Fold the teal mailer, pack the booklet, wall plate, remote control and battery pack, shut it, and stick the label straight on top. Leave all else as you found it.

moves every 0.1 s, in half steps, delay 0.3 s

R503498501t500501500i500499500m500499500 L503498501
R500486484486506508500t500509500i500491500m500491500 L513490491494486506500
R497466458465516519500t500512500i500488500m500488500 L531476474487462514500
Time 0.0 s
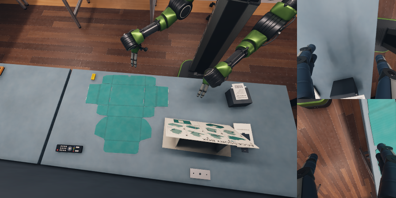C570 R474715413500600500468500405126t500425646i512574647m488574647e541642441 L582715354500600500532500595126t500575645i512426647m488426647e640634391

R496446436447528527500t500511499i500489499m500489499 L555458458481440524500
R499432423436538529500t500510499i500490499m500490499 L576438451480430529500
R502422417432544522500t500511500i500489500m500489500 L588424449480428534500
R502418417430548514500t500505501i500496501m500496501 L596414450480432534500
R501412415431548504500t500516501i500488501m500488501 L596410450481436536500
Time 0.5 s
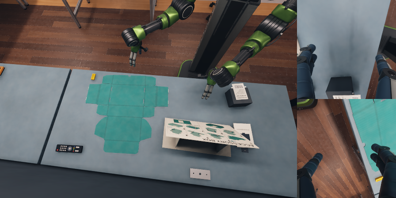C570 R473710406489598483460480411105t500438646i512560647m488560647e545644444 L587711349493599493512508599126t500575645i512426647m488426647e648639395

R501408415432550492500t500503500i500498500m500498500 L596408451483442535500
R504402416435548481500t500514500i500489500m500489500 L595406452483444535500
R505396417435548470500t500496499i500502499m500502499 L596406454483448535500
R507390418438544461500 L598404458483450535500
R508388420441542455500 L598404458483452535500
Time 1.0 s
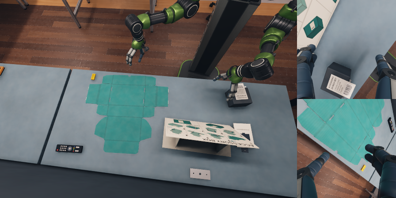C570 R473693388471580448438443447079t500452646i512549647m488549647e553648449 L605694338477594474465517592126t500575645i512426647m488426647e669649408

R509386422443538451500i500502500m500502500 L599404459483452535500
R509386422445534446500 L596404458483452535500
R508384423446532443500 L597404460483454535500
R509384424447530440500 L594404459481456536500
R508406441457524451500 L595404461481456536500
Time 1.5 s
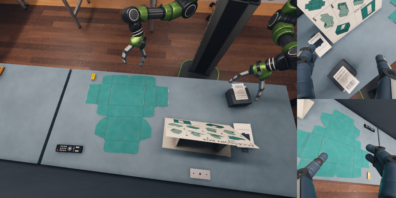C570 R474671371471562427413451493084t500449645i512550647m488550647e550647449 L623675329468583454432514572126t500575645i512426647m488426647e679652419

R506440465473514467500 L595404461481458536500
L578422471484466529500
L549450482489478517500
R503498501
L508492498
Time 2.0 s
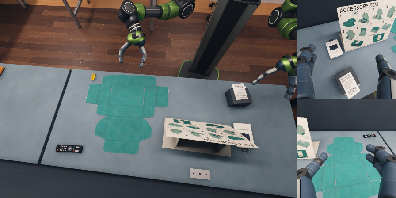C570 R475653358475548416403483519084t500449645i512550647m488550647e546645447 L641655320466568435412501547126t500575645i512426647m488426647e682652426

hold
hold
hold
hold
R504496503 L504498503
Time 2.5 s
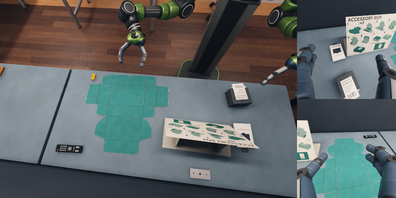C570 R475652358476547415403485519084t500449645i512550647m488550647e546645447 L646651318467564431409498541126t500575645i512426647m488426647e682652428

R505496504 L505498504
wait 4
B500498501
B500495505
R501498502 B500489511
B500483517
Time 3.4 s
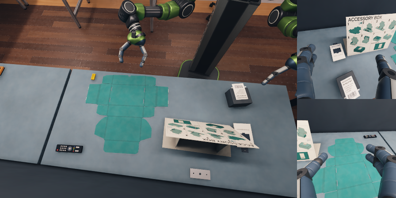C570 R475652358476547415403485519084t500449645i512550647m488550647e546645447 L646651318467564431409498541126t500575645i512426647m488426647e682652428

B500476523
L495498503 B500471528
B500466533
B501461538
B501456543
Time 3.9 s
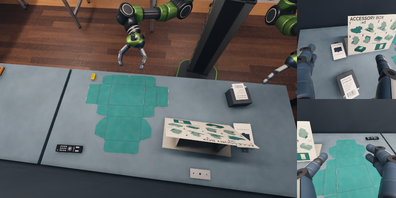C570 R475652353479547414402485515084t500449645i512550647m488550647e541645445 L647651321470564429407498537126t500575645i512426647m488426647e678652432

B501452548
B501448551
B502444555
B502440558
B502438561
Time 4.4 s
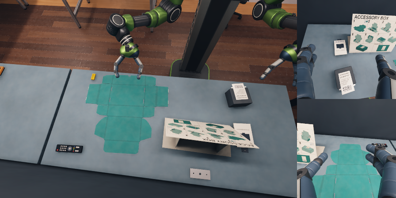C570 R472652336492547412401485501084t500449645i512550647m488550647e524645437 L647651330481564426403498523126t500575645i512426647m488426647e662652444

B502436563
B503434565
B503432566
B503431567
B503431568
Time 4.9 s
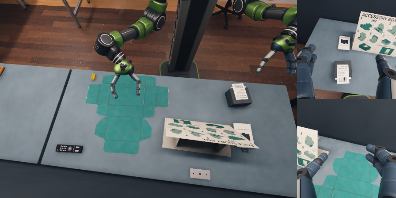C570 R472652312511547413403485480084t500449645i512550647m488550647e502645421 L645651342497564423400498502126t500575645i512426647m488426647e635652457

B503431568
B503432567
B503433565
B503435564
B502437562
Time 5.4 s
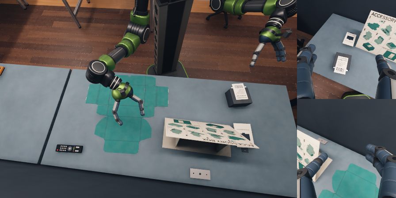C570 R479652284532547418411485457084t500449645i512550647m488550647e482645398 L639651356516564425402498478126t500575645i512426647m488426647e602652465

B502440559
B502443556
B502446553
B501450549
B501454545
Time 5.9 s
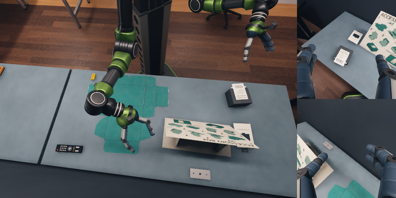C570 R491652261549547427423485438084t500449645i512550647m488550647e468645372 L631651367532564430410498457126t500575645i512426647m488426647e570652465

B500459540
B500464535
B500469530
R501496506498500501500 B501474525
B500480520
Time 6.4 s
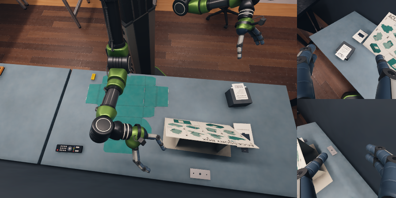C570 R504652245561547437435485426084t500449645i512550647m488550647e462645351 L623651374544564437419498442126t500575645i512426647m488426647e547652460

B500486514
B500492508
hold
hold
hold
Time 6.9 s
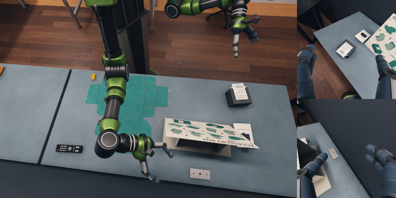C570 R511652238566547442441484420084t500449645i512550647m488550647e461645341 L619651376549564441424498435126t500575645i512426647m488426647e535652456

hold
hold
hold
R498502501 L498502501
R499508503e500510500 L499510503e502510499
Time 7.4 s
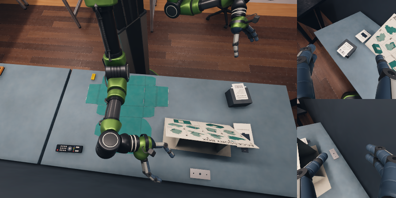C570 R512652239566547442442484420084t500449645i512550647m488550647e460645340 L619651377549564441424498435126t500575645i512426647m488426647e535652456

R500518504e500522500 L500520504e502522499
R500530504e500534500 L500532504e502534499
R500540504e502544499 L500542504e502544499
R499552503e500550500 L499552503e500550500
R499562503e501554502 L499562503e498554501
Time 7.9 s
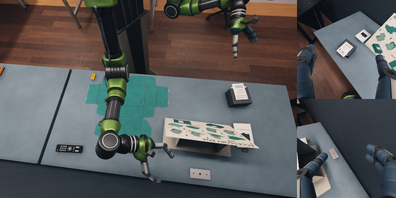C570 R511654238566547442442484420084t500449645i512550647m488550647e460646340 L619652377549564441424498435126t500575645i512426647m488426647e535653456

R499564503e501556502 L499564503e498556501
R499562503e500556500 L499562503e498556501
R499556503e500556500 L499558503e500556500
R499554503e502556499 L499556503e502556499
R499554503e502556499 L499556503e502556499
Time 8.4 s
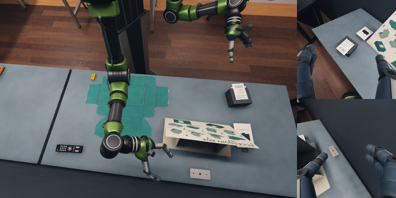C570 R511664238566547442442484420084t500449645i512550647m488550647e460656340 L619663377549564441424498435126t500575645i512426647m488426647e534663456

R499552503e501556497 L499554503e502556499
R499554503e502556499 L499554503e502556499
R499552503e501556497 L499554503e502556499
R499554503e502556499 L499556503e502556499
R499554503e501556497 L499554503e502556499
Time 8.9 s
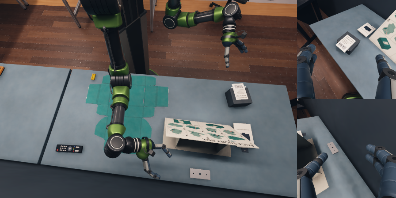C570 R511676238566547442442484420084t500449645i512550647m488550647e460667340 L619675377549564441424498435126t500575645i512426647m488426647e534674456

R499556503e502556499 L499556503e502556499
R499554503e502556499 L499554503e502556499
R499552503e501556497 L499554503e502556499
R499552503e501556497 L499554503e502556499
R501554502e502556499 L499556503e502556499
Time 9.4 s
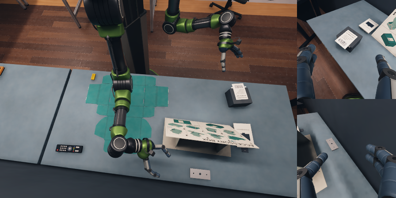C570 R511687238566547442442484420084t500449645i512550647m488550647e460679340 L619686377549564441424498435126t500575645i512426647m488426647e534685456

R501554502e501556497 L501554502e502556499
R499554503e502556499 L501554502e502556499
R499552503e499556498 L501554502e502556499
R499554503e500556500 L499556503e502556499
R499556503e500556500 L499556503e500556500
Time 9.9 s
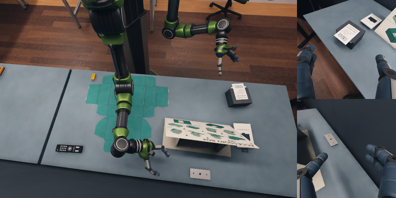C570 R511698238566547442442484420084t500449645i512550647m488550647e460690340 L619697377549564441424498435126t500575645i512426647m488426647e534697456

R499554503e500556500 L499556503e500556500
R499554503e500556500 L499554503e502556499
R499552503e501556497 L499554503e502556499
R499552503e501556497 L499552503e502556499
R499546503e501554497 L499548503e504556498
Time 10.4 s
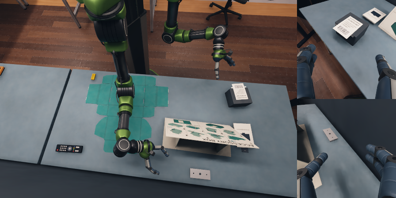C570 R511710238566547442442484420084t500449645i512550647m488550647e460701340 L619708377549564441424498435126t500575645i512426647m488426647e534708456

R499538503e500552496 L499540503e507554496
R501528502e500540496 L499528503e505542497
L501516502
hold
hold
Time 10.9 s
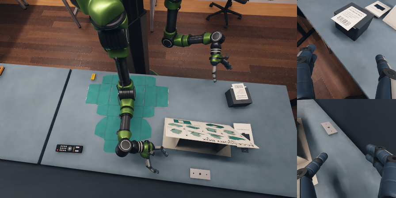C570 R511720238566547442442484420084t500449645i512550647m488550647e460712340 L619718377549564441424498435126t500575645i512426647m488426647e534719456

hold
R532502492500494500500t500502500i500498500m500498500
R566504479500488500500t500504500
R597506469500484500500t500513500i500490500m500490500
R608510468500482500500t500503500i500497500m500497500
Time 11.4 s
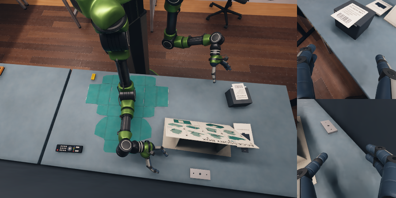C570 R512722238566547442442484420084t500449645i512550647m488550647e461715340 L619720377549564441424498435126t500575645i512426647m488426647e535722456

R611512469500482500500t500511499i500490499m500490499 L498500501
R611514469500482500500t500496500i500502500m500502500
R609516470497482499500
R609520470497482499500
R607526471500482500500
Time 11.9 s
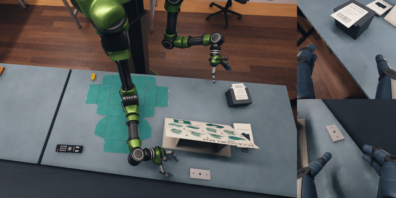C570 R531724232573547450451484414065t500460645i512541646m488541646e466710330 L619721377549564441424498435126t500575645i512426647m488426647e535722456

R602530473500484500500
R573522483
hold
R513502499
hold
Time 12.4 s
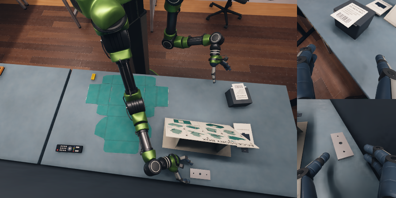C570 R552729226578547459462484409075t500453645i512546647m488546647e476699316 L619721377549564441424498435126t500575645i512426647m488426647e535722456

hold
hold
R520508498
R537518493
R548524492
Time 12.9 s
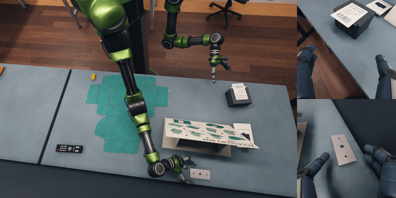C570 R556730225579547460463484408075t500453645i512546647m488546647e479696314 L619721377549564441424498435126t500575645i512426647m488426647e535722456

R543524490
R533524493
R523520496
R512514498
hold
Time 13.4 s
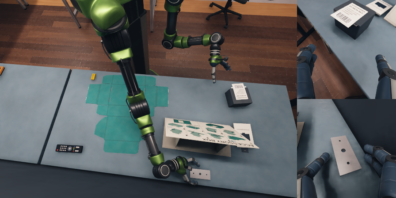C570 R563734223579547460463484408075t500453645i512546647m488546647e482691310 L619721377549564441424498435126t500575645i512426647m488426647e535722456

Rt500499500
Rt500504500i500496500m500496500
Rt500512500i500488500m500488500
Rt500512500i500488500m500488500
R499504503t500512500i500488500m500488500
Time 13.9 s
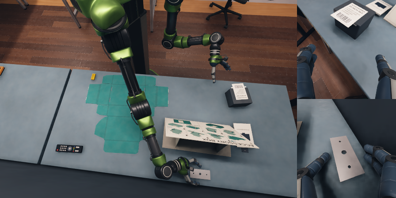C570 R565736223579547460463484408075t500454645i512546647m488546647e485687307 L619721377549564441424498435126t500575645i512426647m488426647e535722456

Rt500501500i500499500m500499500
Rt500504499i500497499m500497499
Rt500510498i500494499m500493499
Rt500516496i500489497m500488497
Ri500491498
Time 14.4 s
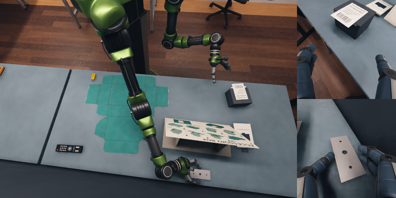C570 R565737223579547460463484408052t500465645i512533647m488534647e485687307 L619721377549564441424498435126t500575645i512426647m488426647e535722456

Rt500515497i500491499m500484497
Rm500482497
R498500501m500481497
Rt500514497i500497499m500479496
hold
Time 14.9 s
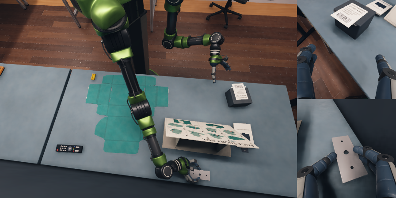C570 R565737223579547460463484408040t500470644i512521644m488535646e485688307 L619721377549564441424498435126t500575645i512426647m488426647e535722456

hold
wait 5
R479478507
R458458514500502500500
R430448523500504500500
R411454529499506498500
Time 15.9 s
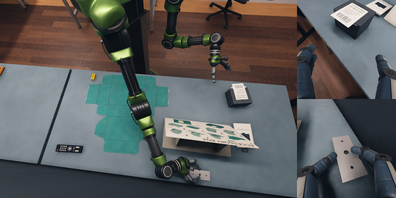C570 R565737223579547460463484408038t500471644i512517644m488534647e485687307 L619721377549564441424498435126t500575645i512426647m488426647e535722456

R399464533499510498500
R396472535499512498500
R399476535500514500500
R399478537500516500500
R398480538500516500500
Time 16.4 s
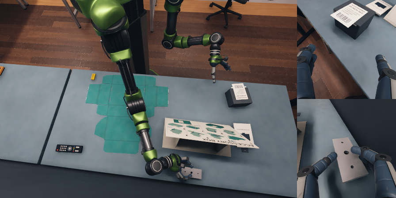C570 R550729227577547457459484410038t500471644i512517643m488535647e477699317 L619721377549564441424498435126t500575645i512426647m488426647e535722456

R398480538499516498500
R399478540499518498500
R398478538500520500500
R399478540500522500500
R404480537498522501500
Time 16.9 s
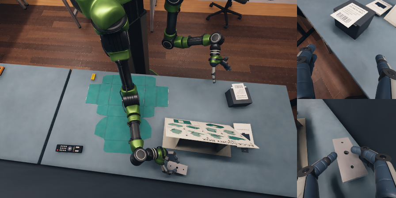C570 R529725234572547449450484415038t500471644i512517643m488535647e467710330 L619721377549564441424498435126t500575645i512426647m488426647e535722456

R431484529
hold
hold
hold
hold
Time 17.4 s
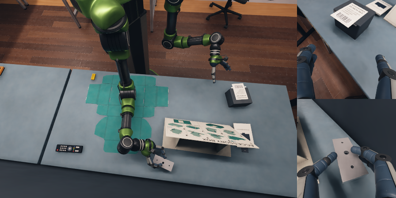C570 R512722240565547440439484422038t500471644i512517643m488535647e461716343 L619721377549564441424498435126t500575645i512426647m488426647e535722456

hold
R499494503 L499496503
R499482503e500484500 L499484503e502486499
R499464503e500466500 L499466503e502468499
R499444503e499450498 L499446503e504452498
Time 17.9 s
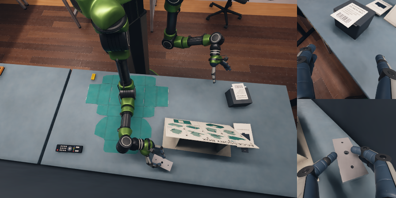C570 R511722241564547439438484423038t500471644i512517643m488535647e460717344 L619721377549564441424498435126t500575645i512426647m488426647e535722456

R499430503e500444496 L499432503e505444497
R499430503e500442496 L499432503e505444497
R499436503e501442497 L499438503e504444498
R499442503e500444500 L499442503e502444499
R499444503e500444500 L499446503e500444500
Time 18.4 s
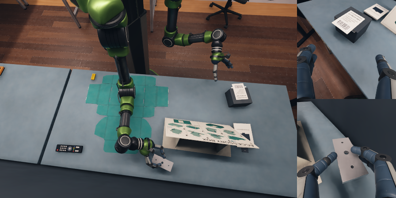C570 R510713241564547439438484423038t500471644i512517643m488535647e460710344 L619712377549564441424498435126t500575645i512426647m488426647e535716456

R499446503e500444500 L499446503e500444500
R499454503e499444503 L499456503e496444502
R499470503e499460503 L499472503e496460502
hold
hold
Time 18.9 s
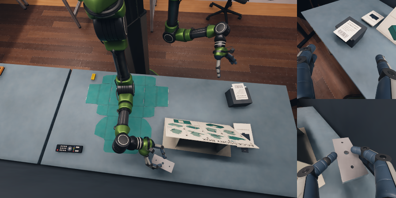C570 R510702241564547439438484423038t500471644i512517643m488535647e460699344 L619701377549564441424498435126t500575645i512426647m488426647e536705455

hold
hold
B499500498
B495501492
B488503482
B480506471
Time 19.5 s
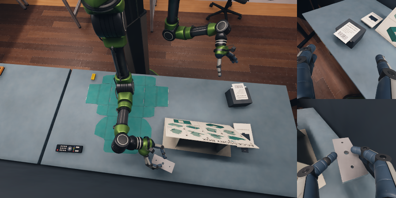C570 R511700241564547439439484423038t500471644i512517643m488535647e460694344 L619698377549564441424498435126t500575645i512426647m488426647e535700456

B473508460
B467510451
B461512442
B457513435
B453515428
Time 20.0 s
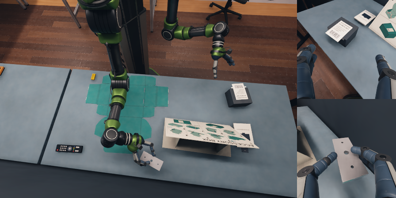C570 R492700245559547434433484428038t500471644i512517643m488535647e450694353 L611699373544564438419498441126t500575645i512426647m488426647e533700458

B450516424
B447517420
B446518417
B445519416
B445518416
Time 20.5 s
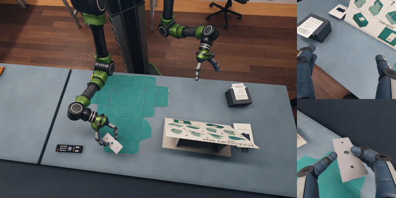C570 R437700270542547422417484446038t500471644i512517643m488535647e422694384 L583698365528564429408498462126t500575645i512426647m488426647e528700467

B447517418
B449517422
B452516427
R503496501500502500500 B456514433
B461512440
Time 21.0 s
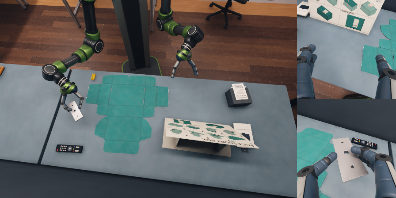C570 R385699313519547414406484470038t500471644i512517643m488535647e399694431 L551698365508564424401498488126t500575645i512426647m488426647e525700479

B466510448
B471508457
B478506467
B485504477
B492502488
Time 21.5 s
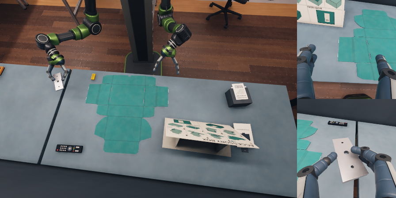C570 R347699366496547412401484496038t500471644i512517643m488535647e392694471 L521698374488564424401498514126t500575645i512426647m488426647e525700488

hold
hold
hold
hold
L503496505
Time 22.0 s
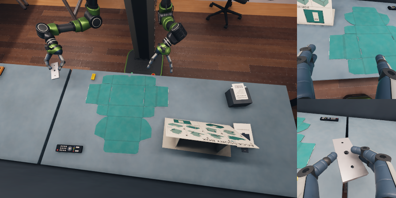C570 R339699383489547412401484504038t500471644i512517643m488535647e392694484 L513698377483564425402498521126t500575645i512426647m488426647e526700491

R503496505
hold
hold
R506500494 L502502495t500499500i500501500m500501500
R526508468500506500500 L501516470498498501500t500495500i500505500m500505500
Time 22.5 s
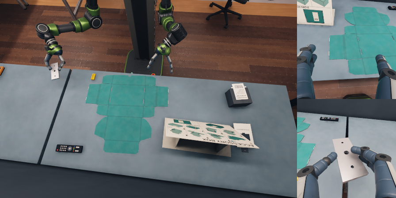C570 R339699382489547412401484504038t500471644i512517643m488535647e392694484 L513698377483564425402498521126t500575645i512426647m488426647e526700492

R548518434500510500500 L502532437497496504500t500495500i500505500m500505500
R569534409500516500500 L501546410496494505500t500495500i500505500m500505500
R575546399500518500500 L500554397497494506500t500495500i500504500m500504500
R575562399500520500500 L501556394496494505500t500495500i500504500m500504500
R570572404498520501500 L499554395496492505500t500496500i500504500m500504500
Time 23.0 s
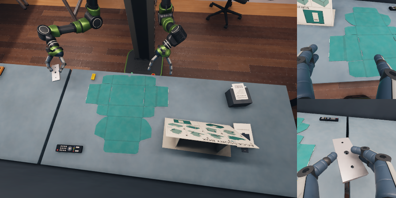C570 R342701378487547413401484506038t500471644i512517643m488535647e393695483 L513700373483564425402498520123t500571646i512431647m488431647e526700489

R564584412498522501500 L500552397496492505500t500496500i500504500m500504500
R558594422498522501500 L499552395496492505500t500496500i500504500m500504500
R547598435500518500500 L499554395496492505500t500496500i500504500m500504500
R535598448500514500500 L499554395496492505500t500496500i500504500m500504500
R524582464 L499554395496494505500t500496500i500504500m500504500
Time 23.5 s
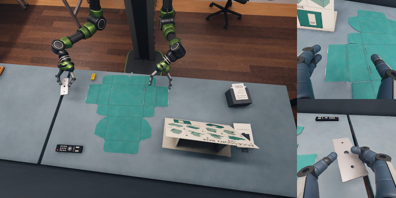C570 R355713357476547415403484519038t500471644i512517643m488535647e400695479 L513711352484561423401495516109t500564646i512437647m488437647e528698475

R515566478t500513498m500478495 L499550400496494505500t500496500i500504500m500504500
R509550488 L500536429t500496500i500504500m500504500
R506540494t500510498m500483497 Lt500496500i500504500m500504500
R504524498t500504499m500495499 Lt500496500i500504500m500504500
Rt500500499i500501500m500501500 L502498499t500496500i500504500m500504500
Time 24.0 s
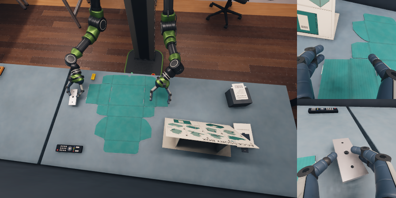C570 R361731347468547418405484528038t500471645i512517643m488534647e401694475 L513722330486559421401492512097t500557646i512443647m488443647e529694459

Rt500498499i500502500m500502500 Lt500496500i500504500m500504500
Rt500497499i500504500m500503500 Lt500496500i500504500m500504500
Rt500496500i500505500m500504500 Lt500496500i500505500m500505500
Rt500492501i500517502m500508500 Lt500496500i500505500m500505500
Rt500492501i500517503m500505500 Lt500496500i500505500m500505500
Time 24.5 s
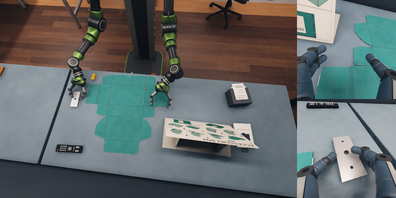C570 R362736346468547418405484528041t500469645i512518644m488536647e401693474 L513725325486558420401491511085t500551646i512449647m488449647e530692454

Ri500514502m500501500 Lt500496500i500505500m500505500
Rt500496500i500507501m500497500 Lt500496500i500505500m500505500
Rt500497500i500504500 Lt500495500i500505500m500505500
Lt500495500i500505500m500505500
Lt500495500i500505500m500505500
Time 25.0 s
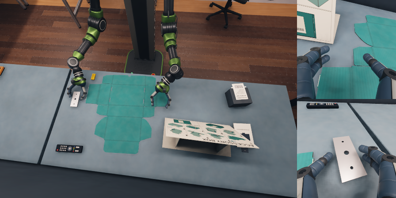C570 R362736346468547418405484528061t500461645i512536646m488543647e401693473 L513725325486558420401491511073t500546646i512456647m488456647e530692454

Rt500498500 Lt500495500i500505500m500505500
Lt500495500i500505500m500505500
Lt500495500i500505500m500505500
Lt500495500i500505500m500505500
Lt500495500i500505500m500505500
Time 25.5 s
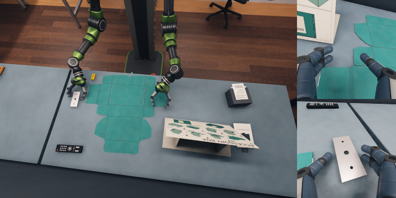C570 R362736346468547418405484528063t500459645i512540646m488540647e401693473 L513725325486558420401491511060t500539646i512462647m488462647e530692454

Rt500498501 Lt500495500i500505500m500505500
L498498501t500494500i500505500m500505500
Lt500494500i500506500m500506500
Lt500494500i500506500m500506500
Rt500498500 Lt500494500i500506500m500506500
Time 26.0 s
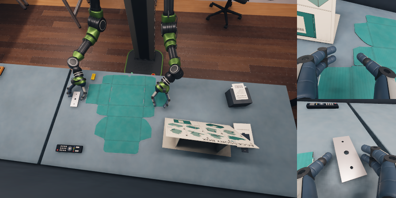C570 R362736346468547418405484528064t500459645i512540646m488540647e401693473 L513725325486558420401491511044t500531646i512470647m488470647e530692454

Lt500494500i500506500m500506500
Lt500494500i500506500m500506500
Lt500494500i500506500m500506500
Lt500494500i500506500m500506500
Lt500494500i500506500m500506500
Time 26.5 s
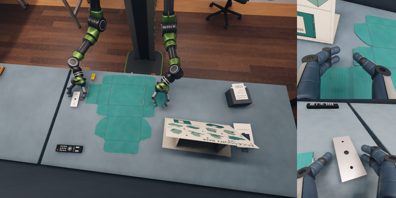C570 R362736346468547418405484528064t500459646i512540646m488540647e401693473 L512725325486558420401491511026t500522646i512479647m488479647e529692454

Rt500498499 Lt500494500i500506500m500506500
R501498502 Lt500494500i500506500m500506500
R503488505 Lt500494500i500506500m500506500
R503478510t500498500 Lt500494500i500506500m500506500
R503466514t500499500 Lt500496499i500503499m500503499
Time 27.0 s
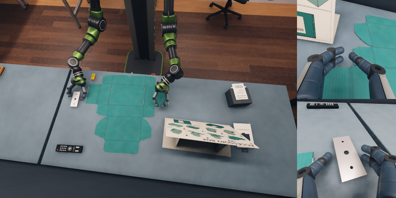C570 R362736346468547418405484528064t500459646i512540646m488540647e401693473 L512725325486558420401491511008t500512646i512487647m488487647e529692454

R504460523t500504501i500496501m500496500 Lt500488494i500510496m500510496
R515452549503496501500t500505501i500495501m500495500 Lt500482490i500515493m500515493
R529446578507490501500t500505500i500495500m500495500 Lt500478486i500519490m500519490
R544446601512486500500t500505500i500496500m500496500 Lt500485492i500512494m500512494
R551452613513484502500t500502500m500498500 Lt500493497i500506497m500506497
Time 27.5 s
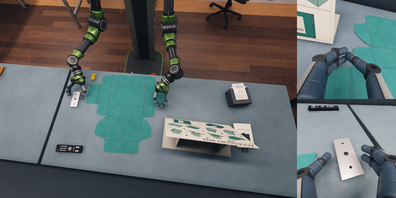C570 R363732347468547418405484528064t500458645i512539646m488539647e402694476 L512725325486558420401491511000t500504645i512495646m488495646e529692454

R556466618514484504500t500507499i500494499m500494499 Lt500499500i500501500m500501500
R560482620514482504500t500503499i500498499m500497499 Lt500502500i500499500m500499500
R564496620515482503500t500501500i500501500m500500499 Li500499500m500499500
R566510619514482501500m500502500
R568522615514482501500m500502501
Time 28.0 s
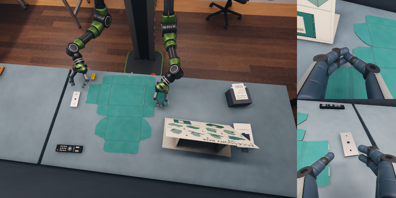C570 R371723366474552419404481519051t500465645i512533647m488533647e409698490 L512725325486558420401491511000t500502644i512496646m488496646e529692454

R565530606513484502500 Li500501500m500501500
R549524576510488501500
Lt500499500
hold
R503502505
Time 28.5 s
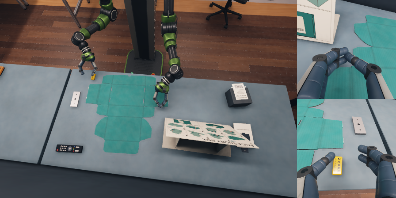C570 R384725389483560422402478505050t500466645i512533647m488533647e419700508 L512725325486558420401491511000t500504644i512495646m488495646e529692454

hold
hold
hold
hold
R496500502
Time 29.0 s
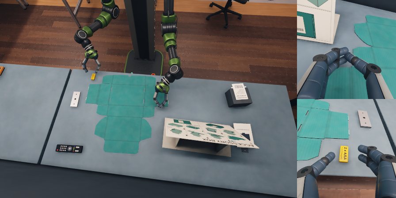C570 R388727394485562423402478502050t500466645i512533647m488533647e421699512 L512725325486558420401491511000t500504644i512496646m488496646e529692454

hold
hold
hold
hold
R502518483t500502500i500499500m500498500
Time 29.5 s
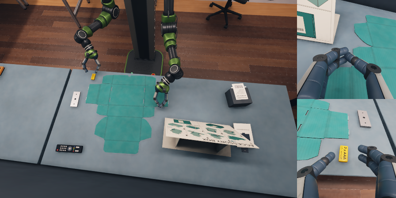C570 R387727394485562423402478502050t500466645i512533647m488533647e421699512 L512725325486558420401491511000t500504644i512496646m488496646e529692454

R501536465500498500500t500506499i500495499m500495499
R501548461t500502500i500498500m500498500
R500546470t500507499i500494499m500494499
R501532486t500499500i500500501m500499500
R500516496
Rt500497501
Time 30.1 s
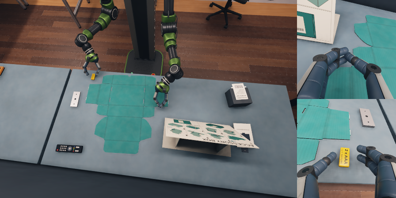C570 R387733389485562423402478501044t500470645i512530646m488530646e419700509 L512725325486558420401491511000t500504644i512496646m488496646e529692454

Rt500504501i500495500m500496501
Rt500511500i500487499m500489500
Rt500512500i500487500m500488500
R501500502t500502499i500498499m500498499
Rt500506498i500496499m500495499
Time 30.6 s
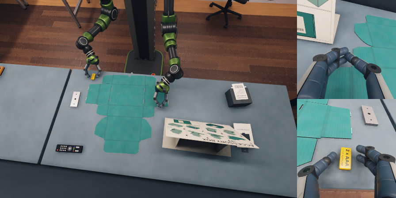C570 R387736388486562423402478501038t500472646i512528647m488527647e418700508 L512725325486558420401491511000t500504644i512496646m488496646e529692454

Rt500511496i500492497m500492497
Rt500514496i500490497m500489497
R499500503t500510497
Ri500496499m500487496
Rm500486496
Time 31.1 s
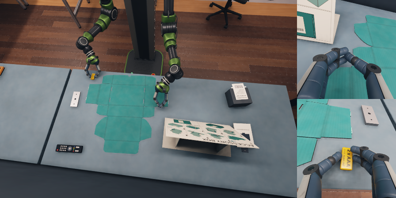C570 R387736388486562423402478501017t500483644i512515645m488519646e418700508 L512725325486558420401491511000t500504644i512496646m488496646e529692454

hold
Ri500499500
Lt500498500i500502499m500502499
hold
hold
Lt500499500i500501500m500501500
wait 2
Rm500485495 Lt500500499
Lt500500499
hold
R496498500 Lt500499500
R476488502 Lt500498500i500502499m500502499
R454480503
R433478503
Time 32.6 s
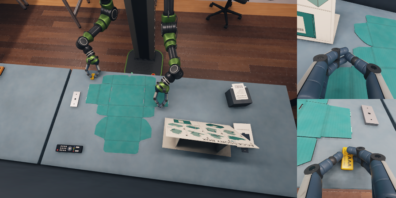C570 R387736388486562423402478501013t500484644i512509643m488520647e418700508 L512725325486558420401491511000t500504644i512496646m488496646e529692454

R421486502 Lt500499500i500501500m500501500
R422494504
R431500504
R447510504 Lt500500499
R465518503t500506498m500489496 Lt500501500
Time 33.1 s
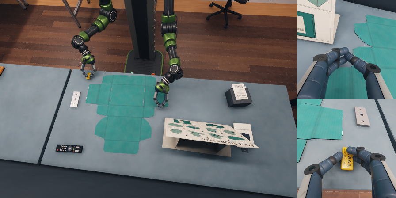C570 R378733388486562423402478501013t500484644i512509643m488520647e416700504 L512725325486558420401491511000t500504645i512496646m488496646e529692454

R480514502t500502500m500497499 Lt500499500
Rt500499500i500501500m500501500
R496500502t500498500i500503500m500502500 Lt500499500i500501499m500501499
Rt500497500i500504501m500503500
Rt500496500i500506501m500504500
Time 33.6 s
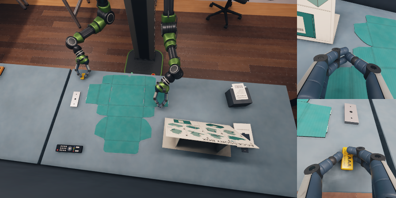C570 R368735388486562423402478500014t500484644i512509643m488520647e413700499 L512725325486558420401491511000t500504645i512496647m488496647e529692454

Rt500489501i500515502m500508500
Rt500490501i500515502m500506500
Rt500492501i500512502
Ri500507501
hold
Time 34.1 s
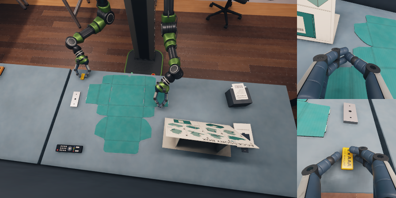C570 R368736388486562423402478501027t500477645i512517645m488526647e412700499 L512725325486558420401491511000t500504645i512496646m488496646e529692454

Rt500499500
hold
Ri500501500
hold
Rt500499500
hold
hold
hold
hold
hold
hold
hold
Rt500499500
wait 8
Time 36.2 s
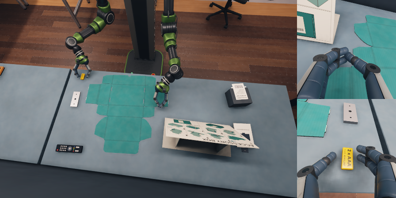C570 R368736388486562423402478501044t500469645i512530646m488530647e412700499 L512725325486558420401491511000t500504645i512496646m488496646e529692454

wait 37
Rt500500501
hold
hold
hold
hold
R510464481499500494500t500494499i500506500m500506499
R522432458498500488500t500483499i500514500m500514499
R538420424497500481500t500477499i500521500m500521500
R551434399495500478500t500484500i500517500
R563462383495500478500
R573480375496500480500
R580492376495500482500
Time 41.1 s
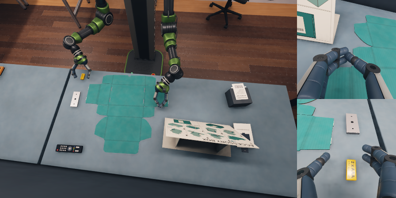C570 R371727381490562422401485501078t500451646i512546647m488546647e410699496 L512725325486558420401491511000t500504645i512496646m488496646e529692454

R585498377497498486500
R587502381496498489500
R590504382498500488500
R591508383498500488500
R588514385497500486500 L500502500
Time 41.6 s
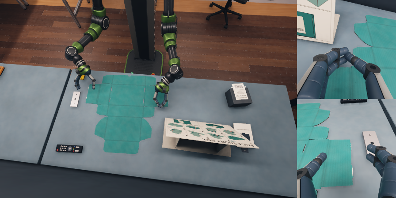C570 R386724356497561421400498501088t500447646i512552646m488552647e405696481 L512725325486558420401491511000t500504645i512496646m488496646e529692454

R571528406496500489500 L501524493
R550540429496500489500 L500548484
R526548460 L501558486
R511548483 L501554493
R503534505 L499534507
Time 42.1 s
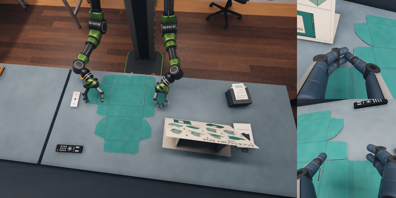C570 R402726335502559420400505501088t500447646i512552646m488552647e405690463 L512726324486558420401491511000t500504645i512496646m488496646e529692454

R503518521 L500518521
R502506533 L501506531
R503502542500502500500 L502500537
R504500553 L505500545
R506500561 L506500552500502500500
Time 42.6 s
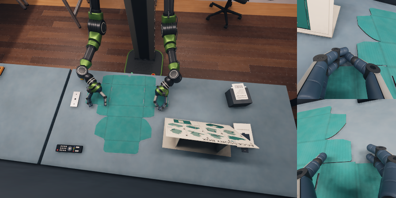C570 R405734331504558419400509501088t500447646i512552646m488552647e405687459 L512735324486558420401491511000t500504645i512496646m488496646e530691452

R507500571502502499500 L508500560
R509500578499504498500 L507500567500504500500
R508500585m500501499 L507500571500504500500
R509502586500504500500 L507500574
R509502586 L507500574500504500500
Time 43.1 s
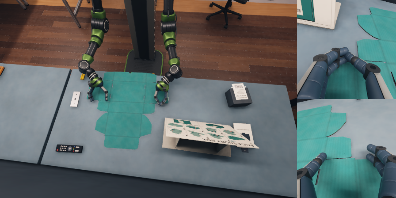C570 R406734342503559419400508502088t500447646i512552646m488552647e407693469 L514735333486558420401491511000t500504645i512496646m488496646e529694460

R508500585502504499500m500501500 L507500574
R508500580 L506500570500504500500
R508500576499504498500 L507500562
R506500565 L507500553
R505500554 L504500544500502500500
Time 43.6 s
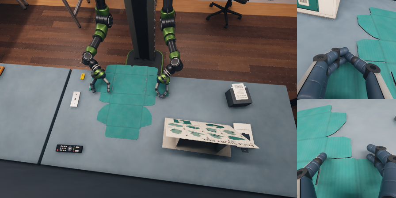C570 R408734356501558419400508504088t500447646i512552646m488552646e411698486 L515735346484558420401491514000t500504645i512496646m488496646e529698474

R503500535 L502500529
L500500516
Rm500500501
hold
hold
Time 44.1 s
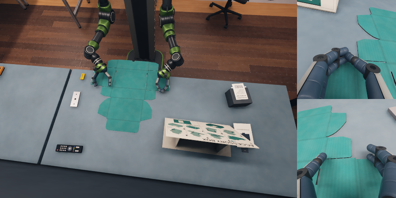C570 R409734369500558419401509506088t500447646i512552646m488553646e415700498 L516735357482558420402491515000t500504645i512496646m488496646e527699483

hold
hold
hold
hold
hold
hold
hold
Rm500499499
hold
hold
hold
hold
hold
Rm500500501
hold
Rm500499501
hold
hold
hold
hold
hold
hold
hold
Rm500499500
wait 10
R505478497498492501500t500492500i500508500m500508500 L505476481509496509500
R515458494497484504500t500484500i500516500m500516500 L509454463519490517500
R541454507496474505500t500481500i500519500m500524499 L508450448534482534500
R570468528495470507500i500514500m500515499 L502468451547474545500
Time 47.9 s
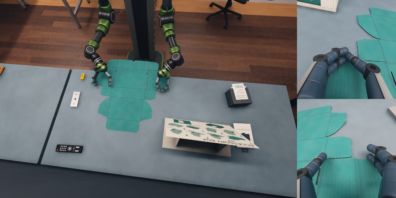C570 R409734369500558419401508506088t500447646i512552646m488552647e415700499 L516735357482558421402491515000t500504645i512496646m488496646e527699483

R594484546495468507500t500493500 L499484457558470555500
R606492556495470507500m500499500 L499492464561468557500
R610494558494472506500 L500494470562466559500
R610496558494474506500 L498496476562466559500
R607498557496474505500t500500499 L497496479562466559500
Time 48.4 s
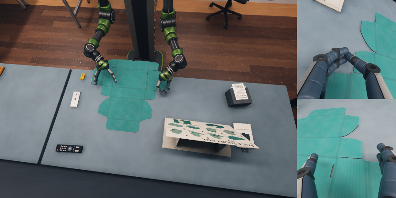C570 R418728372511557418401505490126t500426646i512574647m488575646e415700500 L517729349477571434405468498000t500504645i512496646m488496646e530698471

R606496556496474505500 L496496480562466559500
R607498557495472507500 L497498479562466559500
R604500557495470507500 L496500477562466559500
R592506550493466508500 L494500473562466559500
R574514539494466506500 L493500470562466559500
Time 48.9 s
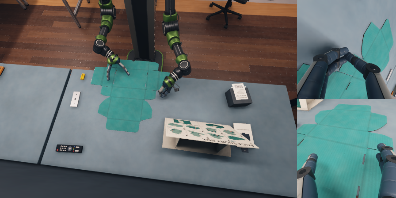C570 R441728383523555420404500473126t500425646i512574647m488574646e417700509 L516729344458581460429443458000t500504645i512496646m488496646e533693458

R546530525496474505500 L489500463562468559500
R524542514 L487502455561468557500
R508544507 L472512440552472549500
R502540504498496501500 L461522433539478538500
R497526504494498501500 L465520449523486521500
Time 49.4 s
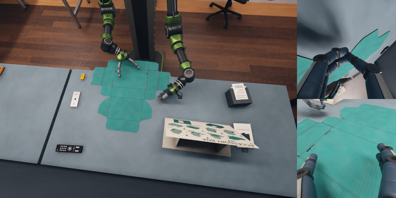C570 R458729391536553424412493453126t500425645i512574647m488574646e416699512 L514729339432571482467448421000t500504645i512496646m488496646e537687446

R497514504487500501500 L477512471
R498504508476500502500
R499502510468500504500t500501501
R500502512460500506500t500502501
R500504509457500505500
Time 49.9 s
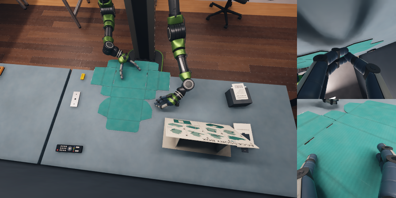C570 R460736392539552424414492450126t500424645i512574647m488574646e416699512 L508732328418556489489466407000t500504645i512496646m488496646e539675429

R500504509455500506500
R500504509455502506500
R499504510458502507500
R498504508463502507500t500502501
R498504505
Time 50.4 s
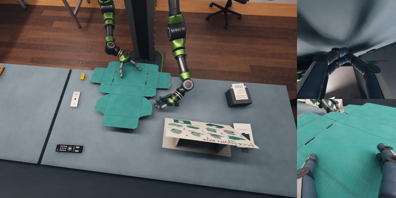C570 R460736393538531413414478454126t500424645i512574647m488574646e415699518 L508732327418556489490467406000t500504645i512496646m488496646e539675429

R497504504487502505500
hold
Rm500500501
hold
hold
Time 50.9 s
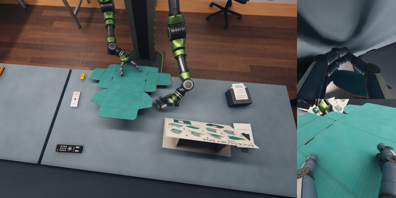C570 R460736395538513408414467460126t500424645i512574647m488574646e414698521 L508733327418556489490467406000t500504645i512496646m488496646e539675429

Rt500502501
hold
Rt500503502 L496498502
hold
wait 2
Rt500503501m500499500
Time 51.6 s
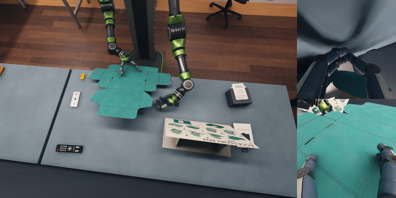C570 R460736395537512408414466461126t500424646i512574647m488574647e414698521 L508732327418556489490467406000t500504645i512496646m488496646e539675429

Rm500499499
Rt500503500
hold
R497502499
hold
hold
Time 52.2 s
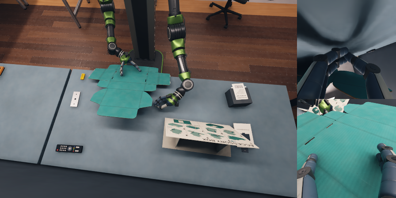C570 R460736395537512408414466461126t500425645i512574647m488574646e414698521 L508732327418556489490467406000t500504645i512496646m488496646e539675429

hold
Rt500503502m500500501
hold
hold
hold
hold
Rm500499500
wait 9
Rt500504501m500500501
hold
hold
hold
Rm500499500
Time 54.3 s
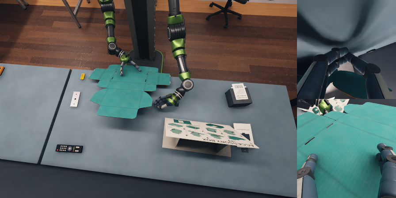C570 R460736395537512408414466461126t500425645i512574647m488574647e414698521 L508732327418556489490467406000t500504645i512496646m488496646e539675429

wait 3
Rm500499500
hold
hold
Rt500503502
Rm500499500
hold
L488498502
L466498505
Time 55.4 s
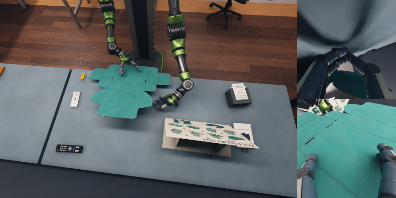C570 R460736395537512408414466461126t500425645i512574647m488574647e414698521 L508732327418556489490467406000t500504645i512496646m488496646e539675429

L443498509
L430498509
L425498509
L422498509
R499502498503502501500 L433498507
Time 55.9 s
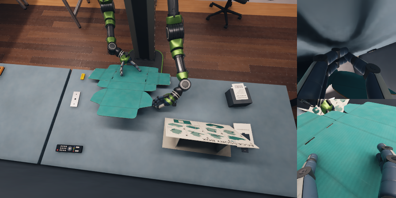C570 R460736395537513408415466461126t500425646i512574647m488574646e414698521 L502732328418556489490467406000t500504645i512496646m488496646e537677431

R498502496512502500500 L455498506
R499500494522500499500
R498500492531500499500t500503501m500500501
R498500492538500499500
R498500492543502499500
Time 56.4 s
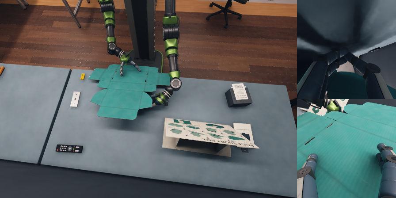C570 R460736395538514408414468460126t500425646i512574647m488574646e414698521 L490732329418556489490467406000t500504645i512496646m488496646e531680434

R497502490545502498500t500503500
R497504490545502498500 Lt500497499i500503499m500503499
R496506493542500497500 L497490504495504498500t500493496i500507497m500507497
R497506495535500497500t500501500m500498500 L499474510483514498500m500506498
R498508496525500495500t500499500 L497458515470522496500t500493496m500506497
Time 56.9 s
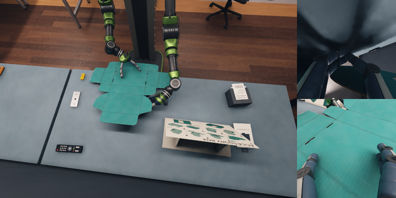C570 R460736393538538416414482453126t500427646i512574647m488575647e415699518 L489732329418556489490467406000t500504645i512496646m488496646e530681435

R497508499516500496500 L496448523463528495500t500491495i500508496m500508496
Rt500498500 L495446528460530494500
Rm500497501 L497446531459530495500t500489495i500509496m500509496
Rt500499500 L496448534459532495500t500486492i500512494m500512494
R498510501t500499500 L496450539459532495500t500485492i500513494
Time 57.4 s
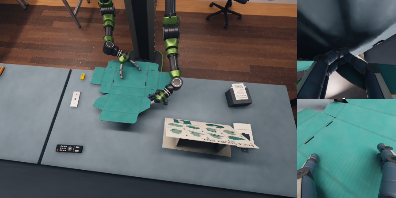C570 R460736392537552423413490451126t500427646i512574647m488575646e416699512 L489727332418556490479453414000t500502644i512497646m488497646e531681436

L497452545460532494500t500486492i500512494
Rt500499500 L497454552461534492500t500485491i500513493m500513493
L498456558465534490500t500486492i500512494m500513494
L496460564466536489500t500485491i500513493m500513493
Rm500497502 L498466567466534489500i500514493m500514493
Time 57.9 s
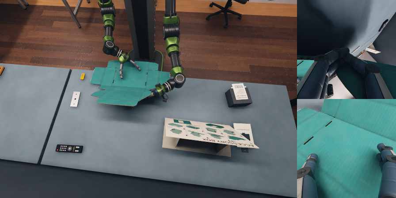C570 R459736392537552423413490451126t500425646i512574647m488574646e416699512 L489718338418556491463434434000t500501643i512498646m488497646e532684439

L497472573468534488500
L499482581474530487500t500484491
Rt500500499 L499488585482524485500t500485491
L502496590489518483500t500488494i500510495m500511495
L502502590492516482500t500493496i500506497m500507497
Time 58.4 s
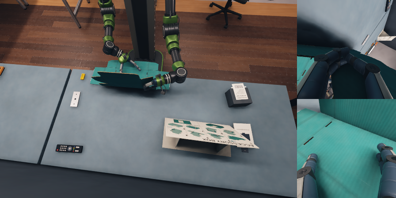C570 R460736392537553424413490451126t500425646i512574647m488574647e416699512 L489710352421561496444425466000t500501643i512498646m488498646e532687445

L502512590494514481500t500498499i500503499m500503499
L502524586494514481500t500502500i500499500m500499500
Rt500502501 L501528572496510484500t500502500i500499500
Rm500498500 L501520547499508489500
L501504511501502497500
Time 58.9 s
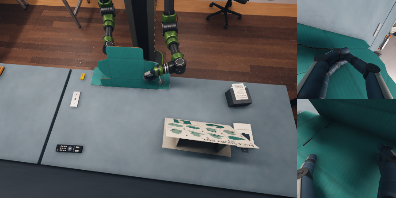C570 R459736392538553424413492451126t500424644i512574647m488573647e416699512 L489710369429570499431430480000t500503644i512497646m488497646e530693457

L500482468504496507500
Rt500502502m500499501 L502472433506490515500
Rt500503502 L501474410509486520500
L501484399510482522500
Rm500499500 L499494395513478523500
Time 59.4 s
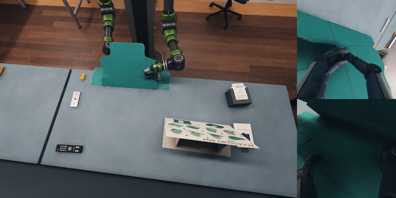C570 R459736392539553424413493451126t500424645i512574647m488573646e416699512 L490712373431573501428433482000t500504644i512496646m488497646e530695462

Rt500503501 L499502400516476521500
L501510410521472518500
L501518424526470513500
L504524436528468510500
L505526447527470508500
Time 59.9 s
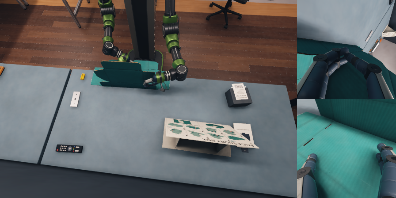C570 R459736392539553425413493450126t500424645i512574647m488574647e416699512 L490710354421562498442425467000t500504644i512496646m488497646e532689447

L504526457524472507500
L506524465522476506500
L504526470521480505500
Rt500504502 L522522474518484504500t500504501i500497501m500496501
L554516477513488502500t500522504i500479504m500478504
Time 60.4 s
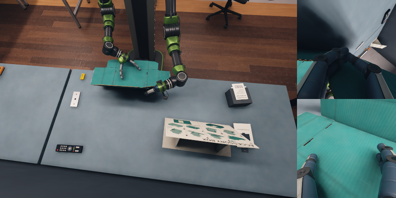C570 R459736392539553425414494450126t500424645i512574647m488574646e416699512 L490714341418557493456430444000t500504644i512496646m488496646e533685440

L587506484t500543503i500461503m500461503
Rt500504501 L607500491497500499500t500544501i500459501m500459501
Rm500499501 L614492496492506498500t500532498i500470498m500470498
L615486505487510498500i500481497m500481497
L598482508487510498500t500506499m500491498
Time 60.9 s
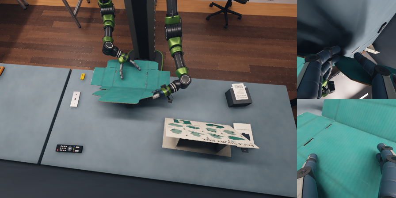C570 R459736392539553425414494450126t500424646i512574647m488574646e416699511 L499718336417556491463435433047t500534648i512470650m488470650e535682437

L564486508t500501499
Li500499499
Lt500499500
Lm500500499
hold
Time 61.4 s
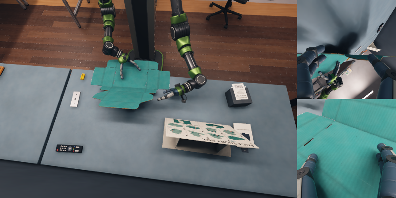C570 R460736392539553425414494450126t500425645i512574647m488574647e416699512 L518716337417556492460431440094t500556646i512445647m488446647e545676432

R498500501t500506501i500497500m500496500 L499498507499502498500
R497472506496502514500t500513501i500488500m500488500 L503490539489514488500
R494438517495504528500 L506482581473528476500
R482422551489510547500t500511500i500490500m500489500 L508478614460542465500
R470428590488516561500t500507500 L507478629454550459500
R456448618487522567500t500510501i500492501m500493501 L508482626451554456500
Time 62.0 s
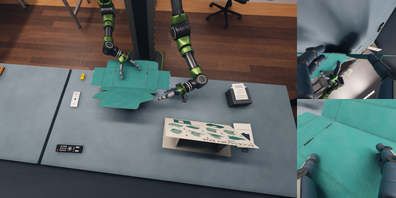C570 R459736392538553425413492450122t500430646i512569647m488569647e416699512 L519716338418557492457431442093t500555646i512446647m488446646e546676432

R446464630486522565500t500500499i500499499m500499499 L503486617453554455500
R436486629486520553500t500502499i500497499m500497499 L477494604466548450500
R433510624488514541500t500499499i500502499m500501499 L445500590480538443500
R440548602491510525500t500514501i500490501m500490501 L408506578491528443500
R452580570t500501500i500498500m500498500 L385508566496520447500
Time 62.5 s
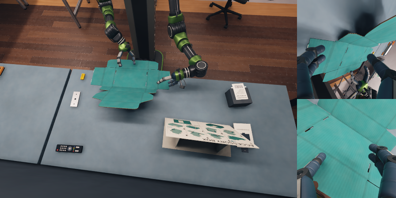C570 R453724409509557418419456461095t500444646i512556647m488557647e408696529 L521712361435576495426435481093t500555646i512446647m488445646e542688448

R467584511498502505500 L371512555498516451500
R479568457 L367516544498514455500
R490540441 L365520536497512461500
L365526529497512465500
L365534524497514470500
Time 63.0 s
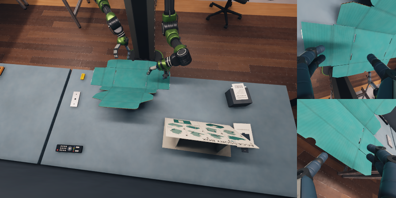C570 R442733426493553415426440469088t500447646i512553647m488553647e396688546 L505714376466594498406466503093t500555646i512446647m488445646e530694458

R499500498 L368540522496514472500
L387556519495514475500
L413572516496512480500
L446576509497508486500
R503496501 L473570506
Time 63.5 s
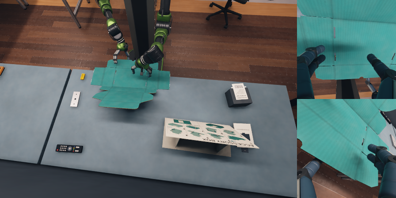C570 R441738419493553416427440469091t500445646i512554647m488554647e403691541 L479720382491600498401491513093t500555646i512446647m488445646e519694460

R503474505499500498500 L492558502
R500446509500502496500 L499548503
R499424503499504494500 L502532504
R498416492499504494500
R496418472500506491500 L502514504
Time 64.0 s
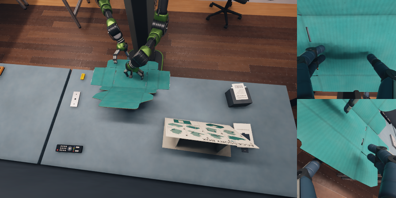C570 R441737419493553416426440469091t500445646i512554647m488554647e403691542 L468734383501600497402501518093t500555646i512446647m488445646e515694461

R494422455499508487500 Lm500501501
R490434441499510482500
R490448428498512480500t500503500 Lt500501500
R487470418497514479500t500504500
R487490414496514477500t500505501 Lm500502502
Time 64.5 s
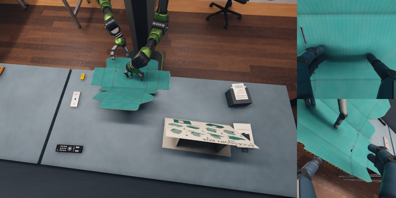C570 R440723417493553416423443471094t500442645i512554647m488554647e405692540 L467736383500600496402500518092t500555645i512446646m488445646e515694462

R487512414496516477500t500506501
R488530420496516477500 Lt500501500
R490530441498512483500t500506501
R494520469
R500496509499500503500
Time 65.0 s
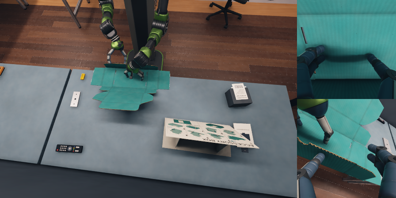C570 R438717402493553416414455478094t500442645i512554647m488554647e412696528 L467736383500600496402501518093t500555645i512446646m488445646e515694462

R507476546501494513500
R512472576503488521500
R513480593502486524500
R508490601 Lt500501501
R502494599501496506500t500499500
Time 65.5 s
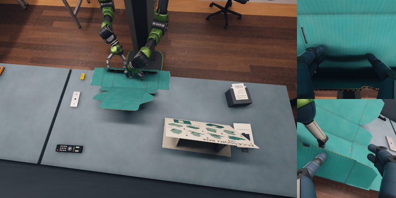C570 R437719397493553415411459482090t500447646i512554647m488554647e413697525 L468736383501600496402501518093t500555645i512446646m488446647e515694462

R498494574500500500500t500498500
R499496544t500497500
Lm500502500
R500500504
hold
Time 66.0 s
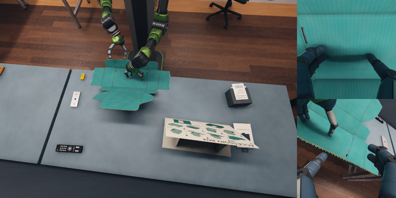C570 R438716414493553416416451476089t500448646i512554647m488554647e407692541 L468736383500600496402501518093t500555646i512446646m488446647e515694462

Lt500501500
hold
hold
R501502497 Lm500502501
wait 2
Lt500501499
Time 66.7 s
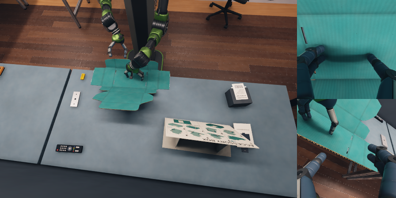C570 R438716418493553415416451476091t500445646i512554647m488554647e406691543 L468736383500600496402501518093t500555646i512446646m488446646e515694462

hold
hold
Lt500501500
R500500500505504497500
R498500501515512490500 Lt500501501m500502502
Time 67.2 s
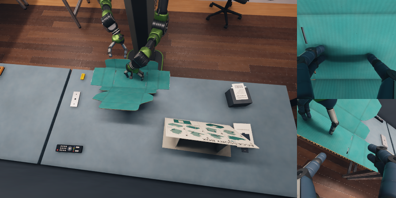C570 R438716417493553415416451476091t500445646i512554647m488554647e406691543 L468736383501600496402501518093t500555645i512446646m488446646e515694462

R496500500525520484500
R494502501532524480500
R489504501536526478500
R485506502535526476500
R479508503535526476500
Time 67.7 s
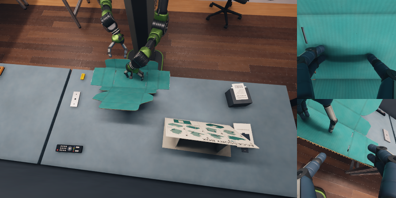C570 R438716418491560421412458478092t500445646i512554647m488554647e407692541 L468736383501600496402501518093t500555645i512446646m488446647e515694462

R475510505535526476500
R472512507536526478500 Lm500502500
R467512507536526478500
R463514507536526478500
R456516508535526476500
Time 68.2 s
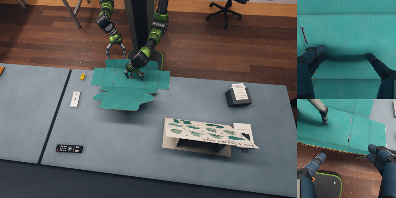C570 R434718419490579439403478487092t500445646i512554647m488554647e412695533 L468736383501600496402501518093t500555645i512446646m488446647e515694462

R450518509535526476500
R438520511534528479500
R419520515530528484500
R396522519525526486500
R390526520516522491500
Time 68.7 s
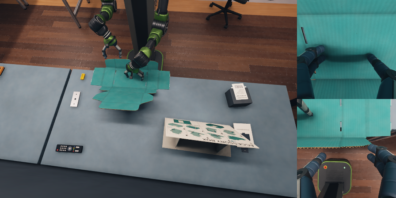C570 R426722421495592462400495502092t500445646i512554647m488554647e418697525 L468736383500600496402501518093t500555645i512446646m488446646e515694462

R403534515503520494500
R430542502487514498500
R459550484473510501500
R481546462467508502500
R497528440470510500500 Lm500503501
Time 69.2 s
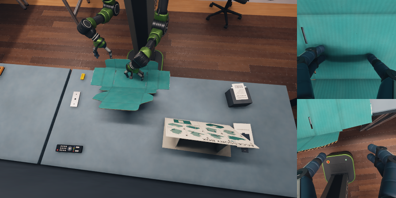C570 R407727424499596474402504518092t500445646i512554647m488554647e422698518 L468736383500600496402501518093t500555645i512446646m488446646e515694462

R510506428479514495500
R526488426487518493500
R546484438492520490500t500499499
R566486459497522490500
R582494480497520490500 Lm500503502
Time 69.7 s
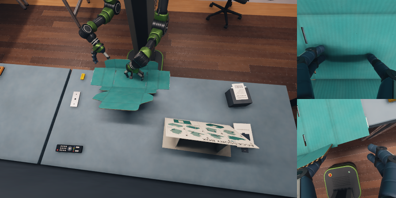C570 R404733415497590458403508525091t500445646i512554647m488554647e424698521 L468736383500600496402501518093t500555645i512446646m488446646e515694462

R590498494498516492500
R591502503499512494500
R592504509499510494500t500498500
R563502506498504496500t500498500 Lm500503501
R505496497498498501500
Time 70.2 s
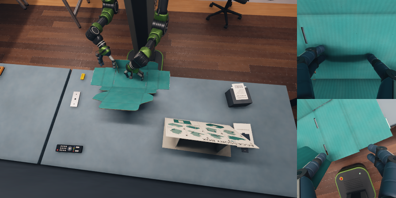C570 R417732408496590456408514537091t500445645i512554647m488554647e420698522 L467736383501600496402501518093t500555646i512446646m488445647e515694462

R448492488498490505500
R410490481495486507500
R394494486489486509500
R389498490482486510500
R398500493489490506500t500501500 Lm500503500
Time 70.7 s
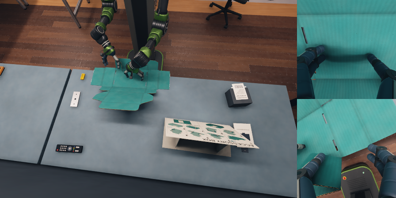C570 R422731407496589455408515537093t500443645i512554647m488554647e418698524 L468736383501600496402501518093t500555646i512446646m488446647e515694462

R416500492506496499500
R433498482525504491500
R448498472536508487500
R454498459542510486500
R459496447544510485500
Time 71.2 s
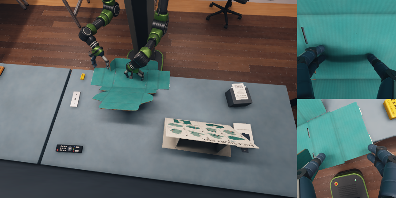C570 R402731405497587451406514530093t500444645i512554647m488554647e422699517 L468736383500600496402501518093t500556645i512446646m488446646e515694462

R462496436543510483500
R467496427543510483500
R472496420541510484500
R478496411539512483500 Lm500503501
R482498400532516484500
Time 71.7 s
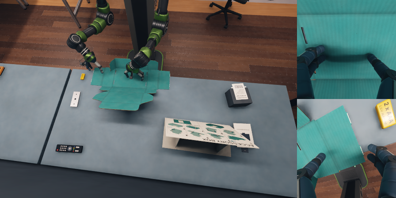C570 R393731396506597477409514540093t500444645i512554647m488554647e412699494 L468736383500600496402501518093t500556645i512446646m488446646e515694462

R486498387520520487500
R493500376510520490500
R509502372 Lm500503502
R529502374501508497500
R553502381
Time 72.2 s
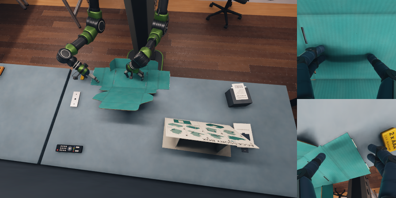C570 R389731377516599499416514552093t500444645i512554647m488554647e400691468 L468736383500600496402501518093t500555645i512446646m488446646e515694462

R561502416 Lt500501500
R549502482497504504500
R533504543498504505500
R521504584498506505500 Lm500503501
R523498595499506507500
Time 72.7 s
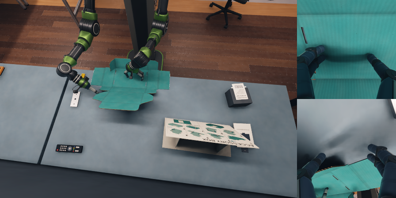C570 R396731355518598500419515556093t500444645i512554647m488554647e398679448 L467736383501600496402501518093t500555646i512446646m488446647e515694462

R536492590501510511500
R557492578504514516500
R578484555503516519500t500501500 Lm500503500
R592482534503518519500
R600486516502516517500
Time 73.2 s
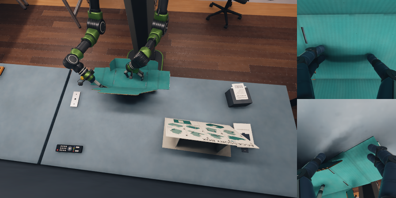C570 R401731370513599499421511561093t500444645i512554647m488554647e403688461 L467736383501600496402501518093t500555645i512446646m488445647e515694462

R604492502502512512500 Lm500504501
R605502492502506508500t500498500
R578504489500500504500
R517498498499494503500t500496500
R457492513498490501500t500496500
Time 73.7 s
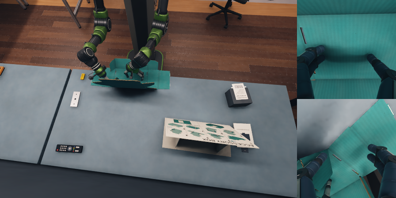C570 R419729375502600500428501570089t500448646i512554647m488554647e412693471 L467736383500600496402501518092t500555645i512446646m488445646e515694462

R417486523500486500500 Lm500504501
R402486529500484500500t500498500
R400484530500482500500
R415488529500484500500t500501500
R444492519
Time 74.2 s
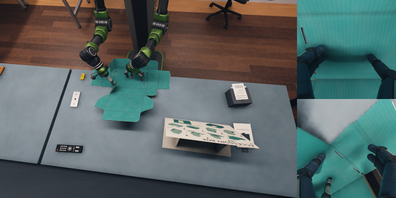C570 R418728376500600500425500566093t500444646i512554647m488554647e413694471 L468736383500600496402501518093t500556645i512446646m488446646e515694462

hold
Lm500504502
hold
hold
R482478508496484497500 L519474510496488502500
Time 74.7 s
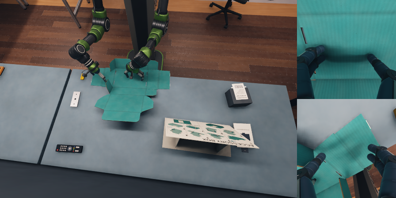C570 R405726380500600500420500560093t500444646i512554647m488554647e409694472 L468736383500600496402501518093t500555645i512446646m488445646e515694462

R466456512493468495500 L542436514494476506500t500501501m500505501
R461442517487456493500 L577412515491470512500
R478442522487452493500 L604410515489470517500t500499500m500498499
R514452529489454497500 L627430515491474521500
R550462532495456503500 L638446510492476523500m500496499
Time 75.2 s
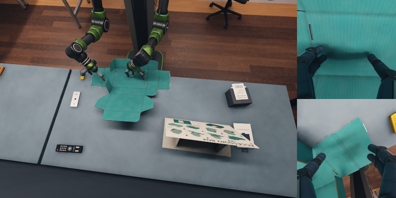C570 R401722381502600498414503552093t500444646i512554647m488554647e408694471 L471731384500600495401500511092t500556646i512446646m488449648e516695464

R591472532497462506500 L643460506493474524500
R621480529500470509500 L639470503497468527500
R641488523500474509500 L618482499512456530500
R649492518502478508500 L592490497527446533500
R652498510503482505500 L570498491540440535500
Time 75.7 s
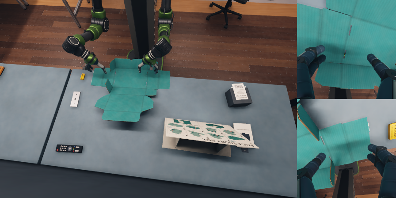C570 R408714386503600493403505523092t500444646i512554647m488554647e407693471 L496719385486598487401485492092t500555646i512446646m488446647e524698473

R650508502504486503500 L557502487545436537500
R642524497504490500500 L548506483547434536500
R628546496506492499500 L541508480547434536500
R583576497509494500500 L533510477547434536500
R538602499509496500500 L528512476547434536500
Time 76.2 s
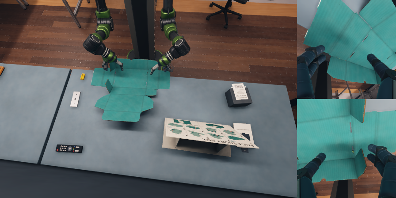C570 R437713388499600495401499510092t500444646i512554647m488554647e417694471 L512717384466594498418469452092t500555646i512446646m488446647e529698474

R505604502 L520514471547434536500
R495590503 L515518464548436537500
R494568501500502500500 L508528452553446537500
R496552502 L504542436554458536500
R498534501 L499558416552474535500
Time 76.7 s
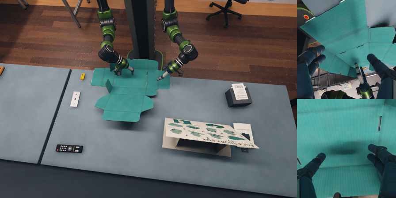C570 R450730387499600500400499506092t500444646i512554647m488554647e421694471 L518719379442581507457477413092t500555646i512446646m488446647e532697471

L495570404547486531500
L474566420536496524500
L451552449526502513500
L437526485507504505500
L435500511493506499500
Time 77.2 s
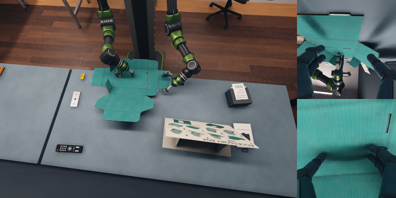C570 R450736387499600500400499507093t500445645i512555646m488555646e421694473 L518729365421559518481504402092t500555646i512446646m488446647e537692457

Rm500499501 L449480535479508495500
Ri500499501 L464466554469508494500
Ri500498501 L467468564467510493500
Rt500499500m500499501 L457476567468510495500
L439486554472510495500
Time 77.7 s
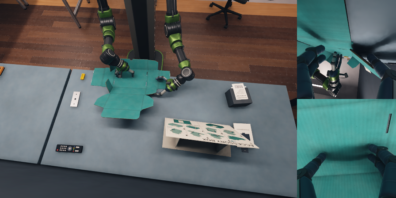C570 R450736387499600500400499507093t500445645i512555646m488555646e421694473 L508732363421557521477505403093t500555646i512446646m488446647e536690450

L423494538479508495500
L412500519
L413506507
Rm500499501 L455504502
L516496500
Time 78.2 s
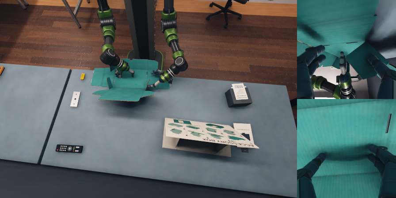C570 R450736387499600500400499507093t500445645i512555647m488555647e421694473 L498728374424564513472486405093t500556646i512446646m488446647e530696467

Rt500499501m500499501 L569490496505500502500
L595486491511502503500
L602484482519502505500
L600484474523502505500
Ri500498500m500499500 L576488476519502505500
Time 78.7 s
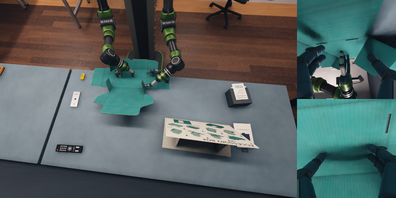C570 R450736387498600500400498507092t500445645i512554647m488554647e421694472 L494728374424564513471486405092t500555646i512446646m488446647e529697469

L544492485
L518496495505500502500
hold
Ri500498501
hold
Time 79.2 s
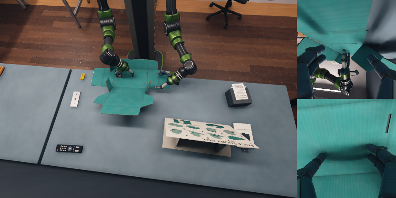C570 R450736387499600500400499507092t500445646i512554646m488554647e421694473 L511726371422559522470496405093t500555646i512446646m488446647e535693458

L499500498
Lt500503500i500497500m500497500
L498508485507500501500t500511500i500489500m500489500
Rt500499500m500499501 L496516468515502503500t500513500i500488500m500487500
L493522454523502505500i500491500
L492522448528502505500
L482520451525504504500m500499500
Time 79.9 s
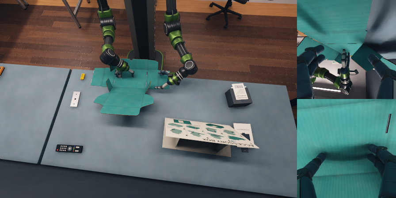C570 R450736387499600500400499507092t500445646i512554647m488554646e421694473 L512726370422558523471498404101t500559646i512442647m488442647e536693457

L470514455522508502500
Rt500499500 L456510462516510500500
L446506468513512499500
L438504479509514500500
L437502489504518500500t500503500i500497500m500497500
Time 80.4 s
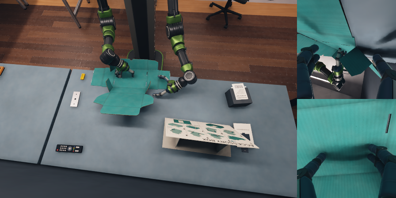C570 R450736387499600500400499507092t500445646i512554647m488554647e421694473 L509730361421551534468513406119t500569646i512432647m488432647e538684441

L437494510497518499500i500496500m500496500
L439486529492514502500t500503500
R499516503500500500500 L452486545480504504500
Rm500499500 L465490553469494510500
Ri500497500 L476496543462484510500
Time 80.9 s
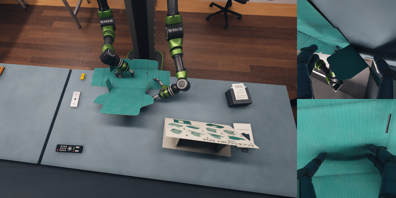C570 R450736387499600500400499507092t500445645i512554647m488554647e421694473 L499730357424548544459518411123t500571646i512431647m488430647e535677430

L478496526459476509500
L477498508458472507500t500499500
L476498497460468506500
L472500504468464504500
L470502516480458502500
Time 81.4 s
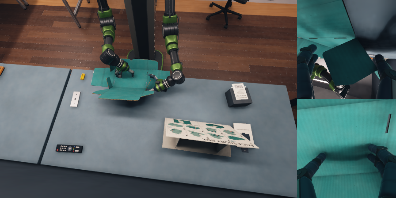C570 R450736387499600500400499507093t500445645i512554646m488554646e421694473 L490729365421553532462498408126t500573645i512428647m488428647e531689449

Rt500499500 L472506527489456501500
L477512529496458500500
L484520520497470499500
R499516503i500497501m500499501 L492528511
L497526504
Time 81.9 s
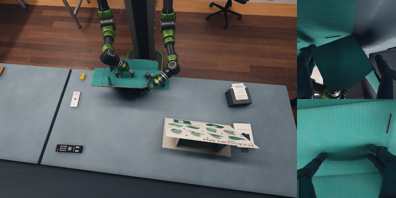C570 R450736387499600500400499507093t500445645i512555646m488555646e421694473 L485729366416554500487479403126t500572645i512428647m488428647e528697469

Ri500497501m500499501
hold
L497520504
hold
hold
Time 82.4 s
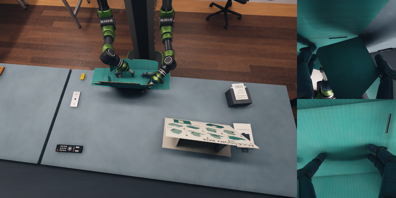C570 R450736387499600500400499507093t500445645i512554647m488554646e421694473 L484731368417554489500480402126t500572645i512428646m488428647e527698477

R496472493497498499500
R492430486496498500500m500499501
R483386486492502498500 L497518504492500498500
R469370497490508499500t500501500i500501500 Li500501501
R439388509489512497500i500502499m500501499 Lt500500501
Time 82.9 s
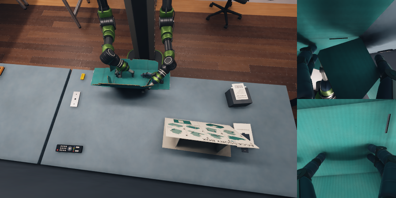C570 R450735387499600499400499507092t500444645i512553647m488554647e421694473 L484731368416554490500482402126t500572645i512429646m488428647e527699476

R408418516489514497500
R382454517491514496500 L497516506i500502501
R366476519491512496500i500501500 Lt500499500
R360492520491510496500
R359496523489508497500 Lt500496501i500504501m500503501
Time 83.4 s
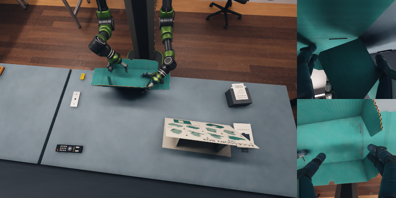C570 R440714387500600492401501513092t500445645i512553646m488554647e419694471 L484731368416554490500482402126t500574646i512428647m488428647e527699477

R364504534482506501500 Lt500492503i500507502m500506502
R369512547472504504500 Lt500494503i500506502
R375524562465500508500 Lt500496502m500503501
R381536570462500510500 Lt500499500i500505502m500500499
R391554567459498509500 Lm500499499
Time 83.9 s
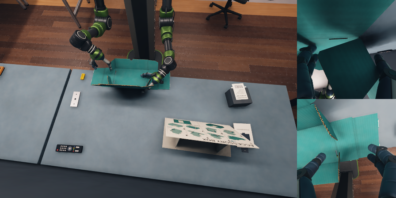C570 R412712391502599483402505519093t500445645i512554646m488554646e411696478 L484731368417554490500482402123t500570647i512428646m488432648e527699477

R398574559458498507500
R403590547458498507500 Lt500500499i500504501
R403596535458498507500 Lt500501500i500503501m500499500
R394586524462494510500 Lt500501500
R390574515466490512500 Lt500501500i500503501
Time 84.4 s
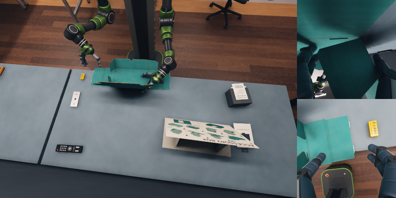C570 R389722403498590457402506516093t500445645i512554646m488554646e413700499 L484731368417554490500482402121t500568647i512429646m488433648e527699477

R420580508475492512500
R467592502482494510500 Lt500501499m500499499
R537576498 Li500503501
R586554494501500502500 Li500502501
R586520489512502493500
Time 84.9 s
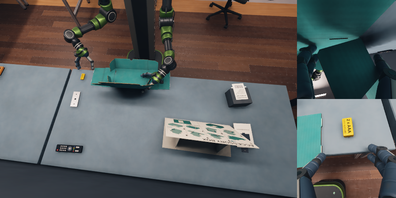C570 R370737407496578438401504511093t500445645i512554646m488554646e416700504 L484731368417554490500482402123t500570647i512429646m488432648e527699477

R562482484520504487500t500493501i500489503
R540442482524504478500t500482500i500480504
R534412479523508471500t500475500i500476505
R543400483525512466500t500473498i500490501
R551402488526516465500t500492499i500501500
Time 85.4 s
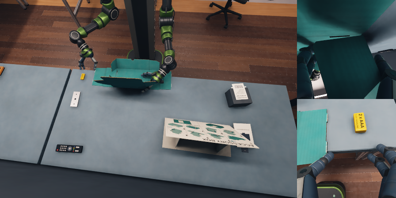C570 R378739407497577436400503509079t500464646i512566644m488554646e420700508 L484731368417555490499481402125t500572645i512428646m488431647e527699476

R559418495525518463500t500503500
R563434495523520462500t500506501 Lt500497501i500506502m500502501
R567448497521524463500 L495516507t500487504i500514504m500510503
R571458500519526464500t500502500i500501500 L496518509t500474505i500523505m500519504
R574466502520528466500 L495518512t500466504i500531506m500525504
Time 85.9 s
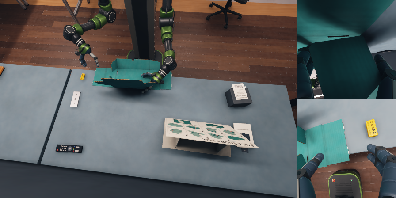C570 R388721404510586450405523520095t500442645i512553647m488554646e415700502 L484732368417555490500482402125t500571645i512427645m488431647e527699476

R580474504520528466500 L495520512t500474501m500519502
R583480502521530468500 L494520510t500481497i500532503m500515499
R585486501521530468500 L493520508t500487496i500531501m500510497
R581490501523528467500 L493522508t500486495i500533500m500509497
R571494504524528469500 L494520510t500471489i500545494m500522492
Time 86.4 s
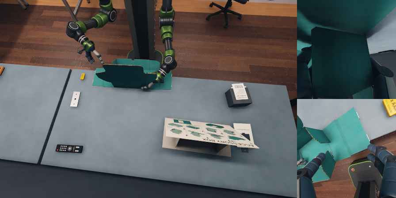C570 R403714404522588459418540541092t500445645i512554647m488554646e416700504 L484732369417555491499483402077t500540650i512434647m488457651e527699477

R559496511524528469500 L495520512t500477492i500533496m500515495
R548496517525528470500 L497516515t500486496i500511499m500503498
R545496523526526469500 L500508512t500503500i500492502m500492501
R544500526525528470500 L501508513t500506501i500489502m500490502
R550508525520530471500 Lt500506501m500492501
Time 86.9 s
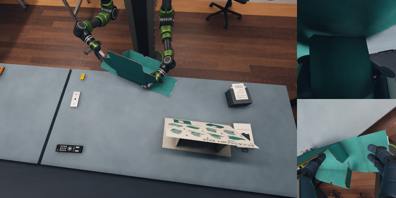C570 R418712405534588468438547563092t500445645i512554647m488554646e418700509 L483734370417555488500479402030t500525643i512477644m488479644e526699480

R556518524514532472500 Lt500501501i500492502m500498501
R560526513502530478500 Lt500497501i500495503m500503501
R555532500491524487500
R542528477488516495500 Lt500498500m500502500
R526524456489510501500
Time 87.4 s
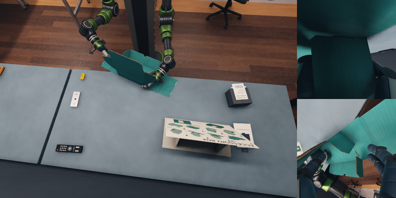C570 R427713409545585473460546579092t500445645i512554647m488554646e420699517 L483734371417554488500478402043t500533645i512477644m488469646e526699481

R516518441493506504500 Li500494502m500499500
R512516439495502507500 Lt500499500
R515518448501498513500
R515522462505496522500
R512518480506496519500 Lt500499500
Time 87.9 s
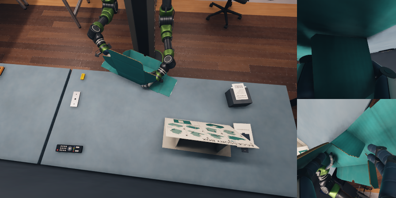C570 R435718402545581463472552580092t500445645i512554647m488554646e419698522 L484734371417554488500478402040t500531645i512477645m488472646e526699481

hold
hold
R500500500501500502500t500498500
Lt500499500
hold
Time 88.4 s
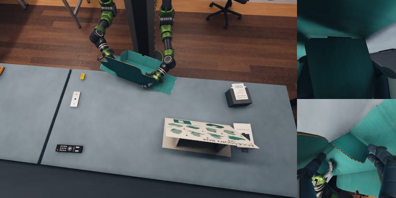C570 R437722396537586466465547581091t500446645i512554647m488555646e417699514 L484734371417554489500479402041t500532645i512476645m488471646e526699481

hold
R502502504502496515500
R503502505501494531500
R505506509502490545500
R505506509502490549500
R506510511502488549500t500501500
R507512508502490549500
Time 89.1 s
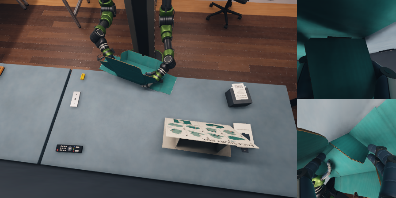C570 R437722397531589467460544581093t500444646i512554647m488555646e417699513 L484734371417554489500479402041t500532645i512476645m488471646e526699481

R507516508502490549500
R508518507502488549500
R508524507502478540500
R510528506501468531500
R514534501502460524500
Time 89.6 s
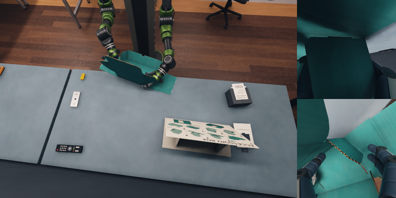C570 R437724398502595470443526578092t500445646i512554647m488555646e415699511 L484734371417554488500479402041t500532645i512477645m488471646e526699481

R525534495502458520500
R545530487500464516500
R565520478495472512500
R579512465491482509500
R582506457488486511500
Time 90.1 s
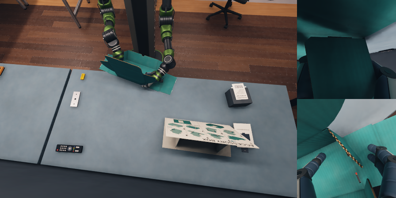C570 R439730398486594469424510564092t500445646i512554647m488555646e415700509 L484734371417554488500479402041t500532645i512477645m488471646e526699481

R571506454486488519500
R556508453486488528500
R539512455485492531500
R527516458487496530500
R514516472
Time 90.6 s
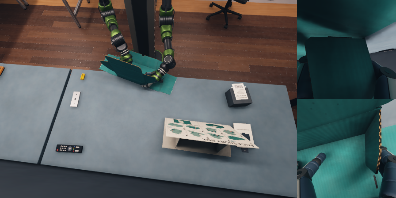C570 R452733392483591463415505552093t500445646i512554647m488555646e417700501 L484734371417554488500479402041t500532645i512477645m488471646e526699481

R507514484i500497500
R502514495i500496500 L498510505
R497516499499500503500t500499500
R497516499t500498500
Rt500497500i500497500
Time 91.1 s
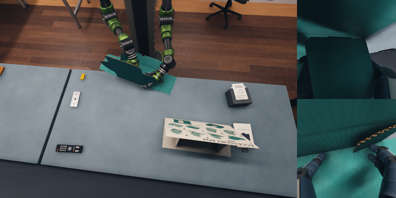C570 R458735384468583455413494549093t500446645i512556646m488555646e421699494 L484734372417554488500479402041t500532645i512477645m488471646e526699481

hold
R496516500t500496500m500498501
hold
Rt500495500i500498501
Rt500495500i500498501m500498501 L498504501t500502500i500491502m500497500
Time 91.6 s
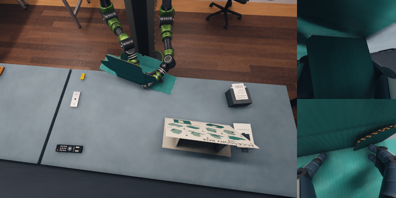C570 R459735384468582453413494549091t500447645i512554646m488555646e421699494 L484734372417554488500478402041t500532645i512478645m488471646e526699481

Rt500494500 L497496499t500512501i500480503m500486501
Rm500498501 L498488501t500524501i500467503m500474501
Rt500494500 L503484505500504500500t500525500i500466502m500474500
Rt500494500i500499500m500497501 L509486509502506499500t500520498i500469498m500482499
Rt500494500 L511490508502510499500t500513498i500476496
L510492506504512498500t500508498i500483496
L508494502504514500500t500504499i500498499
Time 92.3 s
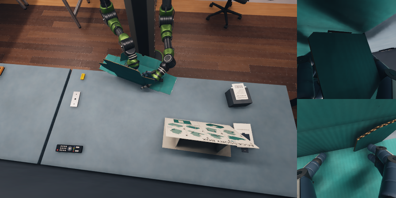C570 R458735384468582453413494549091t500446646i512553647m488555647e421699494 L484732372417554489499478402091t500557646i512451648m488446648e526699481

Rt500494499i500501500 L508496502504514500500t500501500i500506501
L507496501502514499500t500499501
L507498501502514499500t500497501
L505498502502514499500t500496501i500502501
L505498502504514498500t500496501
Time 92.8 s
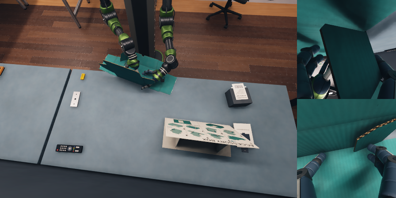C570 R458735384468582453413494549092t500445646i512553647m488554647e421699494 L485730373416555497491481402111t500567644i512437646m488441647e527699478

L506500503504514498500t500496500
L505500502504514498500t500496500i500501500
Ri500501500 L504500503504514498500t500496500
Rm500497501 L504500503504514498500
L504500503502514499500
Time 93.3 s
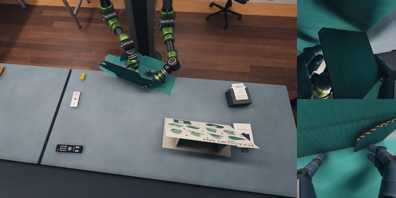C570 R458735384468582453413494549092t500445645i512554647m488555647e421699494 L487730374417555506481483403105t500562645i512440647m488441647e528698473

L504500503502514499500
L502500504502514499500t500498501
L501500502504514498500
L501502502504514498500
L501502502504514498500
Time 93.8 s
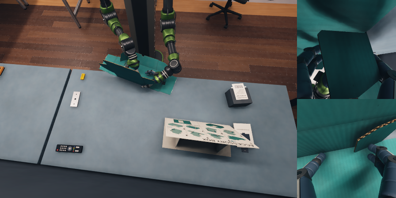C570 R458735384468582453413494549093t500445645i512554647m488555647e421699494 L488730374418555515472485405103t500561645i512441647m488441647e528697468

L500502500504514498500
Rm500496501 L498500501504512498500
L498500501
Rm500496500
Lt500500501
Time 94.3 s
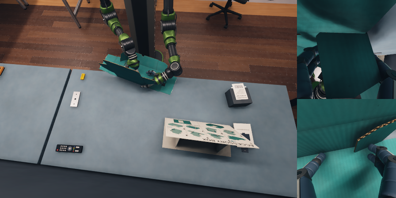C570 R458735384468582453413494549093t500445645i512554647m488555647e422699494 L488730375420556524463488408102t500560646i512441647m488441647e529695463

Ri500500499 Lt500501500
hold
Rt500495500 L500500500
R499512498 L502502499
R500510496504498503500m500496501 L501502497
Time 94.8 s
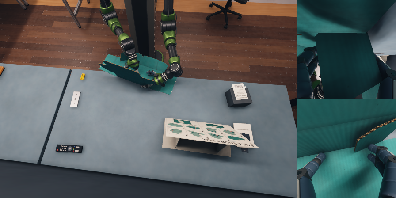C570 R458735384468582453413494549093t500444645i512555646m488555646e421699494 L488730375421556527461489409103t500560646i512441647m488441647e529695461

R498508492504496503500i500499501 L500502496497498499500
R494508489504492503500t500497500m500496501 L498502496497494499500
R490508485503490501500i500498501 L495500496500490500500
R484508479501486502500t500499500m500499501 L493500495500486500500t500499500
R481510474501484502500t500501500 L490498494500484500500
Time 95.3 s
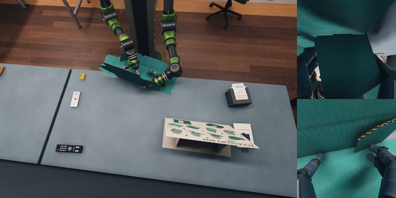C570 R459735383469583453412494548096t500441645i512556646m488553647e422699494 L488731374421556526461489408103t500561646i512441647m488441647e529695461

R481510469501482502500t500502500i500498500m500501500 L489498492500482500500
R480510468503482501500t500503500 L488498491500480500500
R481510465503482501500m500501500 L490500490500480500500
R482508467503482501500t500504501 L490500490497480499500
R484508470500482500500t500504501 L492500490497480499500
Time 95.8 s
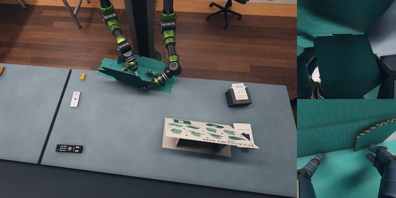C570 R457735378473583450408493538096t500441645i512554647m488553647e422699492 L487731372419556518471489405103t500561645i512441647m488441647e529696464

R485508472500484500500t500505501 L491500491498482501500
R486508475501486502500t500505501 L493498492500486500500
R489508481501490502500t500505501 L494498494500490500500
R492508486501494502500i500500501 L496500497500492500500
R493508492501496502500t500504501 L497508499
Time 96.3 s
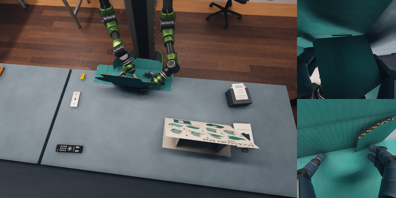C570 R454735371480583447404494526094t500443645i512554646m488554647e422698487 L485731370417556507484489402103t500560645i512441647m488441647e528697469

Rt500504501 L498516501
Ri500499500 L498526501
L498530501
hold
L499522503
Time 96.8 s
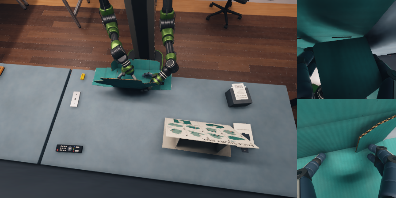C570 R454735369483583446403494521093t500445646i512555647m488554647e422698485 L485732369417556504488489401103t500560645i512441647m488441647e527697470

Rm500500499 Li500501501
hold
L500518504
hold
Li500501502
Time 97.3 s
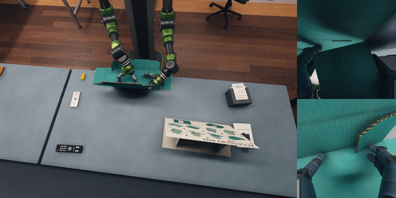C570 R454735369483583446403494521093t500444646i512554647m488554647e422697485 L485733369417555505488492401103t500560645i512440646m488441647e527697469

Ri500499499 Li500501502
R496510502t500505500
R496514502m500500501
R496516502 L497514504i500501501
L498506505489498497500
Ri500498501 L498498505
L499492503490496499500
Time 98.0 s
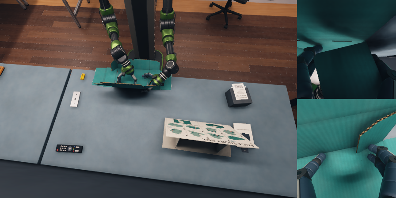C570 R454735369483582446403494522093t500445645i512554646m488554646e422698485 L485733369417555506488493401103t500560645i512441647m488441647e527697468

L498490505493496499500t500500501
Rt500503501 L498490513t500501500
L497496515t500501500i500499500
Rm500498500 L498506513t500499500i500499499
L497514506
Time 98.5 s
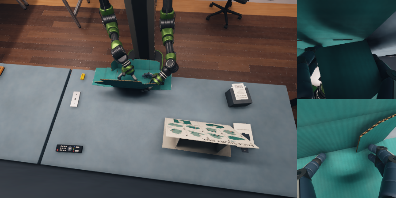C570 R454735369483582446403494522092t500446645i512554647m488555646e422698485 L485733369417556503490490401103t500561646i512441647m488441647e527698471

Rt500502501 L497520504
R488508507506500499500m500498501 L499520503t500498500
R481492515513496491500 Lt500498500
R469484522518496483500i500501500m500498501 Lt500498500
R457480526519500473500t500500501
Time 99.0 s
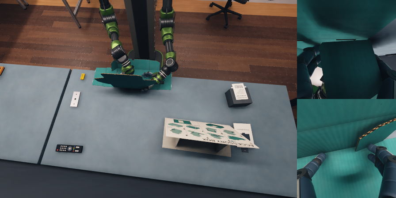C570 R454735369483582446402494521092t500445645i512553647m488555646e422698485 L485733371417556502491489401104t500562645i512440646m488441647e527698473

R443480525522504474500t500498500m500501500
R427484524523506480500t500498499 Li500501501
R417480519524506489500m500502499
R413468512520504496500 L498516505
R422438509518502499500 Li500501502
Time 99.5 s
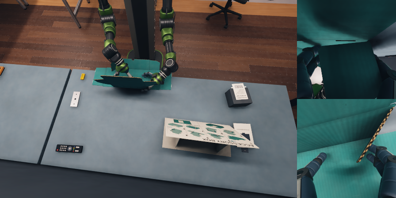C570 R447733373495590456402504521090t500446646i512554647m488553647e420698485 L485733370417555503491492401103t500560645i512440646m488441647e527698472

R440406511516500500500 Lt500500501
R445394528515498498500 Li500502502
R436406554514498497500
R420434578511496496500
R407462597 Lt500498500m500501500
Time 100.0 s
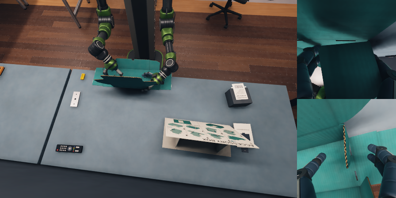C570 R433725376497595468403505523092t500445645i512554647m488554646e416697481 L485733370417555503491492401103t500560645i512440646m488441647e527698472

R397486598502496499500 Lt500494501i500505501m500504501
R388504591495496503500 Lt500490501i500508501m500507501
R382522581489494506500 Lt500492501i500507501
R382538576486494508500
R388556575484494509500 Lt500499500i500506501
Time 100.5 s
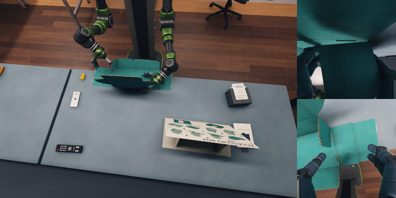C570 R415712392500596473402506521092t500445645i512554647m488554646e413698485 L485733370417556503491492401100t500558646i512440647m488443647e527698472

R400574576482494510500 Lt500500499m500500499
R419594572482492510500 Lt500501499i500505501m500499499
R438614566480488509500
R458624548475488509500 Li500506501
R475628525469490510500 Li500505501
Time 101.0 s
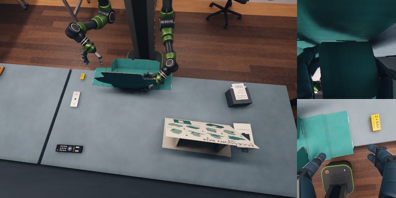C570 R392721407497593463401504516092t500445645i512554647m488554646e414700500 L485733371417556503491492401093t500554646i512441646m488447647e527698472

R487606509471494509500
R496568502
hold
R500510500496500502500 Lt500501500
R500502500
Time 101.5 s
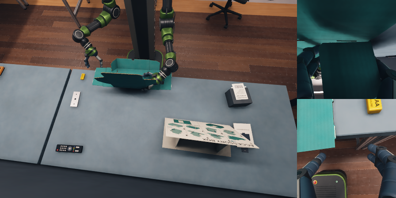C570 R385744414496585447400501509092t500445645i512554647m488554646e423699512 L485733371417556503491492401094t500555646i512441646m488446647e527698472

hold
hold
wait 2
R499504482486502499500
R498502467475506496500
R497472465480506493500
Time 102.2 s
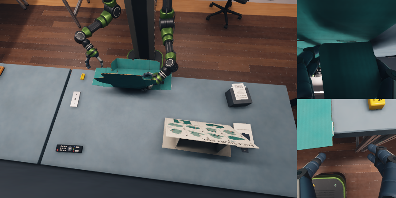C570 R385746414495583444400500509092t500445645i512554647m488554646e424699514 L485733371417556503491492401095t500556646i512441646m488446647e527698472

R498434471494504489500
R500402479507504484500
R507392484515506478500
R523394483520510471500
R541404487525512466500
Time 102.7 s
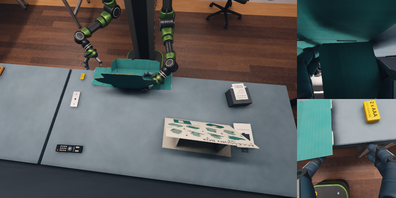C570 R384741409496578438401505511092t500445645i512554647m488554646e424699513 L485733371417556503491492401095t500556646i512441646m488446647e527698472

R555416488525516463500 L500514504488500500500
R564430492523520462500t500499500 L501512506487500501500
R570444494521524463500 L499510507482498501500
R572456499521528463500 L500508509478498501500
R578464500519530464500 L500508509476498502500
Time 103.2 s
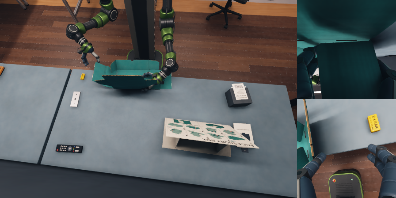C570 R391722406509586449405522521092t500446645i512554647m488554646e418700507 L485733371416555502491491401095t500556645i512442646m488446647e527698472

R581472501519530464500t500498500 L500506509475498500500
R587478500520530466500 L500508509475496500500
R589484499520530466500 L499508507478496501500
R583488502523530467500 L500510504482498501500
R574492505523528467500 L499512503
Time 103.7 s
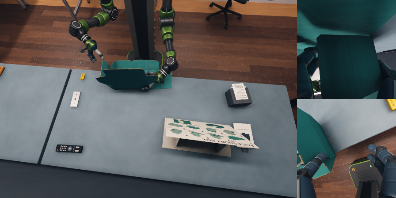C570 R406714406521588458419540543092t500445646i512554647m488554646e418700508 L485732371415553496494482402095t500557645i512443646m488446647e527698476

R560494510524528469500
R549498514526526468500
R545498519526526469500
R546502521524528469500
R554508523519530469500
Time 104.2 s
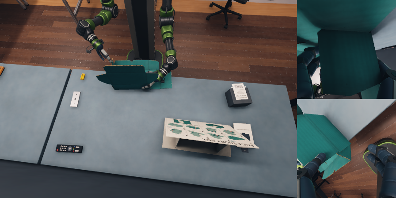C570 R421712407533588467440547564092t500445646i512554647m488554646e419699513 L486731372415552492495477403095t500557645i512443646m488446647e527699479

R560518522514532472500
R561528512502530478500
R557534496491524489500
R543532474489514497500
R528526452490508503500
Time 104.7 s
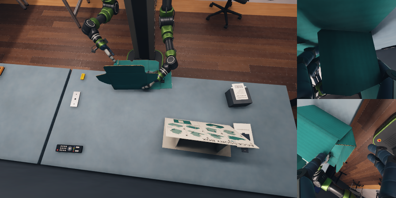C570 R431713411546584471465547581093t500444645i512554647m488554646e421698520 L486731372415552492495477403095t500557645i512443646m488446647e527699479

R516520438494504506500
R512518434495502507500
R513522445502498515500
R514526460507496521500t500501500
R512520475509496520500
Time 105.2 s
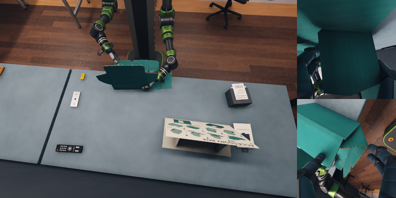C570 R438718404544581461474553581094t500444645i512554647m488555646e419697525 L486731372415552492495477403095t500557645i512444646m488446647e527699479

R508514486
Ri500497500 L496514502492500498500
hold
Rt500500501i500497500
Ri500497500
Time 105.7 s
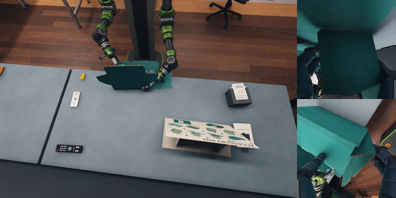C570 R440721398536586464467548582093t500445645i512556646m488555646e417699516 L486731372415552492495477403095t500557645i512444646m488446647e527699479

Ri500496501
hold
hold
hold
R501502497500500500500i500496500 L496516502
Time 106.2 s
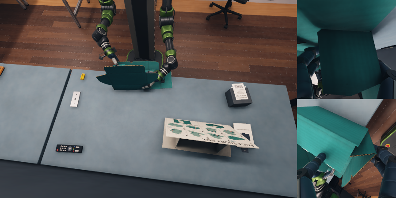C570 R440721398536586464467548581093t500445646i512555646m488555646e417699516 L486731372415552491495476403095t500557645i512444646m488446647e527699479

R498496496496500497500i500495500 L496518502
R496490497494502494500t500499500 L496520502
R495486496492502493500 L496522502
R495488496490500494500
R494494494489498497500
R494500494489496497500
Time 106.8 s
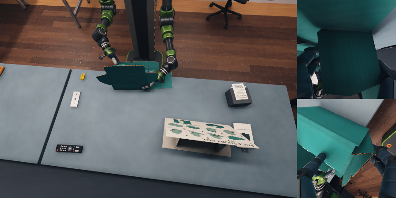C570 R440720398537585462468550581092t500445646i512554646m488555646e417699517 L486731372415552492495477403095t500557645i512444646m488446647e527699479

R496504493489494497500
R496504493489494497500
R496504493489494497500i500498501
hold
R499504494496498500500i500499501
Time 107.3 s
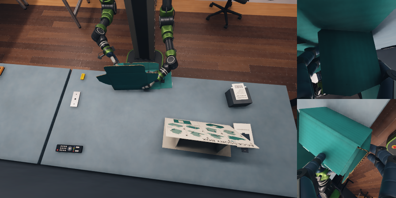C570 R439719397540580456469557576092t500444646i512553646m488555646e417698519 L486731372415552492495477403095t500557645i512444646m488446647e527699479

R502506495500496504500t500501500
R504510495504494507500i500499500
R505514497506492511500i500499500
R505516497508490510500
R507516496509490511500
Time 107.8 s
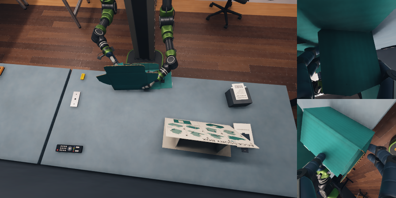C570 R439719397542578453468561573093t500444646i512553647m488555646e418698520 L486731372415552492495477403095t500557645i512444646m488446647e527699479

R507514496508490510500
R505510497505494509500i500500499
R503506496503496505500i500500499
hold
Ri500501500
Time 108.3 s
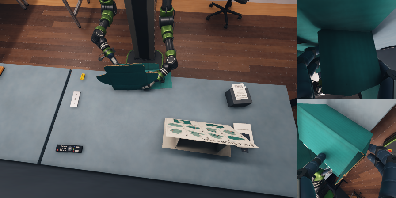C570 R439721396539582459460555573092t500445646i512553647m488555646e417699516 L486731372415552492495477403095t500557645i512444646m488446647e527699479

Ri500501501
hold
R502500499506498506500
R501494502512498518500
R499488503520498528500
R496486502525496537500
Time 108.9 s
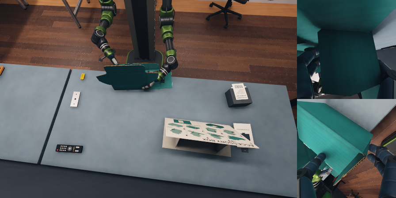C570 R440722396538584461457554573093t500445646i512555647m488555646e417699515 L486731372415552492495477403095t500557645i512444646m488446647e527699479

R493488499522492536500
R492492498517484534500
R488496495507476530500t500502500
R486498492503468526500t500503500
R485498490499462523500
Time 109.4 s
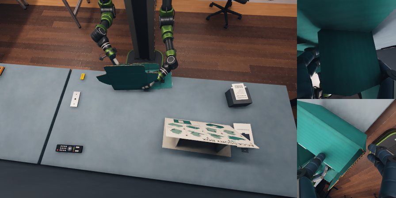C570 R439720397524593472448537577094t500444645i512554647m488554646e416700509 L486731372415552492495477403095t500557645i512444646m488446647e527699479

R486500487498460522500
R487500484496458518500t500503501
R487502484497456515500t500503501
R488502482495454512500
R488502479496454509500t500503500
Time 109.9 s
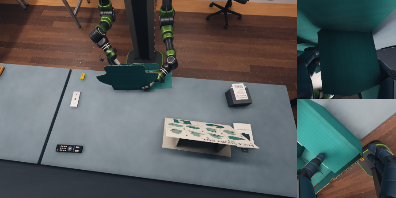C570 R436719396512597477427524565093t500444645i512554647m488554646e416700500 L486731372415552492495477403095t500557645i512444646m488446647e527699479

R491502480497460506500m500498501
R497504481496468502500t500509501i500494501m500492501
R499504487499476498500t500517500i500487500m500486500
R502506487498480496500t500528498i500479499m500478499
R503504489500484496500t500525496i500481498m500481498
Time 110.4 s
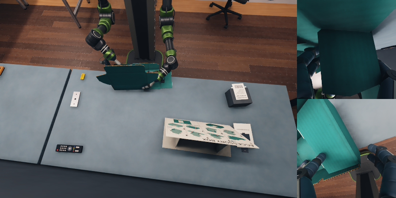C570 R434719393510597477410519539092t500445645i512554647m488554646e416699492 L486731372415552492495477403095t500557645i512444646m488446647e527699479

R503506489500484496500t500492500i500505500m500506500
R503506489500484496500i500509500m500511500
R505506488500484496500t500481501m500511500
R505506488498484496500t500493500i500501500m500501500
R505504488498484496500i500499500
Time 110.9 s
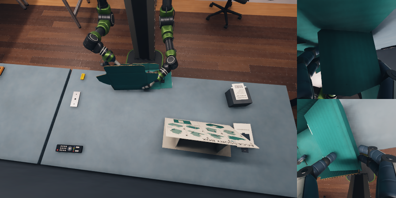C570 R434720390516596478406521525050t500468644i512535646m488535646e415698488 L486731372415552492495477403095t500557645i512444646m488446647e527699479

R504504491498486496500t500501500
Rt500502500i500499500
Rt500503500
R501502497t500504500
Rt500505500
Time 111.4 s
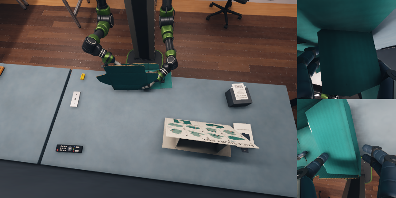C570 R435720389521595479404524514074t500451645i512543647m488543646e414698484 L486731372415552492495477403095t500557645i512444646m488446647e527699479

hold
Rt500504501
Rt500504501
Rt500504500i500498500m500498500
R501506497501498502500t500505500i500497500m500496500
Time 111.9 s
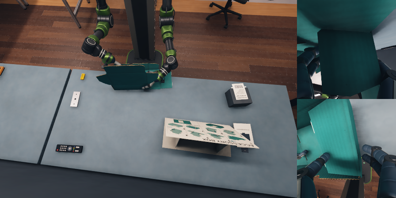C570 R435721388522595479404525512070t500455645i512542647m488542646e414697483 L486731372415552492495477403095t500557645i512444646m488446647e527699479

R500512496502496504500t500510498i500492499m500492499
R500516496502494504500t500515498i500488499m500488499
R500518496500494504500t500510499i500492500m500493500
R500518496500496504500t500496501i500504501m500504501
R502518495501496506500t500492502m500506501
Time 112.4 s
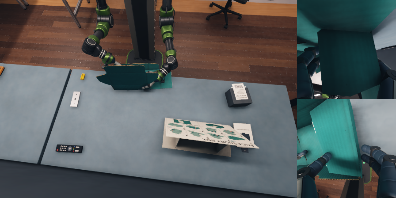C570 R435721388522595479404525512065t500458646i512540647m488540646e414697483 L486731372415552492495477403095t500557645i512444646m488446647e527699479

R501518493501496506500t500494501i500504500m500504500
R499516494501496506500t500497501m500501500
R498518496502496508500t500499500
R498518496500496509500t500506499i500496499m500495499
R498518496501496511500t500507499
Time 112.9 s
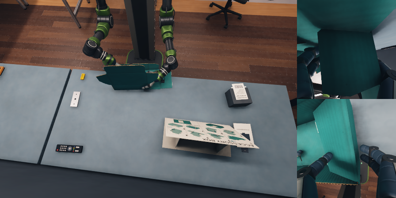C570 R435724387520596481403521508061t500460646i512538647m488539647e414697482 L486731372415552492495477403095t500557645i512444646m488446647e527699479

R498518496501496511500t500507499i500496500m500496500
R496518497503498510500t500506499i500496500m500496500
R496516497502498508500t500506500i500496500
R495514498502498508500t500505500i500496500m500496500
R496512497502496508500t500505500i500496500
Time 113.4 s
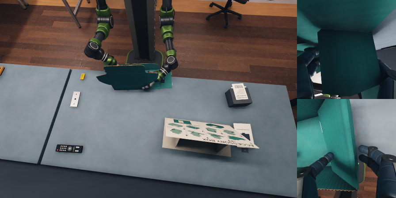C570 R435727387515597482401516506053t500464645i512534646m488534646e415697481 L486731372415552492496477403095t500557645i512444646m488446647e527699479

R495512498t500505500i500496500m500496500
R496512497501498506500t500505500i500497500
R495514498499498507500t500505500i500497500m500496500
R495514498500498509500t500505500i500497500
R495512498502496508500i500497500m500496500
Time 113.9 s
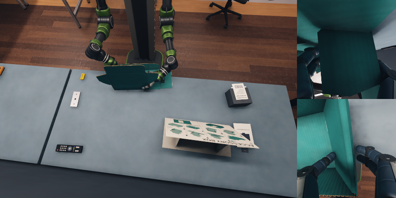C570 R434729387510598484401511504042t500470645i512528646m488529646e415696480 L486731372415552492495477403095t500557645i512444646m488446647e527699479

R495512498502496508500t500504500i500497500
R494510497502496508500t500505499i500496499m500496499
Rt500506498i500495499m500496499
R494508497502498508500t500507498i500495499m500495499
R494508497502496508500t500507499i500496500
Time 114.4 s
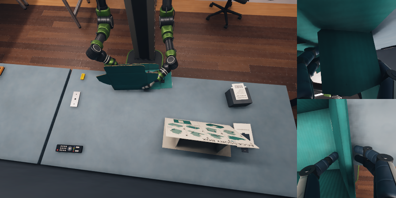C570 R433732386506599485400506502032t500475645i512523646m488524646e415696479 L486731372415552492496477403095t500557645i512444646m488446647e527699479

R494508497502496508500t500508498i500496499m500496499
R492508498
Rt500509497i500497499m500497499
Rt500510497i500497499
Rt500511497i500496499m500497499
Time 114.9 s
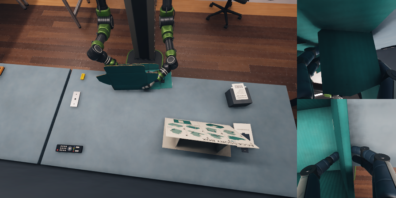C570 R432732386501599486400501499024t500477644i512517645m488519645e416696478 L486731372415552492496477403095t500557645i512444646m488446647e527699479

R495508498
Rt500512497i500496499m500496500
Rt500513496i500495498m500496499
Rt500514496
Ri500494498m500495498
R495510498t500515495i500493498
Rt500516495m500494498
Ri500492498m500493498
Rt500517494i500492497
Rt500518494i500491497m500492497
Rm500491497
Rt500519493i500490496
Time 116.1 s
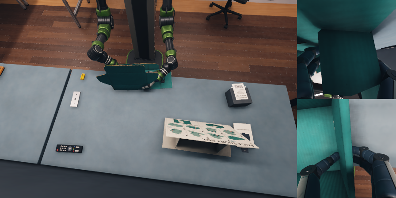C570 R432733386501599486400500499020t500478643i512516645m488516644e416696478 L486731372415552492496477403095t500557645i512444646m488446647e527699479

Rt500520493i500489496m500490496
Rt500521492
Ri500488495m500489496
Rt500522492i500487495
Rt500522491m500488495
hold
Rt500523490i500486494m500486494
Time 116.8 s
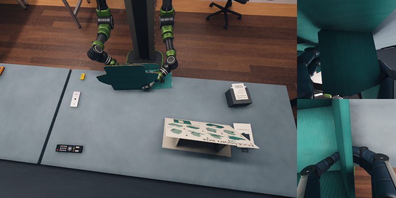C570 R432733386501599486400500499020t500479643i512516644m488516644e416696478 L486731372415552492496477403095t500557645i512444646m488446647e527699479

hold
hold
hold
Rt500521492i500484494m500485494
hold
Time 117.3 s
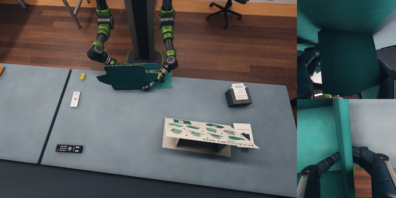C570 R432733386500599486400500499017t500481642i512515644m488515644e416696478 L486731372415552492496477403095t500557645i512444646m488446647e527699479

Ri500484494m500485494
Rt500514494i500484494m500485494
hold
R502504499500500496500t500515494m500485494
R502504499500498491500t500516493i500484493m500485494
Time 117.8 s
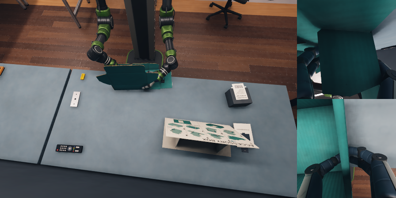C570 R431733386500599486400500499004t500490640i512511643m488511642e416696478 L486731372415552492495477403095t500557645i512444646m488446647e527699479

R500504500500498488500
R500502500501498486500
R499502498501500486500
R500502500502500487500
hold
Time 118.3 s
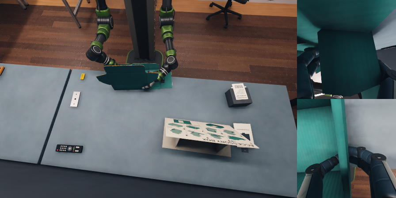C570 R431733386503599486400503499003t500489641i512510643m488510643e415696478 L486731372415552492495477403095t500557645i512444646m488446647e527699479

R502502499
hold
R502502499499500498500
hold
Rt500517492m500484493
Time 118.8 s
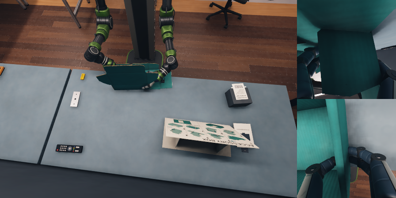C570 R431733386510599487400509499004t500489642i512510643m488510643e414696477 L486731372415552492495477403095t500557645i512444646m488446647e527699479

hold
Rt500516493i500486494m500486494
Rt500507497i500493498m500493498
Rt500499500i500501500m500501500
Rt500498500i500502500m500502500
Rt500497500i500503500m500503500
Rt500497500i500503500m500503500
Rt500492501i500509501m500508501
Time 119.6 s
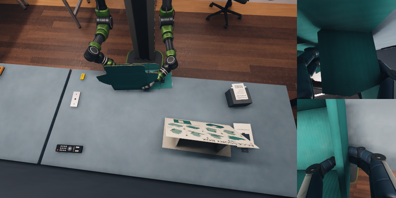C570 R431733386510599486400510499006t500488642i512510644m488511643e414696478 L486731372415552492495477403095t500557645i512444646m488446647e527699479

Rt500491502i500510502m500510502
Rt500492502i500509502m500509502
Rt500495502m500506502
Rt500496501i500504501m500504501
R501500490490500503500t500489501i500511501m500511501
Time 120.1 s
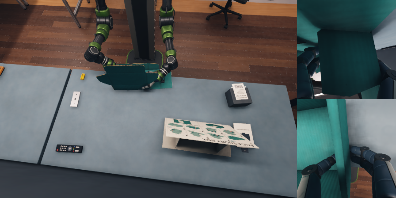C570 R431733386510599486401510498019t500481643i512517644m488517644e414696478 L486731372415552492495477403095t500557645i512444646m488446647e527699479

R504500477477502508500t500481501i500519501m500519501
R505498468466502512500t500476500i500525500m500525500
R505494463458504514500t500479500i500521500m500521500
R504494461455502513500
R503492460453502510500
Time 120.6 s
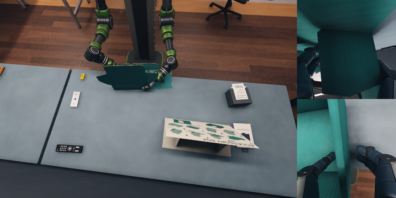C570 R431733385509598482400509498050t500465646i512533647m488533647e414696479 L486731372415552492495477403095t500557645i512444646m488446647e527699479

R502492458453502506500
R502492458451502502500
R500492459452500499500
R500490459452500499500
R499492469463500500500
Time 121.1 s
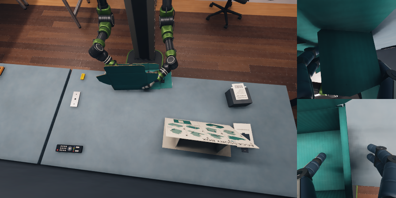C570 R431732377501590457400500499091t500445646i512553647m488553647e416698486 L486731372415552492495477403095t500557645i512444646m488446647e527699479

R500496479477500499500
hold
hold
hold
R500500500
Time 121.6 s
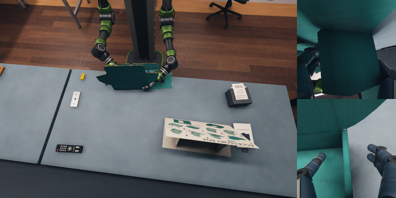C570 R432729369501572431400500499092t500445646i512554647m488554647e416699493 L486731372415552492495477403095t500557645i512444646m488446647e527699479

R500502500
R500508500
R500514500
R500518500
R501518497
R501518497
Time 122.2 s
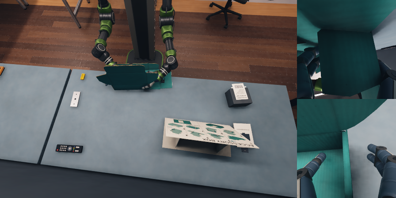C570 R432730368501571429400500499092t500445646i512554647m488554647e416699493 L486731372415552492495477403095t500557645i512444646m488446647e527699479

R501520497
R500520500
R500522500
R500522500
hold
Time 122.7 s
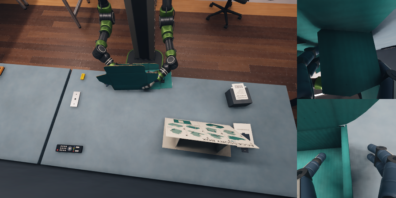C570 R432733368501571429400500499092t500445646i512554647m488554647e416699493 L486731372415552492495477403095t500557645i512444646m488446647e527699479

R499522498
hold
hold
R498476505507500501500 L497514499493500499500
R497436515525500500500 L496506497495500498500
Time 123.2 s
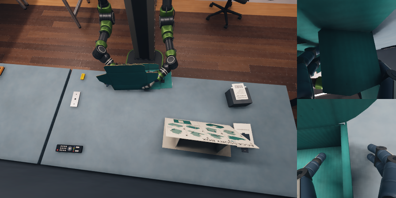C570 R432734369501573431400500499092t500445646i512554647m488554647e416699492 L486731372415552492495477403095t500557645i512445646m488446647e527699479

R500400532546500500500 L497496495497500499500
R506390549563500502500 L500488496499498498500t500501500i500497501m500495500
R526414559570500503500 L519482494499490498500t500503500
R550444562569500505500 L542478493500480496500t500504500i500497500m500495500
R580470554559500504500 L568478495500482491500
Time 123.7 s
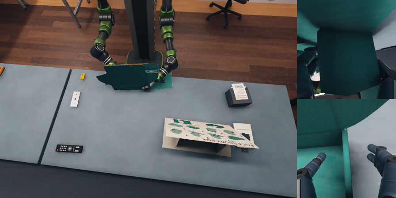C570 R432727370501580440400501499092t500445646i512554647m488554647e416699488 L486731371415552492495478403094t500556646i512443646m488446647e527699479

R604490543549500502500 L582480496500492488500i500499500
R595524527540500503500 L590482498502504487500
R574562514535500501500 L591488500502514487500t500496500i500504500m500503500
R542594506528500501500 L574498510505520488500i500505500m500504500
R522620506520500498500m500491502 L552510519505524488500t500496500i500505500
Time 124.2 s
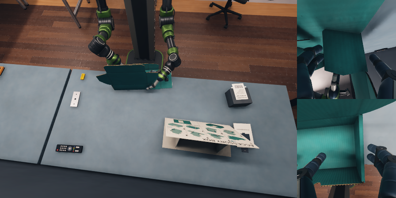C570 R442716382500598479400500499092t500445646i512554647m488554647e419694473 L494728370418555486503478402102t500560646i512441647m488441647e527699481

R509632509515500494500i500487504m500482505 L536518524508526489500i500502500m500501500
R497502495502500499500t500497499m500476507 L493502492500498500500t500491501i500507501m500506501
R494490494i500475511m500465510 Lt500484501i500512501m500511501
R492436482492500490500t500498500i500490504m500490503 Lt500483499i500513500m500513500
Ri500498501m500500501 L491490500t500489499i500509500m500511499
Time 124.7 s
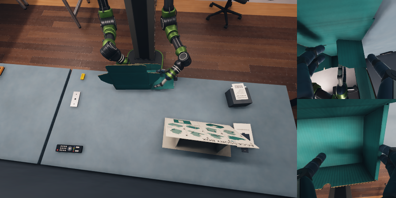C570 R452722382488599492401488500116t500445646i512576637m488581638e424691466 L509727373422562497489481402094t500556646i512445647m488444647e531698474

Rm500501499
Ri500499500m500500499 Lt500506500i500498499m500498499
Rm500500499 Lt500517500i500488499m500488500
Ri500498500 Lt500520499i500487499m500487500
Lt500516499i500491500
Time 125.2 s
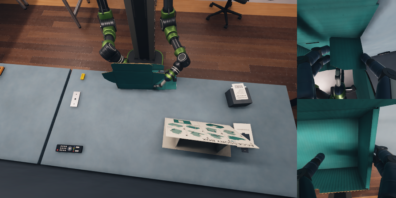C570 R451721381491599493400491499097t500442646i512557647m488556647e424692466 L506727370421561493494480402065t500540645i512457647m488459647e530698475

Rm500501500 Lt500509499i500498500
Ri500499499
Lt500497500
Lt500493501
Lt500493501
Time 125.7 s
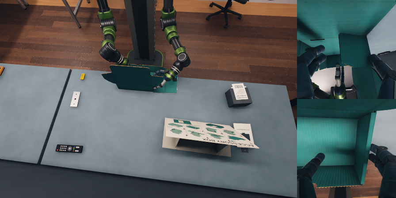C570 R452721381492599493400492499097t500442646i512556647m488556647e423691466 L506727370421561493494480402099t500562645i512445646m488446647e530698475

Ri500501500 Lt500494501
Lt500495500
Lt500496500
hold
Ri500499501m500499500
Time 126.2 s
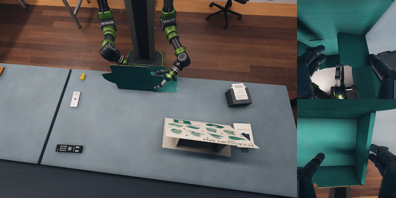C570 R452721381492599493400492499097t500442646i512556646m488556647e423691466 L506727370421561493494480402094t500557645i512446646m488446647e530698475

R497478506499502498500t500502500i500497501m500498500 L503498501500502500500
R496446514499506494500t500509501i500491501m500493501 L510498501502506499500
R509432520499512489500t500517501i500485501m500487501 L516498500502510499500
R531440524500516484500t500520499i500483500m500484500 L519500501501512497500t500501500
R553476521503516485500t500494499i500505499m500504499 L519500501501512497500t500502500
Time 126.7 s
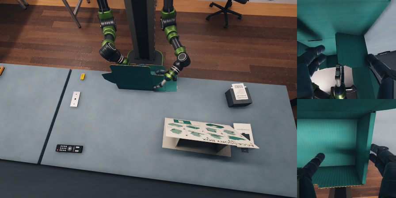C570 R452720382492599493400492499097t500442646i512557647m488556647e423691466 L506727370421561493493480402091t500554645i512446646m488446647e530698475

R568512515505510488500 L517502502503512496500
R561552507509506495500 L517500502503514496500
R540582503511502499500 L515500503503514496500
R519596501509500500500 L514502504503514496500
R505596502506500499500 L512502505503512496500
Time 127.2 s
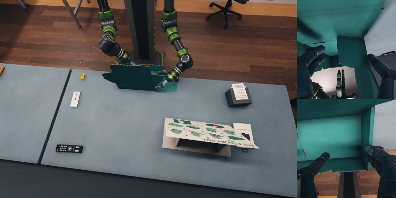C570 R458712385500600493400500508083t500450646i512550647m488550647e424692467 L510727370421562499486481403092t500555645i512446646m488446647e532697471

R499582503 L513504511501510497500
R499564503 L512506518
R497548504 L513508527499504498500
R499538503 L511510533
R499528503 L492508532
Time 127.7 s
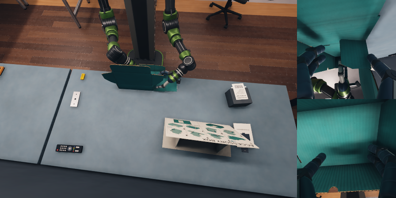C570 R464729385500600499400500509092t500445646i512554646m488554646e425692469 L513728371423563507477483404092t500555645i512446646m488446647e534696466

L462506530
L436504524
Rm500500501 L420502517
R496508502 L413502507
Ri500499501 L412500498
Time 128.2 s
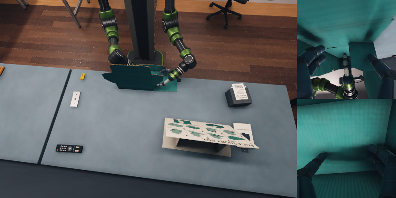C570 R464736385500600499400500509092t500445646i512554646m488554646e425693470 L514730376424564508476483404092t500555645i512446646m488446647e533697471

L454498500
L523498508
L585498513
Rm500500501 L622496510
L621484508492510490500t500501500
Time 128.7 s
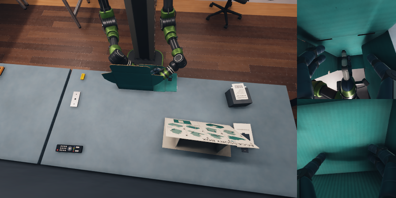C570 R464736385499600499400499509093t500445646i512555646m488554646e425693470 L498730378424564509475483405092t500555645i512446646m488446647e529698475

L605468508480522477500
L580448513470534462500
L559430516461542455500
L543426520460544452500
L531430524460546452500
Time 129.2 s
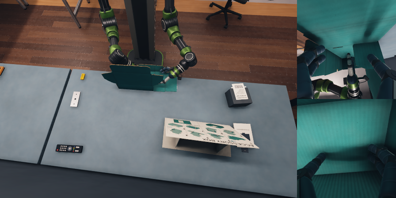C570 R464736385499600499400499509093t500445646i512555647m488554647e425693470 L518729380426567509471481406093t500555645i512446646m488446647e533697472

L523446529460546452500
Ri500499500 L518460536460550453500
L513474548462552457500
L511482558464554456500
L508488569465554458500
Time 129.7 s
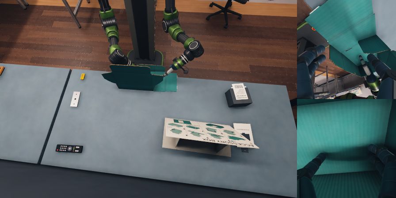C570 R464736385499600499400499509092t500445646i512555647m488554647e425693470 L528716383454589504438472427093t500556645i512446646m488446647e534697470

L508490580465554458500
L505508588472546461500
L504536594484536463500
Ri500498501 L501572572501524472500
L497602540514518483500
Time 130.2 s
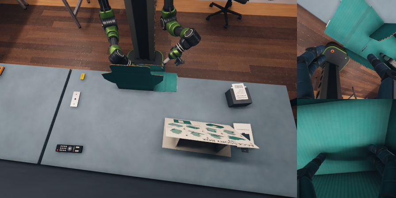C570 R464736385499600499400499509092t500445646i512554647m488554647e425693470 L532713394482598491410480462093t500556645i512446646m488446647e530699479

Ri500498500 L493598495520510491500
L487572455520504496500
Ri500499500 L477538433517498498500
L464516426512496498500
L445504441509494500500
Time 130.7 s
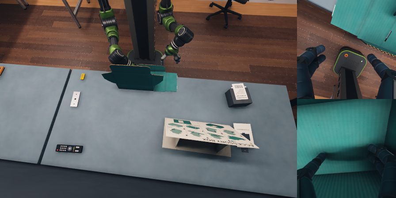C570 R464736385499600499400499509092t500445646i512554647m488554647e425693470 L532726406498600491402496480093t500556645i512446646m488446647e526700492

Rm500500501 L427498463504492500500
L416498485503492501500
L410498502500490500500
Rm500498501 L409498514500490500500
Rm500497501 L411498522500490500500
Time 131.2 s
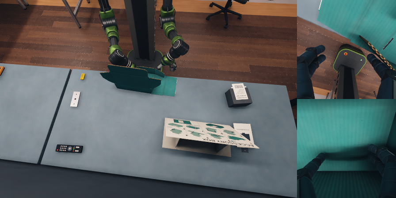C570 R464736384499600499400499509093t500445646i512555647m488556647e425693470 L525731394499600500403499478092t500555646i512446646m488446647e528699480

L449498512500496500500
Ri500498500m500496500 L505498493498506501500
L559498474496512500500
Rm500496501 L591498470489514501500
Rm500496501 L605500474485512502500
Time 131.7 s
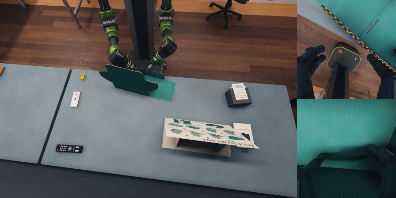C570 R464736385499600499400499509094t500445646i512554647m488556647e425693470 L508731396500600501404500472092t500555646i512446646m488446647e526699483

L610500480478512501500
Rm500495501 L609498490472514499500
Ri500499501 L606496498467516498500
Rm500494501 L599492509464518497500
L593488519462520498500
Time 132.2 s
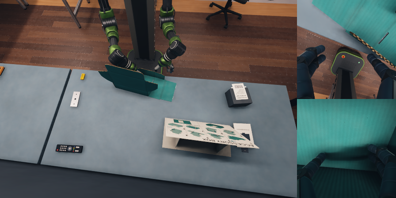C570 R464736385499600499400499509093t500445645i512554646m488556646e425693470 L523731391498600493402497480093t500555645i512446646m488446647e528699480

L571488520469518497500
Rm500494501 L543492515
Rm500493501
L504498503
hold
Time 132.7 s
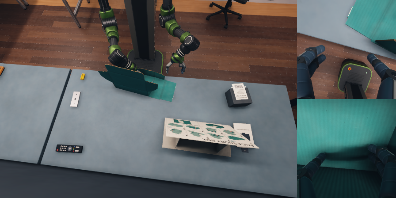C570 R464736385499600499400499509093t500445645i512554647m488556646e425693470 L543730391496595470400494494093t500555645i512446646m488446647e529700485

hold
Rm500493501 L502498467501512493500
L503498432499524487500
Rm500492501 L499498400501534481500
L493500392500536479500
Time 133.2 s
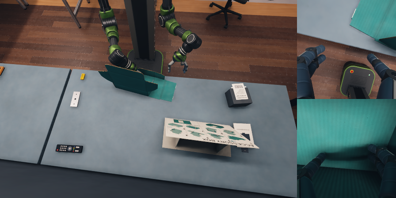C570 R464736385499600499400499509093t500445645i512554647m488555646e425693470 L546729392496594467400495496093t500555645i512446646m488446647e528700486

L482502393498530480500
L475508404496524484500
L475514422493516488500
L481522444493512492500
L489528467
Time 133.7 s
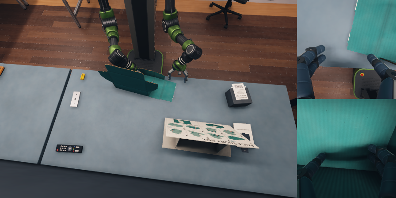C570 R464736385499600499400499509093t500445645i512554647m488555647e425693470 L545730373501594467402507517093t500555645i512446646m488446647e534697469

Rm500492501 L494528489496504497500
L501520513497496499500
L505512534497490499500
Ri500499500 L509510557500484500500
Ri500501500 L510510572501480497500
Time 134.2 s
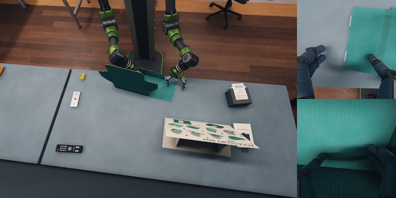C570 R464736385499600499400499509093t500445645i512554647m488555647e425693470 L542734363503593464404512523093t500555645i512446646m488446647e534695462

L510508581501478497500
Ri500501500 L507508583503476496500
L504508578503478496500t500499501
L503508567503482496500
L502502545501488497500
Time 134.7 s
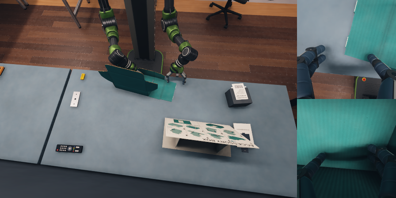C570 R463736385499600499400499509092t500445645i512554647m488554646e425693470 L543734374506593463401511511093t500556645i512446646m488446647e532697472

L502500529502492499500t500499500
R500510504 L503484530508488507500
R500514504499502498500i500501500 L504468544515482515500
R500516504500500500500 L501464572521476521500
R500518504i500501500 L493472595526472522500
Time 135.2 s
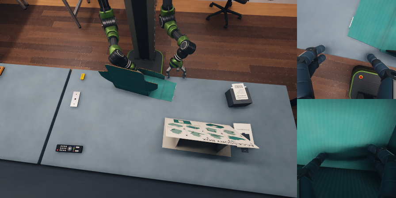C570 R464736385499600499400499509092t500445645i512554647m488554646e425693470 L544735384510593465401511501092t500555646i512446646m488446647e529699483

R500520504501500502500 L467486602528472521500t500501500
R500522504 L447492593528476517500
L449498565522484511500
Ri500501500
hold
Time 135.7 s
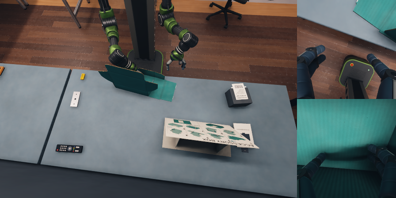C570 R464736385498600499400499509092t500445645i512554647m488555646e425693469 L542730400502598480401499485092t500555646i512446646m488446647e527700489

Rm500492502
Rt500500501
Rm500491502
R498522505
hold
L501500497
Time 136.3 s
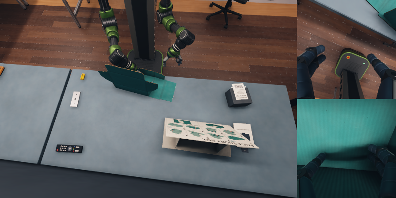C570 R464736385499600499400499509092t500445645i512555647m488555647e425693469 L537730407499599488402497480093t500555646i512446646m488446647e525700494

Ri500499500
hold
Rm500491501
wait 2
L528496464489512501500
L556490428479524500500
L568486396470534500500
L559486383468536500500
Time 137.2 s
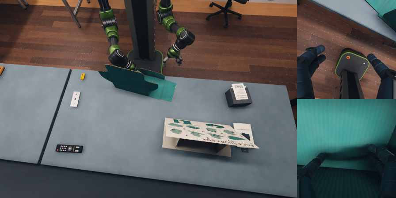C570 R464736385499600499400499509092t500444646i512554647m488554647e425693469 L537730406499599488402497480093t500555646i512446646m488446647e525700493

L530486372470530496500
L504488363473522492500
L482490355478514489500
L469494353480510488500
Ri500501500 L462496352483506489500
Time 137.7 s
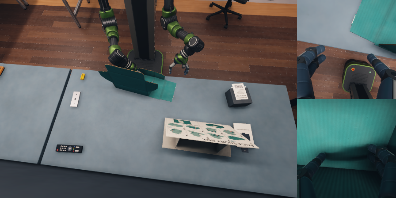C570 R464736385499600499400499509092t500444646i512554647m488554646e425693469 L547728385495595470400495501093t500555646i512446646m488446647e532699478

L458500354483506489500
R500518504 L455504356486504487500
R500516504500500500500 L455512360488504486500
R500512504499500498500t500501500 L458524379488502486500
R498508505 L467536404491502487500
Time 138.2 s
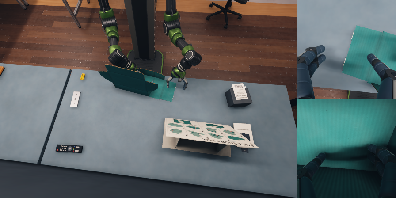C570 R464736385499600499400499509093t500444646i512554647m488554646e425693469 L542727358499591459400503508093t500555646i512446646m488446647e535694460

L479544441
L489544472495500496500
L496532502
Ri500499500 L504518520
L514508533
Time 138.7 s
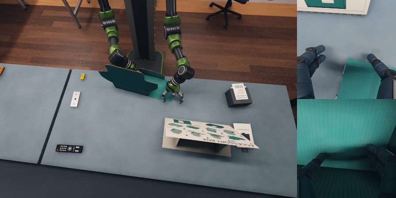C570 R464736385499600499400499509093t500445645i512555647m488554646e425693470 L535732335506588453401512510093t500555646i512446646m488446647e534687444

R500508504 L523508542
L531506552t500499500
L537506559
L538506566
L538506568t500498500
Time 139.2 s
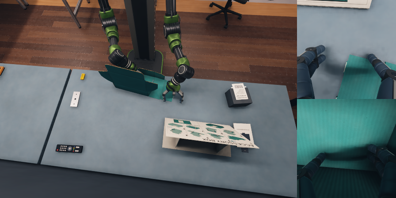C570 R463736385499600499400499508092t500444645i512554647m488554647e425693470 L536735338506587452401511509094t500557645i512446646m488446647e534688447

Rm500493501 L533506564
Rm500494501 L528506555
Rt500501501m500495501 L520506539
Rm500496502 L509504525503498501500
Rm500497501 L503496519506478511500
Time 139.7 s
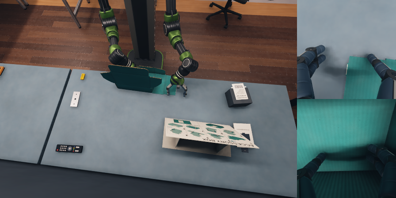C570 R464736385498600499400499509091t500445645i512554647m488551647e425693470 L543735349506587451401511509093t500556645i512446646m488446647e535693457

Rm500498501 L499486519509454525500t500498501
R499512503t500501500 L494478522510436535500
R499516503500500500500m500499501 L490474524513428541500t500500501
R499522503 L484478525518430545500t500501500
R498524501501500502500m500499501 L482482521524436548500
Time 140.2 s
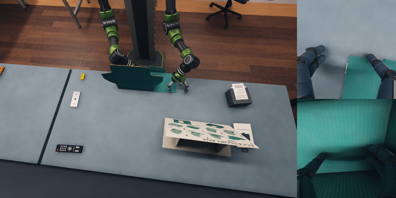C570 R464736385499600499400499509091t500445646i512554647m488552647e425693470 L545734354506589455400504495092t500554646i512446646m488446647e535695462

R496524502m500499501 L478488522533444552500
Rt500499500 L475492521543452556500
Rm500500501 L470494521547458561500
Rt500499500 L466494521550462562500
L458494523550464562500
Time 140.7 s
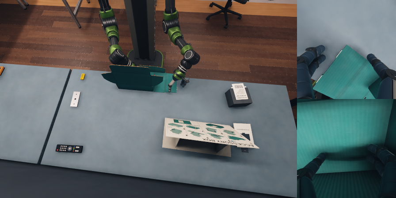C570 R464736385499600499400499509090t500446646i512554647m488552647e425693469 L542731359493595471416478450092t500555646i512446646m488446647e534696465

R496524502m500501501 L453496526550464562500
Rt500498500 L447496527550462562500
L443500529551462563500
Rm500502500 L437502530551462563500
L436502529549466560500
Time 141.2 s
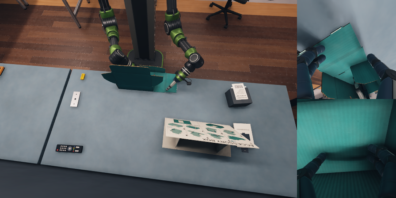C570 R464736385498600499400498509090t500446645i512554647m488553647e425693469 L534730365457590497445471422092t500555646i512446646m488446647e537694461

L450502521535474542500
Rt500497501m500503501 L472500511520486523500
hold
hold
hold
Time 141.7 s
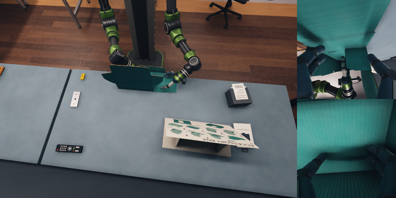C570 R464736385499600499400499509090t500446645i512554646m488553646e425693469 L522729370426566508475483405092t500555646i512446646m488446647e537695463

Rt500496500m500504501
L487504505500502500500
L462508514500504500500
Rm500505500 L439510522
Rt500495499 L424508524
L419506522500500500500
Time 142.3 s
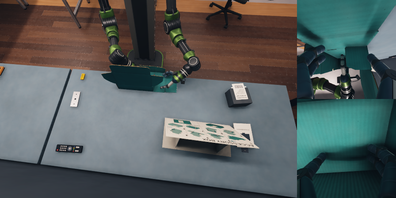C570 R464736385499600499400499509090t500446646i512554646m488553647e425693469 L520729371424564509476484404092t500555646i512446646m488446647e537695463

Rm500506500 L417502516500498500500
Rt500495500i500501500 L414502509
L413500500500496500500
L426500495
Rm500507500 L454500496t500501499
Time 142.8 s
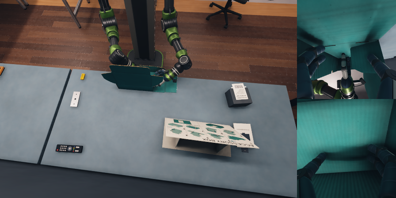C570 R464736385499600499400499509091t500445645i512554646m488553646e425693469 L506731376424565509475484404092t500555646i512446646m488446647e532697470

Rm500507501 L501500497498502501500
Rt500495500 L556502499500508500500
Rt500495500m500507501 L602500494500512500500t500502500
Rt500496500 L628498491500516500500
Rm500506500 L626488492494520494500
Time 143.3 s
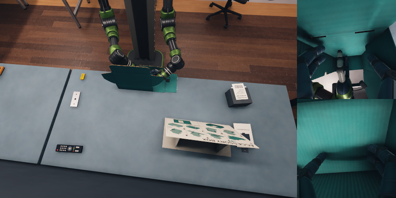C570 R464736385499600499400499509093t500444645i512554646m488554646e425693469 L496731375424565508476484404092t500554645i512446646m488446647e529698473

Rt500499500i500499500m500504500 L610474496482526480500
Rt500505500i500496500m500497500 L585452505470532466500t500499500
Rt500510501i500493501m500493501 L564432517460536456500
Rt500512501i500491501m500490501 L546424529455538452500
Rt500510501i500493501m500492501 L533428539455538452500
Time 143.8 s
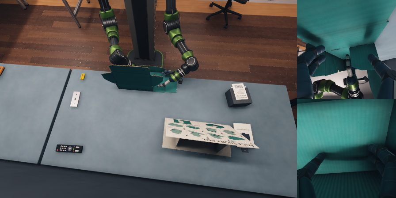C570 R464736385499600499400499509095t500443645i512554646m488556647e425692469 L519729374429569514463481409093t500556645i512446646m488446647e535695464

Rt500508501i500495501m500494501 L524444544458542452500
Rt500506501i500496501m500495501 L519460547459546454500
Rt500505501i500497501 L515474551462550457500
Rt500504501i500498501m500496501 L514482559463552459500
Rm500497501 L511488569463554459500
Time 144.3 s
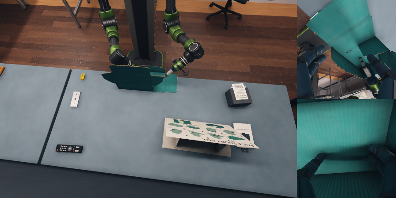C570 R464736385498600499400498509095t500443645i512554646m488556646e425693469 L529716380458591505434473430093t500555645i512446646m488446647e535696466

Rt500503501 L510490581463554459500
Ri500499501 L508508589471548459500
L506534593482536464500
R496524505501500502500i500499500 L502570574498526471500
Rt500503501m500498500 L499600539513518482500
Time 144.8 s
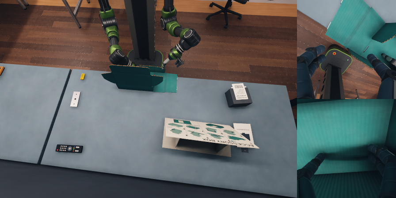C570 R464736385498600499400498509095t500443645i512554646m488556646e425693469 L532713393485598489408482466093t500555645i512446646m488446647e531698477

L493600495522512490500
L487576455522504495500
L477542433519498497500
Ri500500501 L461518425513496499500
L444506440509494500500
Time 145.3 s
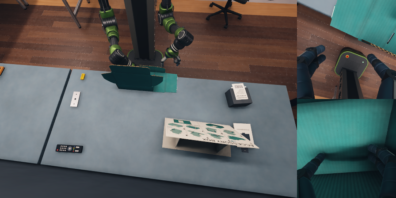C570 R464736385499600499400499509095t500443645i512554646m488556646e425693469 L533728403499600491402498482093t500555645i512446646m488446647e526700490

L429502462504492500500
L418500484502490499500
L411500501500490500500
L411500513500490500500t500501500
L411500522500492500500
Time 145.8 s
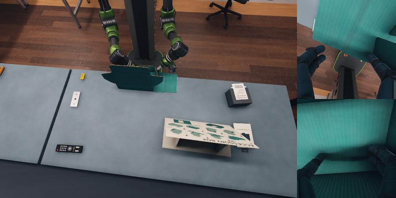C570 R464736385499600499400499509095t500443645i512554646m488556646e425693469 L524732391500600500402500478092t500555645i512446646m488446647e528699477

L428500524500494500500
L454500516
L494500501500502500500t500501500
L537500480500508500500
L573500467496512502500
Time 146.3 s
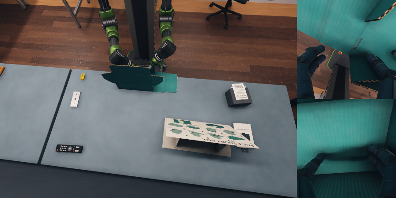C570 R464736385499600499400499509095t500443645i512554646m488556646e425693469 L507732394501600500404501473092t500555646i512446646m488446647e526699481

L595500466492514502500
L605500472485514502500
L607500478478514501500
L608498484470514500500t500499500
L606496494467516498500
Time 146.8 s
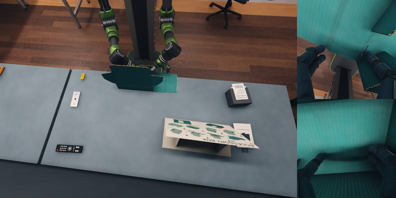C570 R464736385499600499400499509095t500443645i512554646m488556646e425693469 L517732390500600498402499478093t500556646i512446646m488446647e527699478

L600494504464518497500
L593490515462520498500
L574490518469518497500
L546492513478512498500
hold
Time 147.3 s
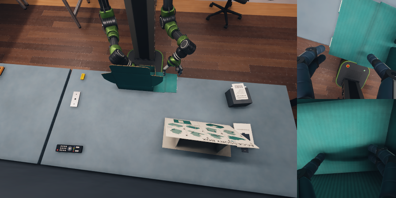C570 R464736385499600499400499509095t500443645i512554646m488556646e425693469 L538731387498597477401495490092t500555645i512446646m488446647e529699480

hold
hold
hold
L517506527491500500500
L533516552480500502500
L537544562474500503500
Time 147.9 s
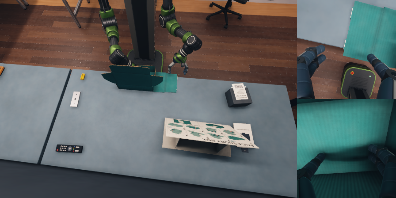C570 R464736385499600499400499509095t500443645i512554646m488556646e425693469 L546730389496594465400495497092t500555645i512446646m488446647e529699484

L528572551473500501500
L515590526471500502500
L505594502467500502500
L499572473463498504500
L496544456462496505500
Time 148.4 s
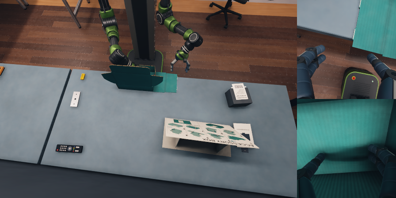C570 R464736385499600498400499509095t500443645i512554646m488556646e425693469 L551735397495589455400493498092t500555645i512446646m488446647e525700493

L496494459469494506500
L495454471478494505500
L496424480488492507500
L492412482495494507500
L485410481503494505500
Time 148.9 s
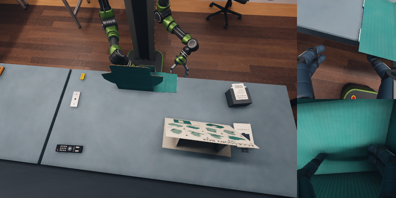C570 R464736385499600499400499509095t500443645i512554646m488556646e425693469 L551746392493575434401489498092t500555645i512446646m488446647e521699497

L475410480505496502500
L464414481509498500500
L454416482511500499500t500501500
L445422483512500500500
L437428482513500499500
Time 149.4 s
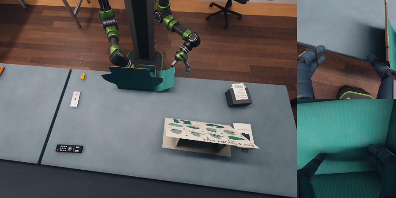C570 R464736385499600498400499509095t500443645i512554646m488556646e425693469 L550731389493573432401486496092t500555646i512446646m488446647e521699498

L429438482513498499500
L422446483515498498500
L416458485515500498500
L412464485515500498500
L409470484518500499500
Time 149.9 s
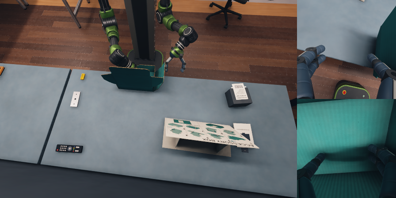C570 R464736385499600498400499509095t500443645i512555646m488556646e425693469 L538715385494579439401488494092t500555646i512446646m488446647e524700495

L409476484522500499500
L411484483530500500500
L418494484535500497500
L440500487529500498500
Lt500503499
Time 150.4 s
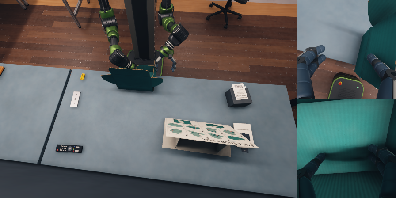C570 R464736385499600498400499509095t500443645i512555646m488556646e425693469 L522709383495585448401490492092t500555646i512446646m488446647e526700490

L485502497t500505499
Lt500506499
Lt500507499
Lt500507499
Lt500507499
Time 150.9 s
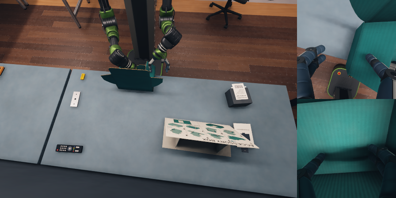C570 R464736385499600498400499509095t500444645i512555646m488556646e425693469 L511708381497593462401493491089t500552646i512446646m488446647e527699479

hold
Lt500506500
hold
Lt500504500
hold
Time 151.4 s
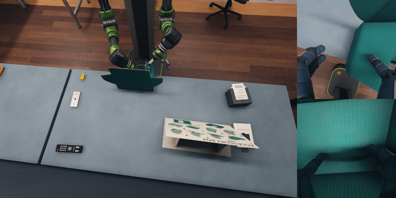C570 R464736385499600498400499509095t500444645i512555646m488556646e425693469 L511708381496593462401492491093t500556645i512446646m488446647e527699479

L497502499t500501500i500501500
L493504499503502501500t500493501i500506501m500505501
L487508498503504501500t500485501i500511501m500511501
L485510497505506502500t500475499i500519500m500519500
L483510498t500478498i500518499m500518499
L483510498505506502500t500509499i500495499m500495499
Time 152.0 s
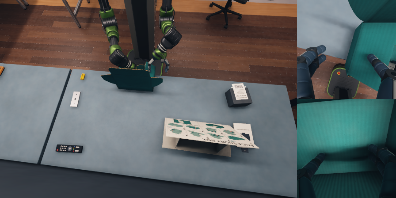C570 R464736385499600498400499509095t500443645i512555646m488556646e425693469 L510708381496593463401492491088t500554646i512449647m488448647e527699479

L483510498t500515501i500492500m500493500
L482510496504506503500t500520500i500491500m500491500
L480510497504506503500t500512500i500499500m500500499
L480510497504506503500t500508499m500501500
L480510497505504502500t500502500m500500499
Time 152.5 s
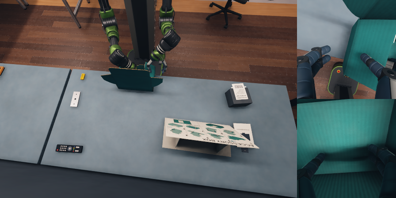C570 R464736385499600498400499509095t500444645i512555646m488556646e425693469 L507710381493594466401491494068t500542646i512456647m488456647e526699477

L480510497505504502500t500490500i500507500m500506500
L481512499505504502500t500480498i500513499m500513499
L481516499505506502500t500471495i500521497m500521498
L481520499507506501500t500473494i500521496m500521497
L480522497509508500500t500507502i500496501m500496501
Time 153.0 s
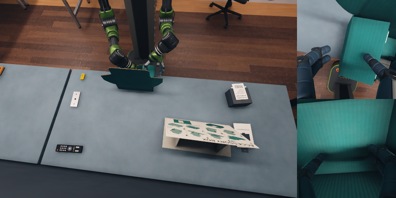C570 R464736385499600498400499509095t500443645i512555646m488556646e425693469 L503712380491595469401489497068t500544645i512459647m488459646e526698476

L482524496509508500500t500519505
L485526497508506498500t500524505
L489528497509506495500t500515502i500496500m500496500
L492530498509506495500t500509501i500499500m500499500
L495530498508506493500t500499500i500501500m500502500
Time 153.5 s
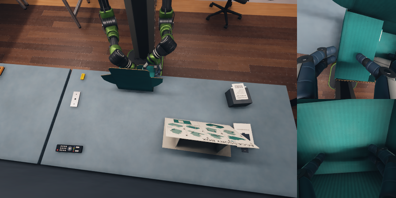C570 R464736385499600498400499509095t500443645i512555646m488556646e425693469 L500715380489596474401489501043t500529644i512469646m488469646e526698473

L496530497507506492500
L498530496505506488500t500491499i500503500m500503500
L501528497506506485500t500496499i500505499m500504499
L504528498506504485500t500488498i500511498m500511498
L504524498505504488500t500477495i500519496m500519496
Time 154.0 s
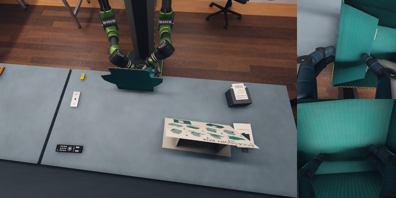C570 R464736385499600498400499509095t500443645i512555646m488556646e425693469 L499722380492598480400493505057t500541646i512466647m488467647e525698471

L504522498503504489500t500474493i500519495m500520495
L502520499502504492500t500482494i500517495m500518495
L499520498503504494500t500485495i500523494m500524494
L497522499505504493500t500491498i500519496m500519496
L496522497t500495500i500515497m500516497
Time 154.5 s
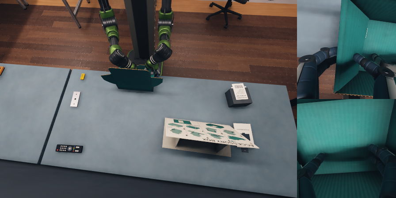C570 R464736385499600498400499509095t500444645i512555646m488556646e425693469 L500726379500599483400501508026t500520642i512478644m488477644e524697469

L493522499504504495500i500509499m500510499
L495522498503502496500t500499500i500507499m500507499
L497524499t500500501i500507499
L500522500t500496499i500512497m500512496
L500520500502500504500t500489496i500516495m500516495
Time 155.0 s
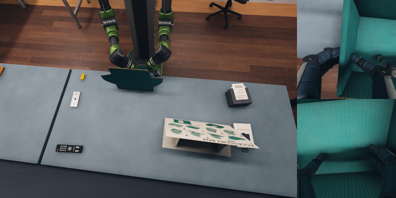C570 R464736385499600498400499509095t500444645i512555646m488557646e425693469 L501728379504599485401506510015t500515641i512483644m488483645e524697467

L500520500502500508500t500487494i500517493m500517493
L503522501501502511500t500486494i500517493m500517493
L503522501502502512500t500483494i500521493m500521493
L503522501502502512500t500483493
L504524500503500514500
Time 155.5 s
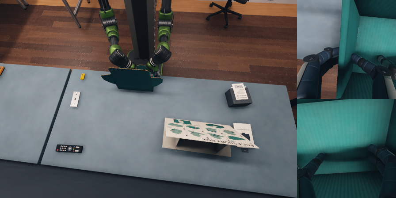C570 R464736385499600498400499509095t500443645i512554646m488556646e425693469 L502729379503599485401505510016t500516640i512483644m488483644e524697467

L504526500503500514500
L504526500503500514500
L504528500504502511500
L504528500504502511500
L504528500504502511500
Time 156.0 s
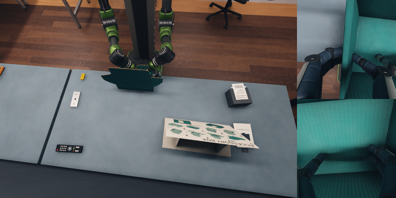C570 R464736385499600498400499509095t500443645i512554646m488556646e425693469 L502729379494599485401496511015t500518641i512486644m488486644e525697468

L504530500504500511500
L504528500
L503528501503500505500
hold
hold
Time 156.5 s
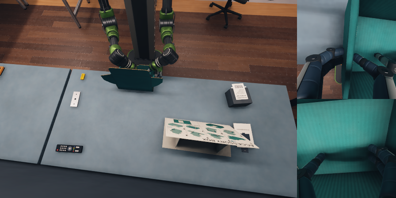C570 R464736385499600498400499509095t500443645i512554646m488556646e425693469 L503729379486598486401488512015t500521642i512489643m488489643e526697467

hold
L500522500
L500514500503500501500
L498508501504500503500
L498502501
L498502501502500508500
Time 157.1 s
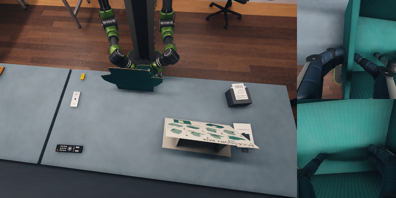C570 R464736385499600498400499509095t500443645i512554646m488556646e425693469 L503729379485598486402486512015t500521642i512489643m488489643e527697467

L500500500501500511500
L503500501502500515500
L503500501502500515500
L503500501502500512500
Lt500479491i500512495m500513495
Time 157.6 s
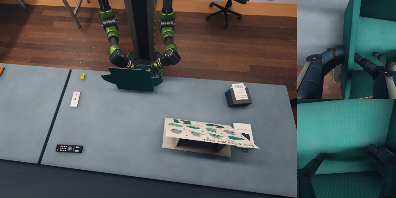C570 R464736385499600498400499509095t500443645i512555646m488556646e425693469 L503729379481597488402482512015t500521643i512489643m488489643e527697467

Lt500485495i500507498m500508498
L498500501
hold
Lt500483494i500509497m500510497
hold
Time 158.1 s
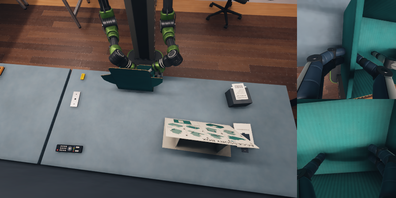C570 R464736385499600499400499509095t500443645i512555646m488556646e425693469 L504729379475596489404477512014t500521643i512490643m488490644e528697467

hold
Lt500491497i500505498m500505498
Lt500500499i500501500m500501500
Lt500502500i500499500m500499500
Lt500502500i500497500m500497500
Lt500503500i500496500m500496500
hold
Li500498500m500498500
hold
L497502499499500494500
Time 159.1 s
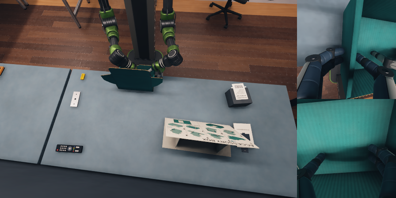C570 R464736385499600498400499509095t500443645i512555646m488556646e425693469 L504729379475596489404476512022t500526644i512487644m488486644e528696467

L493506499498500485500t500498499
L489510501497498474500
L488516502497498470500
L488522502496498468500
L489532501496498468500
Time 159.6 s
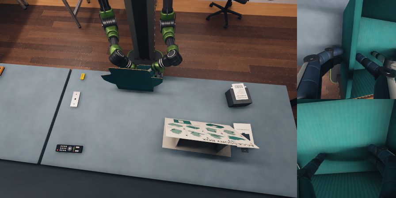C570 R464736385499600498400499509095t500443645i512555646m488556646e425693469 L503729379477597489403478512025t500527644i512485644m488484644e528697467

L491532500496498472500m500501500
Li500502500m500502500
L497512499t500496501i500501501
Lt500487497i500509498m500509497
L502504499t500477492i500517494m500517494
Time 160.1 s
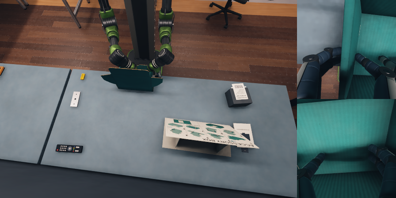C570 R464736385499600498400499509095t500443645i512555646m488556646e425693469 L502733379498599486401500511026t500526643i512483644m488483645e525697469

Lt500476490i500519492m500519492
Lt500477491i500521492m500521492
L502502499501500502500i500521492m500521492
L500500500t500483493i500520492m500520492
Lt500489496i500520492m500520492
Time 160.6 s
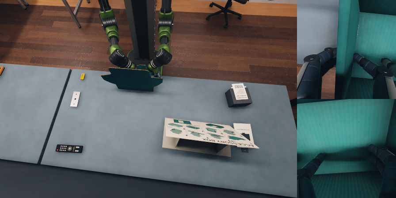C570 R464736385499600498400499509095t500443645i512555646m488556646e425693469 L502735379502599485401503511018t500520642i512485645m488485644e524697469

L496498500500502504500
L496498500502502508500t500488495
L497500499501502511500i500519491
L497500499502500512500t500487494
L497500499501500513500
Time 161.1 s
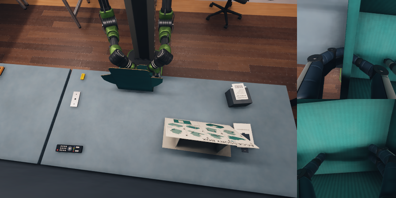C570 R464736385499600498400499509095t500444645i512555646m488557646e425693469 L503735379501599486401503510004t500511641i512490644m488490644e525697469

L497498499501500513500
L498498501501502513500
L497498499501502513500
L497498499502502512500
L497498499502502512500
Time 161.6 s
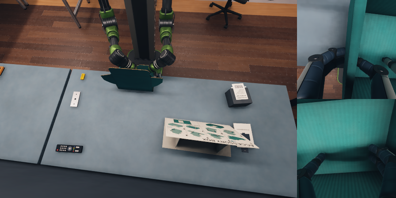C570 R464736385499600498400499509095t500444645i512555646m488556646e425693469 L504735379494599486401496511004t500512641i512491644m488491644e526697469

L497498499501502511500
hold
hold
L496498500499500503500
hold
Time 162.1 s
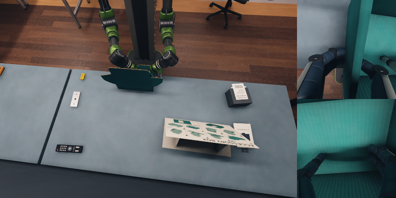C570 R464736385499600499400499509095t500444645i512555646m488556646e425693469 L504735379487598488401488512004t500513642i512492644m488492644e526697468

hold
L498500501500500500500
hold
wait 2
Lt500486494i500514493m500514494
Lt500494498i500506498m500506498
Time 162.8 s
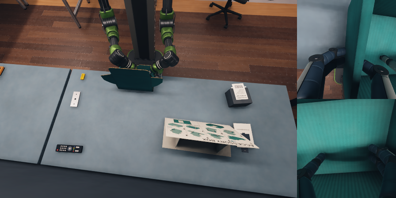C570 R464736385499600499400499509095t500444645i512555646m488556646e425693469 L504735379486598488402487512004t500513642i512492644m488492644e527697468

Lt500501500i500499500m500499500
Lt500502500i500498500m500498500
Lt500503500i500497500m500497500
Lt500503500i500497500m500497500
Lt500509501i500488501m500488501
Lt500508502i500487502m500487502
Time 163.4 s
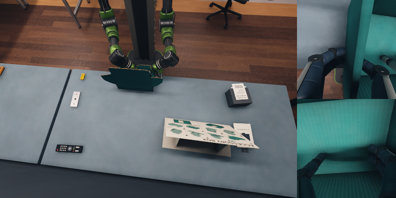C570 R464736385499600498400499509095t500444645i512555646m488556646e425693469 L504735379486598488402487512008t500515643i512490644m488490644e527697468

hold
Lt500503502
L499498498t500504502i500495501m500495501
L496496493489498497500t500512501i500488501m500488501
L491492484475498491500t500519500i500480500m500480500
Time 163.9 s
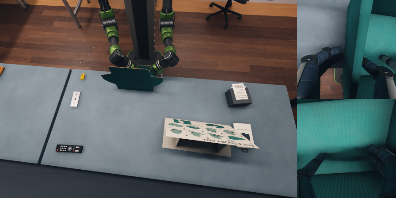C570 R464736385499600498400499509095t500444645i512555646m488556646e425693469 L504735379485598488402487512030t500524644i512478646m488477646e527697468

L490490478463496486500m500484500
L490490474456496486500
L491490471454496487500i500496500
L494492469452496492500
L495492466451498498500
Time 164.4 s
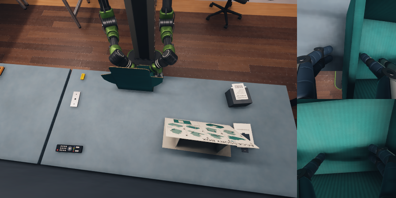C570 R464736385499600499400499509095t500444645i512555646m488556646e425693469 L503734377489597478401492512065t500542646i512460647m488460647e526698471

L496494463451500502500
L495494462452500504500
L496494459452500504500
L497496470463500504500
hold
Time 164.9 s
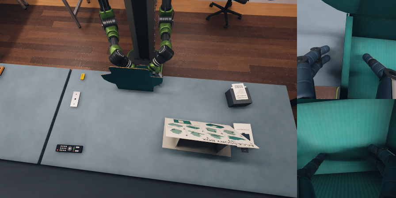C570 R464736385499600498400499509095t500444645i512555646m488556646e425693469 L502732369494585448401500511072t500545645i512456647m488456647e526699481

L501500493489500501500
hold
hold
hold
L498502501
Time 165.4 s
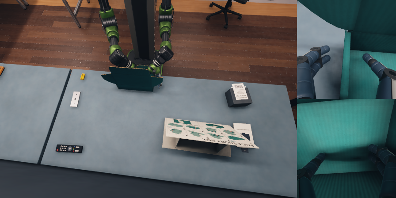C570 R464736385499600498400499509095t500444645i512555646m488556646e425693469 L501731364492571430401500511072t500545645i512456647m488456647e526700486

L498508501
L498514501
L500516500
L500516500
L500514500
L500516500
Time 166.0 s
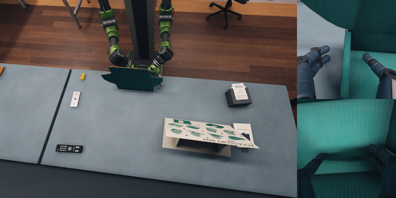C570 R464736385499600498400499509095t500444645i512555646m488556646e425693469 L501732363492570429401500511072t500545645i512456647m488456647e526700487

L500518500
L499518498
L499518498
L499518498
hold
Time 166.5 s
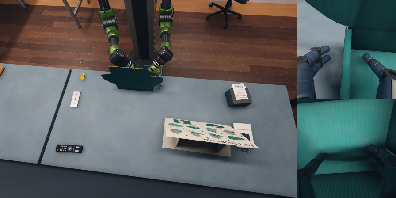C570 R464736385499600498400499509095t500443645i512555646m488556646e425693469 L501733364492571430401500511072t500545645i512456647m488456647e526700486

hold
hold
L503476505497500499500
R497520506 L506438515500500500500
R498508505503500501500 L508400523507500501500
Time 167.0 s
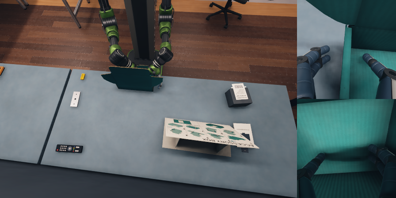C570 R464736385499600498400499509095t500443645i512554646m488556646e425693469 L501733364493572431401500511072t500545645i512456647m488456647e526700485

R500492504498502501500 L515382531513500499500t500504500i500496500m500496500
R506484494478502501500 L531388535517500498500t500513500i500488500m500487500
R514476483456504499500 L552404540515500498500t500520500i500480500m500480500
R522476474437506498500t500500499 L580430538t500520500i500482500m500481500
R526482469429510500500t500499500 L604454532t500515500i500485499m500484499
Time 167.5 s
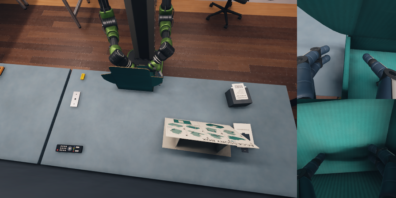C570 R464736385499600499400499509094t500443645i512554646m488555646e425693470 L502722366492575434401500511074t500546645i512455647m488456647e526700485

R529490466428514501500t500499500 L619474521
R529496457429516503500 L619486512i500495500
R519498439436514501500 L588494506t500501500i500498500
R509498422448510501500 L550498504
R499498407464506501500
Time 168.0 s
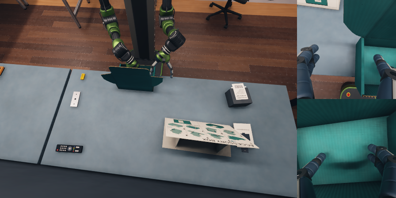C570 R468733379497593462401503514092t500444645i512554647m488554646e424697482 L518708373493579439401499511124t500571646i512431647m488430647e527699482

R491498397
R487498393
R487498390
R487500390499500498500
R488498392
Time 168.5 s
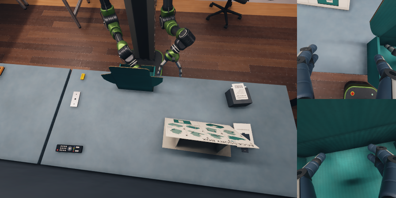C570 R470732363493576435402507519093t500444645i512554647m488554646e425697482 L529707373493579439401499511126t500572646i512429647m488429646e529699481

R487498393
R486496396
R486496405
R490494423
R496476472501498502500
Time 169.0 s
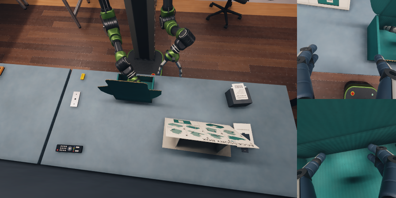C570 R468732340493575434402507519092t500444645i512554647m488554646e429689463 L529708373493579439401500511126t500572646i512429647m488429646e529699481

R499454523503494505500
R500432557507492505500
R493418570512494505500
R487410567515494503500
R482414558515496503500 L498498501
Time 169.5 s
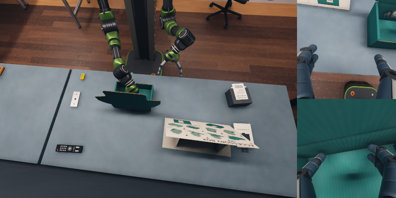C570 R466731327493575434402507519092t500444645i512554647m488554646e430682452 L529708373493579440401500511126t500572646i512429647m488429646e529699481

R485436538513496502500
R489464522
hold
hold
hold
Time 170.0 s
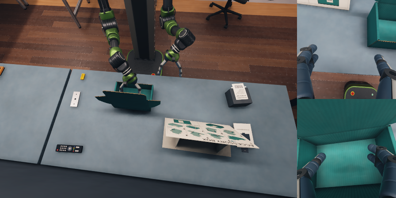C570 R465714340494580441401503514092t500444645i512554647m488554646e429687458 L529707373493579439401500511126t500572646i512429647m488429646e529699481

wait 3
R497498504 L498498505
hold
hold
R499496503
hold
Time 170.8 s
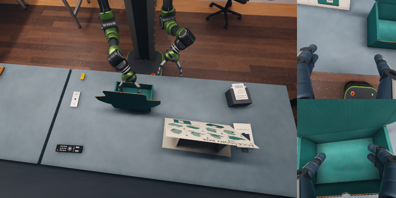C570 R464712341494581442401502514092t500444645i512554647m488554646e429686457 L529707373493579439401500511126t500572646i512429647m488429646e529699481

hold
R466492530499500503500t500505500i500496500m500494500
R432484558498498505500
R403478581498496508500t500505500i500496500m500494500
R394474588498496508500t500505500i500496500m500496500
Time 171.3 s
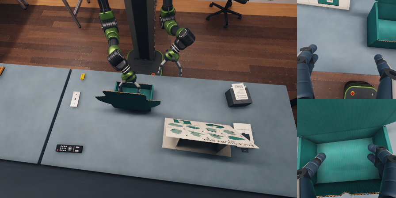C570 R464712341494581442401502514092t500445646i512554647m488554646e429686457 L529707374493579439401500511126t500572646i512429647m488429646e529699481

R393474591498498508500t500503500i500499500
R393474591498498508500t500510500i500493500m500492500
R393474591499500510500t500503500i500498500m500497500
R394474593499500510500t500499500m500501500
R394474593499500510500
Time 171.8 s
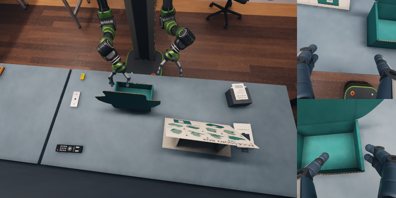C570 R446708357491580441401498512078t500452645i512549647m488546646e422693470 L529707374493579439401500511126t500572646i512429647m488429646e529699481

R394474593499500510500
R394472593499502510500
R394472593500502512500
R395472592500504512500
R396474594500504512500
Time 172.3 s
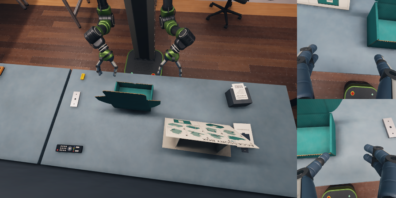C570 R425702375487578439401492511076t500453646i512546647m488546646e416698485 L529707374493579439401500511126t500572646i512429647m488429646e529699481

R396474594500506512500
R402474591499506510500
R429480566
R459488538
R483496514500502504500
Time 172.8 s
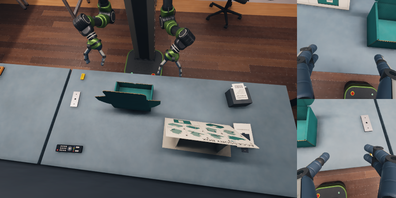C570 R404697393480577439402485514076t500453646i512546647m488546646e415700498 L529707374493579439401500511126t500572646i512429647m488429646e529699481

hold
hold
R501498502500500500500
B501502500
B505508500
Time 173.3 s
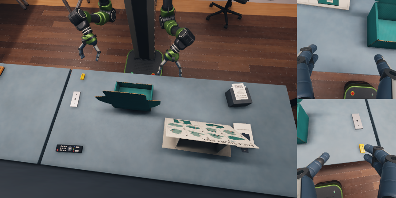C570 R397695399476576439403482516076t500453646i512546647m488546646e416700503 L529707374493579439401500511126t500572646i512429647m488429646e529699481

B511516500
B517525500
R507500496 B523533500
B528541500
B532547500
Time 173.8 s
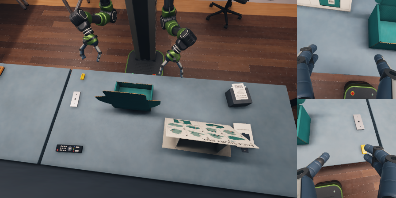C570 R400695397477576439403483516076t500453646i512546647m488546646e419700500 L532707371493579439401500511126t500572646i512429647m488429646e532699478

B535552500
B537556500
B539558500
B539559500
B539558501
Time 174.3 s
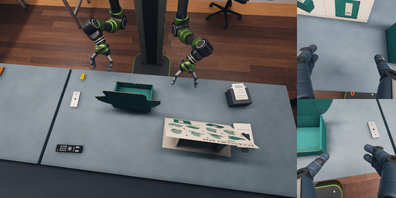C570 R422695378477576439403483516076t500453646i512546647m488546646e438700483 L554707352493579439401500511126t500572646i512429647m488429646e551699461

B538557501
B537554500
B534550500
B529544500
B525537500
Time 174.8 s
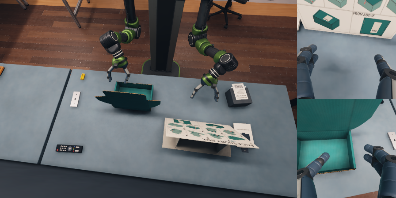C570 R450695354477576439403482515076t500453646i512546647m488546646e466700460 L582707328493579440401500511126t500572646i512429647m488429646e579699438

B520529500
B514521500
B508512500
hold
hold
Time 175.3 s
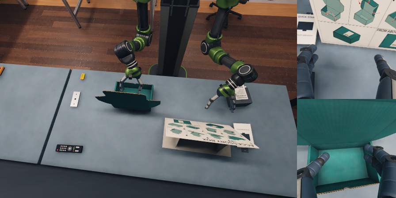C570 R469695338476576439403482515076t500453646i512546647m488546646e486700443 L601708312493579440401499511126t500572646i512429647m488429646e599699421

hold
hold
hold
L539498476510494501500
L577492453518488504500
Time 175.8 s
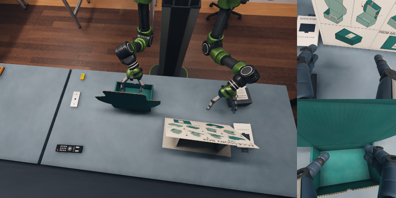C570 R470695337477576439403483515076t500453646i512546647m488546646e489700440 L602707312493579439401500511126t500572646i512429647m488429646e602699419

L607488434525484504500
L620486427530482504500
L621486426532482505500
L623486425534482504500
L623488425535484501500
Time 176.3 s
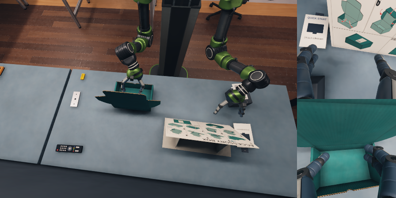C570 R470695337477576439403482515076t500453646i512546647m488546646e489700440 L613707304495585447400497505126t500572646i512429647m488429646e606697409

L621492426536488499500
L612502425538500495500
L599512427540512494500
L568536437535518492500
L530570451524518494500
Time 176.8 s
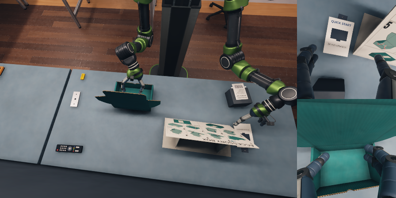C570 R470695337477576439403482515076t500453646i512546647m488546646e489700440 L638705289498595468400496494126t500572646i512429647m488429646e620685383

L501576470513514495500
L490556485
hold
hold
L497500504500500500500
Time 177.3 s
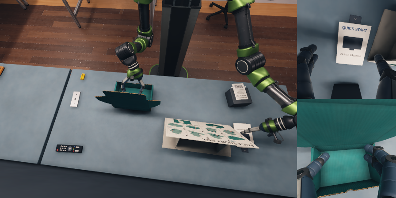C570 R470695336477576439403482515076t500453646i512546647m488546646e489700440 L649715278499599487400499503126t500572646i512429647m488429646e630666363

hold
hold
L490532499
L481564499500502500500
L477582499
L478578501t500497500i500503500m500502500
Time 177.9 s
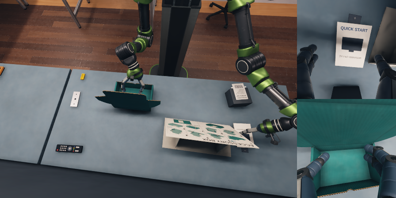C570 R470695337477576439403482515076t500453646i512546647m488546646e489700440 L648718277499599488400500504126t500572646i512429647m488429646e630665362

L483564502t500496501i500504501m500504501
L488550502t500498500i500502500m500502500
L493530504t500495501i500504501m500505501
L495514503t500501500i500499500m500499500
Lt500502499
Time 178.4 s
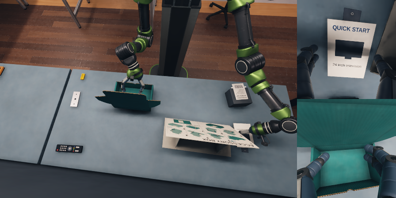C570 R470695337477576439403482515076t500453646i512546647m488546646e489700440 L644732277499599489400500505122t500570646i512431647m488431647e628664361

Lt500498499i500502499m500503499
Lt500490499i500511499m500511499
Lt500489500m500511500
Lt500497500i500500499m500501500
Lt500496501i500502501m500503501
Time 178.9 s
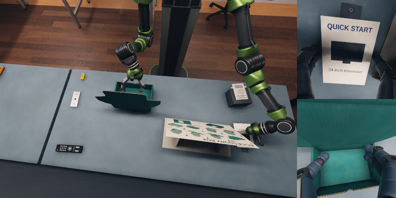C570 R470695337477576439403482515076t500453646i512546647m488546646e489700440 L643736277499599488400500505119t500569646i512432647m488433647e628664361

Lt500489502i500508502m500510502
Lt500482501i500514502m500514501
hold
Lt500483501i500514501m500515501
hold
hold
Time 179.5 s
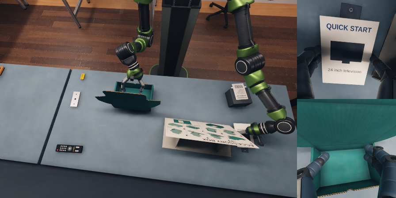C570 R470695337477576439403482515076t500453646i512546647m488546646e489700440 L643736277499599488400500505100t500558646i512441647m488441647e628664361

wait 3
L497496504
hold
hold
L499496503
hold
hold
R465506508495486523500 L509454511498498501500
R433512512491470546500 L516412521496494500500
R410516515491460562500 L512388539489486501500
R406516515493458566500 L500386557483476502500
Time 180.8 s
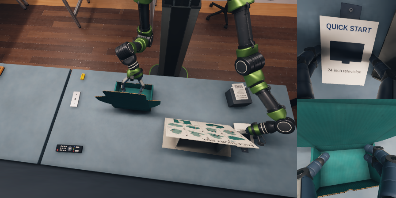C570 R470695337477576439403482515076t500453646i512546647m488546646e489700440 L643736277499599488400500505100t500558646i512441647m488441647e628664361

R405516514496458566500 L476402577475468505500
R400518514498458567500 L455416593470460507500
R398520513505454571500 L430432600467462507500
R393520513508452573500 L406446600471468505500
R393520513513450573500 L386460591473478501500
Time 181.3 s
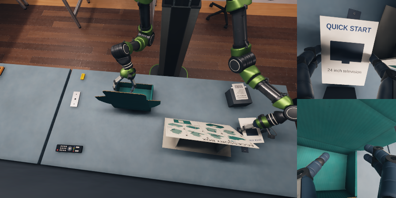C570 R455698338467562429414448495076t500453646i512546647m488546646e490700443 L645717284500598480400499494099t500558646i512441647m488441647e626677373

R392522512517450573500 L373474580480488497500
R394522511523448570500 L365484570484496495500
R395524508526448568500 L360490561488504495500
R396524507531446565500 L360492557493508495500
R397524504535444563500 L361494554494510494500
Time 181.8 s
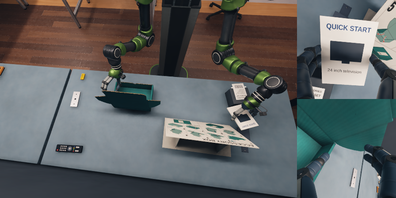C570 R434702341465549420455417468076t500453646i512546647m488546646e489700442 L627707302504592461403494475099t500558646i512441647m488441647e611694399

R399522503539444558500 L360494552495512496500
R400522501542442555500 L360496552498514496500
R402522500544440551500 L361496550499516498500
R401520498547440547500 L361496550501516497500
R404520496549438544500 L361496550502518499500
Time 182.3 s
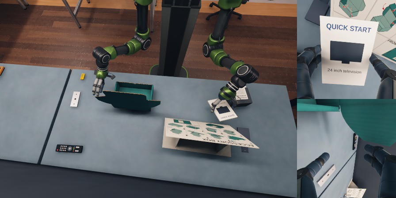C570 R413707342475553419510418444076t500453646i512546647m488546646e482699434 L600705313506589456402497479099t500558646i512441647m488441647e601699416

R404518496552438540500 L361496550504518498500
R408518494553436535500 L361496550504518500500
R408516494556436531500 L362496549505516502500
R410516495557436525500 L361494547507516501500
R412514494558436523500 L361494547508516502500
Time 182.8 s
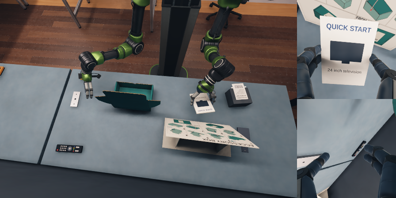C570 R394712341488571431559449437076t500453646i512546647m488546646e469696423 L571705323504589455401499490099t500558646i512441647m488441647e598700423

R412514494559434520500 L360494545510516501500
R414512493560434517500 L360494545511514503500
R416512492561434515500 L359494543513514502500
R418512493561434512500 L359494543513512502500
R433510494550446509500 L358494542514510501500
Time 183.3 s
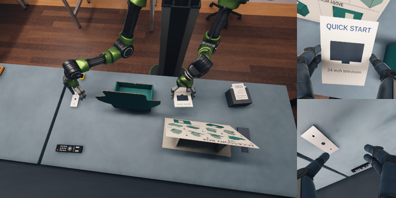C570 R375716340499592461589483458076t500453646i512546647m488546646e454687410 L543704332500591460400500501099t500558646i512441647m488441647e594699420

R460504497532464505500 L359496539514508501500
L358498537516506500500
L358500533516506500500
L358504528515504498500
L356510520513504499500
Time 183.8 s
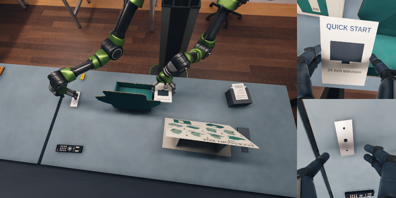C570 R360719340501600498600499495076t500453646i512546647m488546646e441673398 L514704340497595468400499508099t500558646i512441647m488441647e583697411

R501498502 L359520509512502500500
L367532496510502501500
L386540483507500501500
L410544474
L441536476
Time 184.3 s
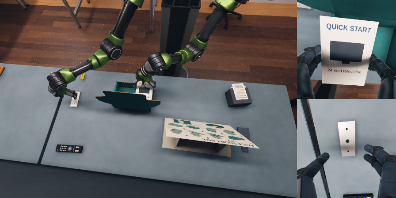C570 R359719340501600500600499497076t500453646i512546647m488546646e440673397 L485706346498598478401500511099t500558646i512441647m488441647e565690403

L469522485
L489510492
hold
hold
hold
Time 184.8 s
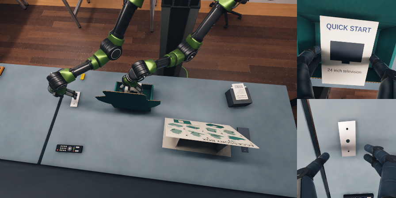C570 R359719340501600500600499497076t500453646i512546647m488546646e440673397 L467713342498598482401500511099t500558646i512441647m488441647e554683398

hold
hold
L505498502
R505496502 L507498501
hold
hold
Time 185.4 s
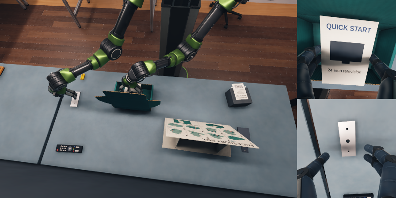C570 R359719340501600500600499497076t500453646i512546647m488546646e440673397 L467714341498598481401500511099t500558646i512441647m488441647e554683398

hold
hold
R509522511 L504526500
R514546517498502501500 L506554499
R515564519 L506578499
R513564516 L504582498
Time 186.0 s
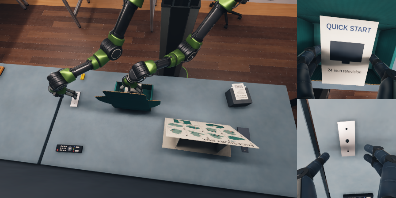C570 R359719340501600500600499497076t500453646i512546647m488546646e441673397 L467714341498598481401500511099t500558646i512441647m488441647e555683398

R509556509 L502574499
R506550506 L502564499
R504540503 L503552501
R503532501 L504540503
R503520501 L504526503
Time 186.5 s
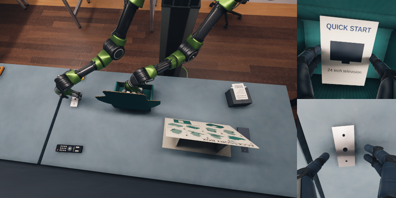C570 R361731342500600500600500496076t500453646i512546647m488546646e443677400 L468729341498598481401500511099t500558646i512441647m488441647e557684399

hold
hold
Rt500504500i500496500m500495500 Lt500487501i500510501m500512501
Rt500512500i500488500m500488500 Lt500496501i500503501m500504501
Rt500512500m500488500 Lt500501500i500499500m500499500
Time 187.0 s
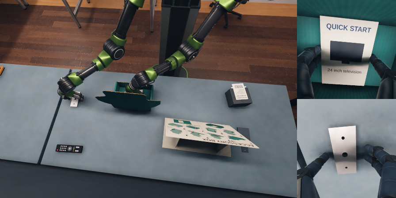C570 R362737342500600500600500496076t500453646i512546647m488546646e443677400 L468735341498598481401500511099t500558646i512441647m488441647e557685399

Rt500512500i500488500m500488500 Lt500502500i500498500m500498500
Rt500507500m500494500 Lt500503500i500497500m500496500
Rt500505499i500496499 L503500501t500504500i500496500m500495500
R504500503t500510497i500494498m500494498 Lt500507500i500494500m500492500
Rt500514496i500492498m500490498 Lt500506500m500492500
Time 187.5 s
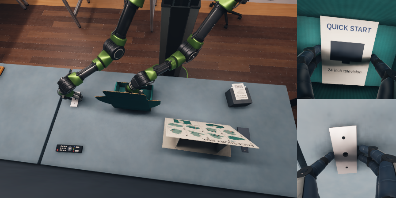C570 R361737342500600499600500496051t500465646i512534647m488532646e443677400 L468735341498598481401500511104t500561646i512439647m488440647e557685399

Lm500493500
Rt500515496i500488498m500486497
Lm500500499
Lm500503500
Lm500503500
Lm500502500
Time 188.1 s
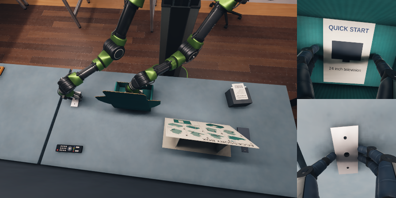C570 R362737342500600499600500496045t500469644i512531646m488531646e443677400 L468736340498598481401500511120t500569646i512433647m488429646e557685399

Lm500502500
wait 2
R511454503 L502452504
R527412503 L503406505m500501501
R558388507501496502500 L509368513
R593396511503494501500 L523360521
R622418515503492501500 L549368523498498501500
R638438515502490499500 L575382516496494502500
R647454515502488499500 L605408504493490504500
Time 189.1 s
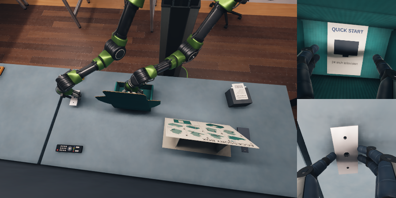C570 R365727342500600499600500497045t500469644i512531646m488531646e446679401 L468725341497598481401499511119t500568646i512433647m488433647e557685399

R650464515502486499500 L625432495491486505500
R651470513500484500500 L639458487489482506500
R653476512499484498500 L646474483489482506500
R653478509499482498500 L649484480489480504500
R652482507499480498500 L650490479489480504500
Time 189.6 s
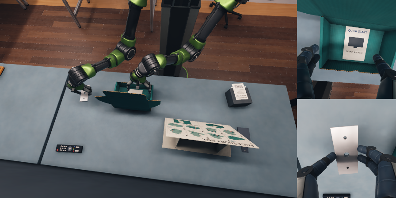C570 R390715344499600500600501503045t500469644i512531646m488531646e461689407 L482703343496597478400497507119t500569646i512433647m488433647e563688401

R652484503497476499500 L649494477489478504500
R652488498497472499500 L648496478487476505500
R655492495497468499500 L648496478487476505500
R654496490497466499500 L648496478488474502500
R653506488495464498500 L648498478488474502500
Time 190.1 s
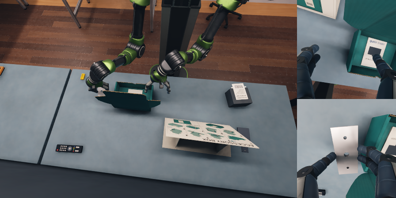C570 R417711345499600499599501515045t500469644i512531646m488531646e475695416 L508699339495595471400493495119t500569646i512433647m488433647e580696409

R648518487495464498500 L648498478488472502500
R626548488495468498500 L646498479488472502500
R600578491497474499500 L646498479488470502500
R563596495 L646498479488468502500
R533598498499492498500 L646498479487468501500
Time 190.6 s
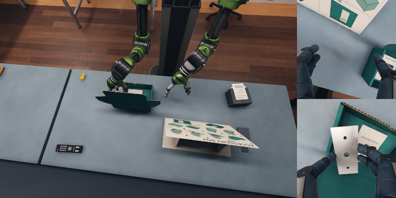C570 R450711343499600496592502538045t500469644i512531646m488531646e485698425 L540698333498592461403488478119t500569646i512433647m488433647e594699420

R512584500 L644498480487466501500
R504566503 L644498480486466499500
R501540502 L644498480486464499500
R501520502t500511498i500491499m500489498 L646498479486464499500
Rt500504500i500497500m500496500 L646498479484464500500
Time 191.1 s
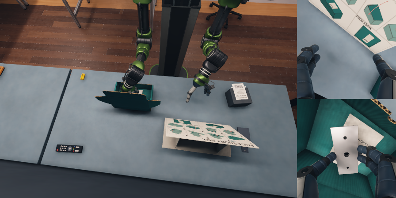C570 R463728341500600495587502548045t500469644i512531646m488531646e488699434 L570698328504589454410483459119t500569646i512433647m488433647e599700431

Rt500499500i500501500m500501500 L638498481486466499500
Rt500498500i500502500m500502500 L601498488488476500500
Rt500497500i500503500m500503500 L558498493
Rt500496500i500504500m500504500
R499500503t500493500i500506500m500507500
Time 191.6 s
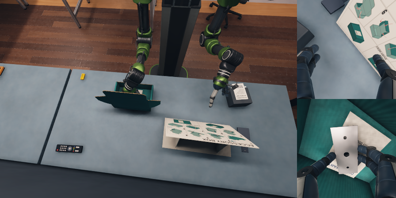C570 R463733341500600495587502549047t500468645i512532647m488532646e488700436 L599697323515584448422478441119t500568646i512433647m488433647e598699436

Ri500505500
hold
Rt500498501i500502500
hold
hold
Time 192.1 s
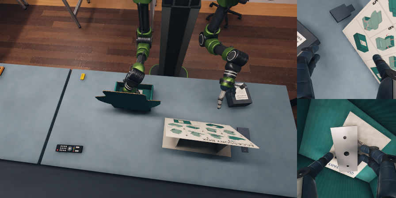C570 R463733341500600495587502549060t500461645i512538646m488538646e488700436 L606697322519582446426476437119t500569646i512433647m488433647e598699437

L499500503
L496500502
R498500501
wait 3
R501454502t500497500i500503500m500503500
R499408503
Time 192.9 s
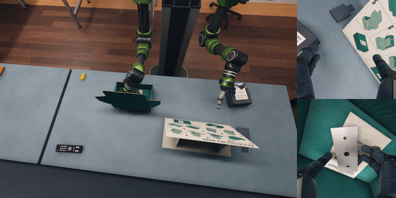C570 R463734341500600495587502549063t500459646i512540646m488539646e488700436 L605697322519582446426476437119t500569646i512433647m488433647e598699437

R491372509497502499500t500498500
R483368519495508498500
R469388519484528495500
R458414519472550490500
R449442512463564486500
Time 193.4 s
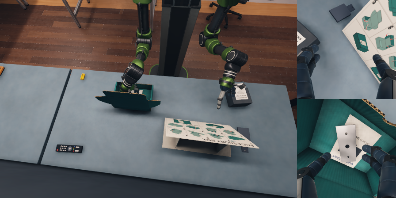C570 R463720342500600494588503548068t500457646i512542646m488542646e488699433 L605697322519582446426476437119t500569646i512433647m488433647e598699437

R446460509457572485500
R447474507455572484500
R448482506454572482500
R448486506454572482500
R446488505453570480500
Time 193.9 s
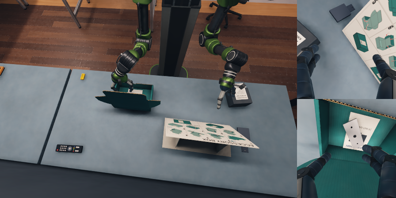C570 R454705344502596472599502514068t500457646i512542646m488542646e487699432 L605697322519582446426476437119t500569646i512433647m488433647e598699437

R446492505450570480500
R445494503449568478500
R445496503448568476500
R444494501448566476500
R444496501447566474500
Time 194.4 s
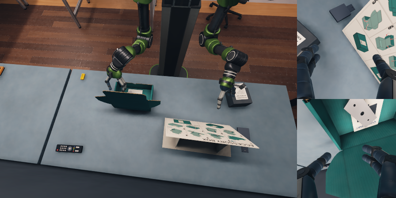C570 R443703344493582443593485467068t500457646i512542646m488542646e488700438 L605697322519582446426476437119t500569646i512433647m488433647e598699437

R445496500444564474500
R445498500444562474500
R446498502443562472500
R445498500443560472500
R445498500442558470500
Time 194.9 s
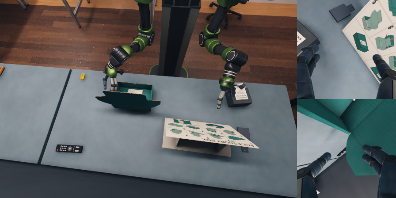C570 R431701343474559424566453441068t500457646i512542646m488542646e490700444 L605697322519582446426476437119t500569646i512433647m488433647e598699437

R445498500440556469500
R447498499439556468500
R447498499437554469500
R448498497436552467500
R449498499436550467500
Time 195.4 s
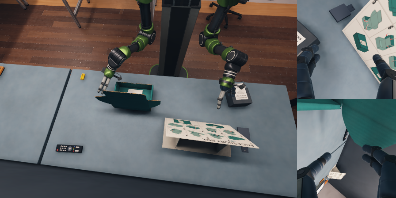C570 R421701343453537420534423445068t500457646i512542646m488542646e492700447 L605697322519582446426476437119t500569646i512433647m488433647e598699437

R451496498439546468500
R466498500454534475500
R480498502
hold
hold
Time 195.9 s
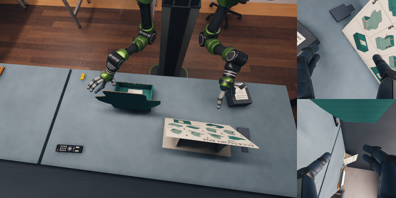C570 R409700342430515430497402482068t500457646i512542646m488542646e493699447 L605697322519582446426476437119t500568646i512433647m488433647e598699437

R501498502
hold
B501497500
B505489500
B510478500
B515467500
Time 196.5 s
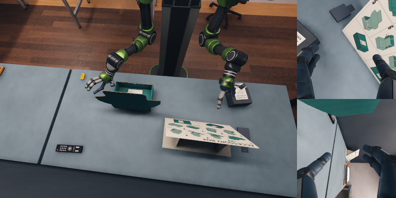C570 R407700342427513433492401490068t500457646i512542646m488542646e493700447 L605697322519582446426476437119t500569646i512433647m488433647e598699437

B519457500
B523448500
B526442500
B528440500
B528439500
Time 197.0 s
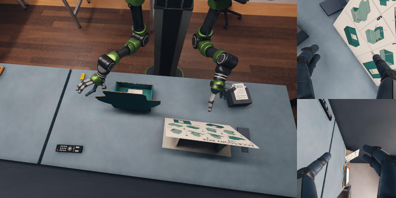C570 R392700337427513433492401490068t500457646i512542646m488542646e479700442 L590697317519582446426476437119t500568646i512433647m488433647e584699433

B527440500
B525444499
B522451499
B518459500
B514468500
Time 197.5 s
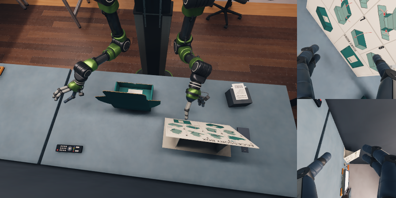C570 R358700326427513433492401490068t500457646i512542646m488542646e447700432 L556698306519582446426476437119t500569646i512433647m488433647e552699422

B509480500
B504491500
hold
hold
hold
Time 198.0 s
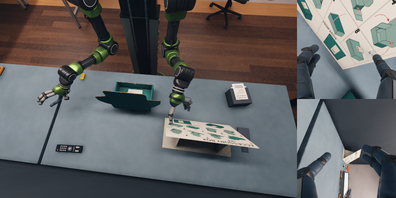C570 R340700321427513433491401490068t500457646i512542646m488542646e426699426 L538697301519582446426476437119t500569646i512433647m488433647e531699416

hold
hold
R506508478488512479500
R520512457477522458500
R528516439467534440500
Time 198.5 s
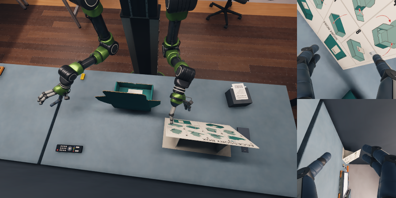C570 R341700321427513433492401490068t500457646i512542646m488542646e426700426 L539698301519582446426476437119t500569646i512433647m488433647e531699416

R530518431466538434500
R531520428468542433500
R530520426468544433500
R530520426470546434500
R530518426472548433500
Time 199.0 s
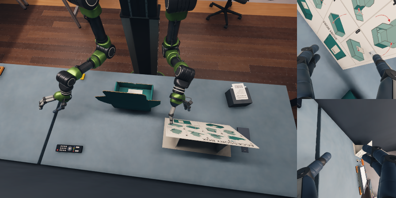C570 R344703312421526444462408511068t500457646i512542646m488542646e421700418 L539698301519582446426476437119t500569646i512433647m488433647e531699416

R530518426475550434500
R532518425476552436500
R532518425479554436500
R532516425481556437500
R530516426484558438500
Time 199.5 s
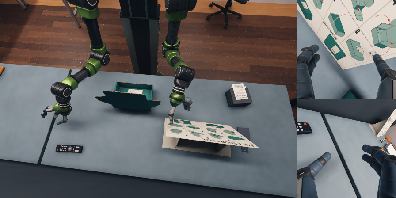C570 R349707298422549461437434542068t500457646i512542646m488542646e414698402 L538697301519582446426476437119t500569646i512433647m488433647e531699416

R528516427484558438500
R528516427485560440500
R528516427488560441500
R528516427490562441500
R528516427492562440500
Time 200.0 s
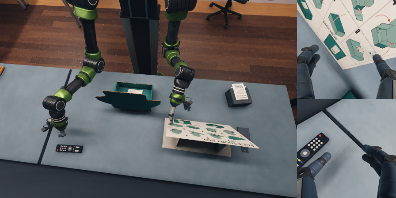C570 R356712282440578482441473576068t500457646i512542646m488542646e409691384 L538697301519582446426476437119t500568646i512433647m488433647e531699416

R528516430493564442500
R528516430495564441500
R527516433496564443500
R527514437498562446500
R519510455499546462500
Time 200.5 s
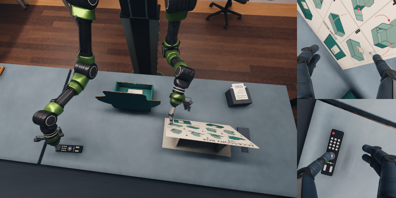C570 R362717267471596497474496596068t500457646i512542646m488542646e403681368 L538697301519582446426476437119t500569646i512433647m488433647e531699416

hold
R505500493
hold
hold
hold
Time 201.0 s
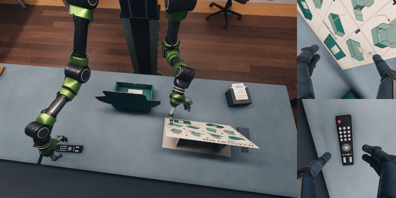C570 R366720257500600501506499600068t500457646i512542646m488542646e398670356 L538697301519582446426476437119t500569646i512433647m488433647e531699416

hold
hold
R502498504
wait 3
R496532502500498500500
R493564504
R493582504500496500500
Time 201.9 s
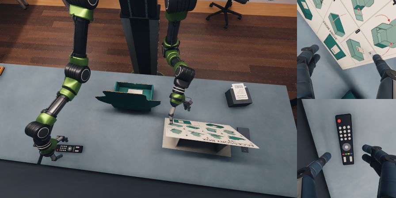C570 R367720257500600500507500600068t500457646i512542646m488542646e398670356 L538697301519582446426476437119t500569646i512433647m488433647e531699416

R495576503
R499562503
R501548502
R501530502
R501514502
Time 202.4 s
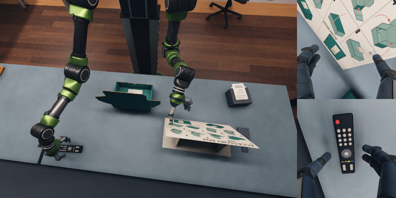C570 R365730257500600501505499600068t500457646i512542646m488542646e397669356 L538697301519582446426476437119t500569646i512433647m488433647e531699416

hold
Rt500504500i500496500m500496500
Rt500512500i500488500m500488500
Rm500488500
Rt500512500i500488500m500488500
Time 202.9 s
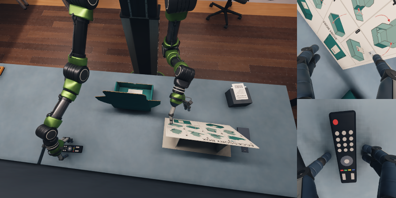C570 R365737257500600500505500600068t500457646i512542646m488542646e397668355 L538697301519582446426476437119t500569646i512433647m488433647e531699416

Rt500505500i500497500m500497500
Rt500507498i500495499m500495499
Rt500514496i500490498m500491498
Rt500517495i500487497m500487497
hold
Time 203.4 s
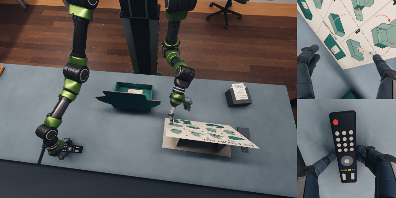C570 R365737257500600500505500600043t500469646i512530646m488529646e397668355 L539697301519582446426476437119t500569646i512433647m488433647e531699416

Ri500487497m500487497
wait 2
R501462506
R501424511
R500396534
R501396564
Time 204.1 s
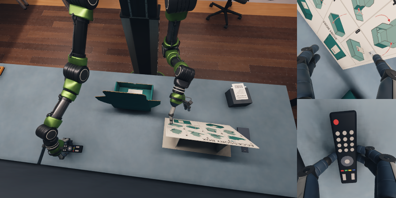C570 R365737257500600500505500600039t500472644i512528646m488528646e397668355 L538697301519582446426476437119t500569646i512433647m488433647e531699416

R499414594
R499434606
R498460583
R499480548
hold
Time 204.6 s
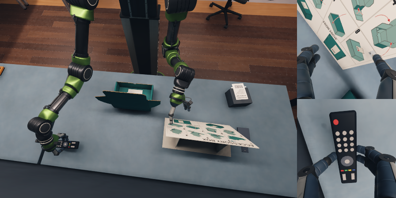C570 R365721265500600500505500600039t500472645i512528646m488528646e399676362 L538697301519582446426476437119t500568646i512433647m488433647e531699416

hold
R502498504
hold
hold
B496501500
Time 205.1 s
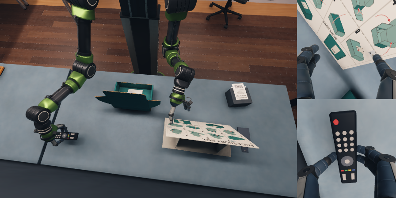C570 R365716275500600500505500600039t500472645i512528646m488528646e400682369 L538697301519582446426476437119t500569646i512433647m488433647e531699416

B486501500
B470502500
B456503500
B446504500
B441505500
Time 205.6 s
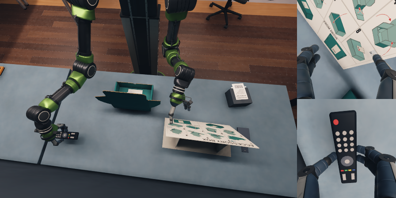C570 R365716276500600501505499600039t500472645i512528646m488528646e400682372 L539698301519582447426476437119t500569646i512433647m488433647e531699418

B440505501
B445504500
R501502493500500500500 B456503500
B470502500
B486501500
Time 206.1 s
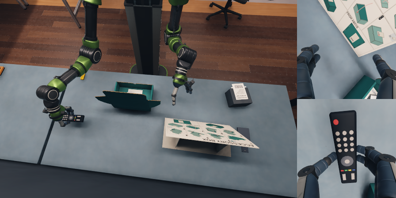C570 R371715305500600500505500600039t500472645i512528646m488528646e406682399 L544697331519582446426476437119t500568646i512433647m488433647e537699445

hold
hold
hold
hold
hold
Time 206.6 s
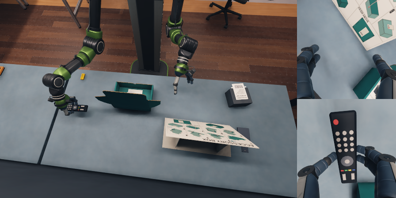C570 R374715318500600500505500600039t500472645i512528646m488528646e408681412 L547697344519582446426476437119t500569646i512433647m488433647e539699458

hold
R501498502
hold
hold
hold
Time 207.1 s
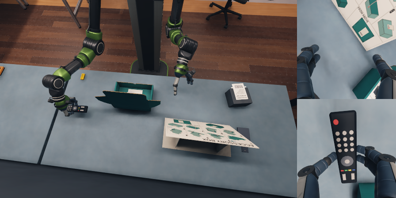C570 R374716317500600500505500600039t500472645i512528646m488528646e408682412 L547697343519582446426476437119t500568646i512433647m488433647e539699458

hold
hold
R534488534492492493500
R568480561486484487500
R596474587481476483500
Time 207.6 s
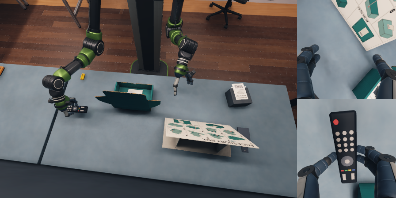C570 R373716317500600500505500600039t500472645i512528646m488528646e408682412 L547697343519582446426476437119t500569646i512433647m488433647e539699458

R608470596480474484500
R614470595480474484500
R620470589482474485500
R624472580485474490500
R629474568489472492500
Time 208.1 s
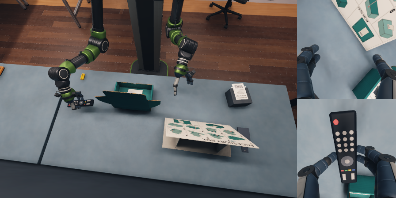C570 R386713327507599492495509599039t500472645i512528646m488528646e413690424 L547697343519582446426476437119t500569646i512433647m488433647e539699458

R637478554493472499500
R641480541499470503500
R647486526504472507500
R647490515509472511500
R651498504512476514500
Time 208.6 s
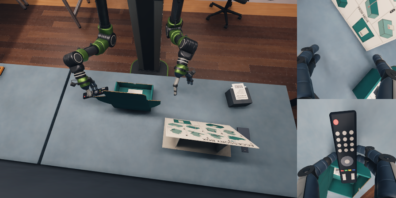C570 R411708342516597484478520596039t500472645i512528646m488528646e423697441 L547697343519582446426476437119t500569646i512433647m488433647e539699458

R649504497513478516500
R648516491514482517500
R640530489514484517500
R615560489511488517500
R584586490509490511500
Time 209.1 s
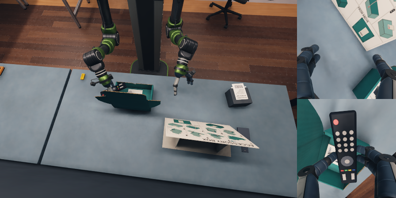C570 R437706345511599490461513591039t500472645i512528646m488528646e430697440 L547697343519582446426476437119t500569646i512433647m488433647e539699458

R548602496
R522598499
R505582502t500514497m500487497
R499564503
R499540503
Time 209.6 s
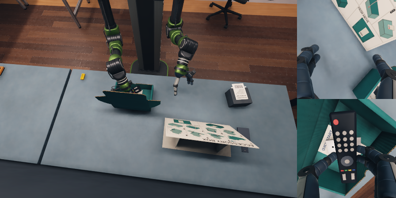C570 R461719342500600500452500587039t500472645i512528646m488528646e436696436 L547698343519582446426476437119t500569646i512433647m488433647e539699458

Rt500511498i500491498m500490498
Rt500504499i500497499m500497499
Rt500499500i500501500m500501500
Rt500498500i500502500m500502500
Rt500497500i500503500m500503500
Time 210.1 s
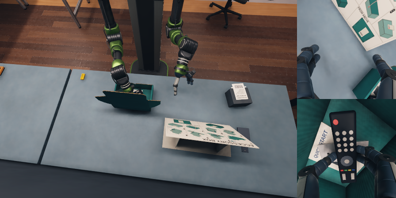C570 R462731342500600500451500587039t500472645i512528646m488527646e436697440 L547698343519582446426476437119t500569646i512433647m488433647e539699458

Rt500496500i500504500m500504500
Rt500494500i500505500m500506500
Ri500504500
hold
hold
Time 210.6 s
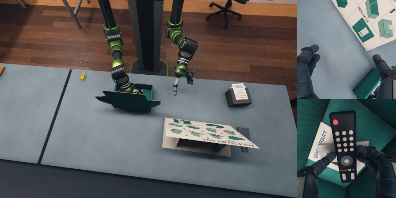C570 R462732342500600500451500587046t500468645i512531646m488531646e436697440 L547698343519582446426476437119t500568646i512433647m488433647e539699458

Ri500501500
hold
hold
Ri500501501m500501501
hold
R496498502
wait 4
R498454501
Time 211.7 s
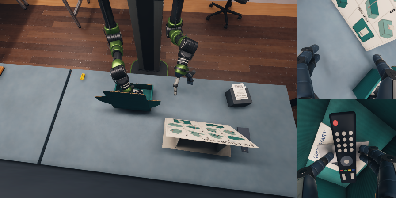C570 R462732342500600500451500587056t500463645i512536647m488536647e436697440 L547698343519582446426476437119t500569646i512433647m488433647e539699458

R496410502
R482376510
R463372520501502502500t500496501i500504500m500504500
R434388534501506502500t500489501i500511500m500511500
R411412545502510499500t500490500
R390444556502514499500
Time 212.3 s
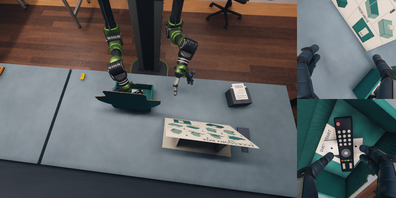C570 R461719343500600500451500587056t500463645i512536647m488536647e436696437 L547698343519582446426476437119t500569646i512433647m488433647e539699458

R379468562502516499500
R371490564502518499500
R371504564502520499500
R371514564503522501500
R373518563503524501500
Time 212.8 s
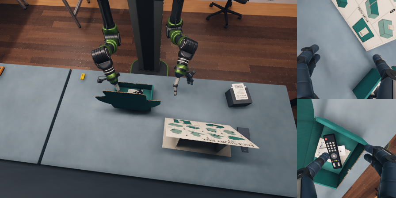C570 R442704352501600500458501591077t500452646i512547647m488547647e432697439 L547697343519582446426476437119t500568646i512433647m488433647e539699458

R373522563503526501500
R373524563501526502500
R373526563501526502500
R374528565501528502500
R374530565501528502500
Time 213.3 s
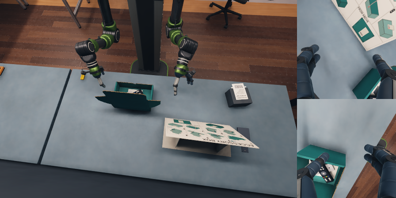C570 R416707365502600501473500596077t500452646i512547647m488547647e428699450 L547697343519582446426476437119t500569646i512433647m488433647e539699458

R374530565499528503500
R374530565499528503500
R376530564500530504500
R376530564500530504500
R382528563500528504500
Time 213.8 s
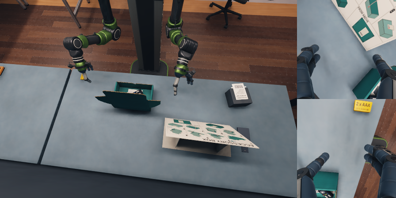C570 R391713378502600500492500600077t500452646i512547647m488547647e428700458 L547697343519582446426476437119t500569646i512433647m488433647e539699458

R414520547499520503500
R451512527
hold
R496500505501502502500
R501498502
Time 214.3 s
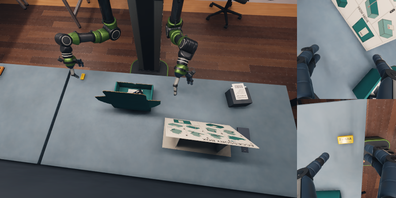C570 R369719389501600500510500599077t500452646i512547647m488547647e428700460 L547697343519582446426476437119t500569646i512433647m488433647e539699458

hold
R498516501
R492548498500498500500
R492574498500496500500
R493580499
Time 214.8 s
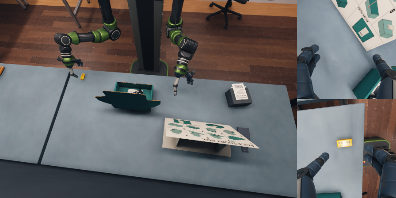C570 R367719390500600500511500599077t500452646i512547647m488547647e427700460 L547697343519582446426476437119t500569646i512433647m488433647e539699458

R497572499
R498558501
R501542502
hold
hold
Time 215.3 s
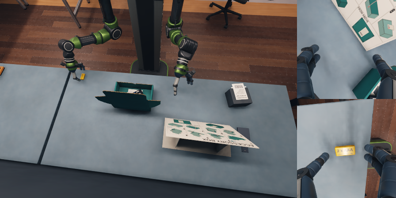C570 R366731389500600500510500600077t500452646i512547647m488547647e429700461 L547697343519582446426476437119t500569646i512433647m488433647e539699458

hold
Rt500508500i500492500m500492500
Rt500512500i500488500m500489500
Rt500512500i500488500m500489500
Rt500512500i500488500m500488500
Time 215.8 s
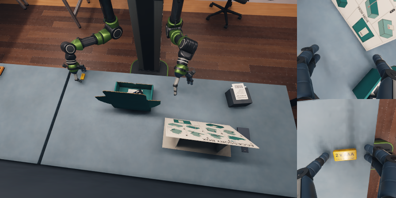C570 R366736389500600500510500600077t500453646i512547647m488547647e431700463 L547697343519582446426476437119t500569646i512433647m488433647e539699458

Rt500502500i500498500m500498500
Rt500507499i500494499m500494499
Rt500513497i500490498m500491498
Rt500517495i500487497m500487497
hold
Rt500516496i500485497m500486497
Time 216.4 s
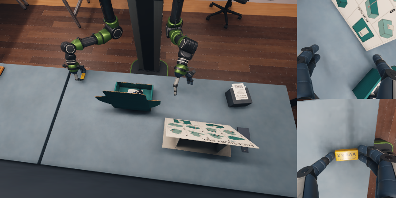C570 R366736389500600500510500600050t500467646i512533647m488534647e431700463 L547697343519582446426476437119t500569646i512433647m488433647e539699458

hold
hold
R508456498500498500500
R520414491500496500500
R547392478498490501500
R578400468499484498500
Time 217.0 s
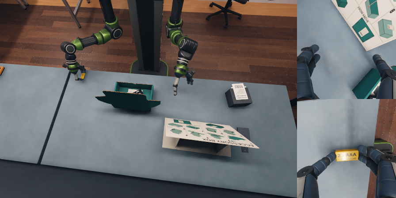C570 R366736389500600500510500600046t500469645i512532647m488533647e431700463 L547697343519582446426476437119t500568646i512433647m488433647e539699458

R605420458498480496500
R619438450498476496500
R628454446496474497500
R630464446496472497500
R632470445495472496500
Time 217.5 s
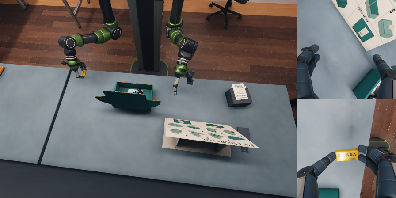C570 R378718383500600499501501600046t500469645i512532647m488533647e429700461 L547697343519582446426476437119t500568646i512433647m488433647e539699458

R634474444495472496500
R634478444495472496500
R634480444495472496500
R636482443495472496500
R636482443495472496500
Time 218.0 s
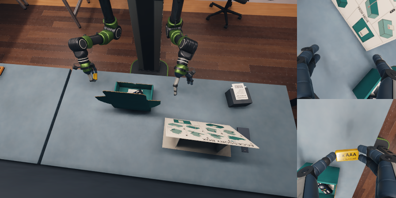C570 R401712373501600498484503599046t500469645i512532647m488533647e429700460 L547697343519582446426476437119t500569646i512433647m488433647e539699458

R637484445495474498500
R637486445495474498500
R637488445495476498500
R637488445494476497500
R637490445494476497500
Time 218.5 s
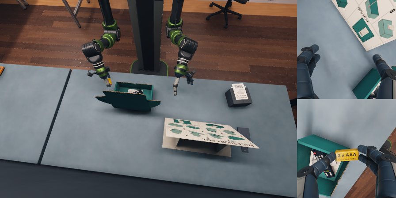C570 R431708360503600495464506593046t500469645i512532647m488533647e429699453 L547697343519582446426476437119t500569646i512433647m488433647e539699458

R635494446495478498500
R634500444495480498500
R633510443495484498500
R628528443495488498500
R619548446497492499500
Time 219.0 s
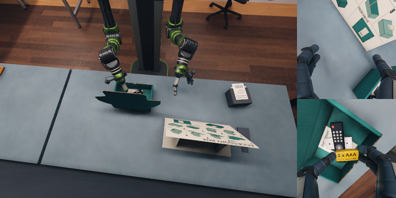C570 R458706349505600493449509586046t500469645i512532647m488533647e434697442 L547697343519582446426476437119t500569646i512433647m488433647e539699458

R591578454
R561600462
R532606475
R513598486
R502580495
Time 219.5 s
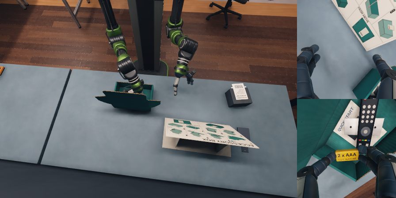C570 R481715337505600492444510582046t500469645i512532647m488533647e441694432 L547698343519582446426476437119t500569646i512433647m488433647e539699458

R499564498
R498540501
Rt500511498i500489498m500489498
Rt500504499i500496499m500496499
Rt500499500i500501500m500501500
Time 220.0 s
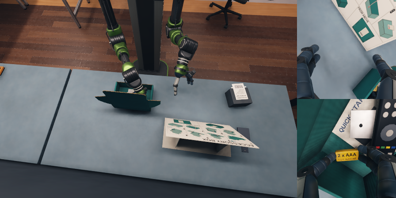C570 R484732334505599491443510582046t500469645i512532647m488533647e442694433 L547697343519582446426476437119t500569646i512433647m488433647e539699458

Rt500498500i500502500m500502500
Rt500498500i500504500m500504500
Rt500497500i500505501m500505500
Rt500495500i500507500m500507500
Ri500508500m500507500
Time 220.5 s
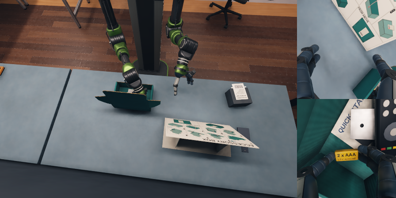C570 R484733334505599491443510582050t500466645i512533646m488533646e441695434 L547698343519582446426476437119t500569646i512433647m488433647e539699458

Ri500508501m500508501
hold
Ri500505501m500507501
hold
hold
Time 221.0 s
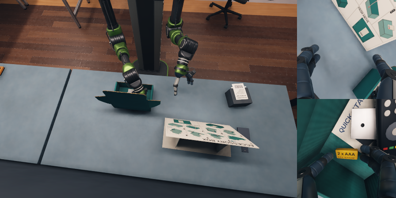C570 R484733334505599491444511582059t500461645i512538646m488537646e441695434 L547698343519582446426476437119t500569646i512433647m488433647e539699458

Rm500505500
R496480505 L491490491501502513500t500492500i500508500m500507500
R496440505 L477476474502504540500t500489500i500511500m500510500
R491398509i500502500m500501500 L463464459504506564500t500489499i500511499m500510499
R483372519497498499500i500498500m500496500 L456454449508510580500t500489499i500511499m500509499
R462378530496490502500t500508501i500492500m500492500 L452452446510514584500t500489500i500511500m500510500
R432398542491472509500t500512501i500488500m500488500 L451448445512520585500t500487500i500513500m500512500
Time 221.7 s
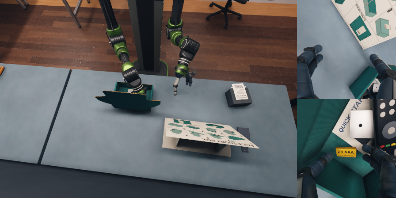C570 R484729335505599491444510582065t500461645i512542647m488544647e441694433 L545696341509584447428468438101t500560646i512442647m488441647e539700455

R403426547487454514500t500511500i500488499m500488500 L451448445514524584500t500487500i500513500m500512500
R381450550481440520500t500505500i500493500m500489500 L451446445516528583500t500495500i500505500m500511500
R370470549479434523500t500503500i500495500m500495500 L451448445518530582500t500495500i500505500m500505500
R365486549477430524500i500499500m500499500 L453448444518532579500t500499500i500501500m500500499
R364502548476428527500t500506499i500496499m500497499 L451448445518532579500t500493500i500505500m500503500
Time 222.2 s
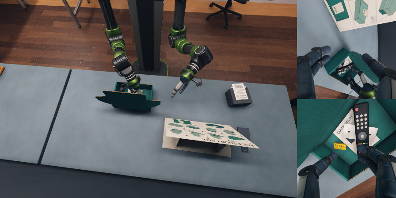C570 R473708341503599486431512572041t500472646i512530647m488531647e439695434 L534687330455578456449438441066t500542645i512459646m488458647e544699437

R367518544476428527500t500500499i500497500m500498500 L451450445520534578500t500498500i500502500m500502500
R382540535477438524500t500499500 L440458458518528566500t500494499i500505500m500506500
R407568522483452519500 L426472477512518542500t500501500i500500501m500501500
R439584509489470513500 L409486497504508520500t500502500i500499500
R468586500 L398494510
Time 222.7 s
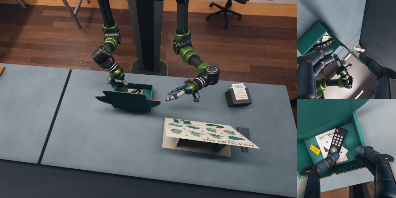C570 R449706349497596472406507534033t500476645i512526646m488526646e431698445 L524677320416550478472425440057t500537645i512463646m488462647e550694419

R486578496 L394498515
R495570498 L395498517
R497554499t500505500i500495500m500495500 L396498514
R498534501 L397498516
Rt500505500i500495500m500495500 L414498513
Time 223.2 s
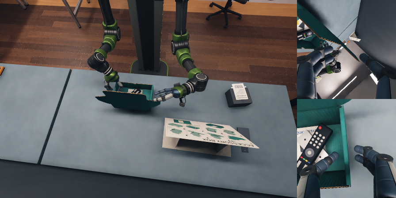C570 R436722350495593463401500513034t500474645i512525647m488526647e430699454 L504673318407534487481424438058t500538645i512463647m488464647e547694417

Rt500505500i500495500m500495500 L444498510
Rt500505500i500495500m500495500 L476500506490504499500
R501498502t500505500i500495500m500495500 L497502504470510496500
Rt500505500i500495500m500495500 L507504505453518494500
Rt500505500i500495500m500495500 L509504509441522492500
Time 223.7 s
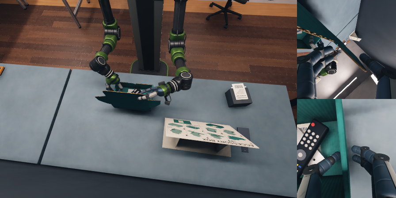C570 R436728350495593463401500513021t500481645i512518647m488519647e430699456 L487673320407534487481424438058t500538645i512463647m488463647e541695420

Rt500499500i500494500m500495500 L509504513438524491500
Rt500499500i500494500m500495500 L510502518436524492500
Ri500494500m500495500 L510504522436524492500
Ri500494500m500494500 L508506523436524492500
Ri500499500m500494500 L510510522435524490500i500501500
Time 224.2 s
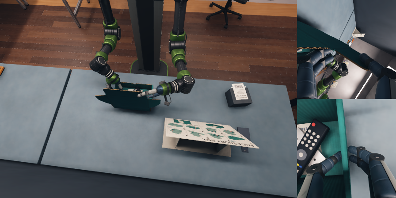C570 R436728350495593463401500513010t500484646i512511647m488512647e430699456 L488674322407534487471409469058t500538645i512463647m488463647e542694418

Rt500513495i500492496m500493496 L509514520435524490500
Rt500524488i500485492m500487492 L508522518435524490500
R499504503t500531483i500479488m500482489 L508536518435522490500
R499506503 L505548518448518492500
R499506503 L504558516472510495500t500497500
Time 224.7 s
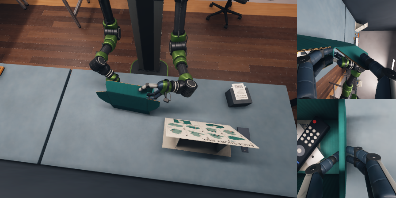C570 R436728350495593463401500513005t500483646i512506647m488505646e430699456 L490677326407534488464408514059t500539645i512463647m488463647e543693415

R499506503 L500562509492504498500t500498500i500500501m500501500
Ri500479488 L498564501t500493500i500503500m500504500
L498556496t500486499i500508499m500508499
Lt500478497i500512497m500512498
L497504499498500496500t500476497i500511498m500511498
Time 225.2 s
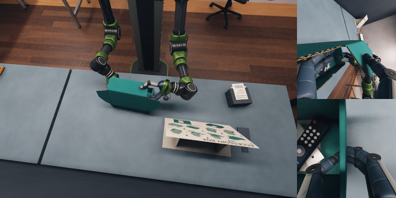C570 R437728350495593463401500513003t500485645i512506646m488504645e430699456 L491685329407533487465415540064t500546645i512467647m488464647e543693414

L500462500495502496500t500495500i500490501m500492501
L501454502i500486502
L501466502
Lt500501501
Lt500501501
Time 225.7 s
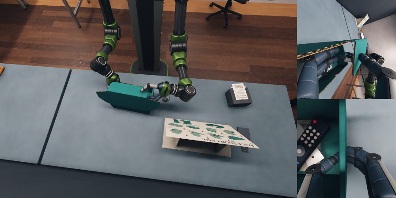C570 R437728350495593463401500513003t500485645i512506646m488504645e430699456 L491687328407533487464416541048t500536645i512472646m488470646e543693414

hold
R498500501500500500500
Lt500499500
hold
hold
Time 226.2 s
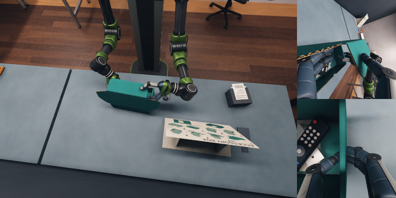C570 R437728350495593463401500513003t500485645i512506646m488504645e430700456 L491684328407534488464417542059t500539646i512464647m488463647e543692413

R499500503 Lt500498499
hold
R499502503m500483491 L498494501
R498508501 L498486501497500499500t500498500
L496472497508496502500
L496456493527490503500
L506456490542484506500
R498508501 L522462490548482508500
L545476491545482507500
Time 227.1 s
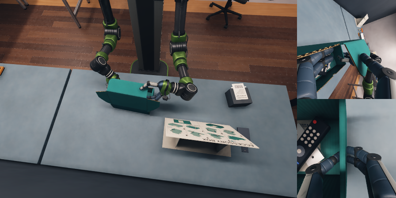C570 R437728350495593463401500513003t500485645i512506646m488504645e430699456 L491683328407534487464416541057t500538645i512463647m488463647e543692413

L564484492543484508500t500501500
L588490490535486506500
L610494487
L627496485
L634498486504498500500
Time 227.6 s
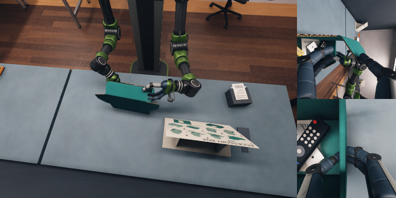C570 R437728350495593463401500513003t500485645i512506646m488504645e430699456 L496676326407534487464407511057t500537645i512463647m488463647e544693414

L608498488
L565498494
hold
hold
hold
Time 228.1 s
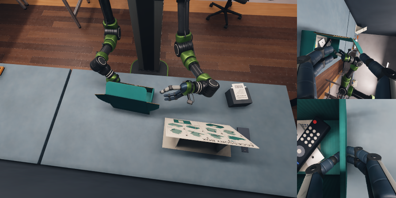C570 R437728350495593463401500513003t500485645i512506646m488505645e430699456 L518676323407534487466406500058t500538645i512463647m488463647e553690411

hold
hold
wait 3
R498510501 L499540482514498481500t500506500i500494500m500494500
R498512501 L501582465530496459500t500514500i500486500m500486500
R498514501m500484492 L502616451541494441500t500516500i500484500m500484500
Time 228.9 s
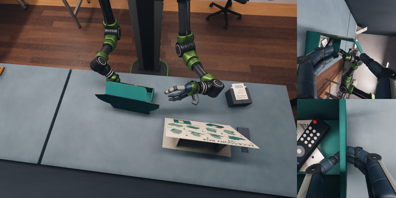C570 R437728350495593463401500513003t500485645i512506646m488505645e430699456 L523675322407534487466406500058t500538645i512463647m488463647e554690410

R498516501 L505630447546492434500i500488500
R496518502 L505632447544488430500
R496520502 L501624452542486431500
Ri500479489m500482490 L474584473533490448500
L447540499521496468500
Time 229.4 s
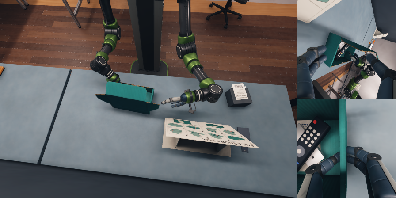C570 R437729350495592462401500513003t500485644i512506646m488505645e430699456 L524694315422562495440423480090t500554646i512447647m488447647e554687404

L449506540515500485500
L468492570510502492500
L482488592503500494500
L478490597496498493500
L455494589489496492500
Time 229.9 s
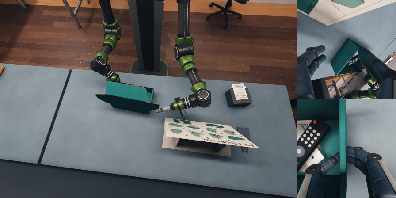C570 R437729350495592462401500513003t500486644i512506646m488505644e430699456 L519707313442582506422448464092t500555645i512446647m488446647e550684399

L431494574483496494500
L410496552481496495500
L400496530481496495500
L398498501482496496500t500502500
L404500480482496496500
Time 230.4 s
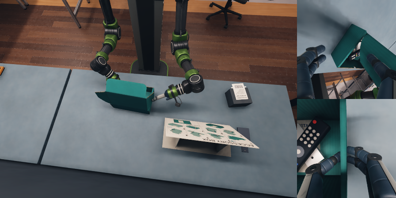C570 R437729350495592462401500513003t500486644i512507646m488505644e430700456 L512706330447585500421450465091t500554646i512446647m488446647e545693416

L419500460483498498500
L437500452486498499500t500503500
L461500462490498499500
hold
hold
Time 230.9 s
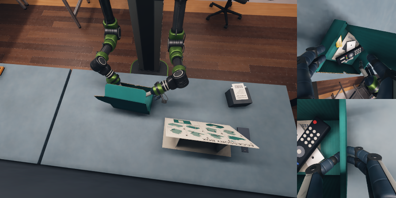C570 R437729350495592462401500513003t500486644i512507646m488505644e430699456 L494706329449585489420448469091t500554646i512446647m488446647e540696422

L501500502
L520500523500502500500
L542498543499506498500
L568500545499510498500t500501499
L585498533498512496500
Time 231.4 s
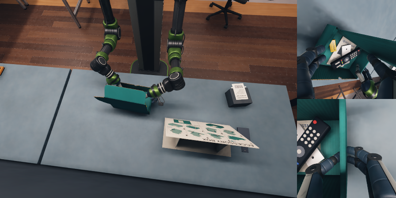C570 R437729350495592462401500513003t500486644i512507646m488505644e430699456 L491706325450585485420448470092t500556646i512446647m488446647e538695420

L596502516501514497500
L595502502501512497500
L571502495501510497500t500499500
L539500497
Lt500499501
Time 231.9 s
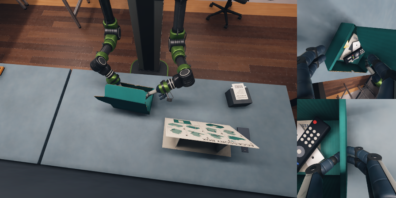C570 R437729350495592462401500513003t500486644i512507645m488505644e430699456 L505706331450586488418448476093t500557645i512446647m488446647e542696424

hold
hold
hold
hold
R498510501 L513500523480508484500t500496500i500504500m500505500
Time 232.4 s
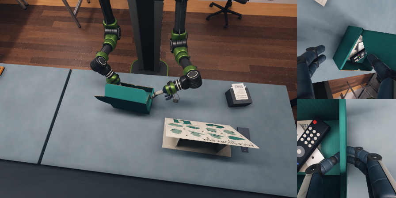C570 R437729350495592462401500513003t500486644i512507645m488505644e430699456 L512706331450586490417449479092t500556646i512446647m488446647e544695421

R499502503500500500500t500521490i500484493m500486494 L521500546458516466500
R499500503t500507497i500494498m500495498 L500502566443524451500t500496500i500505500m500505500
Rt500499500i500501500m500501500 L464506575437528443500t500496500i500505500m500505500
Rt500498500i500502500m500502500 L431514574439530440500t500496500i500505500m500505500
Rt500498500i500503500m500503500 L417528564442530441500t500496500i500505500m500505500
Rt500497500i500504500m500504500 L425548534453524453500t500496500i500505500m500505500
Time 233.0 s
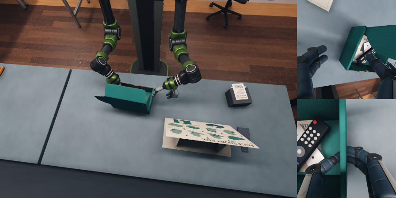C570 R437729350495592462401500513004t500485644i512507646m488505645e430700456 L515707335461589478409459492085t500552646i512450647m488451647e543697428

R501492502t500487500i500516500m500516501 L443566500466518468500t500496500i500505500m500505500
R501456506t500476500i500524501m500525502 L464576476481510483500t500496500i500505500m500505500
R501414513t500473501i500528501m500529502 L480576468t500495500i500505500m500505500
R492382518501502497500t500474500i500529500m500530500 L491572471t500495500i500505500m500505500
R477374520501506490500t500482500i500523500m500524500 L496564480t500495500i500505500m500505500
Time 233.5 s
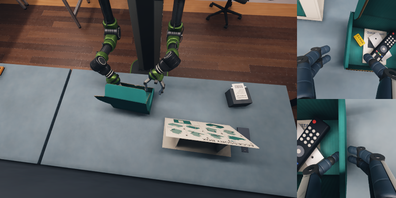C570 R436729350495592462401500513018t500478645i512514646m488512645e430700456 L502713345487585450402496519072t500546646i512457647m488458647e540700448

R445390508506518474500t500492500 L498544488t500495500i500505500m500505500
R415418490513532457500 L498524496t500495500i500505500m500505500
R391454469519540444500 Lt500495500i500505500m500505500
R384484455522542436500 Lt500495500i500505500m500505500
R382506444524542432500 Lt500495500i500505500m500505500
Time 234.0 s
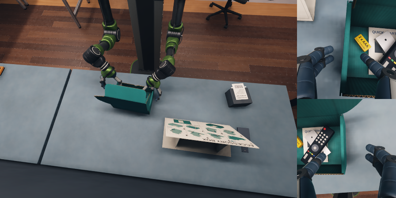C570 R434709352499593463401505516090t500444645i512552647m488552647e429699451 L499727339489584447402500521057t500539646i512464647m488465647e540700447

R387518437528540430500 Lt500495500i500505500m500505500
R397526429530538431500 Lt500494500i500505500m500505500
R411530426531534432500 Lt500494500i500505500m500505500
R440522444523524451500 Lt500494500i500505500m500505500
R469512469 Lt500494500i500505500m500505500
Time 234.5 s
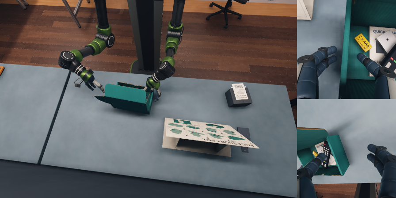C570 R412705344530591473420540545092t500445646i512554647m488554647e418695437 L499728339489584447402500521043t500531646i512471647m488472647e540700447

Lt500494500i500505500m500505500
Lt500494500i500505500m500505500
Lt500494500i500505500m500505500
Lt500494500i500505500m500505500
Lt500494500i500506500m500505500
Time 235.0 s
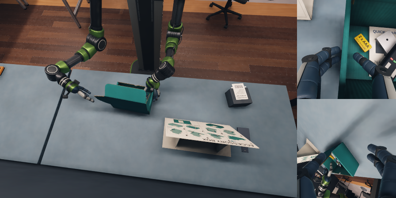C570 R401709334555581479444554563092t500445646i512554647m488554647e407690428 L498728339489584447402500521026t500522646i512479647m488480647e540700448

Lt500494500i500506500m500502500
Lt500494500i500501500m500500499
R507498501 Lt500494500m500499500
R533494498503500501500 L501504502t500494500
R561490498506498499500 L503508501t500490495i500511496m500509497
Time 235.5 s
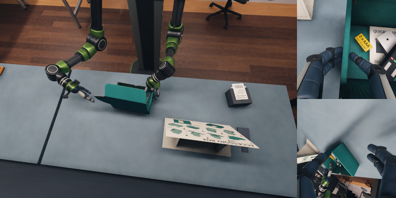C570 R401709334554581479444554563092t500445646i512554647m488554647e408690428 L499728339489584447402500521011t500513646i512485647m488485647e540700448

R566488525511498499500 L503512501t500481489i500520492m500518493
R559488557509496500500 L503514501t500475482i500526487m500524489
R553490580505498504500 L504514503i500525488m500522490
R560490583498500508500 L502512504t500475484i500524489
R577492565492502511500
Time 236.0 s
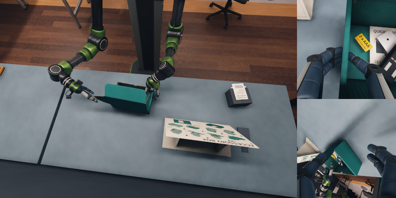C570 R408708334555582481444552564092t500445646i512554647m488554647e410691428 L499729339489584447402500521004t500508645i512486647m488486646e540700448

R592494543488504511500 Lt500475485
R601496513486504512500
R601498488486504512500
R593498462483504511500 Li500521490m500523489
R580500442483506511500
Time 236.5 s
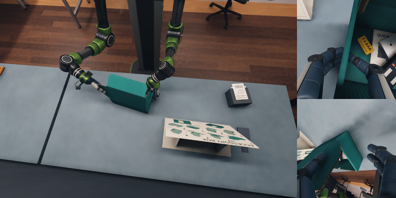C570 R420706347550584480442550564092t500445646i512554647m488554647e420697442 L498729339489584446402500521003t500507644i512488646m488486646e540700448

R559500433484504509500
R538500433488504507500
R528508451 Lt500478487i500524489m500525489
Lt500478486i500525489m500524490
R516510487497500506500i500501499
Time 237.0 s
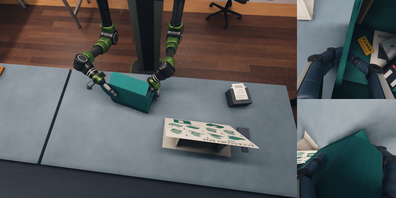C570 R436705340543585469441552561092t500445646i512554647m488554647e425698445 L499729339489583446402500521003t500506643i512487646m488485646e540700448

R512510500
R502510529498496508500
R488510557498492508500
R466510571499488510500 L491510505
R444508568499486510500
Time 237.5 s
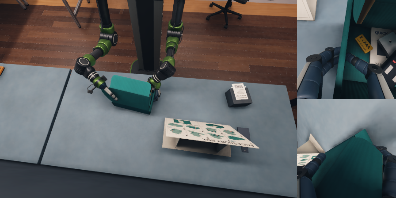C570 R438705334543584466441554560092t500445646i512554646m488554647e425697441 L500729338490583444402501520003t500504643i512484647m488484646e540700449

R423504554498486508500t500501499
R413502541499488507500 Li500522491
R432502526
hold
R485500506t500501501
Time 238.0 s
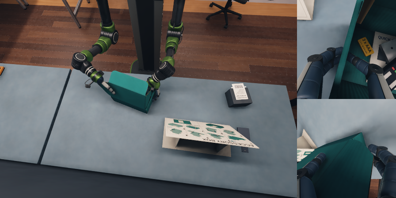C570 R431706345542586469435552556092t500445645i512555646m488554647e425698447 L499729339489583445402500521003t500506643i512487646m488484646e540700448

R496498502500498500500
R499498503
hold
hold
R487502501502510495500t500503501 L501514502
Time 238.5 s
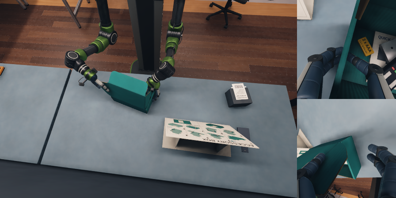C570 R422706348541586471433551554093t500443645i512555646m488554647e423698447 L499729339489583446402500521003t500506643i512487646m488484646e540700448

R472502499505520488500 L501516502
R461504503509528484500t500503500 L501518502
R455504509513528479500 L501520502
R453506514518526479500 L500524500i500523489
R454506516520522478500t500499500 L501526502
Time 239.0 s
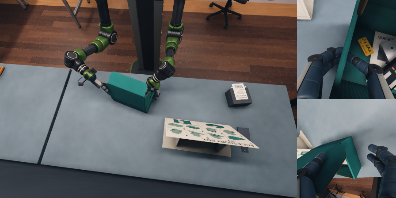C570 R420706348542585470436552557092t500445646i512555646m488554647e423698447 L499729339489583446402500521003t500506643i512487646m488484646e540700448

R466504512516516484500t500498500
hold
hold
hold
R502500499500500500500
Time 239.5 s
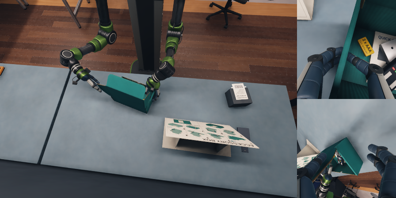C570 R412707351550582471455552572091t500446646i512555646m488554647e421698448 L499729339489583445402501521003t500506643i512488646m488484646e540700448

hold
R507500512
R518498536504498498500
R532494558504498500500
R545492569504500503500
R560492563499502507500
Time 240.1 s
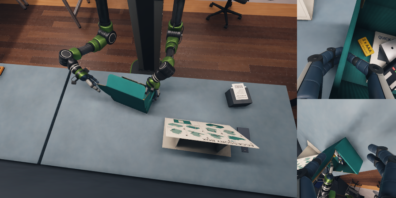C570 R411707352550582472457552574092t500445646i512555646m488554647e421698448 L499729339489583445402501521003t500506643i512488646m488484646e540700448

R573494549497502511500
R584494529493502513500
R589496508492504514500
R588498486489504513500t500499500
R584498465488504511500
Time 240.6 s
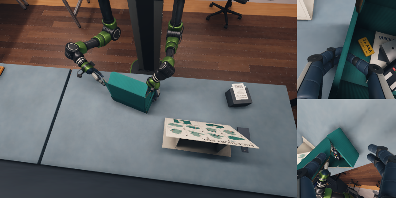C570 R419706363548583472456550574092t500445646i512555646m488554647e429700459 L499730339489583445402501521003t500506643i512487646m488484646e540700448

R571500447488504511500t500498500
R559500433488504511500
R541500425488504511500t500497499
R522500424489502509500
R508500436492502507500
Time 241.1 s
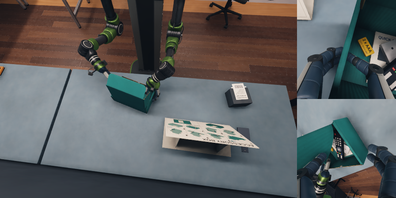C570 R436706361539585466454551573091t500446646i512555646m488554647e432700468 L499729339489583445402501521003t500506643i512488646m488484646e540700448

hold
R500502479
hold
R499500514498498501500
R497500548501496502500
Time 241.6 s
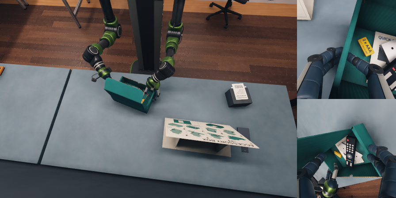C570 R440706348534585460452552570092t500445645i512555646m488554647e430700460 L499729339489583445402501521003t500506643i512488646m488484646e540700448

R483500573501492502500t500498500 L501524502
R462500580501490502500
R439502575501488502500t500499501
R421502564502486504500
R428504547t500501501
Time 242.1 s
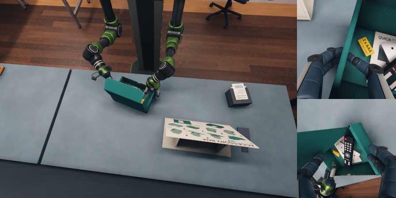C570 R440706353533585460450552569093t500444645i512555646m488554647e431700465 L499729339489583445402500521003t500506643i512488646m488484646e540700448

R451502527t500502500
R476502511501496502500
hold
hold
hold
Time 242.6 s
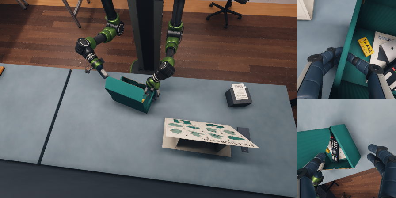C570 R427706365535586463445551565093t500444646i512555646m488554647e434699469 L499729339489583445402501521003t500506643i512488646m488484646e540700448

hold
hold
R503502496
R502502495
hold
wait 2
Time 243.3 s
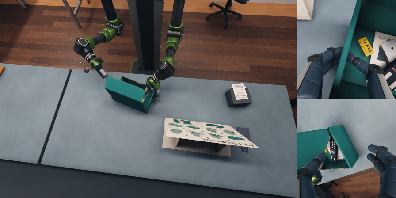C570 R426706365535586463444551565092t500445646i512555646m488554647e433700468 L499729339489583445402501521003t500506643i512488646m488484646e540700448

R494484526493494520500t500503500i500495501m500498500 L501512502503500501500
R488466548486484540500t500511500i500487501m500489500 L503502501500500500500t500482490i500517493m500519493
R501442543483472560500t500511500i500487500 L502500499t500494497i500506498m500507498
R523426517488462569500t500511500i500489500m500489500 Lt500501500i500499500m500499500
R549412477492460573500t500511500i500488500m500489500 Lt500501500i500498500m500498500
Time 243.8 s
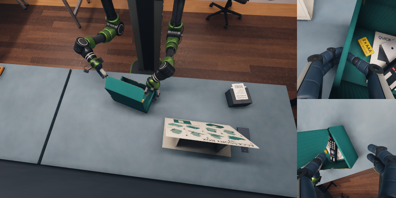C570 R426705367532587462440549563089t500446646i512552647m488553647e434700468 L499729339489583445402501521003t500506643i512488646m488484646e540700448

R566406450496464571500t500512500i500488500m500488500 L500502500t500502500i500497500m500497500
R576410435489478568500t500512500i500488500m500488500 Lt500503500i500496500m500496500
R576422431480490559500t500503499i500497499m500497499 L502494504t500517501i500488500m500488500
R555462438479498541500t500513497i500490498m500490498 L509458516t500521501i500490500m500491500
R526504444485500522500t500503500i500498500m500498500 L515416531t500514501m500496500
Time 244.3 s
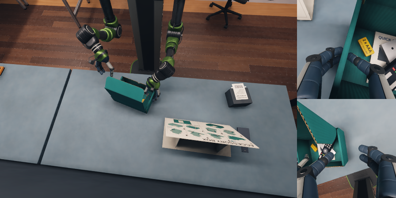C570 R431690366498591459411517542051t500465646i512533647m488535647e430700462 L499729339489583445402501521009t500509643i512485646m488481646e540700448

R501538452t500512497i500491498m500491498 L520386544t500505501i500497500
R488552458498500501500t500498501i500501501m500499501 L519374547500502500500
R487542473 L510370531500506500500
Rm500502501 L502366508500512500500
L493366483498516501500
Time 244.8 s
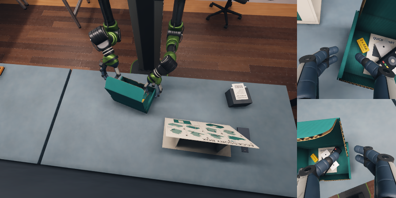C570 R438687353479584451408500540030t500477644i512523645m488525645e431699450 L501717343489583445402500521037t500528645i512474646m488473646e540700449

R500502500500500500500 L485368465498520501500
L475380443498524501500
L469402428500524500500
L468454426504518498500
L471506436505512497500
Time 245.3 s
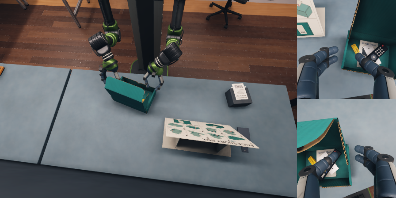C570 R437691350479585451408500540036t500473645i512526647m488526647e431699451 L500691342483582446405500530037t500528645i512474646m488473646e538699437

L476542449508506498500
Rt500504500i500496500m500496500 L481552462t500496500i500504500m500504500
R502498504i500495500m500495500 L487538477504500498500m500505500
R503498501t500504500i500495500m500495500 L491522489t500495500i500504500
R504498500t500504500i500495500m500495500 Lt500495500i500504500m500505500
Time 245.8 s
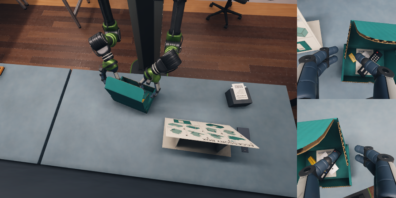C570 R437691350479585451408500540036t500473645i512526647m488526647e431699451 L494687329479584451408500540037t500527645i512474646m488474646e534693416

Rt500504500i500495500m500495500 L496502502500500500500t500496500i500504500m500505500
Rt500504500i500495500m500495500 Lt500496500i500504500
R504500503t500504500i500495500m500495500 L497498504t500496500i500504500m500505500
R505500502t500504500i500495500m500495500 L497498504t500496500i500504500m500505500
Rt500504500i500495500m500495500 L497498504t500496500i500504500m500505500
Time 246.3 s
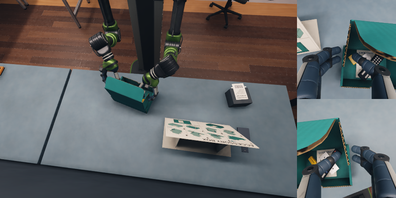C570 R438691350479585451408500540022t500479645i512518647m488519647e431699450 L493691326479585451408500540022t500520645i512480646m488481646e534693416

R504498500t500504500i500495500m500495500 L497498504t500496500i500504500m500505500
Rt500504500i500495500m500495500 L497500504t500496500i500504500m500505500
R504498500t500504500i500495500m500494500 L497500504t500496500i500504500m500505500
Rt500504501i500494500m500494500 L497500504t500496500i500505500m500505500
Rt500504501i500495500m500494500 L497498504t500496500i500505500m500505500
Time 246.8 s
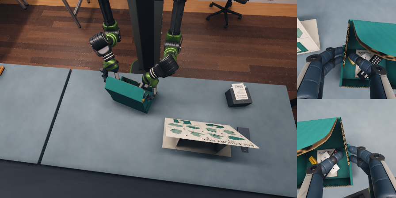C570 R438691350479585451408500540009t500485645i512511647m488512647e431699450 L492690327479585451408500540010t500514645i512486646m488487647e534693416

R502500504t500505500i500499500 L498500505498500501500t500495500i500505500m500506500
R505506509493496504500t500506497i500495498m500495498 L504504516493496504500t500498500i500502500m500501500
R508512514485492506500t500516491i500486493m500487493 L509510529485492506500t500490495i500508496m500508496
R511516519480490509500t500525484i500478488m500479488 L513516541480490509500t500480488i500516492m500516491
R509518520477488508500t500526483i500477487m500478487 L515518544477488508500t500474483i500522488m500523487
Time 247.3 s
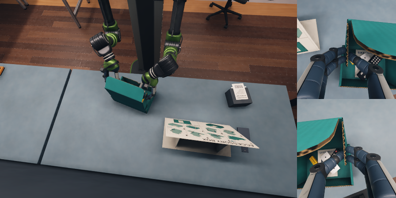C570 R439691350479585451408500540000t500490646i512507648m488506648e431699450 L492691327479585451408500540000t500509646i512491647m488493648e534693416

R509520520477488508500 L516520546477488508500m500522488
R506522519476488506500t500525485m500479488 L515522544476488506500
R505524518474488507500 L513524543477488508500m500522488
R505526518474488507500 L510526543476488506500
R503528519476488506500 L510528543476488506500
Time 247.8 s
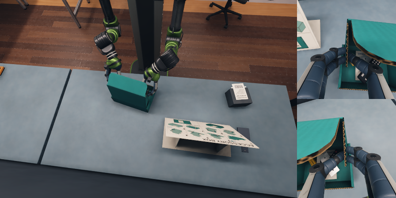C570 R441694353478576439406500533000t500492644i512506646m488505646e431700462 L495694334479576439406500533000t500507644i512492646m488494646e537698431

R502530517476486506500 L507530542476488506500
R502532515476486506500 L506532540476490506500
R501534511475486505500 L505534538476490506500
R501534511475488505500 L505534538475488505500
R499536510475488505500 L502536537475488505500
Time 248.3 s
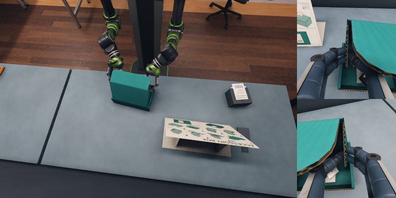C570 R441699356480563425403500525000t500492644i512506646m488505646e429698479 L497698342481563425403500524000t500507644i512492646m488494646e541700453

R500536512477490504500 L502536533475492505500
R501538513477492504500 L501538527477496504500
R502538512477496504500 L501538522477498504500
R502538512477498504500 L501538518479500503500
R502530508 L501530513486500503500
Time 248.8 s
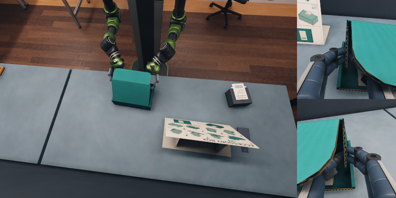C570 R441704358485548414402500517000t500492644i512506646m488505646e429695492 L498704348485548414401500517000t500507644i512492646m488494647e547697472

R500520504 L501520506492500502500
L500510504t500476485m500523487
hold
L498504501
hold
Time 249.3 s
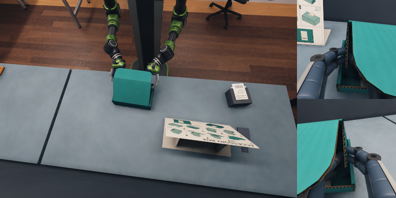C570 R442709360485537408401500517000t500492644i512505645m488505647e429692500 L498709351485537408401500516000t500507644i512493645m488493647e550694481

R500500500500500500500
Ri500479489m500478487
hold
hold
R500500500500500500500
hold
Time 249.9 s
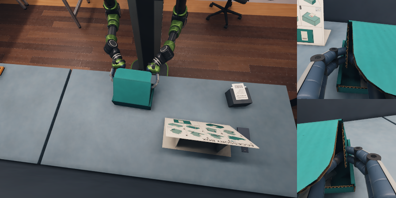C570 R441709360484536408401500517000t500492644i512505645m488505647e429692500 L498709351485536408401500516000t500507644i512493645m488494647e550694481

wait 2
Rt500518490i500485493m500484491
Rt500505498i500495499m500495498
Rt500499500i500501500m500501500 Li500520490m500524486
Rt500498500i500502500m500502500
Rt500497500i500503500m500503500
Rt500496500i500505500m500505500
Rt500487500i500514500m500515499
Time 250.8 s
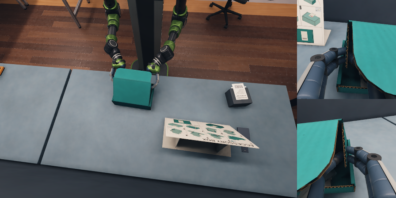C570 R441709360484535408401500517000t500489645i512507646m488507647e429692501 L498709351485536408401500516000t500507644i512493645m488494647e550694481

Rt500485501i500517501m500518500
Rt500489501m500514500
Ri500507500
Rt500498500
hold
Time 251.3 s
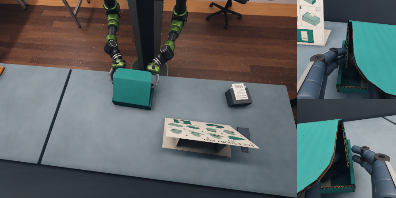C570 R441709360484536408401500517029t500476645i512522647m488522647e429692500 L498709351485536408401500516000t500507644i512493645m488494647e550694481

Ri500501500
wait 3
R502496508502500499500t500496500i500504500m500504500
R507488533504500500500
R511478562
R515468585
R515462597
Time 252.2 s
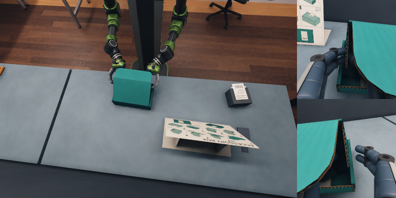C570 R442709360484536408401500517041t500470646i512528646m488528647e429692500 L498709351485536408401500516000t500507644i512493645m488494647e550694481

R517460600 Lt500476486i500519491m500525485
R518460595497496506500t500495500i500505500m500505500
R529462569486480533500i500506500
R540466540475466562500
R551468518466454583500t500498500
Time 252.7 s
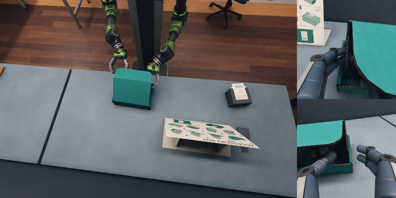C570 R445703377484538409401500517045t500468646i512530646m488531647e423684515 L498709351485536408401500516000t500507644i512493645m488494647e550694481

R557470508460452593500i500501500
R557468505456452595500m500501500
R559468504454452594500
R558466502452454595500
R558466502449458594500
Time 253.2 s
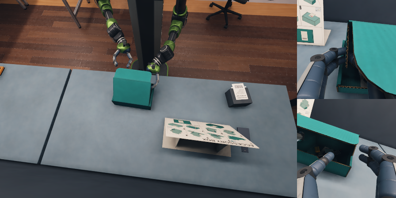C570 R453695384496515401410457497055t500464646i512536646m488535647e409677520 L498709351485536408401500516000t500507644i512493645m488494647e550694481

R556468499447460595500
R555468497445462594500
R552470492445466594500
R551470488443468595500
R549472485444472597500
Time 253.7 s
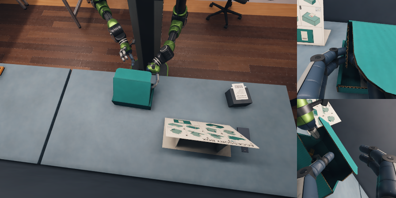C570 R466688385526488404458409500055t500463646i512536646m488535647e403679515 L498709351485536408401500516000t500507644i512493645m488494647e550694481

R546472479444474597500
R542476472445476599500
R538478465446478601500
R533482457450480603500
R528486448455482605500
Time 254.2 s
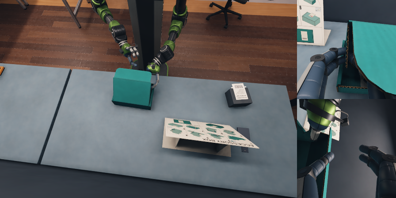C570 R476682382557482420519408535055t500463646i512536646m488535647e404684508 L498709351485536408401500516000t500507644i512493645m488494647e550694481

R523488439460484606500
R518490433467484610500 Li500518492m500526484
R510492431475484612500
R502490433482484613500
R492486440492484614500
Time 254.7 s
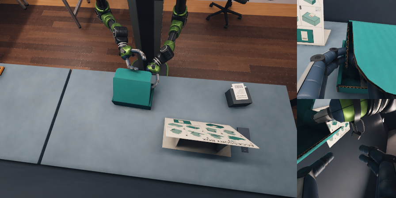C570 R483679373573506432563456564055t500463646i512536646m488535647e412692496 L498709351485536408401500516000t500507644i512493645m488494647e550694481

R486482450499482615500
R477478462506482615500
R470474475513480614500
R463474486519478613500
R460480497522476611500 Lt500483491i500513495m500519490
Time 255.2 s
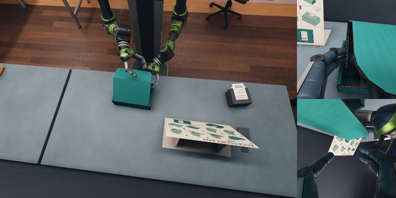C570 R482678361557554438566516574055t500463646i512536646m488535647e425699472 L498709351485536408401500516000t500507644i512493645m488494647e550694481

R457504505527474606500 Lt500495498i500504499m500506498
R460528511526476593500 Lt500501500i500499500m500499500
R472552511520484562500 Lt500502500i500498500m500498500
R484558509511490533500 Lt500503500i500497500m500497500
R492544507504496511500 Lt500504500i500496500m500495500
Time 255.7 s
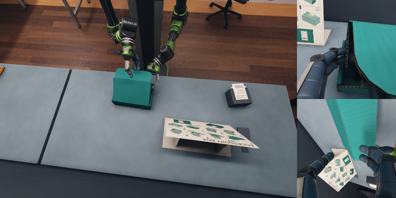C570 R474676359509588454529542586055t500463646i512536646m488535647e440698449 L498709351485537408401500516000t500508645i512492646m488493647e551694481

R497526504 L500496512t500505500i500495500m500494499
L506480547t500513501i500487501m500487500
L513464586t500518501i500482501m500482500
R499500503 L518452616
Rm500501500 L528452617504496503500t500502500i500498500m500498500
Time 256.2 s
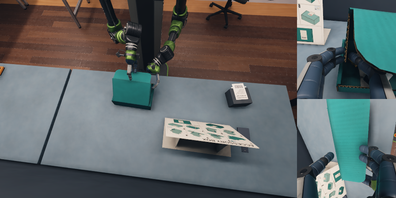C570 R471685360493592460515540590055t500463646i512536646m488535647e440698450 L498709351485537408401500516011t500514645i512486646m488487647e550694481

L555474570514480513500t500505500i500495500m500495500
L585500513527464524500t500513500i500488500m500487500
L600518461536452537500t500522500i500479500m500478500
L596526429541448546500t500526500i500474500m500474500
L568524403541452550500t500525499i500474499m500474499
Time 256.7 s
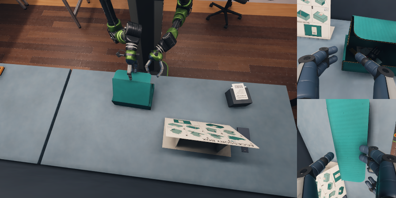C570 R471685360493591460515540590055t500463646i512536646m488535647e440698450 L505702370488541409401496511042t500530646i512471647m488471647e559684498

Rm500501500 L536522384543460549500t500517499i500482499
L502518371544474542500
L474516366543490533500
L449514370543506520500
L431514378543520508500
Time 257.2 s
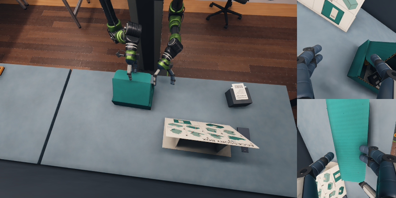C570 R471685360493591460516540590055t500463646i512536646m488536646e440698450 L519708353498564423408468476110t500564645i512437647m488437647e544691489

L416516389542530497500
L406520396539538488500
L398524406533546482500
L389526415529550475500
L383530425527554471500
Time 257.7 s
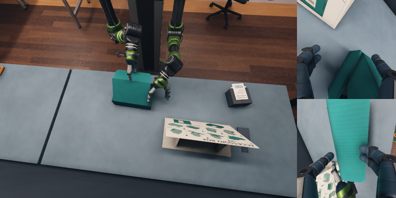C570 R471685360493592460515540590055t500463646i512536646m488536646e440698450 L508712328487583446410468472113t500566645i512436646m488436646e540700449

Rm500500501 L379532439526558468500
L379534464525560466500
L389534493523558467500
Rm500499500 L420524526518546474500
L456514549511530483500
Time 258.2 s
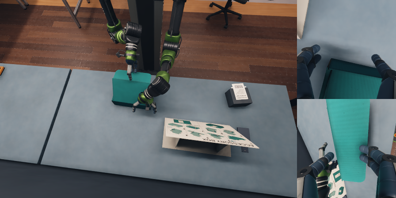C570 R471685360493592460515540590055t500463646i512536646m488536647e440698450 L485719313489594469401489502113t500566645i512436646m488436646e531692414

L485504556505514493500
L500502550502504499500
L506498531
L504500516
hold
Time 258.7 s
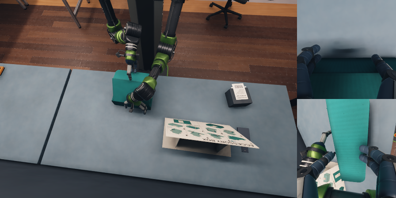C570 R471685360493592460515540590055t500463646i512536646m488535647e439699450 L473723319497598480404502527113t500566645i512436646m488436646e522686403

hold
hold
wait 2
R502502504
R502512508m500500499
R504522516
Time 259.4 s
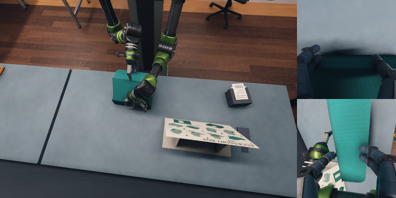C570 R471685360493592460515540590055t500463646i512536646m488535647e440699450 L473723321496598480403502526113t500566645i512436646m488436646e523687406

R506532519m500501500
R506536519 Lt500501501
R505540518500502500500
R504542516
R502544512498502501500
R500544509494500501500 Lt500499500
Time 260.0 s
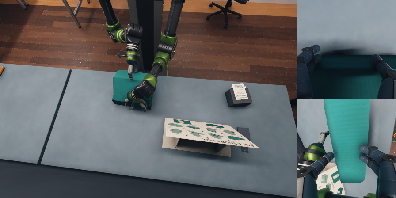C570 R471689362493592460515540590055t500463646i512535646m488536646e437699454 L473723321496598480403502526113t500566645i512436646m488436646e523687406

R500544504488500502500i500501501
R499542498481500503500
R497538486
R495532475 Lt500499499
R495528466504500498500i500498500
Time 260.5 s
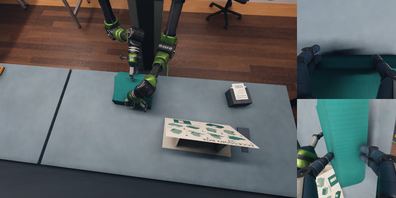C570 R472698364492590458516543589056t500463646i512537647m488536646e432700460 L473723321496598480403501526114t500567646i512436646m488436646e523687406

R495524466511500496500m500498501
R495516475512500498500t500501500i500498499m500499500
R497510486t500505499i500496499m500496499
Rt500506499i500495499m500495499
hold
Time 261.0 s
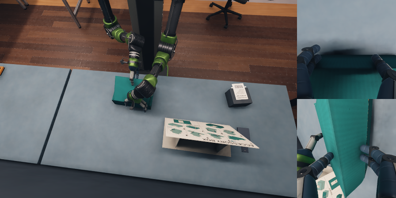C570 R471704360492589455516546588058t500463646i512538647m488538647e431700462 L473723321496598480403502526113t500565645i512436646m488436646e523687406

Rm500495500
Lt500500501
R499504498t500503500
R499510494502500499500t500502500m500497500
R498518496500502500500t500501500i500497500
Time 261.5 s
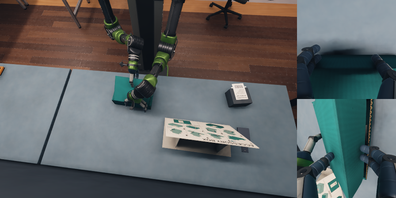C570 R471705358492591458516543589055t500465645i512538647m488537646e432700460 L473723321496598480403502526113t500565645i512436646m488436646e523687406

R500524500494502501500i500498500
R500526509489502501500t500500501m500498500
R502526515486500503500
R504522523480500504500t500501500m500496499
R506518531472500507500t500503500i500496500m500495500
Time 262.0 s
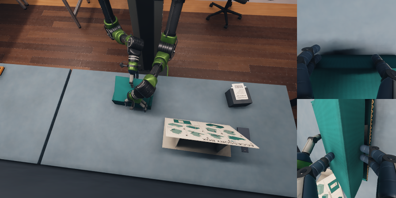C570 R471707357492590458517543589055t500465645i512538647m488538647e432700461 L473723321496598480403501526113t500566646i512436646m488436646e523687406

R506514540467500507500t500506499i500495499m500494499
R508512544464500506500m500495499
R507516542472500504500i500497500
R506526536485500502500t500507499i500497500m500498500
R506534527498498501500t500507499m500499500
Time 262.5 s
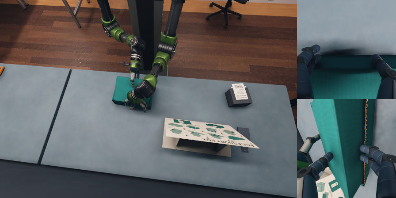C570 R471711361489583445515556581057t500462646i512537647m488537647e425699468 L473723321496598480403501526113t500566646i512436646m488436646e523687406

R504542520504500500500i500501501m500501501
R502548517509500500500t500504500i500506502
R502552512509500500500t500502500i500511503m500510503
R500554509
R500554504t500505500i500514506m500514506
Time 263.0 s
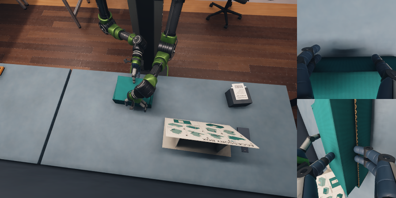C570 R472714367488576436514565575039t500466645i512522644m488523643e419698473 L473723321496598480404502526113t500566646i512436646m488436646e523687406

R499552503504500500500i500518507
Rt500504500
hold
hold
hold
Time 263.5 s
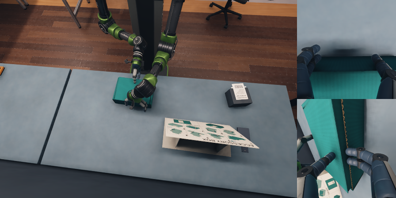C570 R473718369489578438515563576023t500467645i512506637m488507637e418698474 L473723322496598480404502526113t500566646i512436646m488436646e523687406

R498516496503500501500i500522509m500522509
R499498498t500504500
R497484499515498498500t500497500i500526509m500527509
R496476502530496497500t500490500i500530510m500535510
R498478508537496496500i500525505
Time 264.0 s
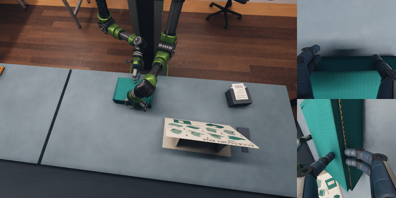C570 R473719370489578438515563576022t500466646i512505636m488505636e418698474 L473723322496598480404502526113t500566646i512436646m488436646e523687406

R502480517535496497500m500517502
R504500520524498498500m500506500
R505518518
R502528512
R502530508 L501500502
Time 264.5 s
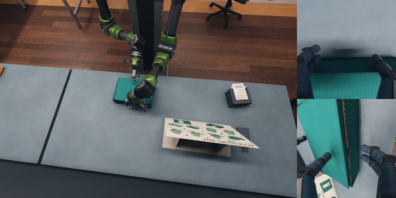C570 R473716371492588454515547587066t500457646i512541647m488541647e421699472 L473723321496598480404502526113t500566646i512436646m488436646e523688406

R500528504
R500528504
hold
hold
hold
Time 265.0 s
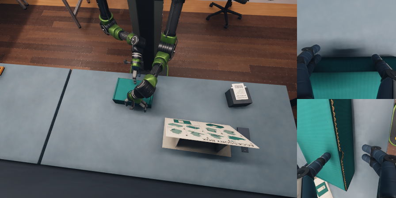C570 R473721372492590457515544589069t500456646i512542647m488542647e421699472 L473723321496598480404502526113t500566646i512436646m488436646e523687406

Rt500502500
hold
hold
Rt500503500
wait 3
Rt500503500
R499490503 L504488498
R499448503t500504500 L514454483
R499406503500508491500t500507500i500495500m500494500 L530418472497500499500t500495499i500506500m500506500
R495382496496526472500t500512500i500488500m500488500 L553392473493502499500t500489499i500512500m500513500
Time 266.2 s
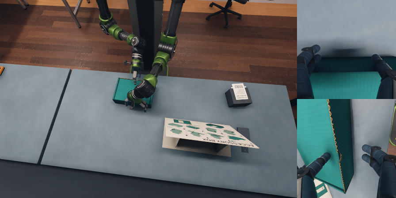C570 R473722373493590457515544589069t500456645i512542647m488542647e421699473 L473723321496598480404502526113t500566646i512436646m488436646e523687406

R492390490494546451500t500512500m500488500 L577390490487506498500t500489500i500512500m500513500
R490418485495562437500t500512500i500488500m500488500 L604410514477510496500t500488500i500512500m500512500
R490444482494570428500t500502499i500498499m500498499 L621434536467516493500t500487500i500512500m500513500
R490466482493574426500t500510497i500491498m500492498 L634458552458518491500t500488500i500512500m500513500
R489480481495574425500t500504500i500494500m500495500 L636472560455520488500t500488500i500512500m500512500
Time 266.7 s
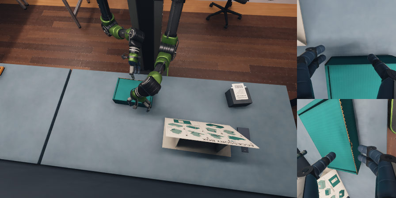C570 R472705372501590455535542584045t500469646i512532647m488531647e424699469 L482707317496597476404503528090t500555645i512447646m488448646e525685402

R489490481495574425500i500496500m500496501 L638484563454520487500t500488500i500512500m500512500
R490494478497574424500t500500501i500499500m500500501 L637490566455520484500t500488500i500512500m500512500
R490500478497576424500t500512496i500490497m500491497 L636492569455518481500t500498500i500501500m500501500
R490502478499576423500t500502500i500499500m500498500 L636494569459518479500t500490498i500508499m500508499
R491506480500574425500t500497501m500500501 L635494571460516477500t500495500i500505500m500504500
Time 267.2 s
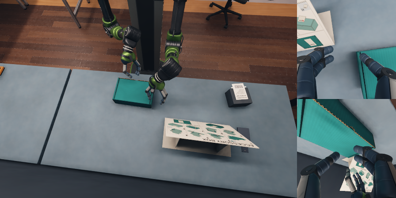C570 R471699367522581446585511552030t500476645i512523646m488524647e428700466 L509699326496586449409518537053t500536646i512465646m488466646e535694417

R491506480501574424500 L635494571463514475500
R491508480504574425500 L634494572467512473500t500494499i500505499m500505499
R491508480506574424500m500501500 L633494571468510472500t500500501i500501500m500501500
R493510479508574423500 L633496571471510468500t500501500m500499500
R495510478508574423500 L633496571473508467500m500498501
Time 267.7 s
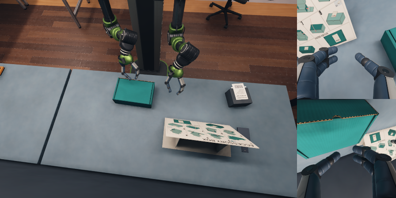C570 R469700362530566431593462504027t500477645i512522646m488522647e429700465 L536697339500569427417541539037t500527645i512473646m488473646e541699442

R495508478510574423500 L634494572476508465500
R495506478513574424500 L634494572478506464500
R495504478516574425500 L633494571480504461500
R495502478518574426500 L633492571482504460500
R495502478522576428500 L632492573484504459500
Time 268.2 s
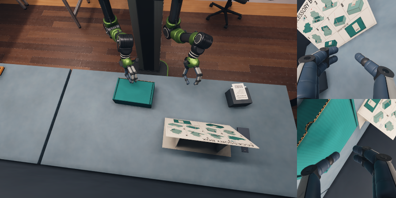C570 R468701357524555420551423462028t500477645i512522646m488522647e430700463 L563696352506552415431564534037t500527645i512474646m488473647e536699458

R494500476525576429500 L634492572486506458500
R494498476529578432500 L633494575488506458500
R494494476532578434500 L634492572490508457500
R494492476537578439500 L635492574493508458500
R494490476539580442500 L636492573495512457500
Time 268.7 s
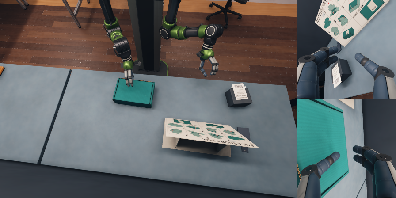C570 R467702352509557418483420442029t500477645i512522646m488522647e432700458 L590694366515538409452584527037t500527645i512474646m488473647e530699458

R494488476542580445500 L636492573497514458500
R493486474544582448500 L639494570499518462500
R491486475546582452500 L640500564501520465500
R490486474548584455500 L636512548501522472500
R490486474552584458500 L619536512499522482500
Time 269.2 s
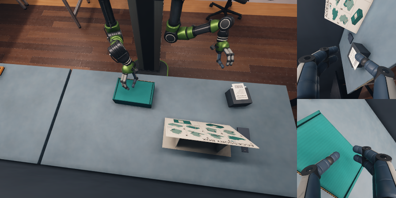C570 R466701347495576435425454452029t500477645i512522646m488522647e435698446 L616692379516529406480595526037t500527645i512474646m488473647e537700451

R490484474554584461500 L592556477498518492500
R488484475555584463500 L555568447496512497500
R489486476551576467500 L527564437495504498500
R490490485536554478500 L506544453
hold
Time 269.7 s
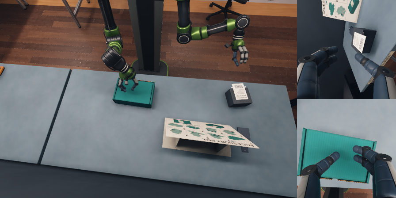C570 R464699342492595469401491496029t500477645i512522646m488522647e437694430 L640698383506526404498596526037t500527645i512474646m488473647e557698447

R496496502
hold
L499500503500500500500
hold
hold
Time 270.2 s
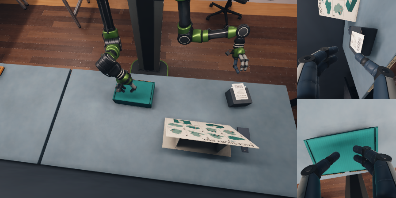C570 R463698340498599490403501524029t500477645i512522646m488522647e436690422 L642705376505524403499597524037t500527645i512474646m488473647e559698445

hold
L498496501
R497498506
R497498506
hold
hold
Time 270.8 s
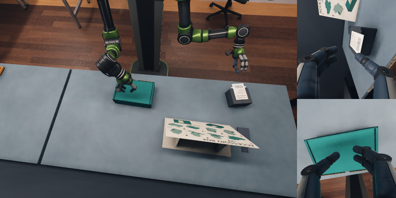C570 R463698340498599490403501524029t500477645i512522646m488522647e436690422 L642705376505524403499597524037t500527645i512474646m488473647e559698445

R496498502
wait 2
L501532493488500500500
L503566480476500497500
L503592464467498498500
L502594453464498497500
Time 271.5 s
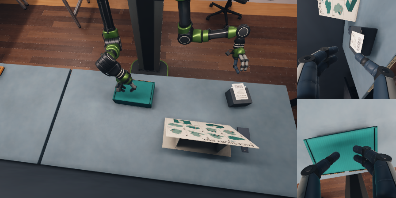C570 R463698341498599490403501524029t500477645i512522646m488522647e436690422 L642705376505524403499597524037t500527645i512474646m488473647e559698445

L501574444470498499500
L501550440478498498500t500498500i500502500m500503500
L502524442t500496499i500503499m500504499
L501510449t500498500i500502500m500502500
L500502466t500495499i500504500m500505499
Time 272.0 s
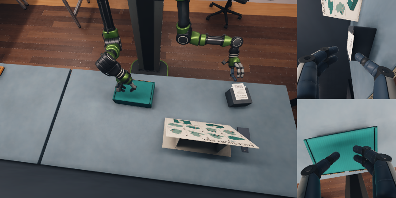C570 R463698341498599490403501524029t500477645i512522646m488522647e436690422 L643719368505505400500600505037t500527645i512474646m488473647e557698445

Lt500500501i500500501m500500501
Lt500501501
Lt500498501i500503500m500503500
Lt500495500i500505500m500506500
Lt500495500i500505500
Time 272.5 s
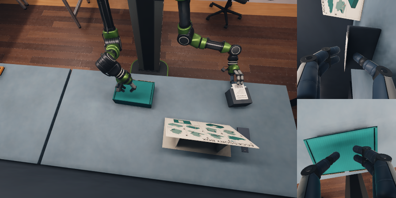C570 R463698341498599490403501524029t500477645i512522646m488522647e436690422 L644722359506500400500600500028t500523645i512477646m488478646e559698443

Lt500495500i500505500m500505500
Lt500495500i500505500m500506500
Lt500495500i500505500m500506500
Lt500495500i500505500m500506500
Lt500495500i500505500m500506500
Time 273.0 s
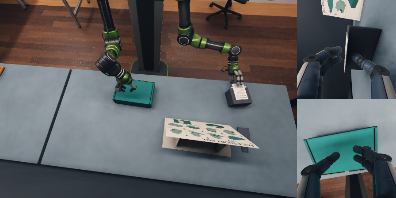C570 R463698341498599490403501524029t500477645i512522646m488522647e436690422 L644722359506500400500600500019t500519646i512482647m488483647e559698443

Lt500495500i500505500m500506500
Lt500495500i500505500m500506500
Lt500495500i500505500m500502499
Lt500496500i500505500m500501499
Lt500493496i500505497m500508496
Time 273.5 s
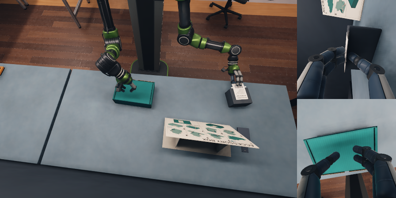C570 R463698341498599490403501524029t500477645i512522646m488522647e436690422 L644722359506500400500600500004t500511646i512489647m488491647e559698443

Lt500483490i500513493m500517493
Lt500475483i500521488m500524488
L499498503t500474483m500523488
Lt500475484m500523488
hold
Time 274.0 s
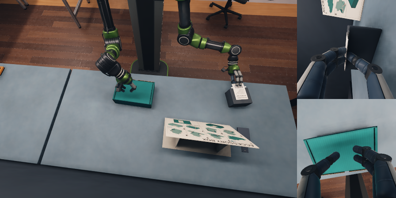C570 R463698341498599490403501524029t500477645i512522646m488522647e436690422 L644722359506500400500600500000t500507645i512493646m488493647e559698443

hold
L497482520
L497464536
L497444540
L495428537
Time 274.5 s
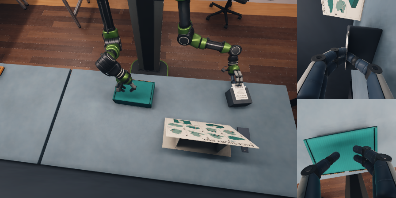C570 R463698341498599490403501524029t500477645i512522646m488522647e436690422 L644722358506500400501600500000t500505644i512494646m488494646e559698443

L488422520
L480424509
L469430501
L460436497
L465454499t500477486m500523487
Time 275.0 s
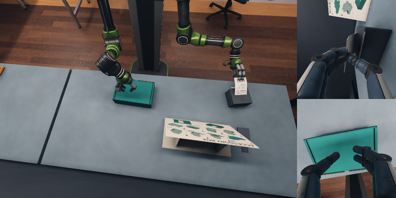C570 R463697341498599490403501524029t500477645i512522646m488522647e436690422 L643711364506501400500600501000t500505644i512494646m488494646e557698445

hold
hold
hold
hold
L451496490511496499500
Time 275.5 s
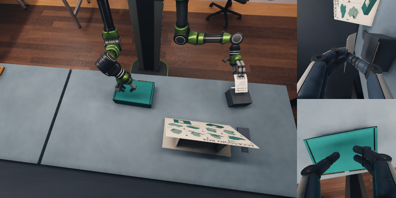C570 R462698341498599490403501524029t500477645i512522646m488522647e436690422 L637701364506501400500600501000t500505644i512494646m488494646e553699446

L403492481523490496500
L361486472534484495500
L349482471536482494500
L348480472536484491500
L350482476534486491500
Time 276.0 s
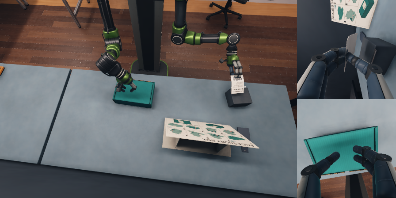C570 R463698341498599490403501524029t500477645i512522646m488522647e436690422 L629701362509508401501600508000t500505644i512494646m488494646e548699447

L350482477533488489500
L350484477530488488500
L350484480526490485500
L351486482524492485500
L350488485518496483500
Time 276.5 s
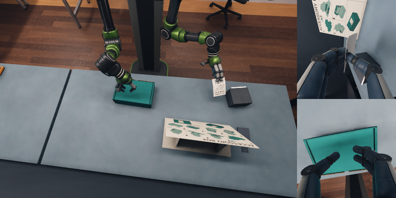C570 R462698341498599490403501524029t500477645i512522646m488522647e436690422 L599699356521531407505594533000t500505644i512494646m488494646e532699458

L349490487514498483500t500478486m500524486
L348494493506502485500
L348494497499504489500
L348500502491510496500
L348502506488516502500
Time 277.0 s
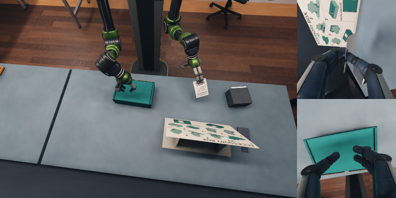C570 R462698341498599490403501524029t500477645i512522646m488522647e436690422 L569697353530541414513588547000t500505644i512494646m488495646e536698468

L348506511482522510500
L350508514480526513500
L351510516477528517500
L352512518477530520500
L350514519476530522500
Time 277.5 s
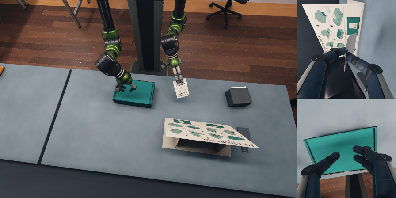C570 R462698341498599490403501524029t500477645i512522646m488522647e436690422 L539697353524535409517590539000t500505644i512494646m488495646e547697471

L350516519479532523500
L350516519480530522500
L349518517482530521500
L348520515485526518500
L351524511490522515500
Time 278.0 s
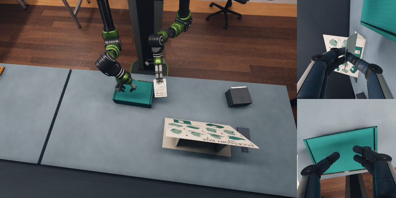C570 R462698341498599490403501524029t500477645i512522646m488522647e436690422 L509699356503521402510597522000t500505644i512494646m488495646e557696472

L357526510496516509500
L369524506
L387520506502508504500
L411516504503504501500t500478487m500525485
L444510501
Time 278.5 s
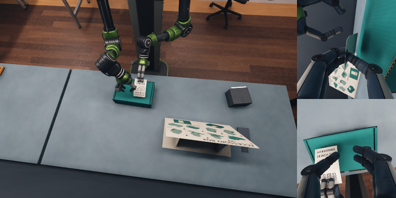C570 R462698341498599490403501524029t500477645i512522646m488522647e436690422 L480703359487513402503599513000t500505644i512494646m488495646e556698461

L471504502
hold
hold
hold
hold
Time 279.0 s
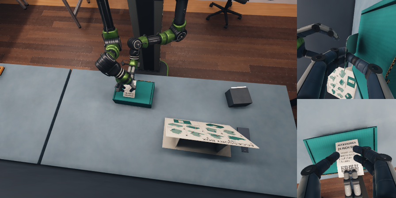C570 R462698341498599490403501524029t500477645i512522646m488522647e436690422 L465705359485514402503599514000t500505644i512494646m488495646e547699453

hold
L501500502
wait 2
R501522502504498500500 L504506498502500499500
R500544500511496499500 L505512497504500500500
R501564497515494498500 L505518497515500498500
R501570497515494498500 L504520503523500496500
R501572497512496498500 L501520506529500495500
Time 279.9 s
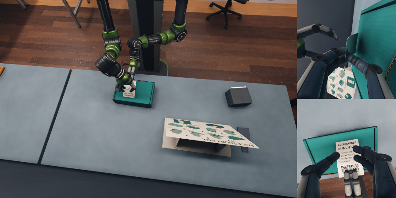C570 R462698341498599490403501524029t500477645i512522646m488522647e436690422 L466706359485514402503599514000t500505644i512494646m488495646e547699453

R500570500 L499520507531500494500t500479488
R499556503 L499514507523500496500
R499538503
R499524503
R501516502
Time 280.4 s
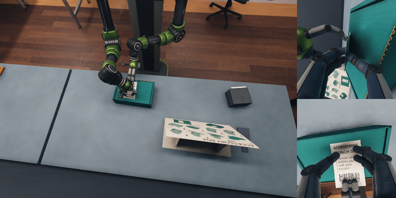C570 R462713340500600500402500521029t500477645i512522646m488522647e436691423 L466711359485531406505595530000t500505644i512494646m488495646e544700452

Ri500501501
hold
hold
hold
hold
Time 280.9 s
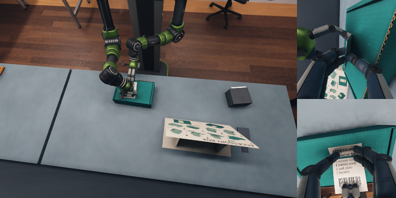C570 R462716340500600499402500521028t500477645i512522646m488522646e435691424 L466711360485534407506594534000t500506644i512494646m488495646e542700451

Rt500499501i500501502 L503496501t500484492i500514493m500520489
L503494501t500494498i500505498m500507497
Ri500502502 L503492501t500501500i500499500m500499500
L503492501t500502500i500498500m500498500
Rt500499501 L503492501t500503500i500497500m500497500
Rm500501501 L501492502t500503499i500496500m500496500
L503492505t500511500i500490500m500489500
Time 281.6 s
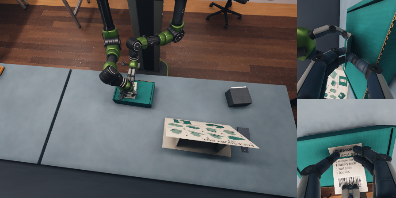C570 R462716340500600499402500521028t500477645i512522646m488522646e435691424 L466711360485534407506594534000t500507645i512493646m488494647e542700451

L504492511t500506500i500496500m500495500
L504492520t500512500i500491501m500490500
Ri500503502 L507488528i500495500m500495500
L508482544t500507498i500493500m500493500
Rt500498501 L511478560
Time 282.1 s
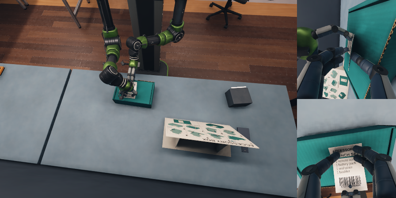C570 R462716340500600499402500521028t500477645i512522646m488523647e435691424 L466710360485534407506594534013t500517645i512487646m488487646e542700451

R499516503 L511472578t500499498
L513470586t500495498
L509474566t500495499
Rm500501500 L506486536t500495500
hold
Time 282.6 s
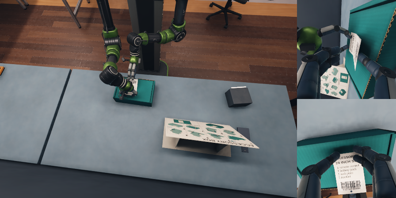C570 R463716340500600499402500521028t500477646i512522647m488522647e435691424 L468707368486534407506594533036t500531645i512478646m488478647e546699453

Ri500504501 Lt500497500
Lt500498501
hold
Ri500504502
Rt500498500
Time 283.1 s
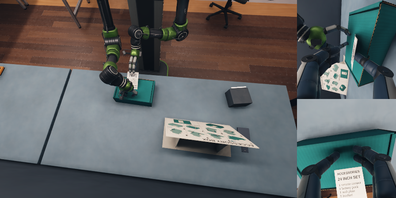C570 R463716340500600499402500521028t500477646i512522647m488522647e435691424 L469703376485534407506594534029t500524644i512478646m488478647e550699454

L499502498
Ri500505502
Lt500501500
L499500498
hold
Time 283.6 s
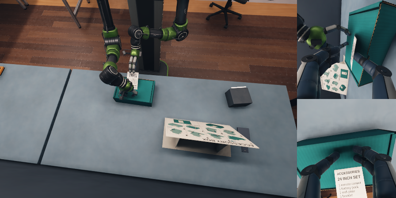C570 R463716340500600499402500521028t500476645i512522646m488522646e435691424 L469704376485534407506594534028t500523645i512478646m488478647e550699454

Ri500506502
hold
Rt500498501
hold
hold
Ri500507503m500502501
Lt500501501
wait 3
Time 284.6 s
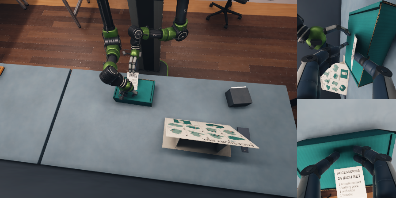C570 R463716340500600499402500521028t500476645i512522646m488522646e435691424 L469704376485534407506594534029t500524645i512478646m488478647e549699454

hold
Ri500508503 Lt500499499
Rt500498502
hold
hold
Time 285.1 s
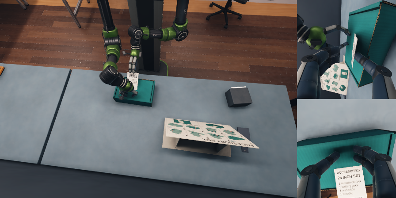C570 R463716340500600499402500521028t500476645i512522646m488522647e435691424 L469704376485534407506594534030t500525646i512478646m488478647e549699454

hold
Rt500497501
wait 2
Rt500497500i500508502m500501500
hold
R497510504503498501500t500496500 L498498501498500501500
R499490503503492501500 L499496503488502502500
R500468504503488501500 L498494496477504504500
R501444506 L497496479471504505500
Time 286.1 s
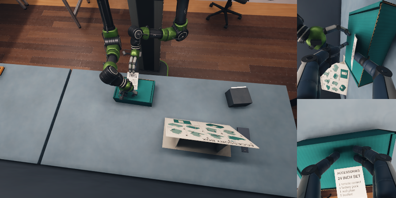C570 R463716340500600499402500521028t500477645i512522646m488523647e435691424 L469704376485534407506594534029t500524645i512478646m488478647e549699454

R503432510t500502500i500499500m500499500 L496498459472502504500
R504446516i500495499 L494500444
R504468520502498499500i500494498 L492506440
R503488521 L492514452504500500500
R502502524 L494522469515500498500
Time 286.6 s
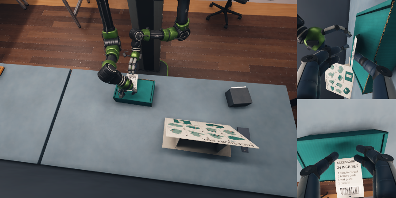C570 R463708341500600500401500516034t500475646i512528648m488523647e436690421 L468703371483520403504598519029t500524645i512478646m488478647e553699455

R504514528500500500500i500499500 L497526486528500496500
R506522531i500499500 L499528494536500494500
R505528529 L499530498542500493500
R503528526 L500528500542500493500
R502522517 L500520500529500495500
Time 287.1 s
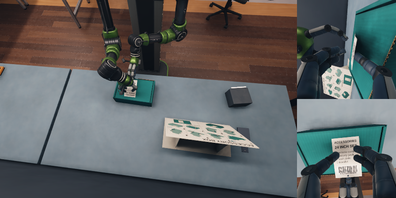C570 R463707345500600500401500515030t500476646i512523647m488522647e436691423 L467706363484527405505596526029t500524645i512478646m488478647e547699454

L500510500517500498500
hold
hold
R499498503 Lt500501501
hold
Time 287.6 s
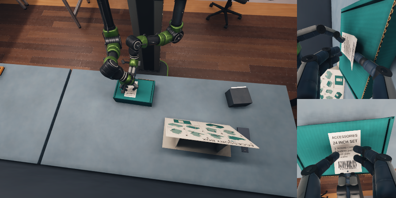C570 R464711349500600500401500515030t500476646i512523647m488522647e436693428 L467711363485546413508589546029t500524645i512478646m488478647e541700450

hold
hold
R503498501 L500498504
hold
Lt500499499
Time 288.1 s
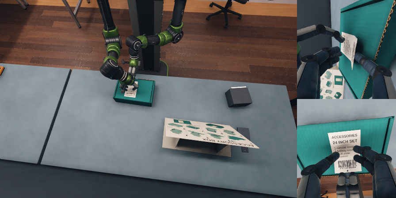C570 R464711349500600500401500515030t500476646i512523647m488522647e436693428 L467711363485547413508588547030t500525646i512478646m488478647e540700450

hold
hold
hold
hold
hold
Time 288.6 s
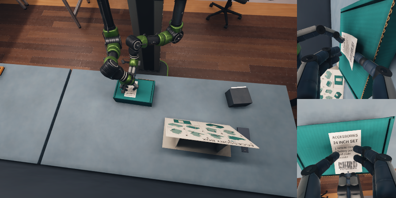C570 R464711349500600500401500515030t500476646i512523647m488522647e436693428 L467711364485547413508588546029t500524645i512478646m488478647e540700450

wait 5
R499512503 L501500502t500501500
R499524503 L502502504
R500532504
R502530504 L500504504
R502526504
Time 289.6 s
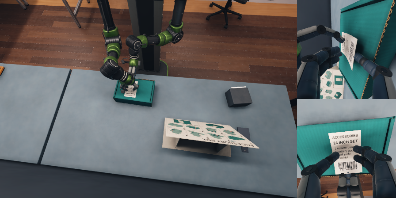C570 R464712349500600500401500515030t500476646i512523647m488522647e436693428 L467711364485547413508588546029t500524645i512478646m488478647e540700450

R501524502
hold
Lt500501500
hold
hold
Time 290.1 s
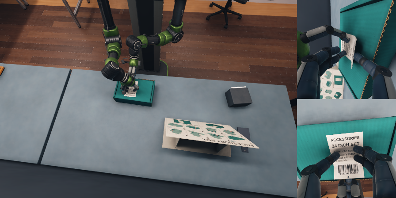C570 R464716349500600499401500515029t500476645i512523646m488523647e435694430 L467712364485547413508588547029t500524645i512478646m488478647e540700450

L501500506
L502500508t500502500
L502498512t500503500
L502496517
Ri500499501 L503494521
L505494525
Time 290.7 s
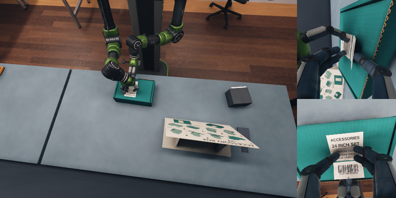C570 R464716349500600499401500515029t500476645i512523646m488523646e435694430 L467712364485547413508588546029t500523646i512478646m488478647e541700450

L504494523
Rt500500501 Lt500499499
Ri500500502
Lt500498500
hold
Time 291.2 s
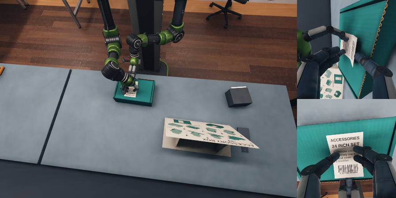C570 R464716349500600499401500515029t500476645i512522646m488522646e435694430 L467711367485547413508588546031t500526646i512478646m488478647e542700451

hold
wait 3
L501500497
hold
hold
hold
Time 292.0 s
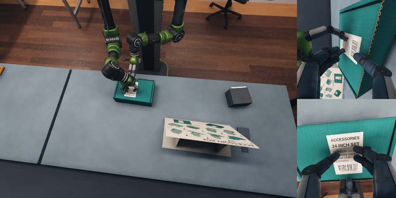C570 R464716349500600499401500515029t500477646i512522646m488522647e435694430 L468711368485547413508588546029t500524646i512478646m488478647e542700451

hold
R500510504 L538482502497496499500
R499498503 L579464502496492500500
R499490498 L614456496491484500500
R499484489 L631460489487478501500
R497486474 L634470483484474500500
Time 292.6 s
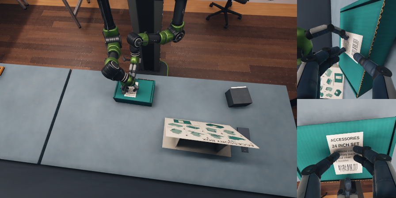C570 R464716349500600499401500515029t500476646i512522647m488522647e435694430 L470710367486547413508588546029t500524646i512478646m488478647e543700451

R496494463500498500500t500500499i500500499 L637478479482474501500
R495508466 L638484476484476500500
R496516477 L639488474486478499500
R497520490 L638492472487480498500
R499518498 L630494471488482500500
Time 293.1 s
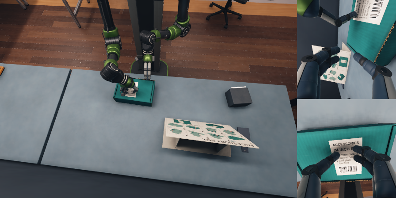C570 R464715345500600500401500515029t500476646i512522647m488522647e436693427 L496703364499539408501592539029t500524646i512478646m488478647e554698462

L596496479491486500500
hold
R499506503i500501501 L519502494
R500496504t500500501i500502501
R502486517
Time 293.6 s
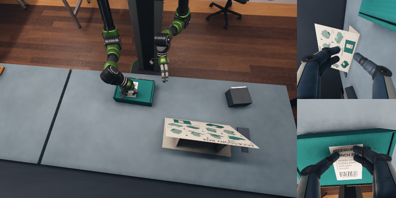C570 R463716342500600499401500514029t500476645i512522646m488522646e436692425 L521701358510532406497595532029t500524646i512478646m488478647e555694476

R504478537
R509476570
R512484596i500499500
R512500596i500499500
R510514579
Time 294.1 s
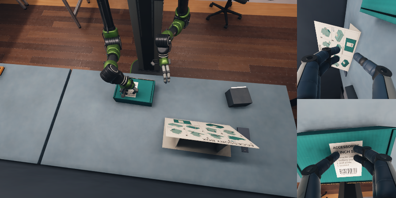C570 R464714345500600500401500514029t500476646i512523647m488522647e436692426 L522701357511531406496595531029t500524646i512478646m488478647e555694478

R506522549
R503524526
R501522511
R500518504
R499514503
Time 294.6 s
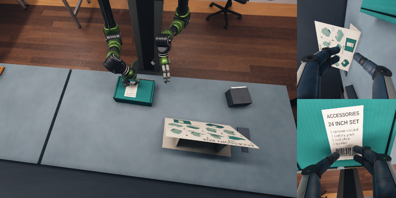C570 R466715360500600500401500514029t500476646i512522647m488522647e435697439 L522701358511531406497595531029t500524646i512478646m488478647e555694478

R499514503
hold
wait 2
R499504503
R499492503t500499500
R497462504496502500500
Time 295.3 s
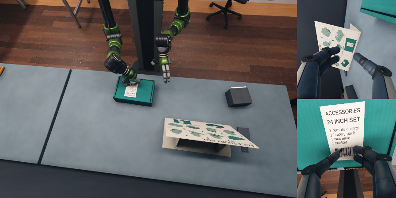C570 R466716361500600499401500514029t500477646i512523646m488522647e435697441 L522701358511531406497595531029t500524646i512478646m488478647e555694478

R493432504487504501500
R481414506473506501500
R465416510465508503500t500501500
R441428512459508504500
R418438513455508505500
R399450515455508505500
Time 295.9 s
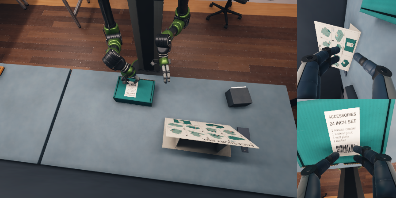C570 R465709361499600493401501516029t500476646i512522647m488522647e435697440 L522701358511531406496595531029t500524646i512478646m488478647e555694478

R385462515457508505500
R379474517462508505500
R382484515466508505500
R415492512477506504500
R452496508
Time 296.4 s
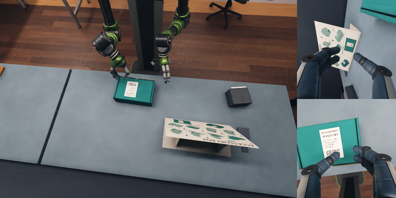C570 R449696362496593465402504521028t500477646i512522647m488522647e431699453 L522701358511531406497595531029t500524646i512478646m488478647e555694478

R484498504494502501500
hold
hold
hold
R493498504t500492500i500508500m500508500 L505496502t500508500i500491500m500491500
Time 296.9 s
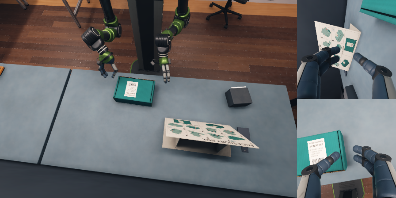C570 R433694364493587451403505523028t500477646i512522647m488522647e431700463 L522701358511531406497595531029t500524646i512478646m488478647e555694478

R487498505t500483500i500516500m500516500 L510496501t500517500i500483500m500483500
R482496505t500477500i500523500m500523500 L513494499t500523500i500476500m500477500
R480496504t500482500i500518500m500518500 L515494498
R480494504 L515494498
R480496504 L516494500i500496500
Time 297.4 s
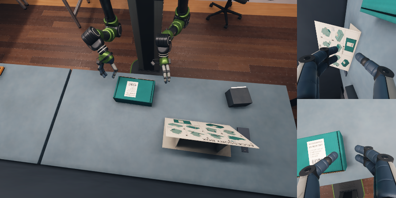C570 R433694364493586450403505524043t500469646i512529647m488529647e431700463 L523701358511531406497595531044t500531646i512470646m488470647e555694478

R481496506 L516494500m500498500
R481496506 L516492500
R481496506 L515492498
R481496506 L515494498
R481496506 L515494498
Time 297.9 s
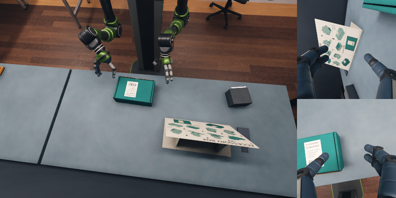C570 R429693365493586450403505524078t500451646i512547647m488547647e431700463 L526700357511531406497595531078t500548646i512453647m488453647e553694479

R480496504 L515494498
R481496503 L516494500
R482496505 L516494500
R487496505
hold
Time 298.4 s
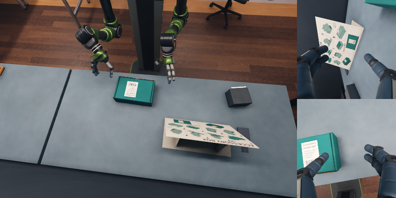C570 R425693366493586450403505524078t500451646i512547647m488547647e430700462 L529699357511531406496595531079t500548646i512452647m488453647e551694480

hold
hold
hold
hold
hold
L500498504
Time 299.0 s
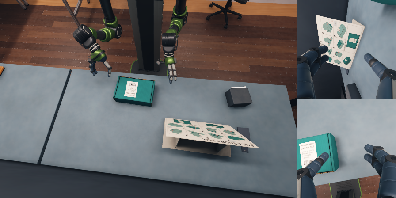C570 R422692366493587450403505524078t500451646i512547647m488547647e430700461 L531698356511531406497595531079t500548646i512452647m488453647e550694481

hold
hold
hold
hold
hold
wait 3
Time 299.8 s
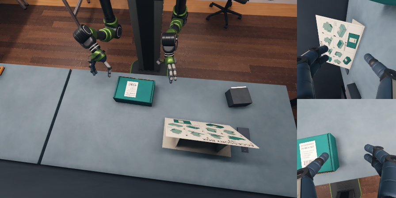C570 R422692366493587450403505524078t500451646i512547647m488547647e430700461 L531698357511531406497595531079t500548646i512452647m488453647e550694481

hold
hold
hold
hold
hold
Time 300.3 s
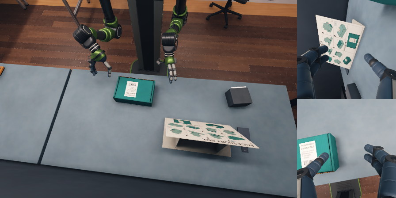C570 R422692366493587450403505524078t500451646i512547647m488547647e430700461 L531698357511531406497595531079t500548646i512452647m488453647e550694481

done
